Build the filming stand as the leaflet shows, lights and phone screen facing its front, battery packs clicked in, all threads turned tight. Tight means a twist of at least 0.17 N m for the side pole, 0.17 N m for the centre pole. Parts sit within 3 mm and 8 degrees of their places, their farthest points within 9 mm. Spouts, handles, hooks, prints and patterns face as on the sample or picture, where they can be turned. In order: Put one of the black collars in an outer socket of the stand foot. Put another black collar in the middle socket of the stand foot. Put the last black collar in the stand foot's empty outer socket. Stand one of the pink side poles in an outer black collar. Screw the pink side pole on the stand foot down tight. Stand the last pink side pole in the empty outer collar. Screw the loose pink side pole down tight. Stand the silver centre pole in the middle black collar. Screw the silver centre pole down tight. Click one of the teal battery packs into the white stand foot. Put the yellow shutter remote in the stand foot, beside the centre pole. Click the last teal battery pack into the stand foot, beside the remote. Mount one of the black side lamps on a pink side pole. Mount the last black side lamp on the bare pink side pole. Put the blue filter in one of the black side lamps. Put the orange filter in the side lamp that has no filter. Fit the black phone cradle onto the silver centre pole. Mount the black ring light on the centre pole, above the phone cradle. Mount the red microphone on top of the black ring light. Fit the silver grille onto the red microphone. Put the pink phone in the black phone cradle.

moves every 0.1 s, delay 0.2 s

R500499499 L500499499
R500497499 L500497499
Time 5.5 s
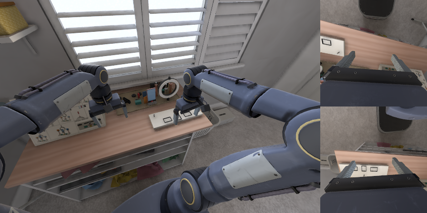C544 R529610336500600500412500453110e562536267 L444606329500600500412500453110e429539253 E472544

R500493499e500493500 L500493499e500493500
R499486498e500485500 L500486498e500485500
R499479498e500480500 L500479498e500480500
R500474499e500479500 L500474499e500479500
R500473499e500479500 L500473499e500479500
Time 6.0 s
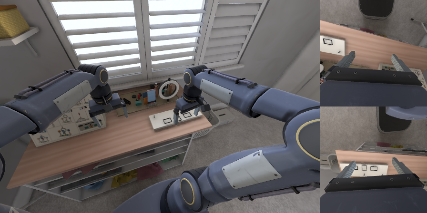C544 R529610336500600500412500453110e562536267 L444605329500600500412500453110e429538253 E472544

R500476499e500479500 L499476499e500479500
R500479499e500479500 L499479499e500479500
R500479499e500479500 L500480499e500479500
R500478499e500478500 L500479498e500478500
R500477498e500478500 L500477498e500478500
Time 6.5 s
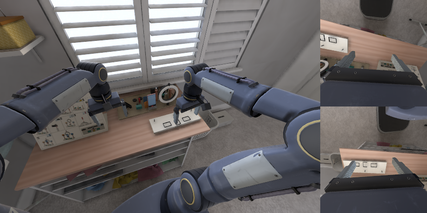C544 R529609336500600500412500453110e562536267 L444604330500600500412500453110e429538253 E472544

R500478498e500478500 L500477499e500478500
R499480499e500479501 L500479499e500479500
R499479499e500479501 L500480499e500479500
R500478499e500479500 L500479499e500479500
R500480499e500479500 L500480498e500479500
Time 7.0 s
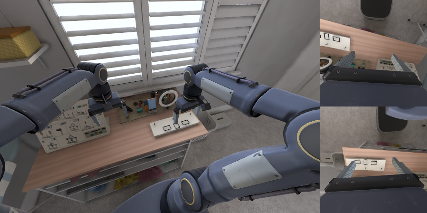C544 R529609336500600500412500453110e562536267 L444604329500600500412500453110e429538253 E472544

R500486499e499480501 L499486498e499480501
Re500487501 L499492499e499488501
R500498498
hold
hold
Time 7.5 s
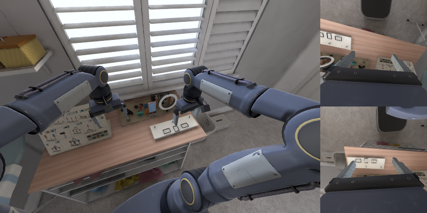C544 R529611336500600500412500453110e562536267 L444606330500600500412500453110e429539253 E472544

hold
L500499498
B502499493
B505498480
B508497464
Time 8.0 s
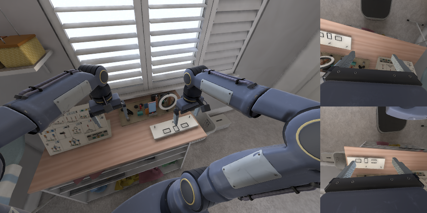C544 R529610336500600500412500453110e562536267 L444606329500600500412500453110e429539253 E472544

B511495450
B514494438
B516493430
B516493431
B515492432
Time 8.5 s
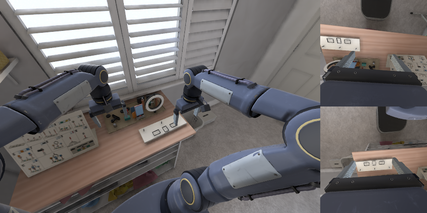C544 R529610336500600500412500453110e561536268 L444606329500600500412500453110e429539250 E472544

B513493439
R500499498 B511495450
B508497465
B505498480
hold
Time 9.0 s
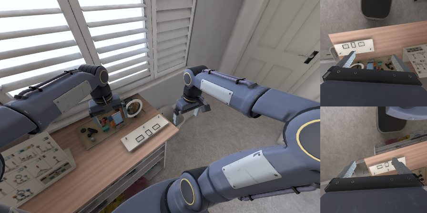C544 R529610336500600500412500453110e562536266 L444606329500600500412500453110e429538252 E472544

B500500499
B500500498
B501500495
B502499493
B502499491
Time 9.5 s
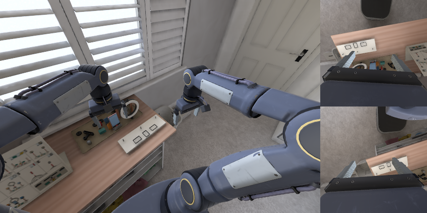C544 R529610336500600500412500453110e562536267 L444606329500600500412500453110e429539253 E472544

B502499490
B503499489
B503499488
B503499486
B503499485
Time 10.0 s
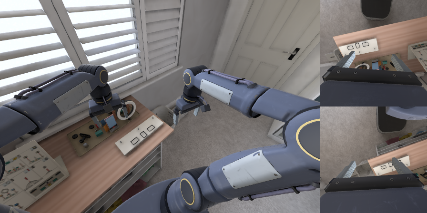C544 R529610336500600500412500453110e562536267 L444606329500600500412500453110e429539253 E472544

B504498484
B504498483
B504498483
B504499483
B504499482
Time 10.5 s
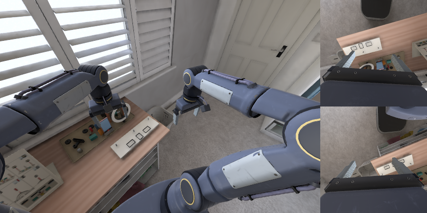C544 R529610336500600500412500453110e562536267 L444606329500600500412500453110e429539253 E472544

B504498481
B504498482
B504498483
B504499484
B504499484
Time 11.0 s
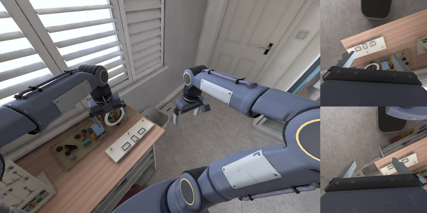C544 R529610336500600500412500453110e562536267 L444606329500600500412500453110e429539253 E472544

B504499484
B503498485
B503498486
B503499487
B503499488
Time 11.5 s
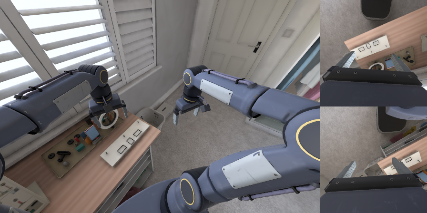C544 R529610336500600500412500453110e562536267 L444606329500600500412500453110e429539253 E472544

B502499490
B502499492
B502500494
B501500495
hold
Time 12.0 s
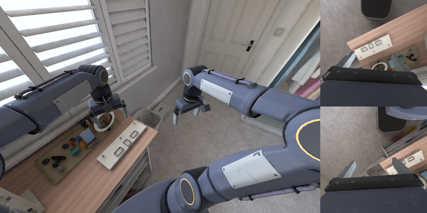C544 R529610336500600500412500453110e562536267 L444606329500600500412500453110e429539253 E472544

B500499498
hold
hold
B501500499
B501500498
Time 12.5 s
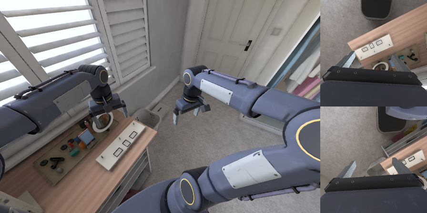C544 R529610336500600500412500453110e562536267 L444606329500600500412500453110e429539253 E472544

B501500497
B500500497
B501500496
B501500496
B501500495
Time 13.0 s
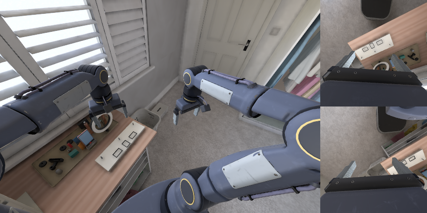C544 R529610336500600500412500453110e562536267 L444606329500600500412500453110e429539253 E472544

B501499495
B501499494
B502499494
B502500493
B502500493
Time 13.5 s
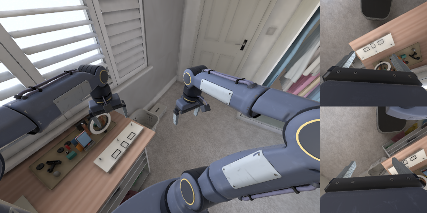C544 R529610336500600500412500453110e562536267 L444606329500600500412500453110e429539253 E472544

B501499492
B502499492
B502499492
B502499492
B502499491
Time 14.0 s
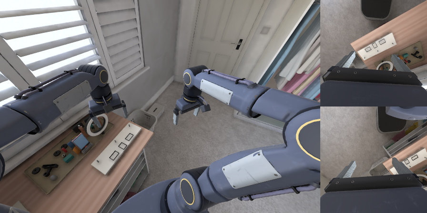C544 R529610336500600500412500453110e562536267 L444606329500600500412500453110e429539253 E472544

B502499491
B502499491
B502499491
B502500491
B502500491
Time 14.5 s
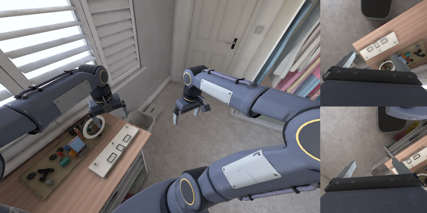C544 R529610336500600500412500453110e562536267 L444606329500600500412500453110e429539253 E472544

B502499490
B502499491
B502499491
B502499491
B502499491
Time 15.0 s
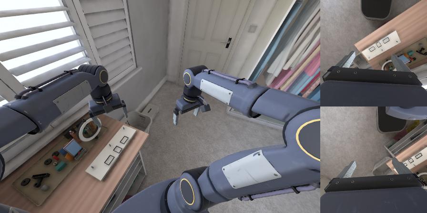C544 R529610336500600500412500453110e562536267 L444606329500600500412500453110e429539253 E472544

B502499492
B502499492
B502499492
B502500493
B502500494
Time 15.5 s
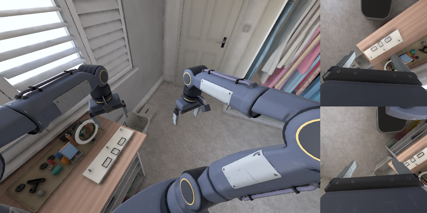C544 R529610336500600500412500453110e562536267 L444606329500600500412500453110e429539253 E472544

B501500493
B501499493
B501499494
B501499495
B501500496
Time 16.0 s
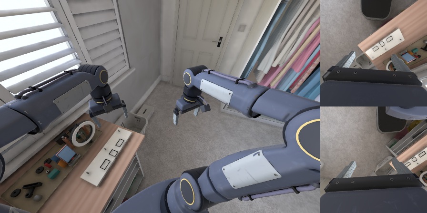C544 R529610336500600500412500453110e562536267 L444606329500600500412500453110e429539253 E472544

B501500496
B501500496
hold
B501500498
B501499498
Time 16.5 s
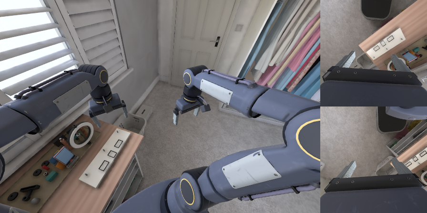C544 R529610336500600500412500453110e562536267 L444606329500600500412500453110e429539253 E472544

hold
hold
B500500499
B500500498
B501500496
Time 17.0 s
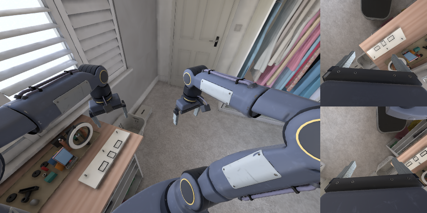C544 R529610336500600500412500453110e562536267 L444606329500600500412500453110e429539253 E472544

B501500495
B501500494
B502499492
B503499490
B503499489
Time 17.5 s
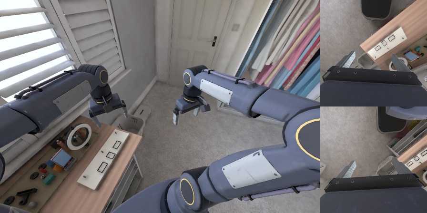C544 R529610336500600500412500453110e562536267 L444606329500600500412500453110e429539253 E472544

B503499488
B503499486
B503499485
B503498485
B504498484
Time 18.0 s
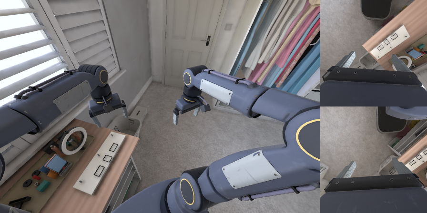C544 R529610336500600500412500453110e562536267 L444606329500600500412500453110e429539252 E472544

B504498483
B504499482
B504499482
B504498482
B504498482
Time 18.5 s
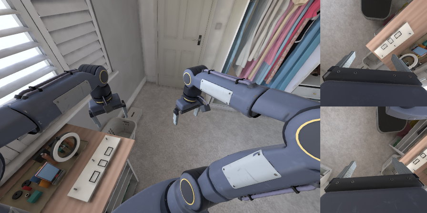C544 R529610336500600500412500453110e562536267 L444606329500600500412500453110e429539253 E472544

B504498482
B504498483
B504498483
B504499483
B504499484
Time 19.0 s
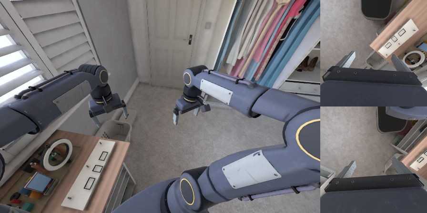C544 R529610336500600500412500453110e562536267 L444606329500600500412500453110e429539253 E472544

B504499484
B503498485
B503498487
B503499488
B503499489
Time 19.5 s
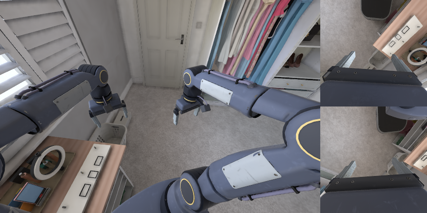C544 R529610336500600500412500453110e562536267 L444606329500600500412500453110e429539253 E472544

B502499490
B502499491
B501500493
B501500495
B501500497
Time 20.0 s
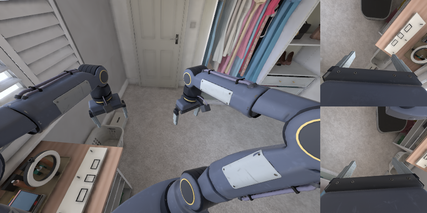C544 R529610336500600500412500453110e562536267 L444606329500600500412500453110e429539253 E472544

B501500498
B501499495
B504498482
B508497466
B510496456
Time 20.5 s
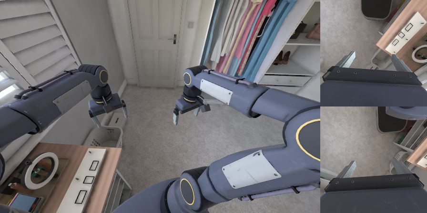C544 R529610337500600500412500453110e562536267 L444606329500600500412500453110e429539253 E472544

B510495457
B507497471
hold
hold
hold
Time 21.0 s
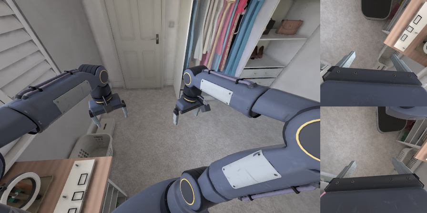C545 R529610336500600500412500453110e562536266 L444606329500600500412500453110e429538252 E472544

hold
hold
E504500
E520500
E546500
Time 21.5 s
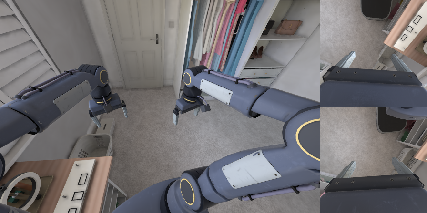C544 R529610336500600500412500453110e562536267 L444606330500600500412500453110e429539253 E472544

E578500
E608500
E634500
E651500
E661500
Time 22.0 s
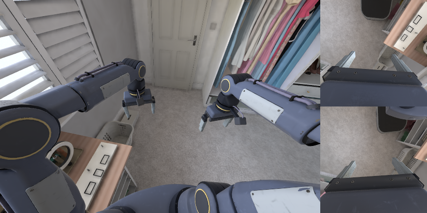C544 R572610314500600500400500493110e574536237 L491606342500600500400500493110e447539278 E496544

E661500
E652500
E636500
E611500
E580500
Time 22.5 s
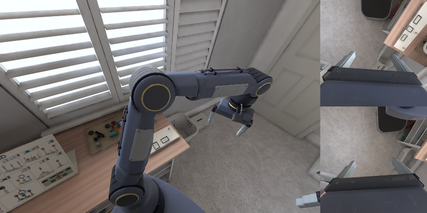C544 R614610231500600500427500569110e559536178 L580606310500600500427500569110e503539299 E544544

hold
hold
hold
hold
hold
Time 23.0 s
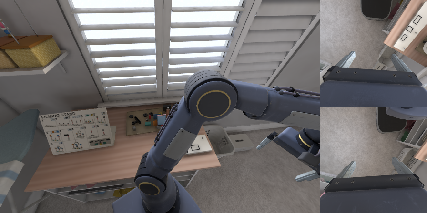C544 R612610199500600500449500586110e544536163 L601606284500600500449500586110e523539295 E560544

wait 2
L497496502500500500460
L494493505500500500460
L487494513500500500460
L480498522
L473503531500499500466
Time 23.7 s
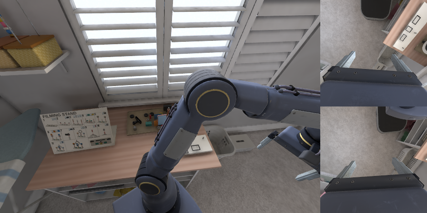C544 R612610199500600500449500586110e544536163 L598604286500600500449500586095e521538296 E560544

L468508536
L465511539
L465513539500499500500
L464515540
L464516541
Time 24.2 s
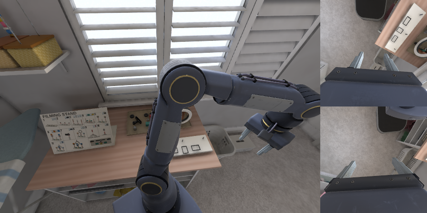C544 R612610199500600500449500586110e544536163 L584608302500600500448500586061e509536302 E560544

L465516540500499500500
L466516539
L465517539
L465517538
L465517539500499500500
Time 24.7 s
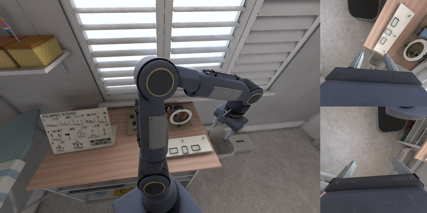C544 R612610199500600500449500586110e544536163 L564618326500600499447500585061e492535306 E560544

L466517538
L466517539501499500500
L466518539
L466517538
L465518540500499500500
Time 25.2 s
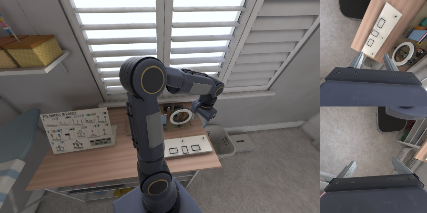C544 R612610199500600500449500586110e544536163 L546628347500600500446500584061e487536308 E560544

L465517540
L466517538501499500500
L466517538501499500500
L465518539
L466518539500499500500
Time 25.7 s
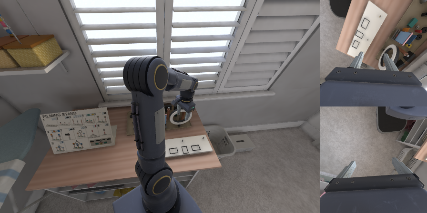C544 R612610199500600500449500586110e544536163 L528637368500600500445501583061e490538313 E560544

L466518539
L466518539
L467517538501499500500
L466519538
L466521538
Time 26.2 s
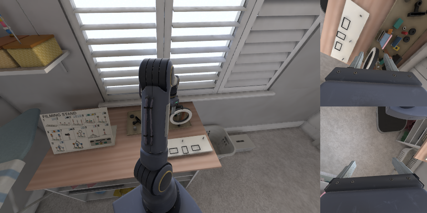C544 R612610199500600500449500586110e544536162 L510647388500600499443501582061e496545325 E560544

L468522537
L468524536501499500500
L468527535
L470530533
L472534532
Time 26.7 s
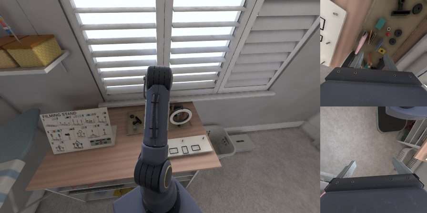C544 R612610199500600500449500586110e544536162 L493660408500600499442501582061e496559342 E560544

L474536529501499500500
L478539525
L482541520
L487540514
L493535509
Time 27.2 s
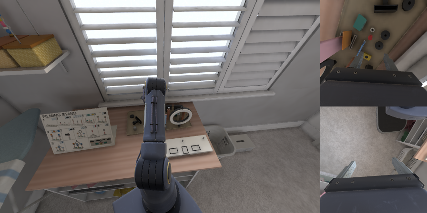C544 R612610199500600500449500586110e544536162 L480681423500600499442501581061e491582356 E560544

L496529504
L498522501
L500515500
L500508499
L500503499
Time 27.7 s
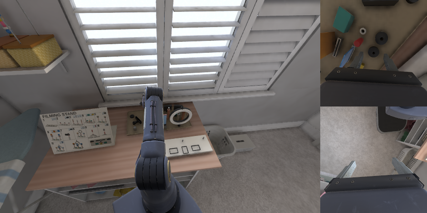C544 R612610199500600500449500586110e544536162 L478695426500600500442500581061e489595360 E560544

hold
hold
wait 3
L500497498
hold
L499498498
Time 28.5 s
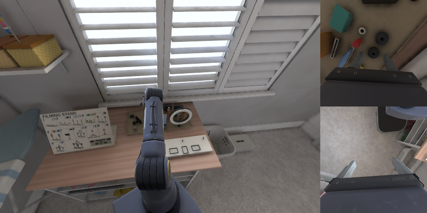C544 R612610199500600500449500586110e544536162 L478696426500600500442500581061e489595361 E560544

hold
hold
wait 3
L501502500500500500494
L501505500
L501510500
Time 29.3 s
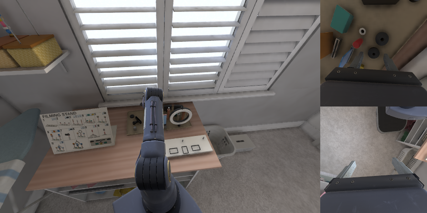C544 R612610199500600500449500586110e544536162 L478696426500600500442500581061e489595361 E560544

L500511500
L500510499
L499506499
hold
hold
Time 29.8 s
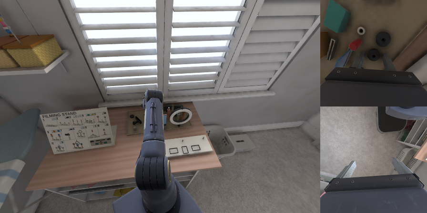C544 R612610199500600500449500586110e544536162 L478702426500600500442500581055e489600362 E560544

hold
L500499499500500500460
L500499499500500500460
L500499499500500500460
hold
L500499499500500500460
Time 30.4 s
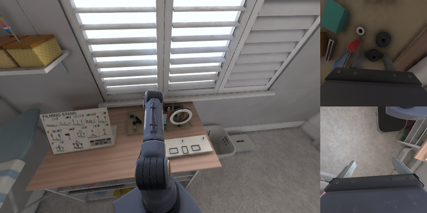C544 R612610199500600500449500586110e544536162 L478702426500600500442500581052e489600362 E560544

L500499499500500500460
hold
hold
L499496499
L499492499
L500483498
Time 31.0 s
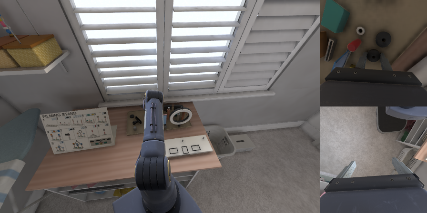C544 R612610199500600500449500586110e544536162 L478702426500600500442500581039e489600362 E560544

L501473498
L501461497e506472493
L502452493
L505448489
L508447483
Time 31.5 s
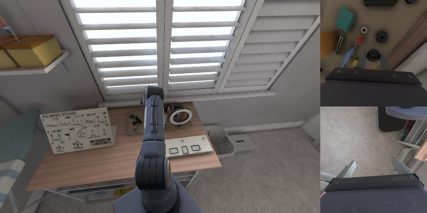C544 R612610199500600500449500586110e544536162 L479686425500600500442500581039e491588358 E560544

L511449477
L515454471
L520459465
L524467461
L529474459
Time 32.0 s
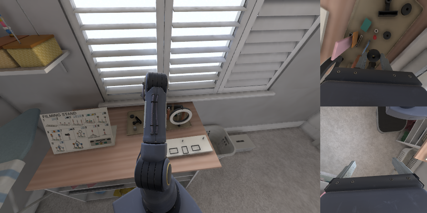C544 R612610199500600500449500586110e544536162 L486661412500600500442500581039e494563345 E560544

L532480458
L535486458
L538490459
L540494461
L542498463
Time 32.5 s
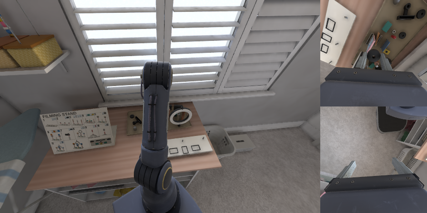C544 R612610199500600500449500586110e544536162 L504652391500600500442500581039e496547328 E560544

L545500465
L547500467
L548501470
L549502473
L551504477
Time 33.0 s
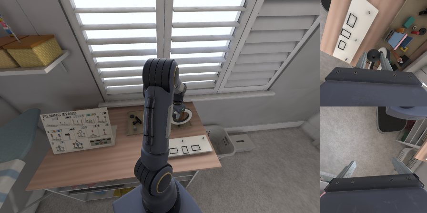C544 R612610199500600500449500586110e544536162 L528652374500600500442500581039e500542321 E560544

L552507480500500500500
L552511483
L551514485
L549520488e540517502
L548526491
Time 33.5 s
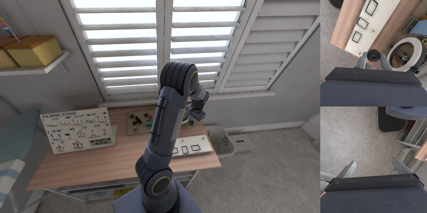C544 R612610199500600500449500586110e544536162 L555657364499600500441500581039e515546321 E560544

L543533493
L535539495
L526542497
L516540499
L508535499
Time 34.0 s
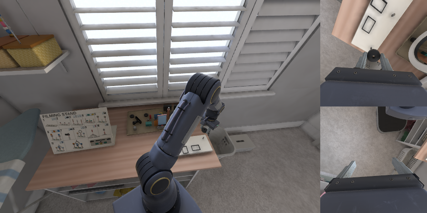C544 R612610199500600500449500586110e544536162 L575672360499600500441500581039e532556324 E560544

L502528499
L500520499
L499513500
L499507500
hold
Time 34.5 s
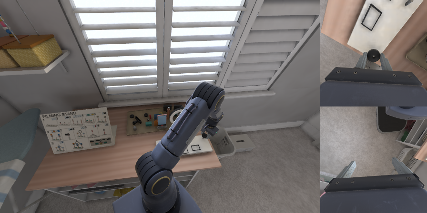C544 R612610199500600500449500586110e544536162 L579689360500600500441500581039e542569328 E560544

hold
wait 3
L498500500
hold
L499500500
hold
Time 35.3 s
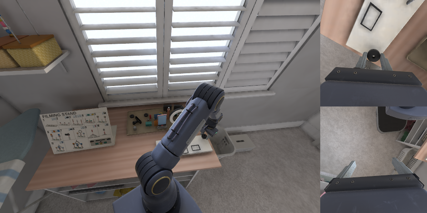C544 R612610199500600500449500586110e544536162 L579690360500600500442500581039e542569329 E560544

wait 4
L499500500
L499502501
L499504501
L500505500
L500505499
L499505499
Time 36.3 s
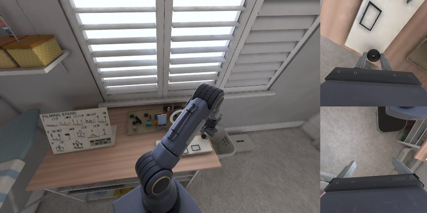C544 R612610199500600500449500586110e544536162 L579691361500600500442500581039e542571329 E560544

L499504500
L499504500
L499505500
L499505500
L499505500
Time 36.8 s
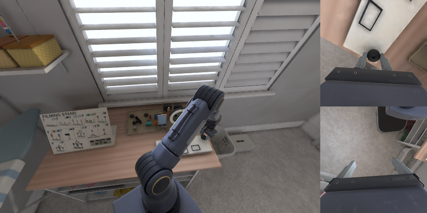C544 R612610199500600500449500586110e544536162 L579694361500600500441500581039e543572330 E560544

L500504499
L500504499
L499504499
L499505500
L499505499
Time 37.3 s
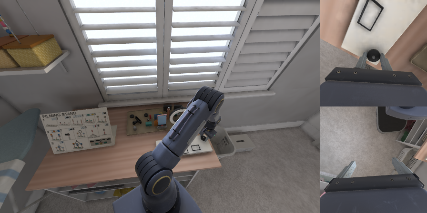C544 R612610199500600500449500586110e544536162 L579697361500600500441500581039e544574331 E560544

L499504499
L499502499
hold
hold
L499499500
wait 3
L500499499500500500511
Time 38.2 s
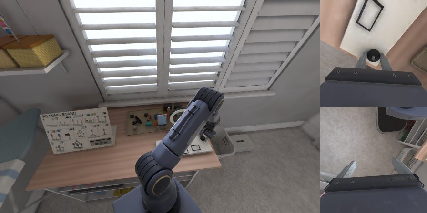C544 R612610199500600500449500586110e544536162 L578698361500600500441500581039e544575331 E560544

hold
hold
L499500500
hold
hold
hold
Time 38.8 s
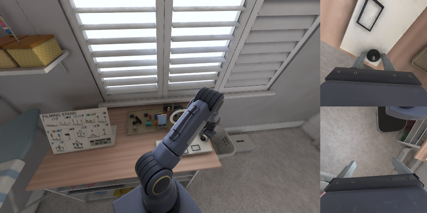C544 R612610199500600500449500586110e544536162 L579698361500600500441500581050e545575331 E560544

hold
L499496499
L499491499
L499481499
L498471500
L494460500500501500500
L488452500
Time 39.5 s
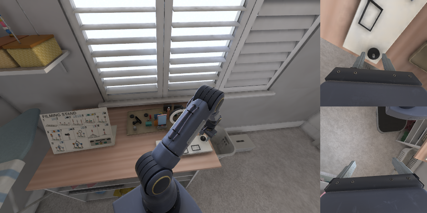C544 R612610199500600500449500586110e544536162 L578691361500600500442500581050e542570329 E560544

L481450500499503501500
L473454501499504502500
L466459502499505502500
L459463503499506501500
L453470505499507502500
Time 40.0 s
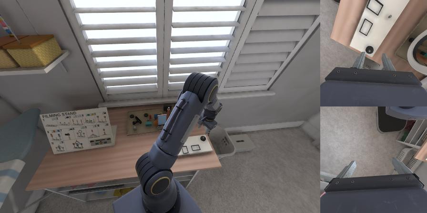C544 R612610199500600500449500586110e544536162 L567667361498600499446500584050e527553324 E560544

L450477507499507502500
L448484509499507502500
L447488512499508502500
L447492514499508503500
L446495517499508503500
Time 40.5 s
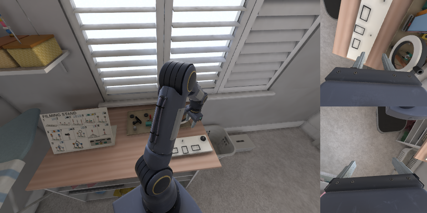C544 R612610199500600500449500586110e544536162 L544656365496600498457500590050e511545322 E560544

L447497519499508503500
L448499521499508502500
L449499524499508502500
L452500526500508503500
L454500529500508503500
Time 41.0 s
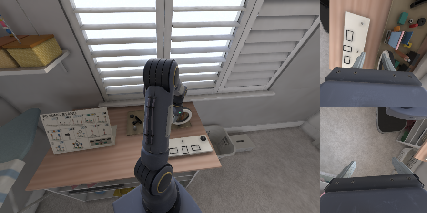C544 R612610199500600500449500586110e544536162 L514654376491600497472501596050e497544324 E560544

L454501531500508502500
L455503533500508502500
L458505534500508503500
L460508536500508503500
L462511537500508502500
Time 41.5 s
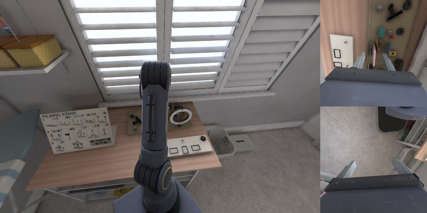C544 R612610199500600500449500586110e544536162 L490656393486599498487501599050e494550332 E560544

L464517537500508502500
L467522537501508502500
L471528535501507502500
L475534532501506502500
L481540526501505502500
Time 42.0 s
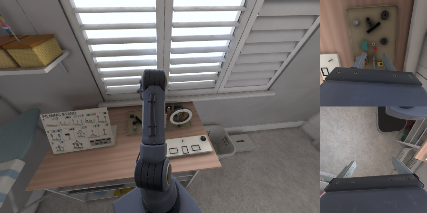C544 R612610199500600500449500586110e544536162 L471666413482598499501501600050e490566348 E560544

L486544520501504501500
L492541512
L496537507501501500500
L499530503
L500523501
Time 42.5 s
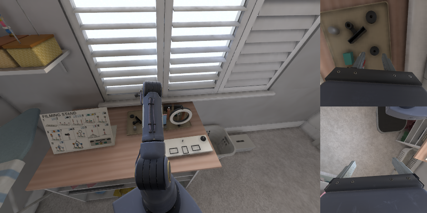C544 R612610199500600500449500586110e544536162 L464688422480598500507501600050e488587358 E560544

L499515499
L499509499
L500503499
hold
hold
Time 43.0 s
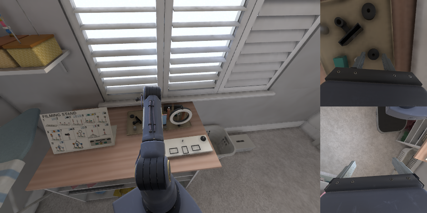C544 R612610199500600500449500586110e544536162 L464696423481598501507500600050e487592360 E560544

hold
hold
hold
L500498498
hold
hold
L500499499
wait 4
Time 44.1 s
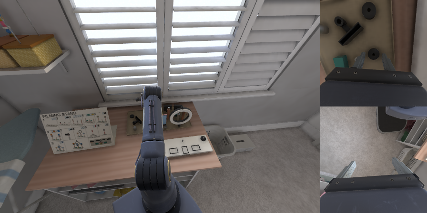C544 R612610199500600500449500586110e544536162 L464696423480598501507500600050e487592360 E560544

hold
L500502499500500500504
L500505499
L500510499
L499511500
L499510499
L500506499
hold
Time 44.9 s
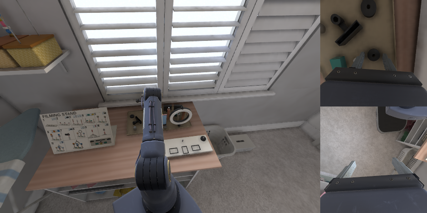C544 R612610199500600500449500586110e544536162 L464700423480598501507501600054e487596361 E560544

hold
L499499499
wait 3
L500498499501500500460
L500498499501500500460
L500498499500500501460
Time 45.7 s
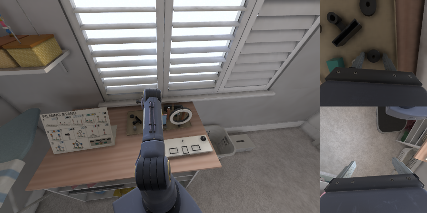C544 R612610199500600500449500586110e544536162 L464702423480598501507500600054e487596361 E560544

hold
L500499498500500500460
hold
L500497499
L500493499
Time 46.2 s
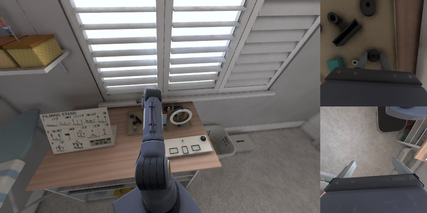C544 R612610199500600500449500586110e544536162 L464701423480598501507500600036e488596361 E560544

L500484499
L500475498e504483496
L501465497500499500500
L504457495500498500500
L508450491500495500500
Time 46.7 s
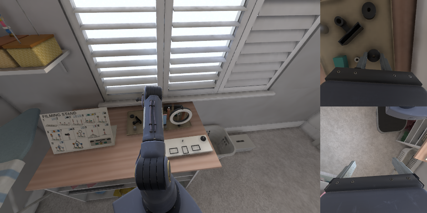C544 R612610199500600500449500586110e544536162 L465694423480598502507500600036e488592360 E560544

L513449486500492500500
L519454480500490500500
L525458475499487500500
L529464471499484500500
L533470468500482500500
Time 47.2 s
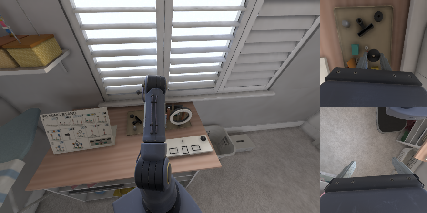C544 R612610199500600500449500586110e544536162 L473668415480598499491500600036e494569349 E560544

L535477465500480500500
L537483463499479500500
L538488462499479500500
L540492461500478500500
L540495461500478500500
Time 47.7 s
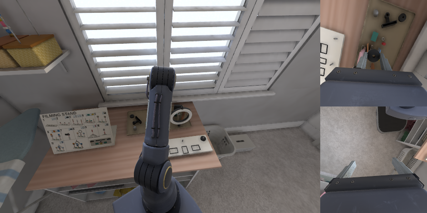C544 R612610199500600500449500586110e544536162 L492657397482598491456500590036e501555337 E560544

L539498462499478499500
L540501462499478499500
L539504463500479500500e515491485
L540507462500479500500
L539511463500479500500
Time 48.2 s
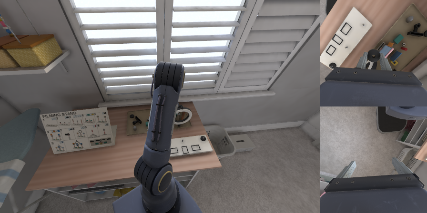C544 R612610199500600500449500586110e544536162 L514656377487598485425500566036e507548328 E560544

L537518464500479500500
L534524467500480499500
L530530472500483499500
L524536477500487500500
L517538483500491500500
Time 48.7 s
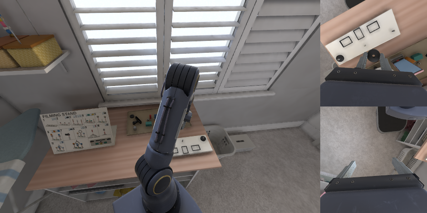C544 R612610199500600500449500586110e544536163 L533668360493598481406500535036e517549325 E560544

L511537489500494499500
L505532495500496499500
L501525497
L500518499
L499512499
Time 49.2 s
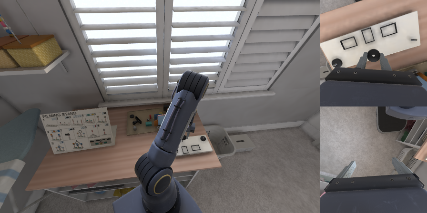C544 R612610199500600500449500586110e544536162 L539686354495598480403500524036e527559332 E560544

L499506500
hold
hold
hold
hold
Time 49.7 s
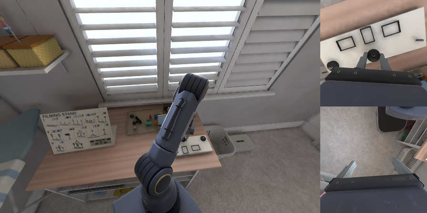C544 R612610199500600500449500586110e544536162 L539690354495598480403500524036e528562334 E560544

hold
L499499500
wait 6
L500501500
L500502501
L500504501
L499504501
L499505500
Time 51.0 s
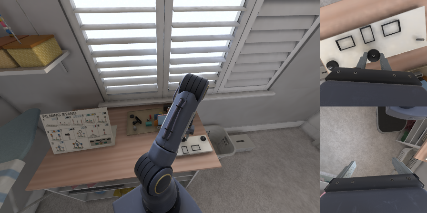C544 R612610199500600500449500586110e544536162 L539691355495598480403500524036e528563334 E560544

L500505499
L500505499
L499505499
L499504500
L499504500
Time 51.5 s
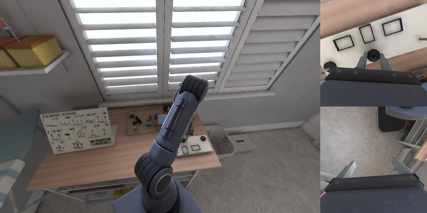C544 R612610199500600500449500586110e544536162 L539693355495598480403500524036e529565336 E560544

L499505499
L499505499
L499505499
L500504500
L500504500
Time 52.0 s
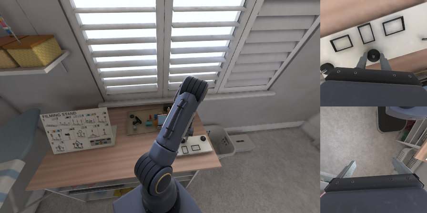C544 R612610199500600500449500586110e544536162 L539696355495598480403500524036e530567337 E560544

L500505500
L499504499
L499499499
hold
hold
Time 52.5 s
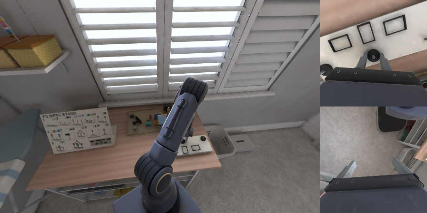C544 R612610199500600500449500586110e544536162 L539698355495598480403500524036e530568338 E560544

hold
hold
hold
L500500500500500500514
hold
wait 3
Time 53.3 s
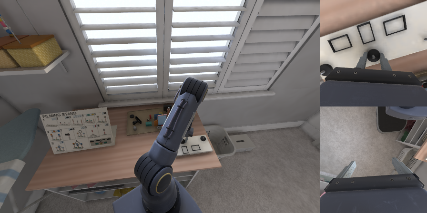C544 R612610199500600500449500586110e544536162 L539698355495598480403500524050e530568338 E560544

hold
L499494499500500500503
L499488499
L496480500500501500500
L490475500500503500500
L477474500500506500500
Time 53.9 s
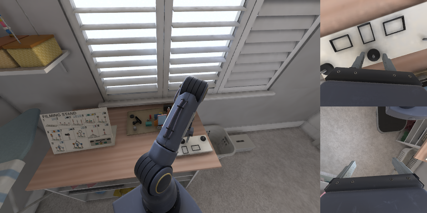C544 R612610199500600500449500586110e544536162 L539695355495598480403500525053e529565336 E560544

L464476501499509500500
L452481504499512501500
L446486507499515501500
L444491509499516501500
L443494511499515501500
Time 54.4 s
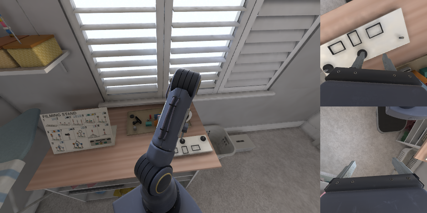C544 R612610199500600500449500586110e544536162 L522683356491598481408500540053e515555333 E560544

L444496514499515501500
L444497517499516501500
L445498521499516501500
L445499523499516501500
L448500527499515501500
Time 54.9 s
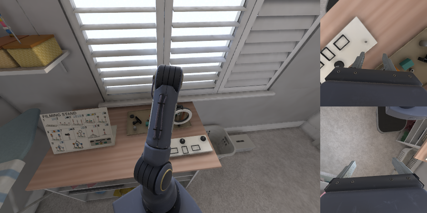C544 R612610199500600500449500586110e544536162 L492680364485597482423500564053e501555337 E560544

L450500529499515501500
L452500531500516501500
L454500534500516501500
L456501537500516502500
L458503538500515502500
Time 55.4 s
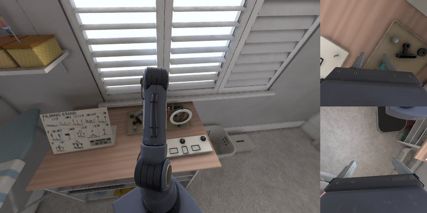C544 R612610199500600500449500586110e544536162 L465681379479597486445500583053e490562344 E560544

L461504541500515501500
L463505542500515501500
L465507543500515501500
L469510542500515502500
L474513538501513501500
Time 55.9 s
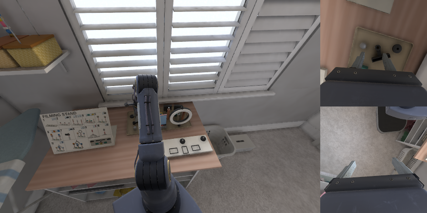C544 R612610199500600500449500586110e544536162 L444683401473596491470501595053e480576353 E560544

L480516532501510501500
L487518521501507501500
L494519512
L498515505501502500500
L499509501
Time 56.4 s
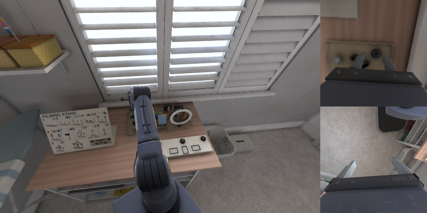C544 R612610199500600500449500586110e545536162 L432691417471596496489501599053e473594358 E560544

L500503500
hold
hold
hold
hold
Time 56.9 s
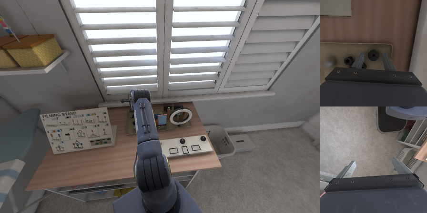C544 R612610199500600500449500586110e544536162 L432695419471596497490500599053e473597359 E560544

hold
L500499498
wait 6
L501502499
L501505500
L501510500
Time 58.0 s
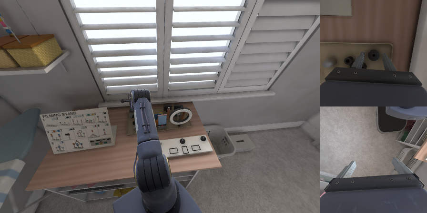C544 R612610199500600500449500586110e544536162 L432696419471596497490500599053e473597359 E560544

L500512500
L500510499
L500506499
hold
hold
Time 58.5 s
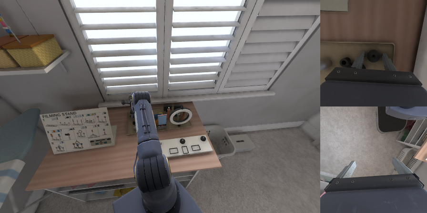C544 R612610199500600500449500586110e544536162 L433701419471596497490500599053e473601360 E560544

L500499499
hold
L500499499500500500460
L500499499500500500460
L500499499500500500460
hold
L500498499500500500460
L500498499500500500490
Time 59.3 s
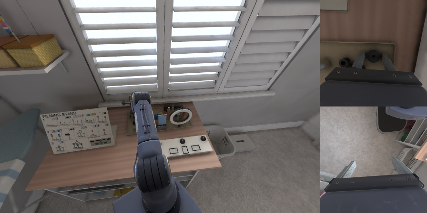C544 R612610199500600500449500586110e544536162 L432701419471596497490500599039e473602360 E560544

L500498499500500500490
L500495499500500500490
L500490499
L502481497501499500500
L504474494500498500500
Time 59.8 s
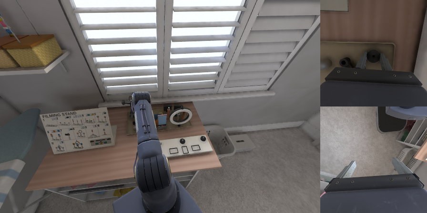C544 R612610199500600500449500586110e544536162 L433700419471596497490500599038e473600359 E560544

L511471486500494500500
L519473477500489500500
L528475468500485500500
L534479462499482500500e526463488
L536485460499480500500
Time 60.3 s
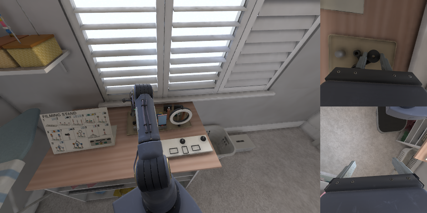C544 R612610199500600500449500586110e544536162 L440686410471596493475499597038e479583356 E560544

L537488459499480500500
L537491458500480500500
L538493458500479500500
L538494458499480500500
L537495459499480500500
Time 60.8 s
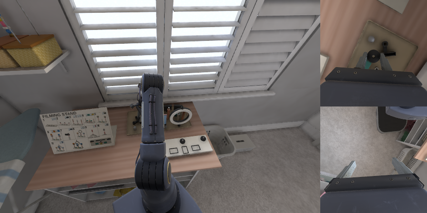C544 R612610199500600500449500586110e544536162 L460681389475596484442499582038e491567348 E560544

L538497459500480499500
L538498459500480499500
L539499458500479500500
L537500460500480500500
L536502461499481500500
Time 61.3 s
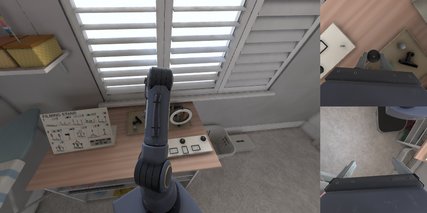C544 R612610199500600500449500586110e544536162 L480679368483596476417499555038e499558340 E560544

L533504464499482500500
L529508469500485499500
L523512475500488499500
L515515484500492500500
L507516491500496500500
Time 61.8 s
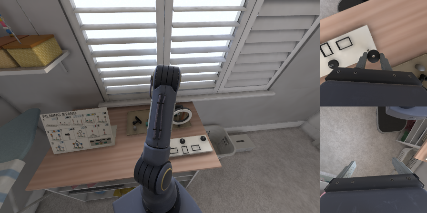C544 R612610199500600500449500586110e544536162 L497683351492596472404500528038e504555337 E560544

L502513496
L500509498
hold
hold
L499499500
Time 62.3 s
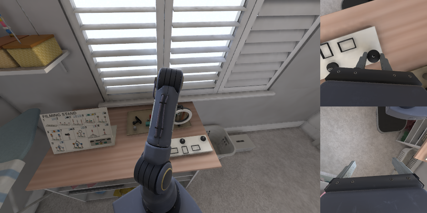C544 R612610199500600500449500586110e544536162 L499689348492595471403500525038e506559340 E560544

hold
hold
hold
L499500500
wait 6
L499500500
L499502500
L499504500
L499505500
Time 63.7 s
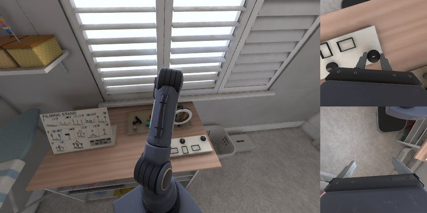C544 R612610199500600500449500586110e544536162 L499689349492596471403500525038e506559340 E560544

L500505499
L500505499
L500504499
L499504500
L499505500
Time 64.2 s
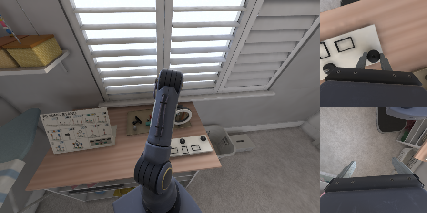C544 R612610199500600500449500586110e544536162 L499693349492595471403500525038e507562342 E560544

L499505499
L500505499
L500504499
L499504499
L499504499
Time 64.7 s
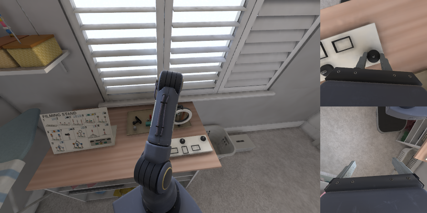C544 R612610199500600500449500586110e544536162 L499695349492596471403500525038e507564344 E560544

L499505499
L500505499
L500503500
L500499499
hold
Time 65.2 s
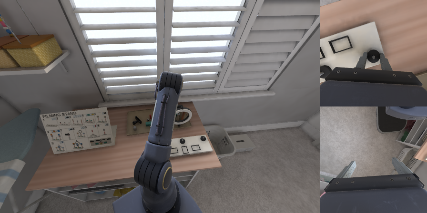C544 R612610199500600500449500586110e544536162 L499697349492595471403500525038e508566346 E560544

hold
hold
hold
hold
L499500500500500500512
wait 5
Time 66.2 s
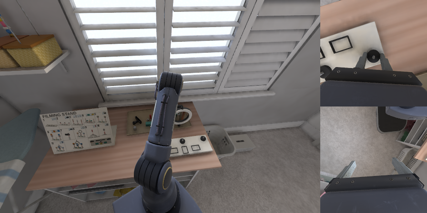C544 R612610199500600500449500586110e544536162 L499697349492595471403500525050e508566346 E560544

L500499499
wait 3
L499494499
L499488500
L500478501
L500469502
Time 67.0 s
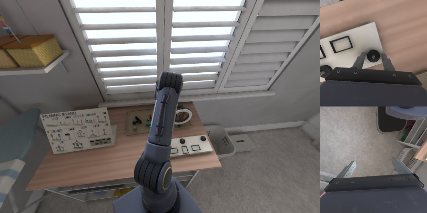C544 R612610199500600500449500586110e544536162 L499696349492596471403500525050e508565345 E560544

L502459508501500500500
L504453516502500499500
L506452525504500499500
L507455532504500499500
L509459538505500499500
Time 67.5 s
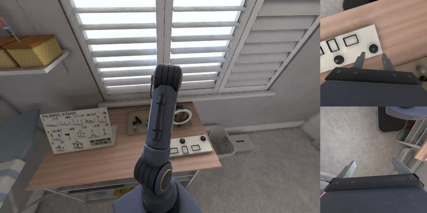C544 R612610199500600500449500586110e544536162 L501674356493596475403500525050e502550331 E560544

L510463542505500499500
L511466547506500498500
L512470548506500498500
L512473550507500498500
L513476551507500498500
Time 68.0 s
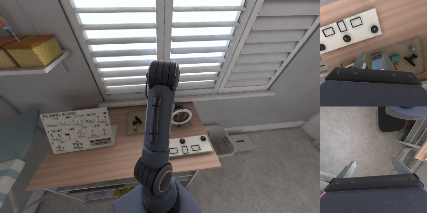C544 R612610199500600500449500586110e544536162 L506655379496599484403500525050e501547328 E560544

L512482551507500498500
L512490549507500498500
L510501542506500499500
L509511534505500499500
L506522526504500499500
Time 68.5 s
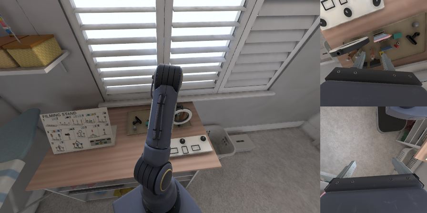C544 R612610199500600500449500586110e544536162 L513648405499600496403500525050e506556337 E560544

L503529518503500499500
L501529509
L501524502
L500516500
L499509499
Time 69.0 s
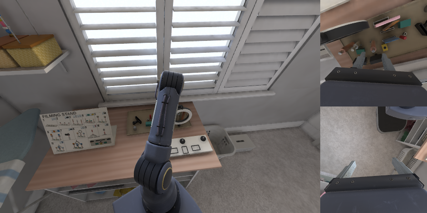C544 R612610199500600500449500586110e544536162 L515661413500600499403500525050e509566345 E560544

L499504499
hold
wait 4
L500498498
hold
hold
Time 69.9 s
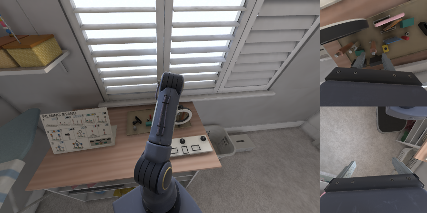C544 R612610199500600500449500586110e544536162 L515664413500600499403500525050e509567346 E560544

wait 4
L500502499501500500488
L500506499
L500512499
L500517499
L500521500
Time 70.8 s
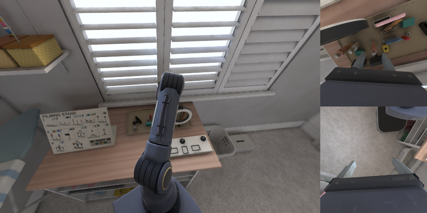C544 R612610199500600500449500586110e544536162 L515666413500600500403500525040e509568346 E560544

L499522500
L499520499
L499516499
L500509499
L500505499
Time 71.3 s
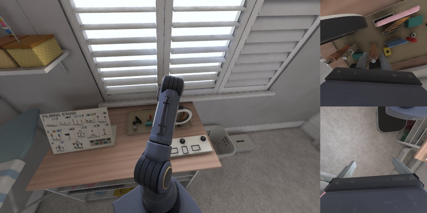C544 R612610199500600500449500586110e544536162 L515677413500600500403500525038e510573350 E560544

L500502499
hold
L499499499
hold
L499499499500500500462
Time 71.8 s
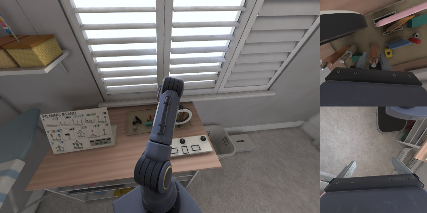C544 R612610199500600500449500586110e544536162 L515680413500600500403500525038e510574350 E560544

hold
hold
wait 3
L500498499
L500494499
L500488499
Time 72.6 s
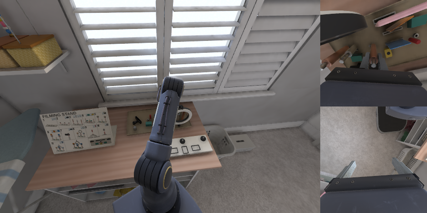C544 R612610199500600500449500586110e544536162 L515680413500600500403500525023e510574350 E560544

L499478499
L500468499
L502456499500499500500
L504450499500498500500
L507444499500497500500
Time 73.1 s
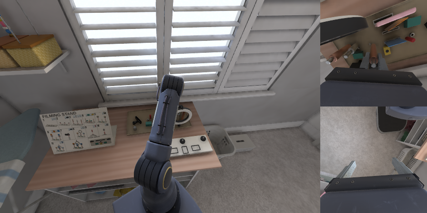C544 R612610199500600500449500586110e544536162 L515669413500600500403500525023e509568346 E560544

L510445498500495500500
L515445499500493500500
L520448498500491500500
L527453496500488500500
L534459494500485500500
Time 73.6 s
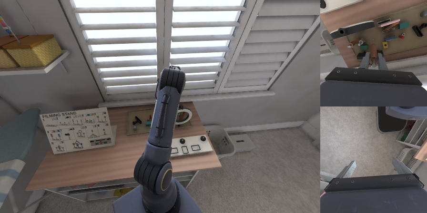C544 R612610199500600500449500586110e544536162 L521641413500600500401500515023e509558339 E560544

L542468491500481499500
L547478488500479499500
L551488482500477500500e528502490
L551498476500476500500e528501486
L546507471500476500500e524497483
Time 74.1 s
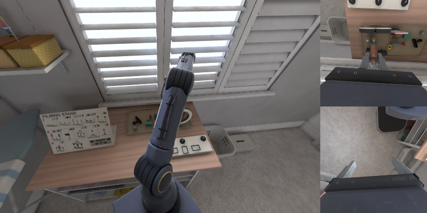C544 R612610199500600500449500586110e544536162 L542624409500600500401500483023e520558334 E560544

L542512466500475499500e521495480
L537515463500476499500e518492478
L533518460500477500500
L528520457500478500500
L523523456500478500500
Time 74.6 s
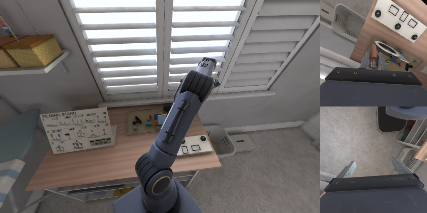C544 R612610199500600500449500586110e544536162 L565629393500600500418500442023e530555323 E560544

L518527456500479500500
L515531457500480500500
L511535462500482500500
L508539467500485500500
L505539476500489499500
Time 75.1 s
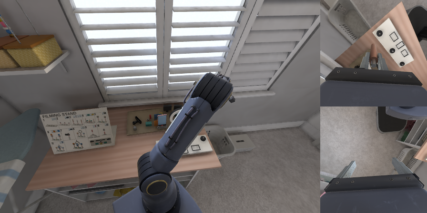C544 R612610199500600500449500586110e544536162 L576642372500600500443500418023e535552313 E560544

L502536484500493499500
L500531491
L500524497500499500500
L499516499
L499509500
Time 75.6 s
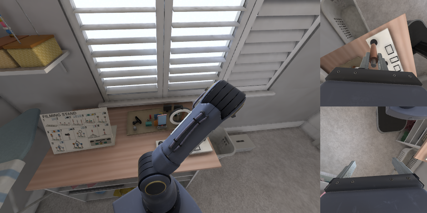C544 R612610199500600500449500586110e544536162 L579663361500600500459500409023e544557310 E560544

hold
L499500500
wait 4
L499499500
hold
hold
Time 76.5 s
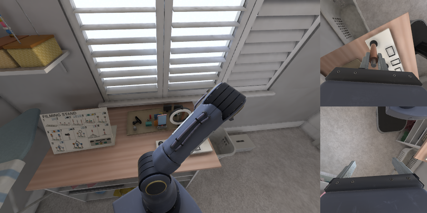C544 R612610199500600500449500586110e544536162 L579667361500600500459500409023e545558311 E560544

L499499500
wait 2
L499500500
L499503499
L499505499
L499505499
L499504500
L499504500
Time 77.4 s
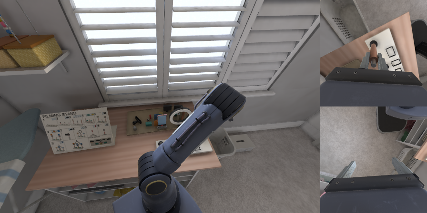C544 R612610199500600500449500586110e544536162 L579669361500600500459500409023e545559311 E560544

L499505500
L499505500
L499503500
L499499500
hold
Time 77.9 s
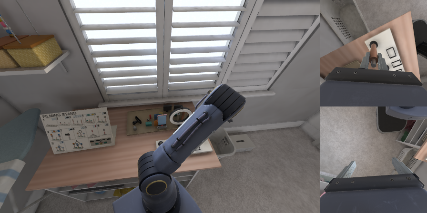C544 R612610199500600500449500586110e544536162 L579671361500600500459500409023e546560312 E560544

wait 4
L499499500500515500504
L499499500500532500500
L499499500500544500500
L499499500500550500500
L499499500500553500500
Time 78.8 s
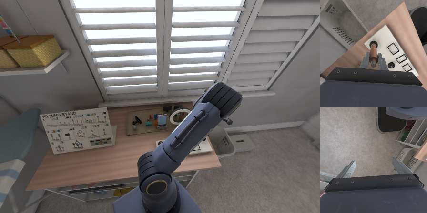C544 R612610199500600500449500586110e544536162 L579671361500600500434500425023e545560314 E560544

L499499500500554500500
L499499500500554500500
L499499500500555500500
L499499500500554500500
L499499500500554500500
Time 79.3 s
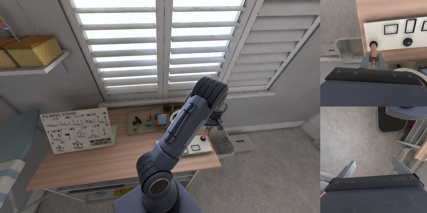C544 R612610199500600500449500586110e544536162 L579671361500600500403500523023e536558323 E560544

L499499500500554500500
L499499500500554500500
L499499500500554500500
L499499500500555500500
L500499500500554500500
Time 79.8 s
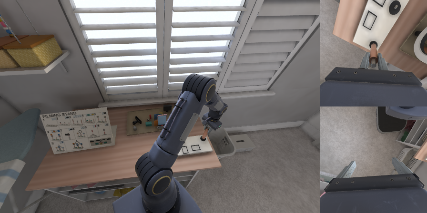C544 R612610199500600500449500586110e544536162 L579671361500600500466500594023e529559330 E560544

L500499500500554500500
L500499500500555500500
L500500500500554500500
L500500500500553500500
L500500500500553500500
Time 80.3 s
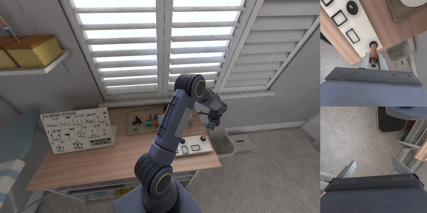C544 R612610199500600500449500586110e544536162 L579671361500600500561500579023e524562336 E560544

L500500500500554500500
L500500499500554500500
L500500499500554500500
L500500499500554500500
L500500499500555500500
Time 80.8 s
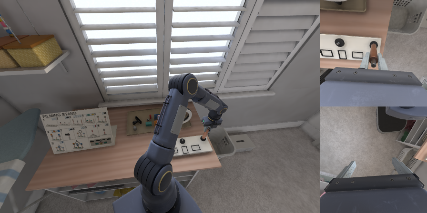C544 R612610199500600500449500586110e544536162 L579671361500600500600500494023e519566342 E560544

L499500499500552500500
L499500499500549500500
L499500499500541500500
L499500499500525500500
hold
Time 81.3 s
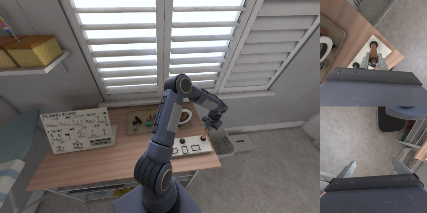C544 R612610199500600500449500586110e544536162 L579671361500600500557500418023e515570346 E560544

hold
L499500499500500500500
L499500499500500500510
L499500499500498500509
L499500499500493500500
L499500499500480500500
L499500499500467500500
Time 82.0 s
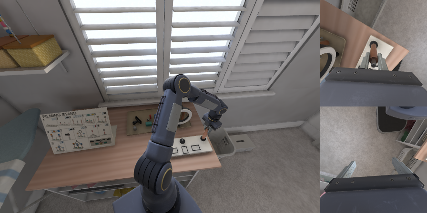C544 R612610199500600500449500586110e544536162 L579671361500600500552500414023e515570346 E560544

L500499500500455500500
L500499500500448500500
L499499500501443500500
L499498500501442500500
L499498499500444500500
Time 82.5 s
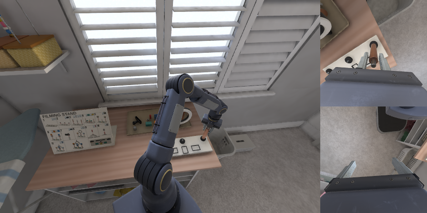C544 R612610199500600500449500586110e544536162 L579672361500600500592500461032e518567343 E560544

L500499499500444500500
L500500499500443500500
L500499500500443500500
L499499500500443500500
L499499499500444500500
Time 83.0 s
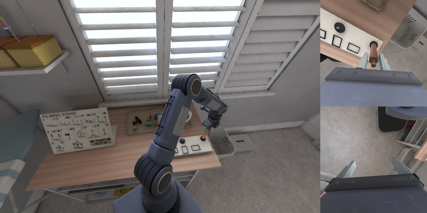C544 R612610199500600500449500586110e544536162 L579672361500600500573500569032e524562336 E560544

L499499499500443500500
L499499500500443500500
L499500500500443500500
L499500499500442500500
L499499499500444500500
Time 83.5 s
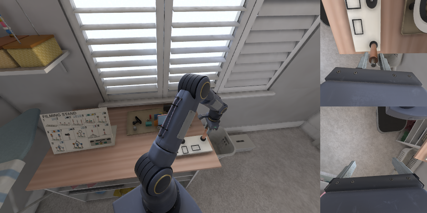C544 R612610199500600500449500586110e544536162 L579671361500600500478500597032e530560330 E560544

L499499500500444500500
L499499500500443500500
L499499500500443500500
L499499499500443500500
L499500499500443500500
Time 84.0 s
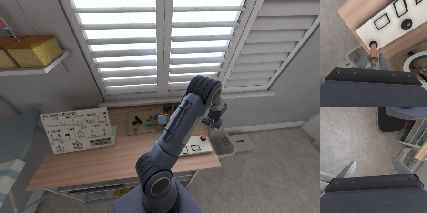C544 R612610199500600500449500586110e544536162 L579671361500600500408500540032e535559324 E560544

L499500499500444500500
L499500500500443500500
L499499500500443500500
L499499500500444500500
L500499499500449500500
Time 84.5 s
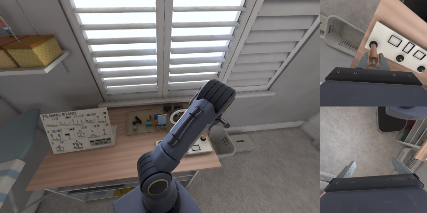C544 R612610199500600500449500586110e544536162 L579672361500600500426500433032e544560315 E560544

L500499500500458500500
L499499500500475500500
L499500500500491500500
L499500499
hold
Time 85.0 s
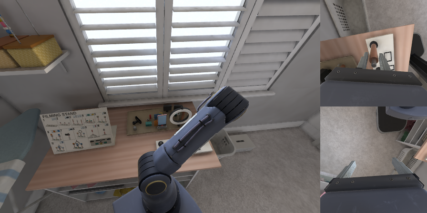C544 R612610199500600500449500586110e544536162 L579671361500600500488500401032e548561310 E560544

L499499499500501500485
L499499500500502500500
L499499500500506500500
L499499500500519500500
L499500500500532500500
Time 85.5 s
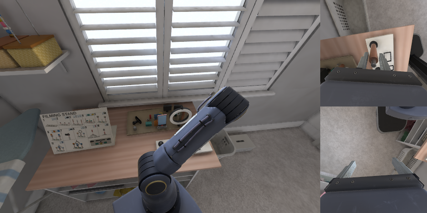C544 R612610199500600500449500586110e544536162 L579671361500600500485500401032e548561310 E560544

L499500500500543500500
L499500500500551500500
L499500500500555499500
L499500500500556499500
L499500500500554500500
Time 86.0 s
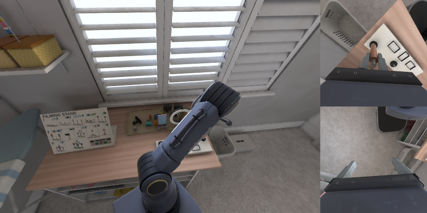C544 R612610199500600500449500586110e544536163 L579671361500600500418500442024e542559317 E560544

L499500500500555500500
L499500500500556500500
L500500500500555500500
L500500500500554500500
L500500500500554500500
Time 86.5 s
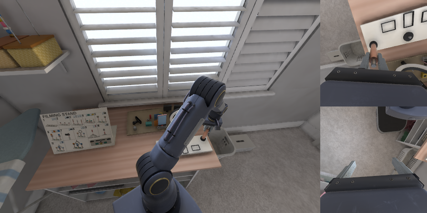C544 R612610199500600500449500586110e544536162 L579671361500600500408500538024e535559324 E560544

L500500500500554500500
L500500500500554500500
L500500500500555500500
L500500499500555500500
L500500499500554500500
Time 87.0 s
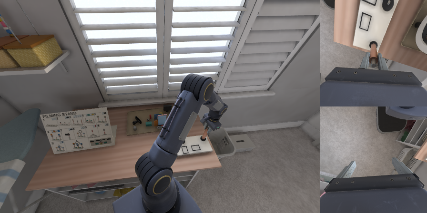C544 R612610199500600500449500586110e544536162 L579671361500600500483500599024e528560331 E560544

L500500499500555500500
L499500499500555500500
L499500499500554500500
L499500499500554500500
L499500499500554500500
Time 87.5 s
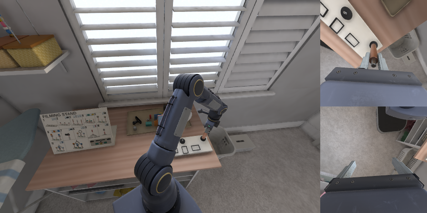C544 R612610199500600500449500586110e544536162 L579672361500600500574500567024e523563337 E560544

L499500499500555500500
L499500499500554500500
L499500499500549500500
L499500499500542500500
L499500499500525500500
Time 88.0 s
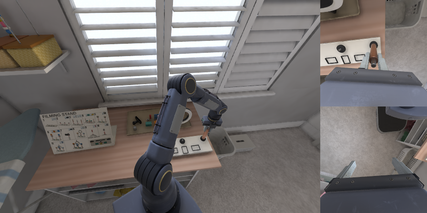C544 R612610199500600500449500586110e544536162 L579672361500600500597500477024e518567343 E560544

hold
hold
hold
L499500499500498500510
L499500499500493500509
L499500499500481500500
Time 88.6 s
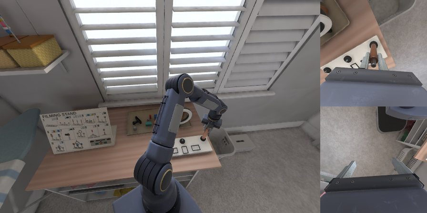C544 R612610199500600500449500586110e544536162 L579672361500600500590500456024e517568344 E560544

L499500499500469500500
L499499500500458500500
L500499500500451500500
L500499500500447500500
L499499499500447500500
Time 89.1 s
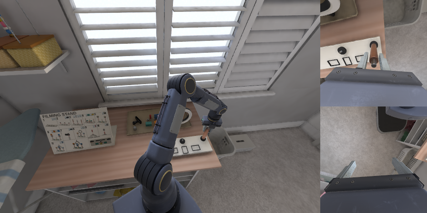C544 R612610199500600500449500586110e544536162 L578672361500600500600500506033e520565341 E560544

L499499499500447500500
L500499500500448500500
L500499500500446500500
L499499499500447500500
L499499499500447501500
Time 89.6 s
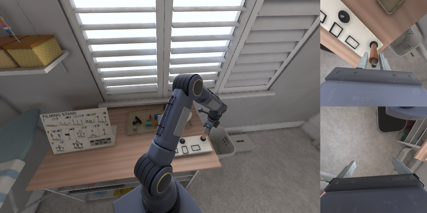C544 R612610199500600500449500586110e544536162 L579672361500600500552500586033e525562335 E560544

L499499500500447501500
L499500500500447500500
L499500499500447500500
L499499499500446500500
L500499500500448500500
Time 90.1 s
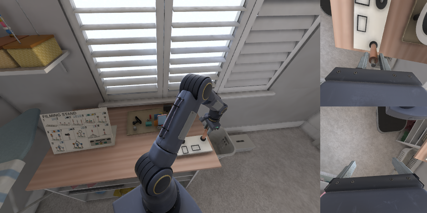C544 R612610199500600500449500586110e544536162 L578672361500600500458500591033e531560329 E560544

L499499500500447500500
L499499499500447500500
L499499499500447500500
L499500499500447500500
L499500500500448500500
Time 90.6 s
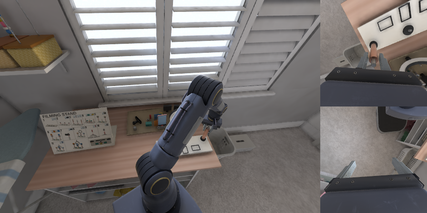C544 R612610199500600500449500586110e544536162 L579672361500600500404500527033e536559324 E560544

L499499500500448500500
L499499500501448500500
L499499499501448500500
L499500499500446500500
L499499500500449500500
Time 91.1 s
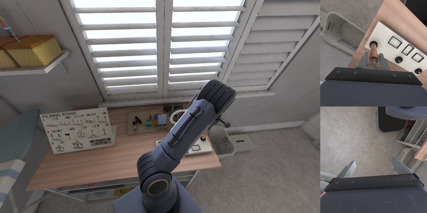C544 R612610199500600500449500586110e544536162 L578672361500600500430500428033e544560314 E560544

L500499500500454500500
L500499500500460500500
L499500500500476500500
L499500500500491500500
hold
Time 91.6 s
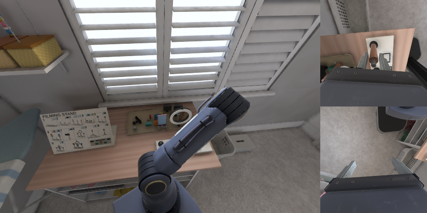C544 R612610199500600500449500586110e544536162 L579672361500600500506500400033e550562309 E560544

hold
L499499500500503500485
L499499500500507500500
L499499499500519499500
L499500499500532499500
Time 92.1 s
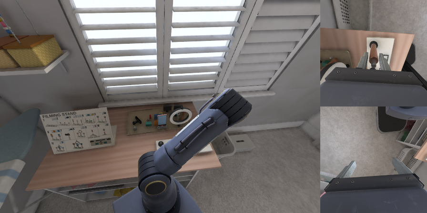C544 R612610199500600500449500586110e544536162 L579672361500600500507500400033e550562309 E560544

L499500500500544500500
L498500500500551500500
L498500500500554500500
L499500500500555500500
L499500500500555500500
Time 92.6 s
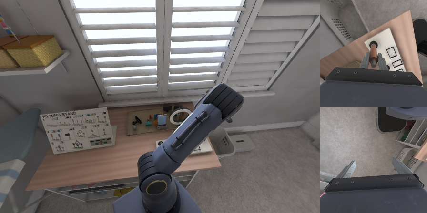C544 R612610199500600500449500586110e544536162 L579672361500600500440500420024e544560315 E560544

L499500500500555500500
L499500500500556500500
L499500500500555500500
L499500500500554500500
L499500500500555500500
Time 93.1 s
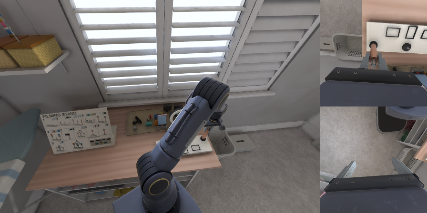C544 R612610199500600500449500586110e544536162 L579672361500600500400500508024e536559323 E560544

L499500500500555500500
L499500500500556500500
L499500500500554500500
L499500500500554500500
L500500500500555500500
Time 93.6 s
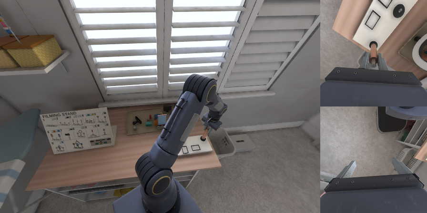C544 R612610199500600500449500586110e544536162 L579672361500600500454500589024e530560330 E560544

L500500500500555500500
L500500500500555500500
L500500500500556500500
L500500500500554500500
L500500500500555500500
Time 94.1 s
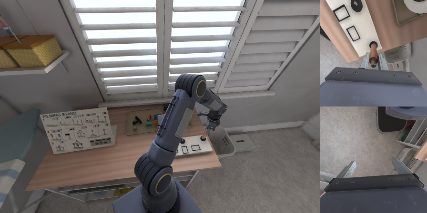C544 R612610199500600500449500586110e544536162 L579672361500600500542500591024e525562336 E560544

L500500499500554500500
L499500499500554500500
L499500499500550500500
L499500499500541500500
L499500499500525500500
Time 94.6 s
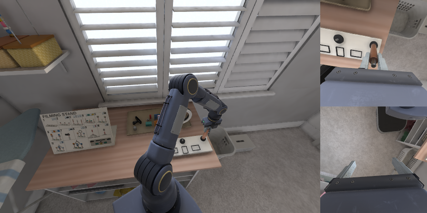C544 R612610199500600500449500586110e544536162 L579672361500600500600500506024e519566342 E560544

hold
L499500499500502500500
hold
hold
L499500499500497500510
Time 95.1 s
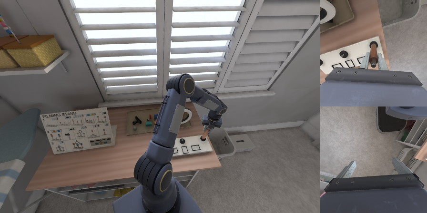C544 R612610199500600500449500586110e544536162 L579672361500600500597500475024e518567343 E560544

L499500499500493500509
L499500499500481500500
L499500499500468500500
L499500499500457500500
L500499500500448500500
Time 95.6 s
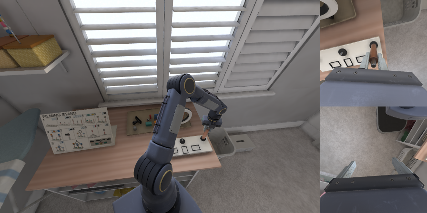C544 R612610199500600500449500586110e544536162 L579672361500600500600500494027e519566342 E560544

L500499500500446500500
L500499500500445500500
L499499500500446500500
L499499499500446500500
L499499499500444500500
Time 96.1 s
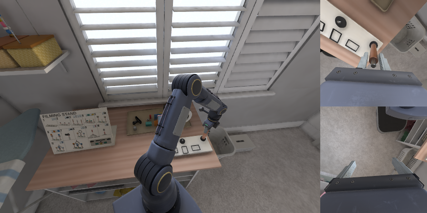C544 R612610199500600500449500586110e544536162 L579672361500600500564500577033e524563336 E560544

L500499499500445500500
L500499500500446500500
L499499500500445500500
L499499500500445500500
L499500499500445500500
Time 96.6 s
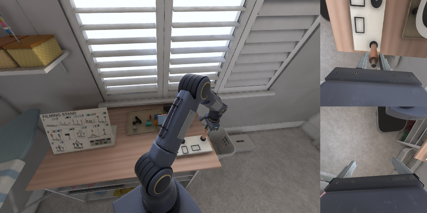C544 R612610199500600500449500586110e544536162 L579672361500600500469500595033e530560330 E560544

L499499499500446500500
L499499499500445500500
L499499500500445500500
L499500500500445500500
L499499500500446500500
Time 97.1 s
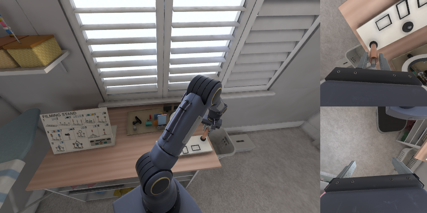C544 R612610199500600500449500586110e544536162 L579672361500600500403500524033e537559323 E560544

L500499500500446500500
L500500499500446500500
L499500499500445500500
L498499499500445500500
L499499500500446500500
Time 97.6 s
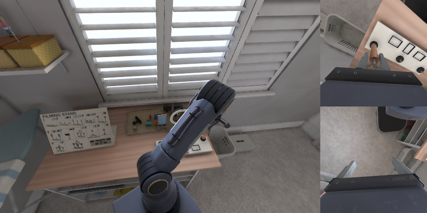C544 R612610199500600500449500586110e544536162 L579672361500600500427500432033e544560315 E560544

L499500500500451500500
L499499500500459500500
L499499499500475500500
hold
L499500500
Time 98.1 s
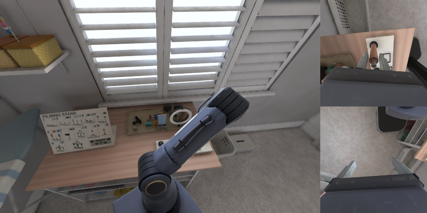C544 R612610199500600500449500586110e544536162 L579672361500600500505500400033e550562309 E560544

hold
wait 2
L499499500500502500485
L499499500500507500500
L499500499500519500500
L499500499500532499500
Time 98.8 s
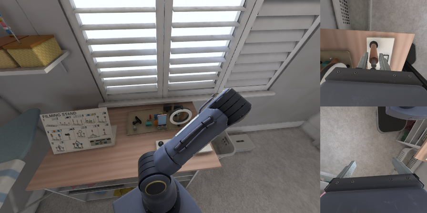C544 R612610199500600500449500586110e544536162 L579672361500600500506500400033e549562310 E560544

L499499500500544499500
L499499500500551500500
L499499500500554500500
L499499500500554500500
L499499500500555500500
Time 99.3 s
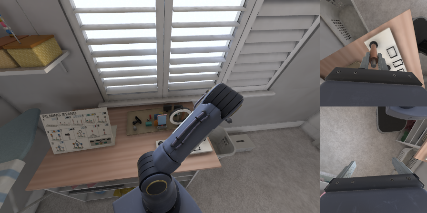C544 R612610199500600500449500586110e544536162 L579672361500600500439500421024e544560316 E560544

L499499500500555500500
L499499500500555500500
L499499500500554500500
L499499500500555500500
L499499500500555500500
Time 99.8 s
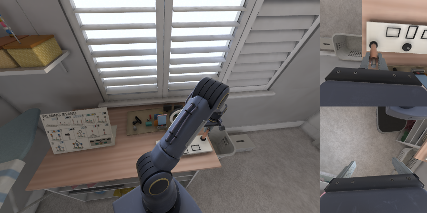C544 R612610199500600500449500586110e544536162 L579672361500600500400500509024e536559323 E560544

L499499500500555500500
L500499500500555500500
L500499500500555500500
L500499500500555500500
L500499500500555500500
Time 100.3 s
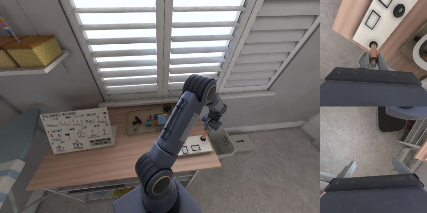C544 R612610199500600500449500586110e544536162 L579672361500600500454500589024e530560330 E560544

L500499500500555500500
L500499500500554500500
L500499500500554500500
L500499500500555500500
L500499500500555500500
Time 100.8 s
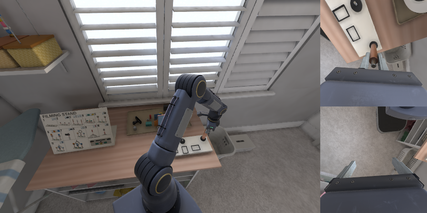C544 R612610199500600500449500586110e544536162 L579672361500600500551500586024e524563337 E560544

L500499499500555500500
L499499499500554500500
L499499499500549500500
L499499499500541500500
L499499499500526500500
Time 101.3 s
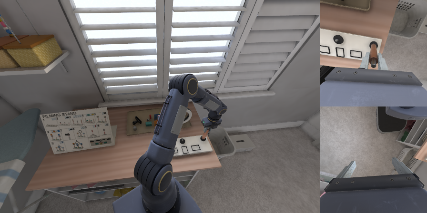C544 R612610199500600500449500586110e544536162 L579672361500600500600500505024e519566342 E560544

hold
hold
hold
hold
hold
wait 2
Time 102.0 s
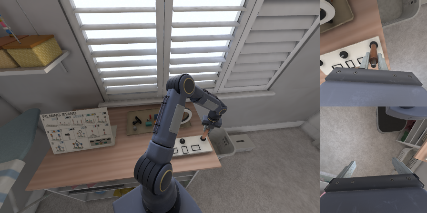C544 R612610199500600500449500586110e544536162 L579672361500600500597500474024e518567343 E560544

L499499499500498500510
L499499499500493500509
L499499499500481500500
L499499499500468500500
L499499499500456500500
L499499499500449500500
L500499499500446500500
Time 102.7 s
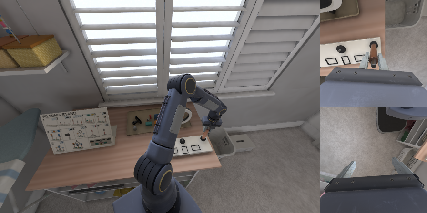C544 R612610199500600500449500586110e544536162 L579672361500600500600500509032e520565341 E560544

L500499500500446500500
L499499500500445500500
L499500499500445500500
L499500499500445500500
L499499499500445500500
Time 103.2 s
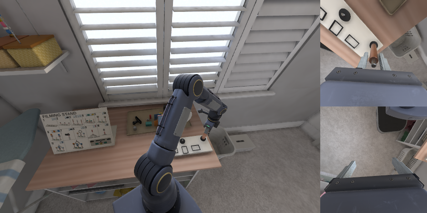C544 R612610199500600500449500586110e544536162 L578672361500600500548500588033e525562335 E560544

L499499500500446500500
L500499500500445500500
L500499500500444500500
L499499499500446500500
L499499499500446500500
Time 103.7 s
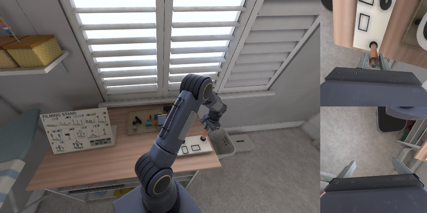C544 R612610199500600500449500586110e544536162 L579672361500600500451500587033e531560329 E560544

L499500499500446500500
L499500500500445500500
L499499500500444500500
L499499500500445500500
L499499500500446500500
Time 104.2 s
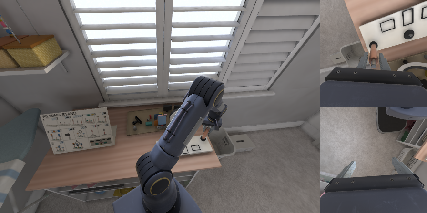C544 R612610199500600500449500586110e544536162 L578673361500600500400500505033e538559322 E560544

L499500499500445500500
L500499499500445500500
L499499499500446500500
L499499500500446500500
L499500500500452500500
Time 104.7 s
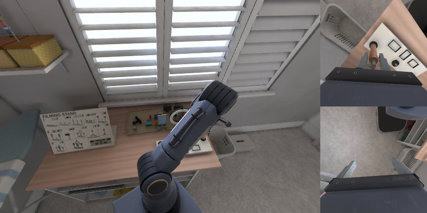C544 R612610199500600500449500586110e544536162 L579672361500600500442500418033e545560314 E560544

L499500500501458500500
L499499499500475500500
hold
L499499500500499500500
L499500500
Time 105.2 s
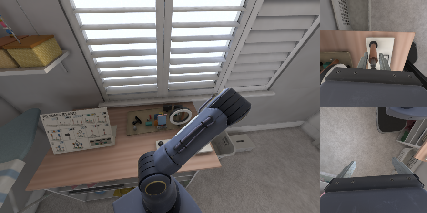C544 R612610199500600500449500586110e544536162 L579672361500600500508500400033e549562309 E560544

hold
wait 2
L499499500500503500485
L499499500500507500500
L499499500500519500500
L499500500500532500500
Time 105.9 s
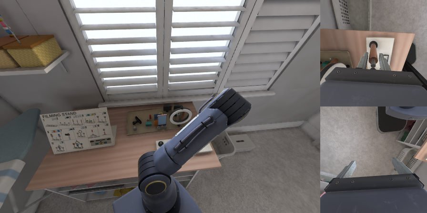C544 R612610199500600500449500586110e544536162 L579672361500600500505500400033e549562310 E560544

L499500499500543499500
L499500499500550499500
L499500499500554500500
L499500499500555500500
L499500499500556500500
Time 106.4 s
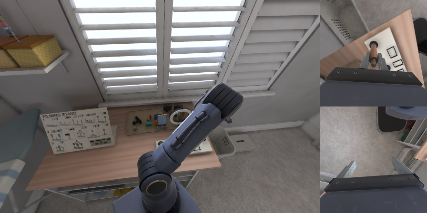C544 R612610199500600500449500586110e544536162 L578672361500600500439500421023e543560316 E560544

L499500499500555500500
L499500499499556500500
L499500499499554500500
L499500499499555500500
L499500499500555500500
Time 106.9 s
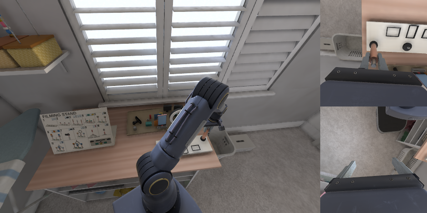C544 R612610199500600500449500586110e544536162 L579672361500600500401500510023e536559324 E560544

L499500499500555500500
L499500499500555500500
L499500499500554500500
L499500499500555500500
L499500499500555500500
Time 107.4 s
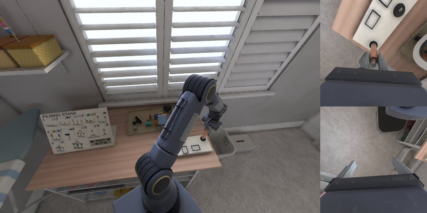C544 R612610199500600500449500586110e544536162 L579673361500600500455500589023e529560331 E560544

L499500499500554500500
L499500499500554500500
L499500499500556500500
L499500499500555500500
L499500499500554500500
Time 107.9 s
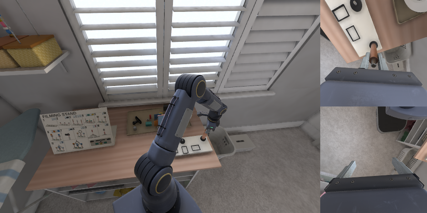C544 R612610199500600500449500586110e544536162 L579673361500600500552500586023e524563337 E560544

L499500499500555500500
L499500499500553500500
L499500499500549500500
L499500499500542500500
L499500499500526500500
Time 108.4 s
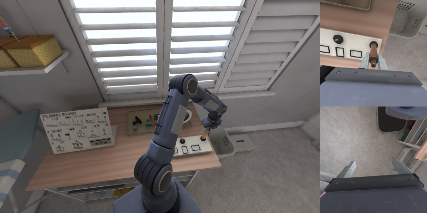C544 R612610199500600500449500586110e544536162 L579673361500600500600500505023e519567342 E560544

L499500499500509500500
hold
hold
L500500499500498500510
L499500499500493500509
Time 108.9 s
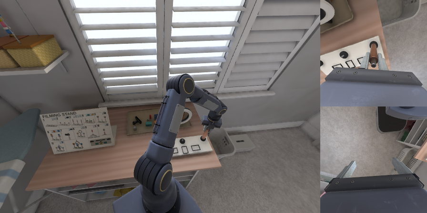C544 R612610199500600500449500586110e544536162 L579673361500600500596500473023e518568343 E560544

L499500499500481500500
L499500499500467500500
L500499500500456500500
L500498500500449500500
L500498500501445500500
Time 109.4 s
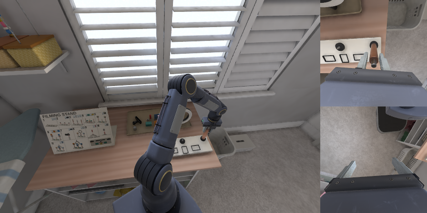C544 R612610199500600500449500586110e544536162 L579673360500600500598500517032e520566341 E560544

L499499500501445500500
L499499500500445500500
L499499500500444500500
L500499499500444500500
L499500499500444500500
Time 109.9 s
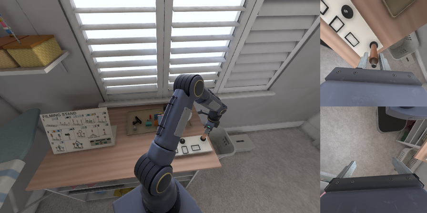C544 R612610199500600500449500586110e544536162 L579673361500600500539500592032e525562335 E560544

L499500500500446500500
L499499500500446500500
L499499499500446500500
L499499499500444500500
L499499499500444500500
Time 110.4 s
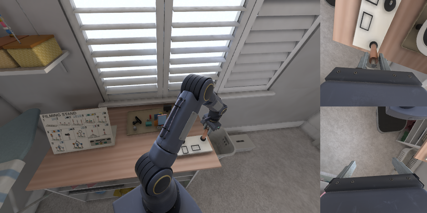C544 R612610199500600500449500586110e544536162 L579673361500600500442500582032e531560329 E560544

L500499500500446500500
L499500500500446500500
L499500500500445500500
L499499499500446500500
L499499499500445500500
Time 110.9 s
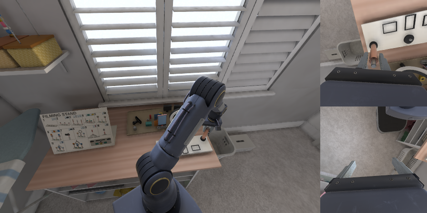C544 R612610199500600500449500586110e544536162 L579673361500600500400500494032e538559322 E560544

L499500499500444500500
L499499500500445500500
L499499500500446500500
L500499500501446500500
L499500499500450500500
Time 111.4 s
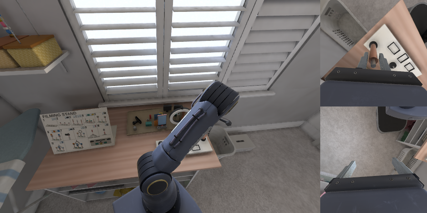C544 R612610199500600500449500586110e544536162 L578673361500600500452500412032e545560314 E560544

L499499500500459500500
L499500500500475500500
hold
L499499499500499500500
L499499500
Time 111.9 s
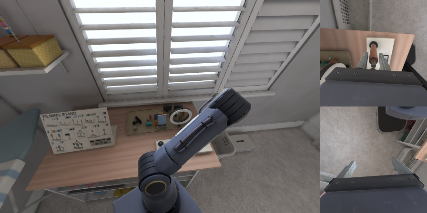C544 R612610199500600500449500586110e544536162 L579673361500600500510500401032e550562309 E560544

L499499500500501500485
L499500500500502500500
L499500500500506500500
L499500500500519500500
L499500499500533500500
L499500499500544500500
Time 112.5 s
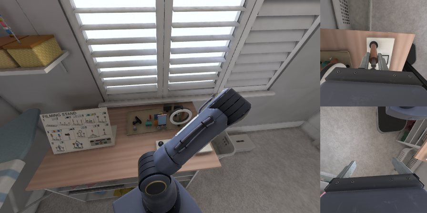C544 R612610199500600500449500586110e544536162 L579673361500600500503500400024e549562310 E560544

L499500499500551500500
L499500499500554500500
L499500499500555500500
L499500499500555500500
L499500499499555500500
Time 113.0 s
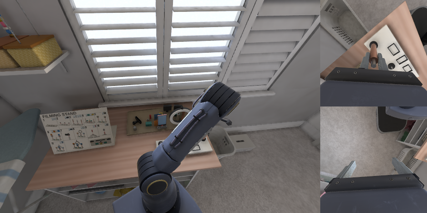C544 R612610199500600500449500586110e544536162 L579673361500600500426500433024e542560317 E560544

L499500499499555500500
L499500499499555500500
L499500499499555500500
L499500499499554500500
L499500500500554500500
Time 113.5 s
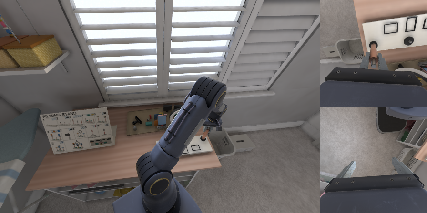C544 R612610199500600500449500586110e544536162 L579673361500600500404500528024e535559325 E560544

L499500500500555500500
L499500500500555500500
L499500500500554500500
L499500499500556500500
L499500499500555500500
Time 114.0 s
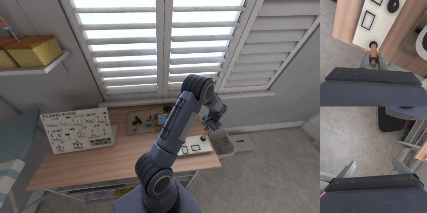C544 R612610199500600500449500586110e544536162 L579673361500600500461500592024e530560331 E560544

L499500499500555500500
L499500499500555500500
L500500499500555500500
L499499499500481500500
hold
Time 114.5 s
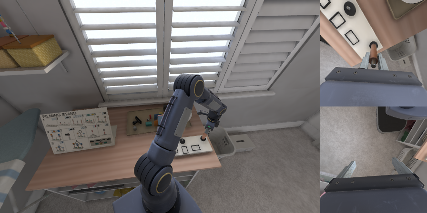C544 R612610199500600500449500586110e544536162 L579673361500600500564500576024e523564338 E560544

hold
hold
hold
L499499500500508500500
L499499500500515500500
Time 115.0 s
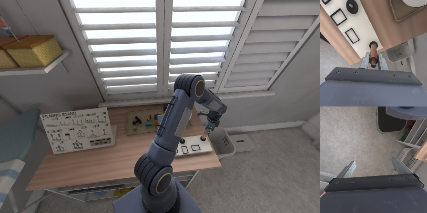C544 R612610199500600500449500586110e544536162 L579673361500600500542500591024e525563336 E560544

L499499500500512500500
hold
hold
L499499500500508500500
L499499500500514500500
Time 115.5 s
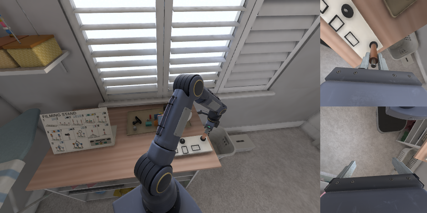C544 R612610199500600500449500586110e544536162 L579673361500600500555500584024e524563337 E560544

L499499500500510500500
hold
hold
L499499500500501500511
hold
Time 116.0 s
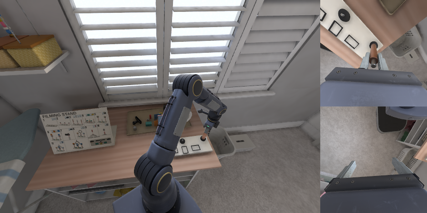C544 R612610199500600500449500586110e544536162 L579673361500600500565500576024e523564338 E560544

hold
hold
hold
hold
L499495499
L499490499
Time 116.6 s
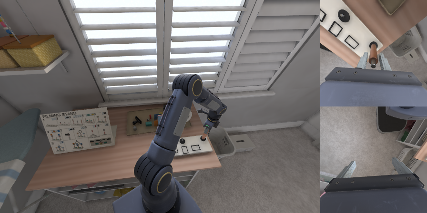C544 R612610199500600500449500586110e544536162 L578673361500600500565500576035e523564338 E560544

L499483499
L499479499
L500475499
L499474500500499500500
L496475505500494500500
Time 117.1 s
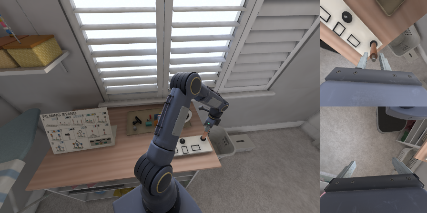C544 R612610199500600500449500586110e544536162 L578664361500600500565500576035e520559335 E560544

L492477512500488500500
L486481520500479500500
L482484525500472500500
L480487529500468500500
L479488531500466500500
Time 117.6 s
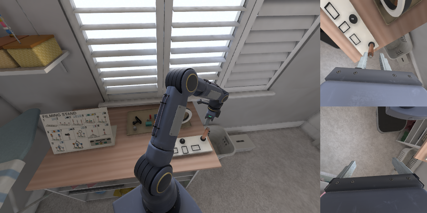C544 R612610199500600500449500586110e544536162 L573653369500600500541500591035e515555333 E560544

L478490533500465500500
L478491533500465500500
L478493533500465500500
L478493532500465500500
L478493532500465500500
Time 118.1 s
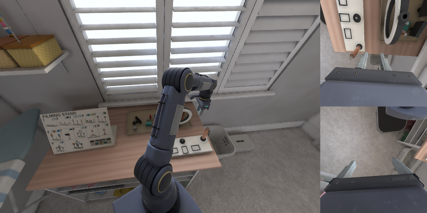C544 R612610199500600500449500586110e544536162 L563648384500600500484500599035e513555334 E560544

L478493533501465500500
L479497530500467500500
L480500529500468500500
L483507525500473500500
L486516521500477500500
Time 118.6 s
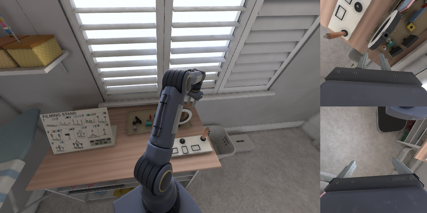C544 R612610199500600500449500586110e544536162 L551646403500600500425501566035e513561340 E560544

L489525515500483500500
L493530510501488500500
L495529505501493500500
L498524502
L499516500
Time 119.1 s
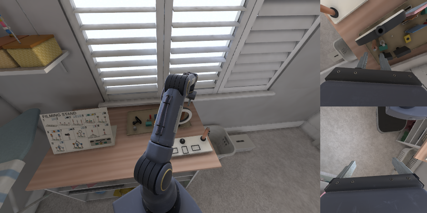C544 R612610199500600500449500586110e544536162 L546659410500600500409500541035e515569345 E560544

L500509499
L500503498500500500500
L500500499
hold
hold
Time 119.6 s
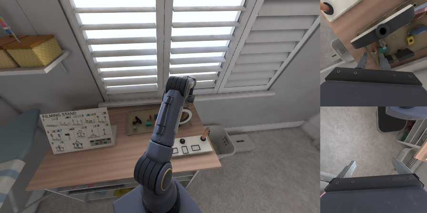C544 R612610199500600500449500586110e544536162 L546664411500600500409500541035e516571347 E560544

L499499499
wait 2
L499503499
L499507498
L499515498
L499520499
L499521499
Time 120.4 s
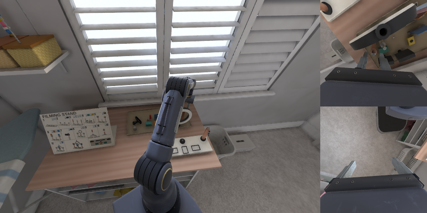C544 R612610199500600500449500586110e544536162 L546668411500600500409500541035e516573348 E560544

L500518499
L499513499
L499507499
L499503499
L500500499
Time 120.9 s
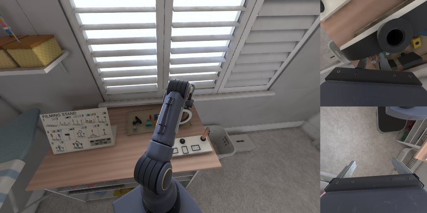C544 R612610199500600500449500586110e544536162 L546677410500600500409500541035e517577350 E560544

hold
hold
hold
hold
L499499499500500500466
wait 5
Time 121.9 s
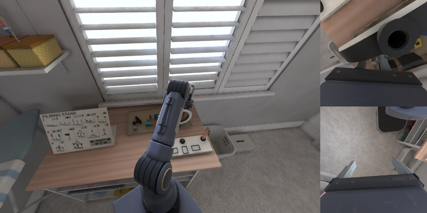C544 R612610199500600500449500586110e544536162 L546677410500600500409500541026e517577350 E560544

L500496499
L500492499
L499484499
L499475499
L498463499500499500500
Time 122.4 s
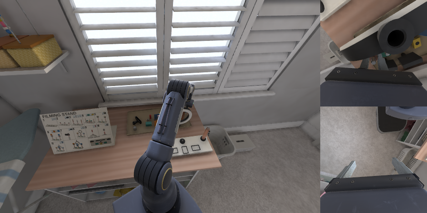C544 R612610198500600500449500586110e544536162 L546675410500600500409500541023e517576349 E560544

L498453499
L496448498500498500500
L494446498500497500500
L490446497500495500500
L487446496500493500500
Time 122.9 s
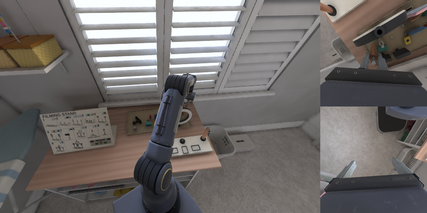C544 R612610199500600500449500586110e544536162 L545653410500600500408500539023e513565343 E560544

L481448495500490500500
L476452493500487500500
L469460489500484500500
L464470486500481500500
L460483482500477500500
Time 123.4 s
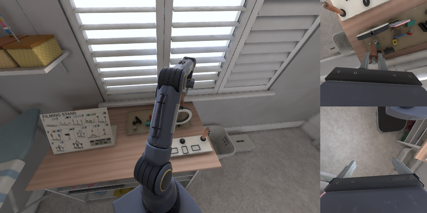C544 R612610199500600500449500586110e544536162 L535627408500600500402500522023e505553335 E560544

L457495476500475500500
L457506471500474500500
L460515466499473500500
L466521463499474500500
L471524461500475501500
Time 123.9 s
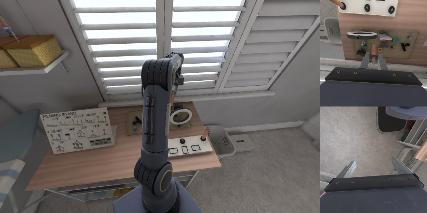C544 R612610199500600500449500586110e544536162 L514623396501600501402501478023e493542321 E560544

L475526458500475500500
L481526456500476500500
L485528454499476500500
L490529454499476500500
L493530457500477500500
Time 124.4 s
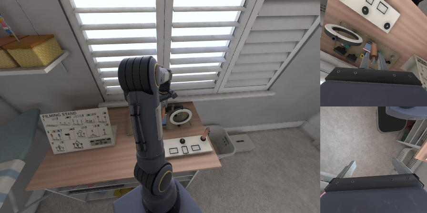C544 R612610199500600500449500586110e544536162 L501637374500600501423501437023e482537309 E560544

L496532458500478500500
L498532464500481500500
L500530471500485500500
L500528479499490500500
L500524488499494500500
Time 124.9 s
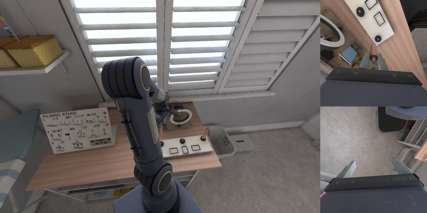C544 R612610199500600500449500586110e544536163 L499654354500600501452501412023e480536307 E560544

L500518495500497500500
L500512498
L499506499
hold
hold
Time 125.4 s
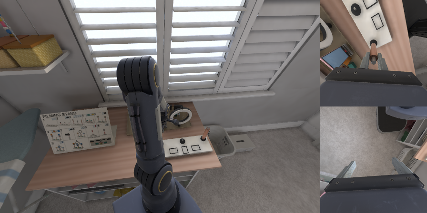C544 R612610199500600500449500586110e544536162 L499664349500600500459500409023e485538313 E560544

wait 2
L500500500
L501500500
hold
L500499500
hold
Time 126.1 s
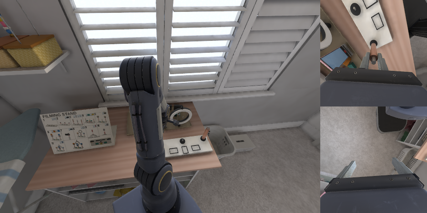C544 R612610199500600500449500586110e544536162 L499665349500600500459500409023e485538313 E560544

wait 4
L500500499
L500502499
L500504499
L499505499
L499505499
L500505500
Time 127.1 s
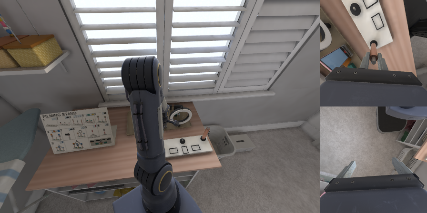C544 R612610199500600500449500586110e544536162 L499666349500600500459500409023e487539314 E560544

L500504500
L499504500
L499503499
L500499499
hold
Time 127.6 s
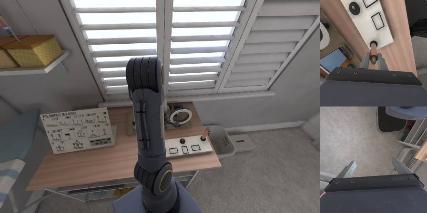C544 R612610199500600500449500586110e544536163 L499668350500600500459500409023e488540317 E560544

hold
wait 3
L499499499500516500504
L499499499500532500500
L499499499500545500500
L499499499500552500500
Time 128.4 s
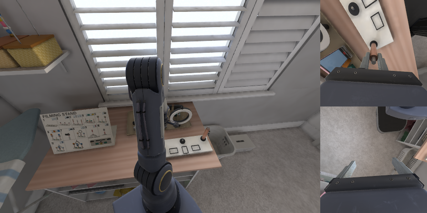C544 R612610199500600500449500586110e544536162 L499668349500600500446500416023e487540316 E560544

L499499500500555500500
L499499500500554500500
L500499500500555500500
L500499500500554500500
L500499500500555500500
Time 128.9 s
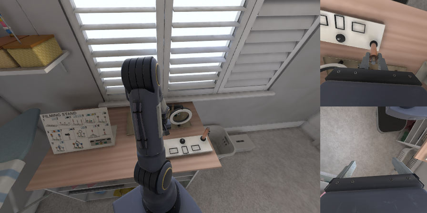C544 R612610199500600500449500586110e544536163 L499668349500600500400500495023e484540317 E560544

L500499500500555500500
L500499500500555499500
L500499500500555499500
L500499500500555500500
L500499500500556500500
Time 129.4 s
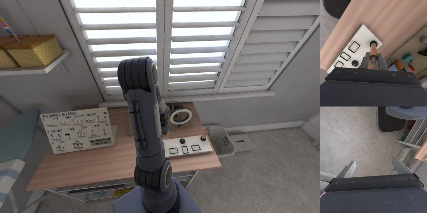C544 R612610199500600500449500586110e544536162 L499668349500600500442500581023e482540317 E560544

L500499500500555500500
L500499499500555500500
L500499499500556500500
L500499499500555500500
L500499499500556500500
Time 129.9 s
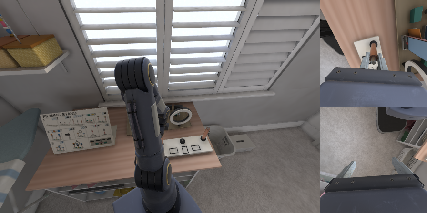C544 R612610199500600500449500586110e544536162 L499668349500600500538500593023e480541317 E560544

L500499499500555500500
L500499499500555500500
L500499499500555500500
L500499499500550500500
L500499499500542500500
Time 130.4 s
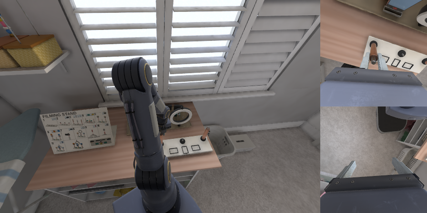C544 R612610199500600500449500586110e544536162 L499668350500600500599500517023e478541318 E560544

L500499499500525500500
L500499499500509500500
hold
hold
L500499499500498500510
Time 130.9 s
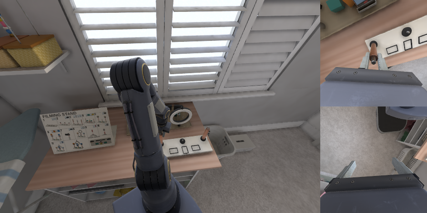C544 R612610199500600500449500586110e544536162 L499668350500600500595500468023e477542318 E560544

L500499499500493500509
L500499499500481500500
L500499499500468500500
L499500499500457500500
L499500499500449500500
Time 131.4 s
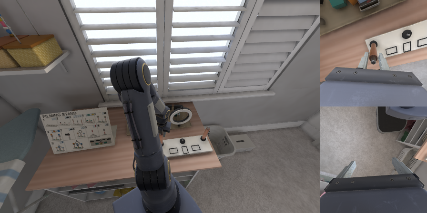C544 R612610199500600500449500586110e544536162 L499668349500600500599500486032e478541318 E560544

L499500499500447500500
L500499499500445500500
L500499499500444500500
L499499500500445500500
L499500500500445500500
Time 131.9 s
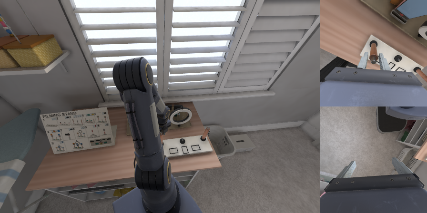C544 R612610199500600500449500586110e544536162 L499668349500600500570500571032e480541317 E560544

L500500500500445500500
L500500499500445500500
L500499499500446500500
L499499499500445500500
L499499500500446500500e501500500
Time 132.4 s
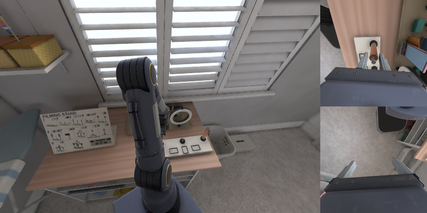C544 R612610199500600500449500586110e544536162 L499669349500600500487500599032e482541317 E560544

L499500500500446500500
L500500500500445500500
L500500499500445500500
L500499499500445500500
L500499499500445500500
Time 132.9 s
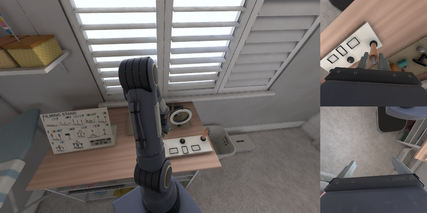C544 R612610199500600500449500586110e544536162 L499669349500600500410500544032e484540317 E560544

L500499499500445500500
L499500500500446500500
L499500500500445500500
L500499500500445500500
L500499499500447500500
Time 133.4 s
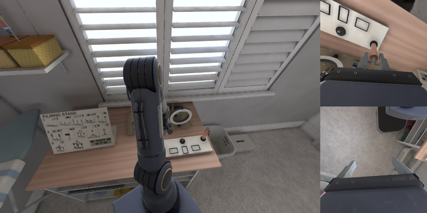C544 R612610199500600500449500586110e544536163 L499669349500600500421500438032e488540317 E560544

L499500499500445500500
L499500499500446500500
L500499500501446500500
L500499500501446500500e506499498
L499500499500446500500
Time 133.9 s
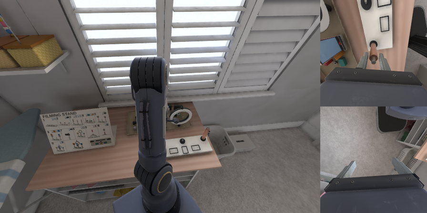C544 R612610199500600500449500586110e544536162 L499669349500600500509500400032e492539316 E560544

L499500499500447500500
L500499499500452500500
L500499499500459500500
L499500500500476500500
L499500500500491500500
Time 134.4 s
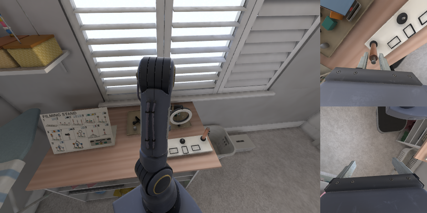C544 R612610199500600500449500586110e544536162 L499668349500600500585500448032e497539315 E560544

hold
hold
L500499499500503500485
L500499499500507500500
L500500500500518500500
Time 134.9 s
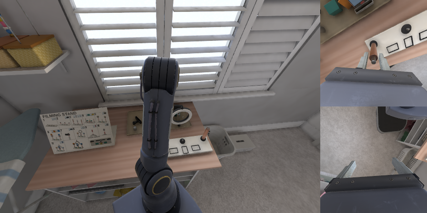C544 R612610199500600500449500586110e544536162 L499668349500600500592500461032e498539316 E560544

L499500500500532500500
L499500500500543500500
L500499499500550499500
L500499499500553499500
L500499499500554500500
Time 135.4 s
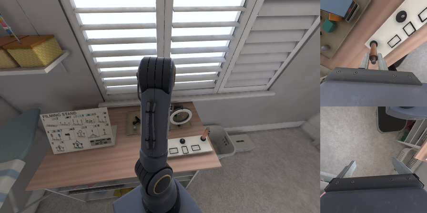C544 R612610199500600500449500586110e544536163 L499669349500600500560500420023e494539316 E560544

L500499499500554500500
L500499499500554500500
L500499500500554500500
L500499500500553500500
L500499500500555500500
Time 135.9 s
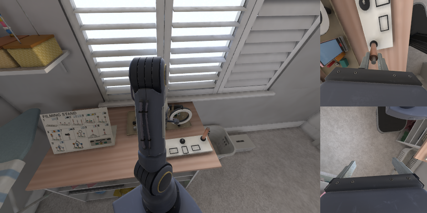C544 R612610199500600500449500586110e544536162 L499669349500600500466500406023e489540317 E560544

L500500500500555500500
L500500500500555500500
L500500499500554500500
L500500499500555500500
L500500499500554500500
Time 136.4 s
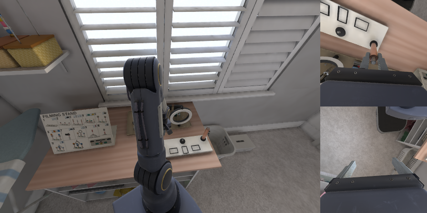C544 R612610199500600500449500586110e544536163 L499669349500600500405500468023e486540317 E560544

L500500499500553500500
L500500499500555500500
L500500499500554500500
L500500499500555500500
L500500499500555500500
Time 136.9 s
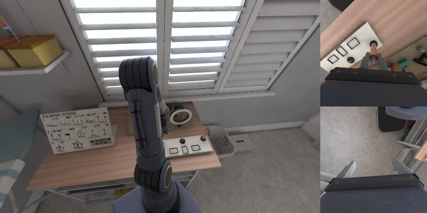C544 R612610199500600500449500586110e544536162 L499669349500600500428500569023e483540317 E560544

L500500499500555500500
L500500499500553500500
L500500499500554500500
L500500499500554500500
L500500499500554500500
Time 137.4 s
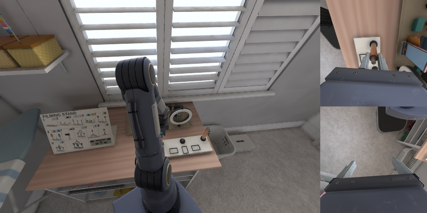C544 R612610199500600500449500586110e544536162 L499669349500600500519500598023e481541318 E560544

L500500499500555500500
L500500499500555500500
L500500499500555500500
L500500499500553500500
L500500499500549500500
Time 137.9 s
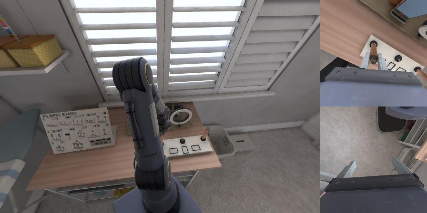C544 R612610199500600500449500586110e544536162 L499669349500600500593500538023e479542318 E560544

L500500499500540500500
L500500499500524500500
L500500499500509500500
hold
hold
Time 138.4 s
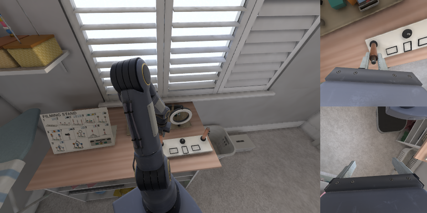C544 R612610199500600500449500586110e544536162 L499669349500600500596500471023e477542318 E560544

L500500499500498500510
L500500499500493500509
L500500499500480500500
L500500499500467500500
L500499499500456500500
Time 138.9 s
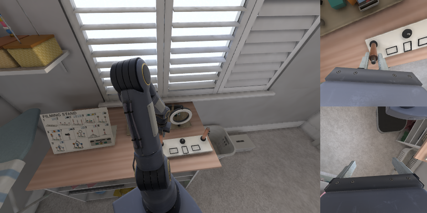C544 R612610199500600500449500586110e544536162 L499669349500600500598500482033e478542318 E560544

L499499500500450500500
L499499500500446500500
L500499500500445500500
L500499499500445500500
L500500499500446500500
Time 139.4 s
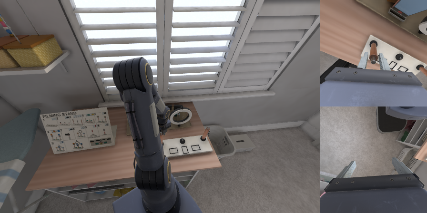C544 R612610199500600500449500586110e544536162 L499669349500600500574500567032e480541318 E560544

L499500499500446500500
L499500500500446500500
L500499500500445500500
L500499500500446500500
L500500499500446500500
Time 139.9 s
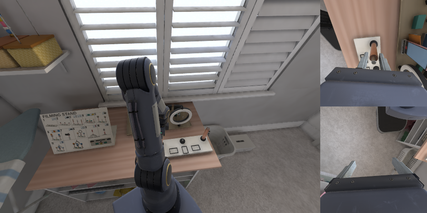C544 R612610199500600500449500586110e544536162 L499669349500600500484500599032e482541318 E560544

L500500499500445500500
L499500499500446500500e502500500
L499499500500445500500
L499499500500445500500
L500499500500444500500
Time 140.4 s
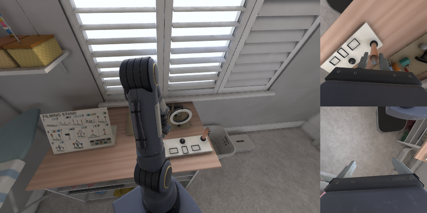C544 R612610199500600500449500586110e544536162 L499669349500600500409500541032e484540317 E560544

L500500499500446500500
L500500499500446500500
L500500499500446500500
L500499500500447500500
L499499500500446500500
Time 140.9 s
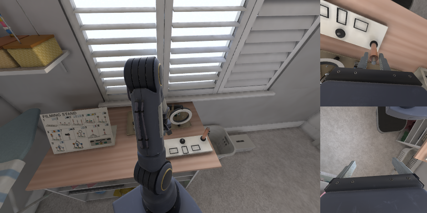C544 R612610199500600500449500586110e544536162 L499669349500600500417500445032e487540317 E560544

L499499499500445500500
L499500499500445500500
L500500499500445500500
L500500500500445500500
L500499500501446500500e507499499
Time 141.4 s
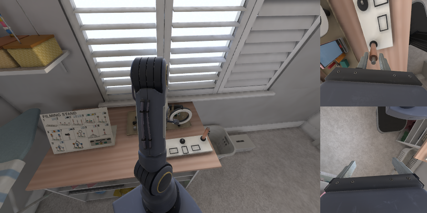C544 R612610199500600500449500586110e544536162 L499669349500600500502500400032e492540317 E560544

L499499499501446500500
L499499499500447500500
L500500499500451500500
L500500500500460500500
L499500499500475500500
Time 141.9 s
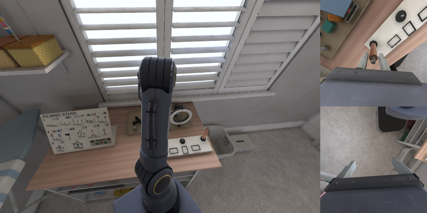C544 R612610199500600500449500586110e544536162 L499669349500600500583500444032e498540316 E560544

hold
hold
hold
L500499500500502500485
L500499500500507500500
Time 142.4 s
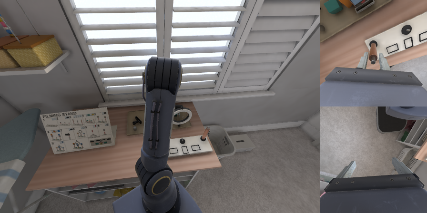C544 R612610199500600500449500586110e544536162 L499669349500600500593500464032e500540316 E560544

L499499500500519500500
L499500499500532500500
L500500499500543499500
L500500499500550499500
L500500499500554499500
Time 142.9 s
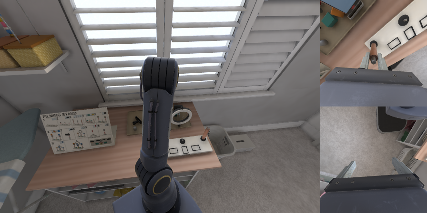C544 R612610199500600500449500586110e544536163 L499669349500600500569500428023e496540316 E560544

L500500499500555500500
L500500499500554500500
L500500499500554500500
L500500499500553500500
L500500499500554500500
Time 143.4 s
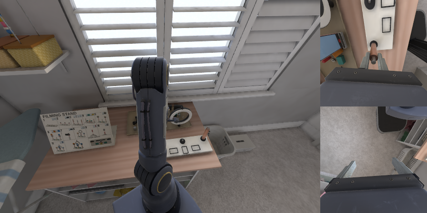C544 R612610199500600500449500586110e544536163 L499669349500600500478500403023e490540317 E560544

L500500499500554500500
L500500499500555500500
L500500499500555500500
L500500499500555500500
L500500499500554500500
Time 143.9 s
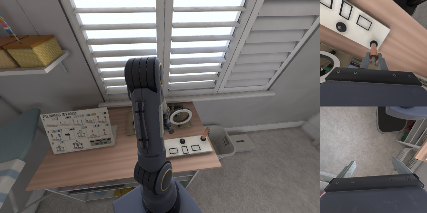C544 R612610199500600500449500586110e544536162 L499669349500600500410500456023e487540317 E560544

L500500499500553500500
L500500500500554500500
L500500500500555500500
L500500500500555500500
L500500500500554500500
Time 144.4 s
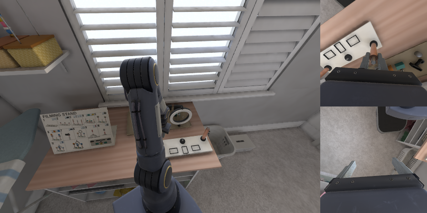C544 R612610199500600500449500586110e544536163 L499669349500600500420500560023e483541318 E560544

L500500499500554500500
L500500499500555500500
L500500499500555500500
L500500499500554500500
L500500499500555500500
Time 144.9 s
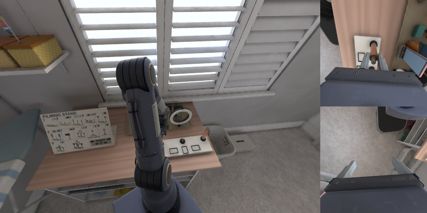C544 R612610199500600500449500586110e544536162 L499669349500600500506500600023e481541318 E560544

L500500499500554500500
L500500499500554500500
L500500499500554500500
L501500499500555500500
L500500499500554500500
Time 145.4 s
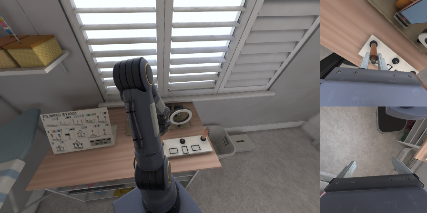C544 R612610199500600500449500586110e544536162 L499669349500600500587500549023e479542319 E560544

L500500499500548500500
L500500499500541500500
L500500499500524500500
L500500499500509500500
hold
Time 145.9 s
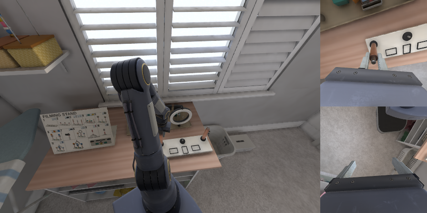C544 R612610199500600500449500586110e544536162 L499669349500600500597500474023e477542319 E560544

hold
L500500499500498500510
L500500499500493500509
L500500499500481500500
L500500499500468500500
L500500499500456500500
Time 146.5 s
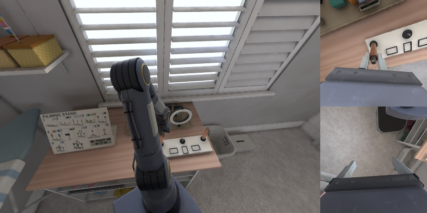C544 R612610199500600500449500586110e544536162 L499669349500600500598500480024e478542319 E560544

L500500500500449500500
L500499500500447500500
L500499500501446500500
L499499500501446500500
L499500499500446500500
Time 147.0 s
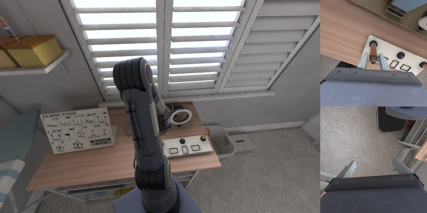C544 R612610199500600500449500586110e544536162 L500669349500600500579500561032e480542319 E560544

L499500499500445500500
L500499500500446500500
L500499500500447500500
L500499499500446500500
L500500499500445500500
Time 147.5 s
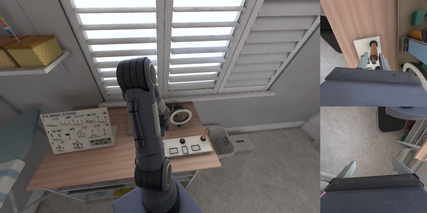C544 R612610199500600500449500586110e544536162 L499669349500600500493500600032e482541318 E560544

L499500499500445500500
L499500500500446500500e501500499
L499499499500445500500
L500499500500446500500
L500499499500446500500
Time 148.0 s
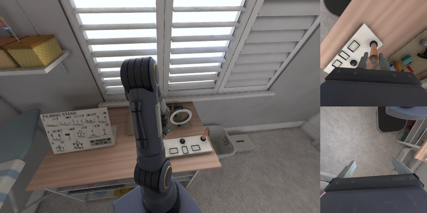C544 R612610199500600500449500586110e544536162 L499669349500600500412500548032e484541318 E560544

L500500499500446500500
L500500499500445500500
L499500500500446500500
L499500500500445500500
L500499499500445500500
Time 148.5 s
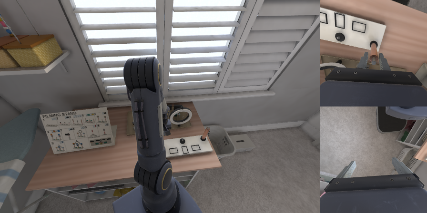C544 R612610199500600500449500586110e544536162 L499669349500600500412500453032e487540318 E560544

L500499499501447500500
L500499499501447500500
L499500500500445500500
L499500500500446500500
L499500499500447500500
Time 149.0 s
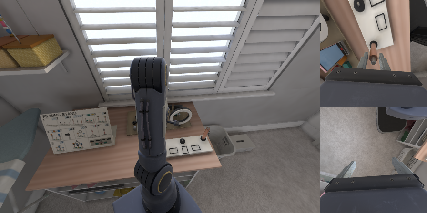C544 R612610199500600500449500586110e544536162 L499669349500600500492500400032e492540317 E560544

L500499499500446500500
L500499499500447500500
L500500500500451500500
L499500500500459500500
L499499500500476500500
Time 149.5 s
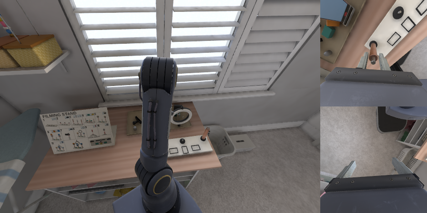C544 R612610199500600500449500586110e544536162 L499669349500600500578500438032e499540316 E560544

L500499499501491500500
hold
L499500499
L499500500500501500485
L499500500500502500500
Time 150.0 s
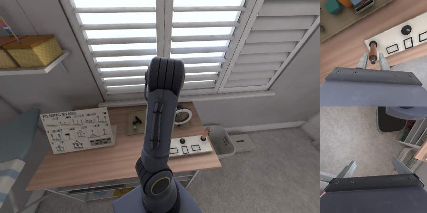C544 R612610199500600500449500586110e544536163 L499669349500600500593500464032e501540316 E560544

L500499499500506500500
L500499499500519500500
L500499499499532500500
L500500499499544500500
L500500499500551500500
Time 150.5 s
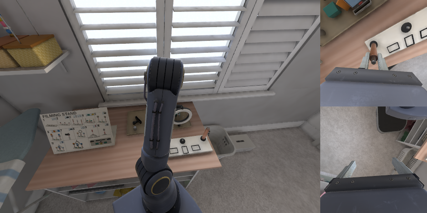C544 R612610199500600500449500586110e544536162 L499669349500600500585500447023e499540316 E560544

L500500499500554499500
L500500499500554499500
L500500499500554500500
L500500499500554500500
L500500499500554500500
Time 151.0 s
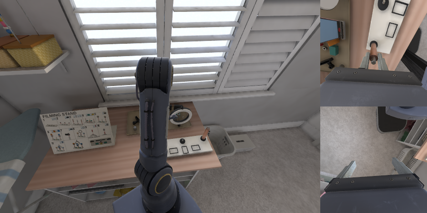C544 R612610199500600500449500586110e544536163 L499669349500600500507500400023e492540317 E560544

L500500499500555500500
L500500499500554500500
L500500499500555500500
L500500499500554500500
L500500499500554500500
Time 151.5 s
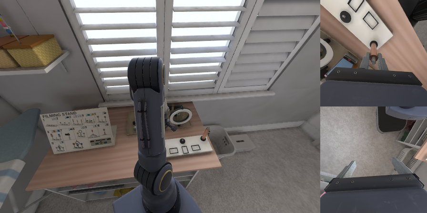C544 R612610199500600500449500586110e544536162 L499669349500600500420500439023e488540317 E560544

L500500499500555500500
L500500499500555500500
L500500499500555500500
L500500499500555500500
L500500500500553500500
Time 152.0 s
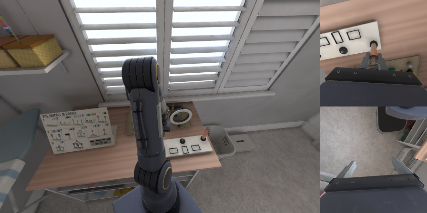C544 R612610199500600500449500586110e544536162 L499669349500600500406500534023e484541318 E560544

L500500500500554500500
L500500499500555500500
L500500499500555500500
L500500499500553500500
L500500499500554500500
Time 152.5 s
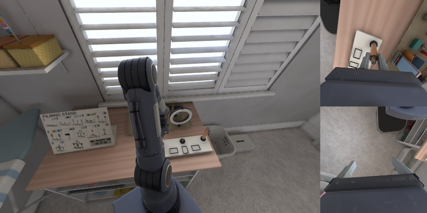C544 R612610199500600500449500586110e544536162 L499669349500600500477500597023e482541318 E560544

L500500499500554500500
L500500499500554500500
L501500499500554500500
L501500499500554500500
L501500499500554500500
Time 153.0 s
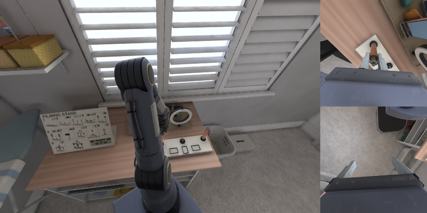C544 R612610199500600500449500586110e544536162 L499669349500600500569500572023e480542319 E560544

L500500499500554500500
L500500499500550500500
L500500499500541500500
L500500499500525500500
L500500499500509500500
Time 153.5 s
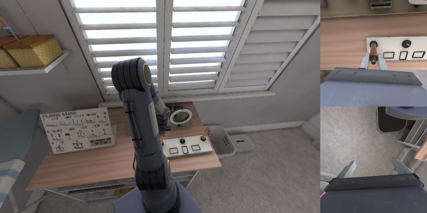C544 R612610199500600500449500586110e544536162 L499669349500600500599500487023e478542319 E560544

hold
hold
L500500499500497500510
L500500499500493500509
L500500499500481500500
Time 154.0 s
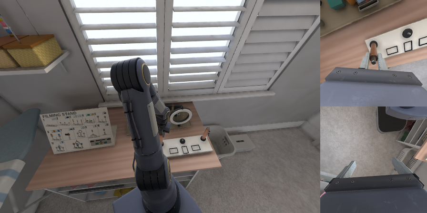C544 R612610199500600500449500586110e544536162 L499669349500600500596500473023e477542319 E560544

L500500499500467500500
L500500499500455500500
L499499500500448500500
L499499500500445500500
L500499500500445500500
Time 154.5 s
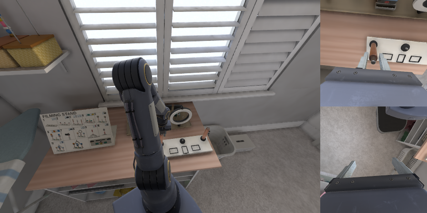C544 R612610199500600500449500586110e544536162 L499670349500600500594500534032e479542319 E560544

L500500499500445500500e501500500
L499500500501445500500
L499500499500445500500
L500499499500445500500
L500499500500445500500
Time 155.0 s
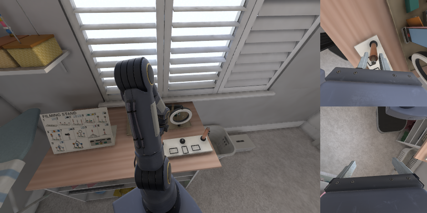C544 R612610199500600500449500586110e544536162 L499670349500600500521500598032e481541319 E560544

L499499500500445500500
L499500499500446500500
L500500499500445500500
L500500499500445500500
L500499500500446500500
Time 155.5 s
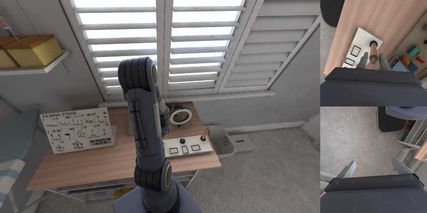C544 R612610199500600500449500586110e544536162 L499670349500600500436500577032e483541318 E560544

L499499500500445500500
L499499500500446500500
L500500499500446500500
L500500499500445500500
L500500499500445500500
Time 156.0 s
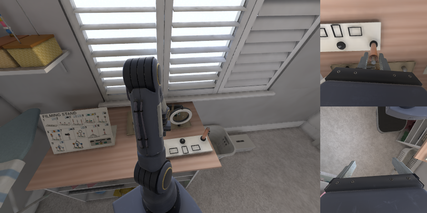C544 R612610199500600500449500586110e544536162 L499669349500600500402500478032e487540318 E560544

L499499499500446500500
L499499499500446500500
L500500500500446500500
L500500500500446500500
L499499499500445500500
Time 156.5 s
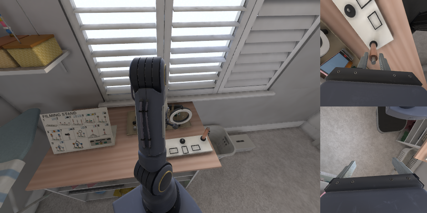C544 R612610199500600500449500586110e544536162 L499670349500600500466500406032e491540318 E560544

L499499499501445500500
L500500499501446500500e509499499
L500500500500445500500
L499500500500446500500
L499499500500450500500
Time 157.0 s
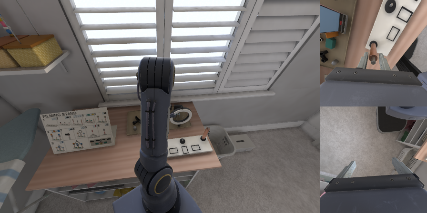C544 R612610199500600500449500586110e544536163 L499670349500600500561500421032e496540317 E560544

L500499499500458500500
L500499499500475500500
hold
L499500499
hold
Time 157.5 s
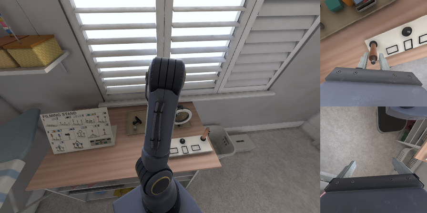C544 R612610199500600500449500586110e544536162 L499669349500600500595500469032e502540316 E560544

L499500500500501500485
L499500500500502500500
L500499499500507500500
L500499499500519500500
L500499499500533500500
L500499499500544500500
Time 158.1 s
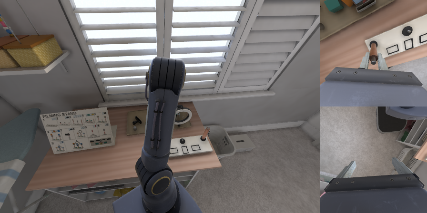C544 R612610199500600500449500586110e544536162 L499670349500600500592500462023e501540316 E560544

L500499499500551499500
L500499499500554499500
L500499499500556499500
L500499499500554499500
L500499499500556499500
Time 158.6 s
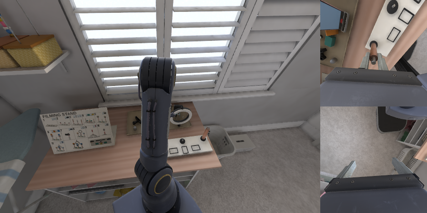C544 R612610199500600500449500586110e544536162 L499670349500600500531500405023e494540317 E560544

L500499499500555500500
L500499499500554500500
L500499499500555500500
L500499499500555500500
L500499499500556500500
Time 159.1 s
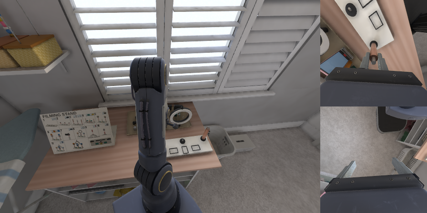C544 R612610199500600500449500586110e544536162 L499670349500600500435500424023e489540318 E560544

L500499499500556500500
L500499499500555500500
L500499499500554500500
L500499499500555500500
L500499499500555500500
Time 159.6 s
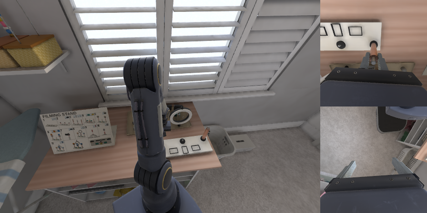C544 R612610199500600500449500586110e544536162 L499670349500600500401500515023e485541318 E560544

L500499499500556500500
L500500499500555500500
L500500499500556500500
L500500499500556500500
L500500499500555500500
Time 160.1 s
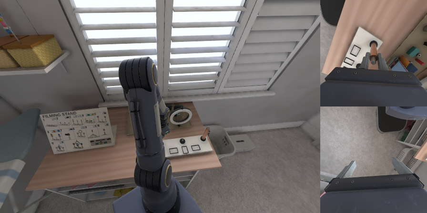C544 R612610199500600500449500586110e544536162 L499670349500600500460500592023e482541319 E560544

L500500499500555500500
L500500499500556500500
L500500499500555500500
L500500499500555500500
L500500499500555500500
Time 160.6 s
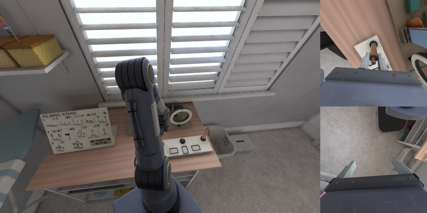C544 R612610199500600500449500586110e544536162 L499670349500600500556500583023e480542319 E560544

L500500499500555500500
L500500499500554500500
L500499499500498500500
L500499500500475500504
hold
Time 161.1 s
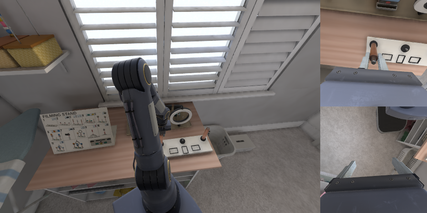C544 R612610199500600500449500586110e544536163 L499670349500600500600500505024e478542319 E560544

hold
hold
L500499500500509500500
L500499500500518500504
L500499500500515500500
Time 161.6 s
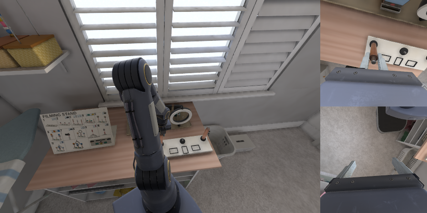C544 R612610199500600500449500586110e544536163 L499670349500600500596500528023e478542319 E560544

hold
hold
hold
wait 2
L500500499500501500511
hold
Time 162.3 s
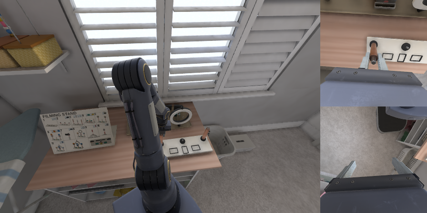C544 R612610199500600500449500586110e544536163 L499670349500600499599500512023e478542320 E560544

hold
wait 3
L499499500
hold
hold
hold
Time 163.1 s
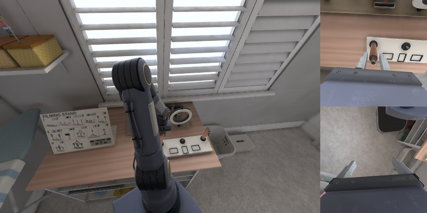C544 R612610199500600500449500586110e544536162 L499670349500600499599500512034e478542320 E560544

L500495499500500500510
L500490499
L499483499
L499478500
L499473502
L499472507
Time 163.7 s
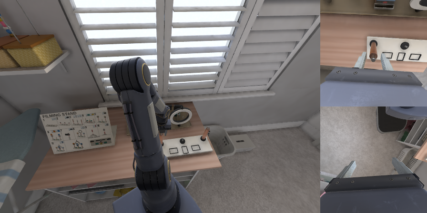C544 R612610199500600500449500586110e544536162 L499665349500600499599500512044e477539313 E560544

L497473518500499500500
L495477530500498500500
L495481543500498500500
L497486551500497500500
L502491554500497500500
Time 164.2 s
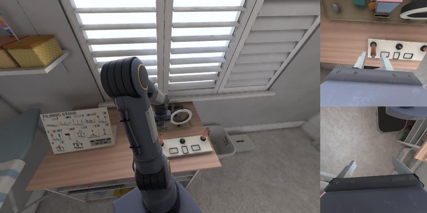C544 R612610199500600500449500586110e544536163 L498651359500600500599500513044e477538310 E560544

L508494553501497500500
L516496552501497500500
L523497550501497500500
L531499544501497500500
L537501539501496500500
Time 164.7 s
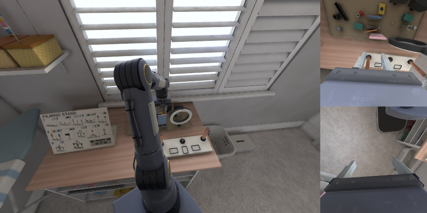C544 R612610199500600500449500586110e544536162 L502648387500600499598500519044e480547328 E560544

L542505533501497500500
L544510528501497500500
L544517522501497500500
L542523517501497499500
L532528510
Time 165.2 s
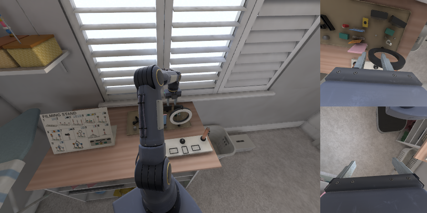C544 R612610199500600500449500586110e544536162 L523651406499600500597501525044e492562344 E560544

L522530506500499500500
L511527502
L505523501
L500516499
L499509499
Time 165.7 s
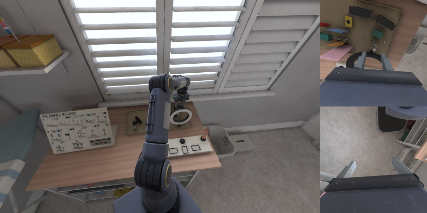C544 R612610199500600500449500586110e544536162 L536666411500600499596501527044e500573351 E560544

L499503499
hold
hold
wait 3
L499498498
hold
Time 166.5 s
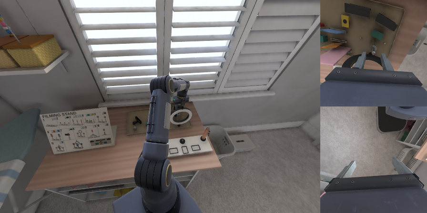C544 R612610199500600500449500586110e544536162 L536670411500600500596500527044e500574352 E560544

hold
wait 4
L500502499501500500494
L500506500
L499512500
L499517500
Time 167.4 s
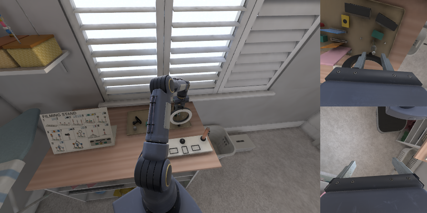C544 R612610199500600500449500586110e544536162 L536671411500600500596500527044e500574352 E560544

L499523500500499499500
L500526500
L500526499500500500500
L500523499
L499518499
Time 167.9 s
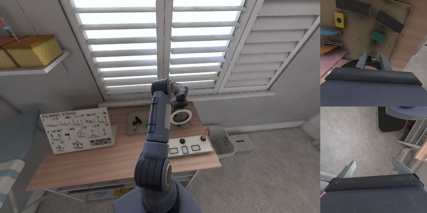C544 R612610199500600500449500586110e544536162 L536683411500600500596500528038e501581355 E560544

L499514499
L499509499
L500506499
hold
hold
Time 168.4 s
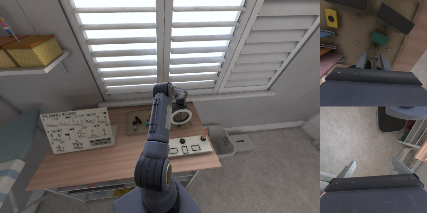C544 R612610199500600500449500586110e544536162 L536690411500600500596500527038e502585357 E560544

hold
L499499499500500500462
hold
hold
hold
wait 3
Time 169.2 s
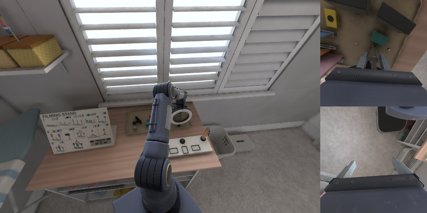C544 R612610199500600500449500586110e544536162 L536691411500600500596500527024e502586357 E560544

hold
L500496499
L500492499
L500484499
L500475499
L500464499
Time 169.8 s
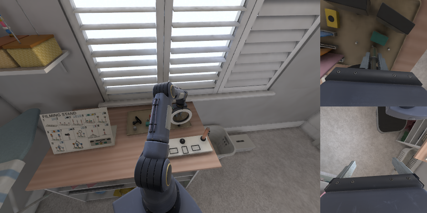C544 R612610199500600500449500586110e544536162 L536689411500600500596500527023e502584356 E560544

L499454499
L499447499
L499445498
L498445497500498500500
L496445496500496500500
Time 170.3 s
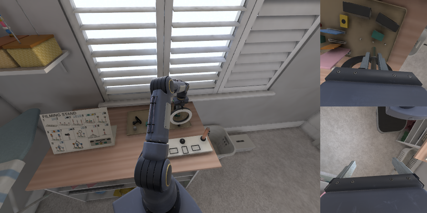C544 R612610199500600500449500586110e544536162 L536670411500600500596500527023e499574352 E560544

L493446493500494500500
L490448490500491500500
L486453485500488500500
L482463480499484500500
L479475475499480500500
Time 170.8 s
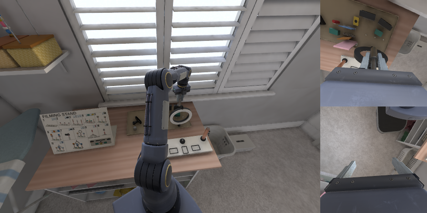C544 R612610199500600500449500586110e544536162 L533639408500600501592499538023e494558340 E560544

L478488471500477500500
L479501465500473500500
L482513458499470500500
L489521454499469500500
L497525453500469500500
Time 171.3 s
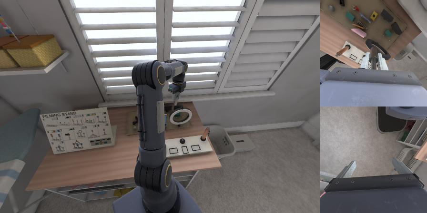C544 R612610199500600500449500586110e544536162 L522632393500600500569499573023e487545326 E560544

L505528456500470500500
L513530458500471500500
L520533461499471500500
L524533466500472500500
L525537470500473500500
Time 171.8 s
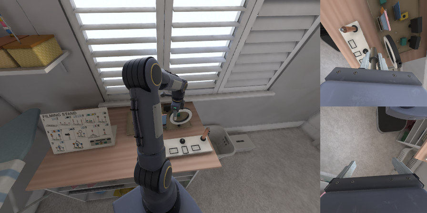C544 R612610199500600500449500586110e544536162 L524647370500600501521499598023e487542320 E560544

L525538474500476500500
L521538480499481500500e524514520
L516535486500486499500
L509530492500491499500
L504525496500495500500
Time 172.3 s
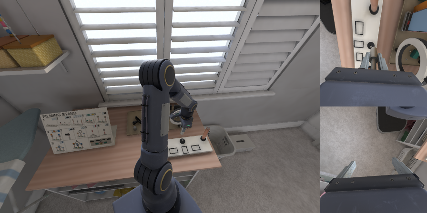C544 R612610199500600500449500586110e544536162 L537667356500600500479500598023e499548329 E560544

L501518498
L500511499
L500505499
hold
L499500500
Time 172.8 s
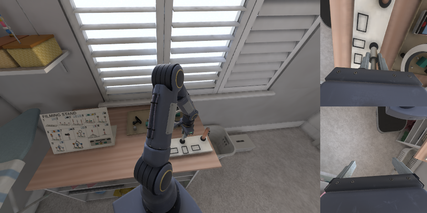C544 R612610199500600500449500586110e544536162 L539678355500600500473500596023e505552334 E560544

hold
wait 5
L500500499
L499502499
L499504499
L499505500
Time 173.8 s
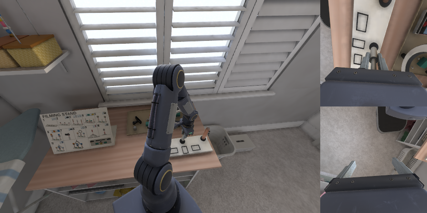C544 R612610199500600500449500586110e544536162 L539679355500600500473500596023e505553334 E560544

L499505500
L499504500
L499504499
L499504499
L500503499
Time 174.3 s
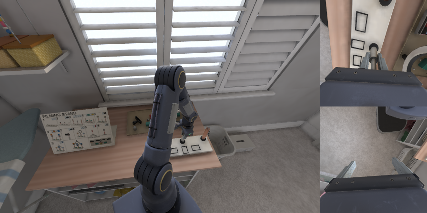C544 R612610199500600500449500586110e544536162 L539682355500600500473500596023e507554335 E560544

L499499499
hold
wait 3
L500499499
L500499499500502500504
L500499499500514500500
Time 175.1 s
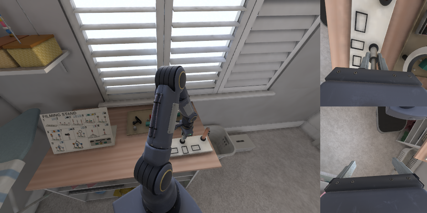C544 R612610199500600500449500586110e544536162 L539682355500600500473500596023e507554336 E560544

L500499499500529500500
L500499499500541500500
L500499499500549500500
L500499499500553500500
L500499499500554500500
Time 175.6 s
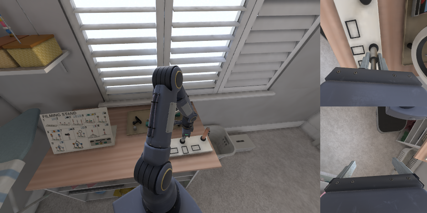C544 R612610199500600500449500586110e544536162 L539682355500600500528500596023e503556338 E560544

L500499499500554500500
L500499499500554500500
L500499499500553500500
L500499498500553500500
L500499498500554500500
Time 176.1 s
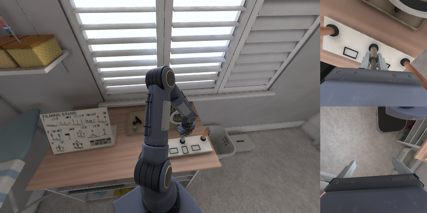C544 R612610199500600500449500586110e544536162 L539682355500600500596500529023e497559342 E560544

L500499498500554500500
L500499498500553500500
L500499498500553500500
L500499498500548500500
L499499498500542500500
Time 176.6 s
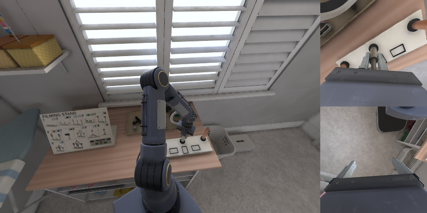C544 R612610199500600500449500586110e544536162 L539682355500600500577500437023e491562345 E560544

L499499499500527500500
hold
hold
L499499499500500500500
hold
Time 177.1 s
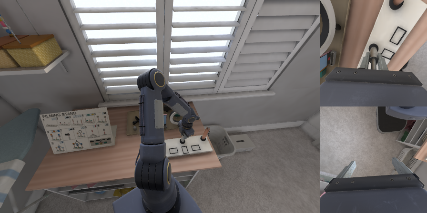C544 R612610199500600500449500586110e544536162 L539682355500600500546500411023e489564346 E560544

hold
L499499499500498500510
L499500499500493500509
L499500499500481500500
L499500498500468500500e504498498
L499500498500457500500
L500499499500450500500
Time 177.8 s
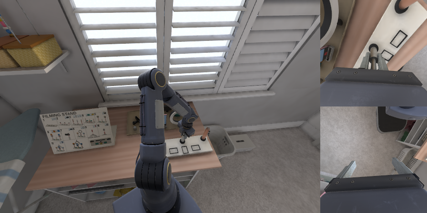C544 R612610199500600500449500586110e544536162 L539682355500600500568500426032e490563345 E560544

L500498500500447500500
L499499500500447500500
L499499500500446499500
L500499499500447499500
L500499499500446500500
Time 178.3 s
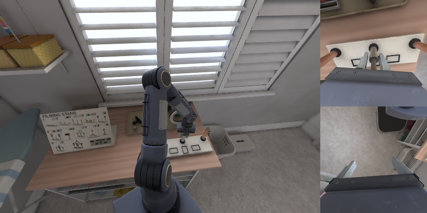C544 R612610199500600500449500586110e544536162 L539682355500600500599500513032e495560342 E560544

L499499499500445500500
L499499499500446500500
L499499499500447500500
L499499500500446500500
L499499499500446500500
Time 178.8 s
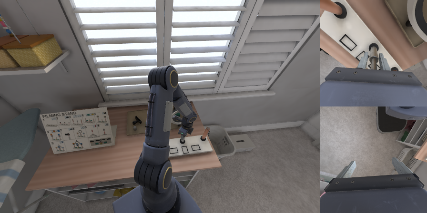C544 R612610199500600500449500586110e544536162 L539682355500600500544499590032e502556338 E560544

L500499499500446500500
L500500499500446500500
L499500500500446500500
L499499500500446500500
L499499499500447500500
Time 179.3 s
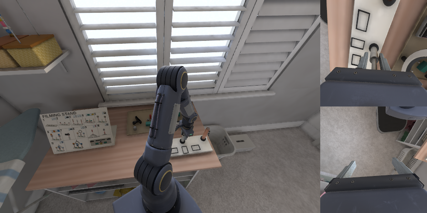C544 R612610199500600500449500586110e544536162 L539682355500600501449500586032e510554334 E560544

L499499499500447499500
L499500499500447499500
L499500499500446500500
L500499499500447500500
L500499500500447500500e512499493
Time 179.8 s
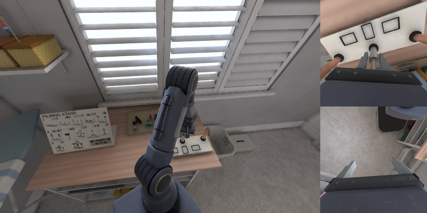C544 R612610199500600500449500586110e544536162 L539682355500600500400500504032e518552329 E560544

L499499500500447500500
L499500500500445499500
L500500499500446499500
L499499499500448500500
L499499499500452500500
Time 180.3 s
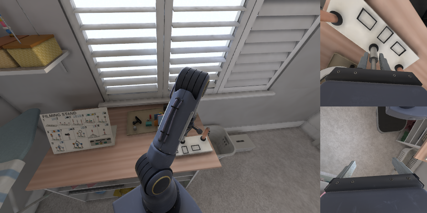C544 R612610199500600500449500586110e544536162 L539682355500600500441500419032e525553325 E560544

L499499499500459500500
L499500500500476500500
hold
hold
hold
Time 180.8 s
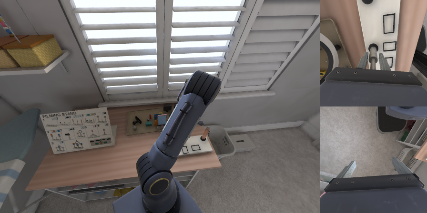C544 R612610199500600500449500586110e544536162 L539682355500600500496500400032e531553321 E560544

L500499499
L500499499500500500485
L499499499500502500500
L499499500500507500500
L499500500500518500500
L499500498500531500500
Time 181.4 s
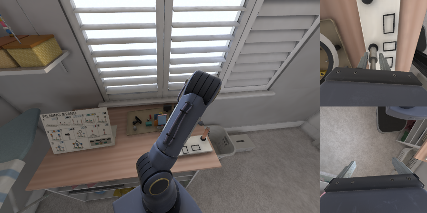C544 R612610199500600500449500586110e544536162 L539682355500600500491500400024e530553321 E560544

L499500498500542500500
L499500499500549500500
L499500499500553500500
L499500499500554500500
L499500499500552500500
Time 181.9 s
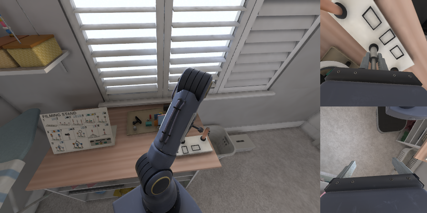C544 R612610199500600500449500586110e544536162 L539682355500600500424500435023e523552326 E560544

L499500499500553500500
L499500499500552500500
L499500499500554500500
L499500499500552500500
L499500499500552500500
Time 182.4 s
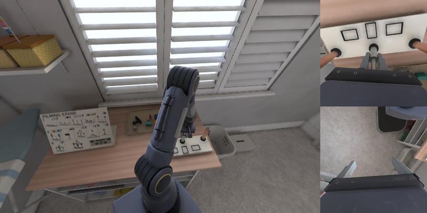C544 R612610199500600500449500586110e544536162 L539682355500600500404500526023e515553331 E560544

L499500499500553500500
L499500499500553500500
L499500499500553500500
L499500499500553500500
L499500499500553500500
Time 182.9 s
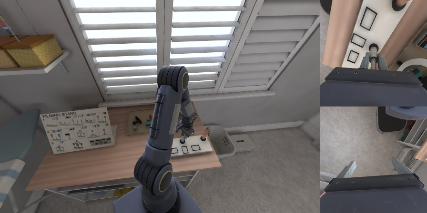C544 R612610199500600500449500586110e544536162 L539682355500600500467500594023e507554335 E560544

L499500499501553500500
L499500499501552500500
L499500499500553500500
L499500499500553500500
L499500499500554500500
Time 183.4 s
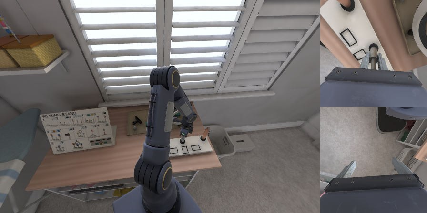C544 R612610199500600500449500586110e544536162 L539682355500600500559500581023e500557339 E560544

L500500499500552500500
L500500499500553500500
L500500499500552500500
L499500499500553500500
L499500499500547500500e488508507
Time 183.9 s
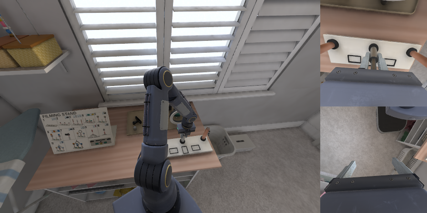C544 R612610199500600500449500586110e544536162 L539682355500600500600500496023e495560343 E560544

L499500499500539500500
L499500499500524500500
hold
hold
hold
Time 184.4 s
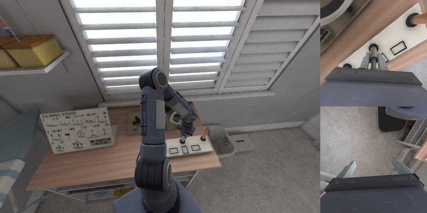C544 R612610199500600500449500586110e544536162 L539682355500600500582500443023e491563345 E560544

L499500499500498500510
L499500499500493500509
L499500499500481500500
L499500499500467500500
L500499499500455499500
L500499499500449500500
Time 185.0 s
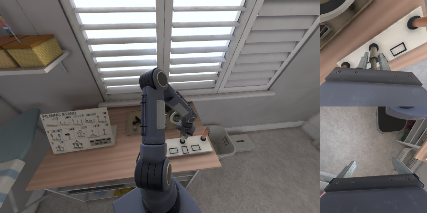C544 R612610199500600500449500586110e544536162 L539683355500600500591500459032e492562344 E560544

L500499499500445500500
L500499500500443500500
L499499500500445500500
L499499499500445500500
L499499499500445500500
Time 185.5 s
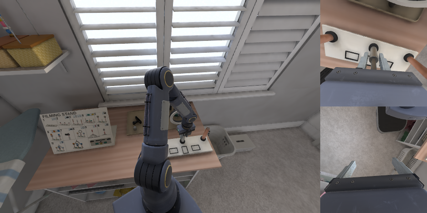C544 R612610199500600500449500586110e544536162 L539683355500600500585500552032e498558341 E560544

L499499499500445500500
L499499499500444500500
L499499499500444500500
L499499500500444500500e512497493
L500500499500445500500
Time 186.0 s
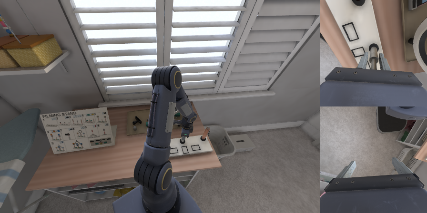C544 R612610199500600500449500586110e544536162 L539682355501600500512500599032e504556337 E560544

L500500499500445500500
L499499499500444500500
L499499500500445500500
L499499499500445500500
L499500499500444500500
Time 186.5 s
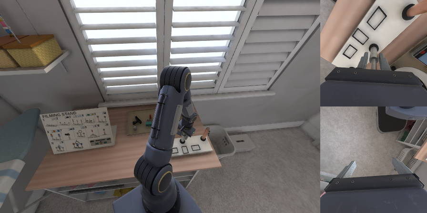C544 R612610199500600500449500586110e544536162 L539682355500600500416500554032e513553332 E560544

L499500499500445500500
L500499500500445499500
L500499500500444499500
L499499499500444500500
L499500499500445500500
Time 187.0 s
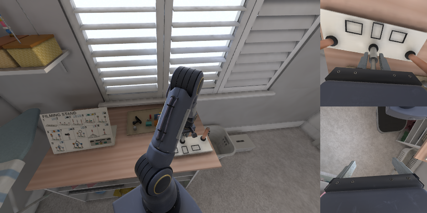C544 R612610199500600500449500586110e544536162 L539682355500600500406500466032e520553328 E560544

L500500500500445500500
L499499500500446500500
L499499499500450500500e513502492
L499499499500458500500
L499500500500475500500
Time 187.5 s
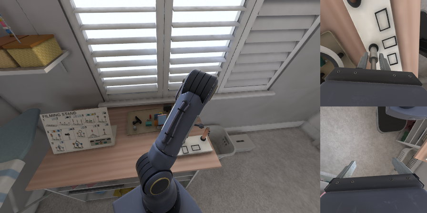C544 R612610199500600500449500586110e544536162 L539682355500600500488500401032e531553321 E560544

L500500500500491499500
hold
hold
hold
hold
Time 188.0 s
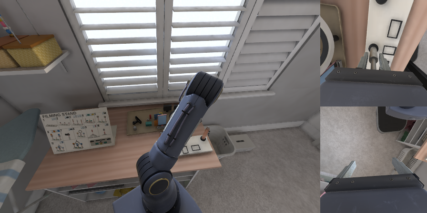C544 R612610199500600500449500586110e544536162 L539683355501600500519500402032e532554321 E560544

hold
hold
L499500500
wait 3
L499499500500502500485
L499499500500507500500
L500499500500518500500
L500500499500531500500
L499500499500542500500
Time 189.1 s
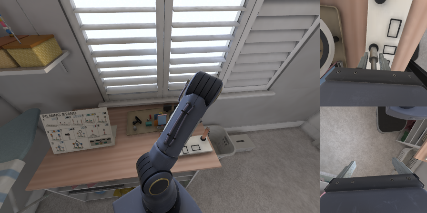C544 R612610199500600500449500586110e544536162 L539683355501600500515500401032e531554321 E560544

L499500499501550500500
L499500500500551500500
L499500500500553500500
L499500500500552500500
L499500500500553500500
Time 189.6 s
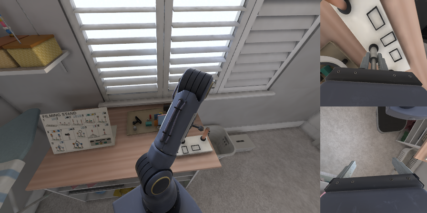C544 R612610199500600500449500586110e544536162 L539683355500600500435500424023e523553326 E560544

L499500500500553500500
L499500500500552500500
L499500500500552500500
L499500500500552500500
L499500500500553500500
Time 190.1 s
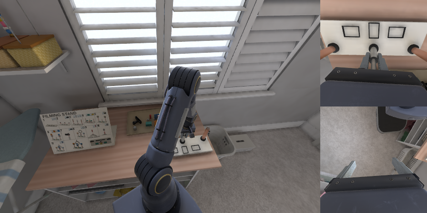C544 R612610199500600500449500586110e544536163 L539683355500600500401500512023e515553331 E560544

L499500500500553500500
L499500500500553500500
L499500500500552500500
L499500500500554500500
L499500499500553500500
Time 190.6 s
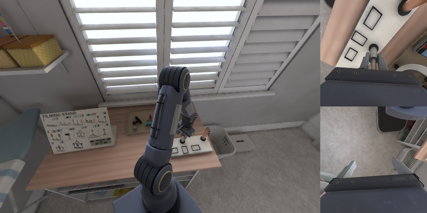C544 R612610199500600500449500586110e544536163 L539683355500600500453500588023e508555336 E560544

L499500499500553500500
L499500499500553500500
L499500499500553500500
L499500499500552500500
L499500499500552500500
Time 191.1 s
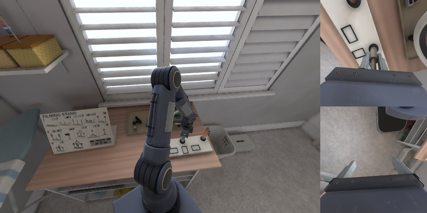C544 R612610199500600500449500586110e544536162 L539683355500600500548500588023e501557340 E560544

L499500499500553500500
L499500499500553500500
L499500499500552500500e486509508
L499500499500548500500
L499500499500541500500
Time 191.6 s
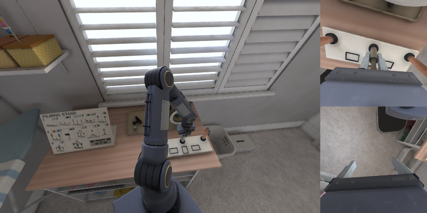C544 R612610199500600500449500586110e544536162 L539683355500600500599500511023e494561343 E560544

L499500499500524500500
hold
hold
hold
L499500499500498500510
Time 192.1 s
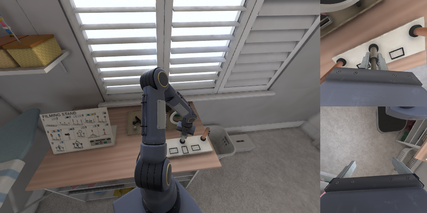C544 R612610199500600500449500586110e544536162 L539683355500600500593500464023e492562345 E560544

L499500499500493500509
L499500499500481500500
L499500499500468500500
L499500499500457500500
L500499500500451500500
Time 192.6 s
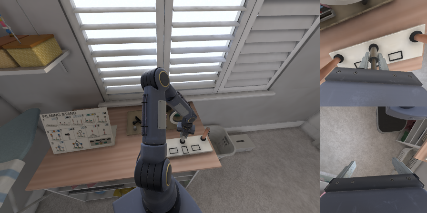C544 R612610199500600500449500586110e544536162 L539683355500600500600500490032e494561344 E560544

L500499500500447500500
L500499500500445500500
L500499499500446500500
L500499499500446500500
L499499499500447500500
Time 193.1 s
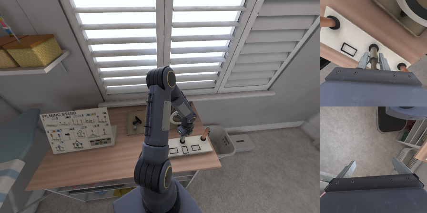C544 R612610199500600500449500586110e544536162 L539683355500600500565500576032e500558340 E560544

L499499500501446500500
L499499499500447500500
L499499499500446500500
L499499499500446500500
L500499499500446500500
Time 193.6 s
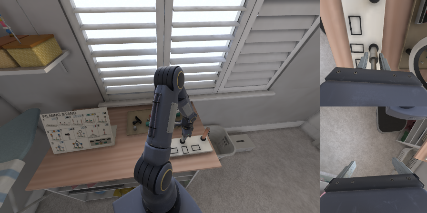C544 R612610199500600500449500586110e544536162 L539683355500600500484500599032e506556337 E560544

L499500499500446500500
L499500500500447500500
L499499500500446500500e512498493
L500499500500447500500
L499499499500446500500
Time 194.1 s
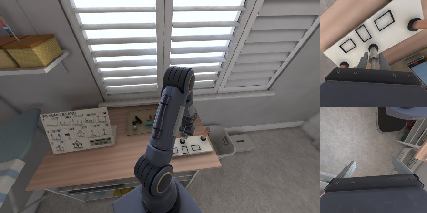C544 R612610199500600500449500586110e544536162 L539683355500600500405500530032e515553332 E560544

L499499499500447500500
L499500499500447500500
L500500499500446500500
L500499500501446500500
L500499500501447500500
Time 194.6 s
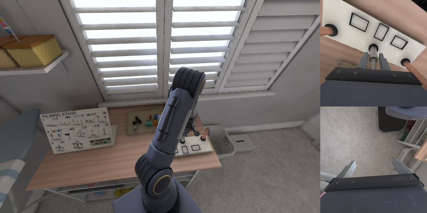C544 R612610199500600500449500586110e544536162 L539683355500600500423500436032e523553327 E560544

L499499499500448499500
L499500499500447499500
L499500500500452500500
L499500499500460500500
L499499500500475500500
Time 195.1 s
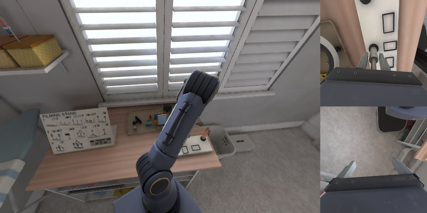C544 R612610199500600500449500586110e544536162 L539683355500600500499500400032e530554322 E560544

hold
hold
hold
L500499499500503500485
L500499499500507500500
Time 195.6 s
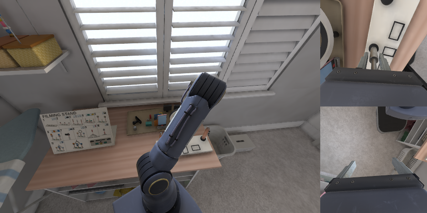C544 R612610199500600500449500586110e544536162 L539683355500600500529500404032e534555320 E560544

L499500499500518500500
L499500500500531500500
L499500499500542500500e483497512
L499500499500549500500
L499500499500553500500
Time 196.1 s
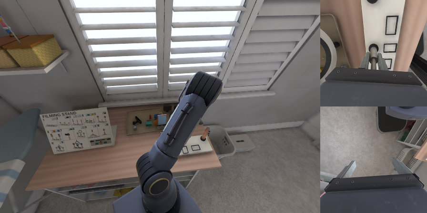C544 R612610199500600500449500586110e544536162 L539683355500600500487500401023e529554323 E560544

L499500499500554500500
L499500500500553500500
L499500500500553500500
L499500500500552500500
L499500500500553500500
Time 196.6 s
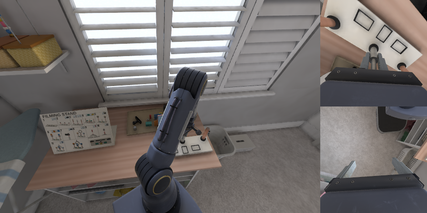C544 R612610199500600500449500586110e544536162 L539683355500600500411500455023e521553328 E560544

L499500500500553500500
L499500500500553500500
L499500500500553500500
L499500500500554500500
L499500500500552500500
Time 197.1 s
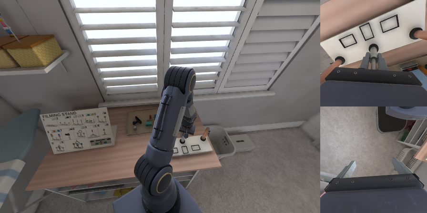C544 R612610199500600500449500586110e544536162 L539683355500600500413500549023e513554333 E560544

L499500499500553500500
L499500499500552500500
L499500499500553500500
L499500499500554500500
L499500499500552500500
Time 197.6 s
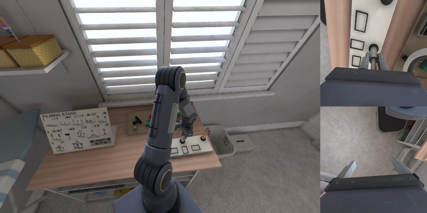C544 R612610199500600500449500586110e544536162 L539683355500600500492500600023e505556337 E560544

L499500499500554500500
L499500499500554500500
L499500499500554500500
L499500499500552500500
L499500499500552500500
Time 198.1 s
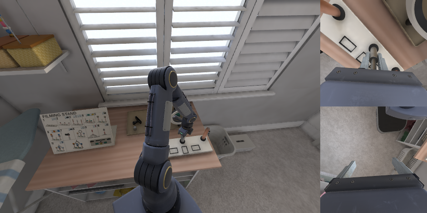C544 R612610199500600500449500586110e544536162 L539683355500600500578500563023e499559341 E560544

L499500499500553500500
L499500499500547500500
L499500499500540500500
L499500499500524500500e493506505
hold
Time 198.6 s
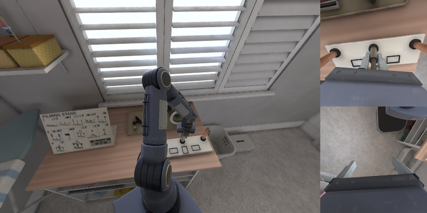C544 R612610199500600500449500586110e544536162 L539683355500600500598500480023e493562344 E560544

hold
hold
L499500499500498500510
L499500499500493500509
L499500499500481500500
L499500499500468500500
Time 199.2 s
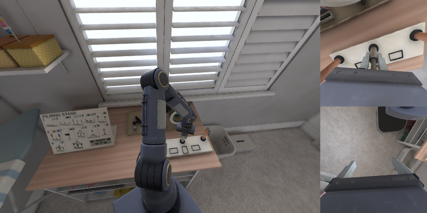C544 R612610199500600500449500586110e544536162 L539683355500600500596500474023e492563345 E560544

L499500499500456500500
L500500500500450499500
L500499500501447500500
L500499499500447500500
L500499499500447500500
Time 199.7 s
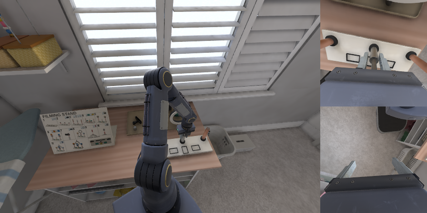C544 R612610199500600500449500586110e544536162 L539684355500600500590500543032e498560342 E560544

L499499500500447500500
L500499500500447500500
L499499499500446500500
L499499499500445500500
L499499499500447500500
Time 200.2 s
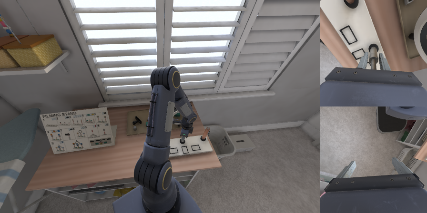C544 R612610199500600500449500586110e544536162 L539684355500600500514500599032e505556338 E560544

L500499499500446500500
L499500499500446500500
L499500500500446500500
L499499500500446500500
L500499500500447500500
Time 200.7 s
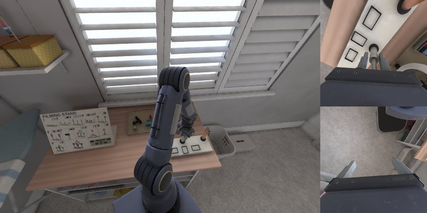C544 R612610199500600500449500586110e544536162 L539684355500600500425500566032e513554334 E560544

L500499499500447500500e512499492
L499500499500446500500
L499500499500447500500
L499499499500448500500
L500499500500447499500
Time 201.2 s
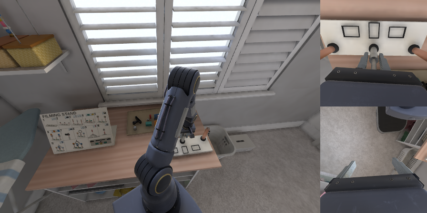C544 R612610199500600500449500586110e544536162 L539683355500600500403500474032e520553329 E560544

L499499500500446500500
L499499500500446500500
L500499499501447500500
L499500499500447500500
L499500499500452500500
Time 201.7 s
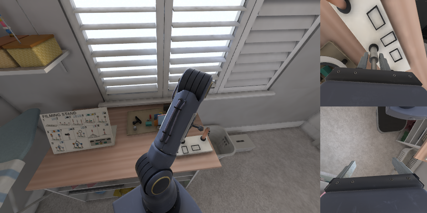C544 R612610199500600500449500586110e544536162 L539683355500600500468500405032e528554323 E560544

L499500500500461500500
L499499500500476500500
hold
hold
L500500499
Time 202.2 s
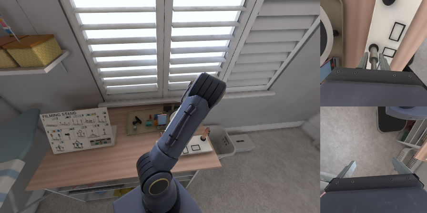C544 R612610199500600500449500586110e544536162 L539683355500600500535500406032e534555320 E560544

L500500499500501500485
L499500499500502500500
L499499500500506500500
L499499500500518500500
L499499499500532500500
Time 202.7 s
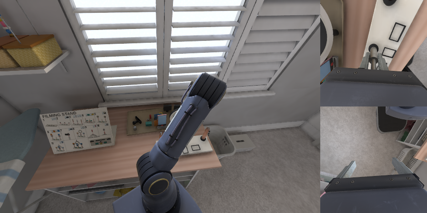C544 R612610199500600500449500586110e544536162 L539683355500600500531500405023e534555320 E560544

L499499499500542500500
L499499499500549500500
L499499499500553500500
L499499499500553500500e480498513
L499499499500553500500
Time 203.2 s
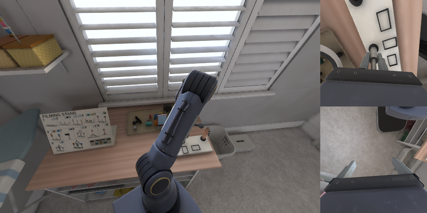C544 R612610199500600500449500586110e544536162 L539683355500600500455500410023e527553324 E560544

L499499499500553500500
L499499499500552500500
L499499499500552500500
L499499499500553500500
L499499499500553500500
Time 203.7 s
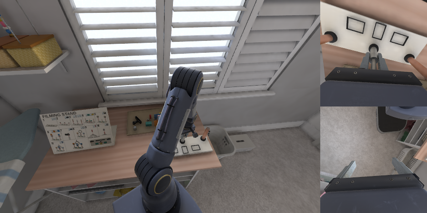C544 R612610199500600500449500586110e544536162 L539683355500600500401500486023e518553330 E560544

L499499499500553500500
L499499499500553500500
L499499499500553500500
L499499499500552500500
L499499499500553500500
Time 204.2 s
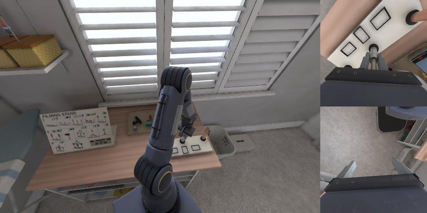C544 R612610199500600500449500586110e544536162 L539684355500600500433500574023e510555335 E560544

L499499499500554500500
L499499499500554500500
L499500499500553500500
L499500499500553500500
L499500499501553500500
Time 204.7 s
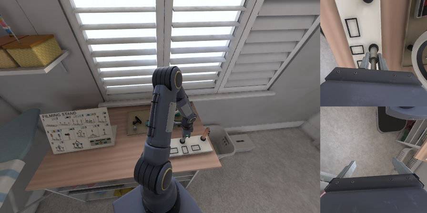C544 R612610199500600500449500586110e544536162 L539684355500600500523500597023e503557339 E560544

L499500499501553500500
L499500499500553500500
L499500499500552500500
L499500499501552500500
L499500499501548500500
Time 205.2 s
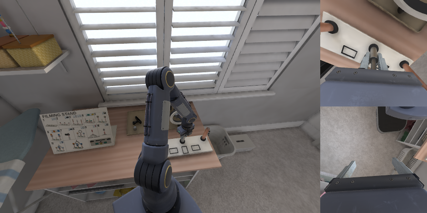C544 R612610199500600500449500586110e544536162 L539684355500600500593500536023e496560343 E560544

L499500499500539500500
L499500499500524500500
hold
hold
hold
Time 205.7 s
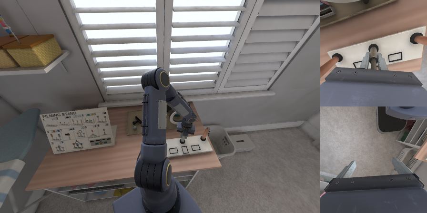C544 R612610199500600500449500586110e544536162 L539684355500600500598500479023e493562345 E560544

L499500499500498500510
L499500499500493500509
L499500499500481500500
L499500499500468500500
L500499500500457500500e507496496
L500498500500451500500
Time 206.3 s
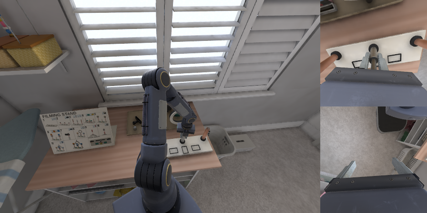C544 R612610199500600500449500586110e544536162 L539684355500600500600500498032e495561344 E560544

L500499499501448500500
L499499499501448500500
L500499499500447499500
L499499500500447499500
L499499500500446500500
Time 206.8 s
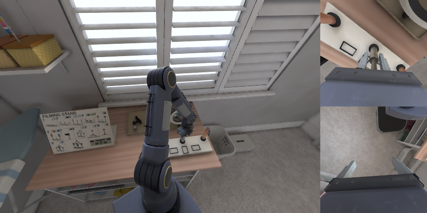C544 R612610199500600500449500586110e544536162 L539684355500600500563500578032e500558340 E560544

L499499499500447500500
L500499499500447500500
L499499499500446500500
L500499499500447500500
L499500499500447500500
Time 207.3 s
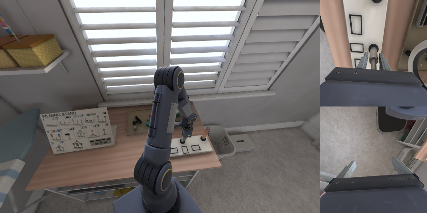C544 R612610199500600500449500586110e544536162 L539684355500600501470500595032e508555336 E560544

L499500500500447499500
L499499500500447499500
L499499499500446500500
L500499499500447500500
L500499500500448500500e512499494
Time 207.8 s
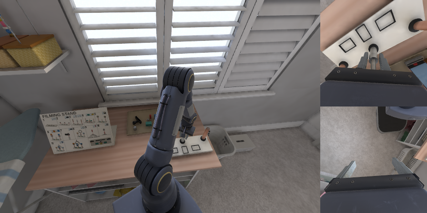C544 R612610199500600500449500586110e544536162 L539684355500600500404500527032e516554331 E560544

L499500500500446499500
L499500499500446499500
L500499499500448500500
L500499499500448500500
L499499499500447500500
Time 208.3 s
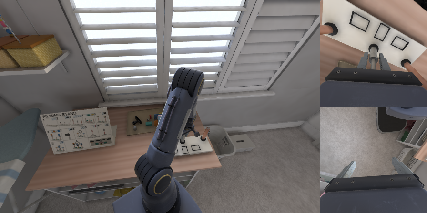C544 R612610199500600500449500586110e544536162 L539684355500600500423501436032e523553327 E560544

L499500499500447500500
L499500500500448499500
L499499500500453499500
L499499500500459500500
L500499499500477500500
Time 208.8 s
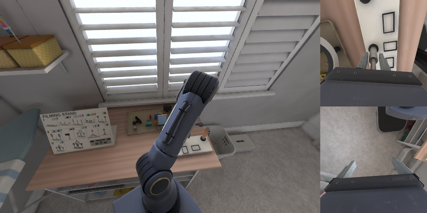C544 R612610199500600500449500586110e544536162 L539684355500600500510500400032e532554322 E560544

hold
L499500500500499500500
hold
L499500500500501500485
L499499499500503500500
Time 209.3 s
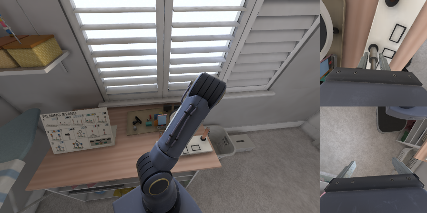C544 R612610199500600500449500586110e544536162 L539684355500600500538500407032e534555320 E560544

L499499499500506500500
L499499500500518500500
L499499499500532500500
L499499499500544500500
L499500499500551500500
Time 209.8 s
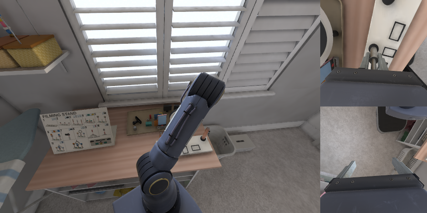C544 R612610199500600500449500586110e544536162 L539684355500600500519500402023e532555322 E560544

L499500499500554500500
L499500499500554500500
L499500499500554500500
L499500499500554500500
L499500499500554500500e481501512
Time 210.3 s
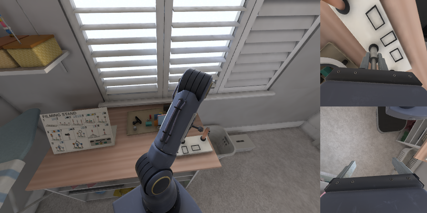C544 R612610199500600500449500586110e544536162 L539684355500600500432500427023e523554327 E560544

L499500499500554500500
L499500499500554500500
L499500499500554500500
L499500499500553500500
L498500499500554500500
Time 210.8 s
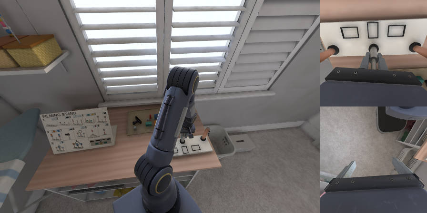C544 R612610199500600500449500586110e544536162 L539684355500600500402500517023e514554333 E560544

L498500499500554500500
L498500499500555500500
L498500499500555500500
L498500499500554500500
L498500499500554500500
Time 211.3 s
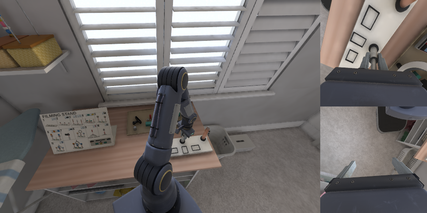C544 R612610199500600500449500586110e544536162 L539684355500600500462500592023e506556337 E560544

L498500499500554500500
L498500500500553500500
L498500500500555500500
L499500500501553500500
L499500500501554500500
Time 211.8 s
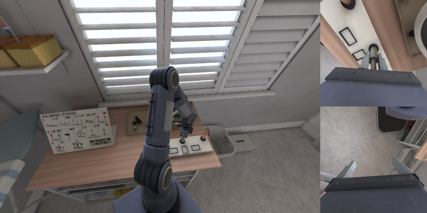C544 R612610199500600500449500586110e544536162 L539684355500600500548500588023e501558341 E560544

L499500500500554500500
L499500500500554500500
L499500500500555500500
L499500499500553500500
L499499499500479500504
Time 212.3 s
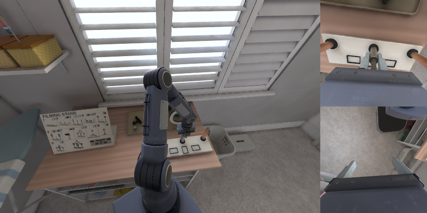C544 R612610199500600500449500586110e544536162 L539684355500600500600500498024e493562345 E560544

hold
hold
hold
L499499500500500500504
L499499500500505500500
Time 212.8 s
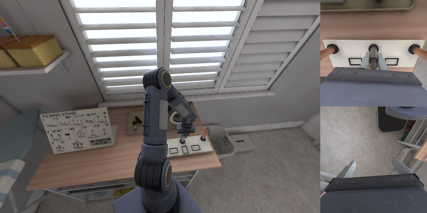C544 R612610199500600500449500586110e544536162 L539684355500600500600500507023e495562344 E560544

L499499500500515500500
L499499500500517500500
L499499500500510500500
hold
hold
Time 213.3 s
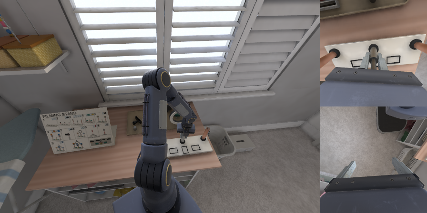C544 R612610199500600500449500586110e544536162 L539684355500600500599500490023e494562345 E560544

hold
hold
L500499500500508500500
L500499499500515500500
L500499499500512500500
hold
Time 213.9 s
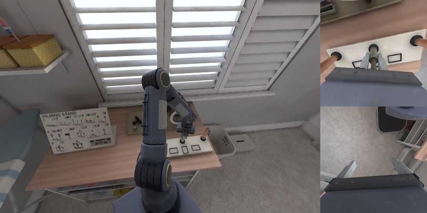C544 R612610199500600500449500586110e544536162 L539684355500600500598500479023e493563345 E560544

hold
hold
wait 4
L500499499500507500500
L500499499500511500500
L500499499500509500500
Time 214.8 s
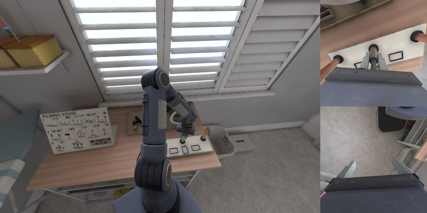C544 R612610199500600500449500586110e544536162 L539684355500600500596500472023e493563345 E560544

hold
hold
L500499499500502500511
hold
hold
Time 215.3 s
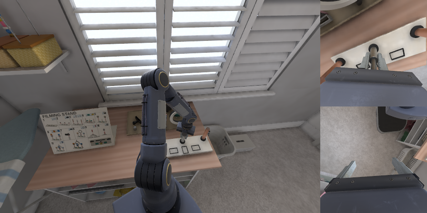C544 R612610199500600500449500586110e544536162 L539684355500600500594500465023e492563345 E560544

hold
hold
hold
hold
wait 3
L498499500
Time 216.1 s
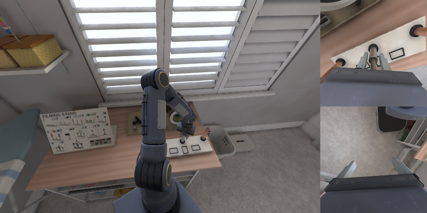C544 R612610199500600500449500586110e544536162 L539684355500600500593500464034e492563345 E560544

hold
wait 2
L499495499501500500509
L499490499
L500483499
L499479499
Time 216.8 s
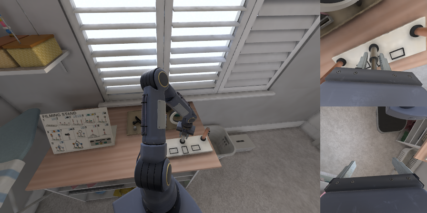C544 R612610199500600500449500586110e544536162 L539682355500600500593500464034e492562344 E560544

L499477499
L499476499
L500473499
L499471500500499500500
L494472503500494499500
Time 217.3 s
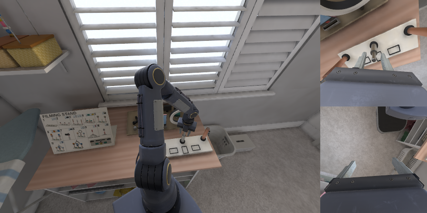C544 R612610199500600500449500586110e544536162 L539670355500600500593500464043e487555338 E560544

L487477507500489499500
L479481512501482499500
L473485516502476500500
L468488520503472500500
L465491522503470500500
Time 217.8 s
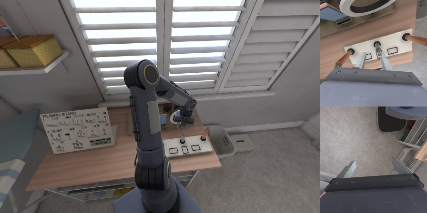C544 R612610199500600500449500586110e544536162 L531658360501600502599500489043e481547328 E560544

L464493522503469500500
L464494522503469501500
L465496522503469502500
L464497521503469502500
L464498521503469502500
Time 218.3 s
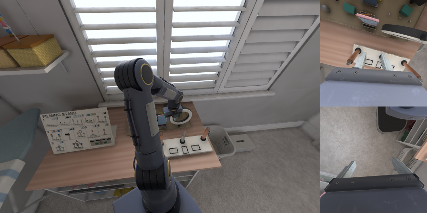C544 R612610199500600500449500586110e544536162 L513655372497600507590500544043e478544322 E560544

L464499521503469502500
L464502521502469502500
L464506520502470503500e496509512
L463510521502469503500
L464515520501469503500
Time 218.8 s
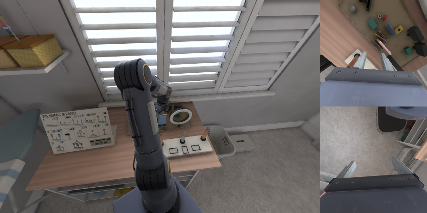C544 R612610199500600500449500586110e544536162 L493656383489599507552500586043e477546325 E560544

L465523519501470503500
L468532518501472503500
L473540515501477503500
L480543511500483502500
L487543507500488501500
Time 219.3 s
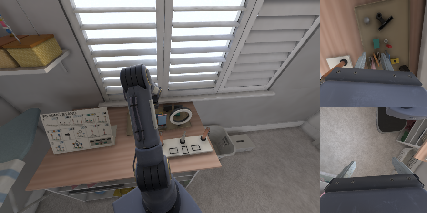C544 R612610199500600500449500586110e544536162 L478668392482598501506500600043e476554335 E560544

L493537503501494501500
L497530501501498501500
L499524499500499500500
L499515499
L499509499
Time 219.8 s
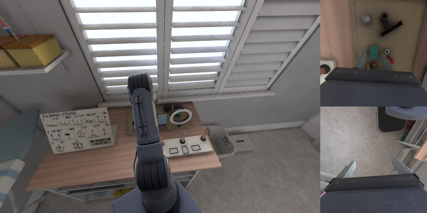C544 R612610199500600500449500586110e544536162 L473689395480598498490500599043e477570349 E560544

hold
L500500499
L500499499
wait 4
L501499499
hold
hold
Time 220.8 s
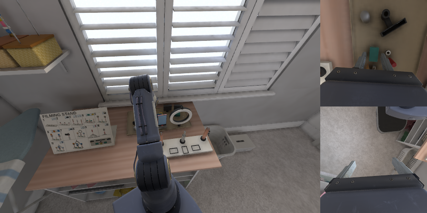C544 R612610199500600500449500586110e544536162 L472692395481598498490500599043e477572350 E560544

hold
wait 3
L499501499
L499504499
L499509500
L499513500
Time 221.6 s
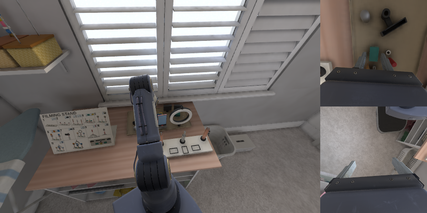C544 R612610199500600500449500586110e544536162 L473693395481598498490500599043e477572350 E560544

L500513500501500500500
L500511499
L500506499
L500504499
hold
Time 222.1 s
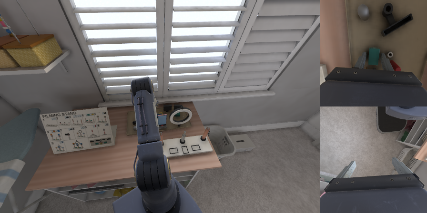C544 R612610199500600500449500586110e544536162 L472699395480598498490500599043e478576352 E560544

hold
hold
L500499499500500500460
L500499499500500500460
L500499499500500500460
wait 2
L499499499500500500470
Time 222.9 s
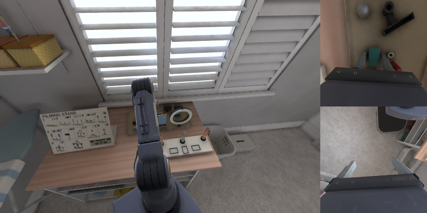C544 R612610199500600500449500586110e544536162 L473699395480598498490500599036e478577353 E560544

hold
hold
L500497499
L500493499
L500484499
L500474499
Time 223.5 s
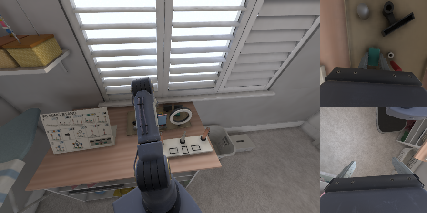C544 R612610199500600500449500586110e544536162 L472699395480598498490500599029e478576352 E560544

L501464497
L503455493
L505450487
L509448481
L513453475
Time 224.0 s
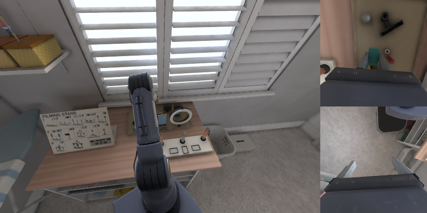C544 R612610199500600500449500586110e544536162 L473681394480598499490499599029e478562343 E560544

L517456469
L521464463
L525470460499499500500
L529476459
L533482459500499500500
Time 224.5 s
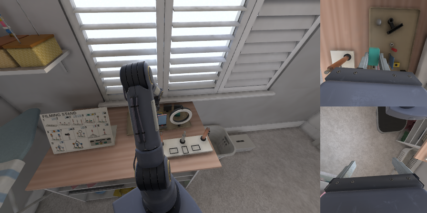C544 R612610199500600500449500586110e544536162 L482659379480598499490499599029e479545324 E560544

L536487460500499500500
L539491463
L542494465
L545497469
L547500472499499500500
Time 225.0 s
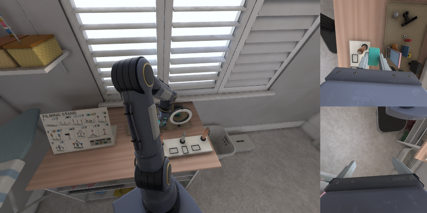C544 R612610199500600500449500586110e544536163 L501652359480598499488499599029e480539314 E560544

L549503476e512508518
L551506480e517511524
L552509484500499499500
L552513487
L550518490
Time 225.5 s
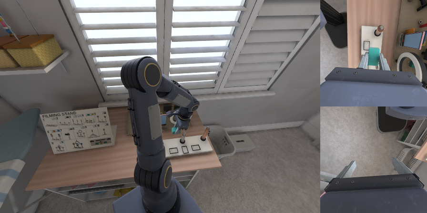C544 R612610199500600500449500586110e544536162 L527653346480598498487500599029e489544324 E560544

L548525493
L544531496500499500500
L537537498
L528542499
L519544500
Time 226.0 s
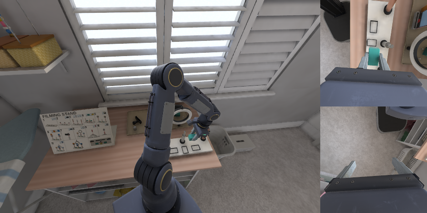C544 R612610199500600500449500586110e544536162 L553666342479598497486500599029e510557337 E560544

L511541501
L506534501e517524511
L502526500e511519509
L500520500
L499512500
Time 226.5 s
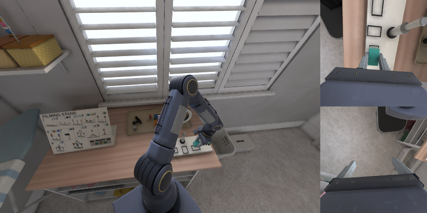C544 R612610199500600500449500586110e544536162 L560686342480598497486500599029e521569343 E560544

L499506499
hold
hold
hold
hold
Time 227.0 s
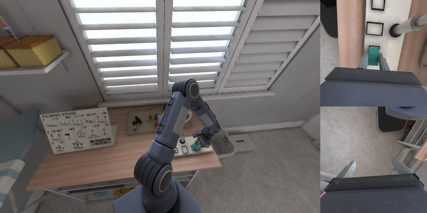C544 R612610199500600500449500586110e544536162 L560692342480598497486500599029e524573344 E560544

hold
L499499500
hold
hold
L499499500
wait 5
L500501500
L500503500
L499504500
L499504500
L499504500
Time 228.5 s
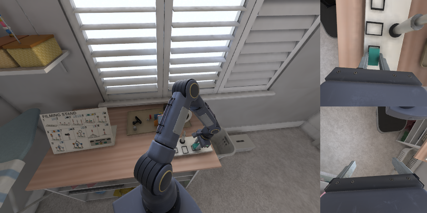C544 R612610199500600500449500586110e544536162 L561693342480598497486500599029e524574345 E560544

L499504500
L499504500
L499505500
L499506500
L499508500
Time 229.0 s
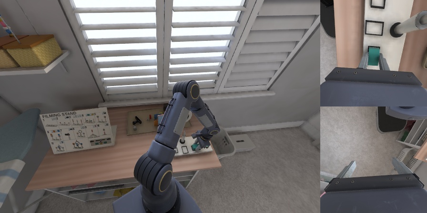C544 R612610199500600500449500586110e544536162 L561695343480598497486500599029e525575345 E560544

L499510500
L499513500
L499515500
L499499500
hold
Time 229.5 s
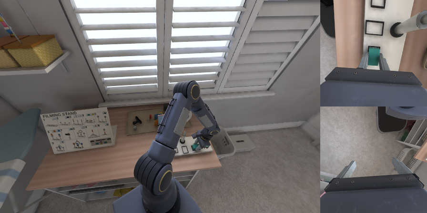C544 R612610199500600500449500586110e545536163 L561696343480598497486500599029e526576346 E560544

hold
hold
hold
hold
L499498500
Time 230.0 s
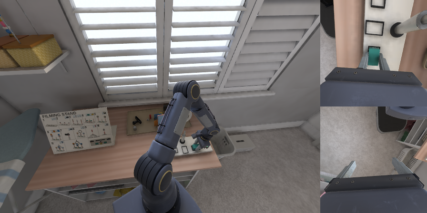C544 R612610199500600500449500586110e544536162 L560695342480598497486500599029e525575345 E560544

L499497500
hold
hold
L499499499
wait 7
L499499500500500500511
hold
hold
hold
hold
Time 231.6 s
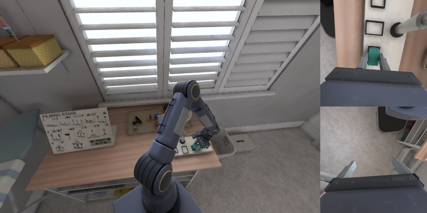C544 R612610199500600500449500586110e544536162 L560695343480598497486500599040e525575345 E560544

L500500499
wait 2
L499498500500500500510
L499493500
L499487500
L499478499
L499468499
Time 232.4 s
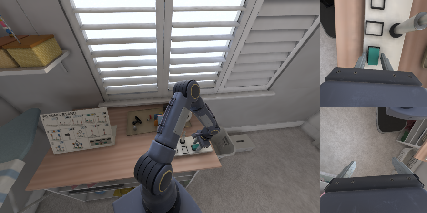C544 R612610199500600500449500586110e544536162 L560693343480598497486500599050e524573344 E560544

L497458500500498499500
L493451501500497499500
L486448504500494500500
L480453506500491500500
L473462509500488499500
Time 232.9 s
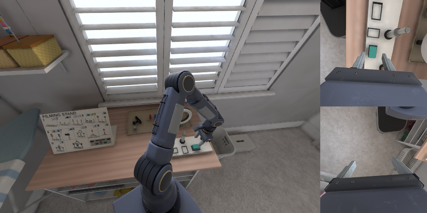C544 R612610199500600500449500586110e544536162 L557671343481598497481500598050e513559338 E560544

L467473512500485499500
L461483516500482499500
L455488521500479499500
L453491526501477499500
L454491530501476499500
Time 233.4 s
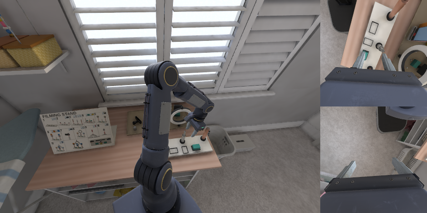C544 R612610199500600500449500586110e544536162 L540657351485598492454500589050e495548330 E560544

L457491533501476499500
L459491537501476499500
L463491539501477499500e487503504
L466492542501477500500
L469494546501476500500
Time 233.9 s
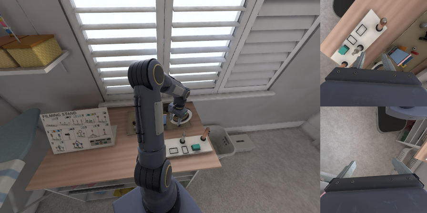C544 R612610199500600500449500586110e544536162 L518653369491599488420500560050e485546327 E560544

L473498549502476499500
L477503550502477499500
L481508551502477500500
L485515549502478500500
L488523548502478500500
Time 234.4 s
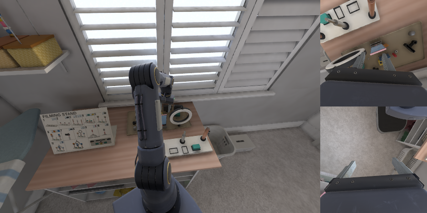C544 R612610199500600500449500586110e544536162 L504653395498599488402500521050e485555338 E560544

L492532543502481500500
L495540536502485500500
L497546528502488500500
L498548519501492500500
L500545511501495500500
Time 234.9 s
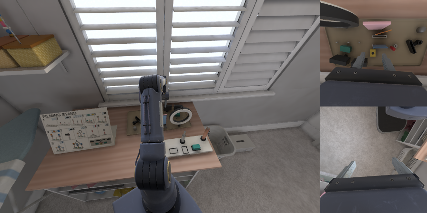C544 R612610199500600500449500586110e544536162 L499671417501599490401500488050e488577354 E560544

L500539506501497500500
L500532502
L500524500
L500516499
L500509499
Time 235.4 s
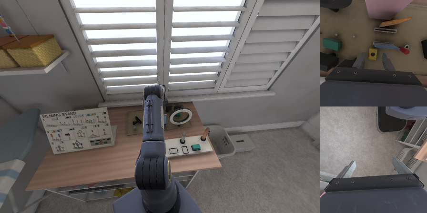C544 R612610199500600500449500586110e544536162 L499690420502599490401500483050e489591359 E560544

L500503499
hold
hold
L500499499
hold
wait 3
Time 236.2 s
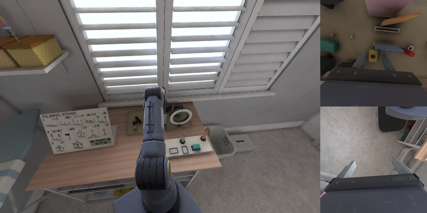C544 R612610199500600500449500586110e544536162 L499694420502600490401500483050e490594360 E560544

hold
hold
L501498498
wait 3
L500502499500500500494
L501506498
L501510498500499500500
L500512498
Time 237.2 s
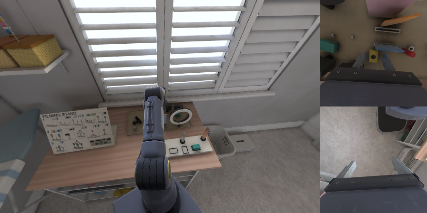C544 R612610199500600500449500586110e544536162 L500695420502599490401500483050e490594360 E560544

L499510499
L499506499
L500502499
hold
hold
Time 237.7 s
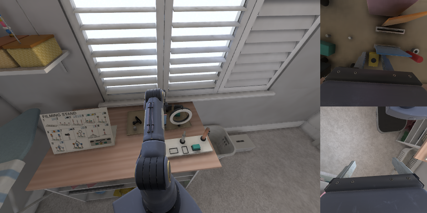C544 R612610199500600500449500586110e544536162 L500700420502599490402500482044e490598361 E560544

hold
L500498499500500500460
L500498499500500500460
L500499499500500500460
L499499499501500500464
hold
L499499499500500500500
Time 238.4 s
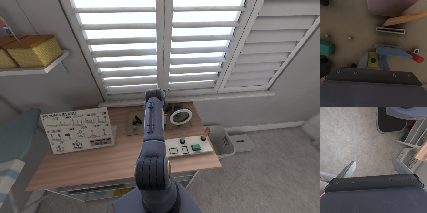C544 R612610199500600500449500586110e544536162 L500700420502599490402500482029e490598361 E560544

L500497499e496501500
L500492499
L499482499
L499472498
L499461496
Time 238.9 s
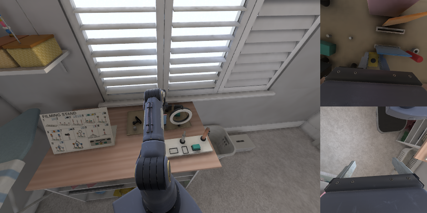C544 R612610199500600500449500586110e544536162 L500699420502599490402500482029e489597361 E560544

L499452492
L498448487
L497446480
L496451471
L496454464500501500500
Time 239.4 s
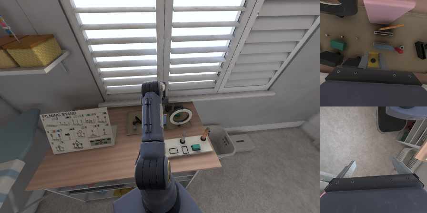C544 R612610199500600500449500586110e544536162 L499676416502600491402500482029e487576353 E560544

L498463457
L500470451
L503478447
L506484445499501500500
L511489444
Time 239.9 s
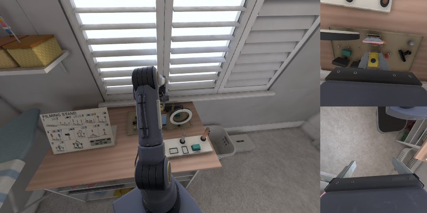C544 R612610199500600500449500586110e544536162 L499656395502600491401500483029e483552334 E560544

L516494445
L522498446
L527500448
L531501451
L535501454500501500500
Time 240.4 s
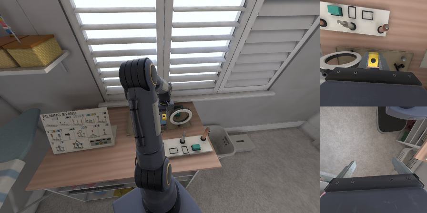C544 R612610199500600500449500586110e544536162 L506652369502600491401500484029e482542320 E560544

L538501459
L540501463
L539505467
L535509473
L531519479499501499500e517511521
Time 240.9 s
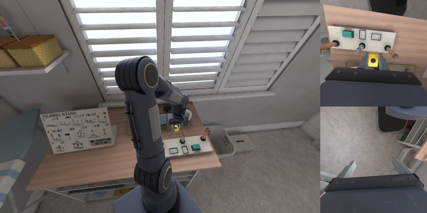C544 R612610199500600500449500586110e544536163 L525653346501600491401500485029e483539315 E560544

L524532485
L518544489
L512550493
L506549496
L502544498
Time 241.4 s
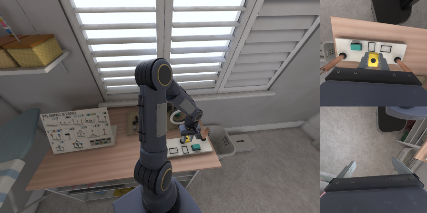C544 R612610199500600500449500586110e544536162 L541669336501599490401500486029e499548330 E560544

L500536500
L499529500501500500500
L499521500
L499514499
L500507500
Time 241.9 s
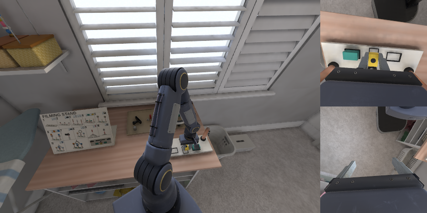C544 R612610199500600500449500586110e544536162 L542688335502599490401500486029e510558338 E560544

hold
hold
hold
L499499499
hold
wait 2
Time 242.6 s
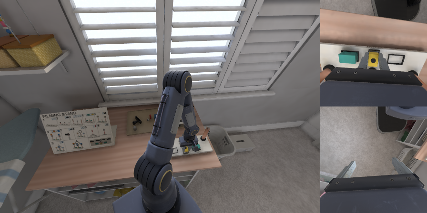C544 R612610199500600500449500586110e544536162 L542693335501600490401500486029e514561340 E560544

hold
hold
hold
L499500500
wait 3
L499500500
L499502499
L499504499
L499504499
L499504500
L499504500
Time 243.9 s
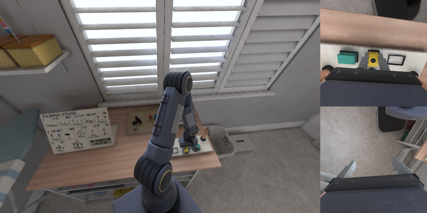C544 R612610199500600500449500586110e544536162 L542694335502600490401500486029e515562340 E560544

L499504500
L499506500
L499500500500500500500
hold
hold
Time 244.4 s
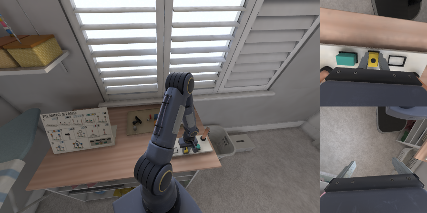C544 R612610199500600500449500586110e544536163 L542695335501600491401500486029e516563340 E560544

hold
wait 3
L500499500500499500500
L500500500500498500500
L500500499500498500500
hold
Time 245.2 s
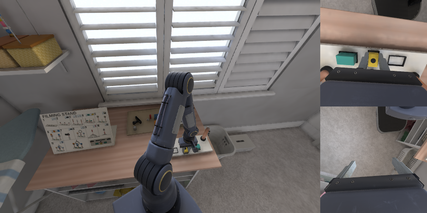C544 R612610199500600500449500586110e544536162 L542695335502600491401500485029e516562340 E560544

hold
L499500499499502500500
L499500499499503500500
L499500500500503500500
hold
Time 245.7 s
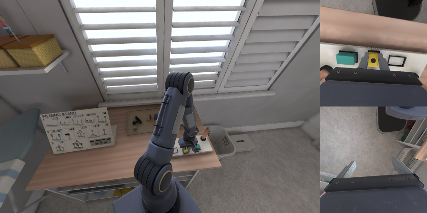C544 R612610199500600500449500586110e544536162 L542695335501599490401500485029e516563341 E560544

hold
hold
L500500500500499499500
L500501500500498499500
L499502500
L499503500500500500500
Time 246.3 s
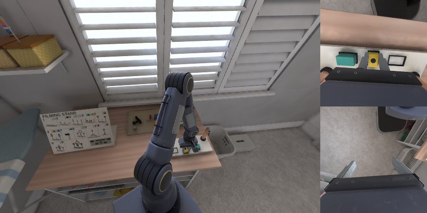C544 R612610199500600500449500586110e544536163 L542695335501600490401500486029e516563341 E560544

L499504500
hold
L499504500
hold
hold
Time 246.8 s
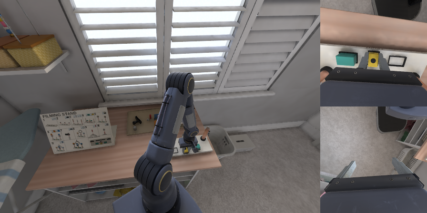C544 R612610199500600500449500586110e544536163 L542696335501600491401500485029e517563341 E560544

hold
hold
L499504501
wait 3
L499504501
hold
hold
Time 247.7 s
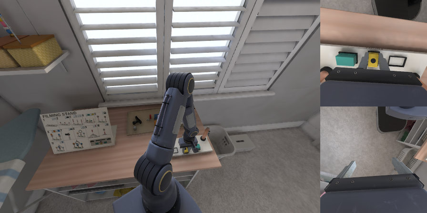C544 R612610199500600500449500586110e544536163 L542696335501600491401500485029e517563341 E560544

L499504501
hold
L499505501
hold
hold
L499500500500500500500
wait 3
L499499500
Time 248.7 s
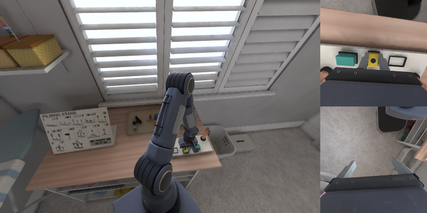C544 R612610199500600500449500586110e544536163 L542696335501600491401500485029e517563340 E560544

hold
hold
L499500499
L499500499500500500511
hold
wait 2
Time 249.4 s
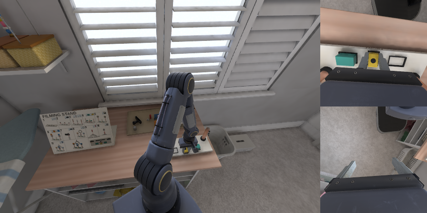C544 R612610199500600500449500586110e544536162 L542696335501600490401500485039e517563340 E560544

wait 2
L499498500
L499494500
L499484501
L499472502
L499460505500498500500
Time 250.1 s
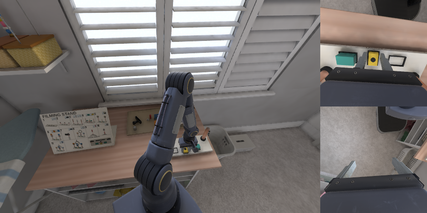C544 R612610199500600500449500586110e544536162 L542694335501600490401500486040e514561339 E560544

L499452508499495500500
L498450515499492499500
L497451522499490499500
L497455529499487500500
L498457534499484500500
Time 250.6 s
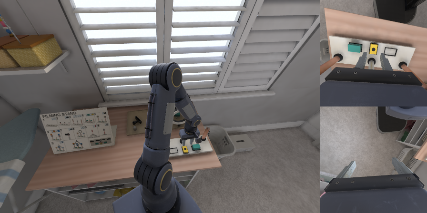C544 R612610199500600500449500586110e544536163 L541671341503599490403501477040e497547329 E560544

L497461540499482500500
L496467543498481499500
L496472546498479499500
L496475548499478499500
L496478549499477499500e501509513
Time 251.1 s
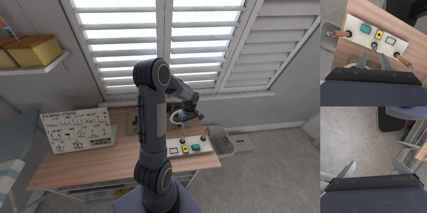C544 R612610199500600500449500586110e544536162 L540651361507599489415500448040e491544325 E560544

L496481552499476499500
L496485553499476499500
L497490553499477499500
L496496555500476498500
L496505553500476498500
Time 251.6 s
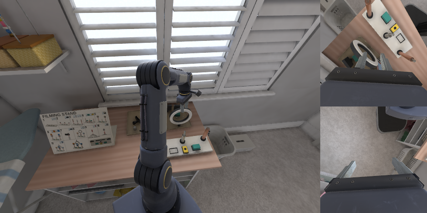C544 R612610199500600500449500586110e544536162 L538641388513599490444499417040e494551334 E560544

L496515550500477499500
L496526545500479499500
L497536537501483499500
L497544529501487499500
L499548520501491499500
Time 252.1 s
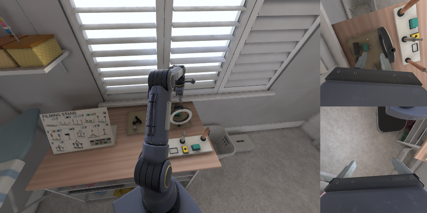C544 R612610199500600500449500586110e544536162 L536648415518598496482499402040e500568348 E560544

L499549513501494499500
L499544507501496499500
L499539503
L500530501
L500523499
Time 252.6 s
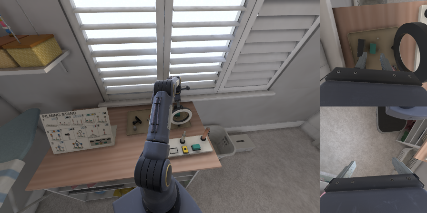C544 R612610198500600500449500586110e544536162 L535673423520598498496499400040e503584356 E560544

L500515499
L500509499
L500504499
hold
hold
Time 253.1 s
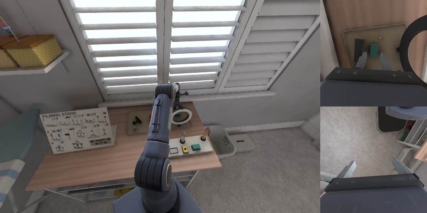C544 R612610199500600500449500586110e544536162 L535683424520598499496500400040e504589358 E560544

hold
hold
hold
L500498498
hold
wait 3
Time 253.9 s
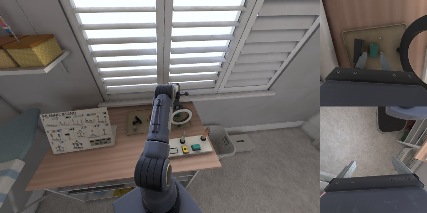C544 R612610199500600500449500586110e544536162 L536683423520598499496500400040e504588358 E560544

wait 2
L500502499
L501506499
L501513498501499500500e499508504
L501518498
L501522499
L501524499
L500521500
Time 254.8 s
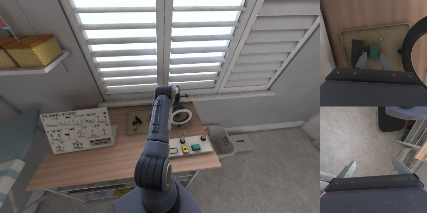C544 R612610199500600500449500586110e544536162 L536690423520598500496500400040e504593359 E560544

L499516500
L499511499
L500506499
hold
hold
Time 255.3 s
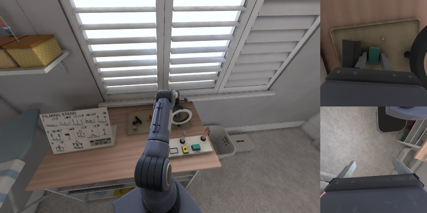C544 R612610199500600500449500586110e544536162 L536699423520598500497500400040e504599361 E560544

hold
L499499499500500500460
hold
hold
hold
hold
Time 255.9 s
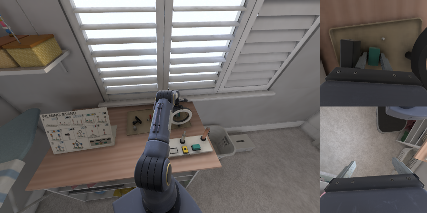C544 R612610199500600500449500586110e544536162 L536700423520598500497500400030e504600361 E560544

hold
L500496499
L500491499
L500482499
L500472499
L499461498500501500500
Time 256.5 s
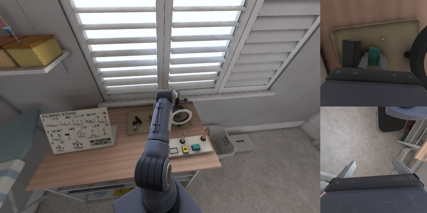C544 R612610198500600500449500586110e544536162 L536697423520598500497500400029e504597360 E560544

L498451496500502500500
L496444495500504500500
L494443493500507501500
L491443490500511501500
L488445486500515500500
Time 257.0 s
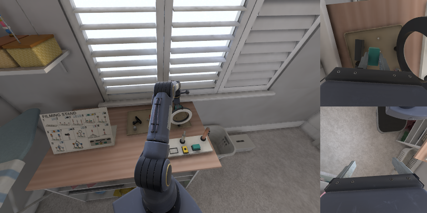C544 R612610198500600500449500586110e544536162 L535671422520598499490501400029e502580355 E560544

L484448481500520500500
L480456476499525500500e480474484
L478464472499529500500
L477474470500531500500
L477483467500533500500
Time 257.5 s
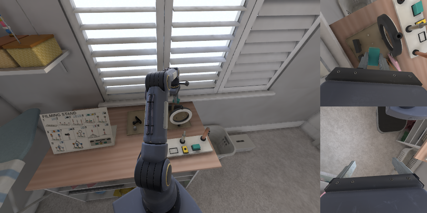C544 R612610199500600500449500586110e544536162 L526647411518598492453501412029e493564346 E560544

L478490466499533501500
L481495466499532501500
L483499466500532500500
L484500464500533500500
L486500464500533500500
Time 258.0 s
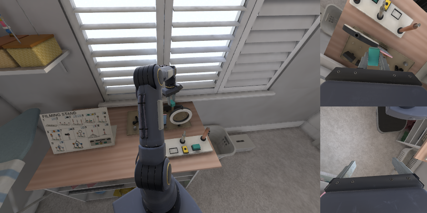C544 R612610199500600500449500586110e544536162 L516642394509598483411501454029e486553336 E560544

L489500463500532501500
L491501463500532501500
L494502463499532500500
L497503463499533500500
L499505464500532500500
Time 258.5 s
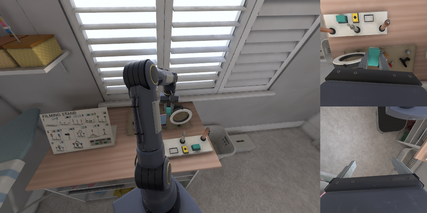C544 R612610199500600500449500586110e544536162 L511643375498598481401500512029e482545326 E560544

L502507464500533500500
L504510463500533500500
L506513464500532501500
L508518466500532501500
L511523467500532500500
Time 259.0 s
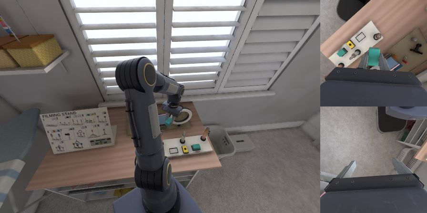C544 R612610199500600500449500586110e544536162 L512647358488598485422499562029e481541319 E560544

L512530468500531500500
L512538471500529500500e511513525
L511545476499525500500e517520534
L509550481499519500500e524526538
L507548487500513500500e528529535
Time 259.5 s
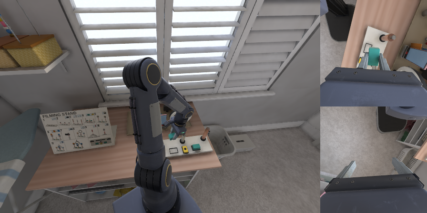C544 R612610199500600500449500586110e544536163 L518667341480598495472499596029e487546328 E560544

L504543492500508499500e526528530
L502537496500504499500e523525525
L500529498e519521518
L499521499501501500500e514517513
L499512500
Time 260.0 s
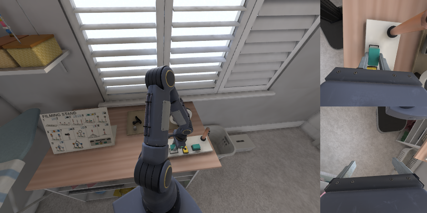C544 R612610199500600500449500586110e544536162 L521689336480598497485500599029e500560343 E560544

L500506500
hold
hold
L499499499
hold
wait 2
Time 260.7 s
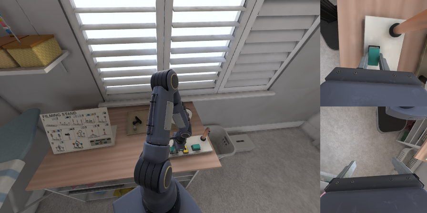C544 R612610199500600500449500586110e544536162 L521693336480598498486499599029e502564345 E560544

hold
L499500500
hold
hold
L499499500
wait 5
L500500499
L500502499
L500504500
L499505500
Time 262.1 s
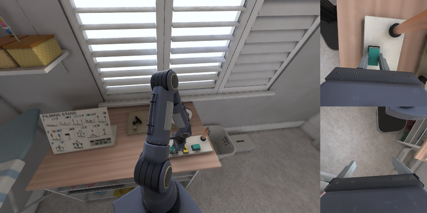C544 R612610199500600500449500586110e544536162 L521693337480598498486499599029e502564345 E560544

L499504500
L500504499500499500500
L500505500
L499505500
L499507500
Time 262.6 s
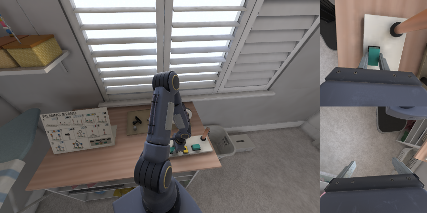C544 R612610199500600500449500586110e544536162 L521696337480598498485499599029e504566347 E560544

L499509500
L499510500
L500500500500500500500
L499500500
hold
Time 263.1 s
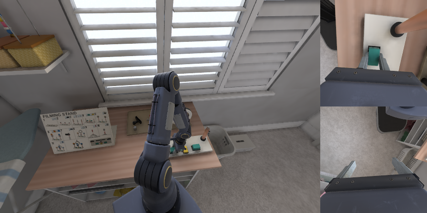C544 R612610199500600500449500586110e544536163 L521696337480598497486500599029e504566347 E560544

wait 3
L499499500
L499498500
hold
L499497500
hold
hold
L499499499
hold
hold
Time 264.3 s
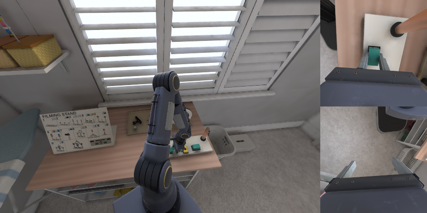C544 R612610199500600500449500586110e544536162 L521696337480598497486500599029e504566346 E560544

hold
L499499499500500500511
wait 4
L500500500
hold
hold
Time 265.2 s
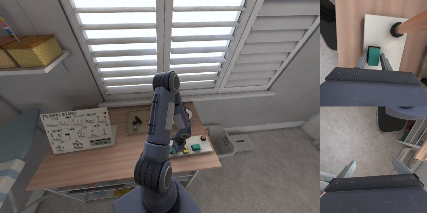C544 R612610199500600500449500586110e544536162 L521696337480598497486500599040e504566347 E560544

L499494499
L499487500
L499477500
L499468501
L497459503501500499500
L493452506
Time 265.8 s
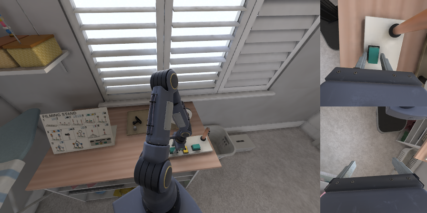C544 R612610199500600500449500586110e544536162 L521689337480598497485500599040e498559341 E560544

L489449512500500499500
L485451519500500498500
L481457527500500497500
L477463535500500497500
L475472542500500496500
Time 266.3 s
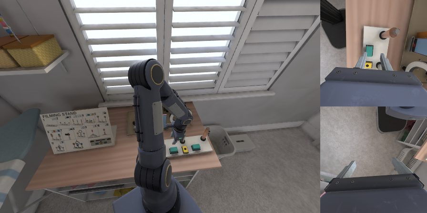C544 R612610199500600500449500586110e544536163 L516664344483599498486499599040e482543322 E560544

L476482546500500496500
L478489551501500496500
L481495552501500496500
L486500553501500496500
L490504556501500496500e495521531
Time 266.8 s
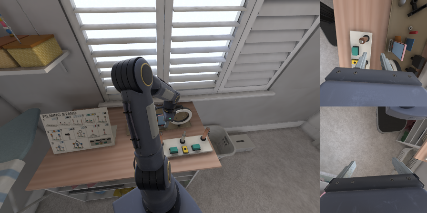C544 R612610199500600500449500586110e544536162 L504653367490600499485500599040e478543320 E560544

L495507555501499496500
L499508555501499495500
L505509555502500495500
L509511555502500496500
L513513552502500496500
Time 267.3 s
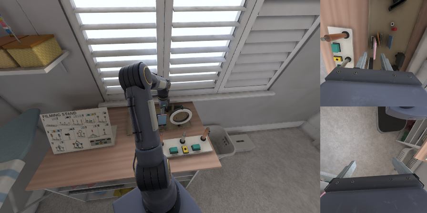C544 R612610199500600500449500586110e544536162 L501656397499600499484501599040e477557338 E560544

L517515552501500496500
L520517549501500496500
L521519545502500496500
L519522537502500496500
L516523528
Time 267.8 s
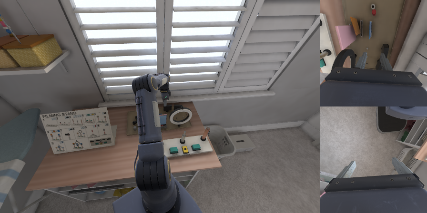C544 R612610199500600500449500586110e544536162 L508664424506600500484501599040e484580355 E560544

L512523517501499498500
L507521509
L502515503
L501508500
L500503499
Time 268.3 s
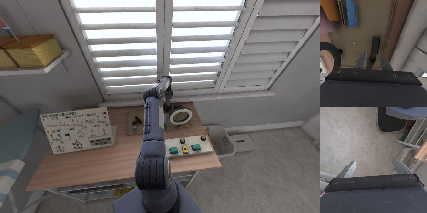C544 R612610198500600500449500586110e544536162 L514677435510600501483501599040e490597361 E560544

hold
hold
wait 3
L500498498
hold
hold
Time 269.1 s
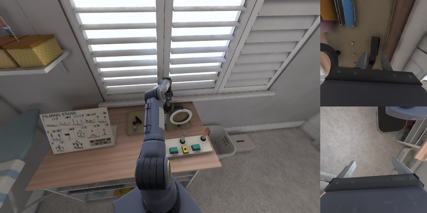C544 R612610199500600500449500586110e544536162 L515678435510600502483500599040e490598361 E560544

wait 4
L499502499500500500496
L499506499
L499512499
L499517499
L499518499
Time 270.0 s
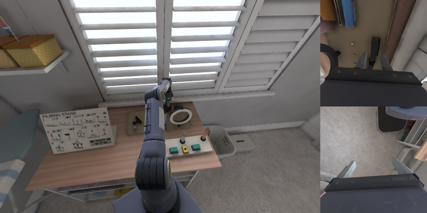C544 R612610199500600500449500586110e544536162 L514680435510600501483500599040e491599362 E560544

L499516499
L499510499
L499506499
L500502499
hold
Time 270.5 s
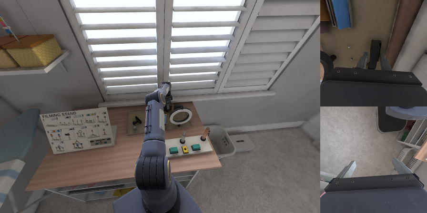C544 R612610199500600500449500586110e544536162 L514688435510600501484500599036e491604362 E560544

hold
hold
L499498499500500500464
hold
hold
hold
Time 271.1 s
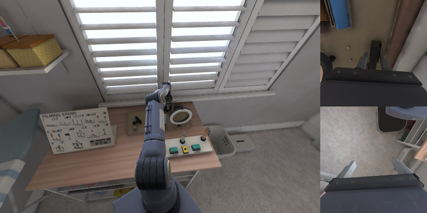C544 R612610199500600500449500586110e544536162 L514689435510600501483500599029e491605362 E560544

hold
hold
L500497498
L500493498
L500485499
L500476499
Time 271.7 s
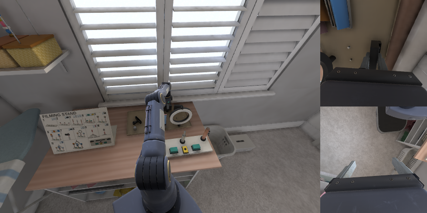C544 R612610198500600500449500586110e544536162 L514688435510600502483500599022e491604362 E560544

L499466496500497500500
L499459492500493500500
L497455485500486500500
L496455477500477500500
L494458471500470500500e485446475
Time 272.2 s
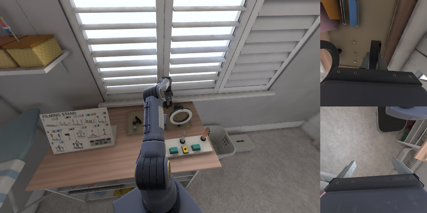C544 R612610198500600500449500586110e544536162 L514671432509600503473500596021e488589358 E560544

L494465468500468500500
L494472468500468500500
L494477468500467499500
L494479468500467499500
L494481467499467500500
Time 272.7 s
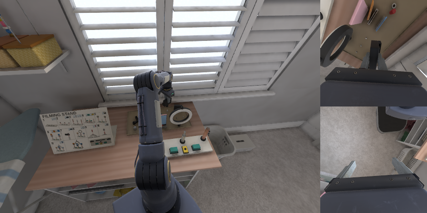C544 R612610199500600500449500586110e544536162 L511654417507599508425499566021e484563344 E560544

L493483467499467500500
L493485468499467500500
L493487469500467500500
L494488468500467500500
L494488467500467500500
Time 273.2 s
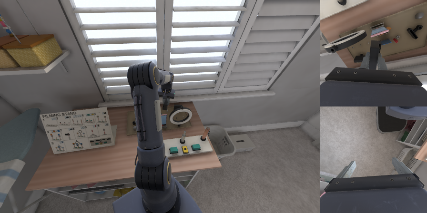C544 R612610199500600500449500586110e544536162 L508646400501599510401500511021e484549330 E560544

L493488467499467500500
L493489468499467500500
L493490467500466500500
L494491467500466500500
L494491468500467500500
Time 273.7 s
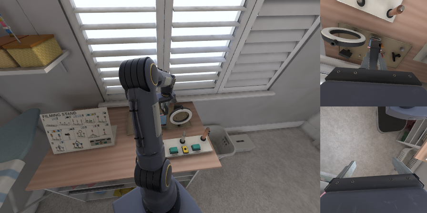C544 R612610199500600500449500586110e544536162 L505640383495599509412500452021e482540316 E560544

L494492467500467500500
L494493467500467500500
L493494467500467500500
L493495468500467500500
L494497468499468499500
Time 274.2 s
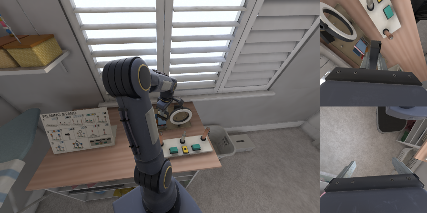C544 R612610199500600500449500586110e544536162 L502637366491599505455500411021e477536305 E560544

L495499471499471499500
L496503474500474500500
L497506479500479500500
L498510485500484500500
L498515490500489500500
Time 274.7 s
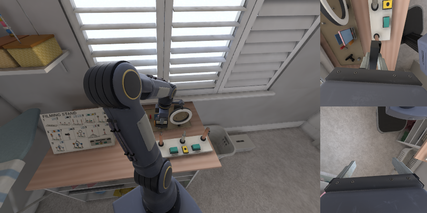C544 R612610199500600500449500586110e544536163 L499638352490600500504500400021e473534296 E560544

L499515494
L499511497500498500500
L499506499
hold
L500500500
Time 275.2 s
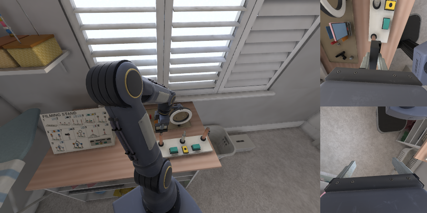C544 R612610199500600500449500586110e544536162 L499644349490600499515500401021e474535298 E560544

hold
hold
hold
hold
L499500500
hold
L499500500
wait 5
L500500500
L500503500
L500504500
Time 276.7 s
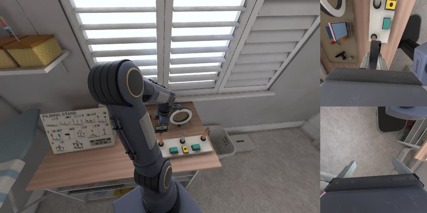C544 R612610199500600500449500586110e544536163 L499645349490600499515500401021e475535299 E560544

L500505499
L500505499
L500505500
L499505500
L499506500
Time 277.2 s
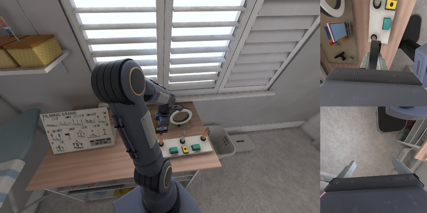C544 R612610199500600500449500586110e544536163 L499647349490600499515500401021e476535301 E560544

L500506499
L500507499
L500507500
L499508500
L499508500
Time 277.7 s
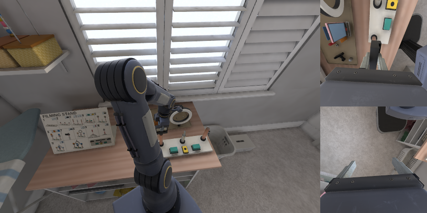C544 R612610199500600500449500586110e544536163 L499650350490599499515501401021e477536303 E560544

L500507499
L500507499
L500508499
L500500500
hold
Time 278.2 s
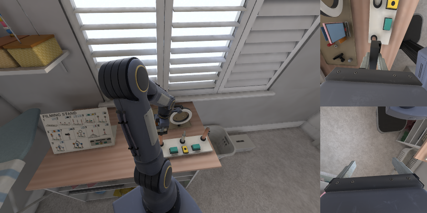C544 R612610199500600500449500586110e544536163 L499651350490599499515500401021e478536305 E560544

hold
hold
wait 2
L500499499
L500498499
hold
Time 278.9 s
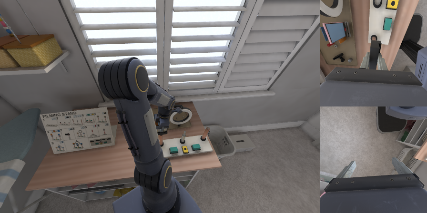C544 R612610199500600500449500586110e544536162 L499651349490599499515500401021e477536304 E560544

hold
L500498499500500500511
hold
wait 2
L499500500
L499500500
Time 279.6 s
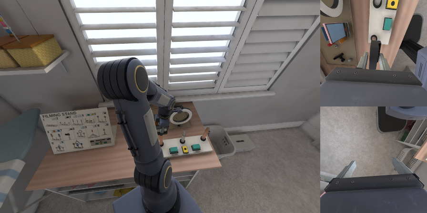C544 R612610199500600500449500586110e544536163 L499651349490599499515500401032e477536304 E560544

hold
hold
L499495499500501500540
L499490500500501500540
L500482500500500500540
L501477501500501500540
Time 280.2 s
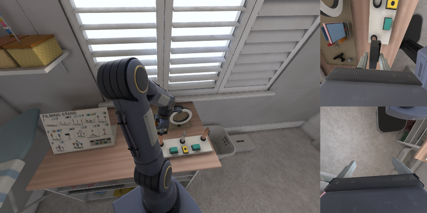C544 R612610199500600500449500586110e544536162 L499650349490599499514500401032e477536303 E560544

L504476508500505500540
L507480517500510500540
L512487529500517501537
L517493539500524502500
L520500546500528502500
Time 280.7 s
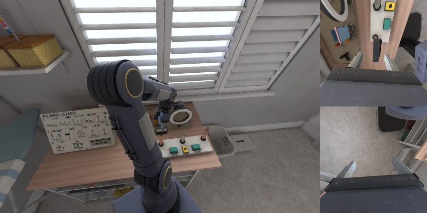C544 R612610199500600500449500586110e544536163 L501639355490599500504501400080e476535301 E560544

L521505549500529501500
L521509549501529501500
L522511550501530501500
L521512549502530501500
L521514548502529501500
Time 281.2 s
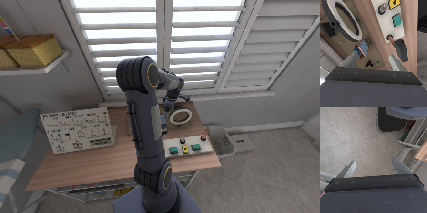C544 R612610199500600500449500586110e544536162 L512641380488599506454500411095e487542321 E560544

L521515548502529501500
L522516549502529501500
L521518548502529501500
L521520547502529500500e510536534
L520522544502527500500e508538531
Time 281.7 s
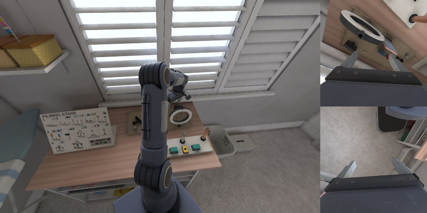C544 R612610199500600500449500586110e544536162 L524649406491599513415500448095e496556339 E560544

L519524543503526500500
L519528540503525500500
L517531536502522500500
L512532527502517500500
L508531519502512499500
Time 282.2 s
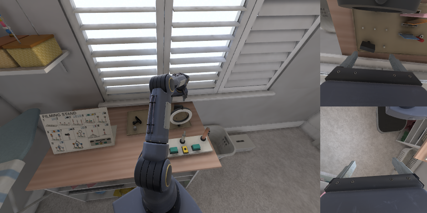C544 R612610199500600500449500586110e544536162 L535663428498598518400500493095e502579354 E560544

L505526511501507499500
L502522505
L501515501501501500500
L500508499
L499503499
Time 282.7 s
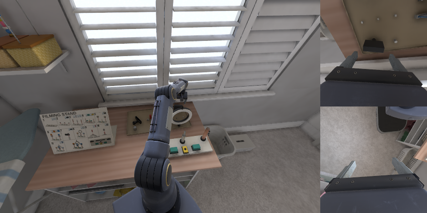C544 R612610198500600500449500586110e544536162 L538676436502598519400500509095e504592359 E560544

hold
hold
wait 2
L500498498
hold
hold
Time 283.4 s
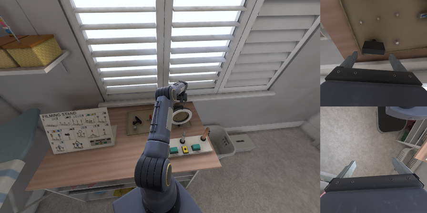C544 R612610199500600500449500586110e544536162 L538679436502598520400500510095e504593359 E560544

L499498499
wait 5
L500502499500500500494
L500506498
L500512498
L500516499
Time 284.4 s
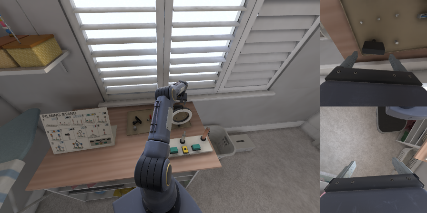C544 R612610199500600500449500586110e544536162 L538680436502598520400500510095e505593359 E560544

L500517499
L500514499
L499510499
L499506499
hold
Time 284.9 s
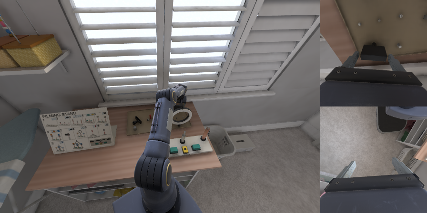C544 R612610199500600500449500586110e544536162 L538688436502598520400500510089e506598360 E560544

L500500499
L500499499
hold
L500498499500500500460
L500499499500500500460
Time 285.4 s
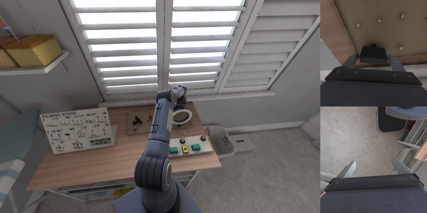C544 R612610199500600500449500586110e544536162 L538689436502598520400500509089e506599360 E560544

L500499499500500500460
hold
L500498499500500500460
L500499499500500500460
L499498499500500500490
L499494499500500500490
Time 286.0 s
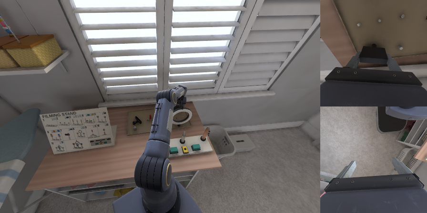C544 R612610199500600500449500586110e544536162 L538689436502598520400500509074e506599360 E560544

L500489499500500500490
L500482499
L502476498500502500500
L509472498500508500500
L520472496500515500500
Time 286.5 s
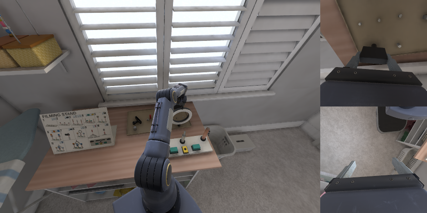C544 R612610198500600500449500586110e544536162 L538683436502598519401500511074e505595359 E560544

L530472494500522500500
L537473492500528499500
L540475490500531499500
L541478488501532500500
L540480486501532500500
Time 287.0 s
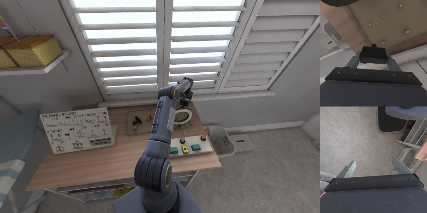C544 R612610199500600500449500586110e544536162 L552670434509598517411500545074e508592358 E560544

L538481483500532500500
L537481480500532500500
L536482477500532500500
L533483474500532500500
L530483471500532500500
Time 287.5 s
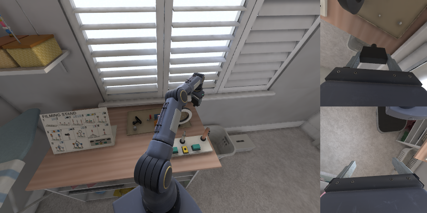C544 R612610198500600500449500586110e544536162 L575659424518598509456500590074e519594355 E560544

L525483467500532500500e506492495
L520484464500531500500e499487496
L515484461500531499500
L510485459500531499500
L505485457500532500500
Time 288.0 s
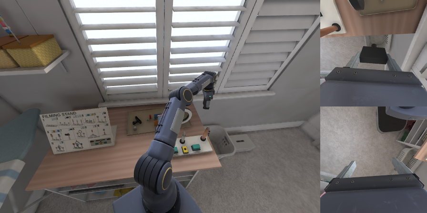C544 R612610198500600500449500586110e544536162 L588652407520598498513500599074e521588353 E560544

L500486457499531500500
L497486456499532500500
L493486458500532500500
L489487459500532500500
L487488460499531500500
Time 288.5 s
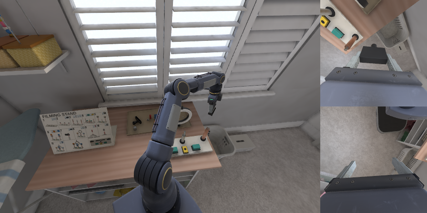C544 R612610198500600500449500586110e544536162 L588644385515598487567499575074e514576350 E560544

L486490462499530500500
L485491463500529500500
L486495469500524500500e488492497
L488498475500520501500e491496499
L491504483500515501500
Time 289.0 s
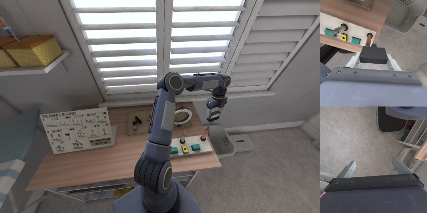C544 R612610199500600500449500586110e544536162 L582640365507598481595499530074e507568347 E560544

L493509488500510500500
L496510494
L498507497
L499504499500500500500
hold
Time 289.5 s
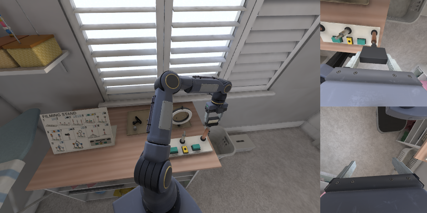C544 R612610199500600500449500586110e544536162 L579643360503598481599500515074e505568347 E560544

hold
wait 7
L499500500
hold
hold
hold
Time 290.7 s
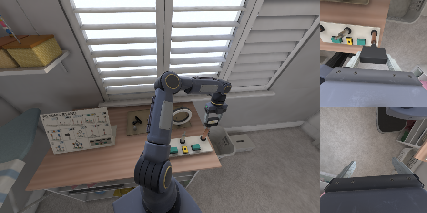C544 R612610199500600500449500586110e544536162 L579645360503598481599500515074e505568348 E560544

hold
L499502500
L499504500
L499504500
L499504499
L499504499
L499504499
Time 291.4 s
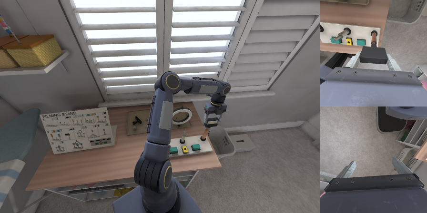C544 R612610199500600500449500586110e544536162 L579646360503598481599500515074e505569348 E560544

L499505500
L499506500
L499506500
L499507499
L499508499
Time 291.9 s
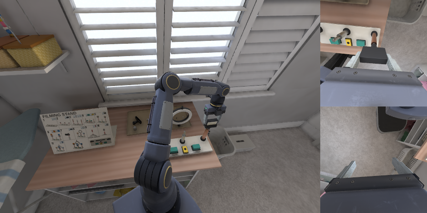C544 R612610199500600500449500586110e544536162 L579649361503598480599500515074e505570349 E560544

L499508500
L499508500
L499508499
L499508499
L499507499
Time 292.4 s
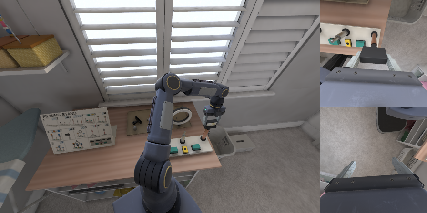C544 R612610199500600500449500586110e544536163 L579651361503598480599500515074e506571349 E560544

L499509500
L499499500
hold
hold
hold
hold
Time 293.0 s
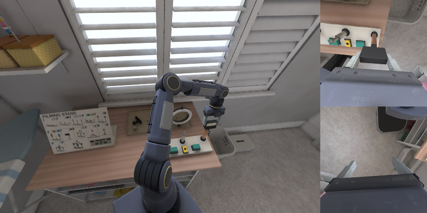C544 R612610199500600500449500586110e544536162 L579652360503598480599500515074e506571349 E560544

hold
hold
L499498499
hold
hold
L499498499500500500511
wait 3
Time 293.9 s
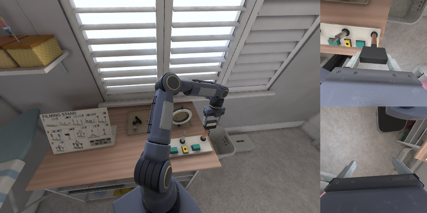C544 R612610199500600500449500586110e544536162 L579651360503598481599500515084e505570349 E560544

hold
hold
L499495500
L499489500
L499482499
L498478500500499500500
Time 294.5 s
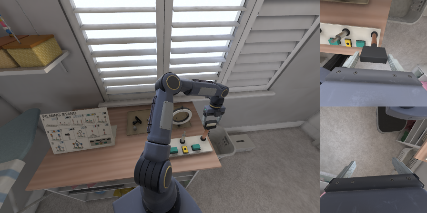C544 R612610199500600500449500586110e544536162 L579649361503598481599500515085e505570349 E560544

L491476504501496500500
L482479510501491500500
L471484517502485501500
L462490522502480501500
L455495527503476501500
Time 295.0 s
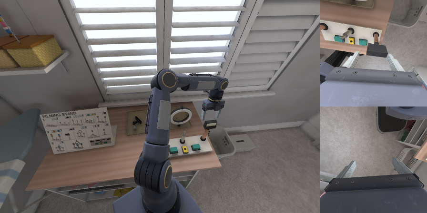C544 R612610199500600500449500586110e544536162 L574639363505598482597500524085e501565346 E560544

L453498528503474501500
L451501528503474502500
L452503528502475502500
L452505528502475502500
L452506528502475503500
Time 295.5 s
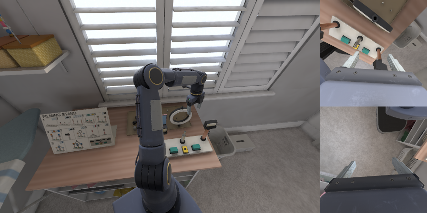C544 R612610199500600500449500586110e544536162 L547638380509599491574500567085e485555338 E560544

L451507528502474503500e485499496
L452507528502475503500
L452507527502475503500
L453508526501475503500
L453513526501476503500
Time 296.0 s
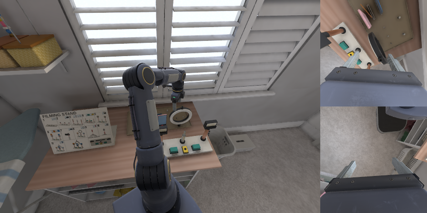C544 R612610199500600500449500586110e544536162 L524642393507600497540500592085e479554336 E560544

L455519525501477503500
L459528522501479503500
L465535519500482503500
L472542515500485502500
L479545511500489502500
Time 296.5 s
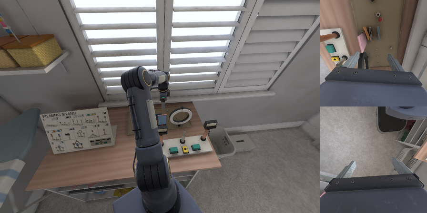C544 R612610199500600500449500586110e544536162 L500655407502600500496500600085e475561342 E560544

L487542506501493501500
L493537503
L497529501500499500500
L499523500500499500500e497515509
L500515499
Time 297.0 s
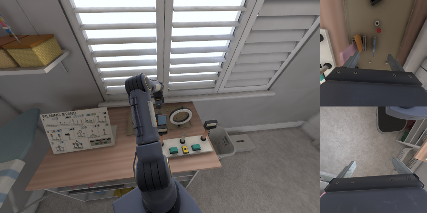C544 R612610199500600500449500586110e544536162 L493676411500600500484501599085e475573350 E560544

L499509498
hold
L500500499
hold
hold
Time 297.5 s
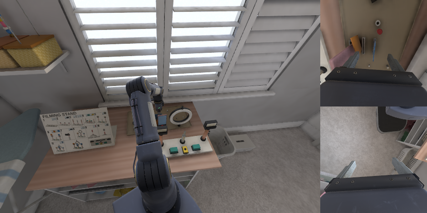C544 R612610199500600500449500586110e544536162 L493682411500600500483500599085e474576351 E560544

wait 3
L499502499500500500460
L498506500500500500460
L498512500500500500460
L499515499
L499513499501500500460
L499507499501500500460
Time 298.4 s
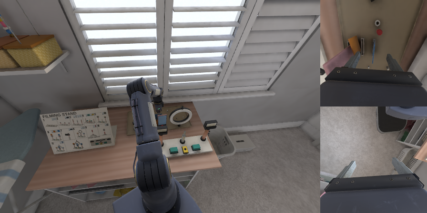C544 R612610199500600500449500586110e544536162 L493687411500600500483501599065e474579353 E560544

L500503499500500500466
hold
hold
hold
hold
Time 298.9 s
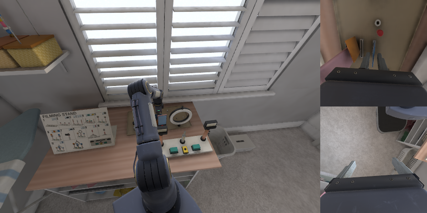C544 R612610199500600500449500586110e544536162 L493689411500600500483500599017e474581354 E560544

hold
L499498499500500500483
hold
hold
L500499499
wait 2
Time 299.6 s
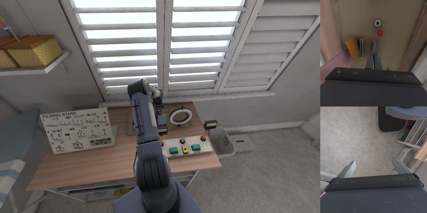C544 R612610199500600500449500586110e544536162 L492689411500600500483500599002e474580354 E560544

L500497499
L500493498
L500485498
L499478499
L500468499
L502459497
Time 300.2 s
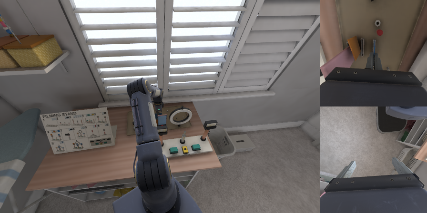C544 R612610199500600500449500586110e544536162 L493683411500600500483500599002e474577352 E560544

L505453495
L508448494
L512447491
L516448488500501500500
L520451485
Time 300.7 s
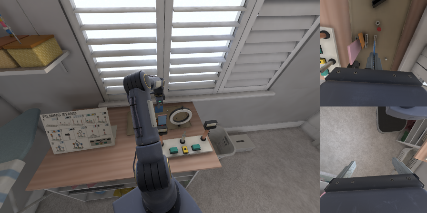C544 R612610199500600500449500586110e544536162 L496659409500600500483500599002e475563343 E560544

L525453483
L530458481
L534461478
L536466476
L538469474e506489487
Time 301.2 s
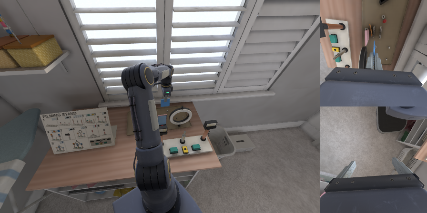C544 R612610199500600500449500586110e544536162 L508637402500600500484500599002e478553335 E560544

L539474473e505492490
L542477472
L543480472500501500500
L543484471
L544486471
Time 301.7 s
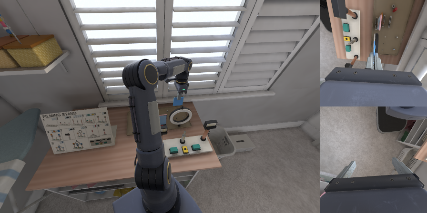C544 R612610199500600500449500586110e544536162 L532622387500600500484500599002e483547328 E560544

L544488471
L545491471
L545494470
L546498469500501500500
L545503470
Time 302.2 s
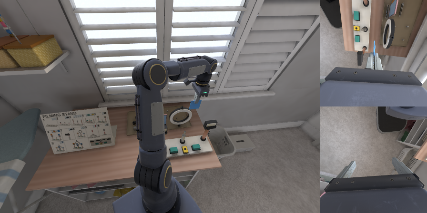C544 R612610199500600500449500586110e544536162 L556617372500600500485500599002e492547328 E560544

L541511473
L536519476
L527526481e519512511
L518531487
L510531493
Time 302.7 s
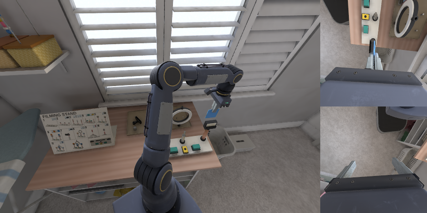C544 R612610199500600500449500586110e544536162 L576624359499600500485500599002e504552333 E560544

L504525497
L500518499
L499512499
L499507499
hold
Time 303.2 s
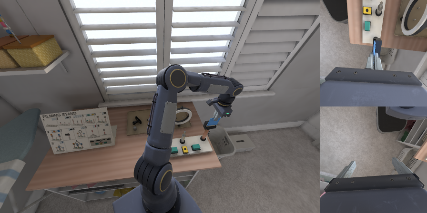C544 R612610199500600500449500586110e544536162 L579637357500600500485500599002e508555336 E560544

hold
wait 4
L498500500499500499500
L498502501498500499500
L498504501
L499505501499501500500
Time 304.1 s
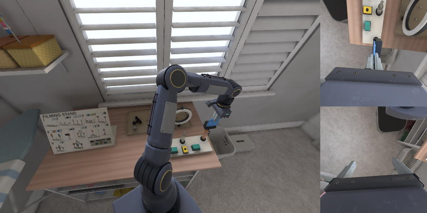C544 R612610199500600500449500586110e544536162 L579638357500600499485501599002e507556337 E560544

L499504500
L499504500
L499505499
L499505499
L499505499
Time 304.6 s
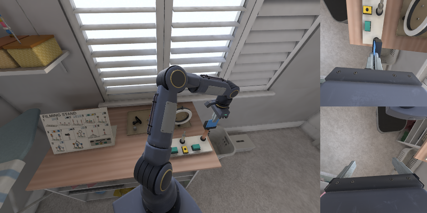C544 R612610199500600500449500586110e544536162 L579641357500600498486502599002e508557338 E560544

L499505500
L499505500
L499505499
L499504499
hold
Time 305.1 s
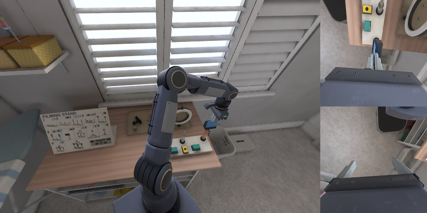C544 R612610199500600500449500586110e544536162 L579644357500600498486502599002e508558338 E560544

hold
L499499500
hold
hold
hold
L499499499500500500511
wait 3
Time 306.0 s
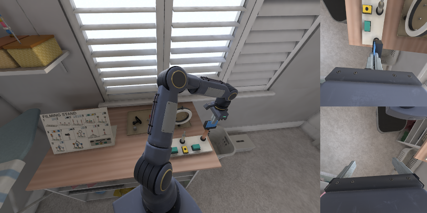C544 R612610199500600500449500586110e544536162 L579644357500600498486503599002e508558338 E560544

hold
hold
hold
hold
L500496500500500500540
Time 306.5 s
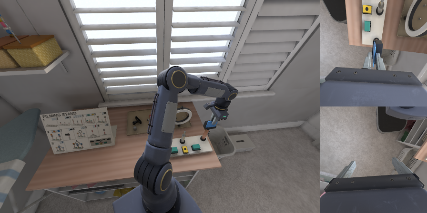C544 R612610199500600500449500586110e544536162 L579644357500600498486502599013e508558338 E560544

L499491500500500500540
L497483500500498500540
L493478502500496501540
L483478507500490502540
L471484512500483503540
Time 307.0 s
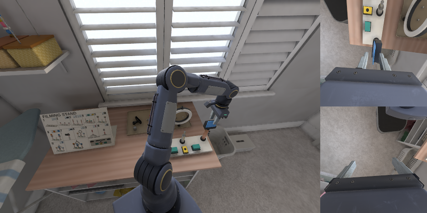C544 R612610199500600500449500586110e544536162 L578638358500600498483502599047e507555337 E560544

L459490517500477504500
L453496519499473504500
L450500521498470505500
L451504520497471505500
L451506520497471504500
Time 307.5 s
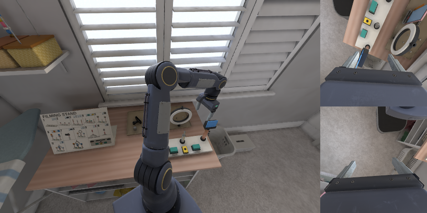C544 R612610199500600500449500586110e544536162 L557634367494600495444501583087e497550332 E560544

L450507520497470504500
L451508520497470503500
L451509521497470503500
L452509520496471502500
L452509519496471502500e486506507
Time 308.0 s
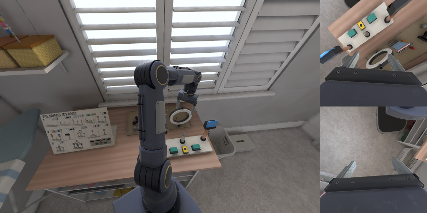C544 R612610199500600500449500586110e544536162 L534638377493599486411501546087e490549331 E560544

L452509519496471501500
L453510520495471501500
L456511519495472500500
L460514517496475500500
L465523515497478500500
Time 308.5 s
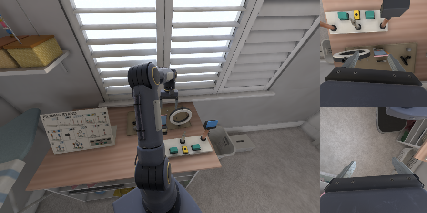C544 R612611199500600500449500586110e544536162 L507644388503597475401500489087e483554336 E560544

L472533512498482499500
L480543509499487499500
L485549506499491500500
L492546503
L496541500500498500500
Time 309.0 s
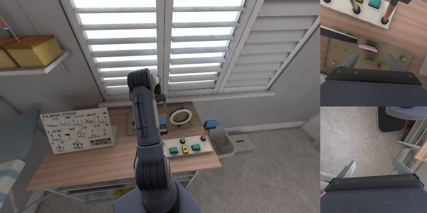C544 R612610199500600500449500586110e544536162 L494663394512595473408500460087e479564345 E560544

L499532499
L499525499
L499516500501500500500
L500510499
L500504499
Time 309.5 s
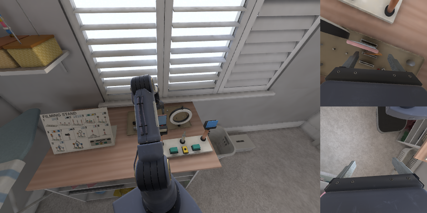C544 R612610199500600500449500586110e544536162 L493680395512595473409500458087e479573351 E560544

hold
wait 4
L501498498
hold
hold
hold
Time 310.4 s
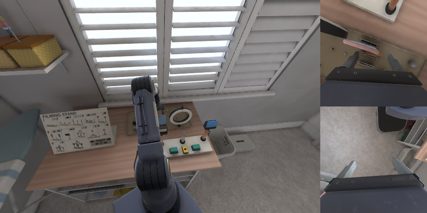C544 R612610199500600500449500586110e544536162 L493681395512596473409500458087e479574351 E560544

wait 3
L499501499500500500494
L499504499
L499509499
L500512499e496509504
L500512499
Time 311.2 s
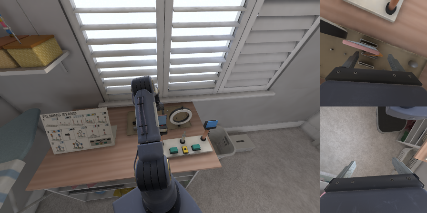C544 R612610199500600500449500586110e544536162 L493683395512595473409500458087e479575352 E560544

L500510499
L500507499
L499504499
hold
hold
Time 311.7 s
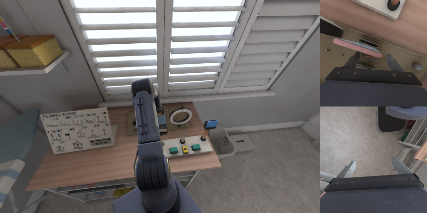C544 R612610199500600500449500586110e544536162 L493688395512595473409500458081e478578353 E560544

L500499499
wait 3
L500499499500500500460
L500499499500500500460
L500499499500500500460
hold
L500499499500500500460
L499499499500500500460
L499499499501500500490
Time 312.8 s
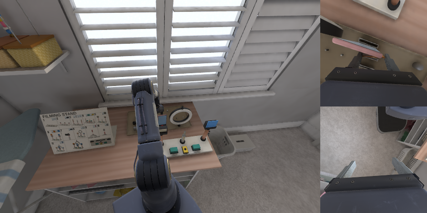C544 R612610199500600500449500586110e544536162 L493688395512595473409500458065e478579354 E560544

L500499499501500500490
L500497499500500500490
L500492499
L500484499
L500476499
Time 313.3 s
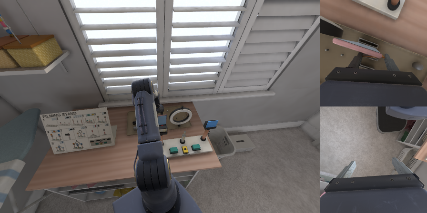C544 R612610199500600500449500586110e544536162 L493687395512596473409500458065e478578353 E560544

L500467499
L500456499
L500449498
L499445498
L500443495500501500500
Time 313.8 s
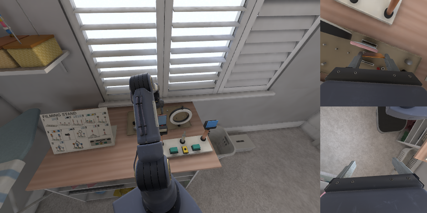C544 R612610199500600500449500586110e544536162 L493668395512596473409500458065e478567347 E560544

L501444491
L502444485500502500500
L502448478500504500500
L503457469499505500500
L505466460499507500500
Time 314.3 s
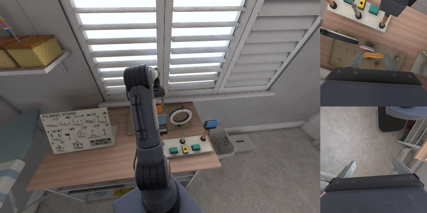C544 R612610199500600500449500586110e544536162 L494642390511596474408500460065e479555336 E560544

L506475454499508500500
L506479449500508500500
L506481447500508499500
L506483450499508499500
L505489454499508500500
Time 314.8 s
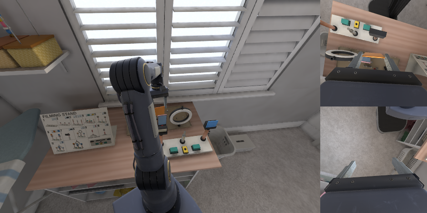C544 R612610199500600500449500586110e544536163 L497625365508596472403500474065e478538311 E560544

L504499461500507500500
L504510470500505500500
L503521478499503500500
L502527486499502500500
L500527494
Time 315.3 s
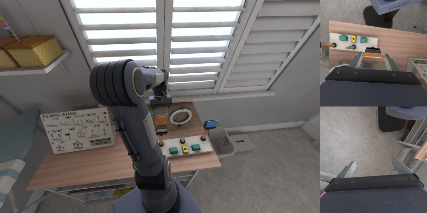C544 R612610199500600500449500586110e544536163 L500627347504596471401500485065e476534298 E560544

L500520498
L499513499
L499507499
hold
hold
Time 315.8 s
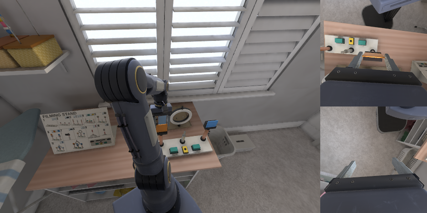C544 R612610199500600500449500586110e544536162 L500637345504595470401500486065e477535302 E560544

hold
hold
hold
L500500500
hold
hold
L499499500
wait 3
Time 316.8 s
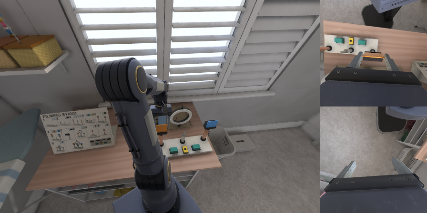C544 R612610199500600500449500586110e544536163 L500637345504595471401500486065e477535302 E560544

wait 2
L500501500
L500503501499500500500
L500504501498500500500
L499504500
L499504499
L499505499
L500505500
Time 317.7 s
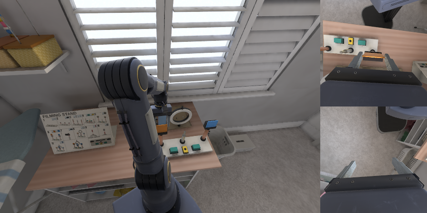C544 R612610199500600500449500586110e544536162 L500639345504595469401500486065e477536305 E560544

L500505500
L500505499
L499505499
L499505500
L499505500
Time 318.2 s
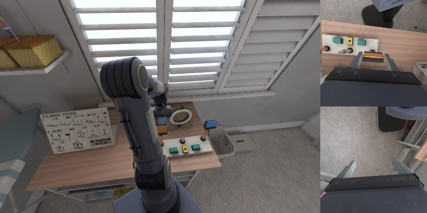C544 R612610199500600500449500586110e544536162 L500642345504595469401500486065e477537307 E560544

L500504499
hold
hold
L500500499500500500511
hold
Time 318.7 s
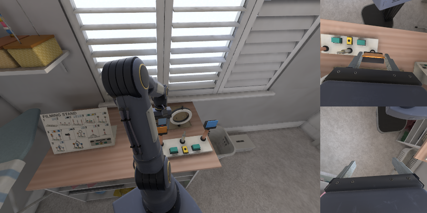C544 R612610199500600500449500586110e544536163 L500644345504595469401500486065e477537308 E560544

hold
hold
hold
hold
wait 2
L499495500
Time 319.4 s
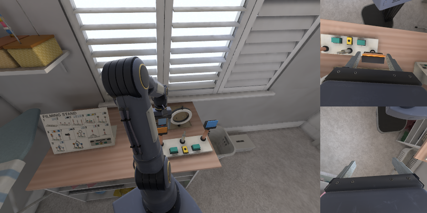C544 R612610199500600500449500586110e544536162 L500644345504595469401500486076e477537308 E560544

L499490500
L498483501500499500500
L496479504
L491483510501497500500
L485491517502495500500
L479503526503493500500
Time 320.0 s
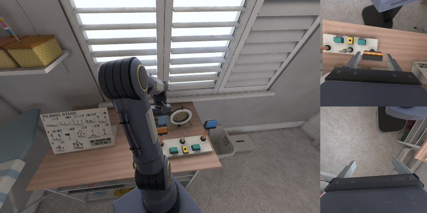C544 R612610199500600500449500586110e544536163 L499637347504595469401500484076e477536304 E560544

L474512533503491501500
L471519536503490501500
L469524537504490501500e495514530
L468528537505490501500
L469529536505490502500
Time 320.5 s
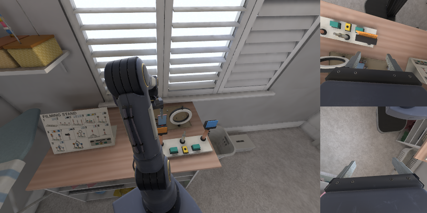C544 R612610199500600500449500586110e544536162 L486641362508596475405500469076e477540315 E560544

L470530536504490502500
L471530535504490502500
L471531535504491502500
L471532535504491502500
L472533534504490502500
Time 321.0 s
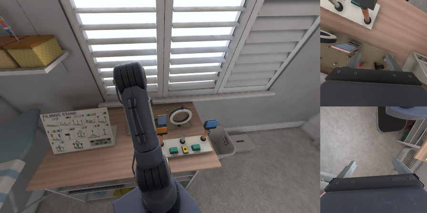C544 R612610199500600500449500586110e544536162 L470657382509598483412500453076e473553332 E560544

L472534533504490502500
L474535531503492502500
L477534528503493502500
L481533523503493502500
L486531517502495502500
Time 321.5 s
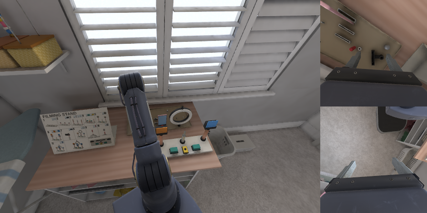C544 R612610199500600500449500586110e545536162 L455676399508599489421500439076e468572347 E560544

L491527510502497501500
L496522505
L498515501
L500508500
L500503499
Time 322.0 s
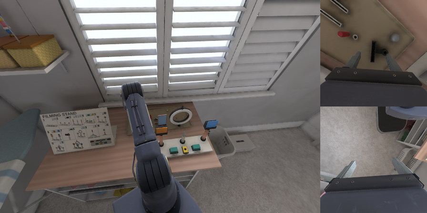C544 R612610199500600500449500586110e545536162 L450691406507599492425500434076e466584353 E560544

L501500499
hold
hold
hold
hold
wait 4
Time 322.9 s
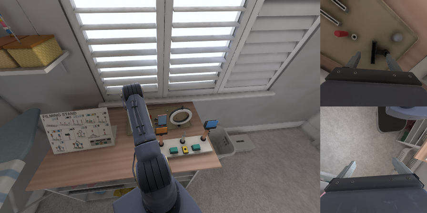C544 R612610199500600500449500586110e545536162 L450692406507600493425500434076e466585353 E560544

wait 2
L500502498500500500460
L501506498500500500460
L501511498500500500460
L500514499500500500460
L500511499500500500471
L500506499
L500502500
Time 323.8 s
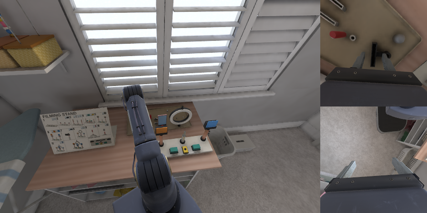C544 R612610199500600500449500586110e545536162 L450698406507599492425500434037e465588354 E560544

hold
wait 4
L500499499500500500471
hold
hold
hold
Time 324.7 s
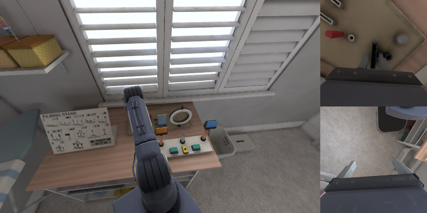C544 R612610199500600500449500586110e545536162 L450699406507599492425500434029e465589354 E560544

hold
hold
L500496499
L500492498
L500483499
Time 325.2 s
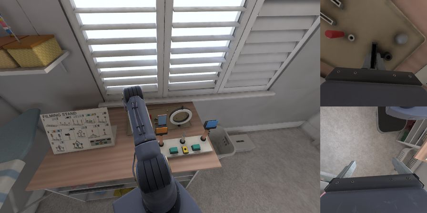C544 R612610199500600500449500586110e545536162 L450698406507599492425500434014e465589354 E560544

L501472499
L506462498500503500500e502474489
L512453498500507500500
L520451497500511500500
L529451496500515500500
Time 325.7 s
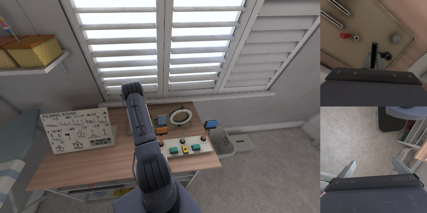C544 R612610199500600500449500586110e545536162 L452683406506600492422500437014e467578350 E560544

L537456494499519500500
L541462492499522500500
L545466490500524500500
L546471487500525500500
L549473485500527500500
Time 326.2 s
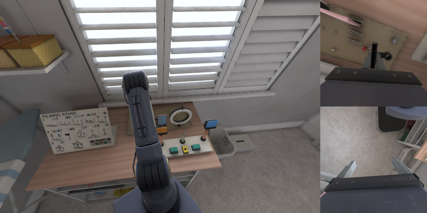C544 R612610199500600500449500586110e544536162 L472661403503600491405500469014e475562342 E560544

L549476481500528500500
L548479478500528500500
L547482476499528499500
L547483472499528499500
L543485469500528500500
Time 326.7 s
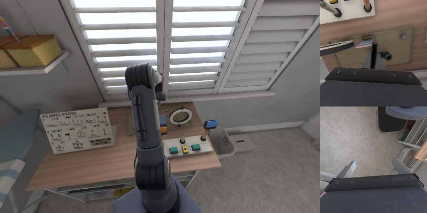C544 R612610199500600500449500586110e544536162 L495650395498600491401500514014e481553335 E560544

L543485465500529500500
L541486463500529500500
L539488460500530500500
L536491458500529500500
L535494455499530500500
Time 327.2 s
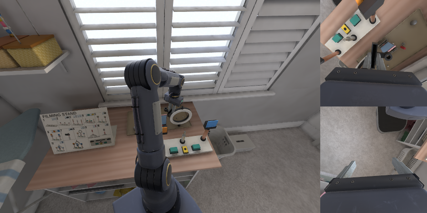C544 R612610199500600500449500586110e544536162 L520642376493600493425499567014e485544324 E560544

L532498453499529500500e499495492
L528504453500529500500
L523512457500526499500
L518520464499521499500
L513528472499516500500
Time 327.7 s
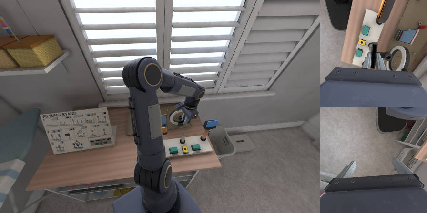C544 R612610199500600500449500586110e544536163 L536643352490599498469499595014e486542321 E560544

L507530483500509500500
L503528491500504500500
L500521496
L499513499
L499506500500500499500
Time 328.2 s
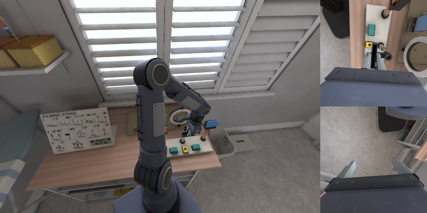C544 R612610199500600500449500586110e544536162 L541658343489599498485500599014e492546327 E560544

hold
L499500499500500500500
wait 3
L499499500
L498499500
hold
hold
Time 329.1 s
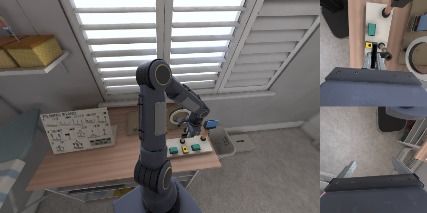C544 R612610199500600500449500586110e544536162 L541659344490599498486500599014e492547328 E560544

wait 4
L499501500
L499503500
L500504500
L500504500
L499505500
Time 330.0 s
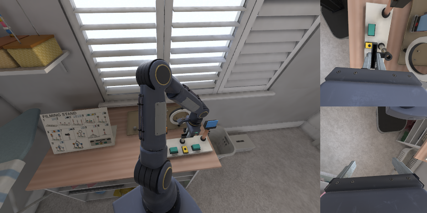C544 R612610199500600500449500586110e544536162 L540660344490599498486500599014e493547329 E560544

L499505499
L499505499
L499498500
hold
hold
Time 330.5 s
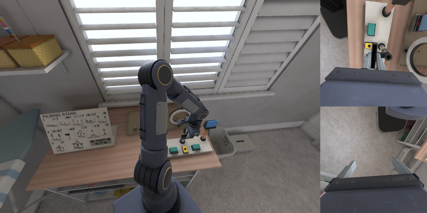C544 R612610199500600500449500586110e544536162 L540663344490599498486500599014e494548330 E560544

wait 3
L500500499
L500500499500498500500
L500501499
L499500499500499500500
hold
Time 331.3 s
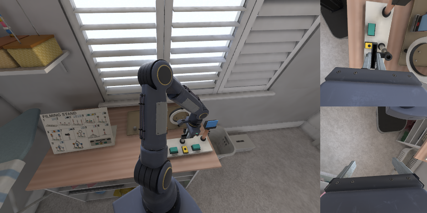C544 R612610199500600500449500586110e544536162 L540662344490599498484500599014e494548330 E560544

L499499499500501500500
L499500499500502500500
L499500499500503500500
L498499499500503500500
hold
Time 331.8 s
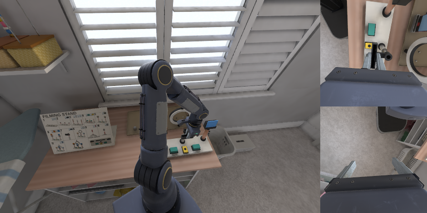C544 R612610199500600500449500586110e544536162 L540662344490599498486500599014e494548330 E560544

L499499500
L500499500500498500500
L500500499
L500502499
L499504499
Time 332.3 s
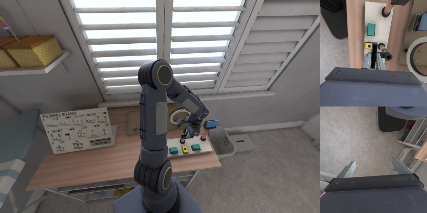C544 R612610199500600500449500586110e544536162 L540662344490599498486500599014e494548330 E560544

L499505499
L499505499
L500505500
L500505500
L499505499
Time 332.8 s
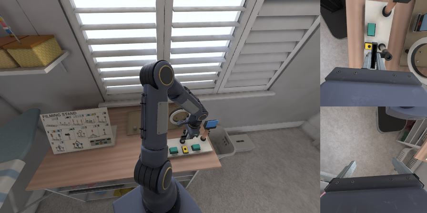C544 R612610199500600500449500586110e544536162 L540665344490599498486500599014e495549331 E560544

L499505499
L499505499
L500505500
L500505499
L499505499
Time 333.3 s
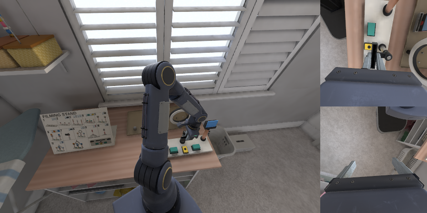C544 R612610199500600500449500586110e544536162 L540668344490599498486500599014e497551333 E560544

L499505499
L499505499
L500505499
L500505499
L499505499
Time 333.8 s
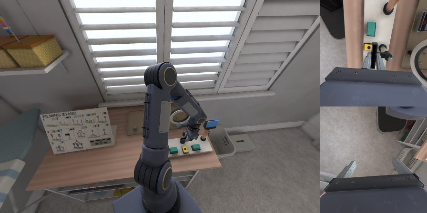C544 R612610199500600500449500586110e544536162 L540671344490599498486500599014e498552335 E560544

L499503499
hold
hold
L499499500500500500500
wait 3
L500499499500500500511
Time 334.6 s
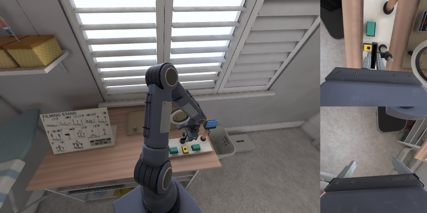C544 R612610199500600500449500586110e544536162 L540673344490599499486500599014e499553335 E560544

hold
hold
hold
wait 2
L499496499500500500518
L499490500500499499500
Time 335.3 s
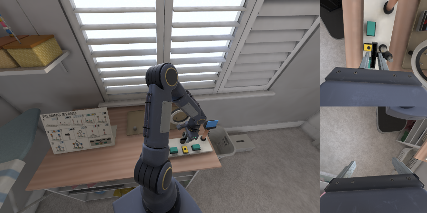C544 R612610199500600500449500586110e544536162 L541672344489599499486500599025e499553335 E560544

L499480502
L498470507
L498463519500500499500
L497461532500500498500
L497464542500500498500
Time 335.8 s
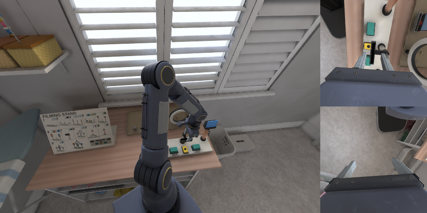C544 R612610199500600500449500586110e544536162 L540663346491600499485500599043e493548330 E560544

L497469546501500497500
L496473550501499497500
L496475552501499497500
L497480549
L497483546501500498500
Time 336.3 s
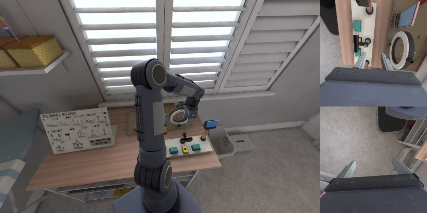C544 R612610199500600500449500586110e544536162 L539646370495600499484500599043e489548330 E560544

L497488541501500497500
L496495534
L497504523
L498510515501499499500
L499510507
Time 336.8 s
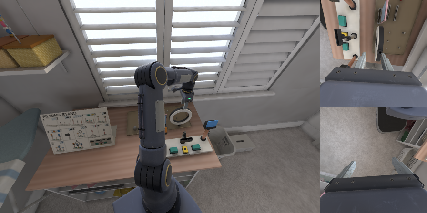C544 R612610199500600500449500586110e544536162 L537640392499600500484500599043e491554337 E560544

L499508501
L500504499
hold
L500499499
hold
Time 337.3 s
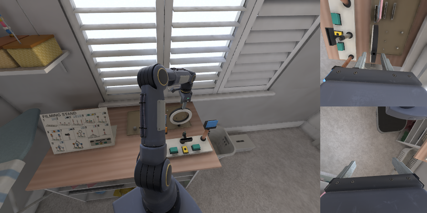C544 R612610199500600500449500586110e544536162 L537644395500600500484500599043e491556339 E560544

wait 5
L500503499500500500494
L500508499
L499515499e499507507
L499520499
L499521500
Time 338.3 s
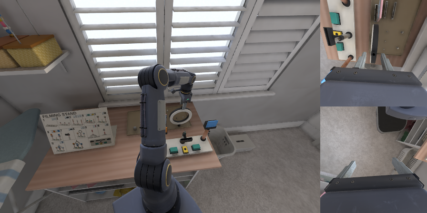C544 R612610199500600500449500586110e544536162 L537648395500600500484500599043e491557340 E560544

L500519499
L499513499
L499507499
L499503499
hold
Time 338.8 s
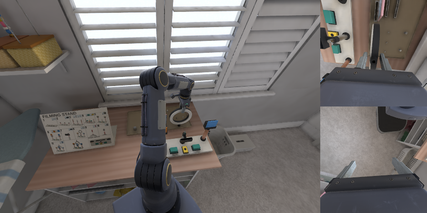C544 R612610199500600500449500586110e544536162 L537656395500600500484500599037e492560343 E560544

hold
hold
L500499499500500500463
hold
hold
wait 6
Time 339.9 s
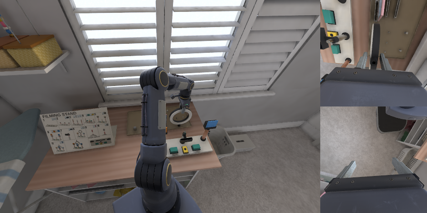C544 R612610199500600500449500586110e544536162 L537657395500600500484500599026e492560343 E560544

hold
L499496499
L499492499
L500485499
L500478499
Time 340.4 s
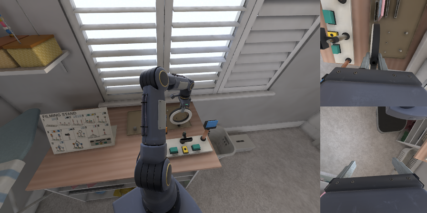C544 R612610199500600500449500586110e544536162 L537656394500600500484500599022e492560343 E560544

L500468496
L500461490
L500457481
L500456472
L501456466
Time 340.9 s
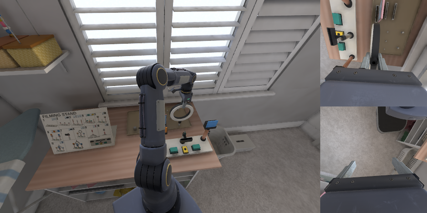C544 R612610199500600500449500586110e544536162 L537640391500600500484500599022e489553335 E560544

L501459462500501500500
L501463459
L501466459
L501470461
L500476465500501500500
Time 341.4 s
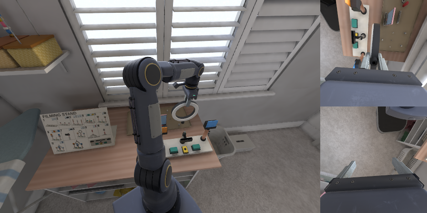C544 R612610199500600500449500586110e544536162 L538619371500600500485500599022e483541318 E560544

L500484469
L500492473
L500501480
L500510488
L500513495
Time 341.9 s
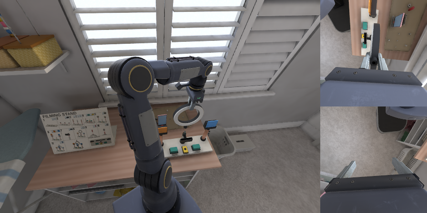C544 R612610199500600500449500586110e544536163 L539612357500600501485499599022e480537309 E560544

L499511498
L499506499
L499502500
hold
hold
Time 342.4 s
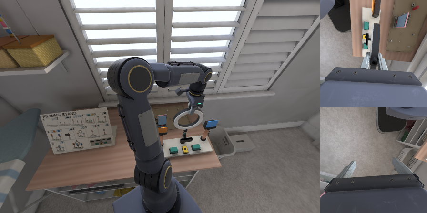C544 R612610199500600500449500586110e544536162 L539618355500600500485500599022e479537309 E560544

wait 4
L499500499
L500502499
L500503499
L499504500
L499505500
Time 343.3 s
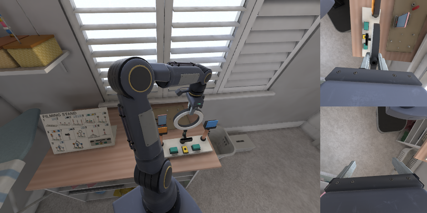C544 R612610199500600500449500586110e544536162 L539619355500600500485500599022e480537309 E560544

L499505499
L499504499
L499504499
L500506500
L500507500
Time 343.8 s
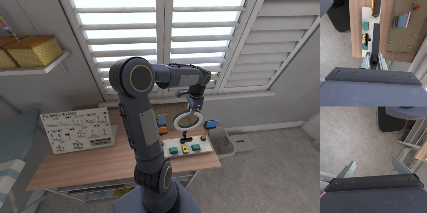C544 R612610199500600500449500586110e544536163 L539621355500600500485499599022e480537310 E560544

L500508500
L499508500
L499508500
L499509500
L500509499
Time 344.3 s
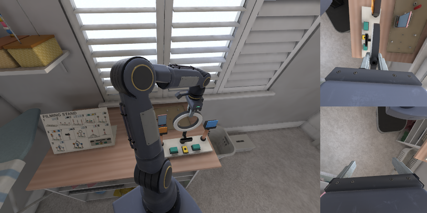C544 R612610199500600500449500586110e544536163 L539623355500600500485500599022e481538311 E560544

L500509499
L500509500
L499509500
L499509500
L499511500
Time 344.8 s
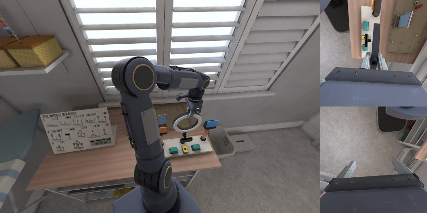C544 R612610199500600500449500586110e544536163 L539626355500600500485500599022e481538312 E560544

L500500500
hold
hold
hold
hold
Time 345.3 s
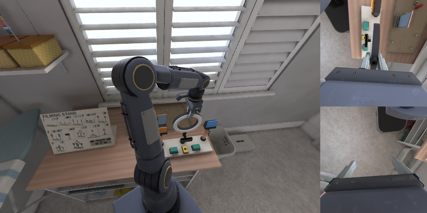C544 R612610199500600500449500586110e544536163 L539626355499600500485500599022e481538312 E560544

hold
L499499499
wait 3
L500499500500500500511
hold
hold
L499499499
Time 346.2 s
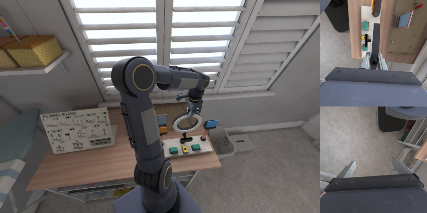C544 R612610199500600500449500586110e544536162 L539626355500600500485500599022e481538312 E560544

hold
hold
hold
hold
L499495500500500499503
L499490499
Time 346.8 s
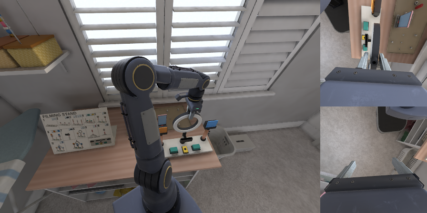C544 R612610199500600500449500586110e544536162 L539626355500600500485500599033e481538312 E560544

L499484499
L500478499
L499472500
L497470502
L492473506
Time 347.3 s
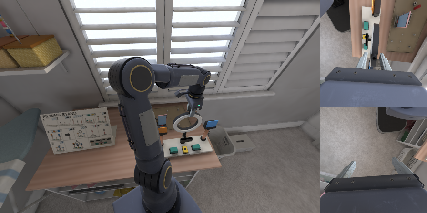C544 R612610199500600500449500586110e544536163 L539618355500600500485500599036e479537308 E560544

L486481511500501500500
L479494518
L472504524
L467515529
L465523531500501500500
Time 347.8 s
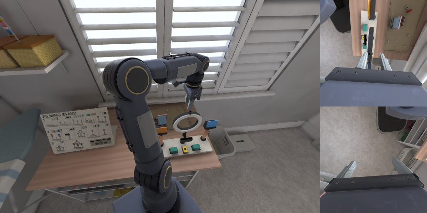C544 R612610199500600500449500586110e544536163 L532609361500600500486500599036e478536306 E560544

L466528530
L466530530
L466532529
L467533529500501501500
L468533528
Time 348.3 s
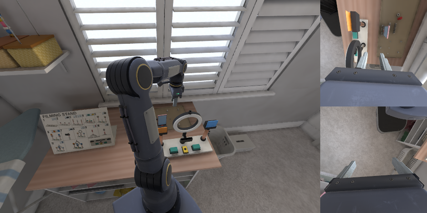C544 R612610199500600500449500586110e544536162 L514622377501600500487500599036e479539313 E560544

L468535528
L469535527
L469535526
L469537526501501500500e493522528
L471538525
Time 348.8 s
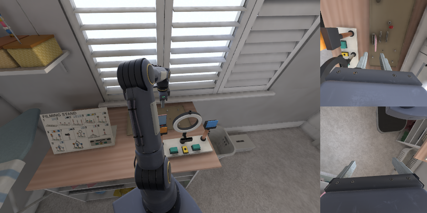C544 R612610199500600500449500586110e544536162 L498641392500600499488501599036e480547327 E560544

L472539524
L474540523
L476541521
L479541518
L484538514
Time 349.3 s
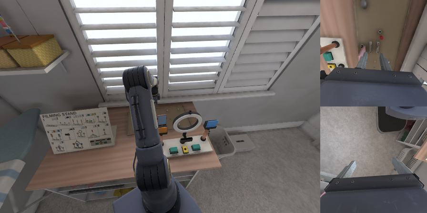C544 R612610199500600500449500586110e544536162 L484660404500600499489501599036e477559340 E560544

L488535509
L493527505501501500500
L497522501
L499515500
L500508499
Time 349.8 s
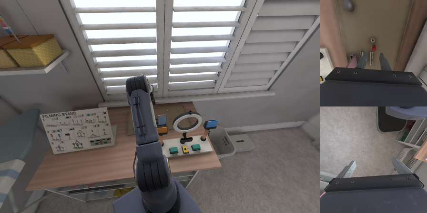C544 R612610199500600500449500586110e544536162 L476681412500600500490500599036e474575350 E560544

L500503499
hold
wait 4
L500498498
hold
hold
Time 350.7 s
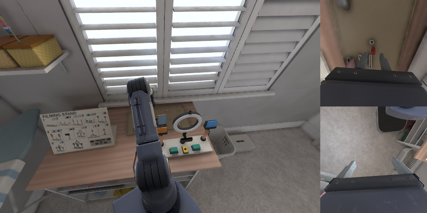C544 R612610199500600500449500586110e544536162 L476685412500600500490500599036e474576351 E560544

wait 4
L500502499500500500494
L499506499
L499511499
L499516499
L500517499
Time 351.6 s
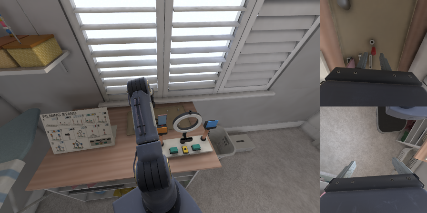C544 R612610199500600500449500586110e544536162 L476687412500600500490500599032e474578352 E560544

L500515499
L500510499
L500505499
hold
L500500499
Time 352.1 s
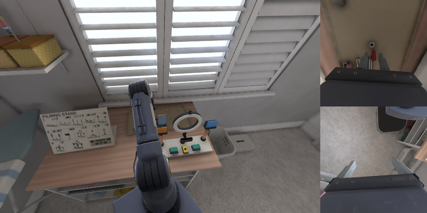C544 R612610199500600500449500586110e544536162 L476694411500600500490500599030e474582354 E560544

hold
hold
L500498499500500500470
hold
hold
hold
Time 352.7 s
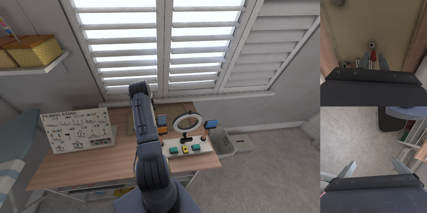C544 R612610199500600500449500586110e544536162 L476695412500600500490500599030e474582354 E560544

hold
hold
hold
L499495498
L499488498
L500478498
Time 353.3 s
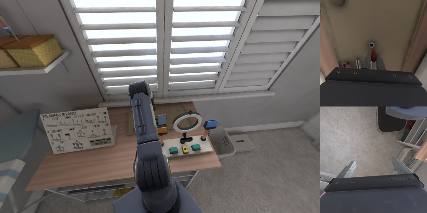C544 R612610199500600500449500586110e544536162 L476694411500600500490500599015e474582354 E560544

L503469497
L507458494
L511452489
L516449484
L519450481
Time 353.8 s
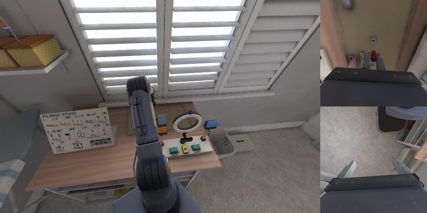C544 R612610199500600500449500586110e544536162 L479677409500600500490500599015e475569348 E560544

L521453479
L524454477
L526456475
L527456474
L527459473
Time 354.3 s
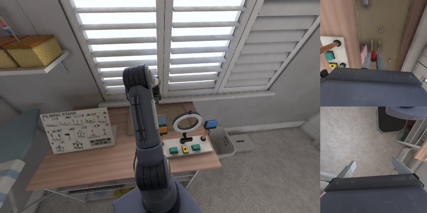C544 R612610199500600500449500586110e544536162 L491652398500600500490500600015e479551333 E560544

L529459473
L530460472
L530462472
L531461471
L530463471
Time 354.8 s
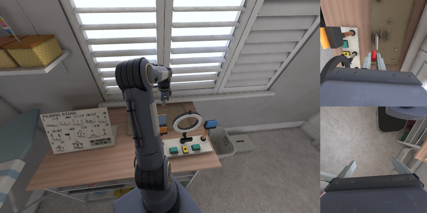C544 R612610199500600500449500586110e544536162 L506631384500600500490500599015e480541317 E560544

L531463471
L530464471
L532464471
L532466471
L530471472
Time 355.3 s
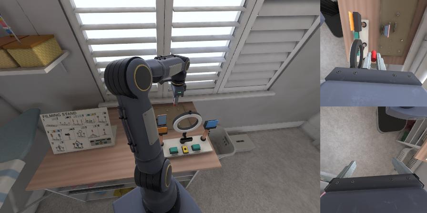C544 R612610199500600500449500586110e544536162 L523611369500600500490500599015e478537307 E560544

L526477474
L523484478
L519492482
L514503487
L507511492
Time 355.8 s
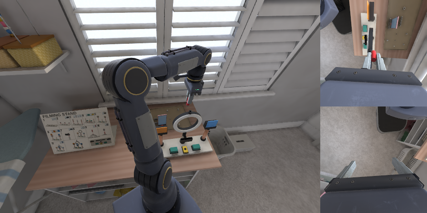C544 R612610199500600500449500586110e544536163 L536601358500600500490500599015e478536305 E560544

L503512497
L500509499
L499504500
hold
hold
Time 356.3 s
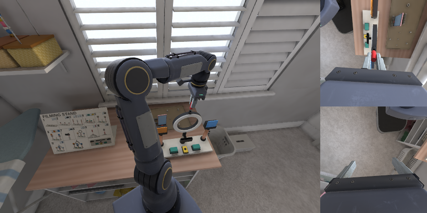C544 R612610199500600500449500586110e544536162 L539606355500600500490500599015e479536307 E560544

hold
hold
L499500499
L498500500
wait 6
L500501499
L501502499
L501504499
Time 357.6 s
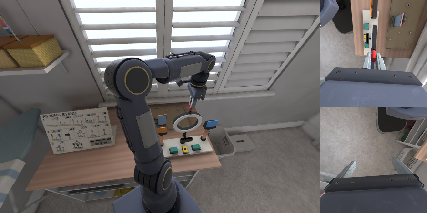C544 R612610199500600500449500586110e544536163 L539606355500600500490500599015e479536307 E560544

L500504499
L499505500
L499505500
L499505499
L499505499
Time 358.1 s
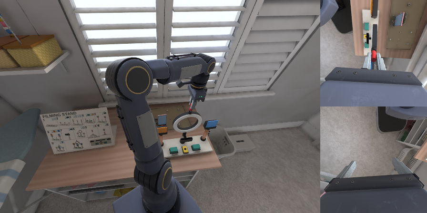C544 R612610199500600500449500586110e544536163 L539608355500600500490500600015e479537307 E560544

L499505500
L499506500
L499507500
L499507499
L499507499
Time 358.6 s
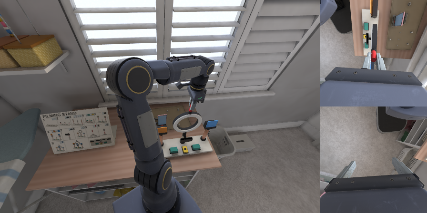C544 R612610199500600500449500586110e544536163 L539610355500600500490500600015e479537308 E560544

L499509499
L499500500500500500500
hold
hold
hold
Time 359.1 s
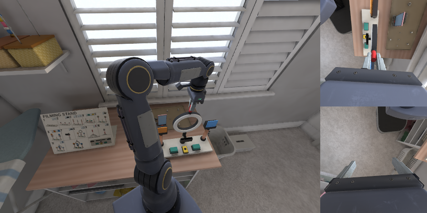C544 R612610199500600500449500586110e544536163 L539611355500600501490499599015e479537307 E560544

hold
hold
L500499499
L500498499
hold
hold
L499498500500500500512
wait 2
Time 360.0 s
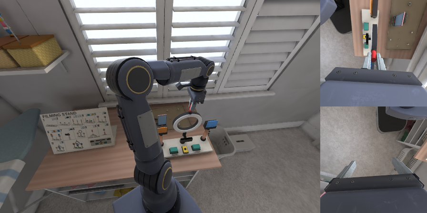C544 R612610199500600500449500586110e544536162 L539611355500600500490500599015e479537307 E560544

hold
hold
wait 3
L499495499500500500522
L499490499
L499482499
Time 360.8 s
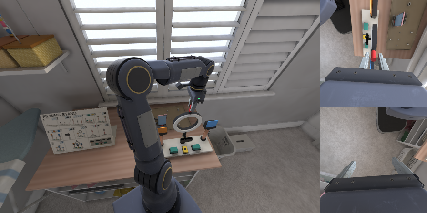C544 R612610199500600500449500586110e544536162 L539610355500600500490500599027e479537307 E560544

L498476499
L494474501500498500500
L488479503500496500500
L479488506500493500500
L470499509500491500500
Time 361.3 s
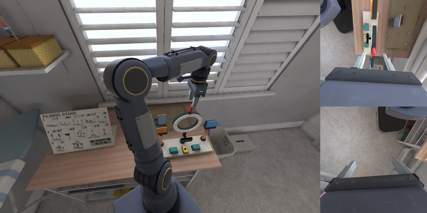C544 R612610199500600500449500586110e544536163 L537599356500600500487500599049e478536305 E560544

L462511511500488500500
L457521513500486500500
L456527513500486500500
L457530513500487500500
L457532512500487500500
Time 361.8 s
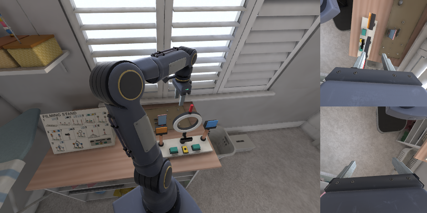C544 R612610199500600500449500586110e544536163 L518606362500600500466500594049e475535298 E560544

L458534512500487500500
L459534512500487500500
L460535512500487500500
L459536512501487500500
L460536512501487500500
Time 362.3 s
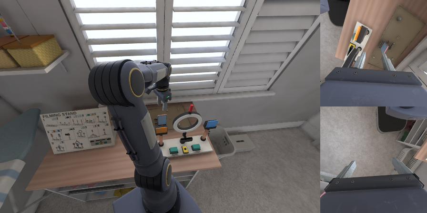C544 R612610199500600500449500586110e544536163 L498622368500600499447501585049e475535298 E560544

L461536512500487501500
L461538512500487501500
L461538511501488500500
L462538511501488500500
L463539511500488500500
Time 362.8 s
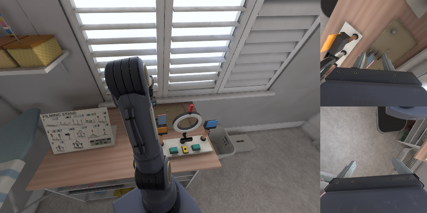C544 R612610199500600500449500586110e544536162 L475644375500600500427500568049e478539312 E560544

L464540511500488500500
L466540510501489500500
L466542509501490501500e487526532
L470542509501491501500
L473542508500491500500
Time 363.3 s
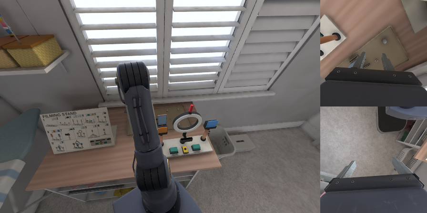C544 R612610199500600500449500586110e544536162 L456666381500600500414500551049e475550330 E560544

L479540506500493500500
L485535504501495500500
L492528502501497500500
L495523500
L498516500
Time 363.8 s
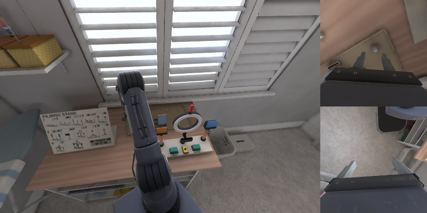C544 R612610199500600500449500586110e545536162 L446686384500600500409500541049e468565342 E560544

L500509500
L501503499
hold
L500499499
hold
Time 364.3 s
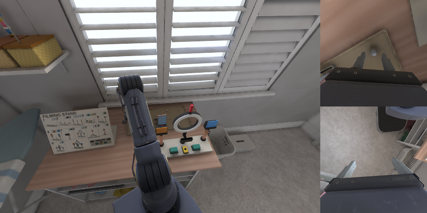C544 R612610199500600500449500586110e544536162 L446691384500600500409500541049e467568345 E560544

hold
hold
hold
L501499499
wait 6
L500502499500500500494
L499506499
L499512499
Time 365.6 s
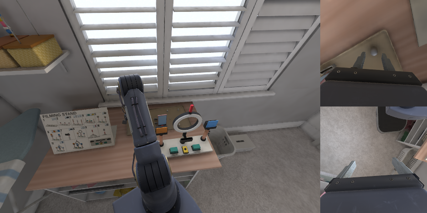C544 R612610199500600500449500586110e544536162 L446692384500600500409500541049e467569345 E560544

L500517499
L500518499
L500515500
L500510500
L500506499
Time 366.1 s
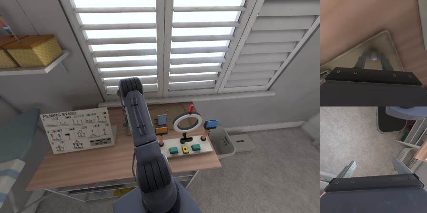C544 R612610199500600500449500586110e545536162 L446700384500600500409500541043e466575348 E560544

hold
L500500499
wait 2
L500499499500500500460
L500499499500500500460
L500499499500500500460
hold
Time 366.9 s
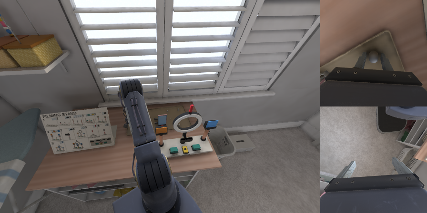C544 R612610199500600500449500586110e545536162 L446702384500600500409500541042e466576349 E560544

L500499499500500500472
hold
L500497499
L500493499
L501485499
L502475499
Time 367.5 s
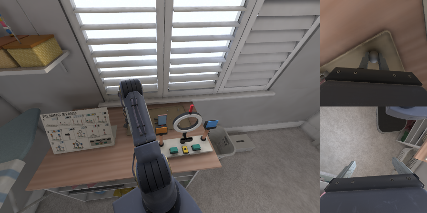C544 R612610199500600500449500586110e545536162 L446701384500600500409500541027e466576349 E560544

L507465498
L514457495
L520453492
L525452491
L529453490
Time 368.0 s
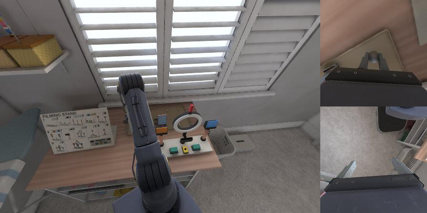C544 R612610199500600500449500586110e545536162 L450685383500600500409500541027e471561340 E560544

L531455489
L532456489
L533457489
L534458488
L534460488
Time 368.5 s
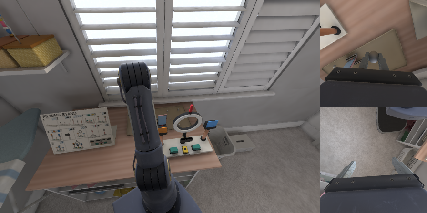C544 R612610199500600500449500586110e544536162 L466660378500600500409500541027e479544323 E560544

L535459488
L535460488
L536460488
L537461488
L537461488
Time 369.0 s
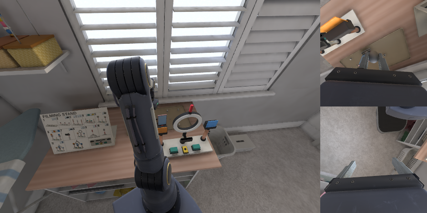C544 R612610199500600500449500586110e544536162 L484639372500600500409500541027e478536306 E560544

L537462488
L537462488
L538462487
L538463487
L539464487500500500500
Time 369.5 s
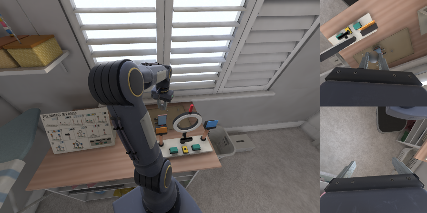C544 R612610199500600500449500586110e544536163 L505618366500600500409500541027e474535298 E560544

L540465487
L540467487
L537472488
L534477489
L528486490
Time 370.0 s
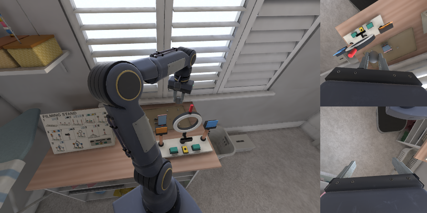C544 R612610199500600500449500586110e544536163 L526600359500600500409500541027e475535301 E560544

L524494491
L518504494
L509513497
L503516498
L500512499
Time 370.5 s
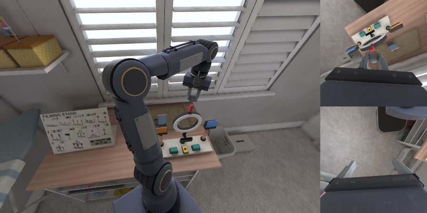C544 R612610199500600500449500586110e544536163 L539596355500600500409500541027e478536306 E560544

L500506499
L499502499
hold
hold
L499499500
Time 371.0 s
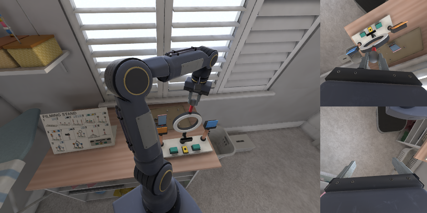C544 R612610199500600500449500586110e544536163 L539601355500600500409500541027e479536306 E560544

hold
hold
L499499500
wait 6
L499501499
L498503500501500499500
L498504500
L499504499
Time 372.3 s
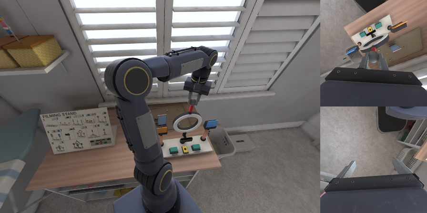C544 R612610199500600500449500586110e544536163 L539602355500600500409500541027e478536306 E560544

L500505499
L500505499
L499505499
L499504499
L499505500
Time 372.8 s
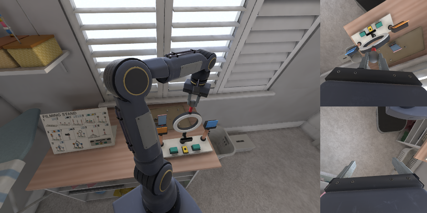C544 R612610199500600500449500586110e544536163 L539604355501600501409500541027e478536306 E560544

L499506500
L498507500
L498508499
L498508499
L499508500
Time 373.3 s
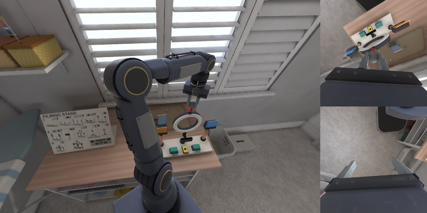C544 R612610199500600500449500586110e544536163 L539606355501600501409500541027e478536306 E560544

L499508500
L499508500
L498509499
L499500500
hold
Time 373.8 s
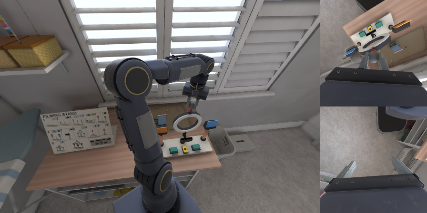C544 R612610199500600500449500586110e544536163 L539608356501600501409501541027e479536306 E560544

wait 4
L499499499
L499498499
hold
hold
L499498499501500500512
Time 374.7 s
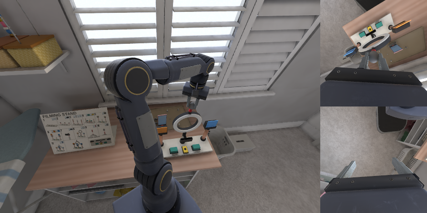C544 R612610199500600500449500586110e544536162 L539608355501600501409500541027e479536306 E560544

hold
hold
hold
hold
L499500500
hold
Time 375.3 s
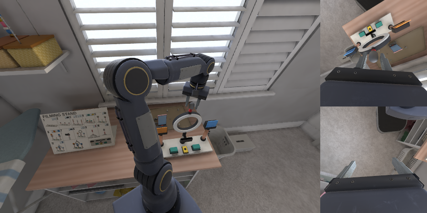C544 R612610199500600500449500586110e544536163 L539607355501600502409500541039e478536306 E560544

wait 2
L499495499500500500540
L499490499500500500540
L500484499500500500540
L500480500500499500540
L500484507501498500540
L501492515502496499536
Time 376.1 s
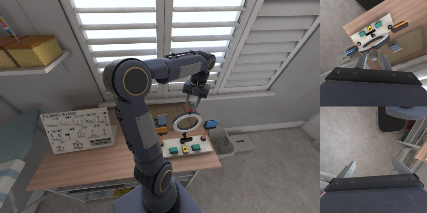C544 R612610199500600500449500586110e544536163 L539603355501600501409500541048e478536305 E560544

L501505525502494499500
L500514533504492498500
L497522539505490498500
L493527542505488498500
L488530541506488499500
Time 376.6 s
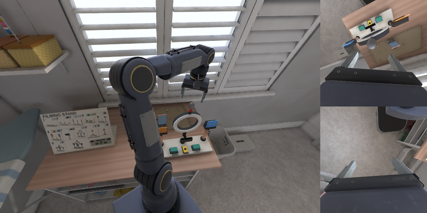C544 R612610199500600500449500586110e544536162 L539604367502600506405500531092e482537311 E560544

L482532540506488499500
L474532534506489499500
L468533528506489499500
L463533520506489499500
L461534513506489500500
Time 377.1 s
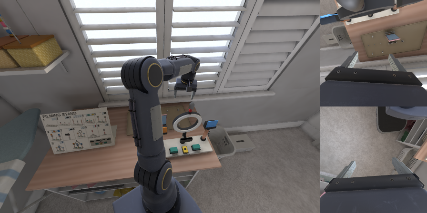C544 R612610199500600500449500586110e544536162 L530620388501599516400500510092e485540318 E560544

L461536507506489500500
L463537503505490500500
L465539500504491500500
L470539498504493501500
L477537497503494501500
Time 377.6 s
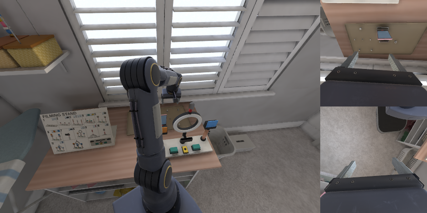C544 R612610199500600500449500586110e544536162 L512638394498597525400500492092e484541319 E560544

L485532497502496500500
L490528498501497500500
L495522499
L498515499
L500508499
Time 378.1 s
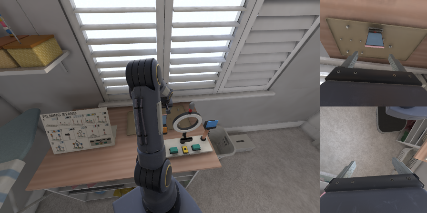C544 R612610199500600500449500586110e544536162 L501658393495596529402500482092e487545326 E560544

L500503499
hold
hold
hold
hold
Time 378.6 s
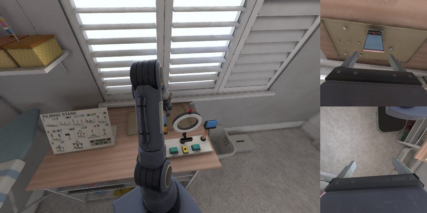C544 R612610199500600500449500586110e544536162 L501662393495596529402500482092e488546328 E560544

hold
L500499499
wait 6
L499502499500500500494
L499507499
L499515499
L500520499e504510513
L500521499
L500518499
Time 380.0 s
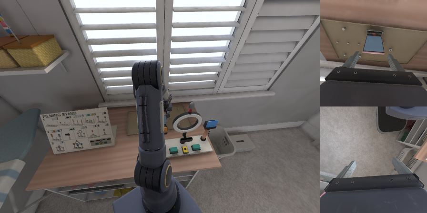C544 R612610199500600500449500586110e544536162 L501666393494596529402500482086e489549331 E560544

L499513499
L499507499
L500503499
hold
hold
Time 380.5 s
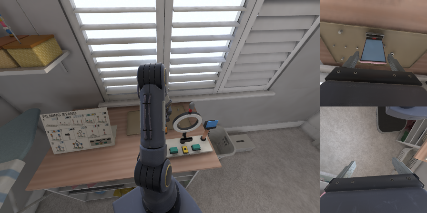C544 R612610199500600500449500586110e544536162 L501674392495596529402500482086e491552335 E560544

L499499499
L499499499501500500460
L499499499501500500460
L500499499500500500460
hold
L500499500500500500460
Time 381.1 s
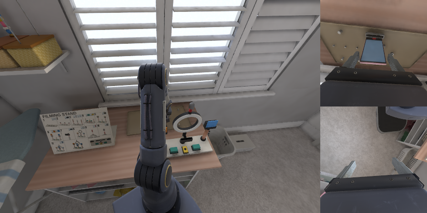C544 R612610199500600500449500586110e544536162 L501674392494595529402500482080e491552335 E560544

L499499500500500500490
L499498499500500500490
L499494499500500500490
L500489499
L500481499
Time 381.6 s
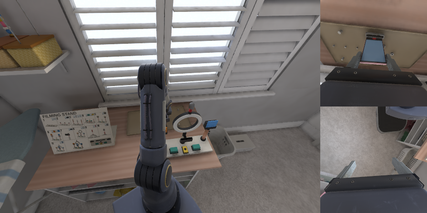C544 R612610199500600500449500586110e544536162 L501674392494596529402500482071e491552334 E560544

L499472499
L499461498
L498453497
L498448495
L497446493
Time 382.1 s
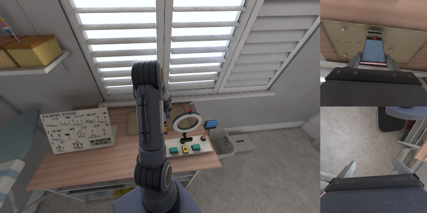C544 R612610199500600500449500586110e544536162 L501662392494596529402500482071e487546327 E560544

L496444489501501500500
L494444485
L492449480
L492450475
L493455468
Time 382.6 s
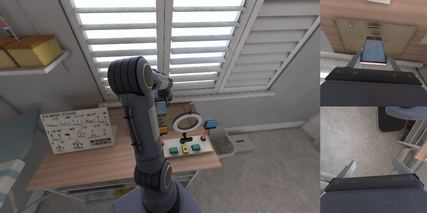C544 R612610199500600500449500586110e544536162 L499631387495595529402500483071e477536303 E560544

L493459462500501500500
L495465456e483498452
L498472452e484502451
L502480448499501500500
L508487448
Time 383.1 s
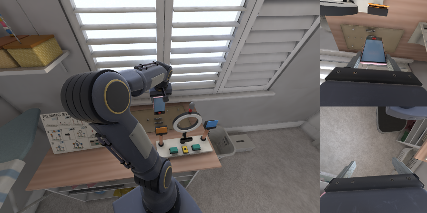C544 R612610199500600500449500586110e544536163 L496611370495595530401500484071e469534284 E560544

L517492449
L525497452
L533501460500501500500
L540504470
L547509484
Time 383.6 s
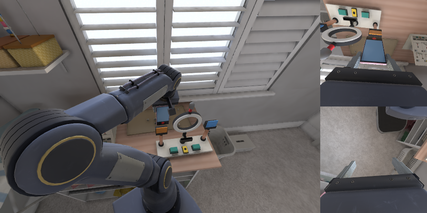C544 R612610199500600500449500586110e544536163 L504604342495595530401500485071e460538262 E560544

L551513496
L551520508
L546527515
L538535517
L530541516
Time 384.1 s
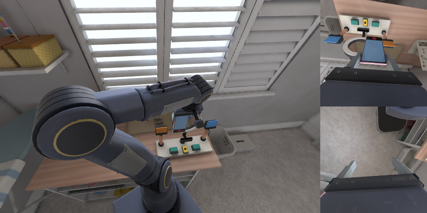C544 R612610199500600500449500586110e544536163 L526610337495595530401499486071e467534277 E560544

L520542512
L512539507
L506533503
L502525501
L500517499
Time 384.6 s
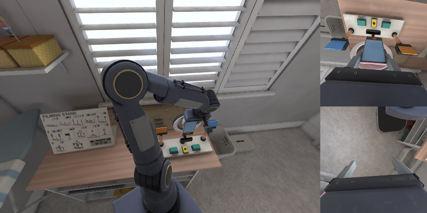C544 R612610199500600500449500586110e544536162 L540631344495595530401500486071e478537308 E560544

L500510499
L500504499
hold
hold
hold
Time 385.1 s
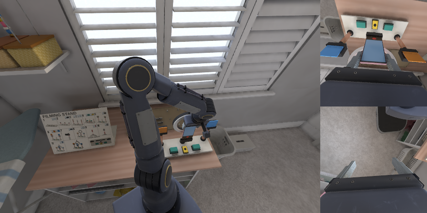C544 R612610199500600500449500586110e544536163 L541638344496595529401500486071e480538312 E560544

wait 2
L499500500
L499502499
L499504499
L499505499
L499505500
L499504500
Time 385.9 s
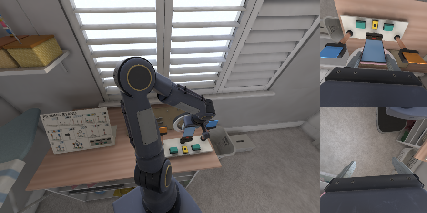C544 R612610199500600500449500586110e544536163 L540640344496595529401500486071e481539313 E560544

L499504499
L500505499
L500505499
L499505499
L499504499
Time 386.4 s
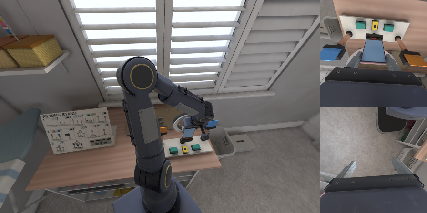C544 R612610199500600500449500586110e544536162 L541643344496595530401500486071e482540316 E560544

L499504500
L499504500
L499503499
L499501499
hold
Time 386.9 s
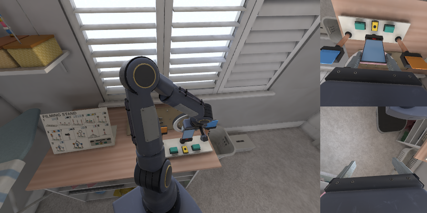C544 R612610199500600500449500586110e544536162 L540646344496595529401500486071e483540317 E560544

L499500500
hold
hold
hold
L500499499500500500511
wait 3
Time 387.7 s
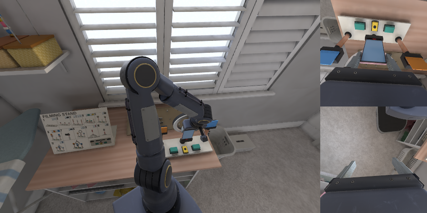C544 R612610199500600500449500586110e544536163 L540646344496596529401500486071e483541318 E560544

hold
hold
hold
hold
hold
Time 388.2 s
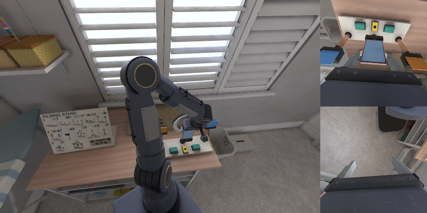C544 R612610199500600500449500586110e544536163 L541646344496596529401500486082e483541318 E560544

L499497498
L499493497
L500486495
L501481492
L501474488501500500500
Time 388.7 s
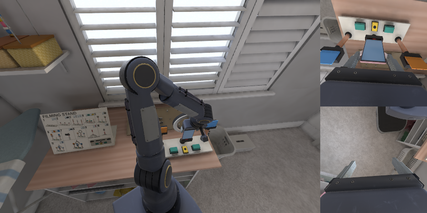C544 R612610199500600500449500586110e544536162 L540644344496595529401500486082e482540315 E560544

L501468484502500500500
L501463482502500500500
L502461480502500500500
L502460481503500501500
L502461481503500501500
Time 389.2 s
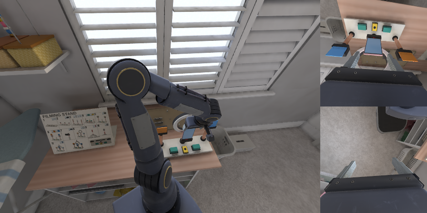C544 R612610199500600500449500586110e544536163 L541630337496595532401500486082e477536305 E560544

L502462483503500501500
L501466485503500501500e493498485
L501470488503499500500
L501475490502499500500
L501479493502500500500
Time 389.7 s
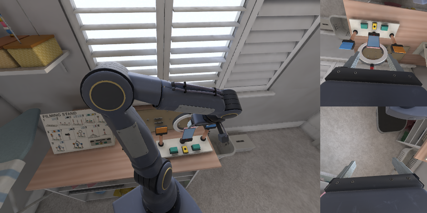C544 R612610199500600500449500586110e544536163 L543609327495593537401500486082e471534293 E560544

L500484495
L499489497501500500500
L499494498501500501500
L500497499
hold
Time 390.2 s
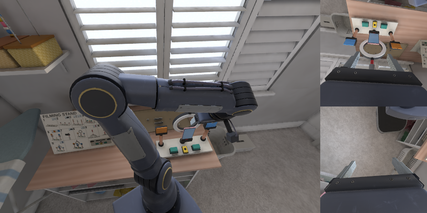C544 R612610199500600500449500586110e544536163 L543600324494591540401500485082e470534292 E560544

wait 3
L499500500
L498501501
hold
L499500500
hold
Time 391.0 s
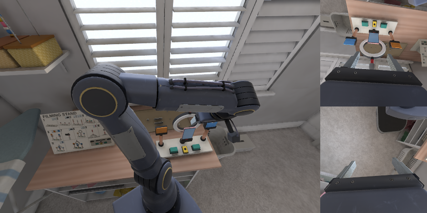C544 R612610199500600500449500586110e544536163 L543600324494591540401500486082e470534292 E560544

hold
hold
hold
hold
hold
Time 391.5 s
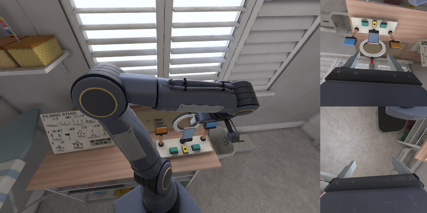C544 R612610199500600500449500586110e544536163 L543600324494591540401500485082e470534292 E560544

hold
hold
hold
hold
hold
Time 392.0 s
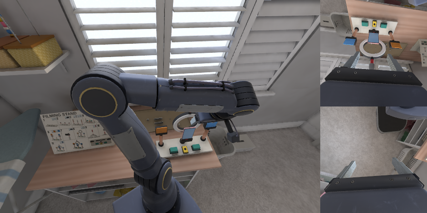C544 R612610199500600500449500586110e544536163 L543600324494591540401500485082e470534292 E560544

done
